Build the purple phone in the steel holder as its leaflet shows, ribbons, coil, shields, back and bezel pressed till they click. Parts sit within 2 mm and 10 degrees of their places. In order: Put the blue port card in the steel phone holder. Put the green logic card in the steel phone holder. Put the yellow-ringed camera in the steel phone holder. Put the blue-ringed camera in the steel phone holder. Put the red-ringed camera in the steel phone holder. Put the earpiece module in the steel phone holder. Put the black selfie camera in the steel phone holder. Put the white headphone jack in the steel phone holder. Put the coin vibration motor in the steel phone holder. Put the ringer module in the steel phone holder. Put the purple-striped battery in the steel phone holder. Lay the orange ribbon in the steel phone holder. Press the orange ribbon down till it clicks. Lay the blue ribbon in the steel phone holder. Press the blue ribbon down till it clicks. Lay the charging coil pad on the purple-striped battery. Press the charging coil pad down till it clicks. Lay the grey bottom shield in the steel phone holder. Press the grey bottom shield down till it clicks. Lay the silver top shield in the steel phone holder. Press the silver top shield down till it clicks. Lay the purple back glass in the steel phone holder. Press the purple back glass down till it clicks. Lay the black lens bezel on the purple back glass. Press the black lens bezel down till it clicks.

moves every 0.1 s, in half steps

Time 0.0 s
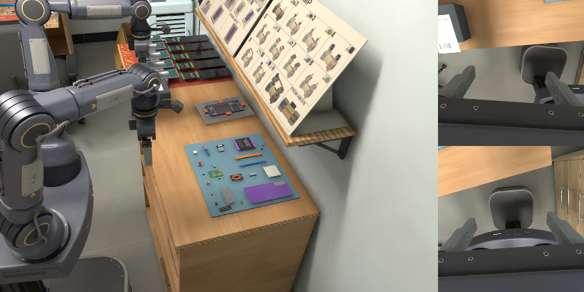C542 R461690455500600500516500401110e413619394 L443686556500600500515500401110e371621527

R499498498 L499498498
R496498491 L500500491502492499500
R495500480 L504504480503480497500
R494500461 L513508461506462493500
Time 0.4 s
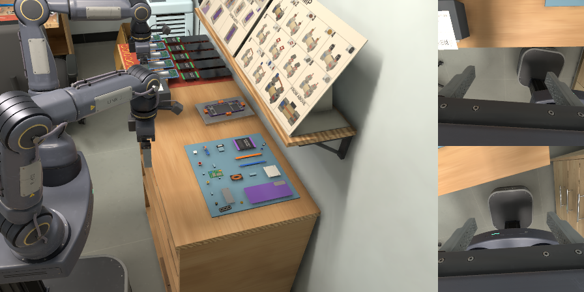C542 R461690453500600500516500401110e413619393 L444686554501600501525501403110e370621526

R489498441 L522510442509440491500
R488498429 L527514429510426489500
R486498425 L528516426509422485500
R490500439 L523512439504434485500
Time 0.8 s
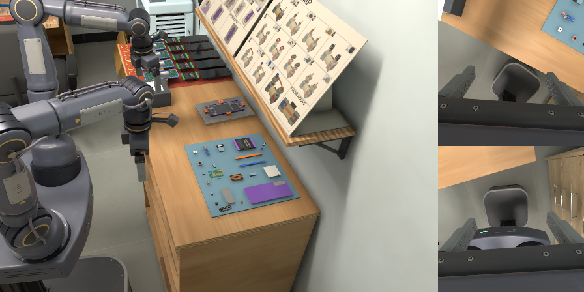C542 R459690439500600500515500401110e407619383 L450690540507599510569503428110e369621526

R492500458 L516508458503452488500
R494500476 L509504476501472493500
L502502490
R498498496
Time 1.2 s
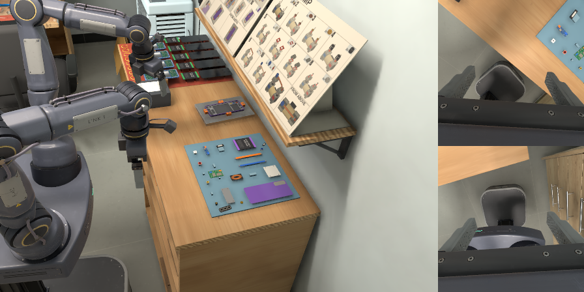C542 R458690434500600500516500401110e404619379 L452691536509599513581500441110e370621526

L497498499500500500500
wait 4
R496498500 L495498498
hold
hold
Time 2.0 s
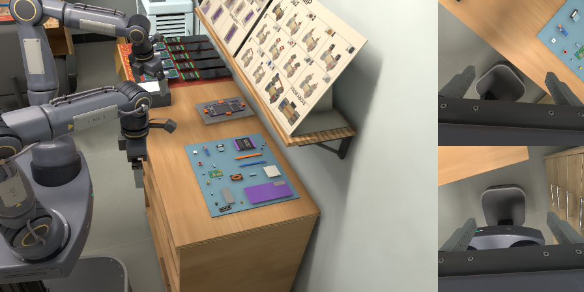C542 R458690434500600500516500401110e404619379 L452690536509599513581500441110e369621526

L497498499
hold
B500500499
B501502493
B503505482
B505508468
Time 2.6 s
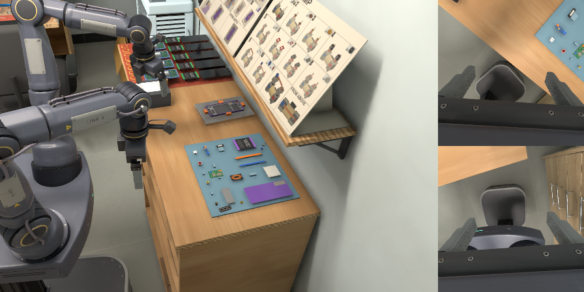C542 R458690433500600500513500401110e403619380 L454690535509599513580500439110e371621527

B507511456
B509513446
B511515438
B512517430
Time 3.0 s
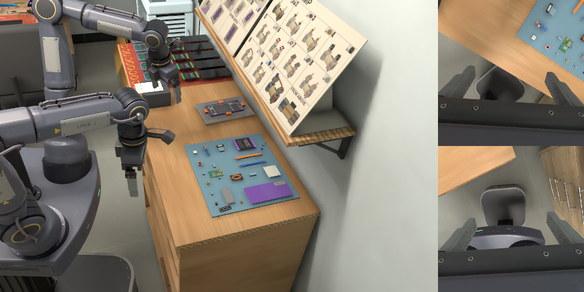C542 R458690425500600500498500400110e395619381 L469690526511599511570500428110e386621531

B513519424
B514519421
B515519419
B514519421
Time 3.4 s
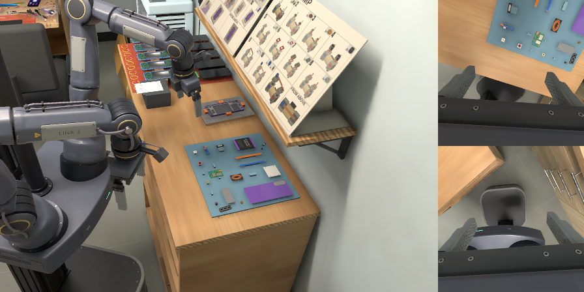C542 R456690414500600500476500403110e385619384 L490690510513599508552500414110e410621533

B513518425
R496498500 B512517429
B510515438
B509513447
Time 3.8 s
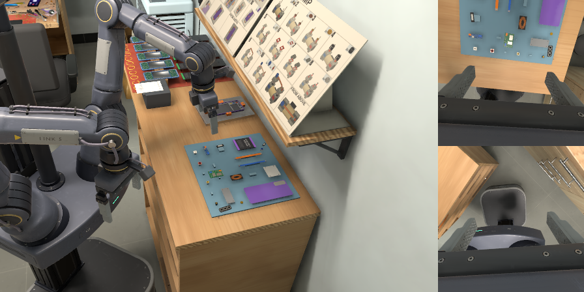C542 R452690404500600500456500410110e376619390 L505690491514599505533500406110e431621530

B507511458
B505508470
B503504482
hold
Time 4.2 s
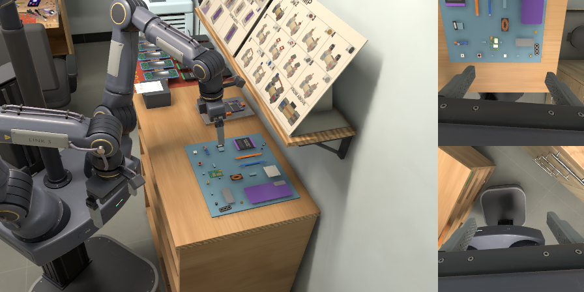C542 R449690400500600500448500415110e372619393 L510690481515599504524500403110e441621528

hold
hold
hold
hold
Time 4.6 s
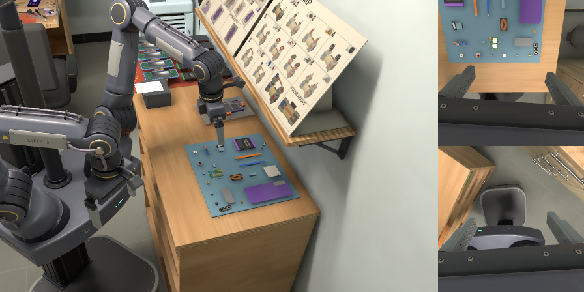C542 R449690400500600500448500415110e372619393 L510690481515599504524500403110e441621527

hold
hold
hold
R498504501
R498510501e500512500 Le498512501
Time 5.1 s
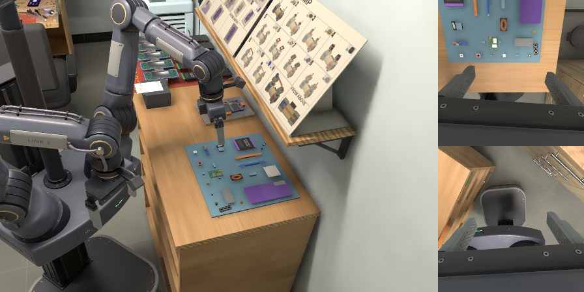C542 R449690400500600500448500415110e372619393 L510690481515599504524500403110e441621527

R496518502e500520500 L498496501e498520501
R496522502e498528501 Le496528502
R498526501e500530500 Le496530502
R497532499e500534500 Le499534503
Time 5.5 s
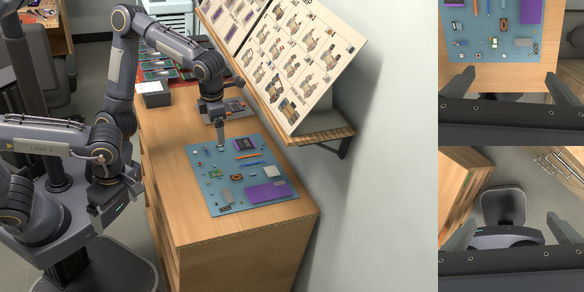C542 R449696400500600500448500415110e372624393 L510690481515599504524500403110e441626528

R497536499e500538500 Le499538503
R498538501e500542500 Le500542500
R498540501e500544500 Le500544500
R496542502e500544500 Le502544499
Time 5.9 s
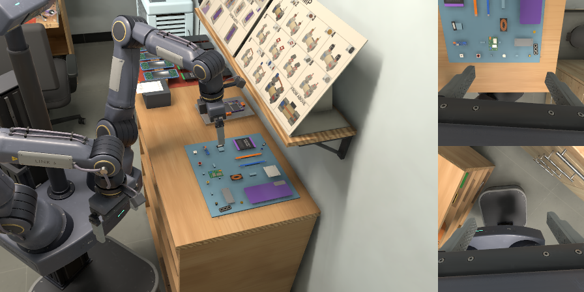C542 R449705400500600500448500415110e372633393 L510690481515599504524500403110e441635528

R496542502e500542500 Le504542498
R498540501e500540500 Le503540497
R497538499e500540500 Le505540496
R497534499e500538500 L498500501e505536496
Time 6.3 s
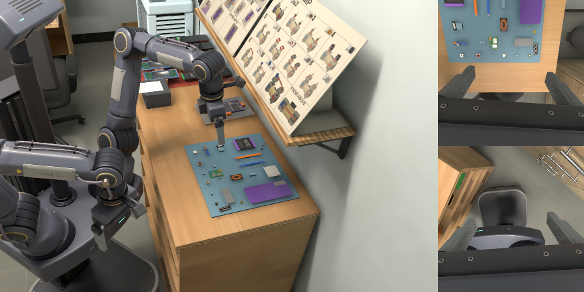C542 R449713400500600500448500415110e372641393 L510690481515599504524500403110e441643527

R498530501e500532500 Le505532496
R498524501e500526500 Le503526497
R498520501e500520500 L496500502e504520498
R496514502e500516500 Le502516499
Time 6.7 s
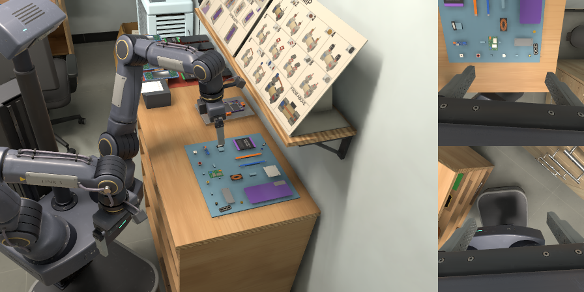C542 R449718400500600500448500415110e372647393 L510690481515599504524500403110e442649527

R498508501
R498502501
hold
hold
hold
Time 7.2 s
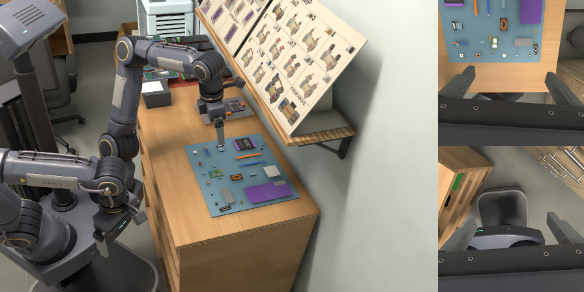C542 R449719400500600500448500415110e372648393 L510690481515599504524500403110e442650527

L489500514
L475500533500502500500
L456498559500504500500
L441498579500506500500
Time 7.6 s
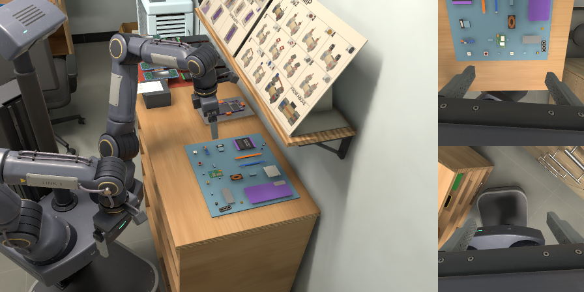C542 R449719400500600500448500415110e372648393 L504690489515599504522500402110e436651531

L435500590500506500500
L436502588500506500500e424526556
L451500568500506500500
L466500546
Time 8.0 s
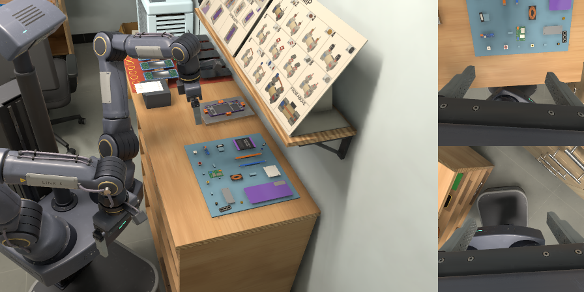C542 R449719400500600500448500415110e372648393 L493691506516599502517499402110e420655542

L484500523
hold
L498498501
hold
L498502501500500500460
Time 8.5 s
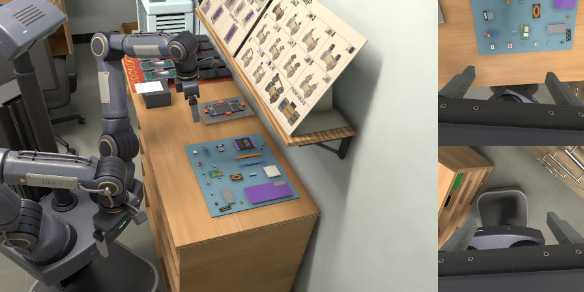C542 R449719400500600500448500415110e372648393 L492691507516599503517500402110e418656543

L502518505501500502460
L507538515499498503460
L515572528498494505500
L521600541497492508460
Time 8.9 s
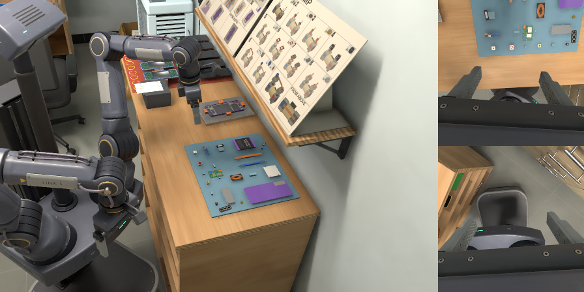C542 R449719400500600500448500415110e372648393 L493699510513599502519500402083e417656543

L523616547497492508460
L523616547499492507460
L523614547499492507461
L524614544499492507500
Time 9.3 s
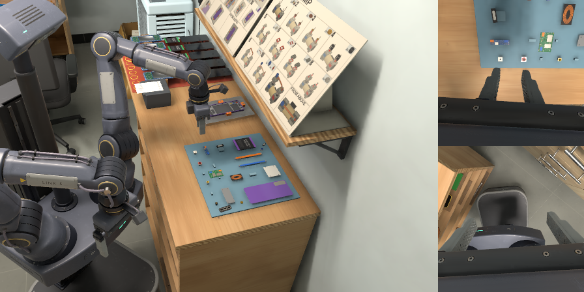C542 R449719400500600500448500415110e372648393 L499724520507600501525500403026e420654539

L525616546497492508500
L522612545499492507500
L516586537501492506500
L510554522
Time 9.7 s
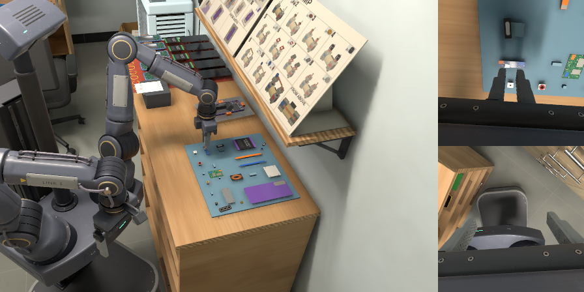C542 R449719400500600500448500415110e372648393 L503745529501600500530500405015e434650531

L505524511500498500500
L502508504
hold
hold
hold
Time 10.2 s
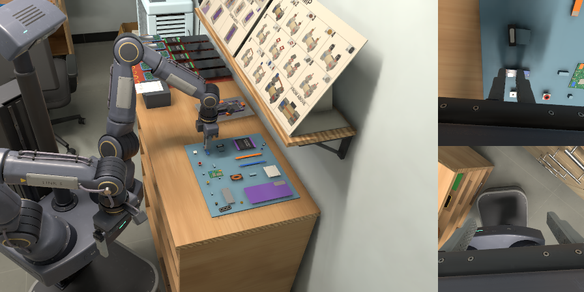C542 R449719400500600500448500415110e372648393 L504750531500600500531500405015e437650529

hold
L499498498
L498498496
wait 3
L498500501
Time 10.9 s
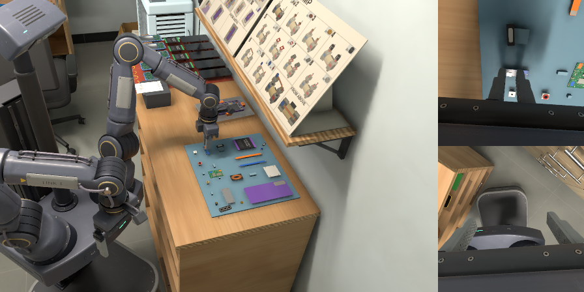C542 R449719400500600500448500415110e372648393 L504750530500600500531500405015e437650529

L499504503
L499508503
L498508501
L497506499
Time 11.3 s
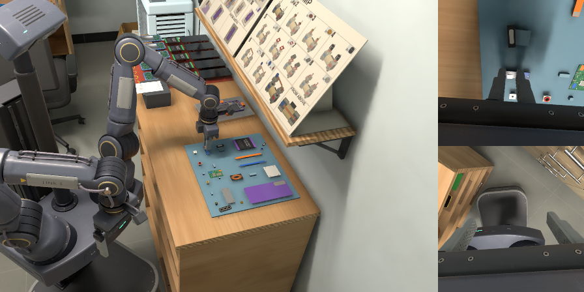C542 R449719400500600500448500415110e372648393 L504751531500600500531500405015e438650529

L497506499
L498508501
L498508501
L498506501
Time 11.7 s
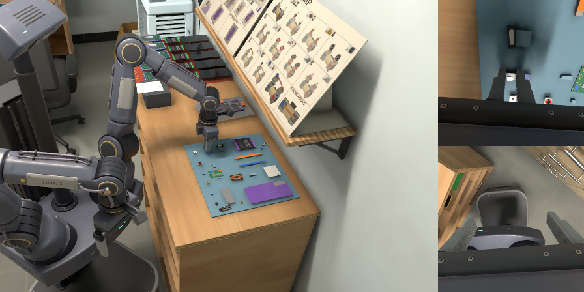C542 R449719400500600500448500415110e372648393 L504753531500600500531500405015e439650528

hold
L497500499500498500500
L497500499500498500497
hold
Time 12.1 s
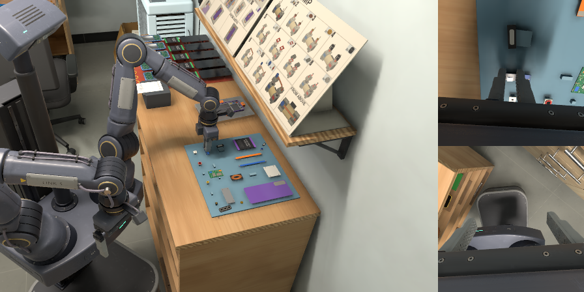C542 R449719400500600500448500415110e372648393 L504753531500600500532500405015e440650528

hold
hold
L498500501500500500497
hold
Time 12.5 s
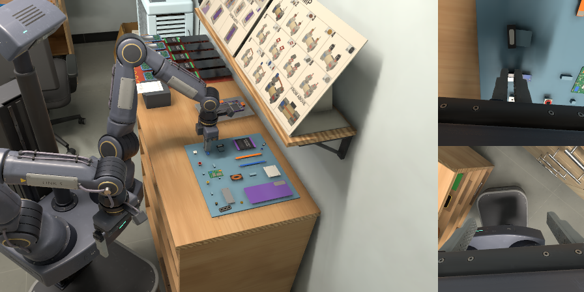C542 R449719400500600500448500415110e372648393 L504753530500600500532500405009e440650528

L498500501500500500497
hold
hold
hold
L498484501
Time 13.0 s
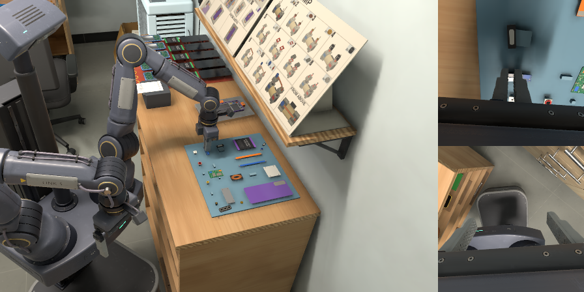C542 R449719400500600500448500415110e372648393 L504753530500600500532500405008e440650528

L499468503
L500462520
L501468541
L502476578500498500500
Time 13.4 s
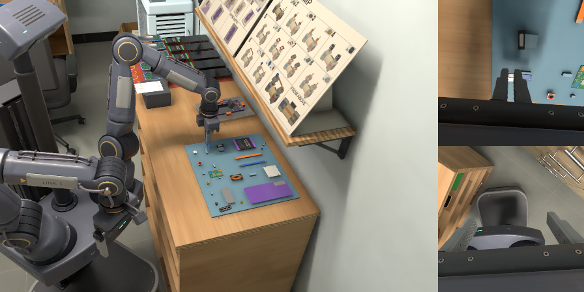C542 R449719400500600500448500415110e372648393 L505746537500600500532500405008e436650530

L503486604
L503494619500498500500
L504498623500496500500
L506500620
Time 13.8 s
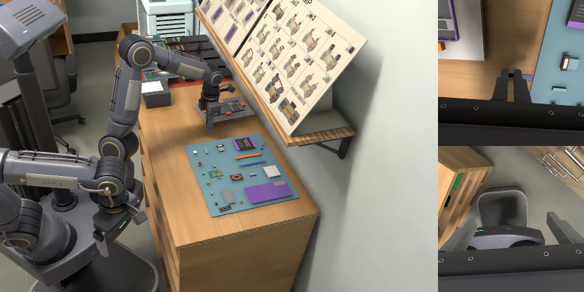C542 R449719400500600500448500415110e372648393 L506745561500600499535500406008e444650526

L504500623502498499500
L504506623502498499500
L504512617
L502518589502498499500
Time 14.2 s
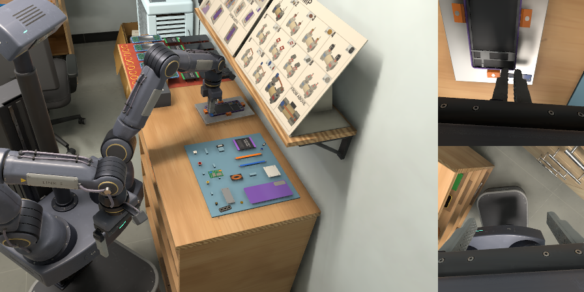C542 R449719400500600500448500415110e372648393 L507747586500600500536500407008e464657526

L500518559
L497510528
L497502508
hold
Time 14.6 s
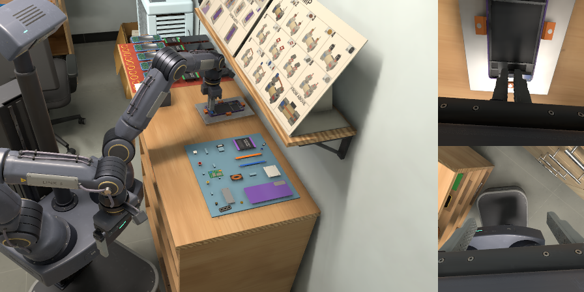C542 R449719400500600500448500415110e372648393 L507749592500600500536500407008e469662529

L499498498
hold
L499502498
L497506497500498500500
L497506497
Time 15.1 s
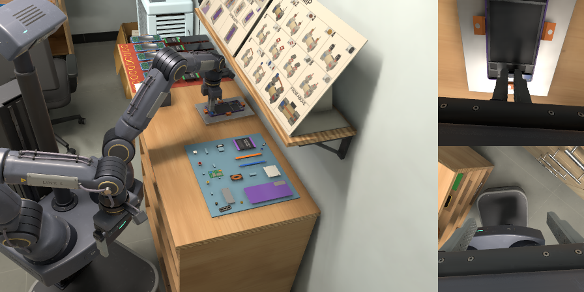C542 R449719400500600500448500415110e372648393 L507750592500600500537500407008e470662529

L497504499
L497504499
L497506499
L497508499
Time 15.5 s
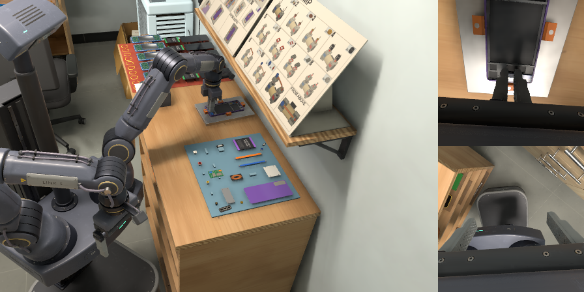C542 R449719400500600500448500415110e372648393 L507751591500600500537500407008e470662529

L497508499
L497506499
L497498499
hold
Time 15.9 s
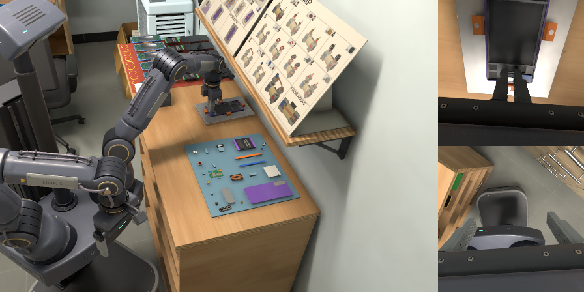C542 R449719400500600500448500415110e372648393 L507751591500600500537500407008e470662529

hold
L497498499500500500497
hold
hold
L498496501
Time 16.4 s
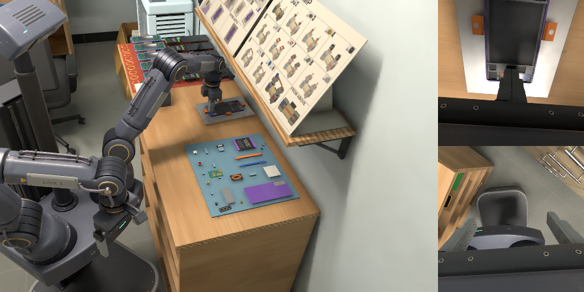C542 R449719400500600500448500415110e372648393 L507752591500600500537500407000e470662529

L498494501
L498496501
L497500499
L497502499
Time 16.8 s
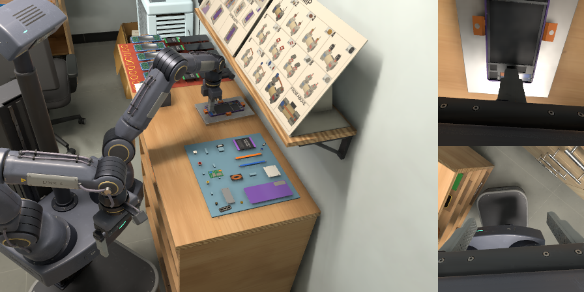C542 R449719400500600500448500415110e372648393 L507751592500600500537500407000e470662529

hold
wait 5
L496498502
hold
L497498499
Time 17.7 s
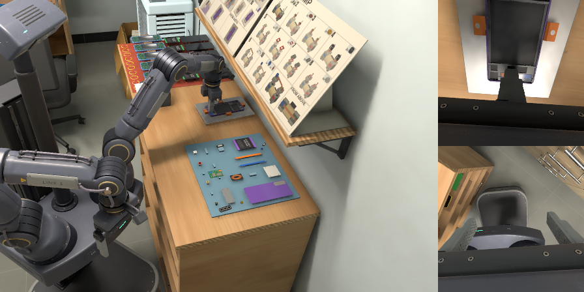C542 R449719400500600500448500415110e372648393 L507752592500600500537500407000e470663529

hold
hold
L497494499
L497492499
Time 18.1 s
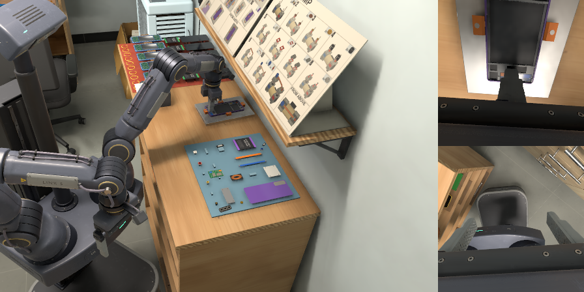C542 R449719400500600500448500415110e372648393 L507751592500600500537500407000e470662529

L497496499
L497502499
hold
hold
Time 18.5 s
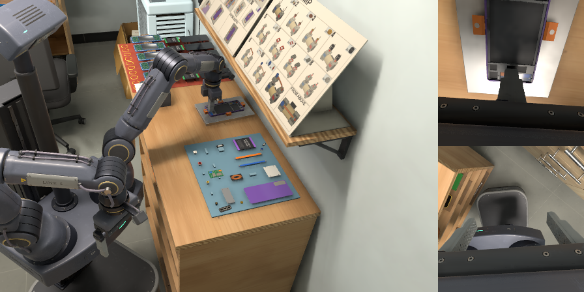C542 R449719400500600500448500415110e372648393 L507752592500600500537500407000e470662529

hold
L497498499499500498513
hold
L498498501500500500500
hold
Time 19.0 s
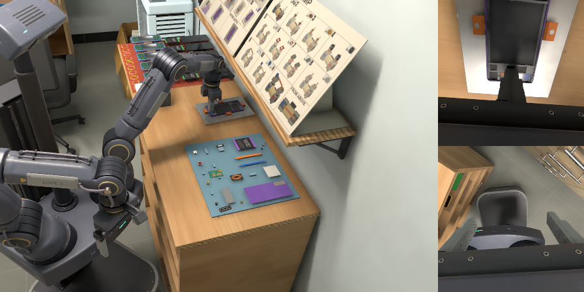C542 R449719400500600500448500415110e372648393 L507752592500600500537500407000e470662530

hold
L497498499
L497496499
L497490499
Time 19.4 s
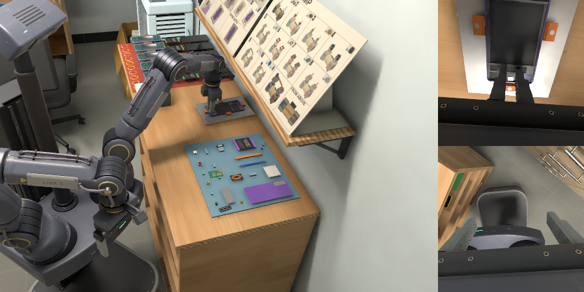C542 R449719400500600500448500415110e372648393 L507751592500600500537500407013e470663530

L497486499500500500511
L497484499
L497486499
hold
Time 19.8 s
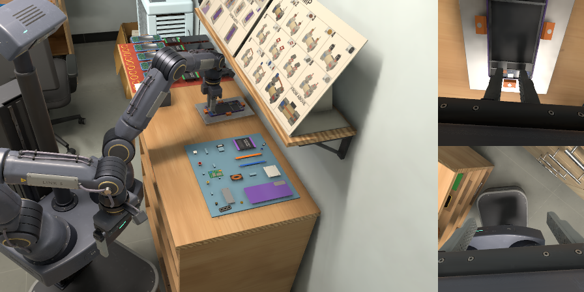C542 R449719400500600500448500415110e372648393 L507749592500600500537500407024e469662529

L497496499
hold
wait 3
L498488481500510500517
L501478458500520500500
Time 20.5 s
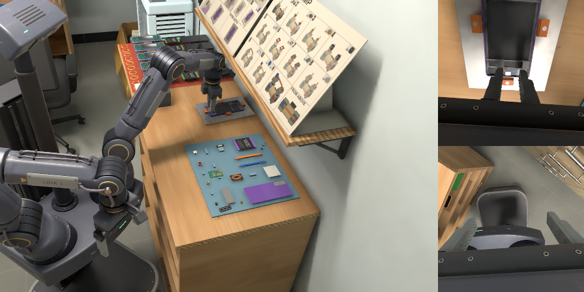C542 R449719400500600500448500415110e372648393 L507747589500600500533500406024e468661529

L504478426499536498500
L505486399499550498500
L506494386500558500500
L505496384500558500500
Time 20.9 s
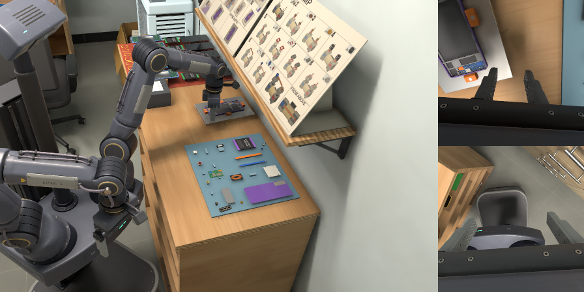C542 R449719400500600500448500415110e372648393 L509745569500600500498500400041e455653525

L505498384500558500500
L505498384500558500500
L506498386500558500500
L507498383498558501500
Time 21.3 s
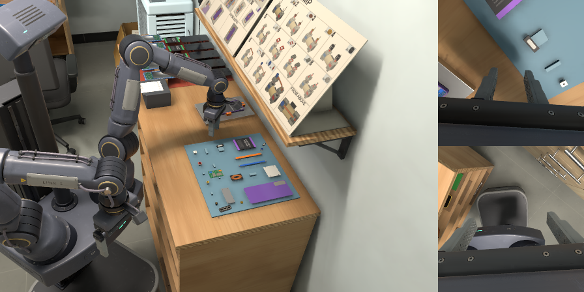C542 R449719400500600500448500415110e372648393 L510745547500600500461500408041e444650526

L507498387498556501500
L506500386498558501500
L506500386500558500500
L506500386500556500500
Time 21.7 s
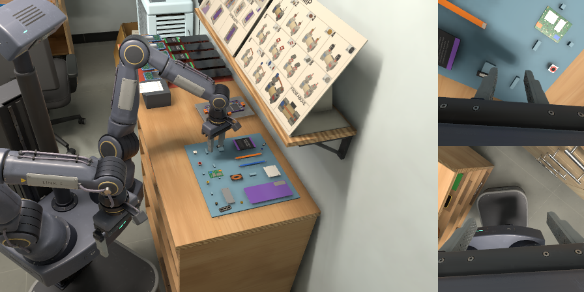C542 R449719400500600500448500415110e372648393 L512745523500600500426500432041e443650526

L507508387500556500500
L506518390498556501500
L504526415497544499500
L502526445497528499500
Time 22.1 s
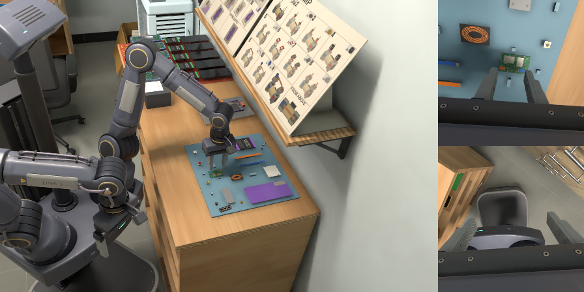C542 R449719400500600500448500415110e372648393 L514750500500600500406500467041e450651522

L499516474
L499506492500504500500
hold
L498498501
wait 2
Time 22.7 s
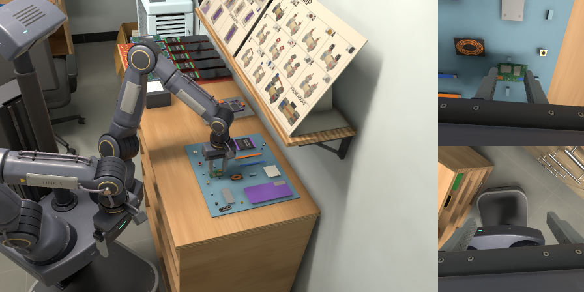C542 R449719400500600500448500415110e372648393 L514751498500600500405500470041e452651520

hold
L499498503
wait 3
L499502498
L499506498
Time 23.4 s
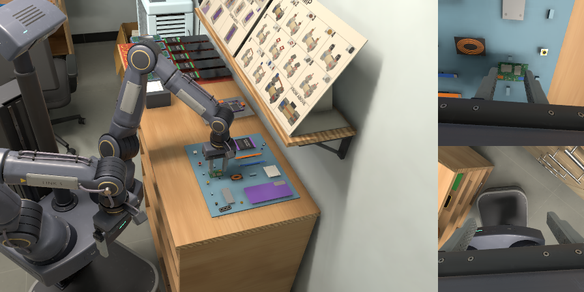C542 R449719400500600500448500415110e372648393 L514751498500600500405500470041e452651520

L497510499
L496508502
L498508501
L498508501
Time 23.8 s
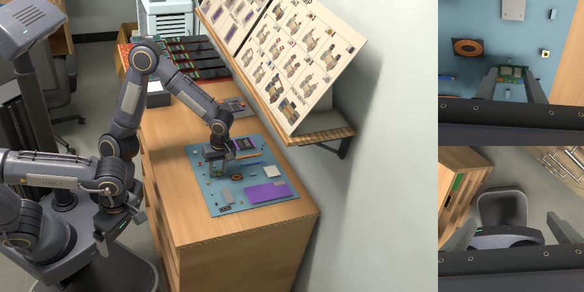C542 R449719400500600500448500415110e372648393 L514753498500600500405500470041e453651519

L498508501
L498506501
L497506499
hold
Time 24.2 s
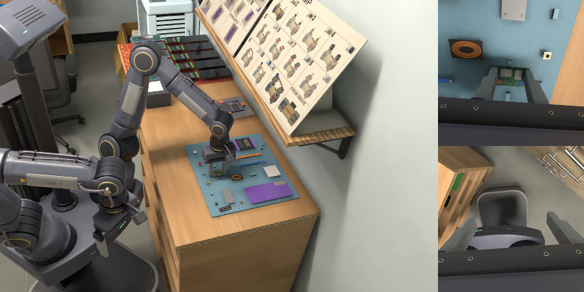C542 R449719400500600500448500415110e372648393 L514755498500600500405500470041e454651519

hold
hold
L498500501500500500497
hold
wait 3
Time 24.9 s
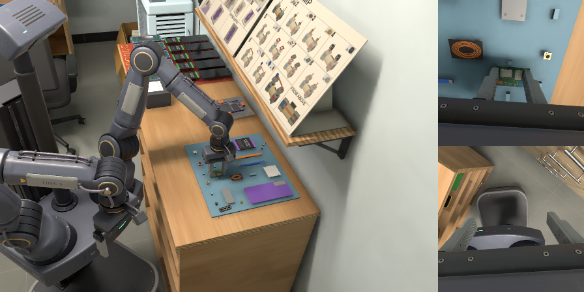C542 R449719400500600500448500415110e372648393 L514755498500600500405500470038e454651519

L498500501500500500497
hold
L497500499500500500497
hold
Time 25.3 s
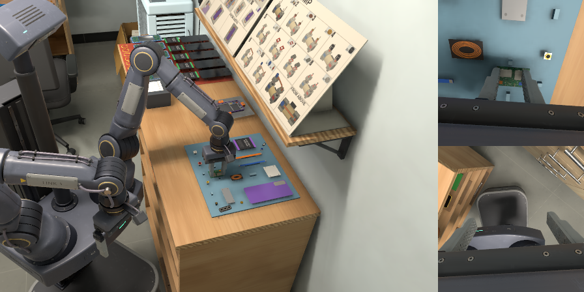C542 R449719400500600500448500415110e372648393 L514755498500600500405500470033e454651519

L497500499500500500497
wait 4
L497484499
L497468503500498500500
L503456521500490500500
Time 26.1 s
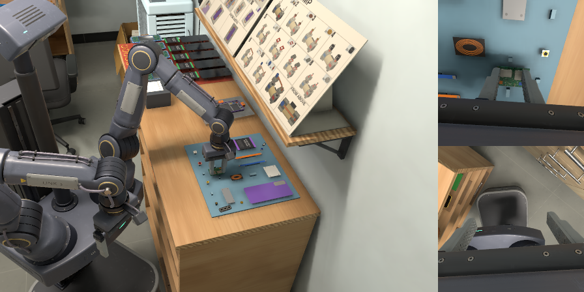C542 R449719400500600500448500415110e372648393 L514752498500600500405500470033e452651520

L509456544500480500500
L516466580500464500500
L521480611500450500500
L523492625500442500500
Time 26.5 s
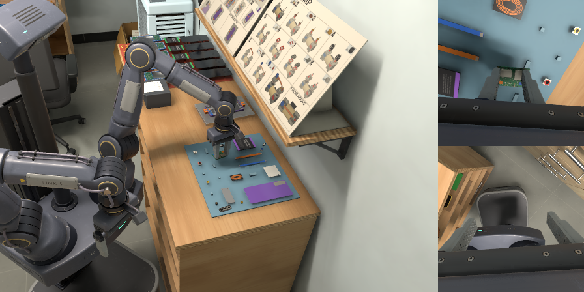C542 R449719400500600500448500415110e372648393 L518746513500600500415500448033e449651523

L525496629500442500500
L525498625500444500500
L526498626502442499500
L523498625502442499500
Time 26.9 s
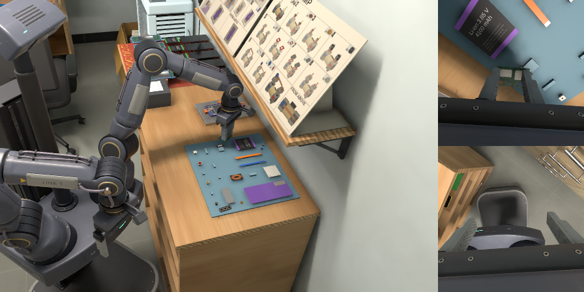C542 R449719400500600500448500415110e372648393 L524745544500600500449499414033e455653522

L523500625502442499500
L524506627502442499500
L524510627502442499500
L525508629501442497500e582558522
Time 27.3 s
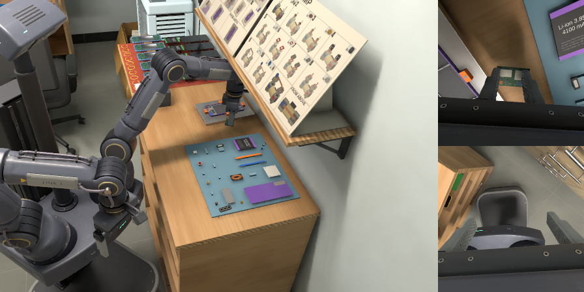C542 R449719400500600500448500415110e372648393 L529747571500600500489500401033e469660524

L526504626501442497500
L525500625500444500500
L523498621500446500500
L518506595502456499500
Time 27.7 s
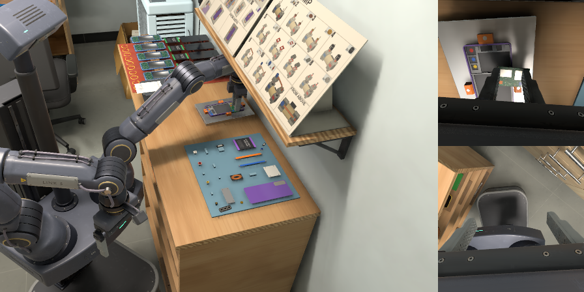C542 R449719400500600500448500415110e372648393 L534747596499600499529500404033e484677534

L513512562501470497500
L505508531501486497500
hold
hold
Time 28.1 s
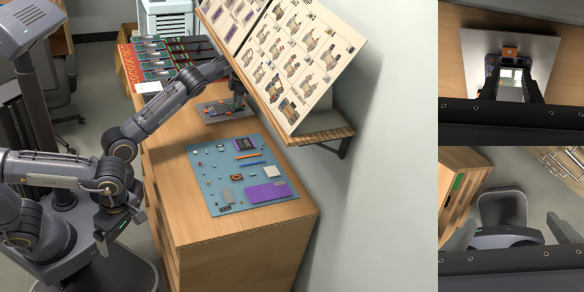C542 R449719400500600500448500415110e372648393 L535749602500600500538500407033e487684541

hold
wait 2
L497498499
L497498497
hold
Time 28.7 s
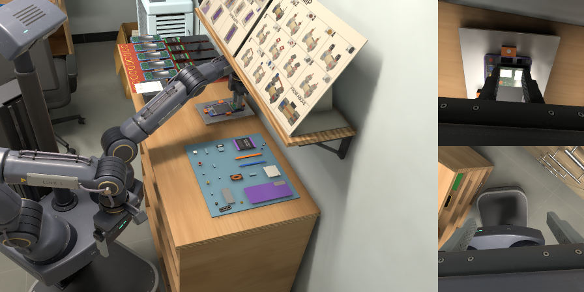C542 R449719400500600500448500415110e372648393 L535749602500600500538500407033e487684541

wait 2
L497500499
L498502501
L498506501
L497506499
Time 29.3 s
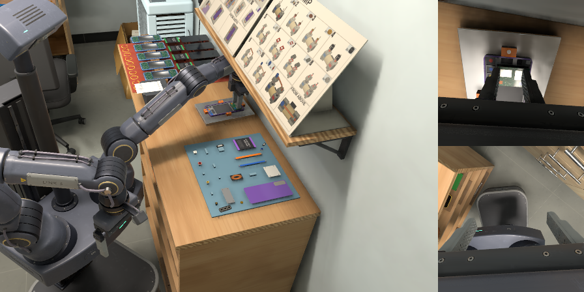C542 R449719400500600500448500415110e372648393 L535750602500600500538500407033e487684541

L497506499
L497504499
L497506499
L497506499
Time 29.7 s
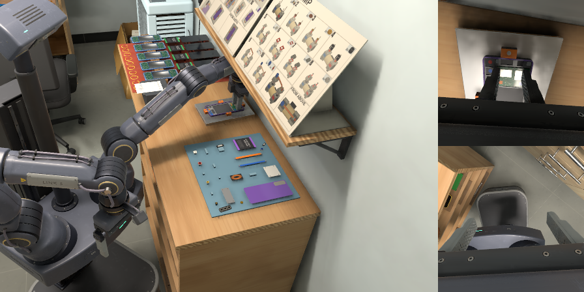C542 R449719400500600500448500415110e372648393 L535752602500600500538500407033e487685541

hold
hold
L497502499500500500504
hold
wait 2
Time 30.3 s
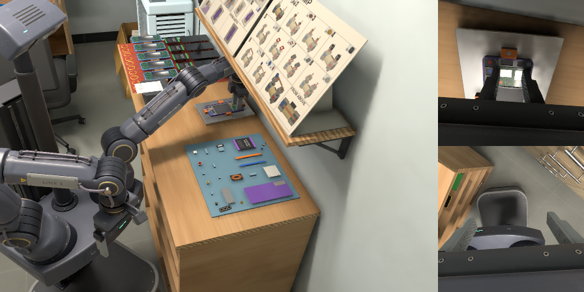C542 R449719400500600500448500415110e372648393 L535752602500600500538500407033e487685540

hold
hold
L497500499
L497494499
L497488499500500500507
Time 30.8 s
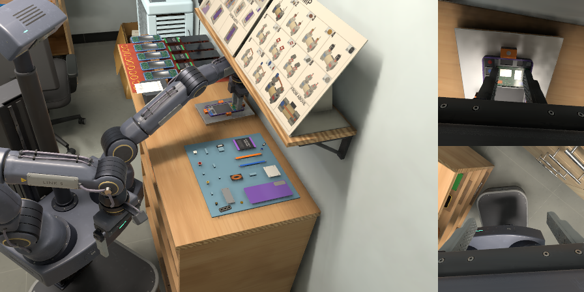C542 R449719400500600500448500415110e372648393 L535752602500600500538500407037e487685540

L497478499
L499474494
L500482496
L498494501
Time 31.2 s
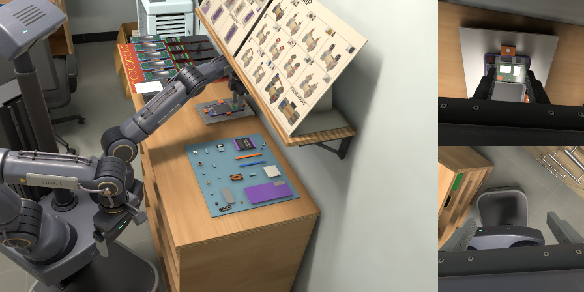C542 R449719400500600500448500415110e372648393 L535749602500600500538500407044e487684540

hold
hold
hold
L493486479500500500476
L487480456
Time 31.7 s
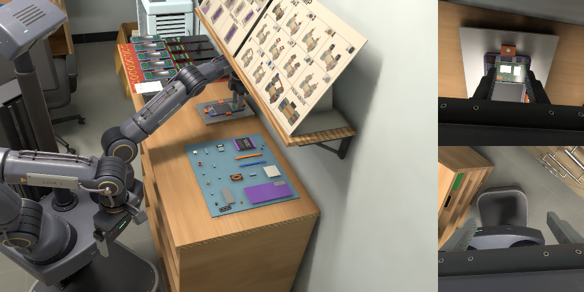C542 R449719400500600500448500415110e372648393 L535748600500600500538500407044e486682539

L477486418
L468500389
L464498376500502500500
L464492376
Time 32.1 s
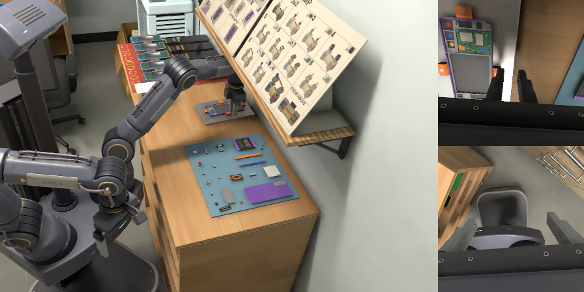C542 R449719400500600500448500415110e372648393 L530747579501600500537500407020e477666526

L463490374
L463490374
L463492372498502501500
L464496376
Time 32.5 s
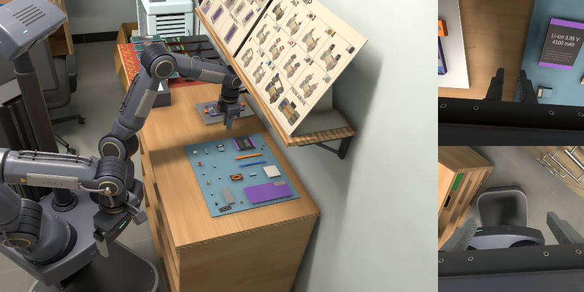C542 R449719400500600500448500415110e372648393 L523745553501600500537500407020e460654520

L466498375
L464498371501502502500
L464498376
L466498375498502501500
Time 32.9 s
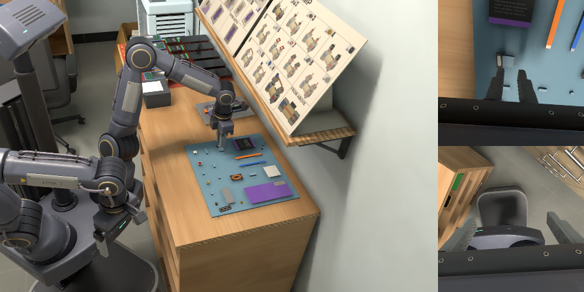C542 R449719400500600500448500415110e372648393 L516745527500600501535501406020e447650523

L465498373
L464500376
L464506376500502500500
L467512381
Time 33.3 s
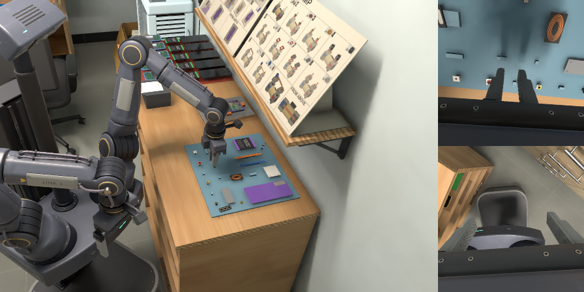C542 R449719400500600500448500415110e372648393 L509746500500600501534501406020e445650524

L474518407
L480522436
L489514470
L496504491
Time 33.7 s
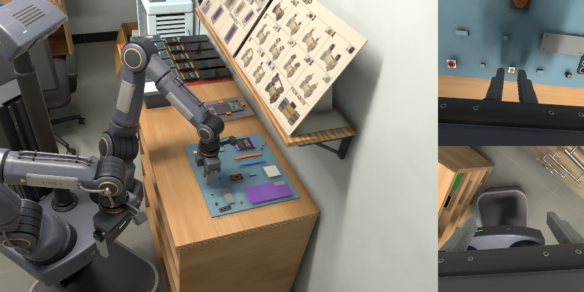C542 R449719400500600500448500415110e372648393 L506750486500600501534501406020e448649519

hold
hold
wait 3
L498500501
hold
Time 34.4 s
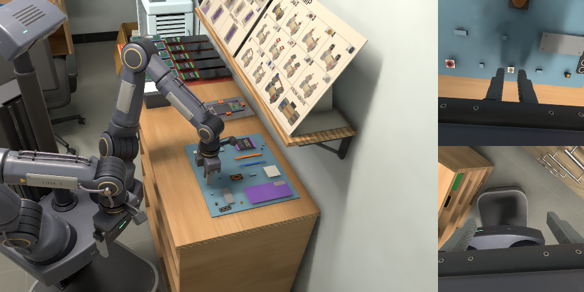C542 R449719400500600500448500415110e372648393 L506750485500600500534500406020e448649519

hold
hold
L499500503500502500500
L501504502500506500500
L500508500500508500500
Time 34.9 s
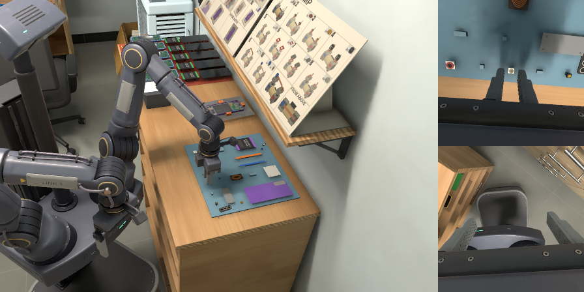C542 R449719400500600500448500415110e372648393 L506750486500600500532500405020e449649518

L498508501e501498488
L498508501
L497506499
L498508501
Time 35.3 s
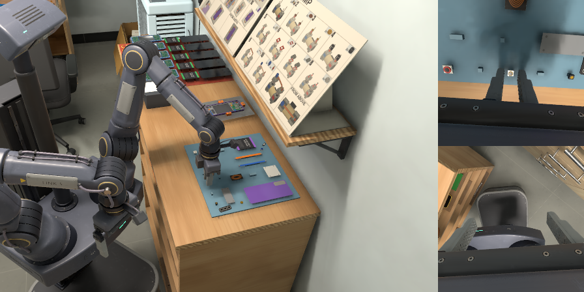C542 R449719400500600500448500415110e372648393 L506752486500600500530500405020e449649516

L498508501
hold
hold
hold
L498500501499500498497
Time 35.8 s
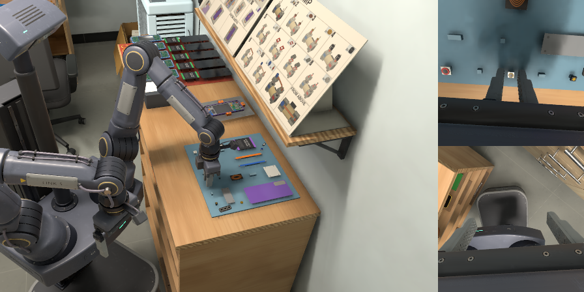C542 R449719400500600500448500415110e372648393 L506754486500600500530500405020e450649515

hold
hold
hold
L497498499500500500497
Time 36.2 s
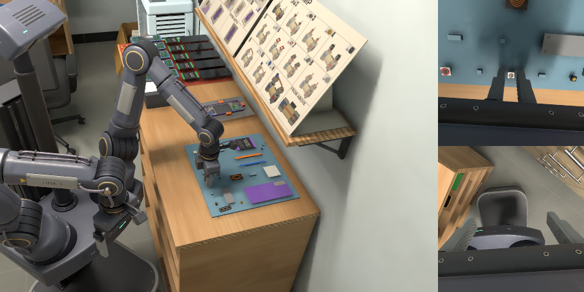C542 R449719400500600500448500415110e372648393 L506754486501600500530500405017e450649516

hold
L498498501500500500497
hold
L498498501500500500497
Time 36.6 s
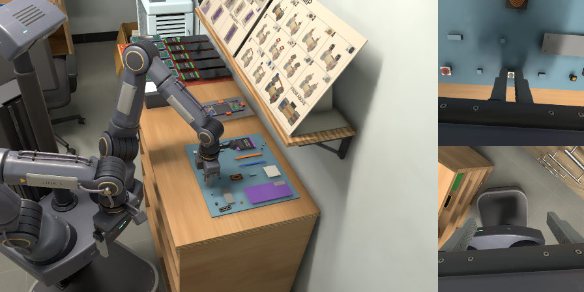C542 R449719400500600500448500415110e372648393 L506754486500600500530500405011e450649516

hold
hold
hold
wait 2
L498484501
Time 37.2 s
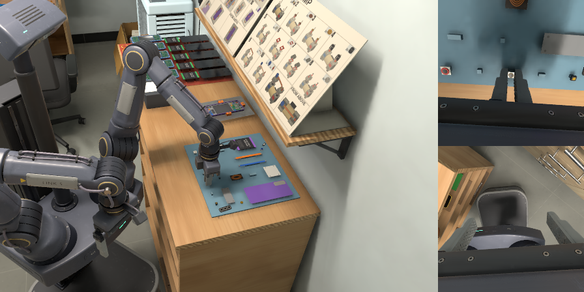C542 R449719400500600500448500415110e372648393 L506753486500600500530500405009e450649516

L500468504
L502462519
L507468541
L514476575500498500500
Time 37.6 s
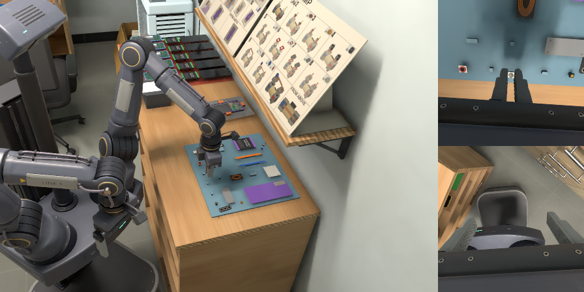C542 R449719400500600500448500415110e372648393 L507746491500600500530500405009e446649521

L518486604
L521494620500498500500
L523498619500498500500
L522498617500496500500
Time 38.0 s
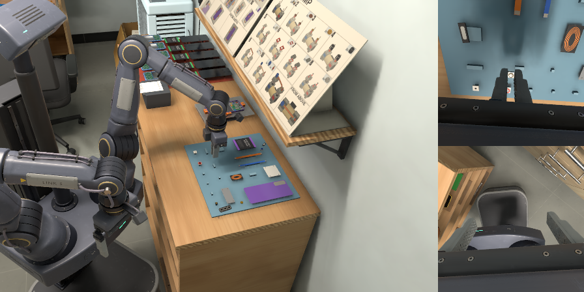C542 R449719400500600500448500415110e372648393 L512745516500600499532499405009e443650526

L522498617
L523498619
L522500617502498499500
L520500618
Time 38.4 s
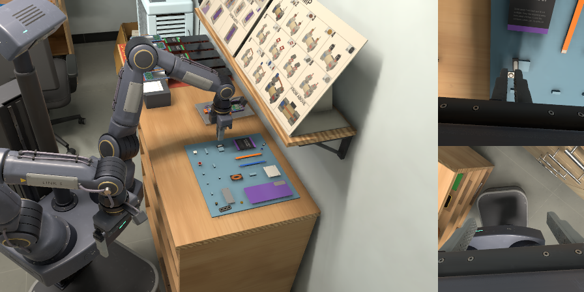C542 R449719400500600500448500415110e372648393 L517745541500600500534500406009e448650522

L521498620502498499500
L523498619500498500500
L522498617500498500500
L521502620502498499500
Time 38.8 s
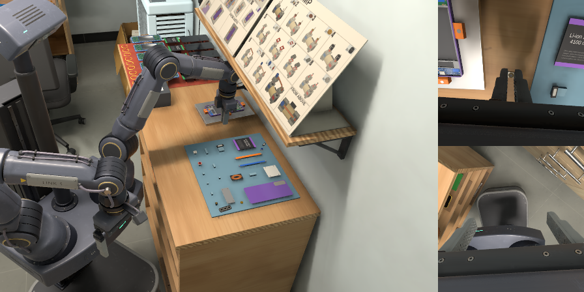C542 R449719400500600500448500415110e372648393 L521745566500600499535499406009e464656520

L522502617502498499500
L523502619
L522504622502496499500
L520504618
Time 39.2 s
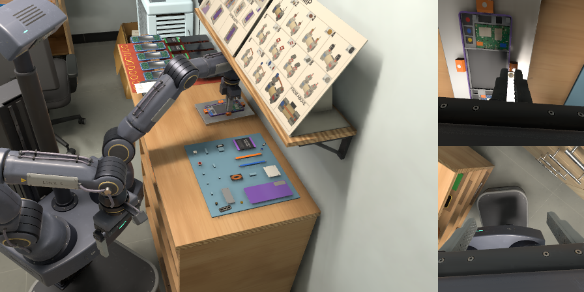C542 R449719400500600500448500415110e372648393 L526747591499600500537500407009e479669529

L519506612
L514510590499498498500
L508514558
L504508529
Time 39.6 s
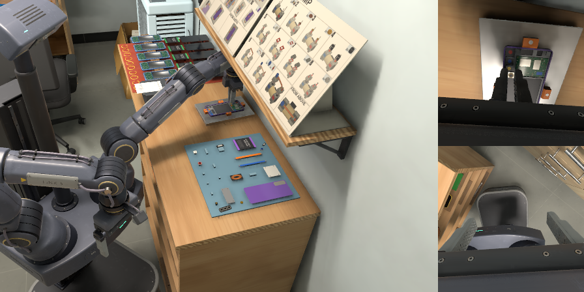C542 R449719400500600500448500415110e372648393 L529749608500600499538499407009e485684543

L500502509502500499500
hold
hold
hold
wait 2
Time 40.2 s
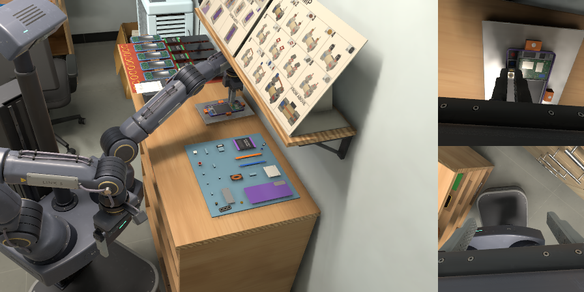C542 R449719400500600500448500415110e372648393 L529749609500600500538500407009e485685544

L497496497
hold
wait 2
L497500499
L497504499
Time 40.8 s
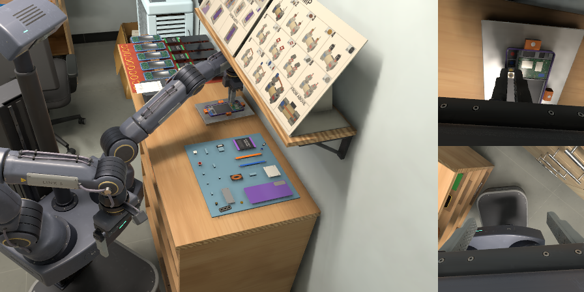C542 R449719400500600500448500415110e372648393 L529749608500600500538500407009e485685544

L497506499
L497506499
L497504499
L497504499
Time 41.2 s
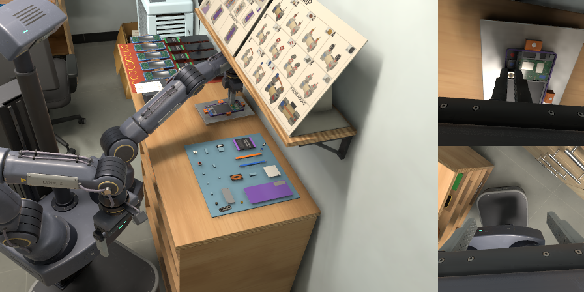C542 R449719400500600500448500415110e372648393 L529751608500600500538500407009e485685544

L497504499
hold
hold
L498500501
L498498501
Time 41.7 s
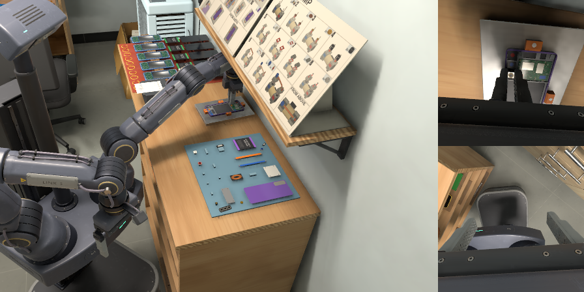C542 R449719400500600500448500415110e372648393 L529751608500600500538500407009e485685544

hold
L497502499
hold
hold
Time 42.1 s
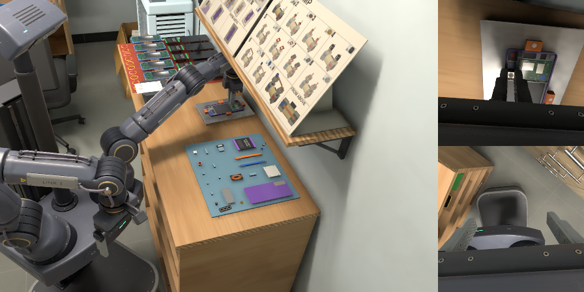C542 R449719400500600500448500415110e372648393 L529751608500600500538500407009e485685544

hold
L497498499
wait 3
L497498499500500500504
hold
hold
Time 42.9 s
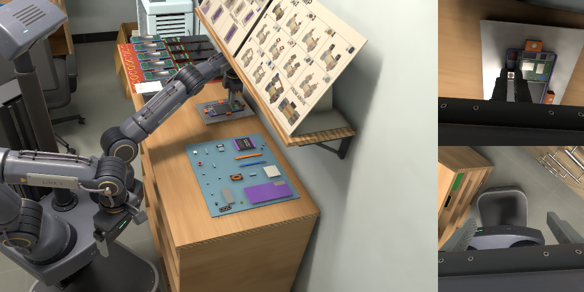C542 R449719400500600500448500415110e372648393 L529751608500600500538500407013e485685544

hold
hold
L498494501
L498490501500500500511
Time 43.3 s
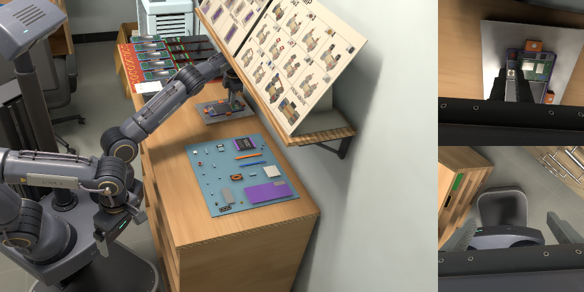C542 R449719400500600500448500415110e372648393 L529751608500600500538500407020e485685544

L497486499
L497484499
hold
hold
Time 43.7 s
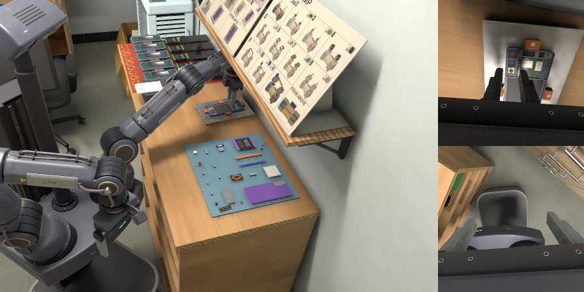C542 R449719400500600500448500415110e372648393 L529749608500600500538500407024e485685544

hold
L504488480500504500497
L514480457500510500500
L528482422502518499500
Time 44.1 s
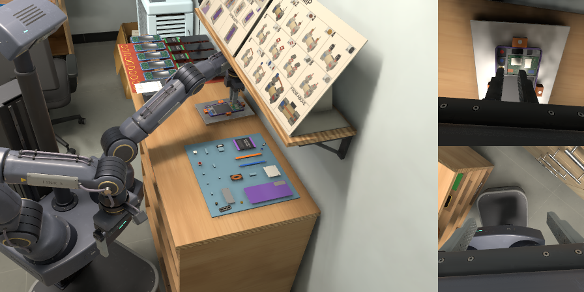C542 R449719400500600500448500415110e372648393 L531747603500600500533500406021e485683541

L538494393500526500500
L544506377500530500500
L544512377500530500500
L543512380499528498500
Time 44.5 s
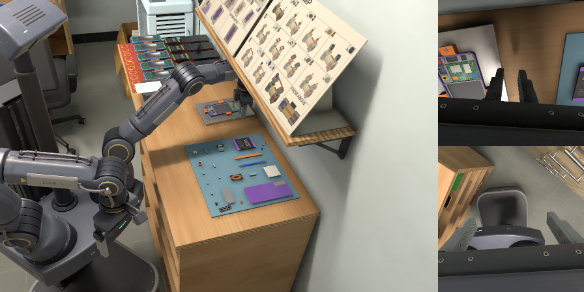C542 R449719400500600500448500415110e372648393 L541748578500600500513500401021e484674528

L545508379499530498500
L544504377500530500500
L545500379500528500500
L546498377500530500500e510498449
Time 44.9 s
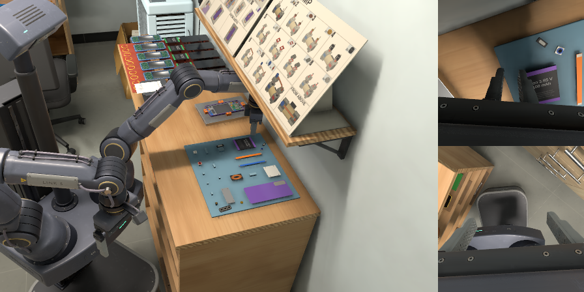C542 R449719400500600500448500415110e372648393 L552749552500600500491500400021e484670518

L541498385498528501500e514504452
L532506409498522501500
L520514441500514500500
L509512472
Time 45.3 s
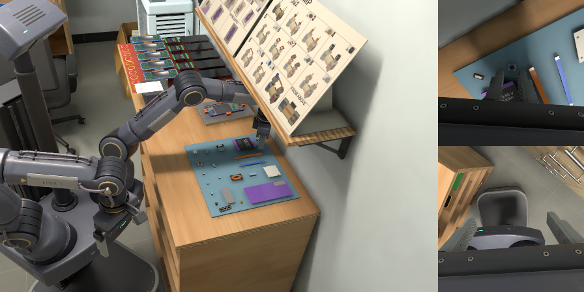C542 R449719400500600500448500415110e372648393 L558752535500600500477500403021e487671510

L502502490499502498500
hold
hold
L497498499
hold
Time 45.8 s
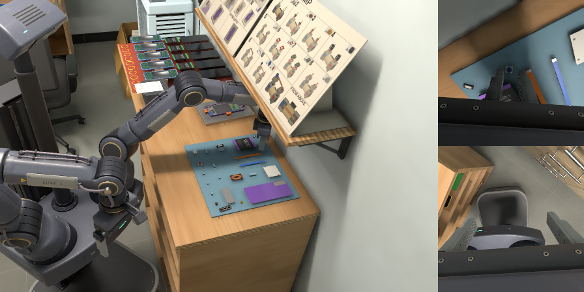C542 R449719400500600500448500415110e372648393 L558752535500600500477500403021e487671509

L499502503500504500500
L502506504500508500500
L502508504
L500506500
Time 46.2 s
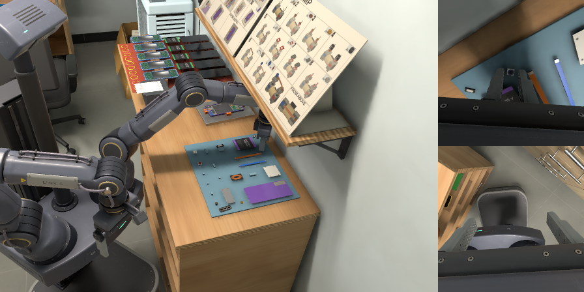C542 R449719400500600500448500415110e372648393 L559753536500600500474500404021e488672510

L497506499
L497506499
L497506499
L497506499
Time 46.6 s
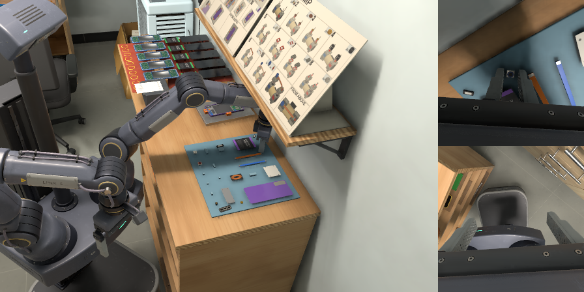C542 R449719400500600500448500415110e372648393 L559755536500600500474500404021e488672510

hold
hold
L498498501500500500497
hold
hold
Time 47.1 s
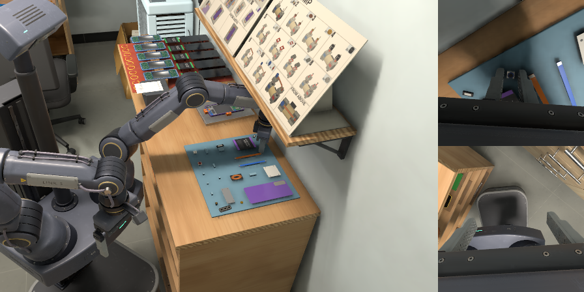C542 R449719400500600500448500415110e372648393 L559755536500600500474500404021e489673510

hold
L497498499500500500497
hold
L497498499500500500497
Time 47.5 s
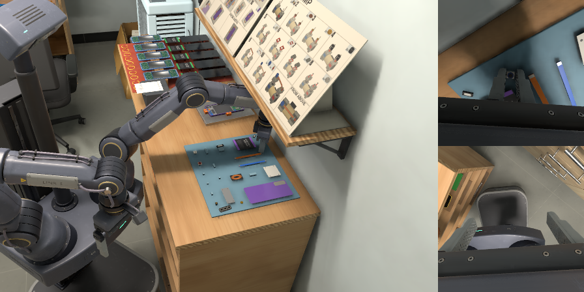C542 R449719400500600500448500415110e372648393 L559756536500600500474500404015e489673510

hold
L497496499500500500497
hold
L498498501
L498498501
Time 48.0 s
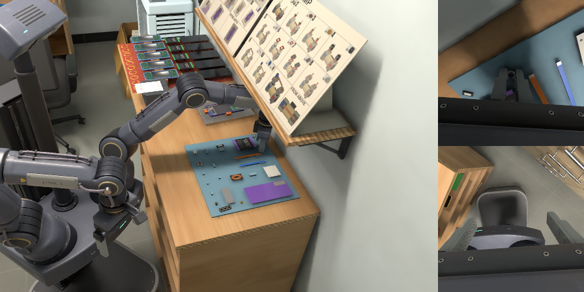C542 R449719400500600500448500415110e372648393 L559755536500600500474500404011e489673510

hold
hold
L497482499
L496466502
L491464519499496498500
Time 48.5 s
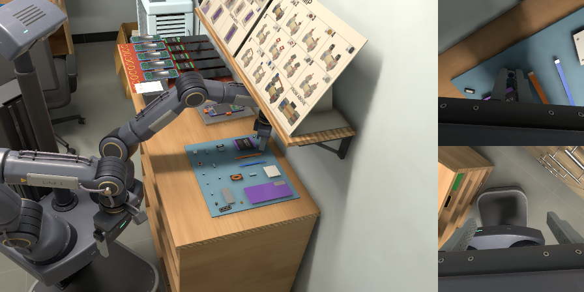C542 R449719400500600500448500415110e372648393 L559752536500600500474500404011e488672510

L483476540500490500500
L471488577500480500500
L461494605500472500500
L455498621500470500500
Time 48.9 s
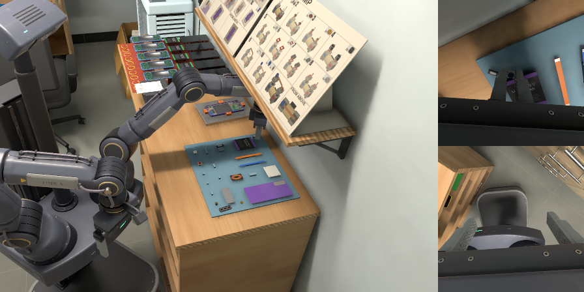C542 R449719400500600500448500415110e372648393 L553749551500600500487500401011e486671516

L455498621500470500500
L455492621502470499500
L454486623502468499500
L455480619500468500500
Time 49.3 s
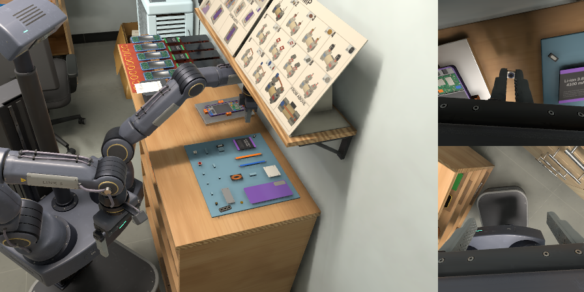C542 R449719400500600500448500415110e372648393 L544748576500600500509500400011e486674526

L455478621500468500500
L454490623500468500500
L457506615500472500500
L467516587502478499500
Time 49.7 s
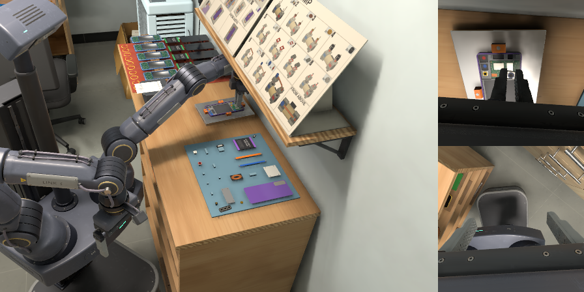C542 R449719400500600500448500415110e372648393 L535747601500600499531499405011e486683541

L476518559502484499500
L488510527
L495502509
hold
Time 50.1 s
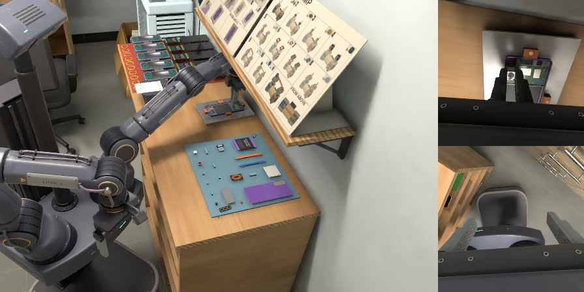C542 R449719400500600500448500415110e372648393 L532749609500600500538500407011e485688547

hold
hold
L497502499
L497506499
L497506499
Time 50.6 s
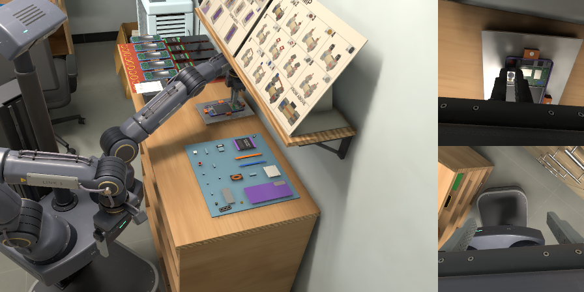C542 R449719400500600500448500415110e372648393 L532750609500600500538500407011e486688546

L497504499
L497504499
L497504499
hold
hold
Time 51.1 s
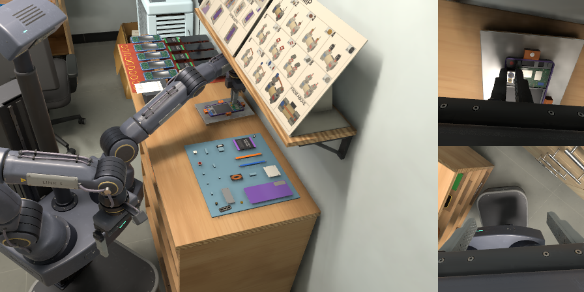C542 R449719400500600500448500415110e372648393 L532751609500600500537500407011e486688546

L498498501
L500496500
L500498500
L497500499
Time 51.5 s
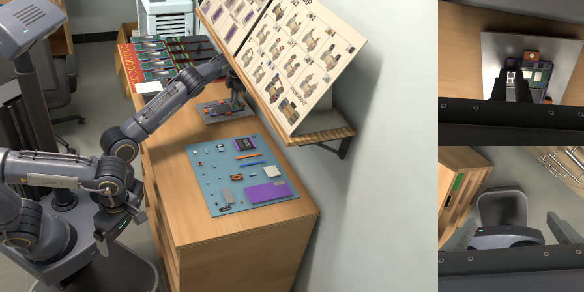C542 R449719400500600500448500415110e372648393 L533751610500600500537500407011e486689547

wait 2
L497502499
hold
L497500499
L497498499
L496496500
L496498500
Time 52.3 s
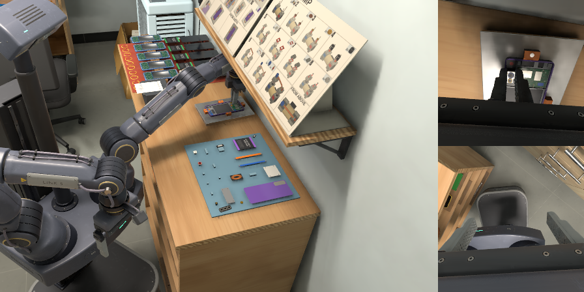C542 R449719400500600500448500415110e372648393 L532751610500600500538500407011e486689546

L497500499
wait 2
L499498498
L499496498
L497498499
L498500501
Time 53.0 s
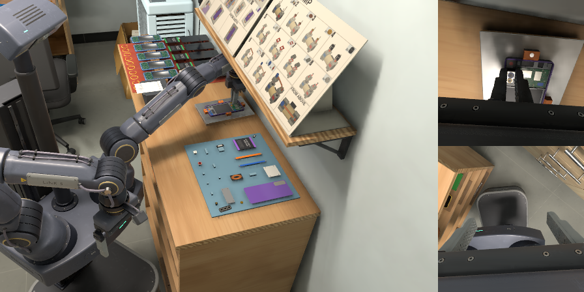C542 R449719400500600500448500415110e372648393 L532751609500600500537500407011e486688546

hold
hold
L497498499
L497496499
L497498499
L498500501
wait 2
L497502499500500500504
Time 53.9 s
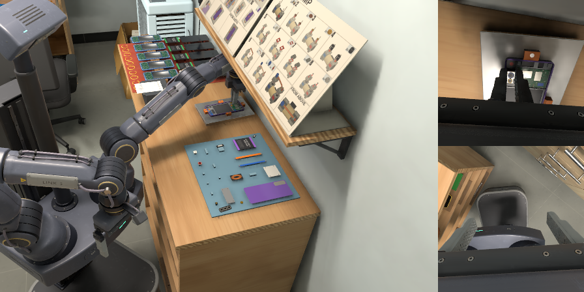C542 R449719400500600500448500415110e372648393 L532751610500600500538500407011e486689547

hold
hold
hold
L496500502
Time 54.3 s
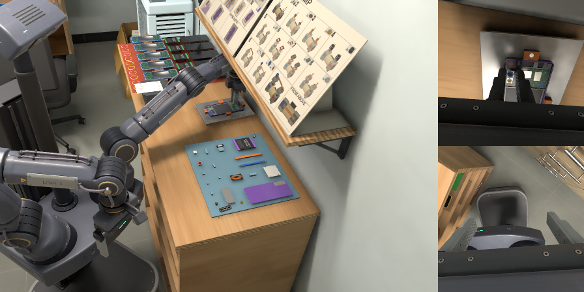C542 R449719400500600500448500415110e372648393 L533751609500600500537500407015e486689546

L496496502
L496492500500500500509
L497486499
L497482499
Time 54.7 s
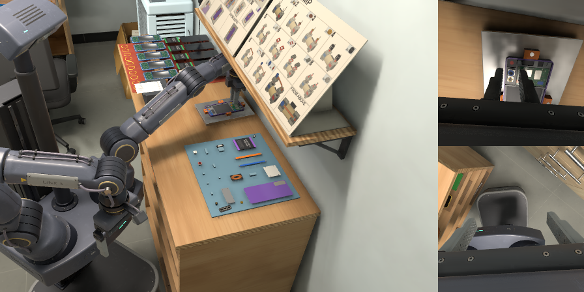C542 R449719400500600500448500415110e372648393 L532750610500600500537500407024e486689547

L497488499
L497494499
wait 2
L499500494499500498476
L500502489
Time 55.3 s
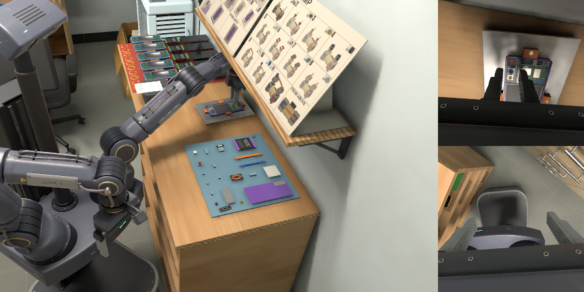C542 R449719400500600500448500415110e372648393 L532749609500600500537500407024e485688547

L500502491
hold
hold
hold
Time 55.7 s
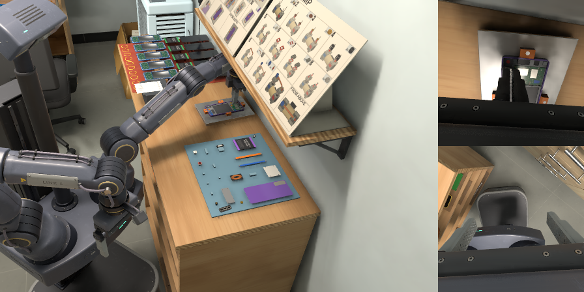C542 R449719400500600500448500415110e372648393 L533749608500600500537500407000e486687546

hold
hold
L497500499
L497504499500498500500
L497504499e508506494
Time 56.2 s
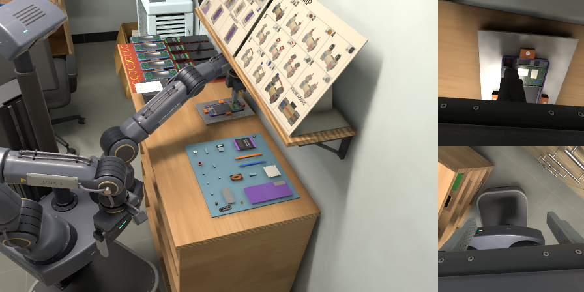C542 R449719400500600500448500415110e372648393 L533750608500600500538500407000e486687546

L497504499e506506495
L497502499
hold
hold
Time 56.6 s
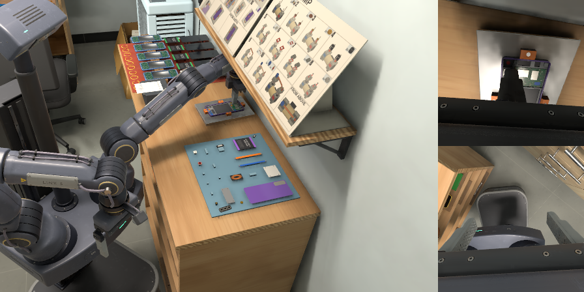C542 R449719400500600500448500415110e372648393 L533751608500600500538500408000e486688545

hold
hold
L497500499
L498500501
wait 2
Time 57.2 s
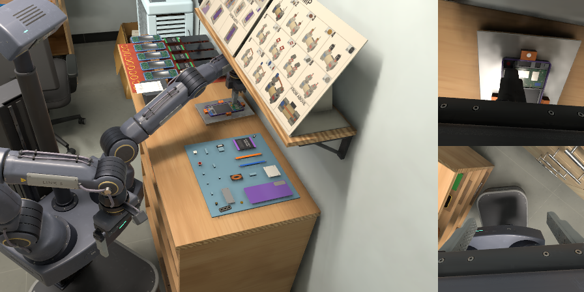C542 R449719400500600500448500415110e372648393 L533751608500600500538500408000e487688545

L496498502
hold
hold
L498492501
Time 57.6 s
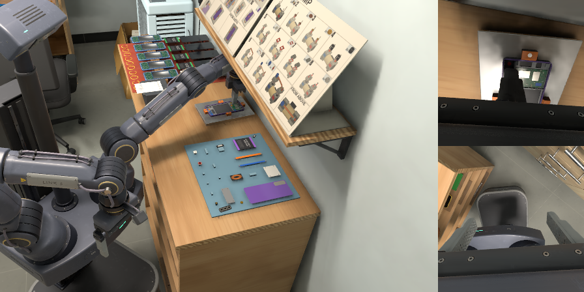C542 R449719400500600500448500415110e372648393 L533751609500600500538500408000e486689546

L497488499500500500526
L497488499
L497490499
L496490502
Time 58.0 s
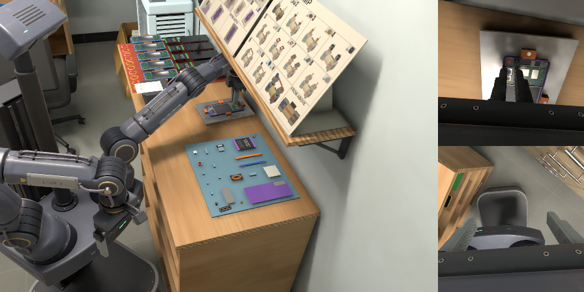C542 R449719400500600500448500415110e372648393 L533749609500600500538500408012e486689546

L495490504
L495492504
hold
hold
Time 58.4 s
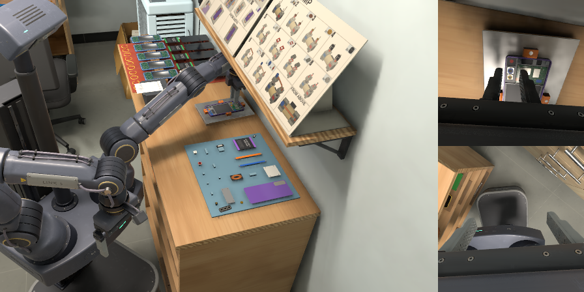C542 R449719400500600500448500415110e372648393 L532748610500600500538500408026e486689547

L491488480
L483480457502502499497
L473482425502502499500
L462494401500502500500
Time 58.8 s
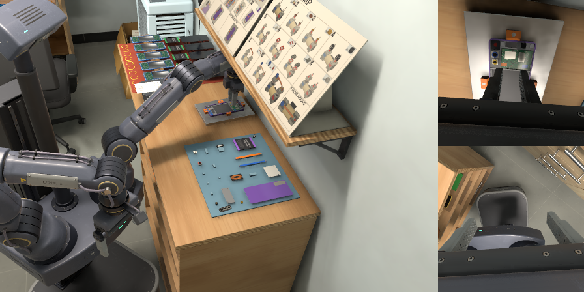C542 R449719400500600500448500415110e372648393 L530746601501600500537500407026e483678538

L457496388
L454492378498502501500
L453492374499502503500
L453496374499502503500
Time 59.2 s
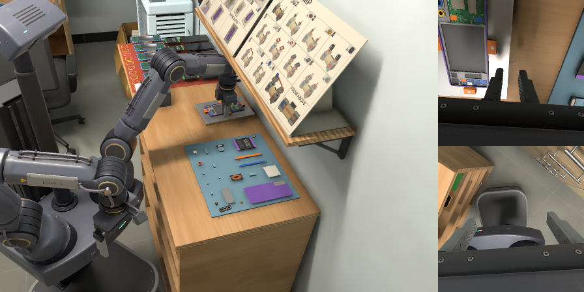C542 R449719400500600500448500415110e372648393 L520745573500600500536500407023e469660524

L453498374498502501500
L451498375500502500500
L452498377500504500500
L454500378
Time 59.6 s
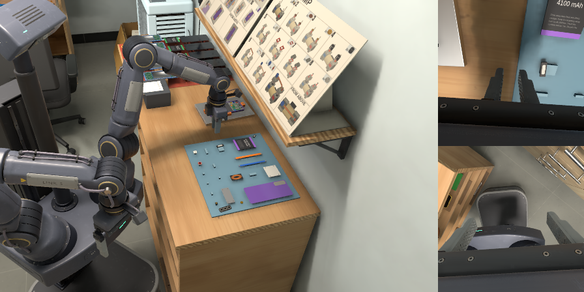C542 R449719400500600500448500415110e372648393 L512745550501600501534500406023e447651524

L456498377498502501500
L456498377499502503500
L455504380
L456512382498502501500
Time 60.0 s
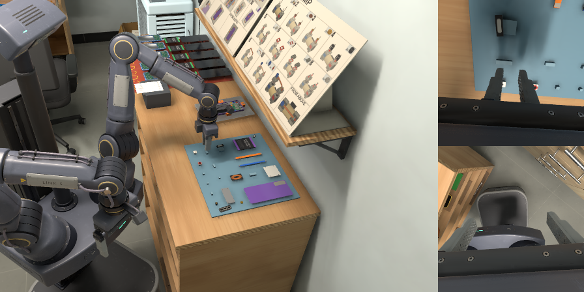C542 R449719400500600500448500415110e372648393 L502746521500600501532501405023e434651532

L462518401
L475520434
L485516465
hold
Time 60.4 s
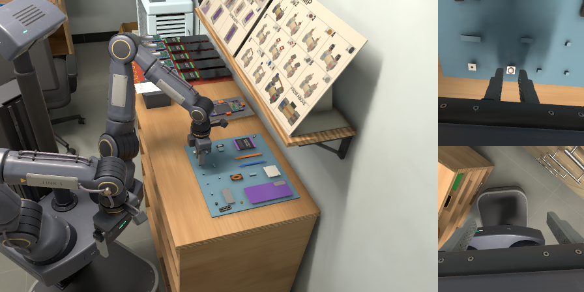C542 R449719400500600500448500415110e372648393 L498750509500600500532500405023e434651533

L497500499500500500500
hold
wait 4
L501500502
hold
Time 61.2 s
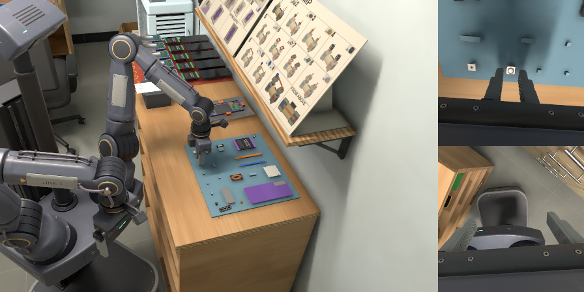C542 R449719400500600500448500415110e372648393 L498750509500600500532500405023e435651532

hold
hold
L497500499
L497504499500502500500
L497506499
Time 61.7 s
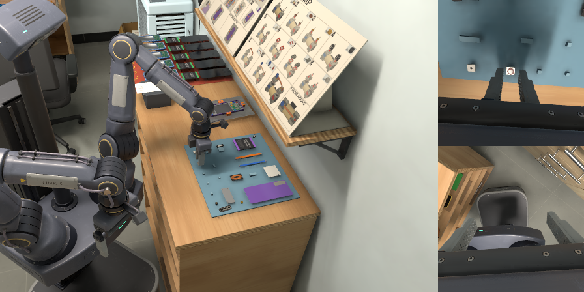C542 R449719400500600500448500415110e372648393 L498751509500600500531500405023e435651532

L498508501
L498508501
L498508501
L497506499
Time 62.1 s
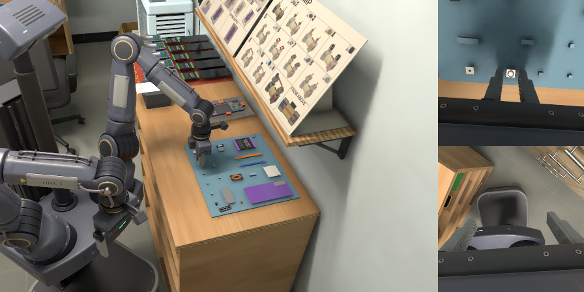C542 R449719400500600500448500415110e372648393 L498753509500600500531500405023e436651531

L497506499
L497506499
hold
hold
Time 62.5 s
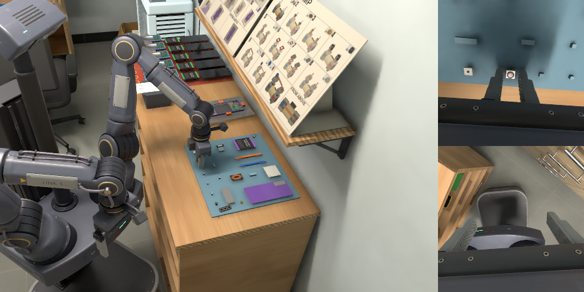C542 R449719400500600500448500415110e372648393 L498754509500600500531500405023e437651530

L500498500500500500497
hold
hold
hold
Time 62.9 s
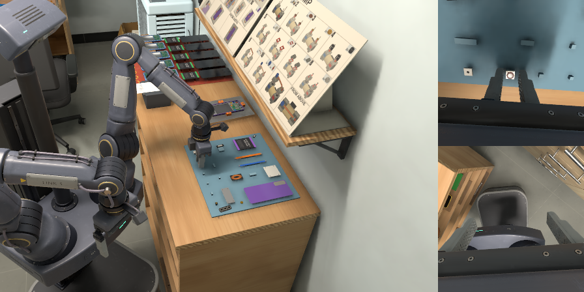C542 R449719400500600500448500415110e372648393 L498754509500600500531500405023e437651530

hold
L498500501500500500497
hold
L498498501500500500497
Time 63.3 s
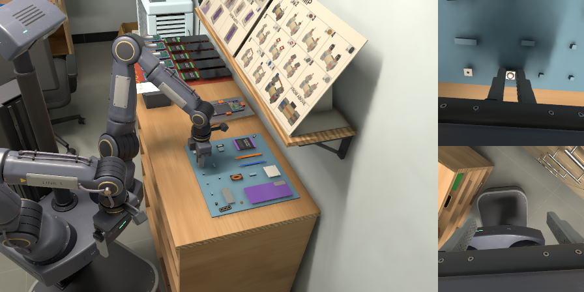C542 R449719400500600500448500415110e372648393 L498754509500600500531500405014e437651530

hold
L497498499500500500497
hold
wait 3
L498484501
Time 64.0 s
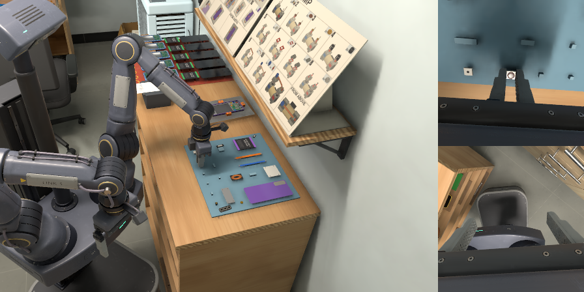C542 R449719400500600500448500415110e372648393 L498754509500600500531500405013e437651530

L499468503
L506462517
L513468538
L525476570500498500500
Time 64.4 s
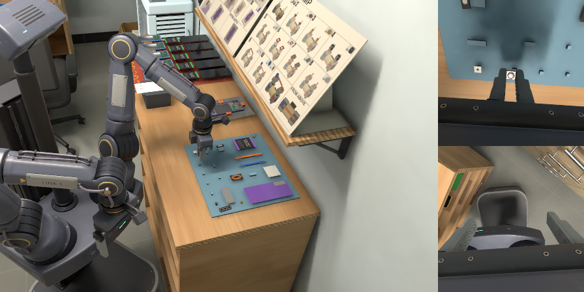C542 R449719400500600500448500415110e372648393 L499747513500600500531500405013e434651533

L534484596
L541492611500498500500
L541498611500498500500
L541500611
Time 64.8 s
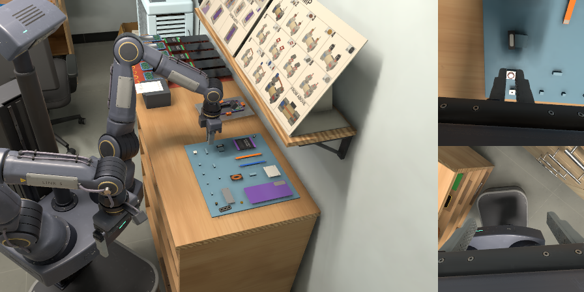C542 R449719400500600500448500415110e372648393 L508745534499600500533500405013e439650529

L540500609502498499500
L541498611502496499500
L539498607e593522467
L541498611501498497500
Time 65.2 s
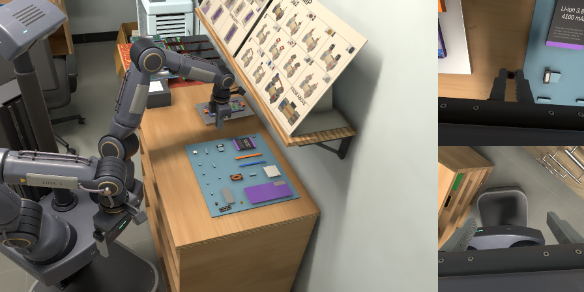C542 R449719400500600500448500415110e372648393 L516745558499600500535500406013e456653521

L541500611
L539506607500498500500
L541510611500498500500
L540504609502498499500
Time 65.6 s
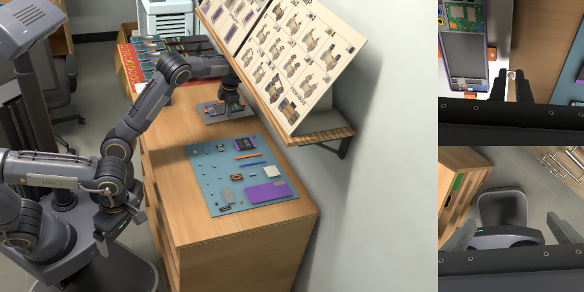C542 R449719400500600500448500415110e372648393 L525746581499600499536500407013e476665525

L539498612
L538498604501498497500
L537502597501496497500
L529506579
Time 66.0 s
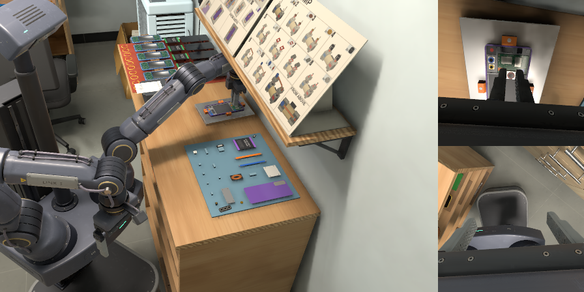C542 R449719400500600500448500415110e372648393 L533747603500600500537500407013e486684541

L519512557
L510508533
hold
hold
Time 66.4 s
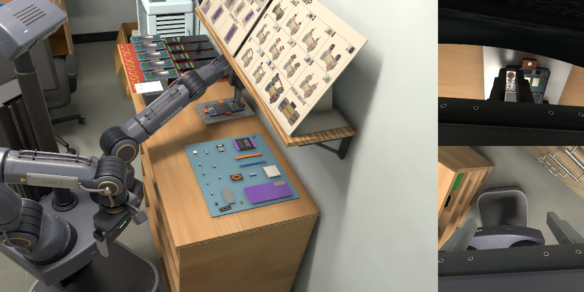C542 R449719400500600500448500415110e372648393 L536749611500600500538500407013e487695550

hold
L497498499500500500500
hold
hold
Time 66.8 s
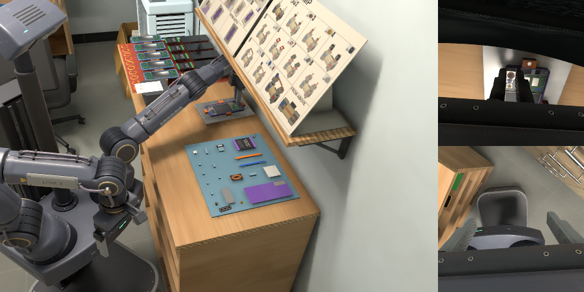C542 R449719400500600500448500415110e372648393 L536749611500600500538500407013e487695550

L497502499
L497506499
L497506499
L497504499
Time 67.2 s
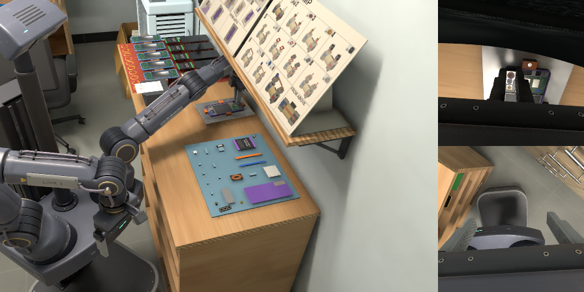C542 R449719400500600500448500415110e372648393 L536751611500600500538500407013e487695550

L497504499
hold
L497502499
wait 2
L497498499
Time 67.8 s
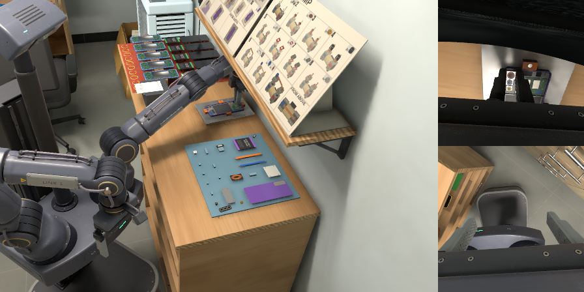C542 R449719400500600500448500415110e372648393 L536751611500600500538500407013e487695550

L498496501
L498498501
L496502500
hold
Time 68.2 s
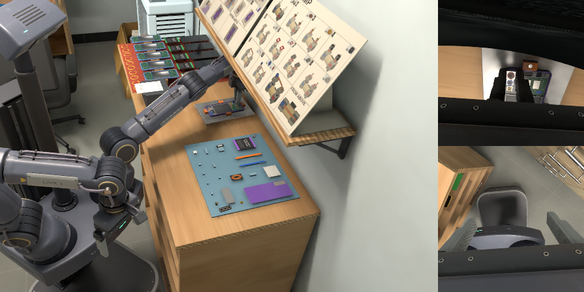C542 R449719400500600500448500415110e372648393 L536751611500600500538500407013e487695550

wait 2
L497498499
L497496499
L497498499
L497500499
L497502499
hold
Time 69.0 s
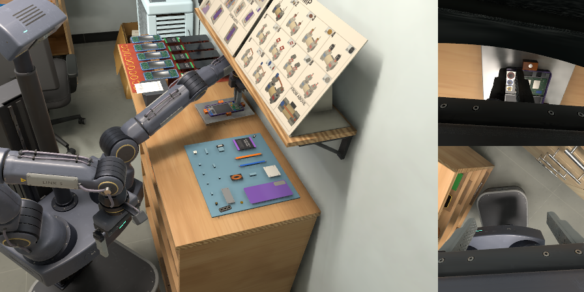C542 R449719400500600500448500415110e372648393 L536751611500600500538500407013e487695550

hold
L497498499
L497496499
L497498499
L497500499
L497502499
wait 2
L497498499
hold
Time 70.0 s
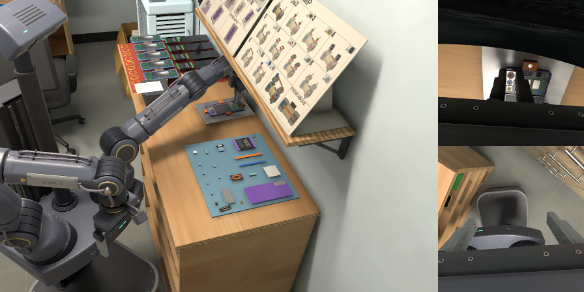C542 R449719400500600500448500415110e372648393 L536751611500600500538500407013e487695550

hold
hold
L497498499500500500504
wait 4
L497494499
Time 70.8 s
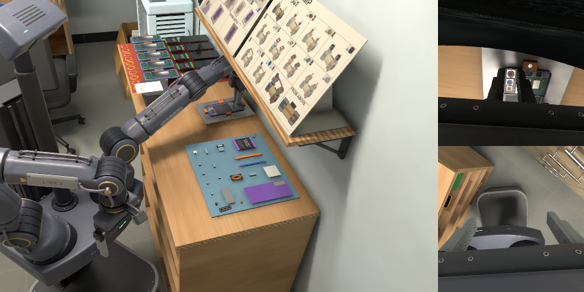C542 R449719400500600500448500415110e372648393 L536751611500600500538500407017e487695550

L497490499500500500507
L496484500
L496486500
L497490499
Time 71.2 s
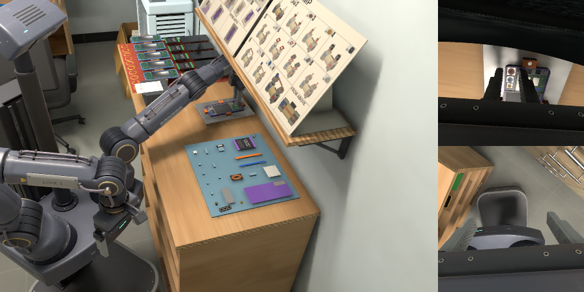C542 R449719400500600500448500415110e372648393 L536749611500600500538500407024e487695550

hold
hold
hold
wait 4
L501486482500508500497
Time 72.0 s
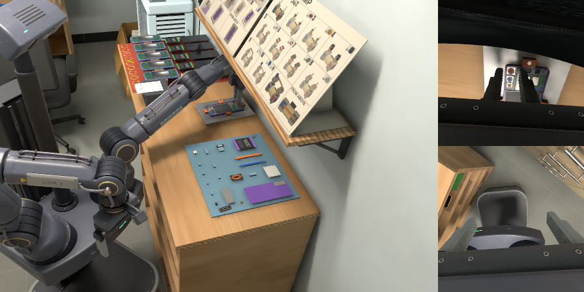C542 R449719400500600500448500415110e372648393 L536749611500600500538500407024e487695550

L508478459500516500497
L518476426500530500500
L525486403500542500500
L528496391500548500500
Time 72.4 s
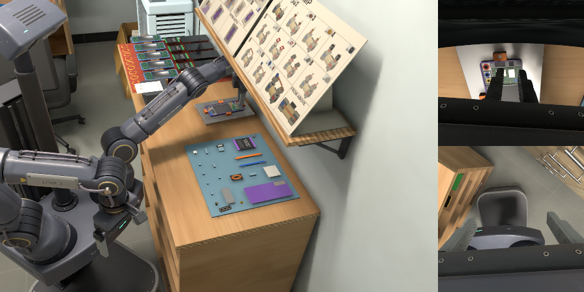C542 R449719400500600500448500415110e372648393 L540745598500600500519500402021e488684539

L529504388500548500500
L526512392500546500500
L528514391500548500500
L530512390500548500500
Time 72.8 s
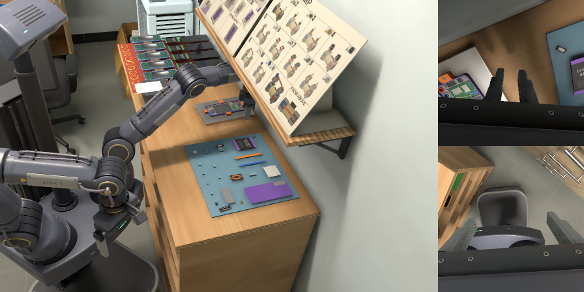C542 R449719400500600500448500415110e372648393 L546748575500600500484500401021e486675526

L528510391500546500500
L520512417499534498500
L513514446499524498500
L506510475
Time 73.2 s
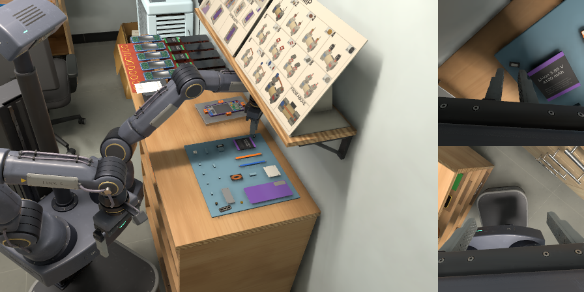C542 R449719400500600500448500415110e372648393 L552751557500600500458500409021e485671520

L500504491498504501500
L497498499
hold
hold
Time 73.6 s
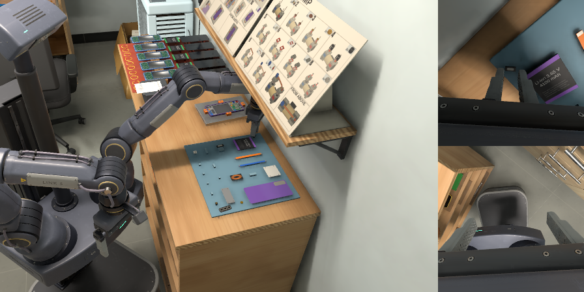C542 R449719400500600500448500415110e372648393 L552752556500600499456500410021e486672520

L501500497502502499500
L505504496
L505506496500504500500
L502506499
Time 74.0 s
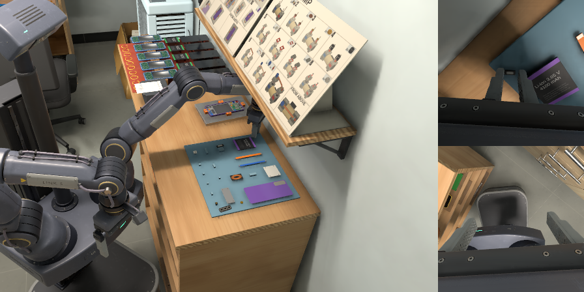C542 R449719400500600500448500415110e372648393 L553753555500600500455500411021e487673519

L500506500
L497506499
L497506499
L497506499
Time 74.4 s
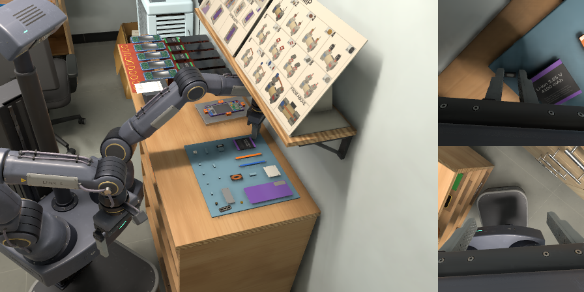C542 R449719400500600500448500415110e372648393 L553754555500600500454500411021e487673520

L497506499
hold
hold
L498498501500500500497
hold
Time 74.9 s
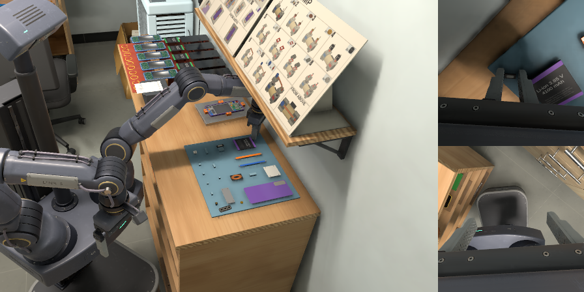C542 R449719400500600500448500415110e372648393 L553755555500600500454500411021e487674520

hold
hold
hold
L497496499500500500497
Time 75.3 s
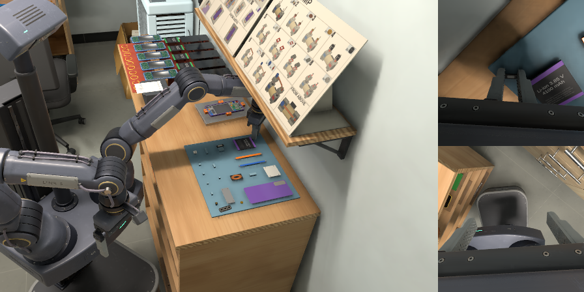C542 R449719400500600500448500415110e372648393 L553755555500600500454500411018e488674520

hold
hold
L497498499
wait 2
L497494499
L497482499
L497468503501498497500
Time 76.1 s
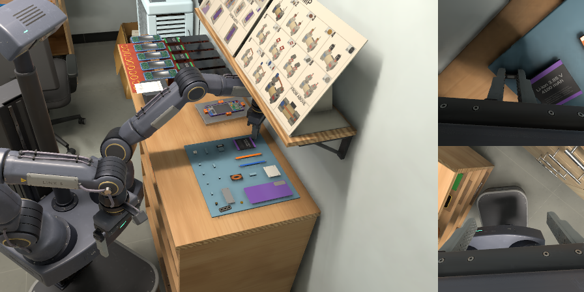C542 R449719400500600500448500415110e372648393 L553754555500600500454500411017e487673520

L491466519501490497500
L486474543500478500500
L477480580500460500500e509516525
L468484611500446500500
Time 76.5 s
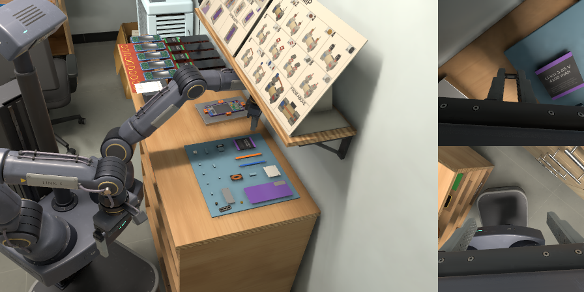C542 R449719400500600500448500415110e372648393 L552749561500600500465500406017e487674522

L463480624500440500500
L463480628500438500500
L464490626500438500500
L464504621500440500500
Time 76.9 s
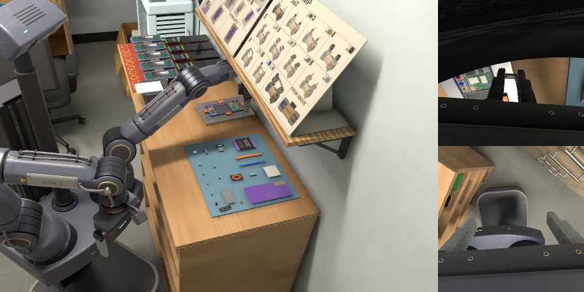C542 R449719400500600500448500415110e372648393 L544746591500600500514500401017e488682535

L472512594500454500500
L481512561502470499500
L491506528502486499500
hold
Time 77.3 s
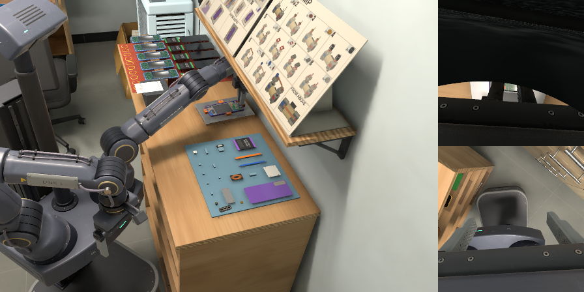C542 R449719400500600500448500415110e372648393 L539748605500600500538500407017e488692546

hold
L497498499
hold
L497502499
L497506499499498498500
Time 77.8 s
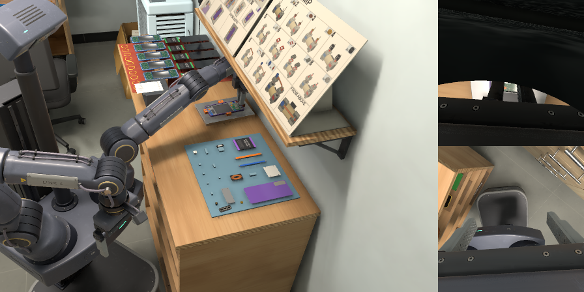C542 R449719400500600500448500415110e372648393 L539749605500600500538500407017e488692546

L497506499
L498504501
L498504501
L497504499
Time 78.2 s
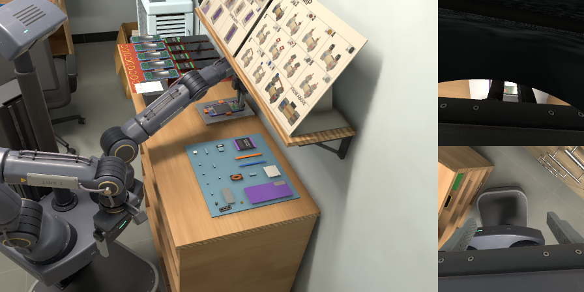C542 R449719400500600500448500415110e372648393 L540750606500600500538500408017e488692546

hold
hold
L497500499500500500504
hold
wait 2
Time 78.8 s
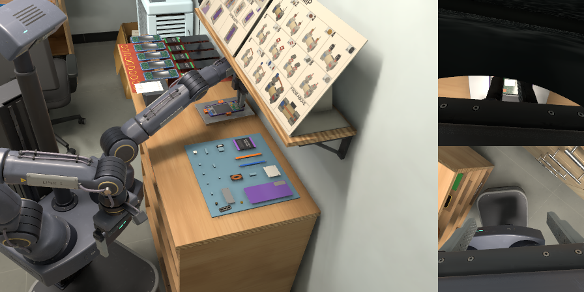C542 R449719400500600500448500415110e372648393 L539750606501600500538500408021e488692546

hold
L497496499
L497492499500500500507
L497488499
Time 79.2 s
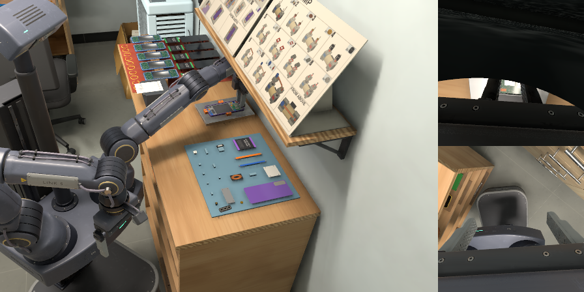C542 R449719400500600500448500415110e372648393 L540750606500600500538500408028e488692546

L497488499
L497492499
hold
hold
L494486481500502500490
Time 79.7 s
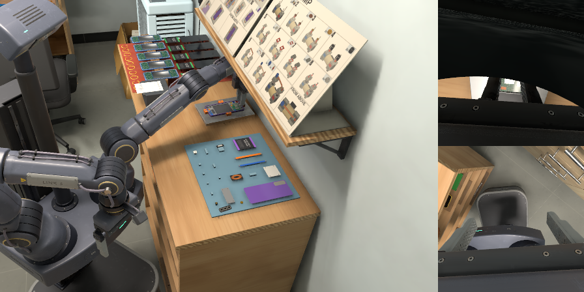C542 R449719400500600500448500415110e372648393 L539749606500600500538500408028e488692546

L489478457
L485484421500502500500
L478500396
L473508381500502500500e467414412
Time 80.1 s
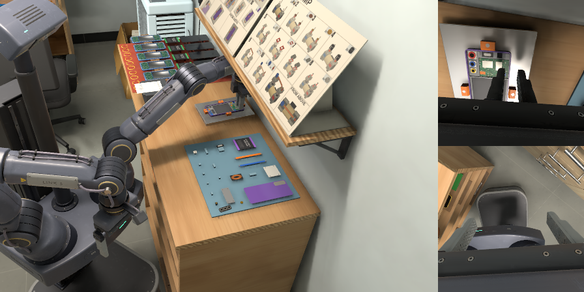C542 R449719400500600500448500415110e372648393 L538747594501600500537500407018e485677533

L471508377500504500500
L472500373
L473490370499502503500
L472486368499502503500
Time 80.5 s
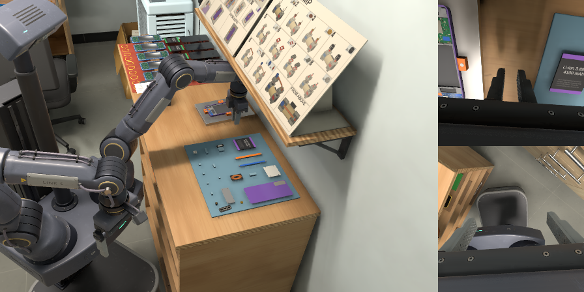C542 R449719400500600500448500415110e372648393 L532747565501600500535500406018e474661519

L472484373498504501500
L473488372
L473494372498504501500
L474498374
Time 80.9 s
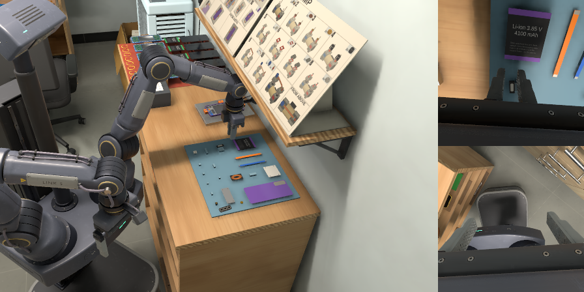C542 R449719400500600500448500415110e372648393 L527745538500600500533500406018e460653515

L473498372500504500500
L475498375
L473498372498502501500
L474498374498502501500
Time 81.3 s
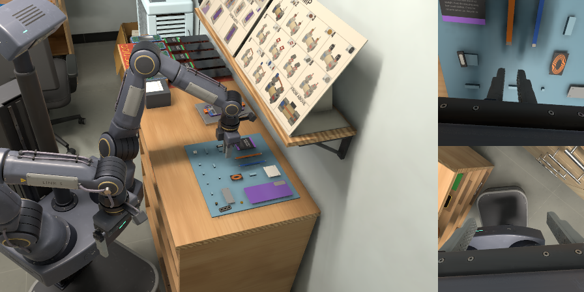C542 R449719400500600500448500415110e372648393 L522745511500600500531500405018e453650515

L472498374500504500500
L472498374
L474498374498502501500e505498452
L473504372498502501500
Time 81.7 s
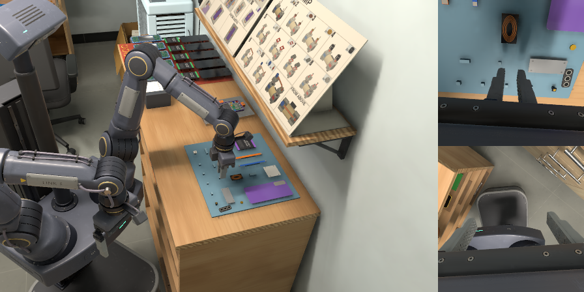C542 R449719400500600500448500415110e372648393 L517745485500600500529500404018e452649508

L474512374498504501500
L478518398
L485522432
L492516467
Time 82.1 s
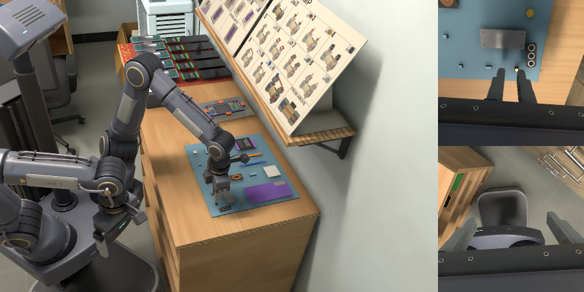C542 R449719400500600500448500415110e372648393 L513749463500600500528500404018e454650496

L495508489
hold
hold
hold
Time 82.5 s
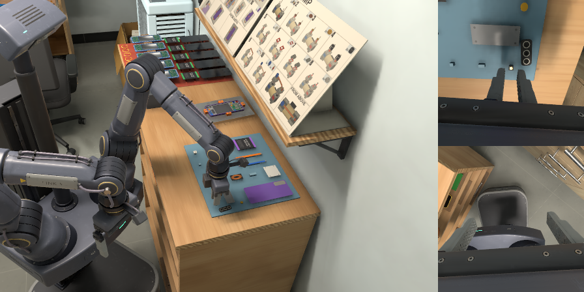C542 R449719400500600500448500415110e372648393 L513750462500600500528500404018e455650495

hold
hold
L501498502
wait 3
L498500501
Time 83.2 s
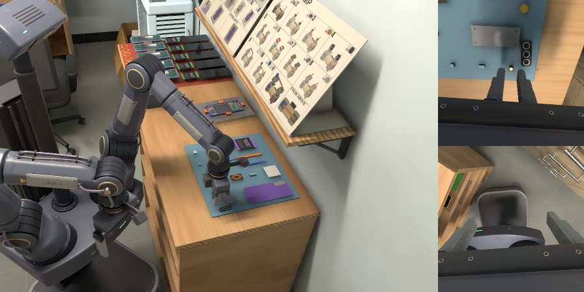C542 R449719400500600500448500415110e372648393 L513750462500600500528500404018e455650495

L498504501502496499500
L498506501502494499500
L497508499
L498508501
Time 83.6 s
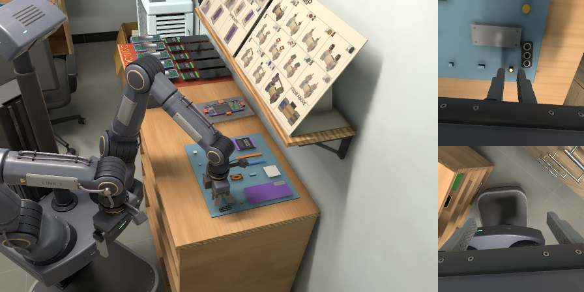C542 R449719400500600500448500415110e372648393 L513751462500600500530500405018e455650494

L498508501
L498508501
L498508501
L498506501
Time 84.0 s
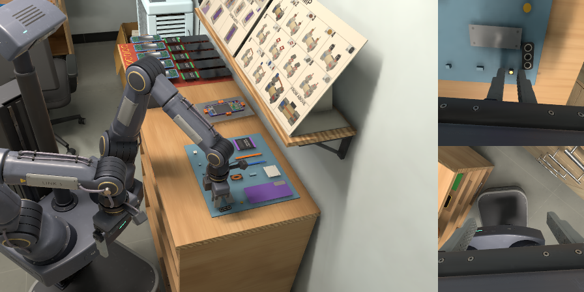C542 R449719400500600500448500415110e372648393 L513753462500600501530500405018e456651493

hold
hold
L498498501500500500497
hold
hold
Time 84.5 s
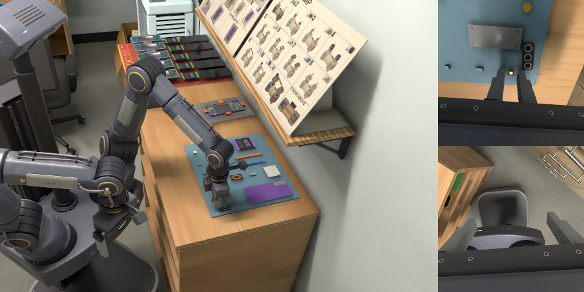C542 R449719400500600500448500415110e372648393 L513754462500600500530500405018e456651493

hold
L500498500500500500497
hold
L498500501500500500497
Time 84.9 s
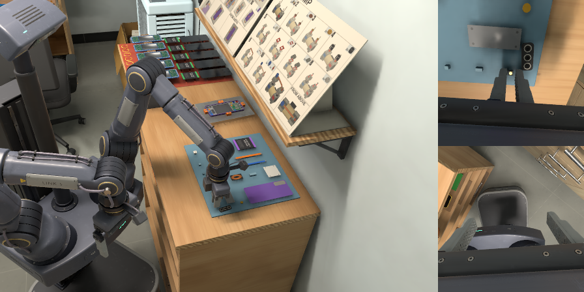C542 R449719400500600500448500415110e372648393 L513754462500600501530501405012e456651493

hold
L498498501500500500497
hold
hold
hold
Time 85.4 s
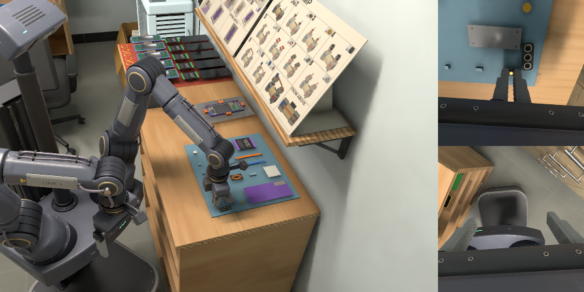C542 R449719400500600500448500415110e372648393 L513754462500600501530501405007e456651493

L498484501
L500468504
L503462521
L506468543
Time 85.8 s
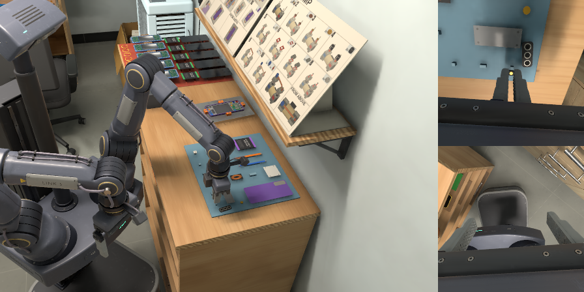C542 R449719400500600500448500415110e372648393 L514749463500600501530500405007e455650496

L513476578500498500500
L519486606
L523492621500498500500
L525496625500498500500
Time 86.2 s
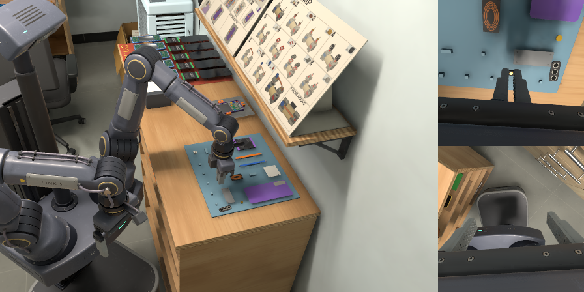C542 R449719400500600500448500415110e372648393 L517745483500600500531500405007e453649507

L525498625
L522500622500498500500
L523500625
L522498624502498499500
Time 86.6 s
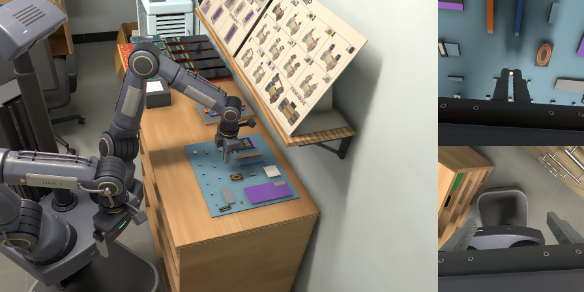C542 R449719400500600500448500415110e372648393 L522745509500600500532500405007e453650514

L523498621502498499500
L523498619500498500500
L524500623500496500500
L522500624
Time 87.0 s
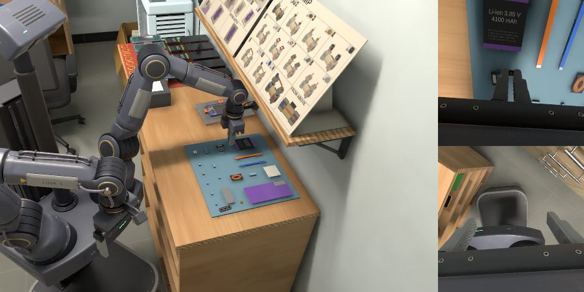C542 R449719400500600500448500415110e372648393 L527745531499600500534500406007e460653515

L522504622e558530503
L522508622501498497500
L524512623
L524512623502498499500
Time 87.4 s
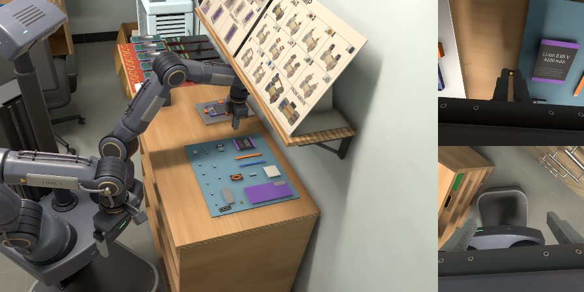C542 R449719400500600500448500415110e372648393 L532747560500600500536500407007e473661518

L522506624502498499500
L522498624
L522492622500498500500
L521492616
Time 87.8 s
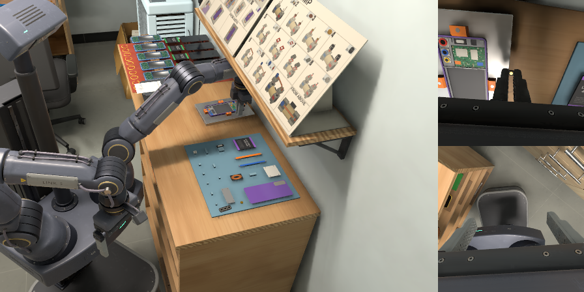C542 R449719400500600500448500415110e372648393 L538747586499600500537500407007e485675530

L515502592501498497500
L509510559501498497500
L504508529
hold
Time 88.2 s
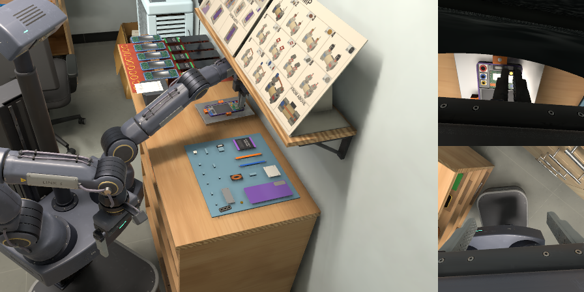C542 R449719400500600500448500415110e372648393 L540749601500600499538500407007e489688542

hold
L499496498502500499500
hold
L497502499
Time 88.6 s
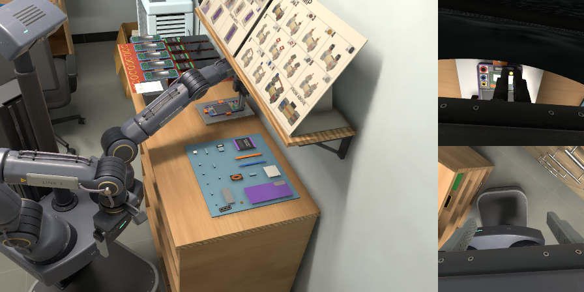C542 R449719400500600500448500415110e372648393 L540749601500600500538500407007e489688541

L496504500
L497506499
L497506499
L497506499
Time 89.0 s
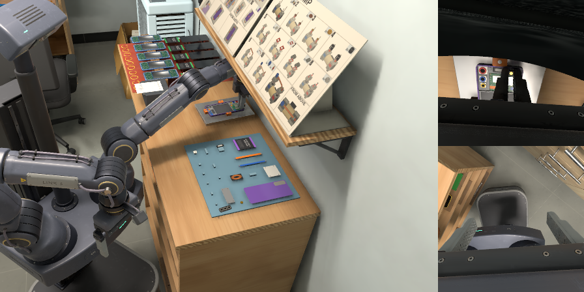C542 R449719400500600500448500415110e372648393 L540751601500600500538500407007e489688541

L497504499
hold
hold
L497500499
L497498499
L497500499
L497502499
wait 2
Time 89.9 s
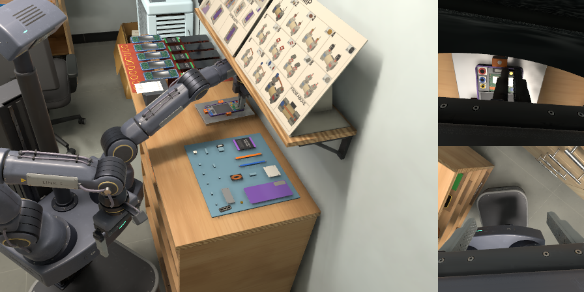C542 R449719400500600500448500415110e372648393 L540751601500600500538500407007e489688541

L497500499
L496498500
L496500500
L496502500
L497502499
hold
hold
L497498499
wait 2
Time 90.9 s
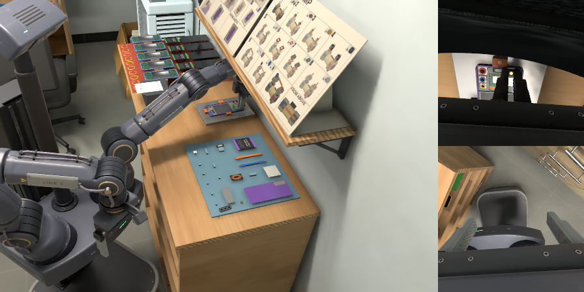C542 R449719400500600500448500415110e372648393 L540751601500600500538500407007e489688541

hold
L497498499500500500505
hold
hold
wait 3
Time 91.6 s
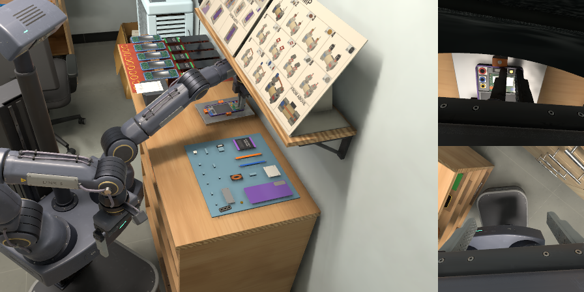C542 R449719400500600500448500415110e372648393 L540751600500600500538500407012e489688541

hold
L497494499
L497490499500500500512
L498484501
L496484502
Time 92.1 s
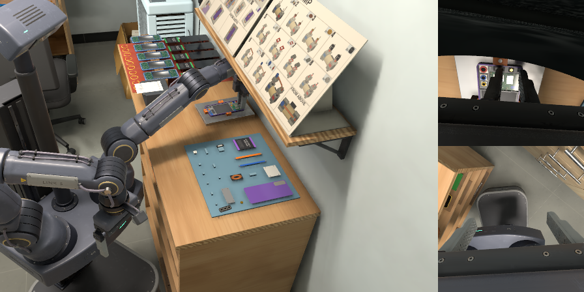C542 R449719400500600500448500415110e372648393 L540750601500600500538500407024e489688541

hold
hold
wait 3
L497498497
hold
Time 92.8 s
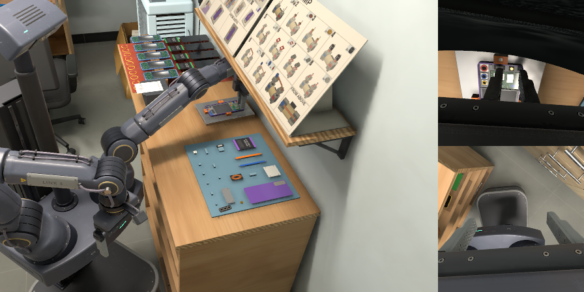C542 R449719400500600500448500415110e372648393 L540749600500600500538500407024e488687541

L497496497
hold
hold
L488488483500500500497
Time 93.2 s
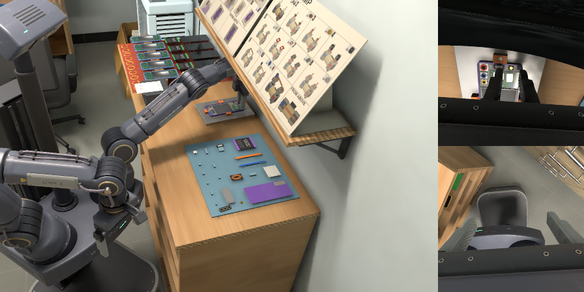C542 R449719400500600500448500415110e372648393 L540749600500600500538500407024e488687541

L475480463500500500497
L458484436
L445498415500502500500
L435498400
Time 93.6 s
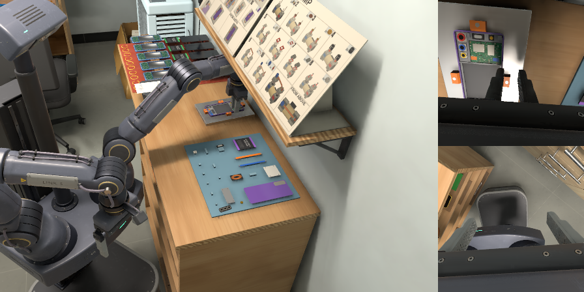C542 R449719400500600500448500415110e372648393 L533747588500600500537500407021e482672530

L429488396500502500500
L429486396500502500500
L429492394498504501500
L430498393
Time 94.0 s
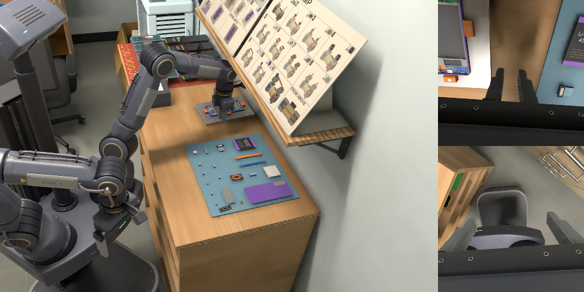C542 R449719400500600500448500415110e372648393 L517745563501600500535500406021e461655522

L430500391
L430498393501502502500
L431498395
L431504395498502501500
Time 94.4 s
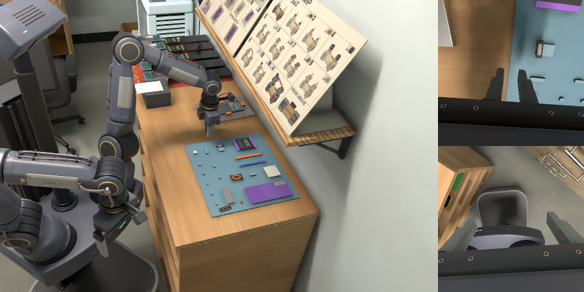C542 R449719400500600500448500415110e372648393 L503745541501600501534501406021e436650530

L431512395498502501500
L445516417
L460520441500502500500
L480514470
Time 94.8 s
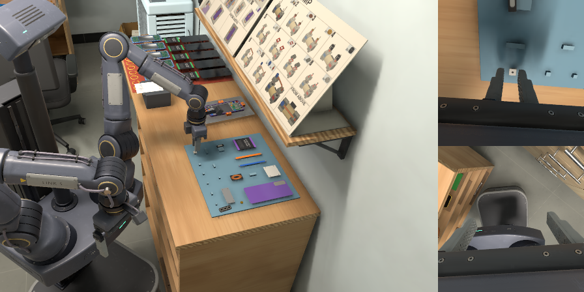C542 R449719400500600500448500415110e372648393 L493749525501600501532501405021e425652536

L491506489
hold
hold
hold
hold
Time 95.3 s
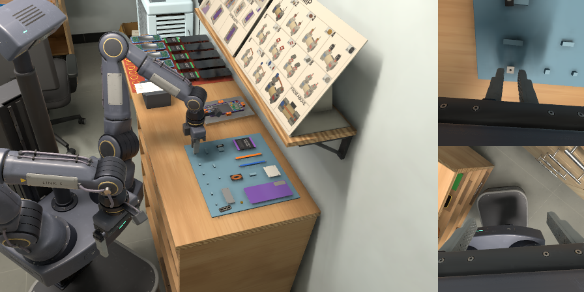C542 R449719400500600500448500415110e372648393 L493750525501600501532500405021e425652536

hold
L501500502
hold
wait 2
L497500499
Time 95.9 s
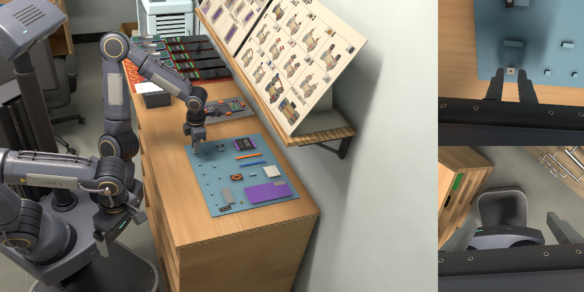C542 R449719400500600500448500415110e372648393 L493750525501600500532500405021e426652536

L497504499
L497506499499498503500
L497508499
L498508501500500500500
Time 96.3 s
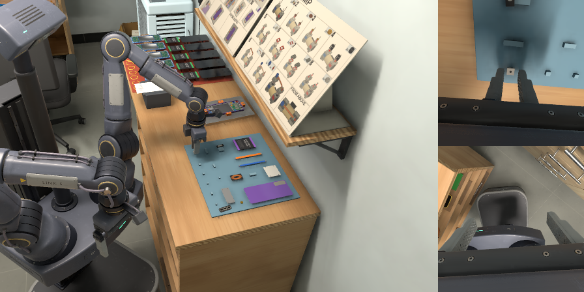C542 R449719400500600500448500415110e372648393 L493751525500600500533500406021e427652535

L498508501
L498508501
L497508499
L497506499
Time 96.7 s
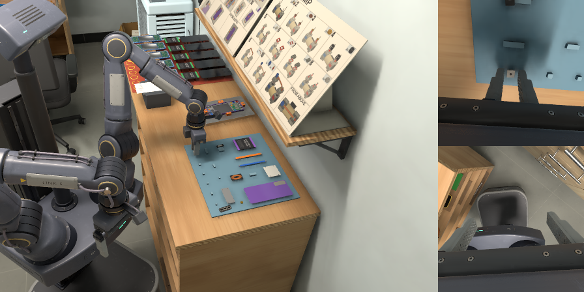C542 R449719400500600500448500415110e372648393 L493753525500600500532500405021e428651534

hold
hold
L498498501500500500497
hold
hold
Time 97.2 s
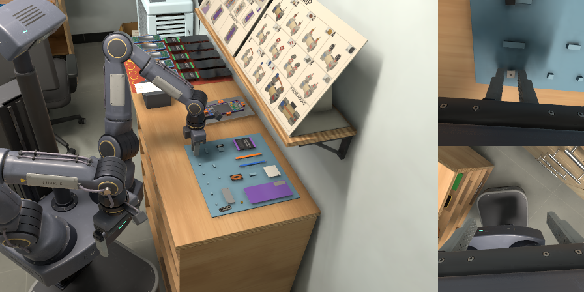C542 R449719400500600500448500415110e372648393 L493753525500600500532500405018e428651534

L499500498500500500497
hold
L500498500500500500497
L498498501
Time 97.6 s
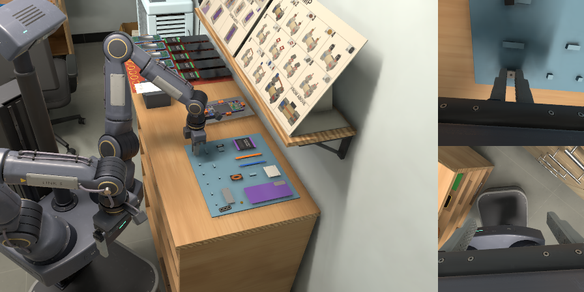C542 R449719400500600500448500415110e372648393 L493753525500600500532500405012e429651534

L498498501500500500497
hold
hold
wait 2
L497484499
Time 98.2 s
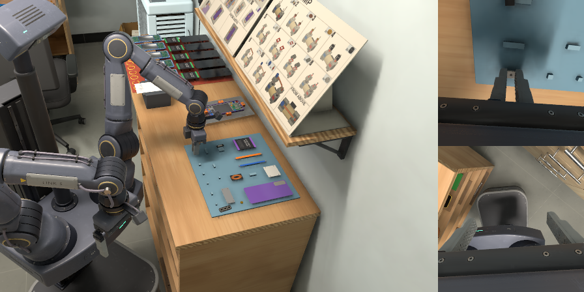C542 R449719400500600500448500415110e372648393 L493753525499600500532500405012e429651534

L499468503
L500462520
L503468540
L509478575500498500500
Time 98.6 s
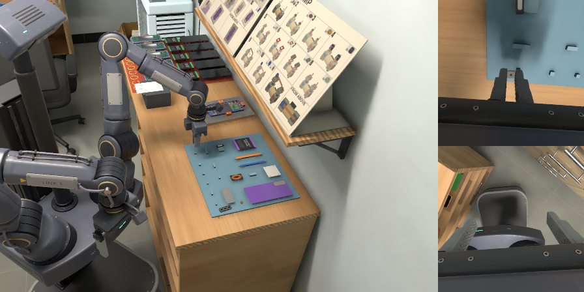C542 R449719400500600500448500415110e372648393 L494746531500600500532500405012e424652536

L513486604500496500500
L515494616
L515498618500498500500
L517500622502498499500
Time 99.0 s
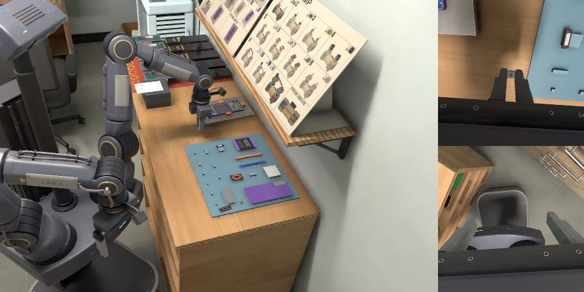C542 R449719400500600500448500415110e372648393 L497745555500600499535499406012e430651532

L517498622502496499500
L516498620
L515500618502498499500
L515506618502498499500
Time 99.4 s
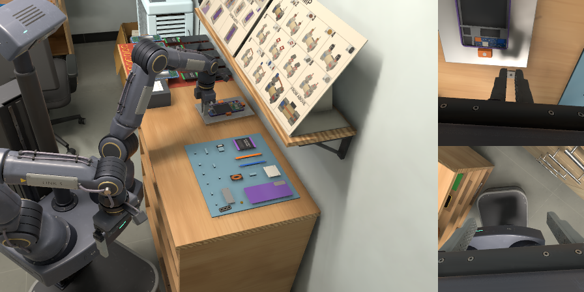C542 R449719400500600500448500415110e372648393 L500745580500600500537500407012e455653523

L515512616
L511518587
L506518558
L503510527
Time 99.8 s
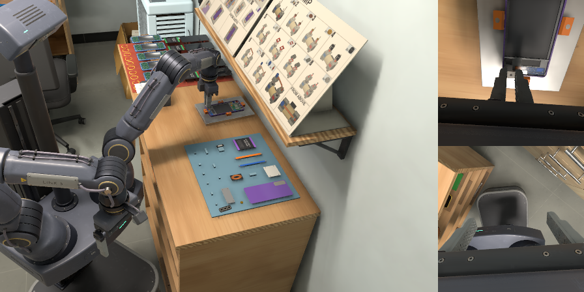C542 R449719400500600500448500415110e372648393 L503749597500600500537500407012e473664529

L500502509502498499500
hold
hold
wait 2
L497498497
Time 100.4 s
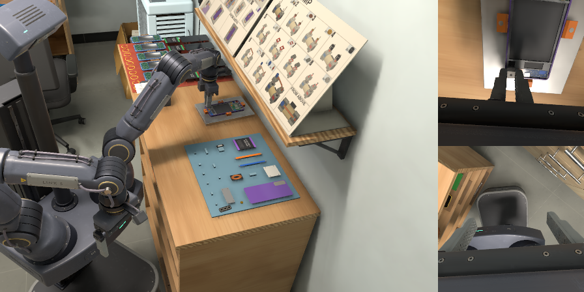C542 R449719400500600500448500415110e372648393 L503749598500600500538501407012e474665529

L497496497
hold
hold
hold
L496500500
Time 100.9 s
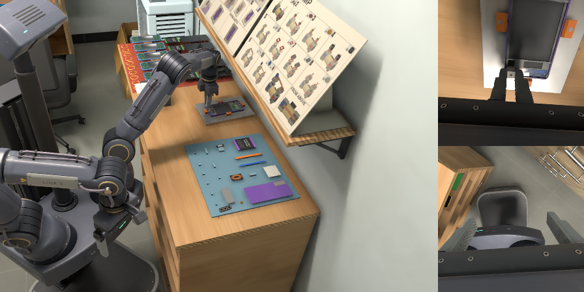C542 R449719400500600500448500415110e372648393 L503749597500600500538501407012e473665529

L496504500
L495506498499500498500
L497506497
L497504499
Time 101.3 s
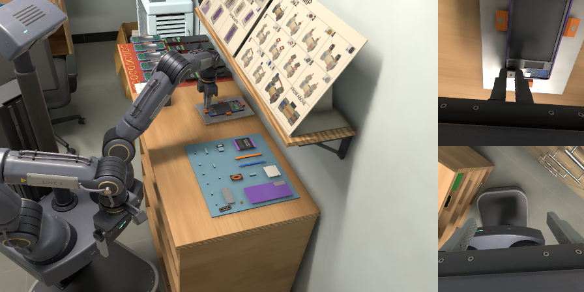C542 R449719400500600500448500415110e372648393 L502751597500600500538500407012e473665530

L500504500
hold
L497502499
hold
hold
L497498499
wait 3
L497498499500500500504
hold
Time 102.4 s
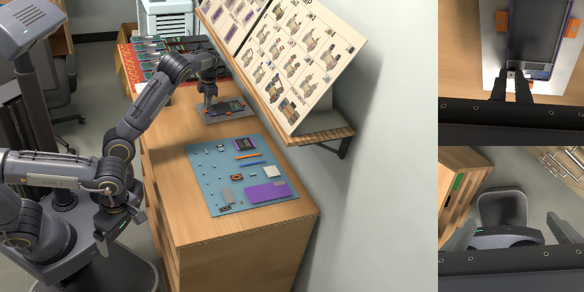C542 R449719400500600500448500415110e372648393 L503751597500600500538500408012e474665530

L497496499
L497492499
L497488499500500500508
L497484499
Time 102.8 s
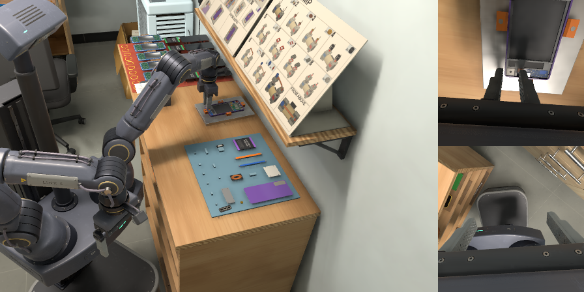C542 R449719400500600500448500415110e372648393 L503750597500600500538500408024e473665530

L497486499
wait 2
L497498499
hold
L499494492500500500496
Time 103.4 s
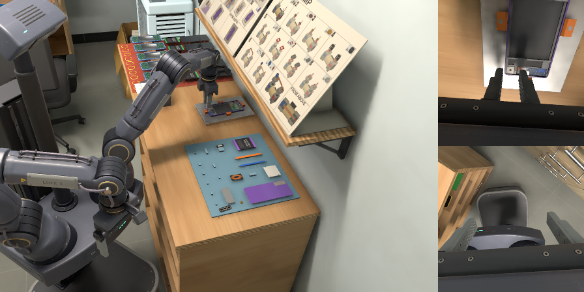C542 R449719400500600500448500415110e372648393 L503749597500600500538500408024e473664529

L503486477
L508478450
L517482416
L524488391
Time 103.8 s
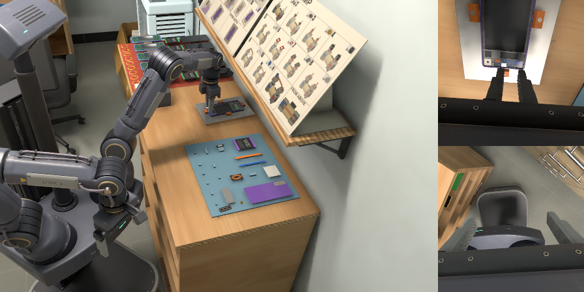C542 R449719400500600500448500415110e372648393 L506745584500600500538500407020e467659524

L526494381
L527498383
L526498386
L526498381
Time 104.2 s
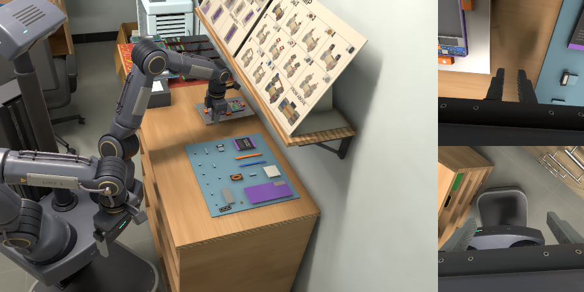C542 R449719400500600500448500415110e372648393 L512745560500600500538500408020e455652520

L526498381
L526498381
L526498381
L525498384e506496473
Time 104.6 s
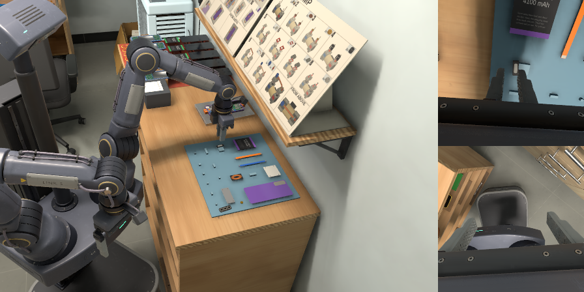C542 R449719400500600500448500415110e372648393 L518745535500600500538500407020e450650519

L525498384
L527498383
L525498384
L527498383
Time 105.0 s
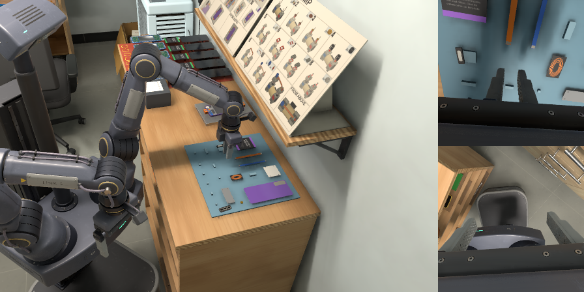C542 R449719400500600500448500415110e372648393 L524745511500600501538501408020e454650510

L526498386
L525500384
L525498384
L526502386
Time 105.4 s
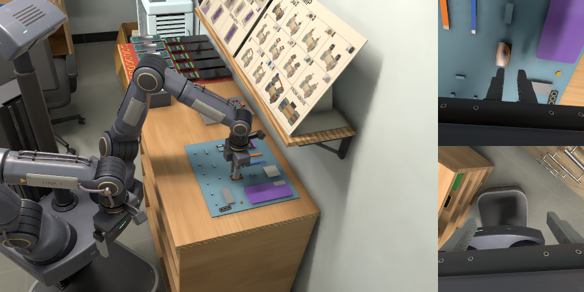C542 R449719400500600500448500415110e372648393 L530745486500600500538500408020e459652497

L526512387
L522524398
L516530423
L510526454
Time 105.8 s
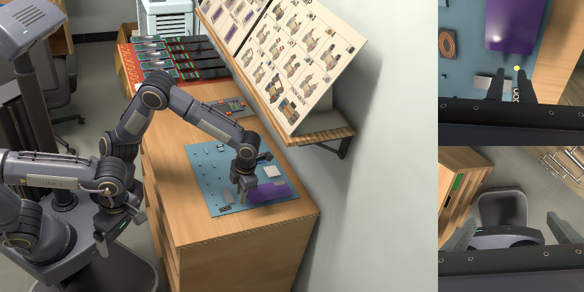C542 R449719400500600500448500415110e372648393 L535750467500600501538501408020e466657484

L503514481
hold
hold
hold
hold
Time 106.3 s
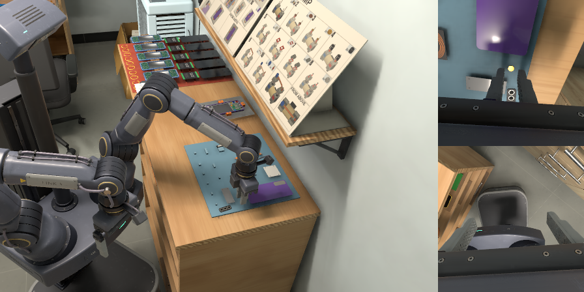C542 R449719400500600500448500415110e372648393 L535752465500600500538500408020e467658482

hold
L499498503
L500498504
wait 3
L499500498
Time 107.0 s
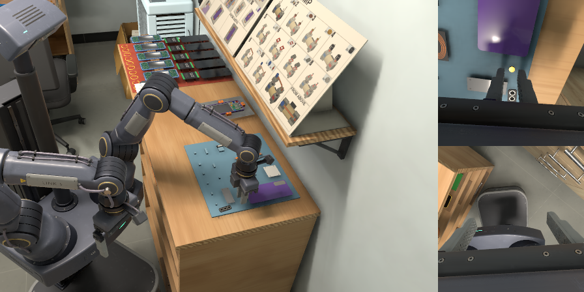C542 R449719400500600500448500415110e372648393 L535752466500600500538500408020e467658482

L502504499
L502508499
L500508500
L498506501
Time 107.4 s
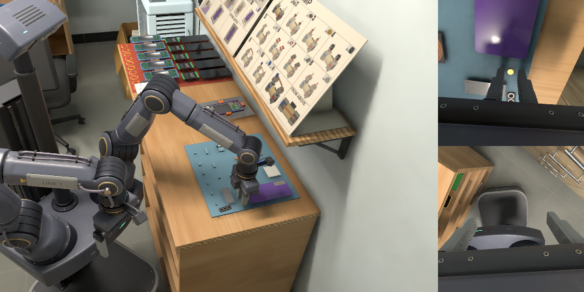C542 R449719400500600500448500415110e372648393 L536753465500600500538500408020e468659481

L498506501
L498508501
L498508501
L498506501
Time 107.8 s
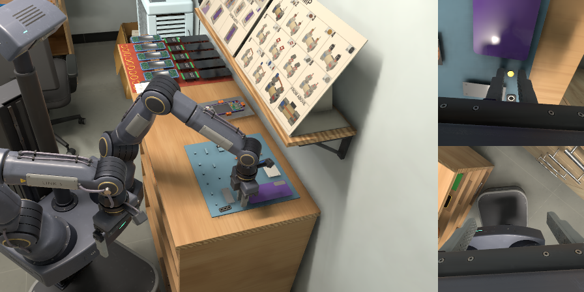C542 R449719400500600500448500415110e372648393 L536755465500600500538500408020e468659481

hold
L498500501
L498498501500500500497
hold
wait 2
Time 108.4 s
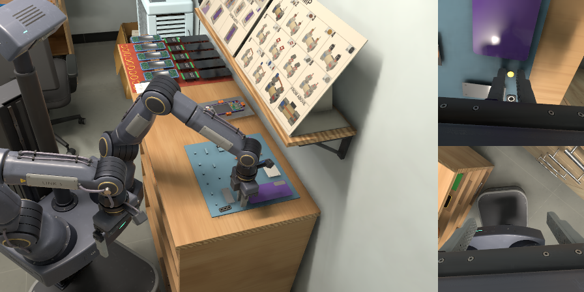C542 R449719400500600500448500415110e372648393 L536755465500600500538500408017e468659481

L498500501500500500497
hold
L498498501500500500497
hold
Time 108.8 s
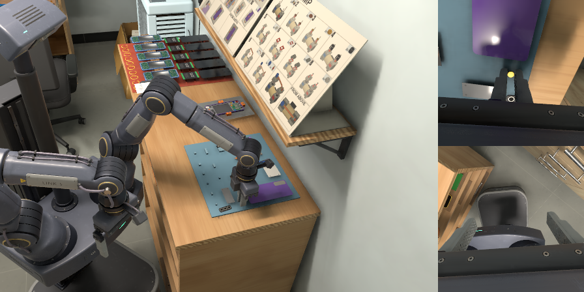C542 R449719400500600500448500415110e372648393 L536756465500600500538500408011e468659481

L498498501499500498497
hold
hold
hold
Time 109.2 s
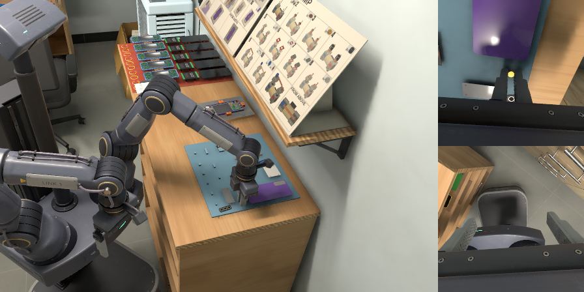C542 R449719400500600500448500415110e372648393 L536755465501600500538500408009e468659481

L498482501
L497466503
L496456520
L490456542e480484524
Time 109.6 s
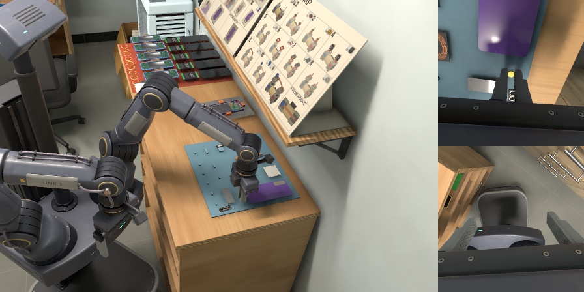C542 R449719400500600500448500415110e372648393 L535750467501600500538500408009e466657483

L482468574
L476480603
L473490617
L472496620
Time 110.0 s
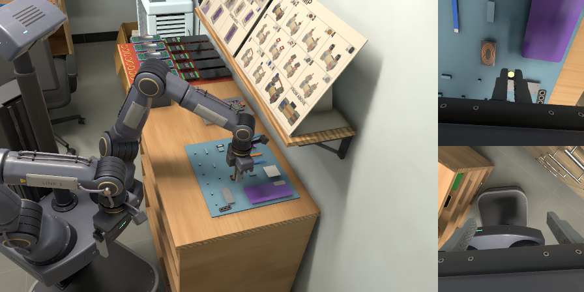C542 R449719400500600500448500415110e372648393 L531745486501600499538499408009e460653495

L473498617
L473498617
L472498620
L472500620
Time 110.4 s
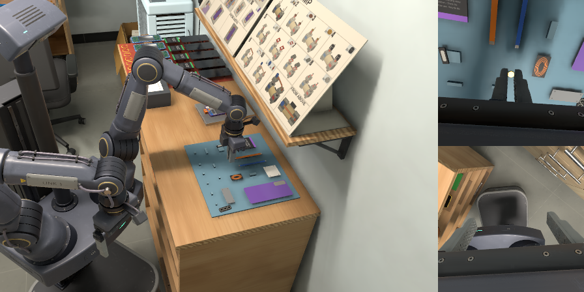C542 R449719400500600500448500415110e372648393 L525745511501600499538499407009e455651509

L472500620
L473498615
L472498620
L474498619
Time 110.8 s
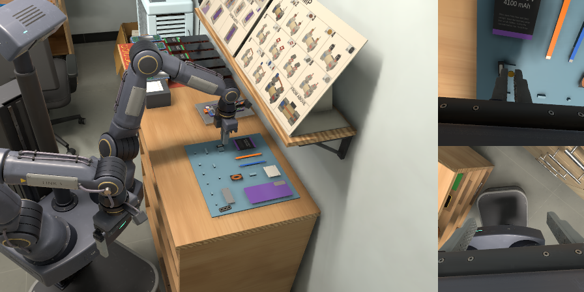C542 R449719400500600500448500415110e372648393 L521745533501600499538499407009e453651517

L475498616
L473498615
L472498618
L473498617
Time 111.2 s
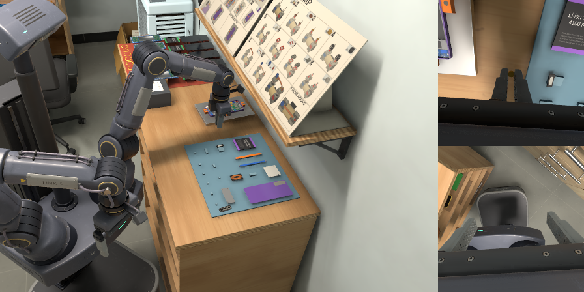C542 R449719400500600500448500415110e372648393 L515745557500600499538499408009e457653519

L473498617
L472500620
L473506615
L474512613
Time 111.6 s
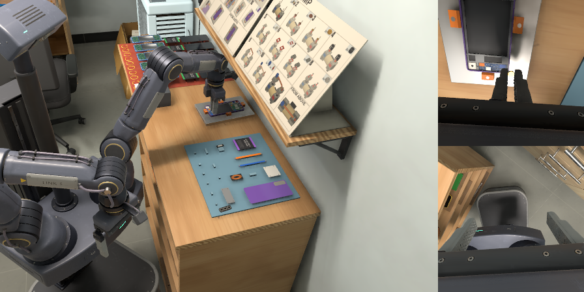C542 R449719400500600500448500415110e372648393 L509746585500600499538499407009e468660524

L477516587
L483518560
L491510528
hold
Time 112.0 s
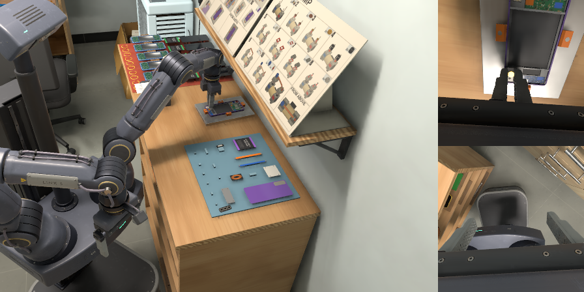C542 R449719400500600500448500415110e372648393 L506749599500600499538499407009e475667531

hold
hold
hold
hold
L497498497
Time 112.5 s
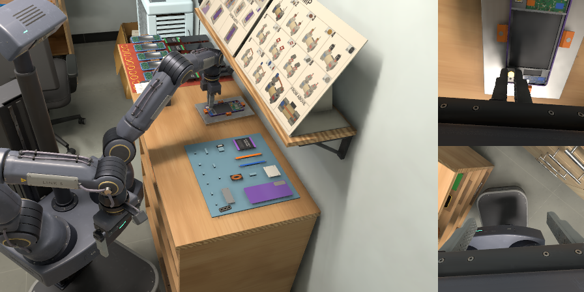C542 R449719400500600500448500415110e372648393 L506749599500600500538500407009e474666531

L498496496
hold
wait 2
L497500499
L497504499501502502500
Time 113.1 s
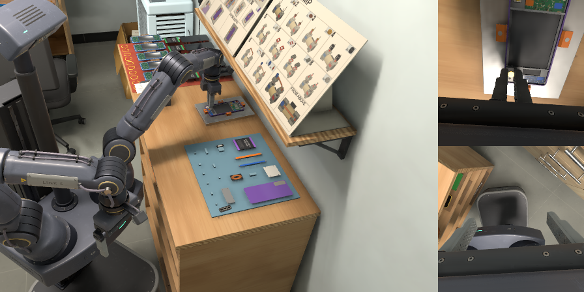C542 R449719400500600500448500415110e372648393 L506749599500600500538500408009e474666531

L496506500
L497506499
L497504499
L497504499
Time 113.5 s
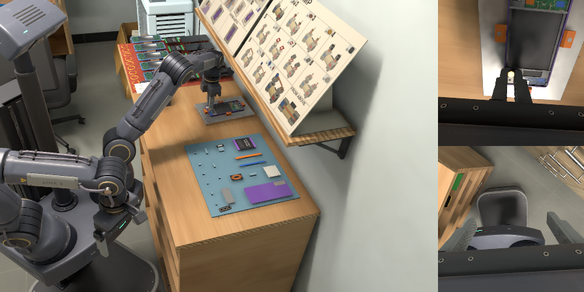C542 R449719400500600500448500415110e372648393 L506751599499600500537500407009e475667531

L497504499
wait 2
L497498499
L497496499
L498498501
L498500501
L497502499
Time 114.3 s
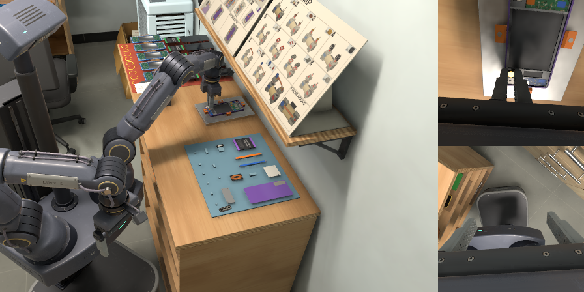C542 R449719400500600500448500415110e372648393 L506751599499600500537500407009e475667531

hold
hold
L497498499
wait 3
L497498499500500500504
hold
hold
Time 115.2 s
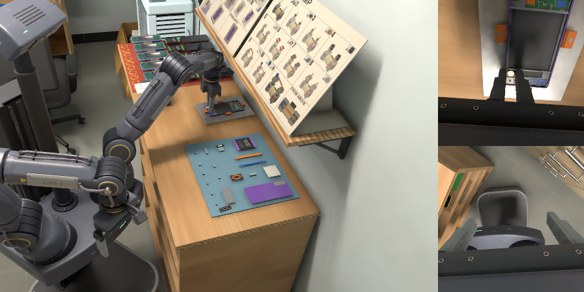C542 R449719400500600500448500415110e372648393 L506751599499600500537500407013e475667531

hold
hold
L497494499
L497490499499500498511
L497484499
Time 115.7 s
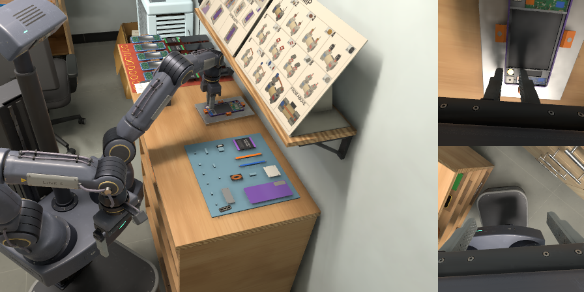C542 R449719400500600500448500415110e372648393 L506750599500600500537500407024e475667531

L497484499
hold
hold
hold
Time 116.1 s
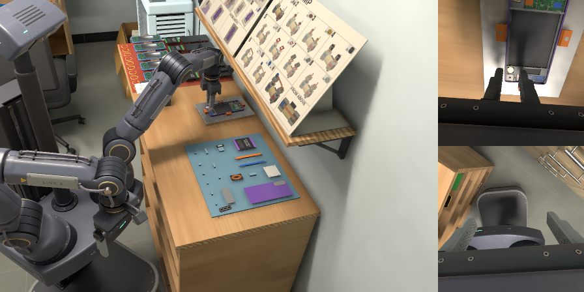C542 R449719400500600500448500415110e372648393 L506749599500600500537500407024e474666531

L500488480500498500497
L504480455
L512478418
L516486390500498500500
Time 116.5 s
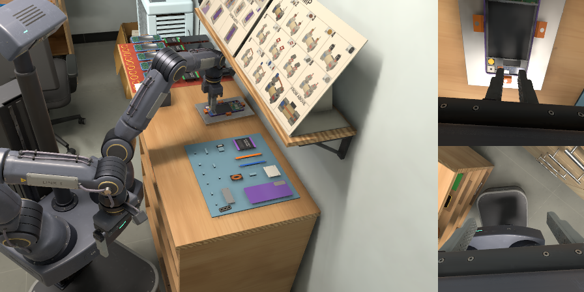C542 R449719400500600500448500415110e372648393 L507746590500600500538500408021e469661526

L520492373500496500500
L520496373500496500500
L519498375
L519500375500498500500
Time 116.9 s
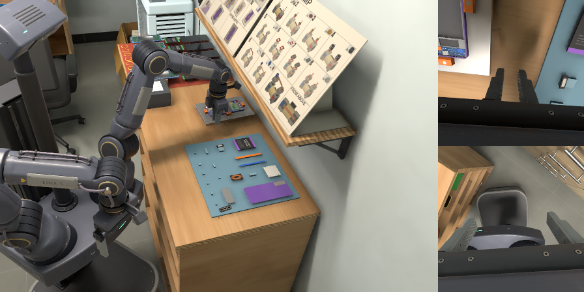C542 R449719400500600500448500415110e372648393 L513745560500600501540500408021e456652521

L519506375500496500500
L518512378498496501500
L513518407498496501500
L509522437
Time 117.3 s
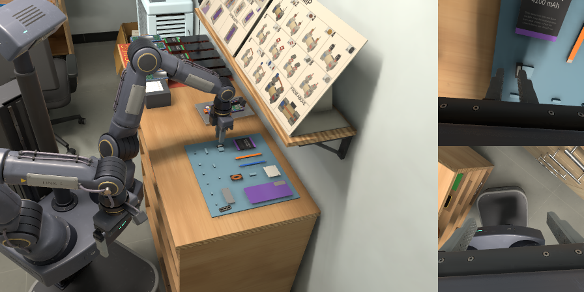C542 R449719400500600500448500415110e372648393 L517749538500600501543501410021e451651520

L502514471
hold
L497498499
hold
hold
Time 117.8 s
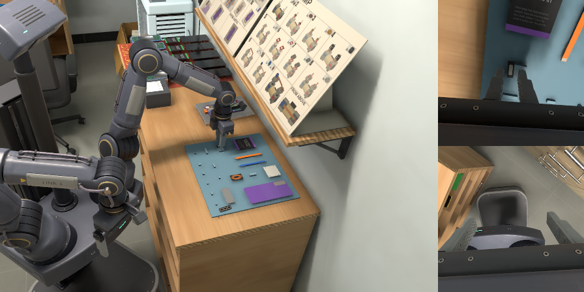C542 R449719400500600500448500415110e372648393 L517750536500600500543500410021e452651518

L498502501
L498506501500498500500
L498508501
L498508501
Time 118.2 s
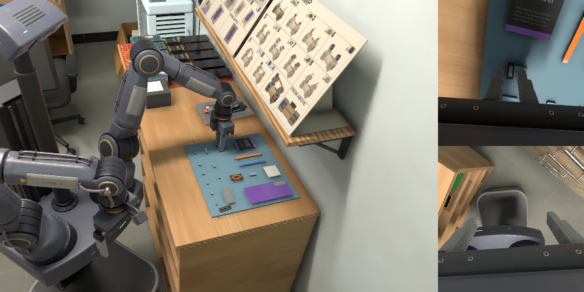C542 R449719400500600500448500415110e372648393 L517751536500600500544500410021e453651518

L498508501
L497506499
L497506499
L498506501
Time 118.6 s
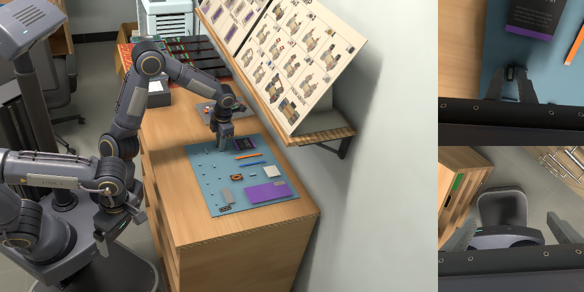C542 R449719400500600500448500415110e372648393 L517753536499600500544500410021e454651517

L498504501
hold
hold
L498498501500500500497
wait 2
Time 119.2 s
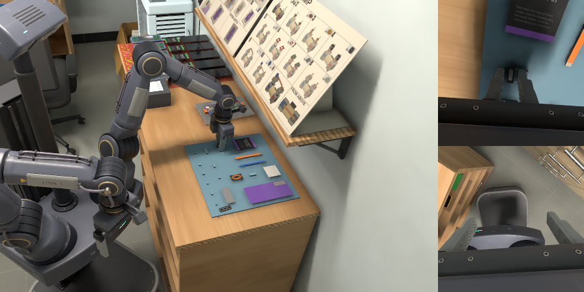C542 R449719400500600500448500415110e372648393 L517754536499600500544500410021e455651517

hold
hold
L497498499499500498497
Le499498494
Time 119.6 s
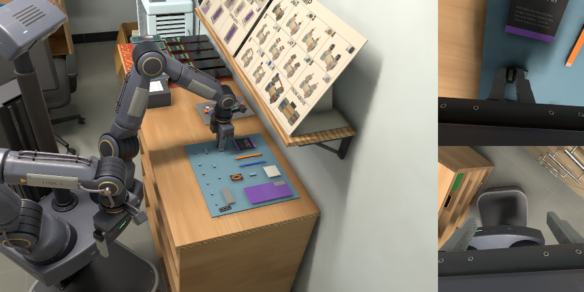C542 R449719400500600500448500415110e372648393 L517754536500600500544500410015e455651517

L497498499500500500497
L497498499
L496498502500500500497
hold
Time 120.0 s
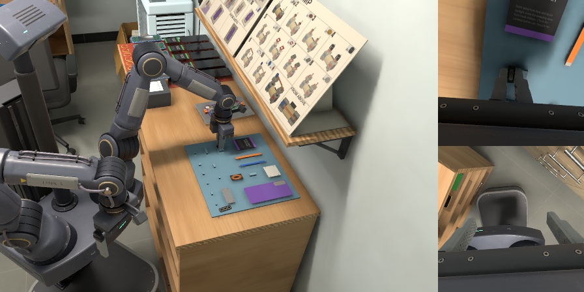C542 R449719400500600500448500415110e372648393 L517754536500600500544500410011e455651516

L498498501
hold
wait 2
L498484501
L497468503502498499500
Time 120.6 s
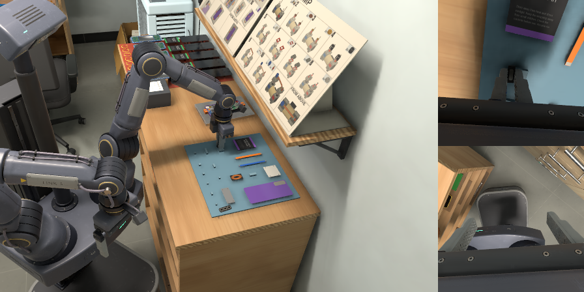C542 R449719400500600500448500415110e372648393 L517753536500600500544500410010e455651516

L495462513502488499500
L493466529500476500500
L490474557500456500500
L488484580500438500500
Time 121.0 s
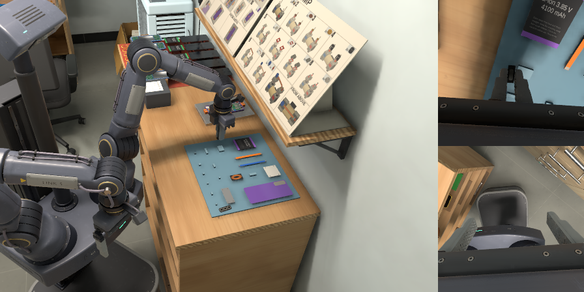C542 R449719400500600500448500415110e372648393 L516746542500600500559500419010e451650519

L486492587500432500500
L486498592500428500500
L487500589500430500500
L486498592500428500500
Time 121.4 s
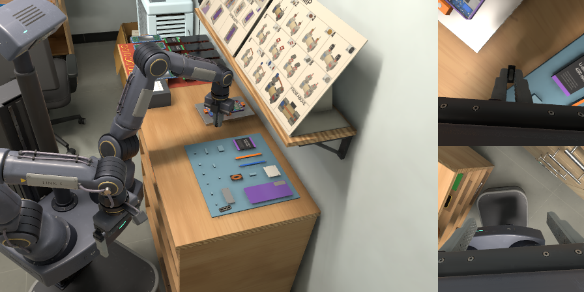C542 R449719400500600500448500415110e372648393 L514745561500600500591500459010e458653517

L485498590502428499500
L486500592502428499500
L486508592502428499500
L487516585500432500500
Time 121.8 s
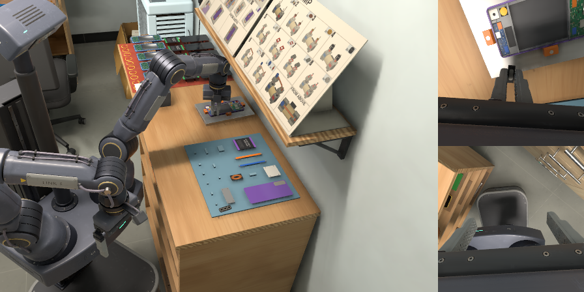C542 R449719400500600500448500415110e372648393 L511746580499600500599501510010e471660519

L488518567500448500500
L491514543501466497500
L495506522501482497500
hold
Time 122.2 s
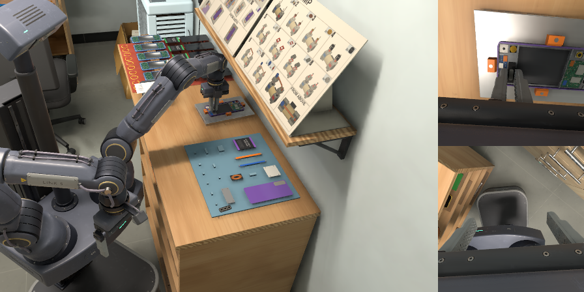C542 R449719400500600500448500415110e372648393 L509749590500600500593500538010e478666523

hold
hold
L497500499
L497502499
L497504497
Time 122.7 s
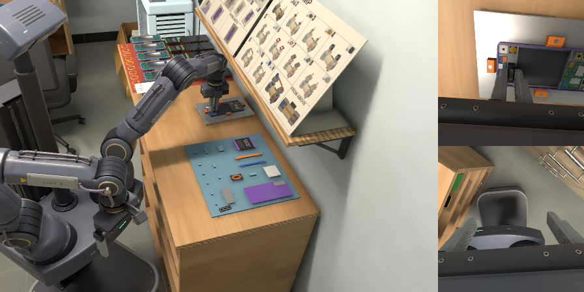C542 R449719400500600500448500415110e372648393 L510750591500600500593500538010e478666523

L497506499
L497506499
L497506499
L497504499
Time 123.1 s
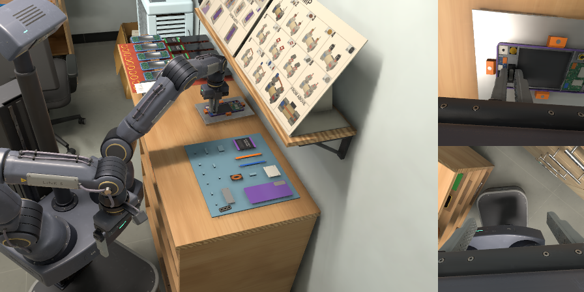C542 R449719400500600500448500415110e372648393 L510751590500600500593500538010e479666523

L497502499
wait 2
L497498499
L498496501
L498498501
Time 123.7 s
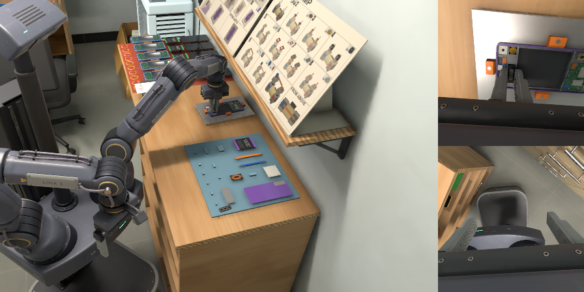C542 R449719400500600500448500415110e372648393 L510751590500600500593500538010e479666523

L496502500
hold
hold
L497498499
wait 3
L498498501500500500504
hold
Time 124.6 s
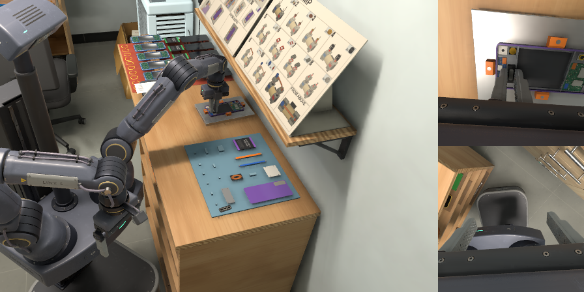C542 R449719400500600500448500415110e372648393 L510751590500600500593500538010e479667523

hold
L497498499
hold
L497494499
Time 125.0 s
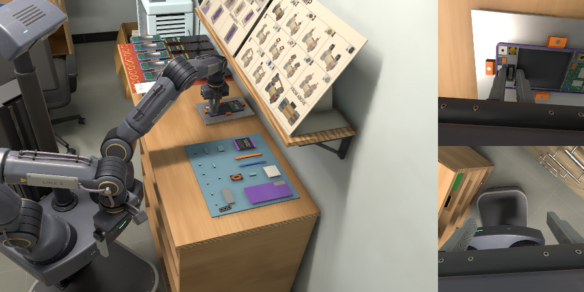C542 R449719400500600500448500415110e372648393 L510751590500600500593500538015e479667523

L496492500500500500509
L496486500
L497482499
L497486499
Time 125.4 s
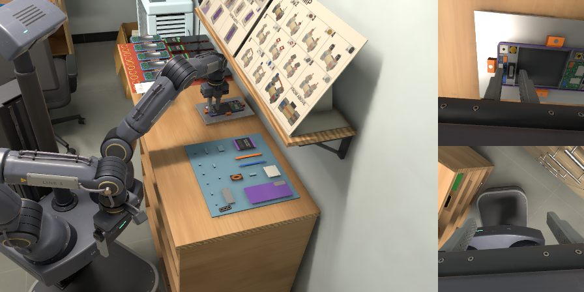C542 R449719400500600500448500415110e372648393 L510749590500600500593500538024e478666523

hold
hold
L508488483500502500540
L521478464500502500540
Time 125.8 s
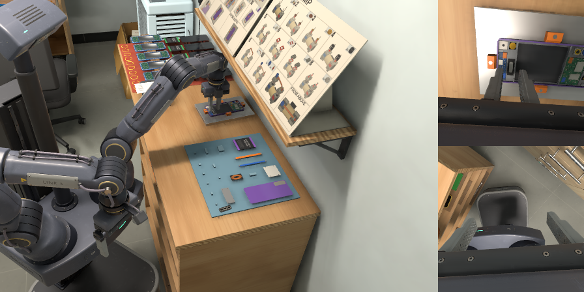C542 R449719400500600500448500415110e372648393 L511747588500600500593500537024e477665523

L539478435500502500540
L551486414500502500540
L558494404500504500540
L559498401500504500540
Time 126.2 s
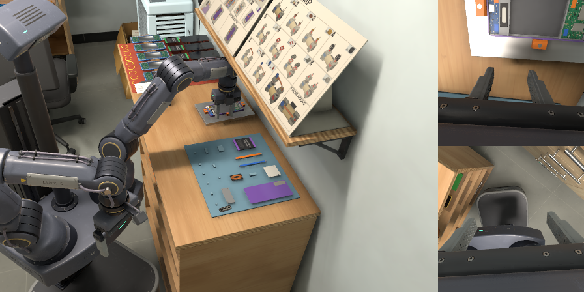C542 R449719400500600500448500415110e372648393 L522745571500600500594500535059e475662514

L561504401500504500536
L560510399e517506449
L559510401500504500500e519512450
L558510404e518514452
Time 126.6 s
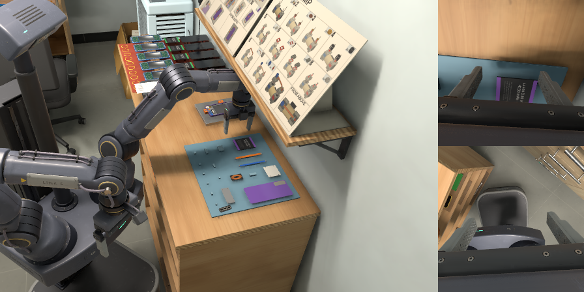C542 R449719400500600500448500415110e372648393 L535747550499600500595501532088e478662504

L545512425e517514464
L530514449499502498500
L512510477
L503502492
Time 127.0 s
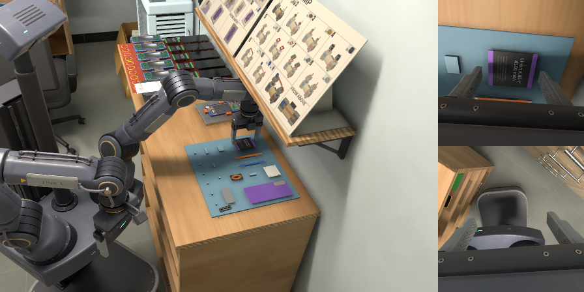C542 R449719400500600500448500415110e372648393 L541750541500600500595500532088e481665499

hold
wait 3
L497500499
L497504499
L499508498
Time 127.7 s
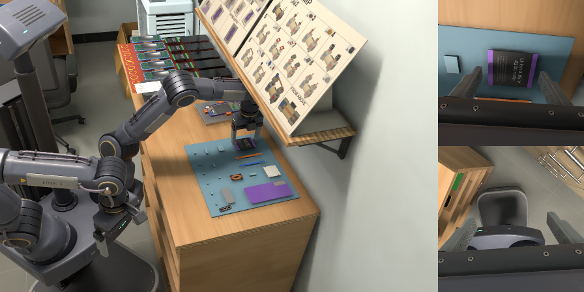C542 R449719400500600500448500415110e372648393 L541750541500600500595500532088e481665499

L498508501
L498508501
L497506499
L497506499
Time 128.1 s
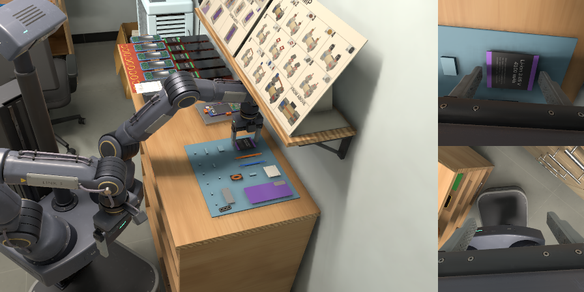C542 R449719400500600500448500415110e372648393 L541752541500600500595500532088e482665499

L497506499
L498506501
hold
hold
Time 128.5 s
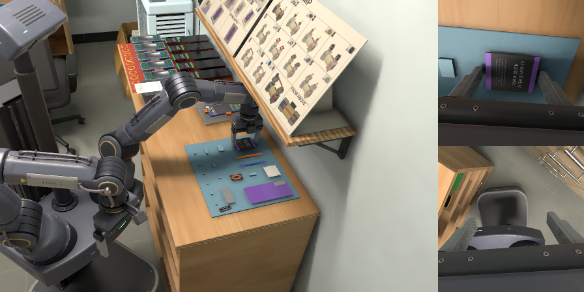C542 R449719400500600500448500415110e372648393 L541754541500600500595500532088e482666499

L497496499500500500497
hold
L498498501500500500497
L498498501500500500497
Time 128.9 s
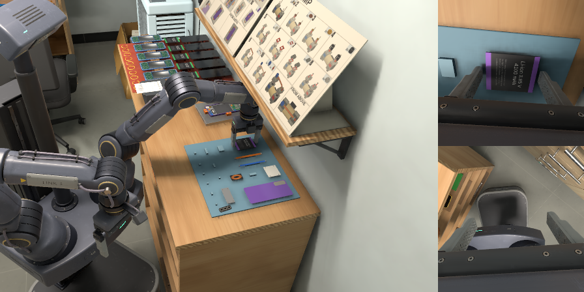C542 R449719400500600500448500415110e372648393 L541754541500600500595500532085e482666499

L497498499500500500497
L497498499500500500497
hold
L498498501500500500497
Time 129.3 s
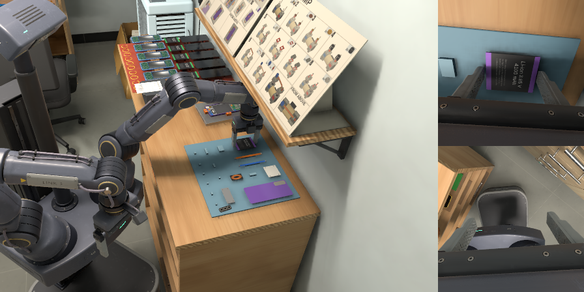C542 R449719400500600500448500415110e372648393 L541754541499600500595500532079e482666499

hold
L497498499499500498497
hold
L497498499500500500497
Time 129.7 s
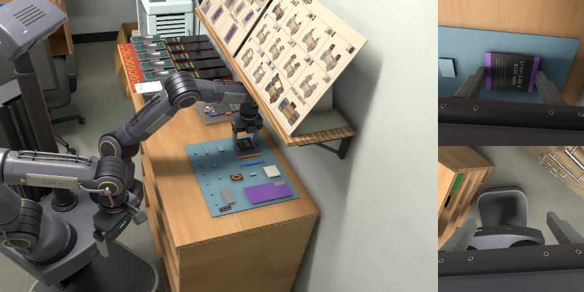C542 R449719400500600500448500415110e372648393 L541754541500600500595500532078e482666499

hold
L498498501500500500497
L498498501500500500497
L498498501500500500497
L497498499500500500497
L497498499500500500497
L497498499500500500497
L498496501499500498497
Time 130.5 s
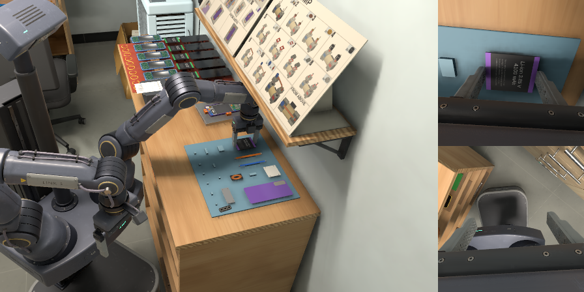C542 R449719400500600500448500415110e372648393 L541754541499600500595501532077e482666499

L498482501499500498497
L496470502500500500497
L492470517502500499497
L484478538500500500497
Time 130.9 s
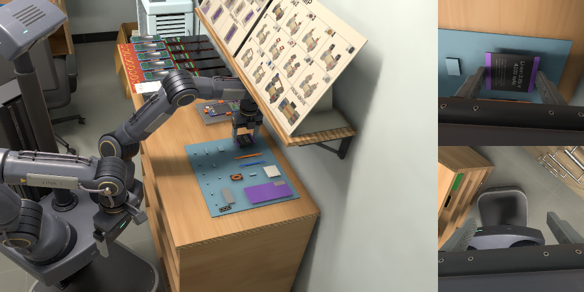C542 R449719400500600500448500415110e372648393 L541749542500600500595500532077e481665500

L472486570500498500497
L462492596500496500497
L454494613500496500497
L454494613500496500497
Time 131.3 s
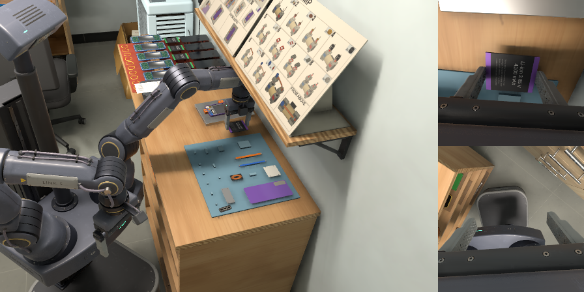C542 R449719400500600500448500415110e372648393 L533748563500600500594500534077e480665509

L456494612500496500497
L456492612500496500497
L454496613502496499497
L456500607502496499497e516534556
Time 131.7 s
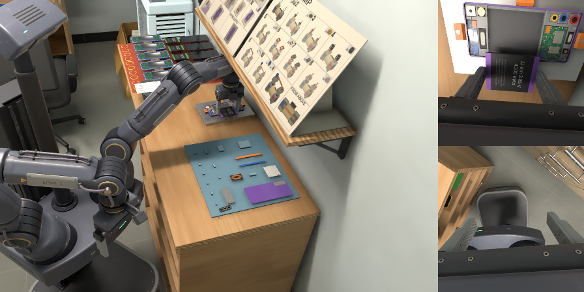C542 R449719400500600500448500415110e372648393 L524747587500600500593500537077e482669521

L466508581
L477514552
L489510525
hold
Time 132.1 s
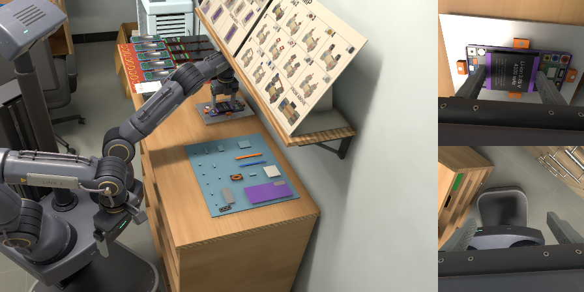C542 R449719400500600500448500415110e372648393 L520749597500600500593500537077e485674529

L497498499
hold
hold
L497500499
L497504499
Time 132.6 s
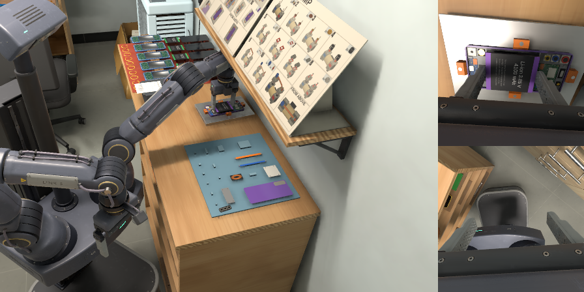C542 R449719400500600500448500415110e372648393 L520750597500600500593500537077e485674528

L497506499
L497506499
L497504499
L497504499
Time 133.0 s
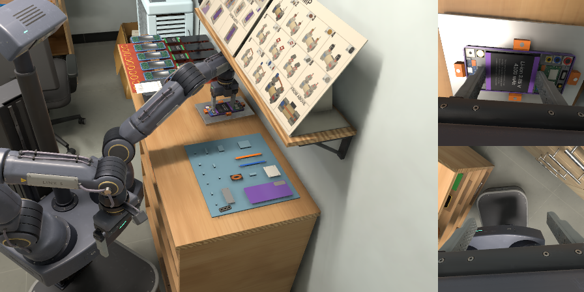C542 R449719400500600500448500415110e372648393 L520751597500600500593500537077e485675528

hold
hold
L497500499500498500500
L497500499500498500497
L497500499500500500497
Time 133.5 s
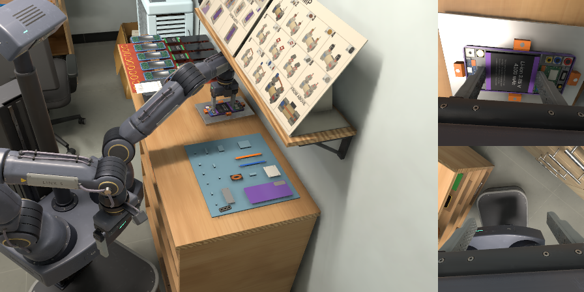C542 R449719400500600500448500415110e372648393 L520751597500600500593500538077e485675529

hold
L497498499500500500497
L496496502500500500497
hold
L498500501
hold
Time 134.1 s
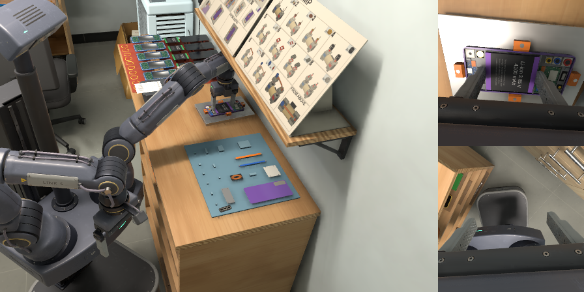C542 R449719400500600500448500415110e372648393 L520751597500600500593500538077e485675529

L497500499500500500497
hold
L497500499500500500497
L497500499500500500510
L497500499500500500504
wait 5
L497496499
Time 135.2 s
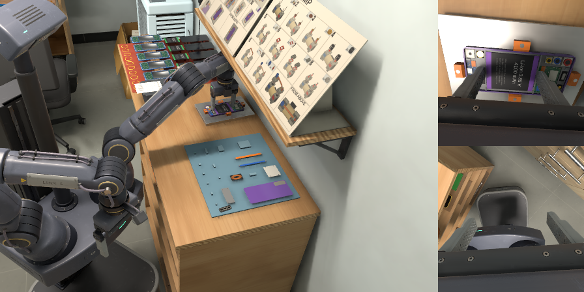C542 R449719400500600500448500415110e372648393 L520751597500600500593500538081e485675529

L497490499500500500507
L497484499
L497480499
hold
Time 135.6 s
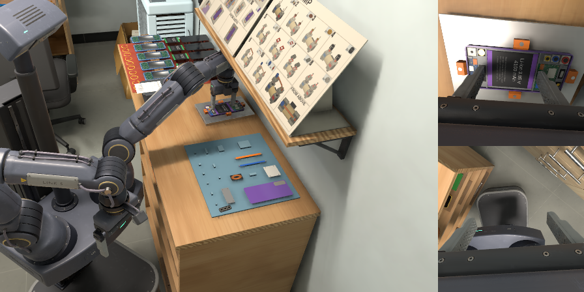C542 R449719400500600500448500415110e372648393 L520749597500600500593500538081e485674529

hold
hold
hold
hold
hold
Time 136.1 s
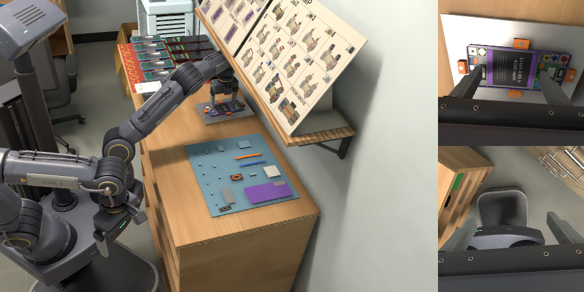C542 R449719400500600500448500415110e372648393 L520749597500600500593500538088e484674529

L504488480500512500460
L512478458500528500460
L524482421500550500460
L531494394500566500500
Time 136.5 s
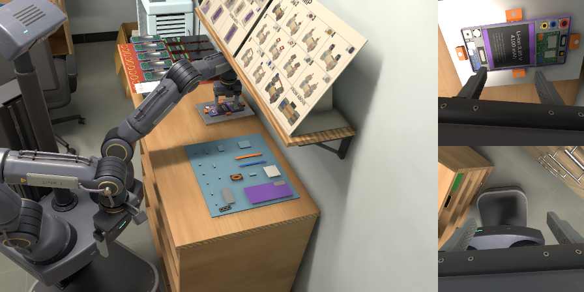C542 R449719400500600500448500415110e372648393 L524746585500600500599500512066e482669524

L538502378500576500460
L538504378500576500460
L538504378498576501500
L537500381498576501500e483480466
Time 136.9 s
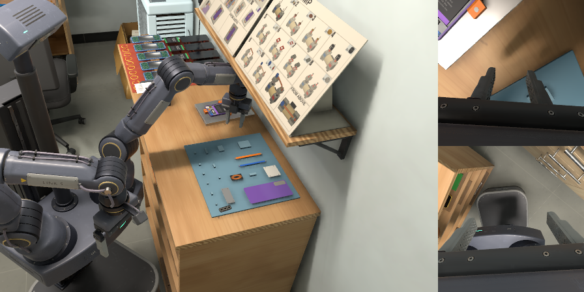C542 R449719400500600500448500415110e372648393 L532747560500600500591500458040e475662515

L538500378500578500500e487486466
L537502381500576500500e491490471
L538500378497576499500e497496473
L536500385497574499500
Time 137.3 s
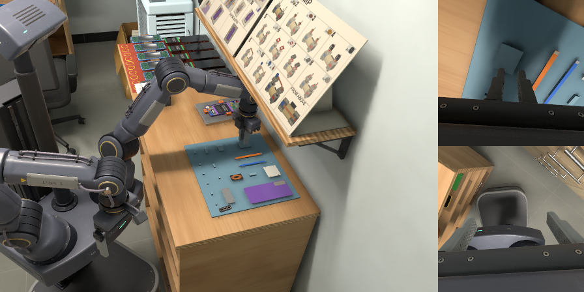C542 R449719400500600500448500415110e372648393 L541748535500600500554500416019e473659508

L527510409500558500500
L519518439500538500500
L507514471500518500500
hold
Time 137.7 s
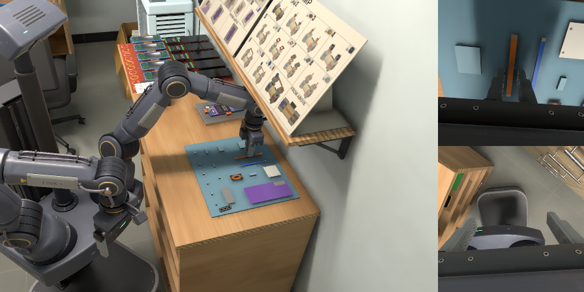C542 R449719400500600500448500415110e372648393 L544751523500600500532501405019e475661504

hold
L498498501
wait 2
L498500501
L498504501
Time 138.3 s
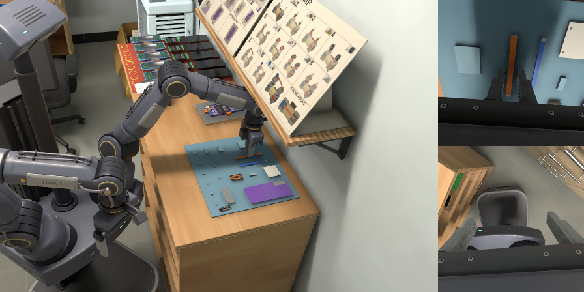C542 R449719400500600500448500415110e372648393 L544751524500600500532500405019e475661504

L498506501
L497506499
L497506499
L498508501
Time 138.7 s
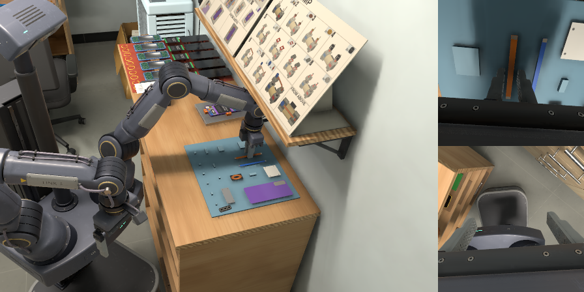C542 R449719400500600500448500415110e372648393 L545752524500600500532500405019e476661504

L498508501
L497506499
L497504499
hold
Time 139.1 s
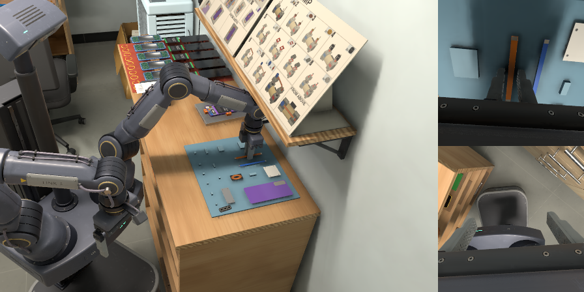C542 R449719400500600500448500415110e372648393 L545754524500600500532500405019e477662504

hold
L497498499500502500497
hold
hold
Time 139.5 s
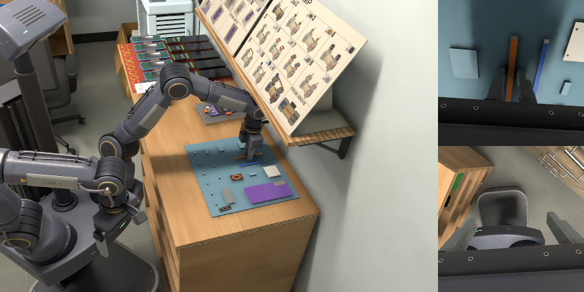C542 R449719400500600500448500415110e372648393 L544754524500600500532500405016e477662504

L498498501499500498497
hold
L498498501500500500497
hold
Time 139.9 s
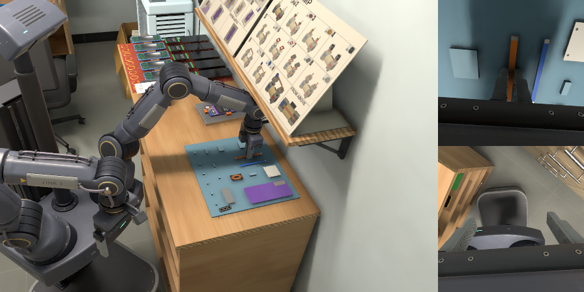C542 R449719400500600500448500415110e372648393 L545754524500600500532500405009e477662504

L499498498500500500497
hold
hold
hold
hold
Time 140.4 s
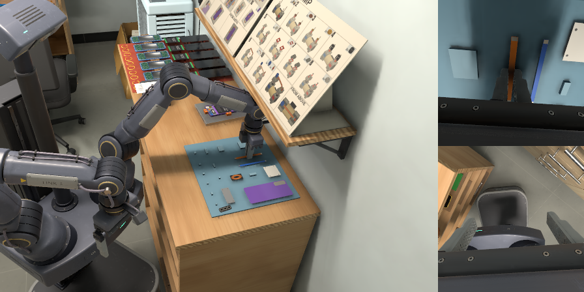C542 R449719400500600500448500415110e372648393 L545754523500600500532500405008e477662504

L498482501
L497468503
L490464517
L483472536500498500500
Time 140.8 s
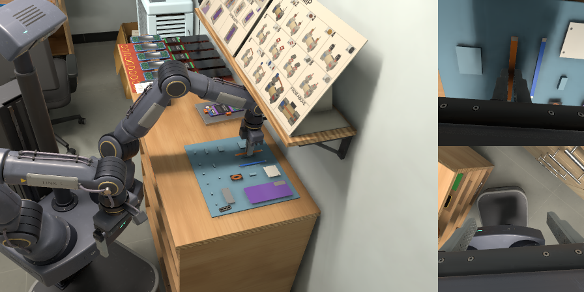C542 R449719400500600500448500415110e372648393 L544750525500600500531500405008e475660505

L476482568
L467490593500498500500
L460494606500498500500
L459496608500496500500
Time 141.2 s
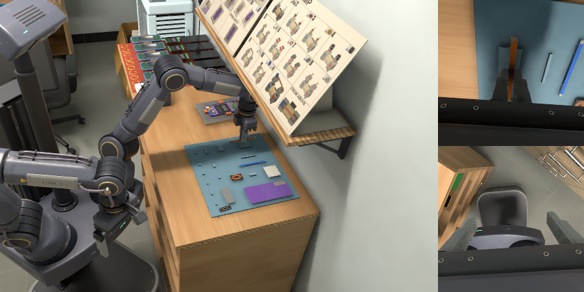C542 R449719400500600500448500415110e372648393 L538747542500600500533500406008e472659512

L460496606
L461496605500498500500
L460494607502498499500
L460494607502498499500
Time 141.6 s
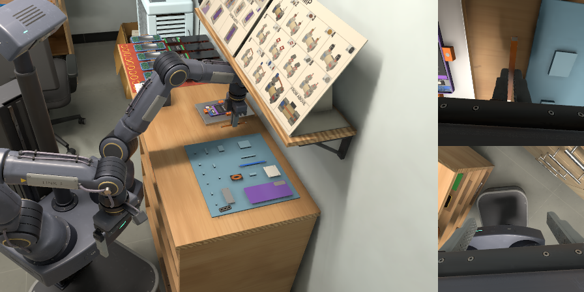C542 R449719400500600500448500415110e372648393 L531747562500600499534500406008e472660520

L461492605500496500500
L461494605
L461502605
L461508603502498499500
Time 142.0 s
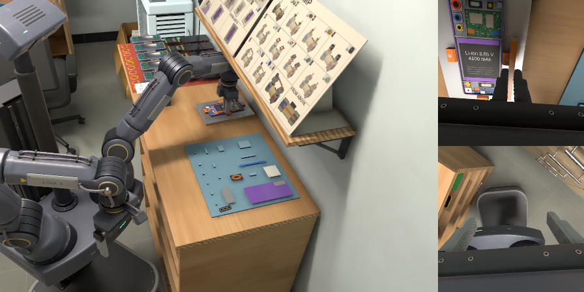C542 R449719400500600500448500415110e372648393 L522746587500600499536499407008e475666528

L468514580
L477514552
L489510525
hold
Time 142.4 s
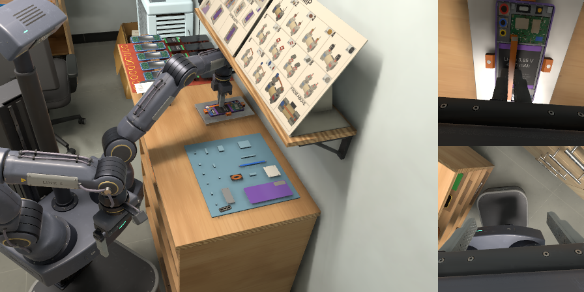C542 R449719400500600500448500415110e372648393 L517749599500600500537500407008e478671535

hold
hold
hold
L497500499500498500500
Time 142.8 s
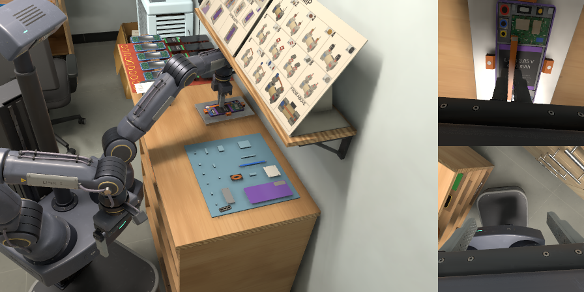C542 R449719400500600500448500415110e372648393 L517749599500600500537500407008e478671535

L497504499
L497508499
L497508499
L497506499
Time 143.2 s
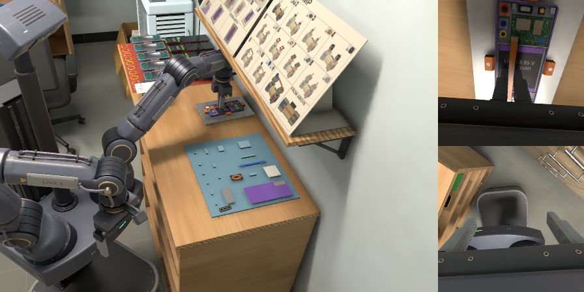C542 R449719400500600500448500415110e372648393 L517751599500600500538500407008e478671535

L497506499
hold
hold
L497500499500500500505
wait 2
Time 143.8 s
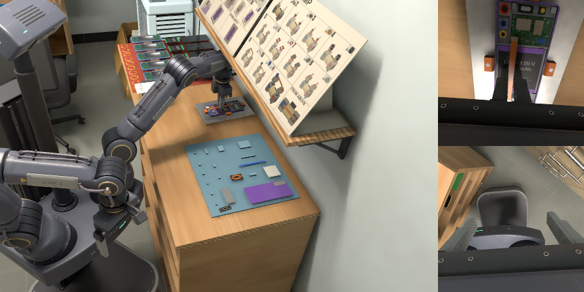C542 R449719400500600500448500415110e372648393 L517752599500600500538500407008e478671535

hold
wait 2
L497498499
L497490499
L497482499500500500497
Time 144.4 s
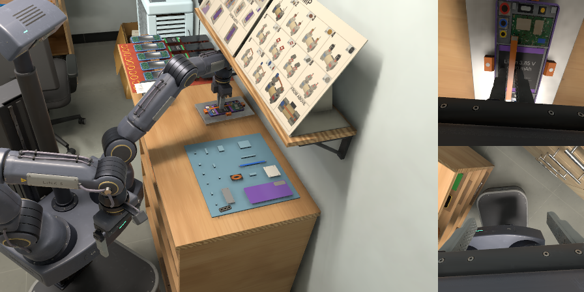C542 R449719400500600500448500415110e372648393 L517751599500600500538500407013e478671535

L497484499
hold
L500498500
hold
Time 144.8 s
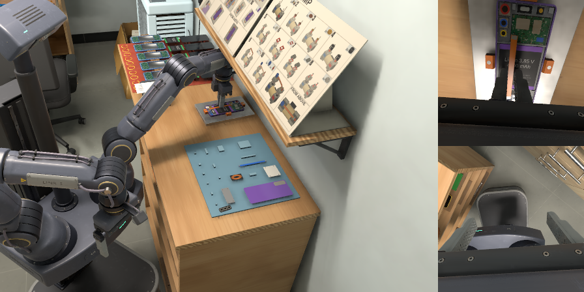C542 R449719400500600500448500415110e372648393 L517750599500600500538500407010e478671535

L497498499500500500497
hold
L497498499499500498497
hold
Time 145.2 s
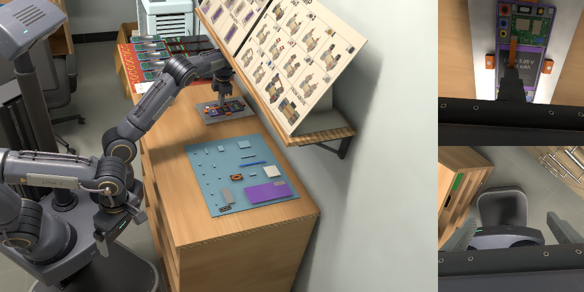C542 R449719400500600500448500415110e372648393 L517750599500600500538500407000e478671535

hold
hold
L496504500
L496510502
L498512501
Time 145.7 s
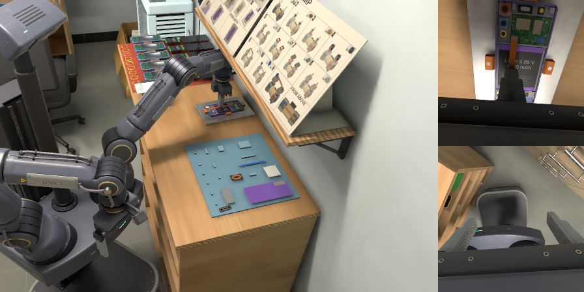C542 R449719400500600500448500415110e372648393 L517750599500600499538499407000e478671535

L498510501
L497510499
L497514499501500502500e511506495
hold
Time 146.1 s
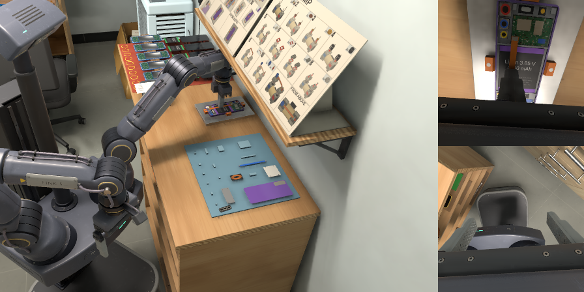C542 R449719400500600500448500415110e372648393 L517751599501600500538500407000e479671535

hold
hold
hold
L499496498
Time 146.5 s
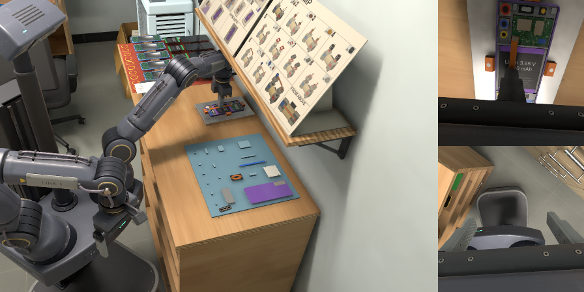C542 R449719400500600500448500415110e372648393 L517752599500600500538500408000e479672535

L500482496500500500517
L504470480
L509466457
L521476420500502500500
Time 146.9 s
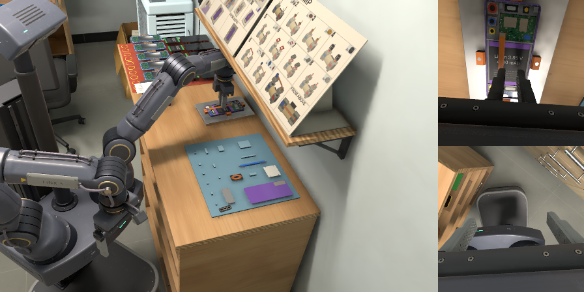C542 R449719400500600500448500415110e372648393 L519746593500600500538500407017e477668532

L531492394
L537500381500504500500
L537502381
L537500376
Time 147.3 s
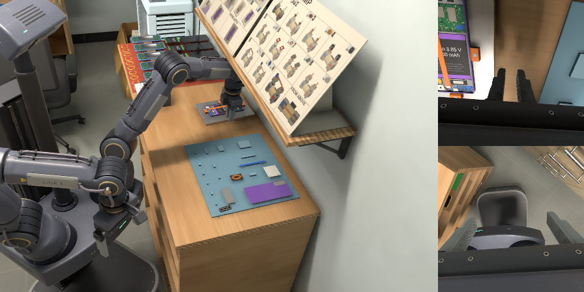C542 R449719400500600500448500415110e372648393 L528747569500600501536501407017e472661522

L536498379498502501500
L537498376
L534498380500504500500
L536498379e503496457
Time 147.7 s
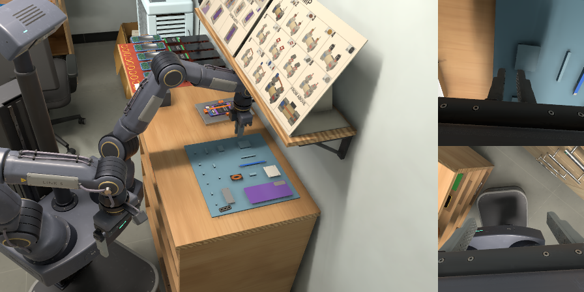C542 R449719400500600500448500415110e372648393 L536747543500600501534501406017e470658514

L537498381499502498500e510502454
L538502378
L534504384500502500500
L525514410
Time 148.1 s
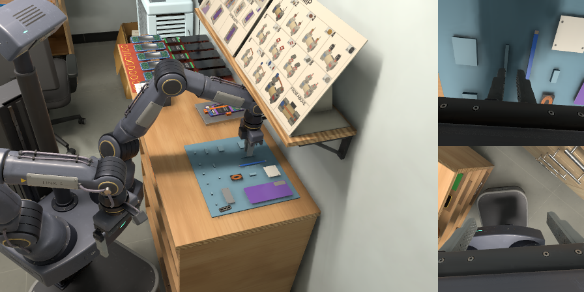C542 R449719400500600500448500415110e372648393 L544748518500600501533501406017e473659504

L517522440498502501500
L507516473497502499500
L501504493
hold
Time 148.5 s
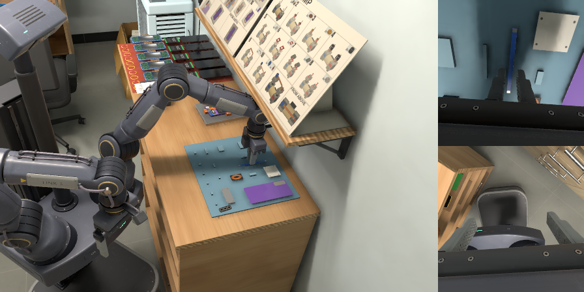C542 R449719400500600500448500415110e372648393 L546750513500600500532500405017e475660501

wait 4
L498500501
hold
hold
hold
L498500501
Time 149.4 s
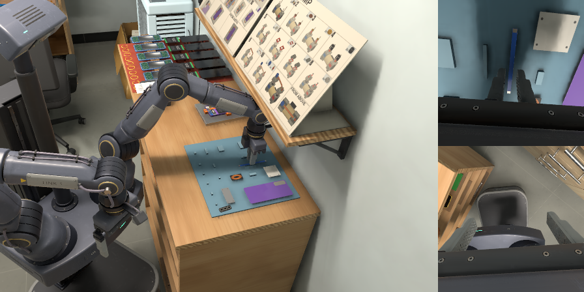C542 R449719400500600500448500415110e372648393 L546751513500600500532500405017e475660501

L498504501
L497506499
L497506499
L497506499
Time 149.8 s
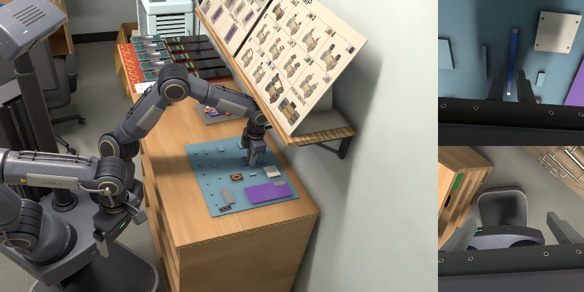C542 R449719400500600500448500415110e372648393 L546752513500600500532500405017e476661501

L498508501
L498508501
L498506501
L497504499
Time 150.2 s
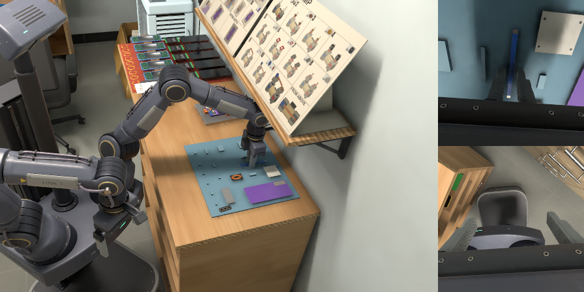C542 R449719400500600500448500415110e372648393 L546754513500600500532500405017e476661501

hold
hold
L498498501500500500497
hold
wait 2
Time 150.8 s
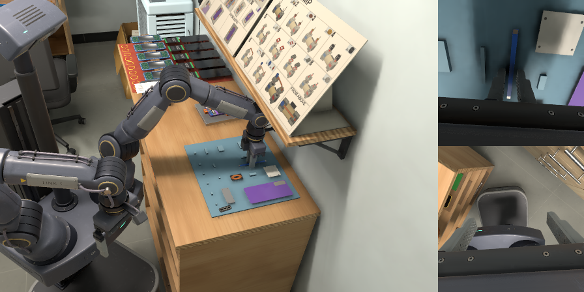C542 R449719400500600500448500415110e372648393 L546754513500600500532500405017e476661500

L498498501500500500497
hold
L497498499500500500497
hold
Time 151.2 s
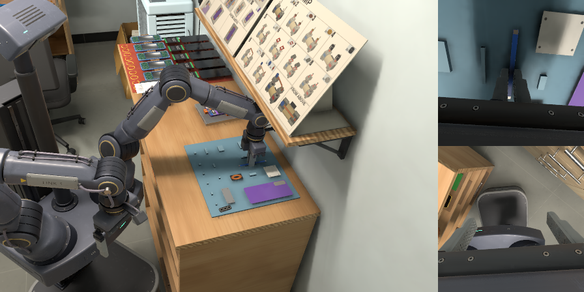C542 R449719400500600500448500415110e372648393 L546754513500600500532500405008e477661500

L497498499500500500497
L498498501
hold
hold
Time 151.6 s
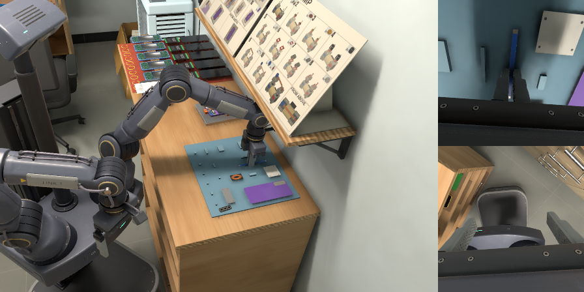C542 R449719400500600500448500415110e372648393 L546754513499600500532500405006e477662500

L498482501
L497466503
L492460517
L485466535
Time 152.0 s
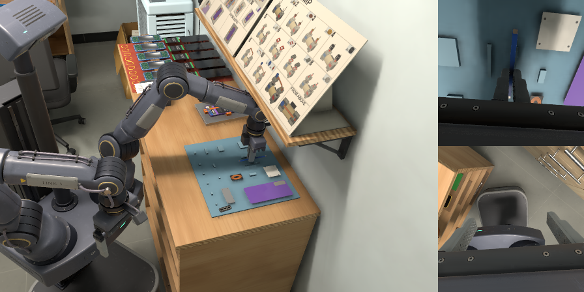C542 R449719400500600500448500415110e372648393 L545748515499600500532500405006e474660502

L476478568
L465490594500498500500
L460498607500496500500
L461498609
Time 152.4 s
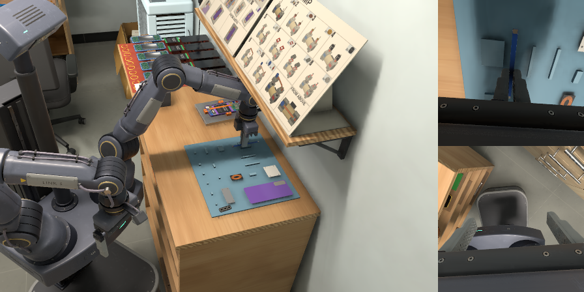C542 R449719400500600500448500415110e372648393 L538747535500600500533500406006e471658509

L460496612502498499500
L460496607502498499500
L459496610500496500500
L462496607500496500500
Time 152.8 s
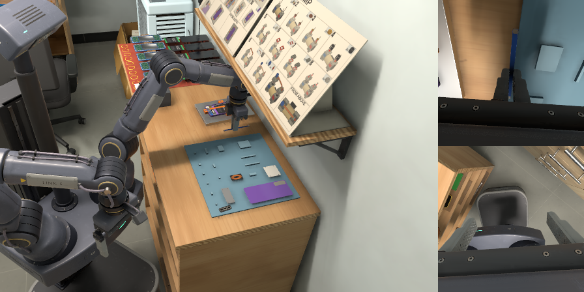C542 R449719400500600500448500415110e372648393 L530746558500600500535500406006e469658517

L462496607
L459496608502498499500
L460500607500498500500
L462508602500496500500
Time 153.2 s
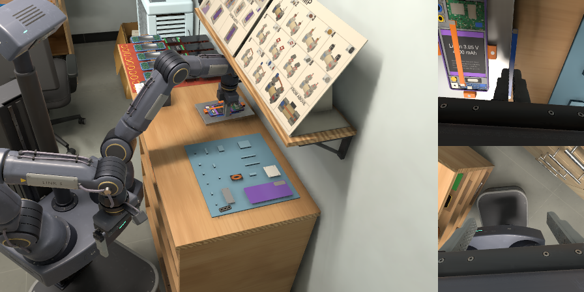C542 R449719400500600500448500415110e372648393 L522746580500600500537500407006e472662524

L471514581
L479514551
L489508525
hold
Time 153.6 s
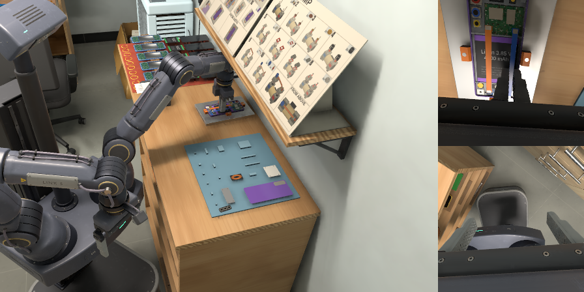C542 R449719400500600500448500415110e372648393 L519749590500600500538500407006e475666530

hold
hold
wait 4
L497498497
L497502497e506502493
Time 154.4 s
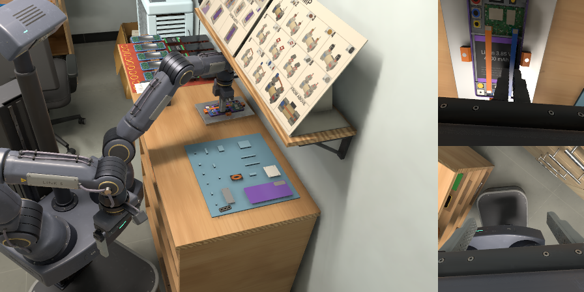C542 R449719400500600500448500415110e372648393 L519749590500600500538500407006e475666530

L497506497
L497506499
L497504499
L497504499
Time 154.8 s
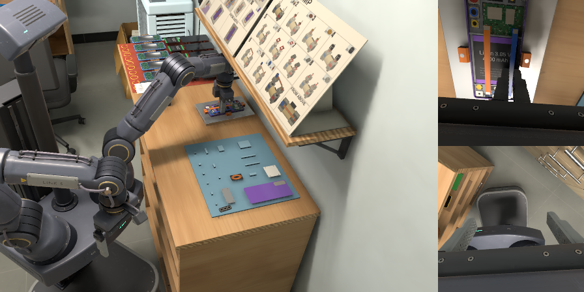C542 R449719400500600500448500415110e372648393 L519751590500600500538500407006e476667529

L497504499
hold
hold
L498498501
L498496501
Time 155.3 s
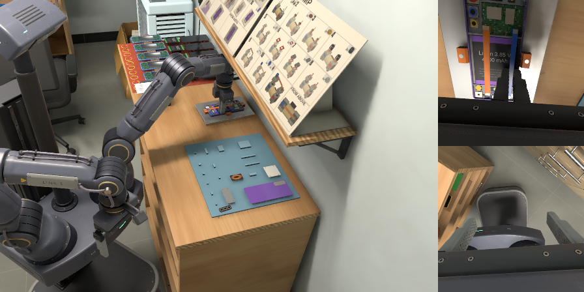C542 R449719400500600500448500415110e372648393 L519751590500600500538500407006e476667529

hold
L496500500
hold
hold
L497500499500500500506
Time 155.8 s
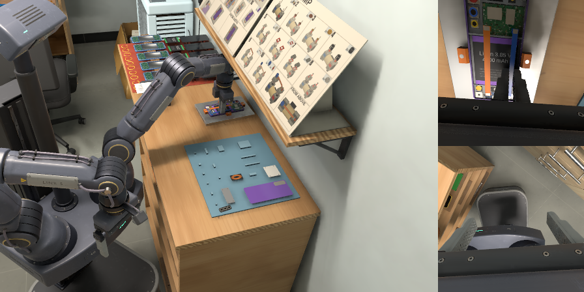C542 R449719400500600500448500415110e372648393 L519751590500600500538500407006e476667529

hold
hold
hold
hold
L497492499
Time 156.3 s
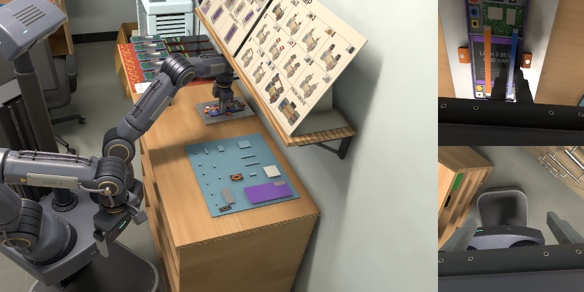C542 R449719400500600500448500415110e372648393 L519751590500600500538500407012e476667529

L499486498500500500497
L506486504
L510496509
L508500507
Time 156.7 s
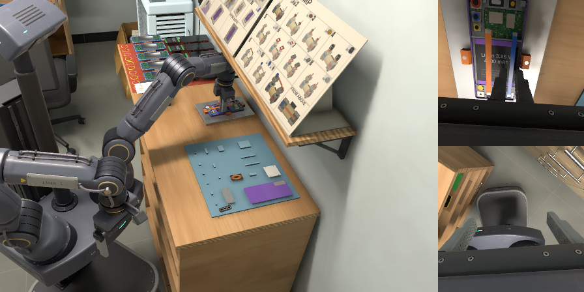C542 R449719400500600500448500415110e372648393 L520750591500600500538500407012e477668530

hold
L497496499500500500497
hold
hold
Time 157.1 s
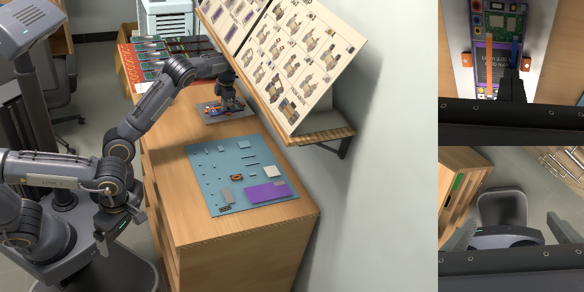C542 R449719400500600500448500415110e372648393 L521750591499600500538500407000e478668530

hold
L498504501
L498510501501500497500
L498510501
L497506499
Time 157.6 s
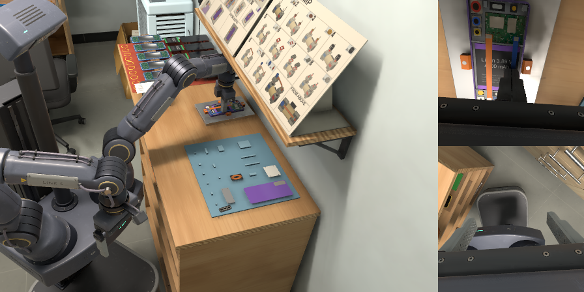C542 R449719400500600500448500415110e372648393 L521751591500600500538500407000e478668530

L497508499
L497510499
hold
hold
L497494499
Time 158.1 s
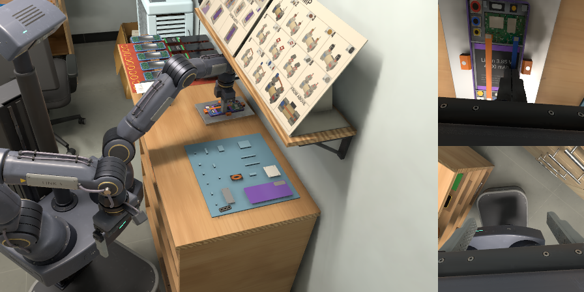C542 R449719400500600500448500415110e372648393 L521752591501600500538500407000e478669530

L498482496500500500536
L500470480500500500500
L501466458
L505474423
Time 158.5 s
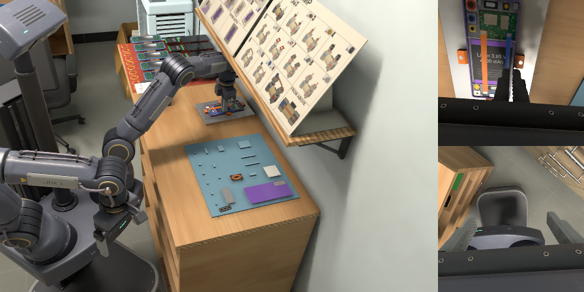C542 R449719400500600500448500415110e372648393 L521747587500600500538500407012e475665528

L508484396500502500500
L510492384
L511496381500502500500
L511498381500502500500
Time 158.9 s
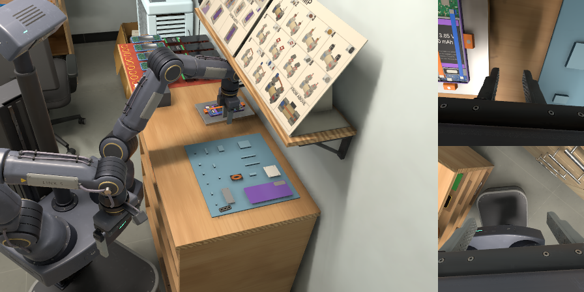C542 R449719400500600500448500415110e372648393 L524745564500600501537500407036e466657520

L510498380
L510498380498502501500
L512498379498504501500
L511498383
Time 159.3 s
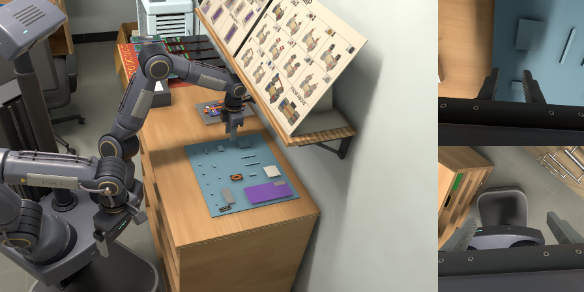C542 R449719400500600500448500415110e372648393 L527745539500600500535500406036e460653516

L511498381
L510498384500502500500e501496467
L510498384
L510508380
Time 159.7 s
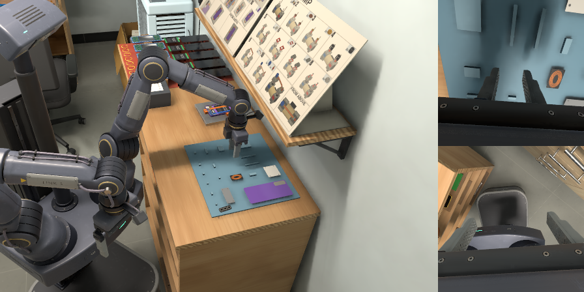C542 R449719400500600500448500415110e372648393 L530745514500600501534501406036e459652510

L510516384499502498500
L508524411
L504524441498502501500
L501514473
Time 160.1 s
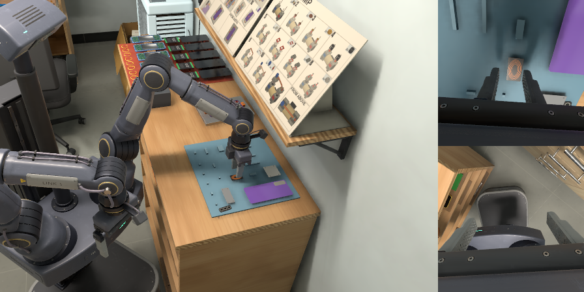C542 R449719400500600500448500415110e372648393 L532749496500600501533501406036e463654501

hold
L498498501
hold
hold
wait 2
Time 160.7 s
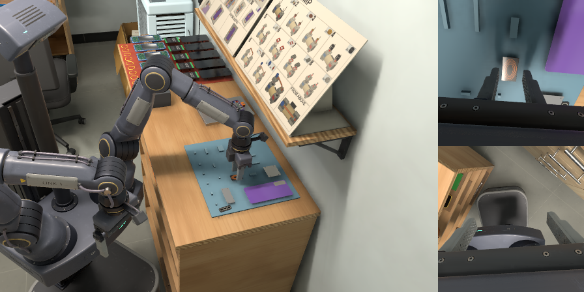C542 R449719400500600500448500415110e372648393 L532750494500600500533500406036e464654501

L499500503
hold
hold
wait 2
L496504502500502500500
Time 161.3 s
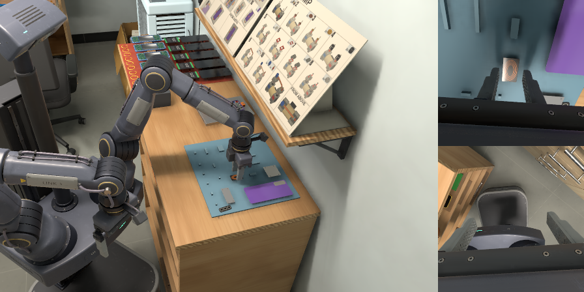C542 R449719400500600500448500415110e372648393 L532751494500600500533500406036e464654501

L496506502
L498508501
L500508500
L498508501
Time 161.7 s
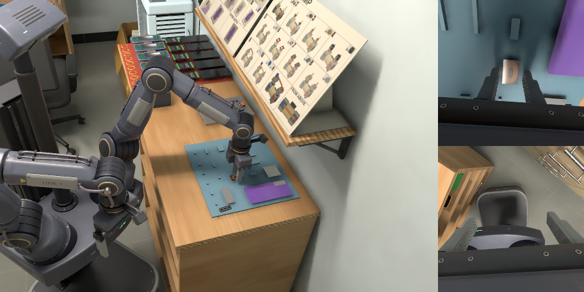C542 R449719400500600500448500415110e372648393 L532753494500600500532500405036e465654500

L498506501
L498506501
L498506501
hold
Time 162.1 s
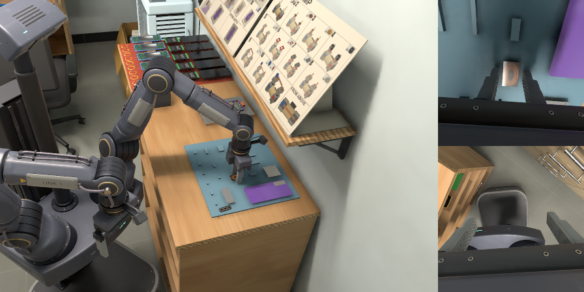C542 R449719400500600500448500415110e372648393 L532754494500600500532500405036e465655500

hold
L497498499499500498497
hold
hold
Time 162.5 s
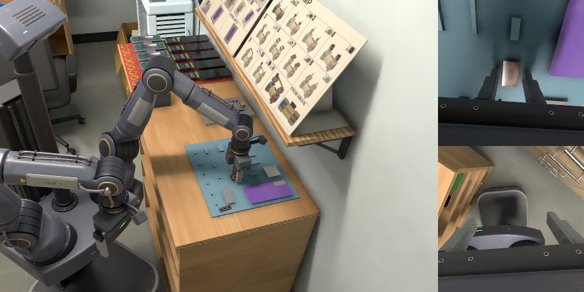C542 R449719400500600500448500415110e372648393 L532754494500600500532500405036e465655500

hold
hold
L498498501500500500497
hold
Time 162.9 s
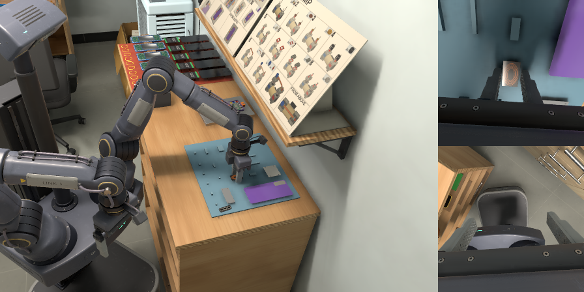C542 R449719400500600500448500415110e372648393 L532754494500600500532500405030e465655500

L498498501500500500497
hold
L498498501500500500497
hold
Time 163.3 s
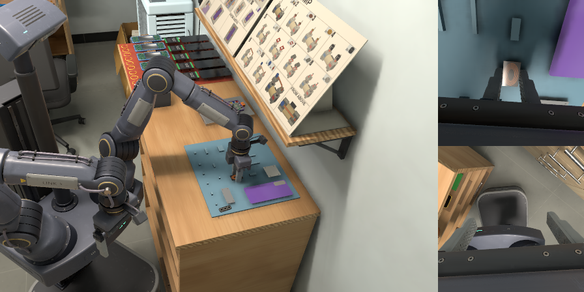C542 R449719400500600500448500415110e372648393 L532754494500600500532500405026e465655500

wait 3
L497484499
L497468503
L496458520
L495462542
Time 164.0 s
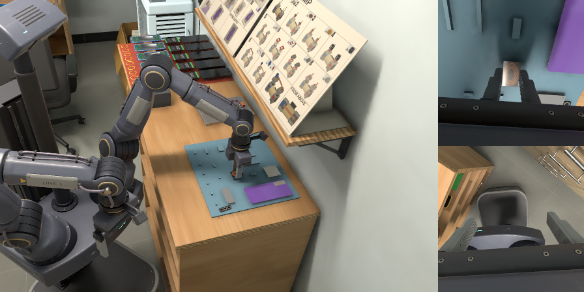C542 R449719400500600500448500415110e372648393 L532749496500600500532500405026e463653503

L491472578500498500500
L486484607
L484492621500498500500
L486496625
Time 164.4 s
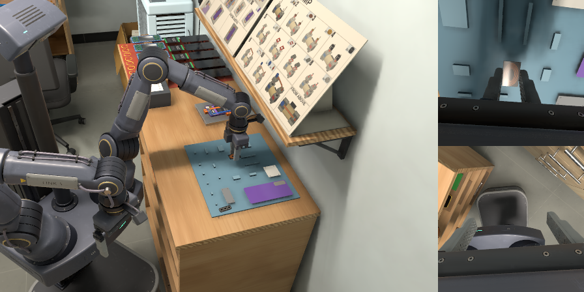C542 R449719400500600500448500415110e372648393 L529745516500600500533500406026e459652511

L486498625502498499500
L485498623502496499500
L484498626
L484498621500498500500
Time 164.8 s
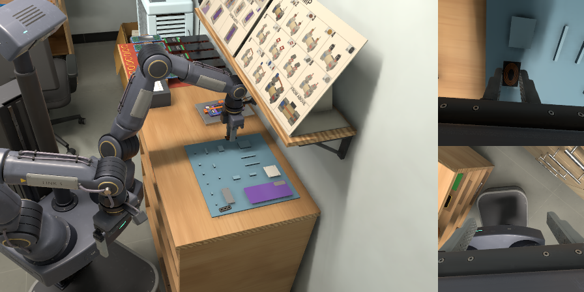C542 R449719400500600500448500415110e372648393 L526745542501600500535500406026e460653517

L486500620
L485498623500498500500
L485498623
L485500623502496499500
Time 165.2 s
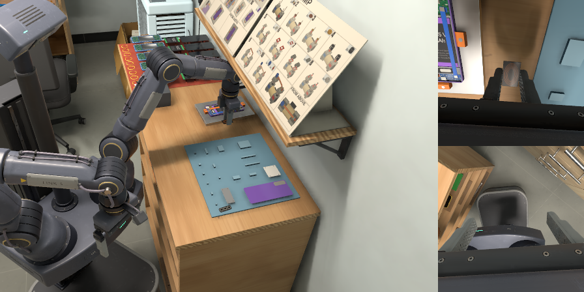C542 R449719400500600500448500415110e372648393 L524745568500600499536499407026e467658521

L486506625
L485512618
L486516592
L488518562502498499500
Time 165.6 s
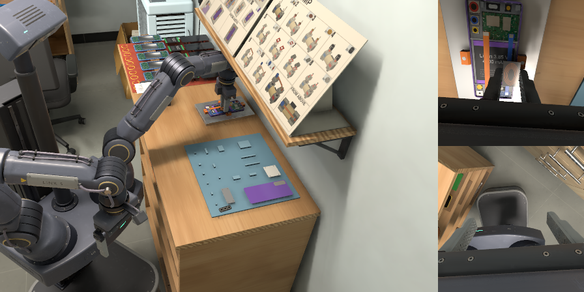C542 R449719400500600500448500415110e372648393 L521748592500600500537500407026e477668531

L493510529
hold
hold
hold
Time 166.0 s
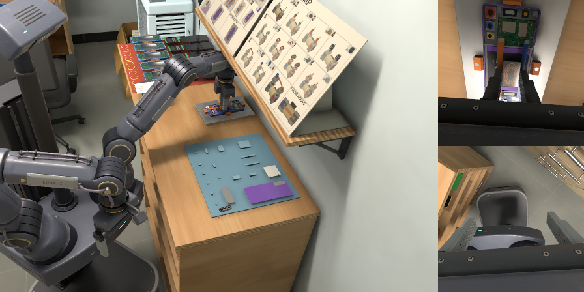C542 R449719400500600500448500415110e372648393 L520749595500600500538500407026e478670533

hold
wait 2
L498498496
hold
hold
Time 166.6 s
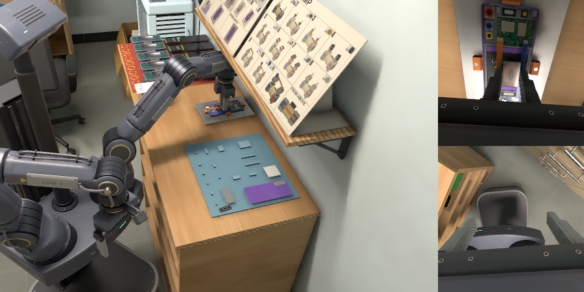C542 R449719400500600500448500415110e372648393 L520749595500600500538500407026e478670532

hold
hold
L496502500
L496506500
L497508499498500501500
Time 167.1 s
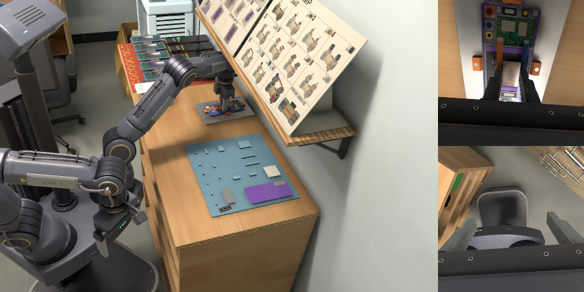C542 R449719400500600500448500415110e372648393 L520750595500600500538500407026e478670532

L497506499
L498504501
L497502499
L497502499
hold
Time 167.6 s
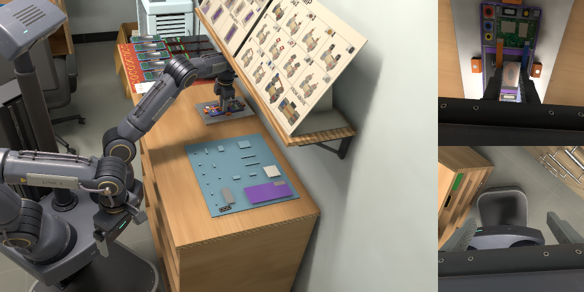C542 R449719400500600500448500415110e372648393 L520751595500600500538500407026e479670533

hold
L497498499
hold
hold
hold
L497498499500500500504
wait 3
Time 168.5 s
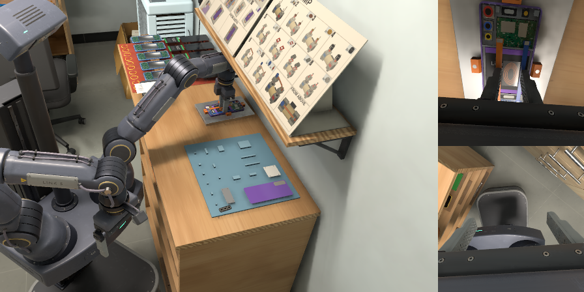C542 R449719400500600500448500415110e372648393 L520751595500600500538500407030e479671533

L497494499
L497486499
L497484499502500499497
hold
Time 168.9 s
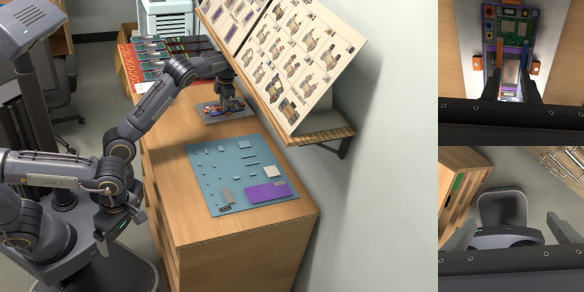C542 R449719400500600500448500415110e372648393 L520750595500600500538500407030e478670532

hold
L498500501
hold
L497498499499500498497
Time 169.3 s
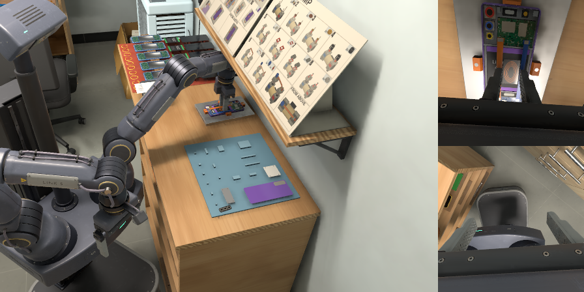C542 R449719400500600500448500415110e372648393 L520750595500600500538500407023e478670533

hold
L498496501500500500497
hold
L497498499500500500497
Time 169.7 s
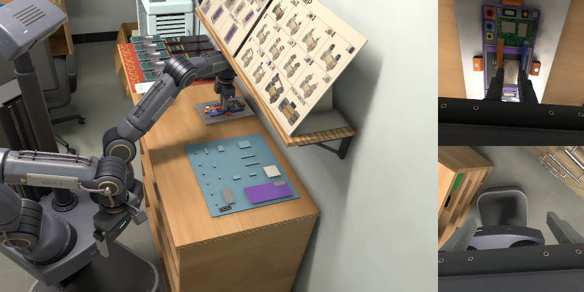C542 R449719400500600500448500415110e372648393 L520750595500600500538500407017e478670533

L497498499
L497498499500500500497
hold
L497498499500500500497
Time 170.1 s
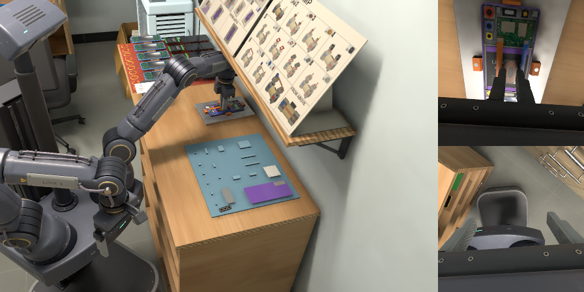C542 R449719400500600500448500415110e372648393 L520750595500600500538500407015e478670533

hold
L497496499500500500497
hold
L498498501500500500497
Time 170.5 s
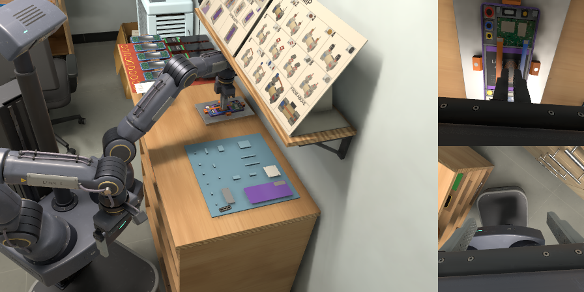C542 R449719400500600500448500415110e372648393 L520750595500600500538500407007e478670533

hold
hold
L497498499
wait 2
L497504499
L497510499
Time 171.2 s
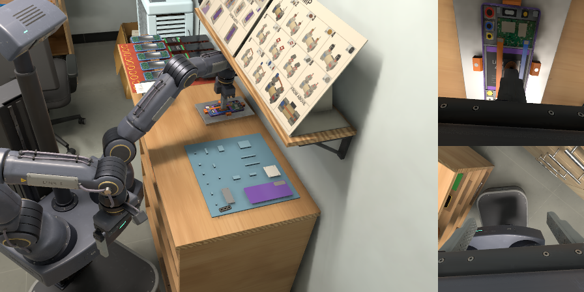C542 R449719400500600500448500415110e372648393 L520750595500600500538500407000e478670533

L497512499
L497508499
L497510499
L497514499
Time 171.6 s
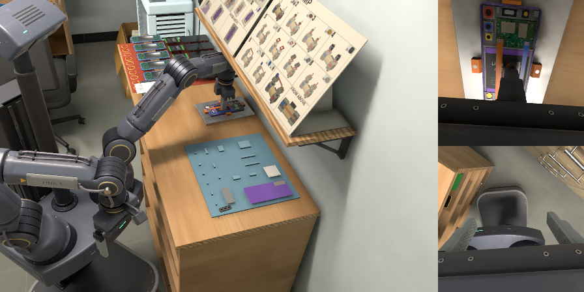C542 R449719400500600500448500415110e372648393 L520751595500600500538500407000e479671533

L497518499
L497520499
L497520499
hold
hold
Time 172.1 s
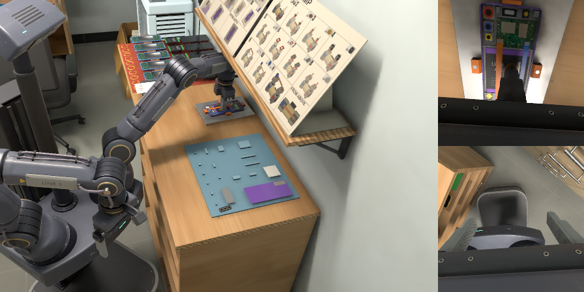C542 R449719400500600500448500415110e372648393 L520752595500600500538500407000e479671533

L497500499
L498482495500500500540
L497468479500500500540
L496464458500502500540
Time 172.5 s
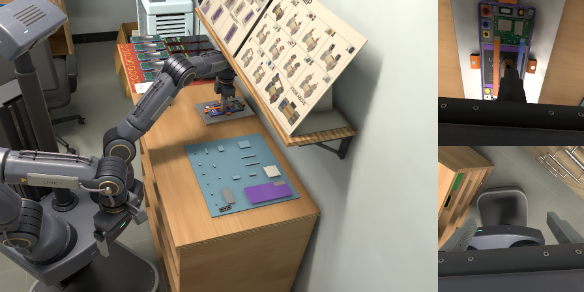C542 R449719400500600500448500415110e372649393 L520748593500600500538500407002e477669532

L499474424500502500540
L501484394500502500540
L501492379500502500540
L499496380500502500540
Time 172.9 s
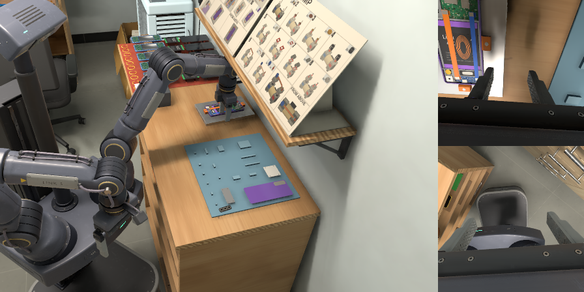C542 R449719400500600500448500415110e372648393 L521745571500600501536501407060e468659523

L500498382500502500527
L499498380
L499498380
L500498382497502499500
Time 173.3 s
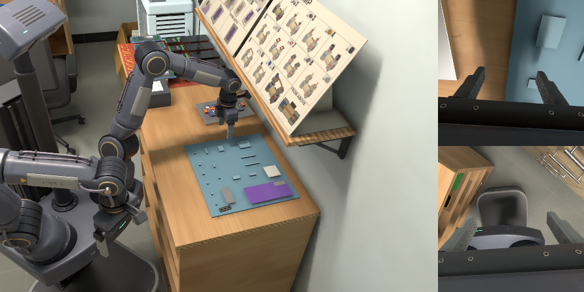C542 R449719400500600500448500415110e372648393 L522745546500600501536501407079e457653520

L500498377
L500498377498502501500
L499498380
L500498382500502500500
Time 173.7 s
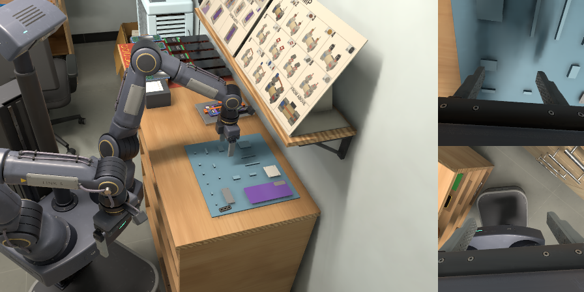C542 R449719400500600500448500415110e372648393 L522745520500600500534500406079e452651519

L501498379
L502498381
L499498380498502501500e516500458
L499500380e517500451
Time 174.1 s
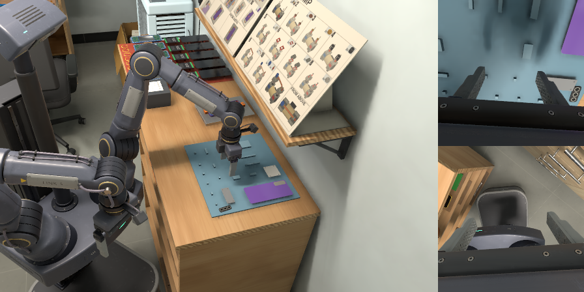C542 R449719400500600500448500415110e372648393 L523745495500600500533500406079e455651513

L501508379e523504444
L501516385499502498500e526508440
L500524412
L498524442
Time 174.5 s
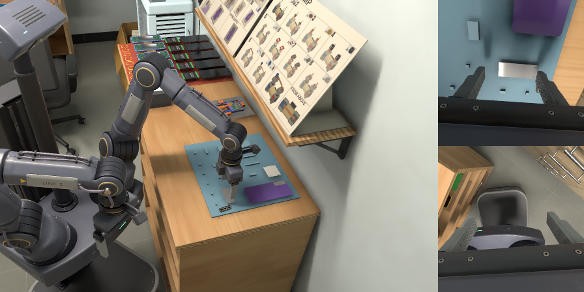C542 R449719400500600500448500415110e372649393 L524748475500600501532500405079e459652501

L499516472
hold
hold
hold
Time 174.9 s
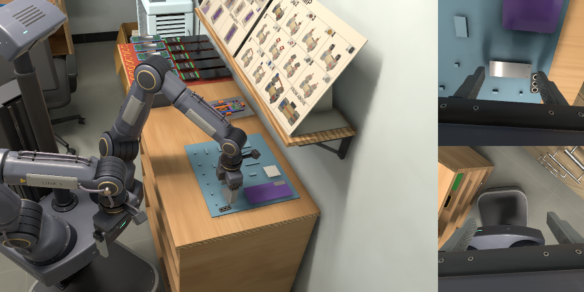C542 R449719400500600500448500415110e372649393 L524751472501600500532500405079e461653498

L498498501
hold
hold
L499498503
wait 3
L498502501
L498506501
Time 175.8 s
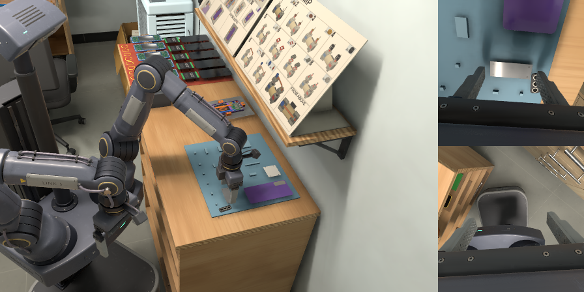C542 R449719400500600500448500415110e372649393 L524751472501600500532500405079e461653498

L497508499
L497508499
L498506501
L498506501
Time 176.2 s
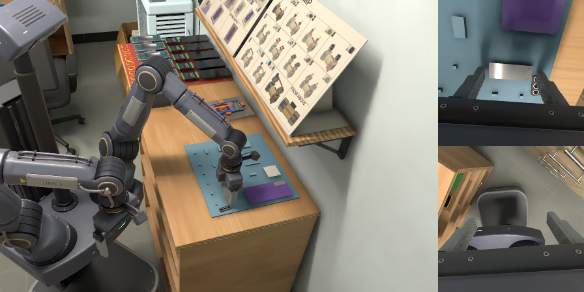C542 R449719400500600500448500415110e372649393 L524752472501600500532500405079e462653498

L498508501
L498508501
L498506501
hold
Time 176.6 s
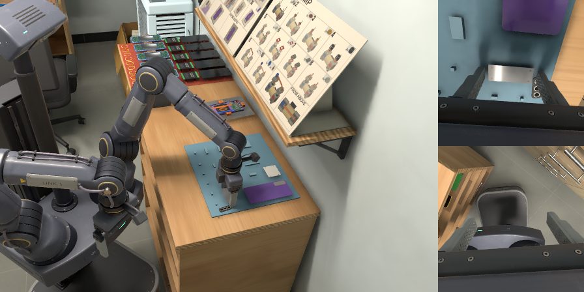C542 R449719400500600500448500415110e372649393 L524754472501600500532500405079e462653497

hold
L498498501500500500497
hold
hold
L498498501500500500497
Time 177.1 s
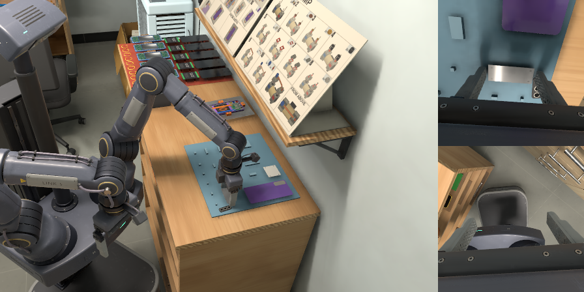C542 R449719400500600500448500415110e372649393 L524754472500600500532500405076e462653497

hold
L498498501500500500497
hold
L498500501500500500497
hold
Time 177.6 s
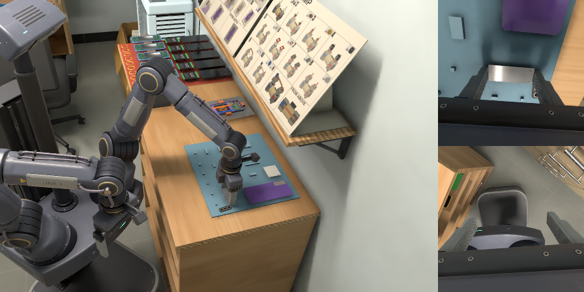C542 R449719400500600500448500415110e372649393 L524754472500600500532500405069e462653497

hold
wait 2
L498484501
L497468503
L496460520
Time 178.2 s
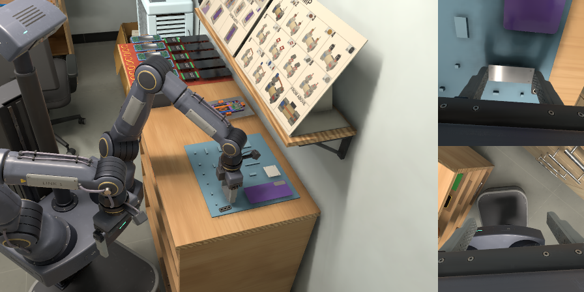C542 R449719400500600500448500415110e372649393 L524750472500600500532500405069e461653498

L494462544
L488472582
L483482615500498500500
L482492631
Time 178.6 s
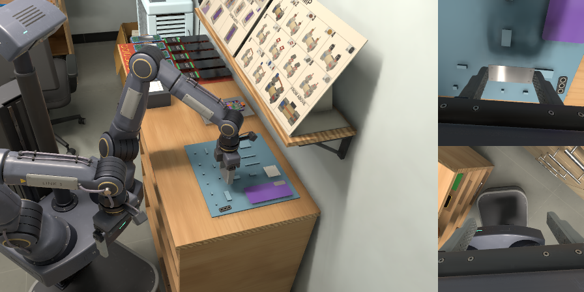C542 R449719400500600500448500415110e372649393 L522745488500600500532500405069e455651509

L482496631500498500500
L481498629501498502500
L480498632
L482500631500498500500
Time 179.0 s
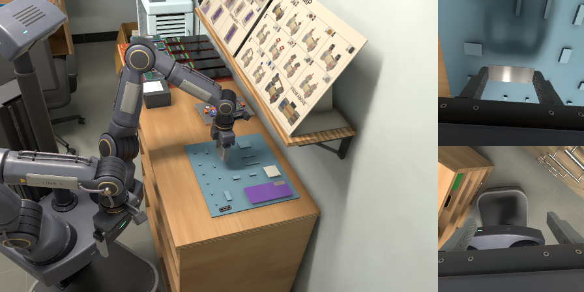C542 R449719400500600500448500415110e372649393 L518745515500600500534500406069e449650521

L482500631
L482498631502498499500
L480498627502498499500
L481498629
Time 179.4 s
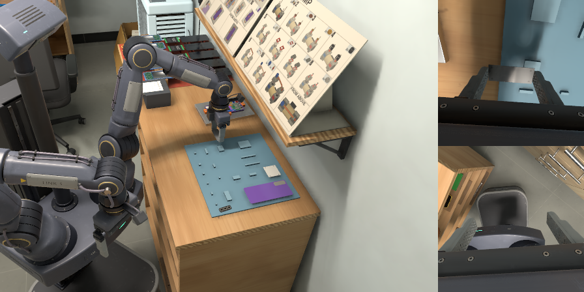C542 R449719400500600500448500415110e372649393 L513745546500600499535499406069e447651524

L482498631500498500500
L481498633
L482500631502498499500
L482506626502498499500
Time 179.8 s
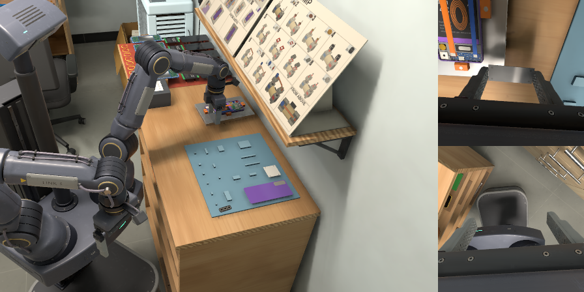C542 R449719400500600500448500415110e372649393 L510745573500600499537499407069e457654523

L481510625
L483516600501498502500
L487518565
L493512529502500499500
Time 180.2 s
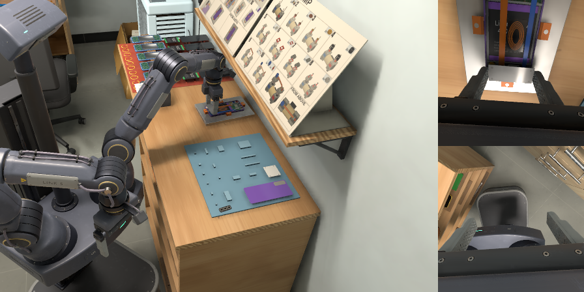C542 R449719400500600500448500415110e372649393 L507749592499600499537500407069e470662528

hold
hold
hold
hold
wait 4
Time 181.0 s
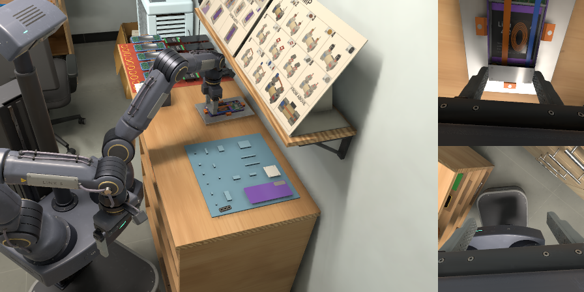C542 R449719400500600500448500415110e372649393 L507749592500600500537500407069e471663528

L497500499
L497504497
L497506497500498500500
L497504499
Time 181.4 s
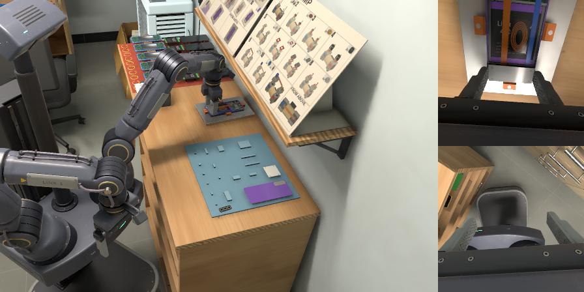C542 R449719400500600500448500415110e372649393 L507750592500600500538500408069e471663528

L497504499
L497504499
hold
L497500499
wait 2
L497500499500500500505
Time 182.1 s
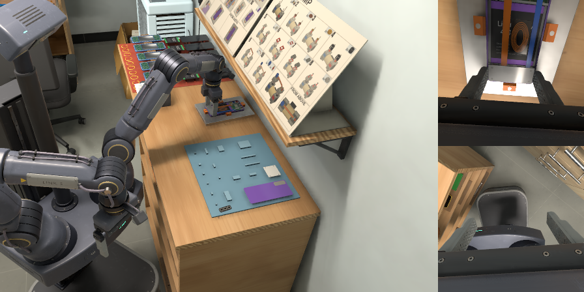C542 R449719400500600500448500415110e372649393 L507751592500600500538500408069e471663529

hold
hold
hold
L499496498
L499488498
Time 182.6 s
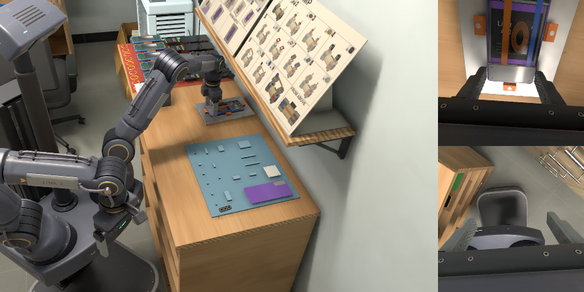C542 R449719400500600500448500415110e372649393 L507751592500600500538500408074e471663529

L497486499500500500497
hold
L498498501
hold
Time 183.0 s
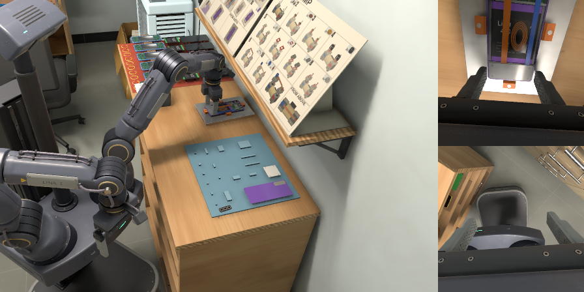C542 R449719400500600500448500415110e372649393 L507750592500600500538500408071e471663528

L497498499500500500497
L497498499
L497498499499500498497
hold
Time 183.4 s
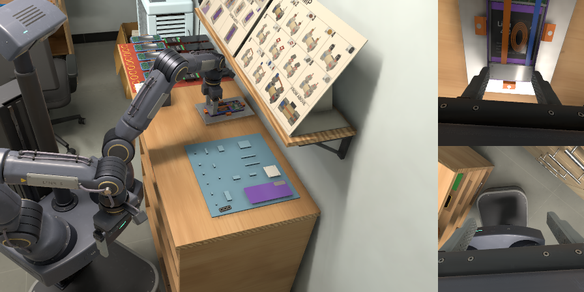C542 R449719400500600500448500415110e372649393 L507750592500600500538500408065e471663529

L497498499502500499497
hold
L497498499500500500497
hold
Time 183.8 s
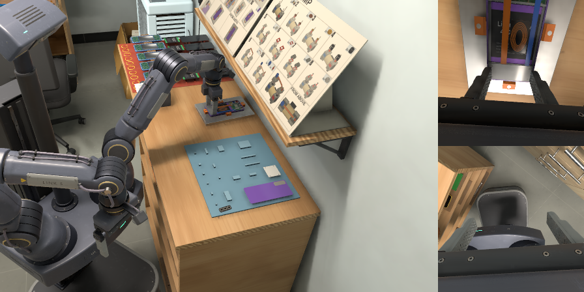C542 R449719400500600500448500415110e372649393 L507750592500600500538500408059e470662528

L498498501500500500497
hold
L497498499500500500497
hold
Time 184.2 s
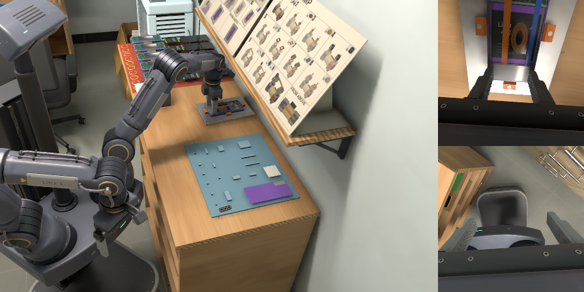C542 R449719400500600500448500415110e372649393 L507750592500600500538500408053e471663528

L497498499500500500497
hold
L497498499500500500497
hold
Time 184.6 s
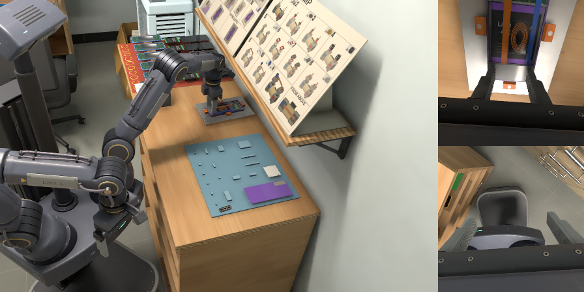C542 R449719400500600500448500415110e372649393 L507750592500600500538500408047e471663528

L497498499500500500497
hold
L497498499499500498497
hold
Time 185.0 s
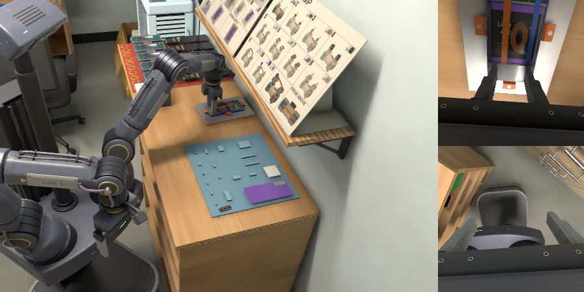C542 R449719400500600500448500415110e372649393 L507750592500600500538500408041e471663529

L497496499500500500497
L497500499
L498506501
L498510501
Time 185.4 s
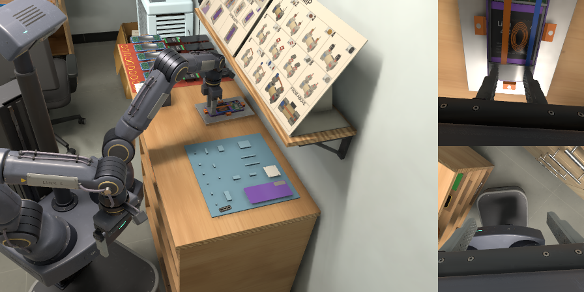C542 R449719400500600500448500415110e372649393 L507750592500600500538500408038e471663529

L497508499
L497508499
L499512498500502500497
L499516498
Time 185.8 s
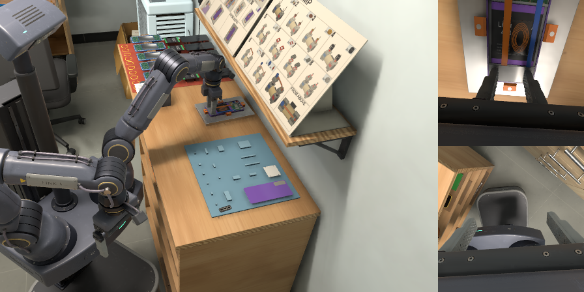C542 R449719400500600500448500415110e372648393 L507751592500600500538500407038e471663529

L499520498
hold
L497520499
hold
hold
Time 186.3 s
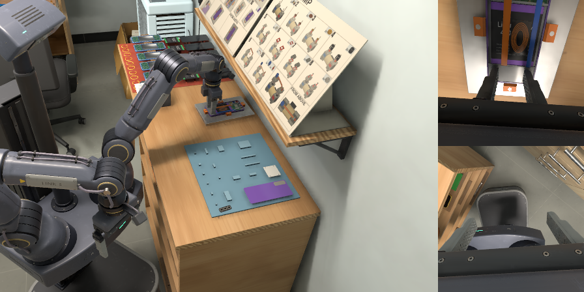C542 R449719400500600500448500415110e372648393 L507751592500600500538500407038e471663529

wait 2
L497502499
L500484496500500500526
L510470483
L522464462
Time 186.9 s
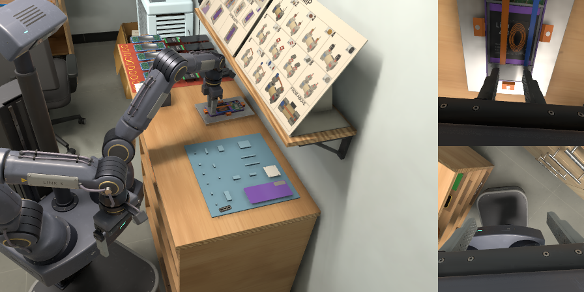C542 R449719400500600500448500415110e372649393 L508750591500600500538500407035e470662528

L541474431500502500500e492482468
L557486407
L567492391500502500500
L566498392500502500500
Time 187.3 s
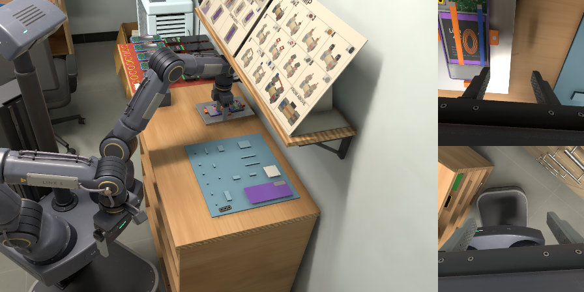C542 R449719400500600500448500415110e372648393 L520745573500600500537500407064e468658521

L567504391
L566510394500502500500
L568510393500504500500
L569510390
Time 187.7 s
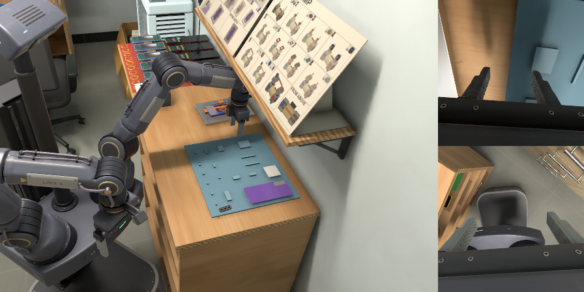C542 R449719400500600500448500415110e372648393 L535747550500600501535501406064e472659513

L565508394497502499500
L566506394497502499500e537524451
L566506394
L569504390500504500500
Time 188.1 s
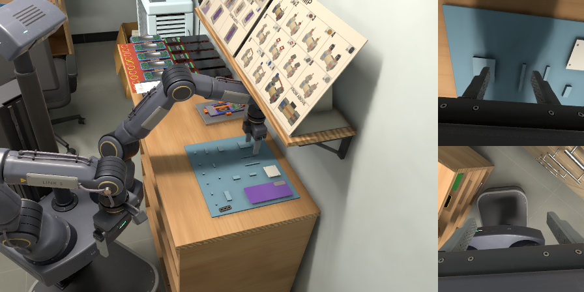C542 R449719400500600500448500415110e372648393 L549749528500600500534500406064e480664503

L568498393
L564494397499502498500
L550502416499502498500
L530510449
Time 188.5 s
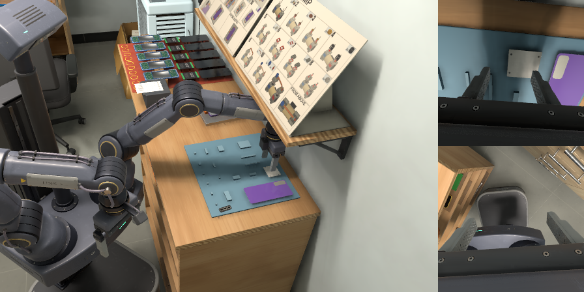C542 R449719400500600500448500415110e372648393 L562749509500600500532500405064e488672494

L514510476
L503504492
hold
L498498501
hold
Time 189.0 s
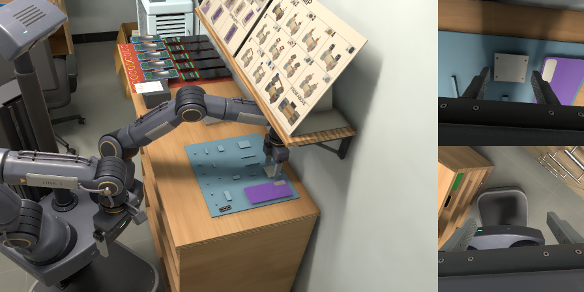C542 R449719400500600500448500415110e372648393 L565751504500600500532500405064e489674493

L501502502
L501506502
L501508502
L498508501
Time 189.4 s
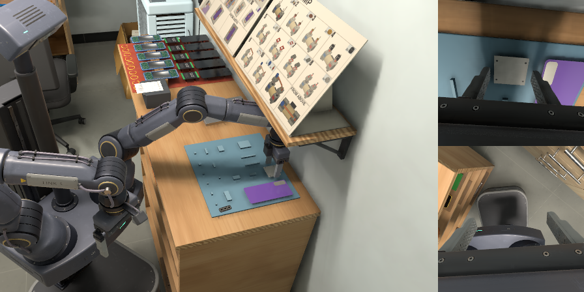C542 R449719400500600500448500415110e372648393 L566752504500600500532500405064e490674493

L498506501
L498506501
L498506501
L497506499
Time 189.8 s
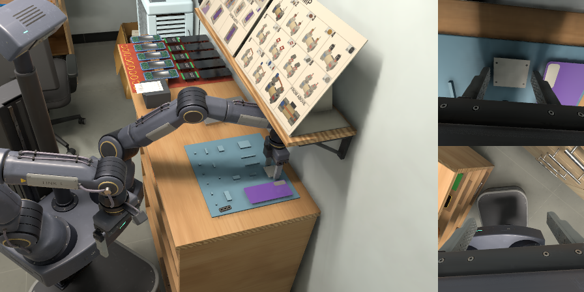C542 R449719400500600500448500415110e372648393 L566754504500600500532500405064e490675493

L497504499
hold
hold
L498496501500500500497
hold
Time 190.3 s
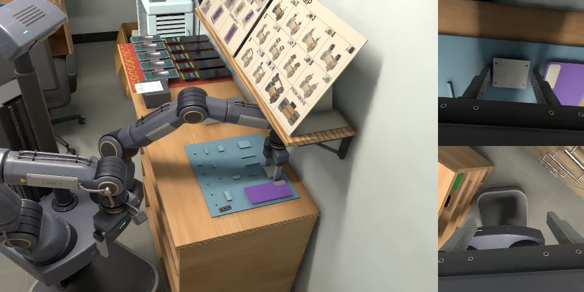C542 R449719400500600500448500415110e372648393 L566754504500600500532500405064e491675493

L498498501
hold
hold
L497498499500500500497
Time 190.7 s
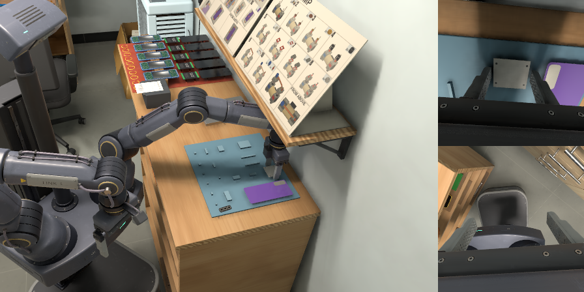C542 R449719400500600500448500415110e372648393 L566754504500600500532500405061e491675493

hold
L497498499500500500497
hold
L498498501500500500497
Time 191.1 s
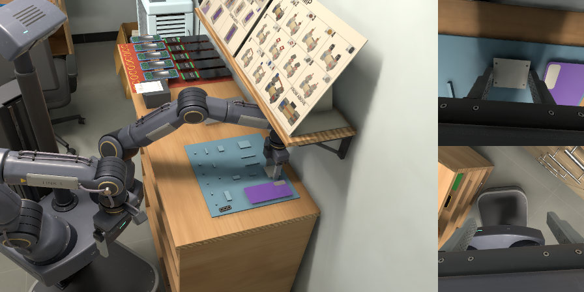C542 R449719400500600500448500415110e372648393 L566754504500600500532500405055e491675493

hold
hold
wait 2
L497482499
L497468503
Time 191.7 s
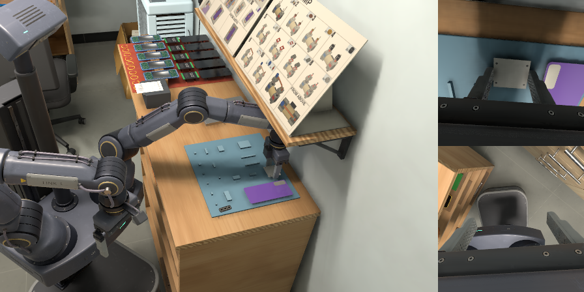C542 R449719400500600500448500415110e372648393 L566753504500600500532500405054e490675493

L491466519
L486476541
L474490575500498500500
L466500605e488484536
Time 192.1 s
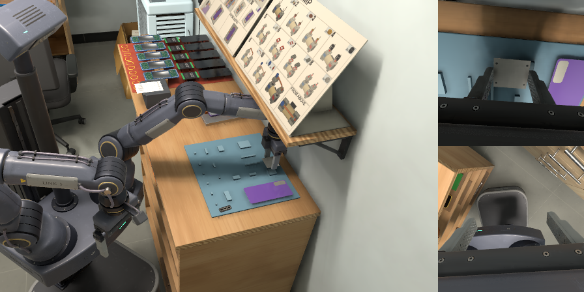C542 R449719400500600500448500415110e372648393 L563749513500600500532500405054e488672497

L462502616500498500500
L464500615500498500500
L462500620
L463498617502498499500
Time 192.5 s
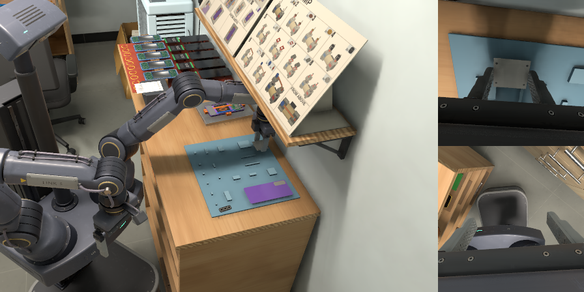C542 R449719400500600500448500415110e372648393 L555749538500600500533500406054e486670507

L463498617502496499500
L461496618
L462496616500498500500
L462492616500498500500
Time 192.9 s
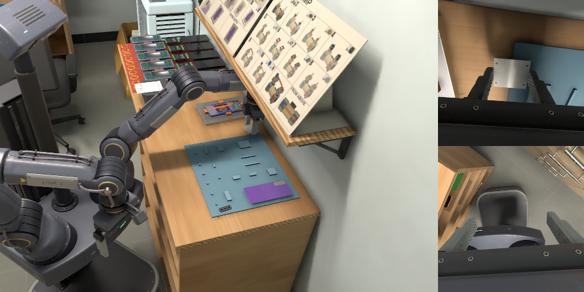C542 R449719400500600500448500415110e372648393 L547749563500600500535500406054e486671518

L463490617
L462486616502498499500
L462488620502496499500
L464494610
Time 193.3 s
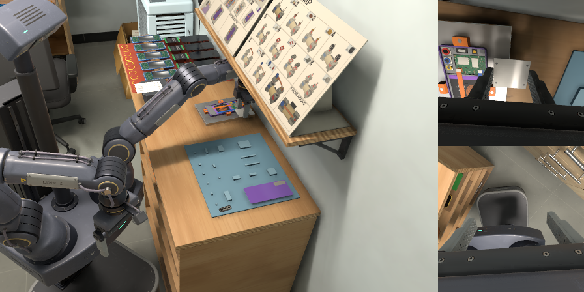C542 R449719400500600500448500415110e372648393 L540747584500600500536500407054e486677531

L469506588
L479512560
L490510526
hold
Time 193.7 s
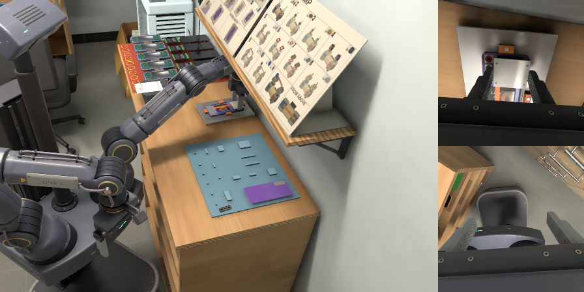C542 R449719400500600500448500415110e372648393 L535749601500600500537500407054e487683540

hold
hold
hold
L497500499
L497504499500498500500
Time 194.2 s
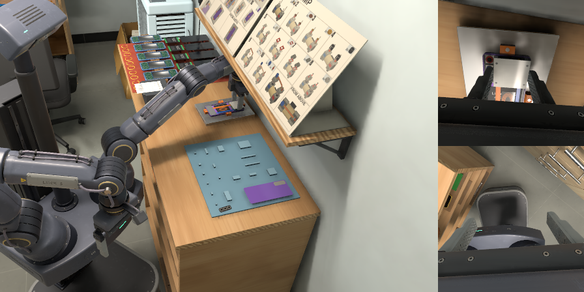C542 R449719400500600500448500415110e372648393 L535749601500600500537500407054e487683540

L497506499
L497506499
L497504499
L497502499
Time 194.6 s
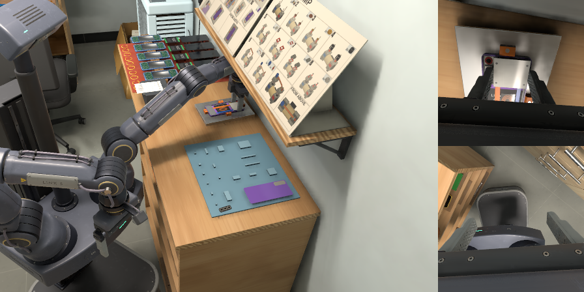C542 R449719400500600500448500415110e372648393 L535751601500600500538500408054e487684540

hold
L497500499
hold
hold
L497500499500500500504
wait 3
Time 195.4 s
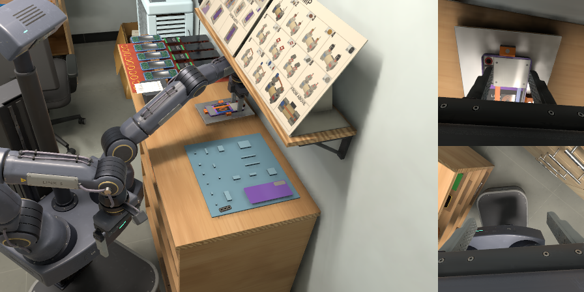C542 R449719400500600500448500415110e372648393 L535751601500600500538500408055e487684540

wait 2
L497496499
L497488499
L497484499500500500497
L498490501
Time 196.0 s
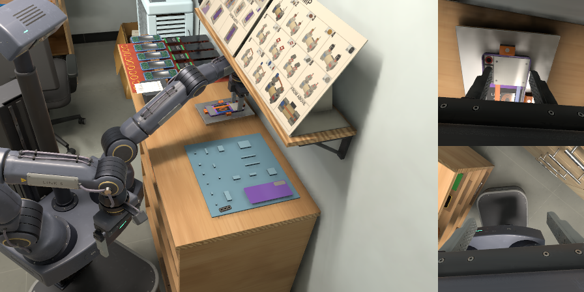C542 R449719400500600500448500415110e372648393 L535750601500600500538500407057e487683540

hold
L500500500499500498497
hold
L497498499500500500497
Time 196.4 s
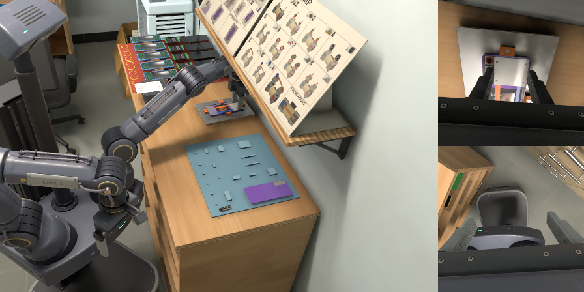C542 R449719400500600500448500415110e372648393 L535750601500600500538500408051e487684540

hold
L497498499500500500497
hold
L497498499500500500497
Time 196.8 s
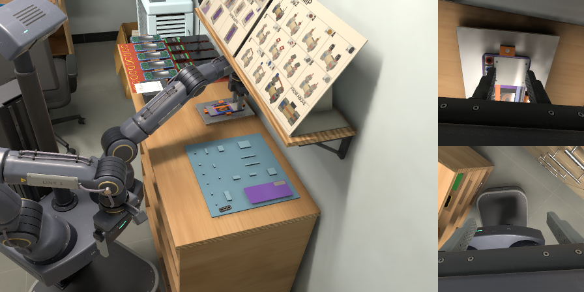C542 R449719400500600500448500415110e372648393 L535750601500600500538500408045e487684540

hold
L497498499500500500497
hold
L497496499500500500497
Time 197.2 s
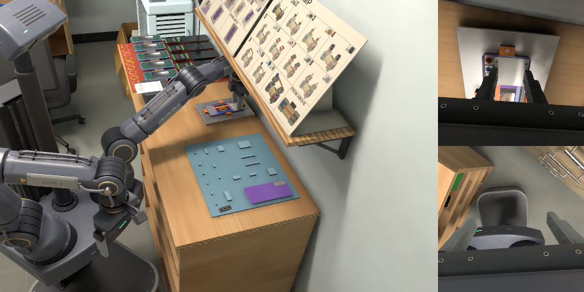C542 R449719400500600500448500415110e372648393 L535750601500600500538500408039e487684540

hold
L498498501502500499497
hold
L497498499500500500497
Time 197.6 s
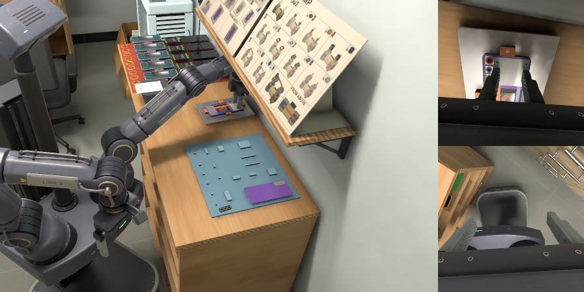C542 R449719400500600500448500415110e372648393 L535750601500600500538500408033e487684540

hold
L497498499499500498497
hold
L497496499500500500497
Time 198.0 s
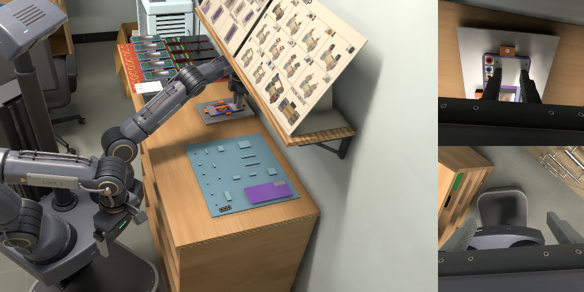C542 R449719400500600500448500415110e372648393 L535750601500600500538500408027e487684540

hold
hold
L497502499
L497506499
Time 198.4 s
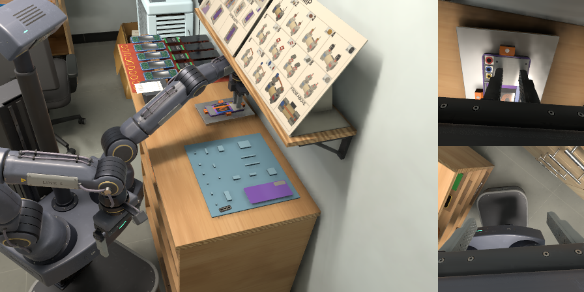C542 R449719400500600500448500415110e372648393 L535750601500600500538500408024e487684540

L497510499
L498508501500500500497
L498508501
L498512501
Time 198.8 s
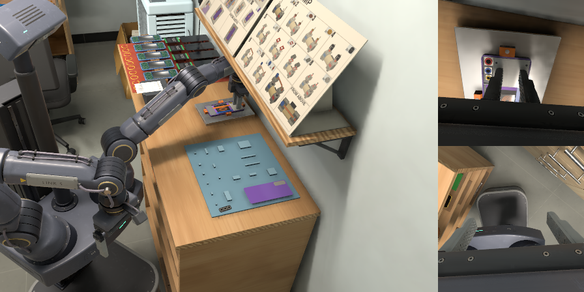C542 R449719400500600500448500415110e372648393 L535751601500600500538500408024e487684540

L497516499e508506494
L497520499
hold
hold
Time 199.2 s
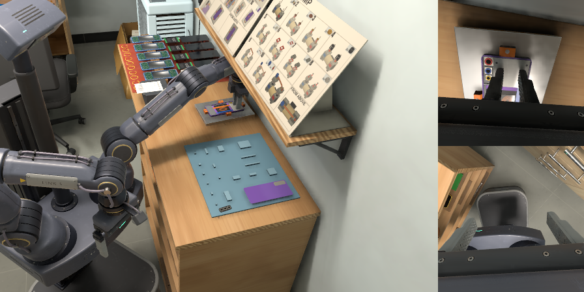C542 R449719400500600500448500415110e372648393 L535751601500600500538500408022e488684539

L497516499
L497502499
L498484496500500500540
L500470480500502500540
L503466457500502500540
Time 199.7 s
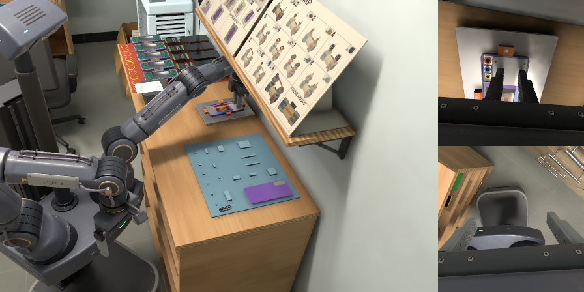C542 R449719400500600500448500415110e372648393 L536750601500600500538500407021e487683538

L507484422500500500540
L513502396500500500540
L516510379500502500540
L514510380500502500531
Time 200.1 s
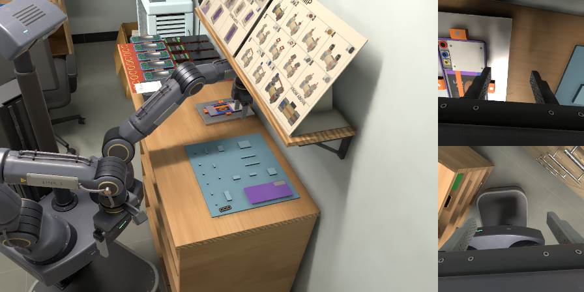C542 R449719400500600500448500415110e372648393 L539748580500600500537500407061e484672526

L514506375
L515500377500502500500
L516498379
L515498377498502501500e485482447
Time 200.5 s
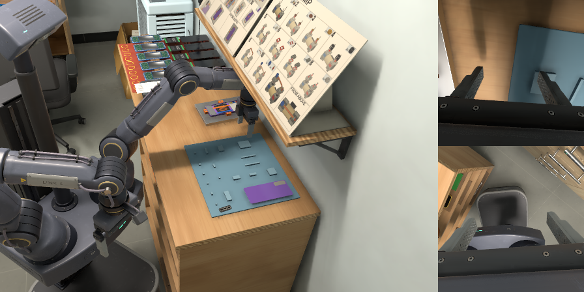C542 R449719400500600500448500415110e372648393 L542749555500600501536501407085e480665514

L515496377
L515494377500502500500
L515492377500502500500
L514490380
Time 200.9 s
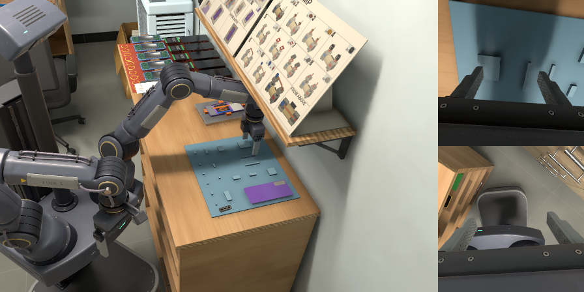C542 R449719400500600500448500415110e372649393 L546748529500600501535501406085e477662504

L515488377498502501500
L515488377500504500500
L516488379
L514492380
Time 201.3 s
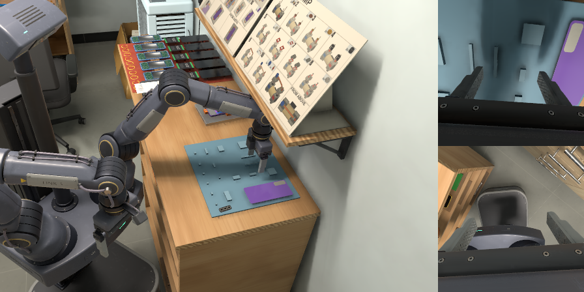C542 R449719400500600500448500415110e372649393 L550747506500600501533501406085e477662494

L515500377497502499500
L515510382
L511520412e515524450
L506524440500502500500
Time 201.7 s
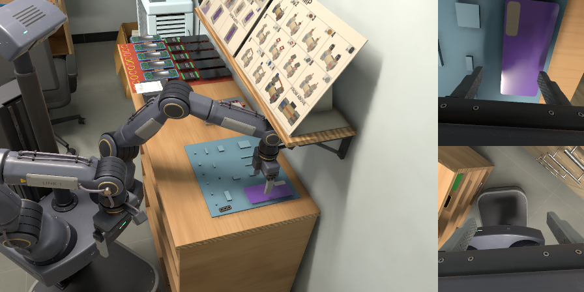C542 R449719400500600500448500415110e372649393 L553748480500600500532500405085e479666484

L502516471
hold
hold
hold
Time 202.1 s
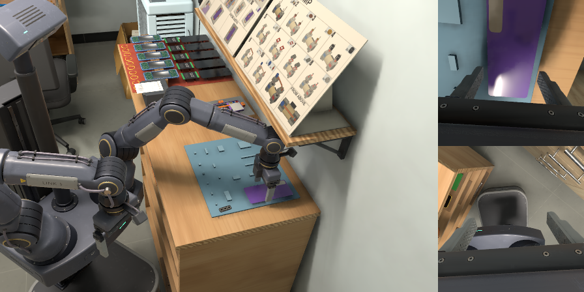C542 R449719400500600500448500415110e372648393 L554751476500600500531500405085e480667481

hold
hold
L499498503
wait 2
L498500501
hold
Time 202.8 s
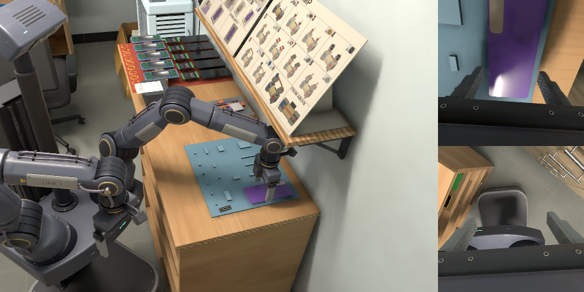C542 R449719400500600500448500415110e372648393 L554751477500600500531500405085e480667481

hold
L498500501
L498504501
L496506502499500498500
L496506502
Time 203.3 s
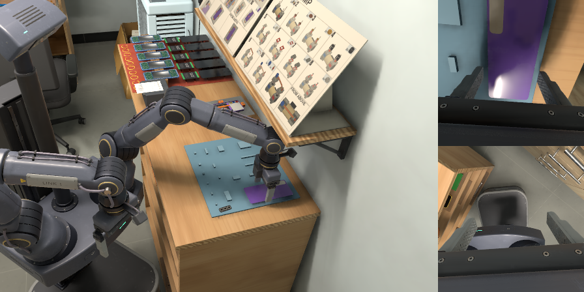C542 R449719400500600500448500415110e372648393 L554752477500600500531500405085e480668481

L498506501
L499508498
L497508499
L498506501
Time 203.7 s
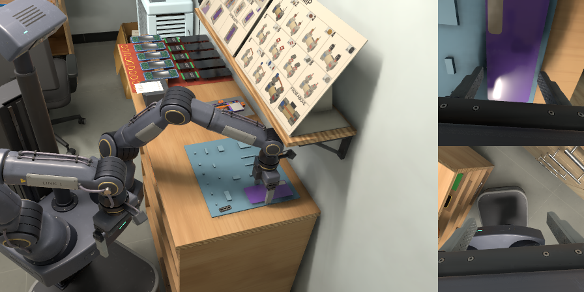C542 R449719400500600500448500415110e372648393 L554754477500600500531500405085e480668481

L498504501
L498502501
hold
hold
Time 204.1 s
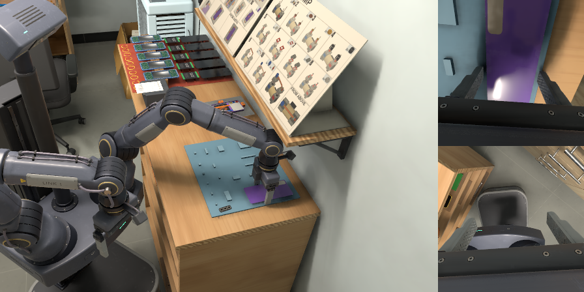C542 R449719400500600500448500415110e372648393 L554754477500600500531500405085e480668481

L498498501500500500496
hold
hold
L498498501500500500496
hold
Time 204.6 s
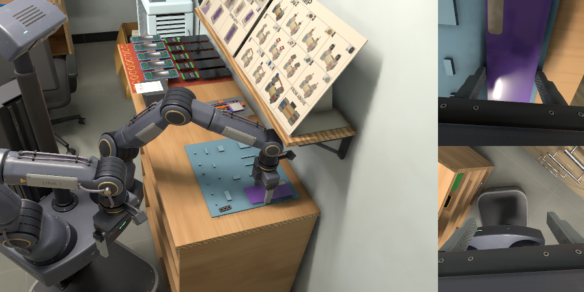C542 R449719400500600500448500415110e372648393 L554754477500600500531500405077e480668481

L498498501500500500496
hold
L498498501500500500496
hold
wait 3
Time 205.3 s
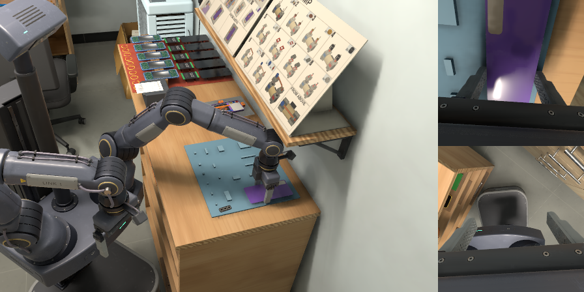C542 R449719400500600500448500415110e372648393 L554754477500600500531500405074e481668481

L498482501
L497468503
L492460517
L487462539500498500500
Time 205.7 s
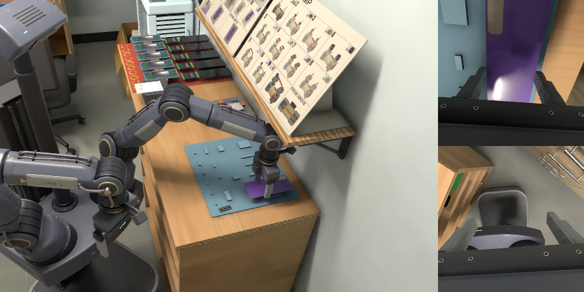C542 R449719400500600500448500415110e372648393 L553748479500600500531500405074e479666483

L476470574
L467482602500498500500
L462492616
L463498617500498500500
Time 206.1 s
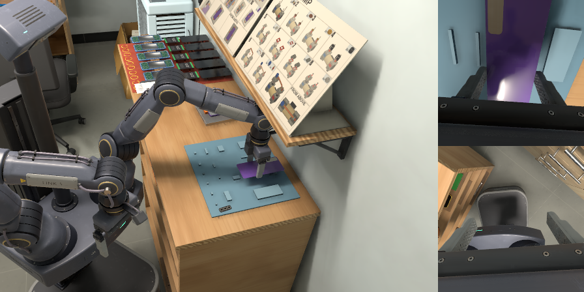C542 R449719400500600500448500415110e372648393 L548745497500600500533499405074e474660493

L464500615
L463502617502498499500
L462500616
L463498617500498500500
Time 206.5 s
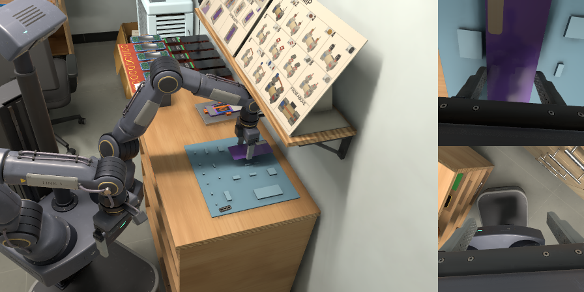C542 R449719400500600500448500415110e372648393 L539746525501600500534500406074e469657504

L462498616500498500500e494498536
L462498616
L464498615503498501500
L464498615
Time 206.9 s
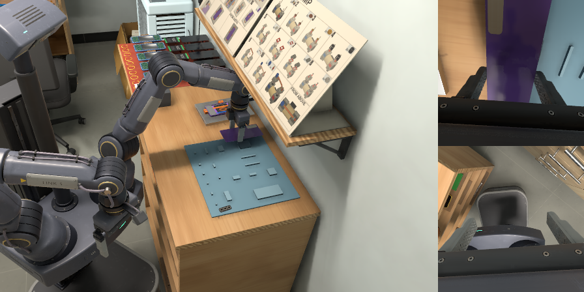C542 R449719400500600500448500415110e372648393 L531746549500600500535500406074e468657512

L462498616500498500500
L462496616500498500500
L461496618
L464496615502498499500
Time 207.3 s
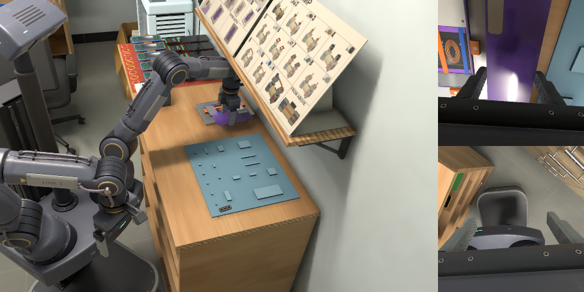C542 R449719400500600500448500415110e372648393 L523746574500600499536500407074e471660520

L465502612
L463510609500498500500
L469516588500498500500
L480516557
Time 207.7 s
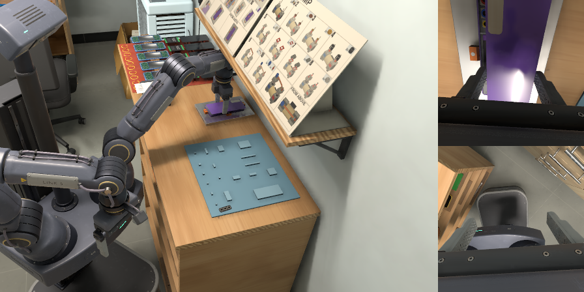C542 R449719400500600500448500415110e372648393 L517748594500600499537499407074e477667530

L490510526
hold
L497498499
hold
hold
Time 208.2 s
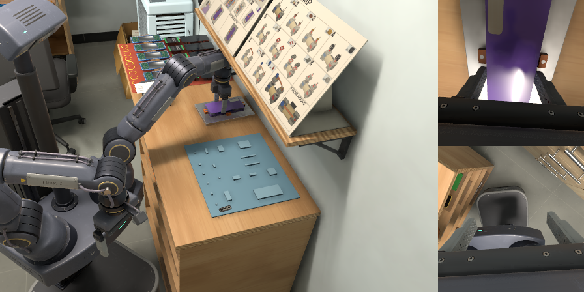C542 R449719400500600500448500415110e372648393 L516749596500600500537500407074e478669532

hold
hold
L498498496
hold
L497496499
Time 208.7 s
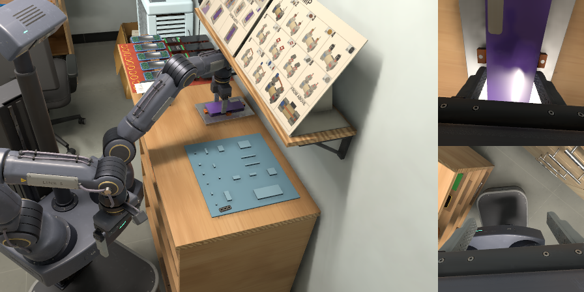C542 R449719400500600500448500415110e372648393 L517749596500600500537500407074e478669531

hold
hold
L497500499
L497504499
L497506499
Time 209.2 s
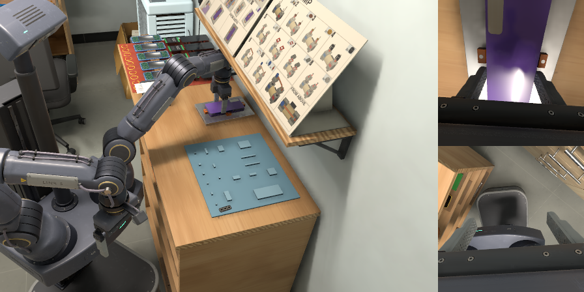C542 R449719400500600500448500415110e372648393 L516750596500600500537500407074e478669531

L497506499
L497506499
L497504499
L497502499
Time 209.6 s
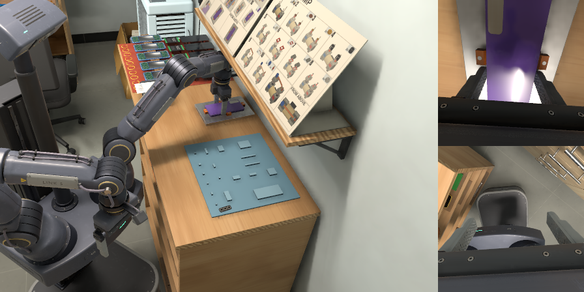C542 R449719400500600500448500415110e372648393 L516751596500600500537500407074e478669532

hold
L497502499
hold
hold
L497498499
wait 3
L497498499500500500510
L497498499500500500505
hold
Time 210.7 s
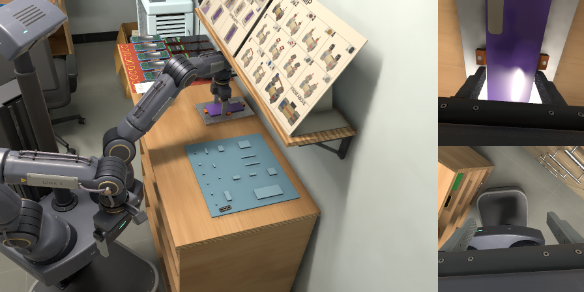C542 R449719400500600500448500415110e372648393 L516751596500600500537500407084e478669532

hold
hold
hold
hold
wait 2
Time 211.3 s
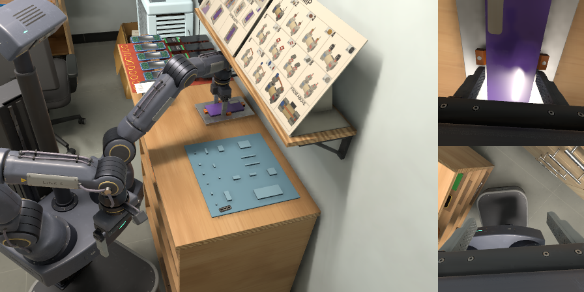C542 R449719400500600500448500415110e372648393 L516751596500600500537500407079e478669532

hold
L498494501
L498488501
L501486502499498498496
L511492504
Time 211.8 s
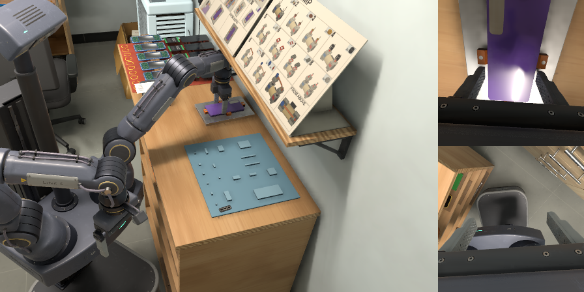C542 R449719400500600500448500415110e372648393 L517750596500600500538500407079e478669532

L521498508
L526500510
L519500509502500499496
hold
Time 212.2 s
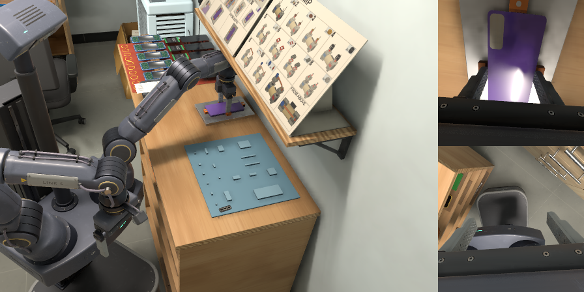C542 R449719400500600500448500415110e372648393 L522750598500600500538500408071e481673534

L502498499500500500496
L499496498
L497498499500500500496
L497498499
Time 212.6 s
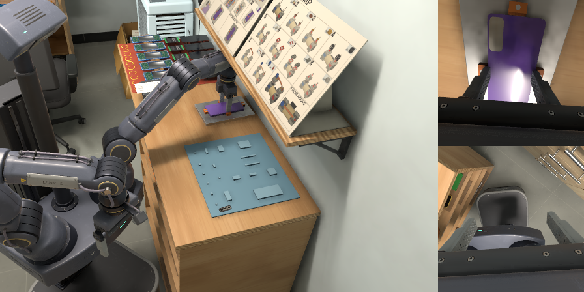C542 R449719400500600500448500415110e372648393 L522750598500600500538500408063e481673534

L497498499500500500496
hold
L497498499500500500496
hold
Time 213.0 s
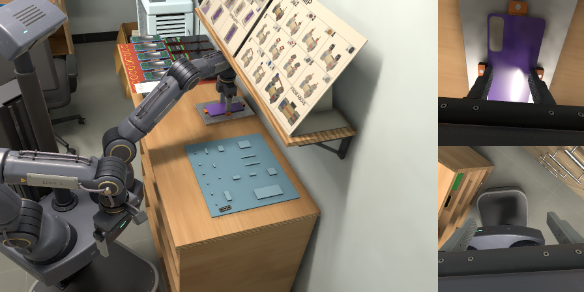C542 R449719400500600500448500415110e372648393 L522750598500600500538500408055e481673534

L497498499499500498496
hold
L498498501500500500496
hold
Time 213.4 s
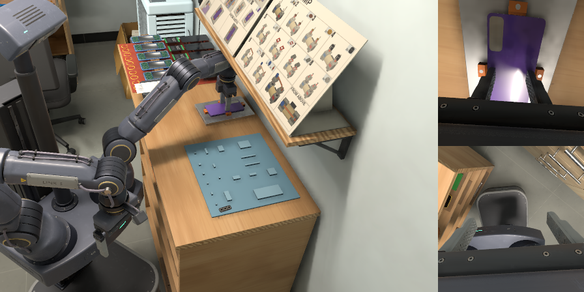C542 R449719400500600500448500415110e372648393 L522750598500600499538499408047e481673534

L497498499502500499496
hold
L497496499500500500496
hold
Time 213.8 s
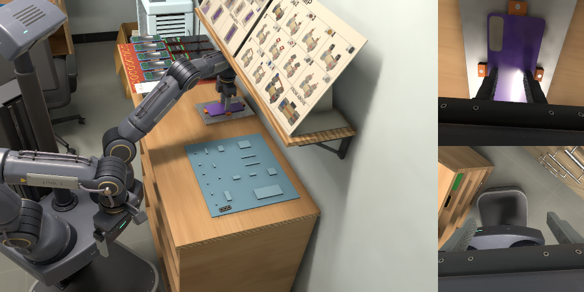C542 R449719400500600500448500415110e372648393 L522750598500600500538500408039e481673534

L498498501500500500497
L497498499
hold
L497500499
L497504499500502500500
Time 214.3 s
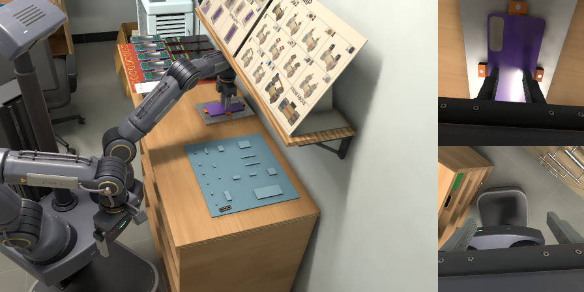C542 R449719400500600500448500415110e372648393 L522750598500600500538500408036e481673534

L497506499
L497508499
L497510499
L497514499
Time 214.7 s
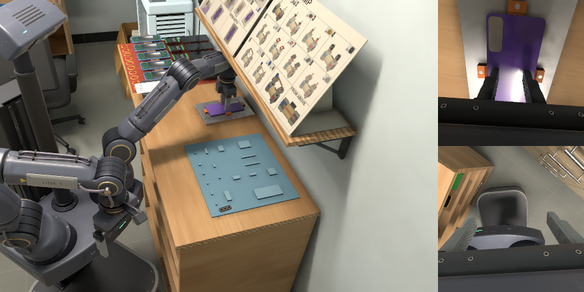C542 R449719400500600500448500415110e372648393 L522751598500600500538500407036e481673534

L497518499
L497522499
L497524499
hold
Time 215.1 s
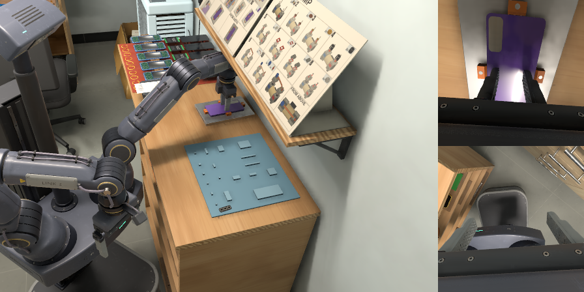C542 R449719400500600500448500415110e372648393 L522751598501600501538500407036e481673534

hold
L497504499
L498488496498500501492
L497474479
L496466456
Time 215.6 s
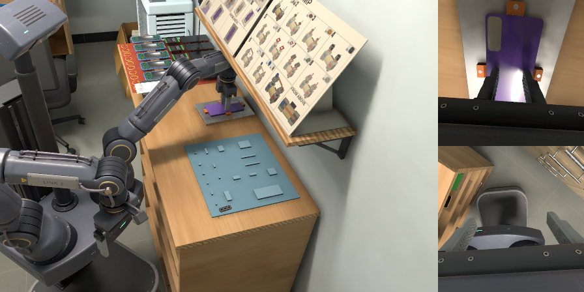C542 R449719400500600500448500415110e372649393 L522749597500600500538500407036e480672533

L495472421502498499500
L497484394
L496492377
L496496377
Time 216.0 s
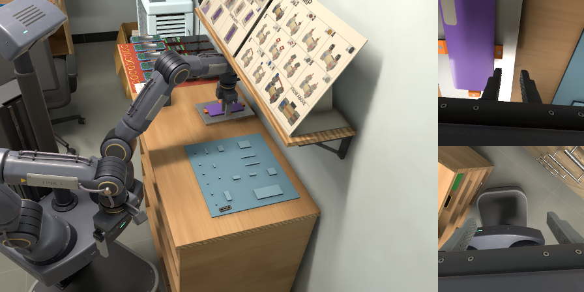C542 R449719400500600500448500415110e372648393 L522745576501600501538500408028e471661523

L497496375498498501500
L496496377e447468475
L496498377
L496498377
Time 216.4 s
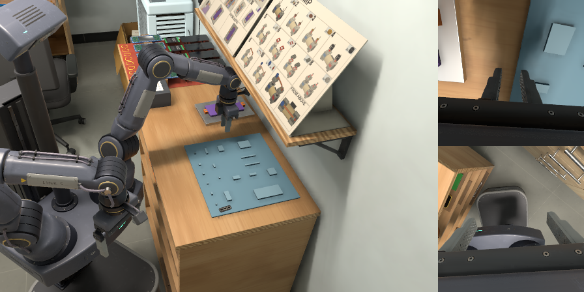C542 R449719400500600500448500415110e372649393 L522745550500600500539500408028e459653517

L496498377
L497498375500498500500
L497498376
L497498376
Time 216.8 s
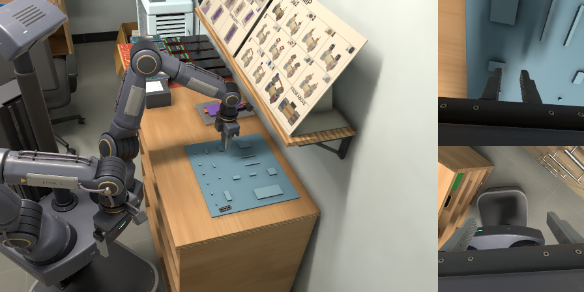C542 R449719400500600500448500415110e372649393 L522745524500600501540500408028e452650516

L496500377498498501500
L495498375
L496498379
L496498379
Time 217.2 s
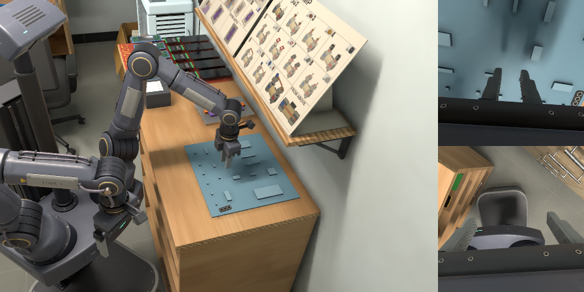C542 R449719400500600500448500415110e372649393 L522745499500600500541500409028e453650510

L497498375499498498500e512500438
L497500375
L496510377
L496520383
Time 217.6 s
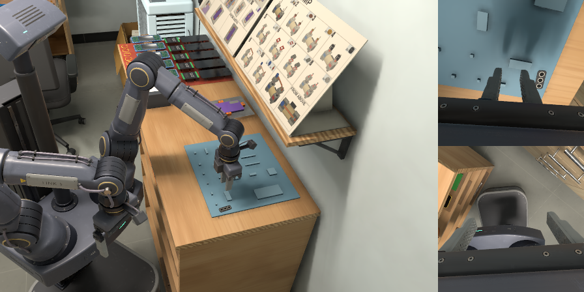C542 R449719400500600500448500415110e372648393 L521745476501600501542500409028e456651497

L497530409
L499532439498498501500
L499520474
L499506494
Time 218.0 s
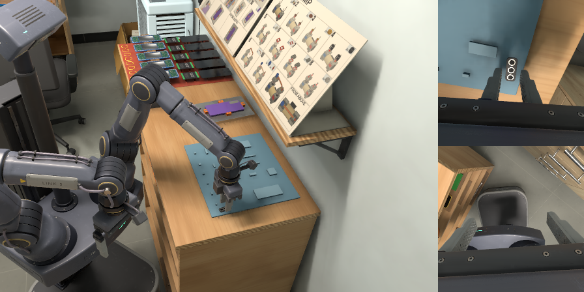C542 R449719400500600500448500415110e372648393 L521752458500600500543500409028e460654486

hold
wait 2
L498498501
L498500501
L498504501
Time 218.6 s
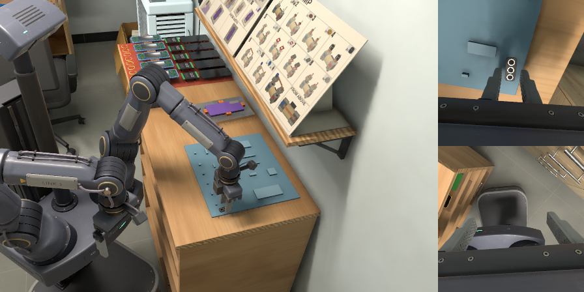C542 R449719400500600500448500415110e372648393 L521752458500600500543500409028e460654486

L498508501
L498510501
L498508501
L498508501
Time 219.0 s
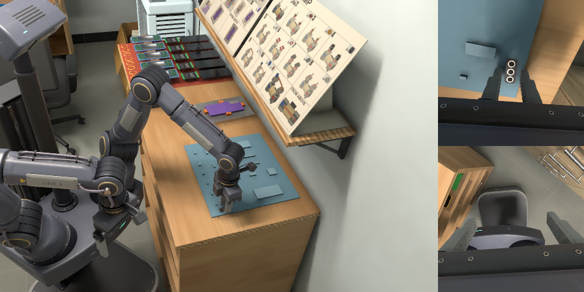C542 R449719400500600500448500415110e372648393 L521754458500600500543500410028e460654486

L498508501
L499508503
hold
L498502501
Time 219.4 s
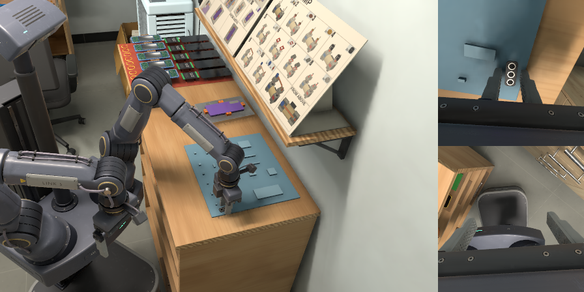C542 R449719400500600500448500415110e372648393 L521756458500600500543500410028e461654485

L497500499500502500497
hold
L498500501500500500500
hold
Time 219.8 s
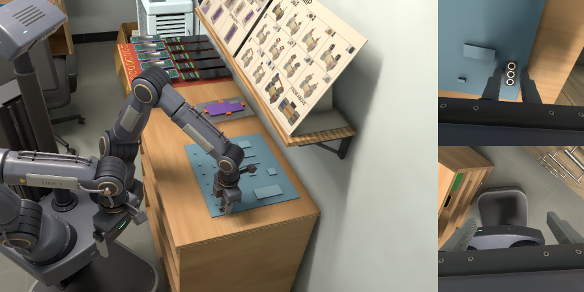C542 R449719400500600500448500415110e372648393 L521756458500600500542500409025e461654485

L498500501500500500497
hold
L498500501500500500497
hold
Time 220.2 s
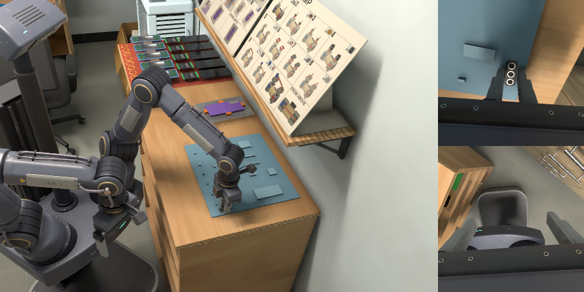C542 R449719400500600500448500415110e372648393 L521756458500600500542500409019e461654485

L498500501500500500497
hold
L498500501500500500497
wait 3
L498482501
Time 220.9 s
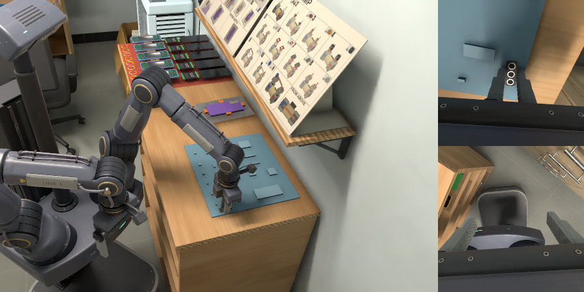C542 R449719400500600500448500415110e372648393 L521756458500600500542500409017e461654485

L500464504
L500452520
L502454543
L506466576
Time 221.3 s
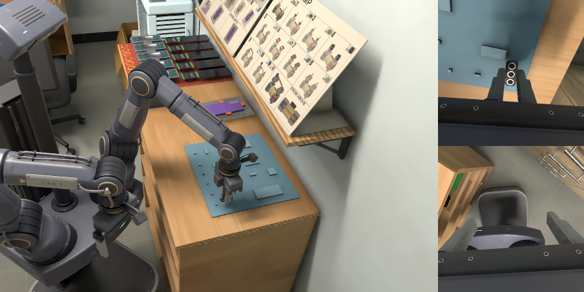C542 R449719400500600500448500415110e372648393 L522747462500600500542500409017e458652491

L508482606
L508492621500502500500
L507496624
L509498623
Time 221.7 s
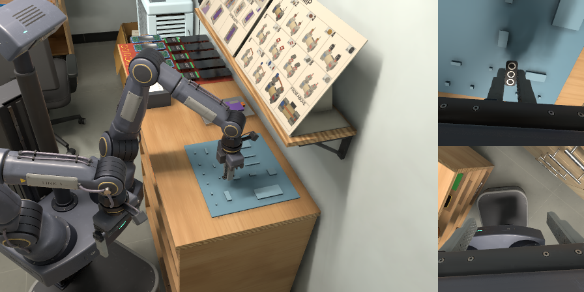C542 R449719400500600500448500415110e372648393 L524745489500600500541500409017e456650504

L508500621
L507500619502502499500
L507498624
L509498623
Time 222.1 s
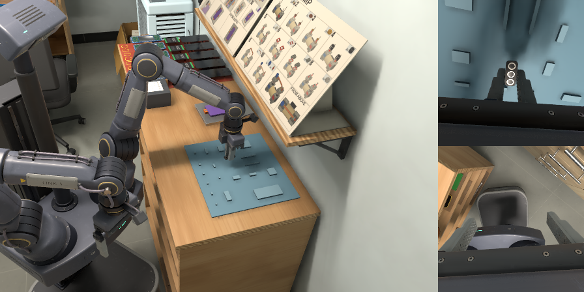C542 R449719400500600500448500415110e372648393 L525745515500600500540500408017e455651512

L509498623
L508498621500502500500
L508498621
L507498619
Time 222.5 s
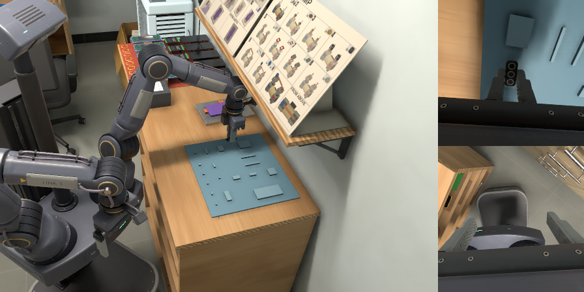C542 R449719400500600500448500415110e372648393 L527745540500600499540499408017e460653515

L508500621
L508506621502502499500
L508510621
L507508619
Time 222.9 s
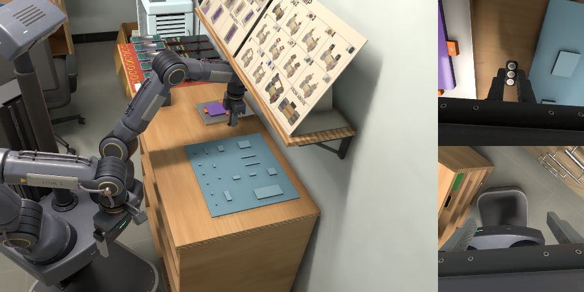C542 R449719400500600500448500415110e372648393 L529747566500600500539500408017e471660519

L506504620e558552537
L506498622
L508496621502502499500
L507496619
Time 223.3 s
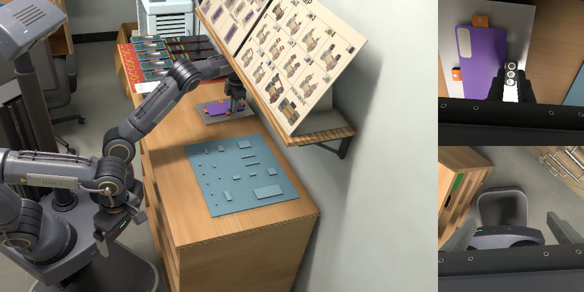C542 R449719400500600500448500415110e372648393 L531747592500600500538500407017e482672530

L506498616
L503504591
L502510558
L501506528
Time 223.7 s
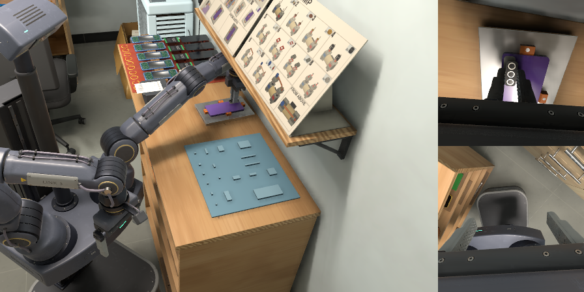C542 R449719400500600500448500415110e372648393 L532749609500600500538500407017e486687545

L500500509
hold
hold
hold
L497502499
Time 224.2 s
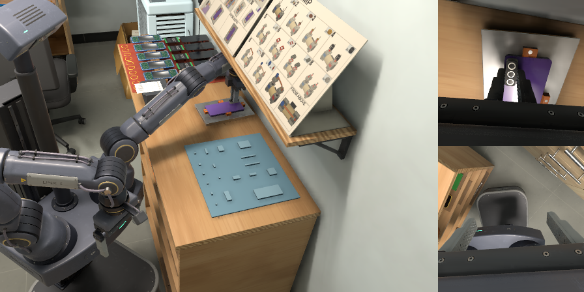C542 R449719400500600500448500415110e372648393 L532749609500600500538500407017e486688546

L497506499
L497506499500502500500
L497504499
L497504499
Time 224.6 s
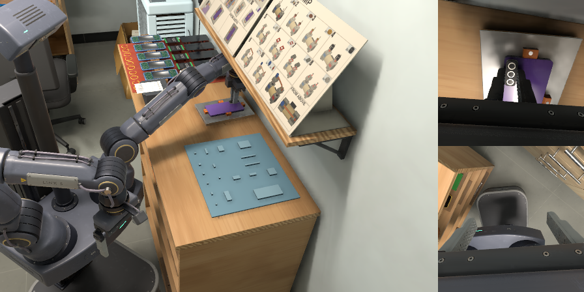C542 R449719400500600500448500415110e372648393 L532750609500600500537500407017e486688545

L497504499
L497502499
hold
hold
L497502499500500500505
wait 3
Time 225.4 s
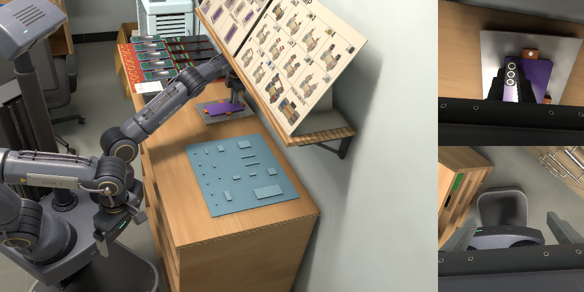C542 R449719400500600500448500415110e372648393 L532751609500600501537500407022e486688545

L497500499
hold
L497494499
L497486499
L498484501499500498497
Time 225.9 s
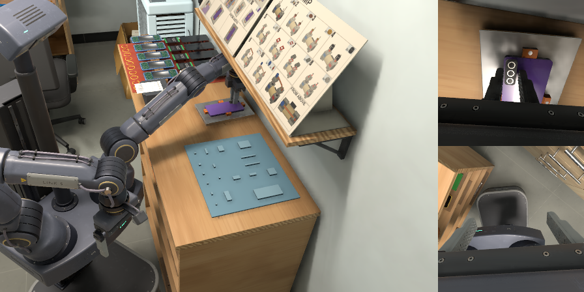C542 R449719400500600500448500415110e372648393 L532749609500600500537500407022e486688545

L498492501
hold
L500500500500500500497
hold
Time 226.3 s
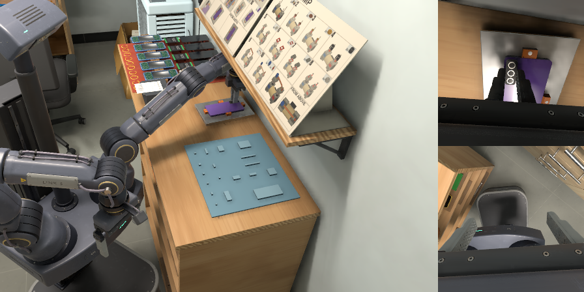C542 R449719400500600500448500415110e372648393 L533749609501600500537500407016e486688546

L497498499500498500497
hold
L497498499500500500497
hold
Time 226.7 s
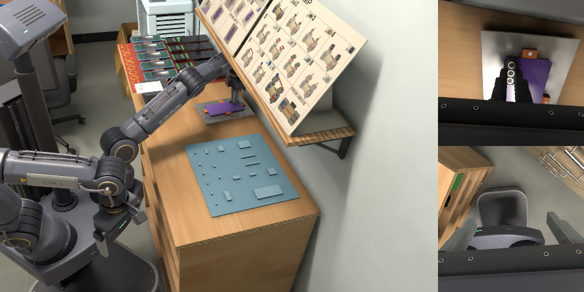C542 R449719400500600500448500415110e372648393 L533749609500600500538500407010e486688546

L497498499500500500497
hold
L497496499500500500497
hold
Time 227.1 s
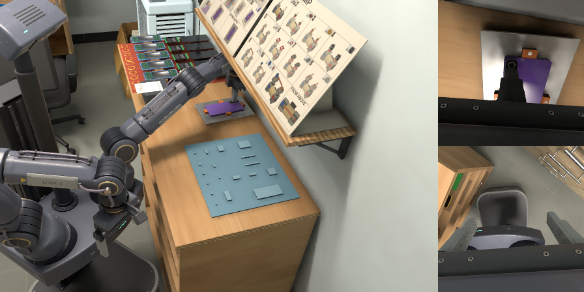C542 R449719400500600500448500415110e372648393 L533749609500600500538500407000e486688546

hold
L498502501
L498506501
L497508499
L497506499
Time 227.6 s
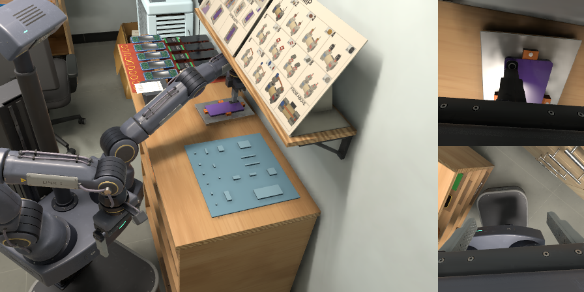C542 R449719400500600500448500415110e372648393 L533750609500600500538500407000e486689546

L497512499
L497514499
hold
hold
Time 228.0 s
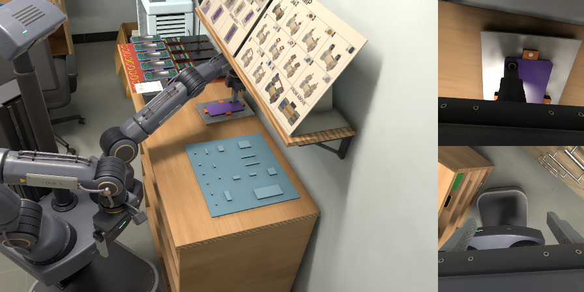C542 R449719400500600500448500415110e372648393 L533750609501600500538500407000e486689546

L497516499
L497520499
hold
hold
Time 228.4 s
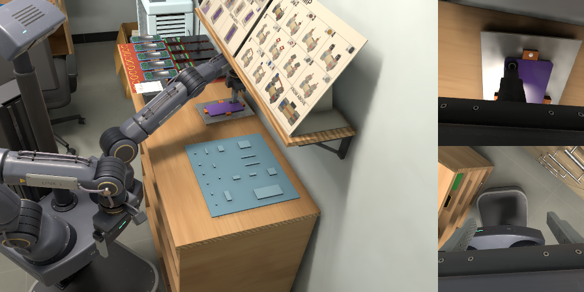C542 R449719400500600500448500415110e372648393 L533750609501600500538500407000e486689546

L497506499
L494492496498500501540
L483476490500500500540
L465464481500500500540
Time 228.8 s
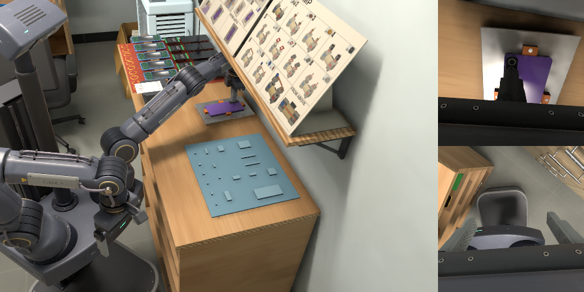C542 R449719400500600500448500415110e372649393 L531748608500600500538500407006e485687545

L437468467500500500540
L412480456500500500540e456410441
L403484449500500500540
L402480447500500500540
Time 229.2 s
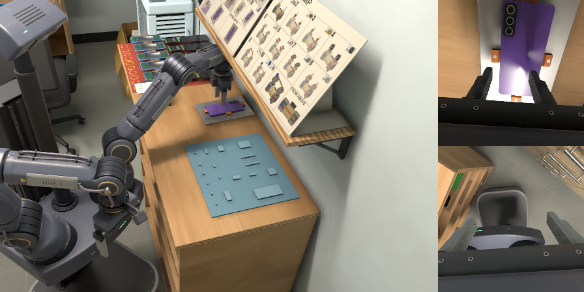C542 R449719400500600500448500415110e372648393 L514744599501600500538500407063e476669534

L400464448500500500540
L403442449501500502539
L425396459499500503500
L449364475
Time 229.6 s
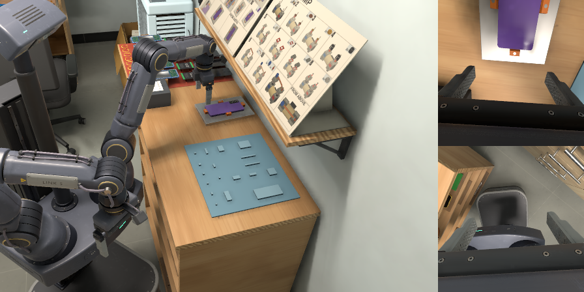C542 R449719400500600500448500415110e372648393 L496730589499600499538500407110e455654527

L475396489
L495504494499500503500
hold
hold
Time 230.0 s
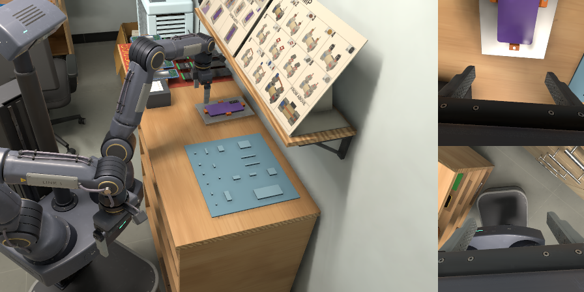C542 R449719400500600500448500415110e372648393 L496730589499600499537500407110e452653527

R497502499
hold
hold
hold
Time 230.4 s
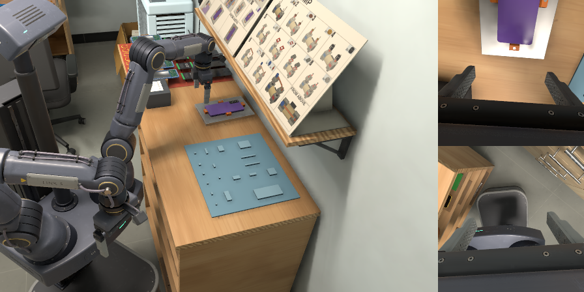C542 R449719400500600500448500415110e372648393 L496730589499600499538500407110e452653527

hold
hold
hold
hold
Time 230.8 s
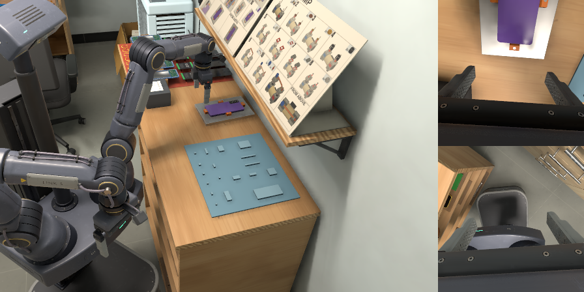C542 R449719400500600500448500415110e372648393 L496730589499600499538500407110e452653527

hold
hold
hold
hold
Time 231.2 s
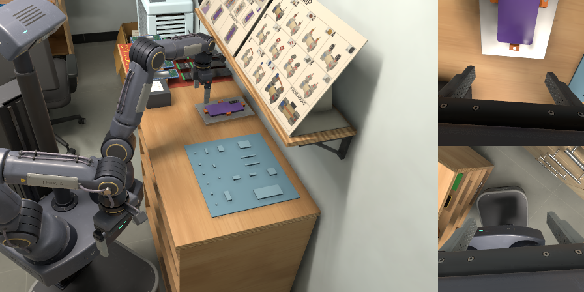C542 R449719400500600500448500415110e372648393 L496730589499600499538500407110e452653527

done
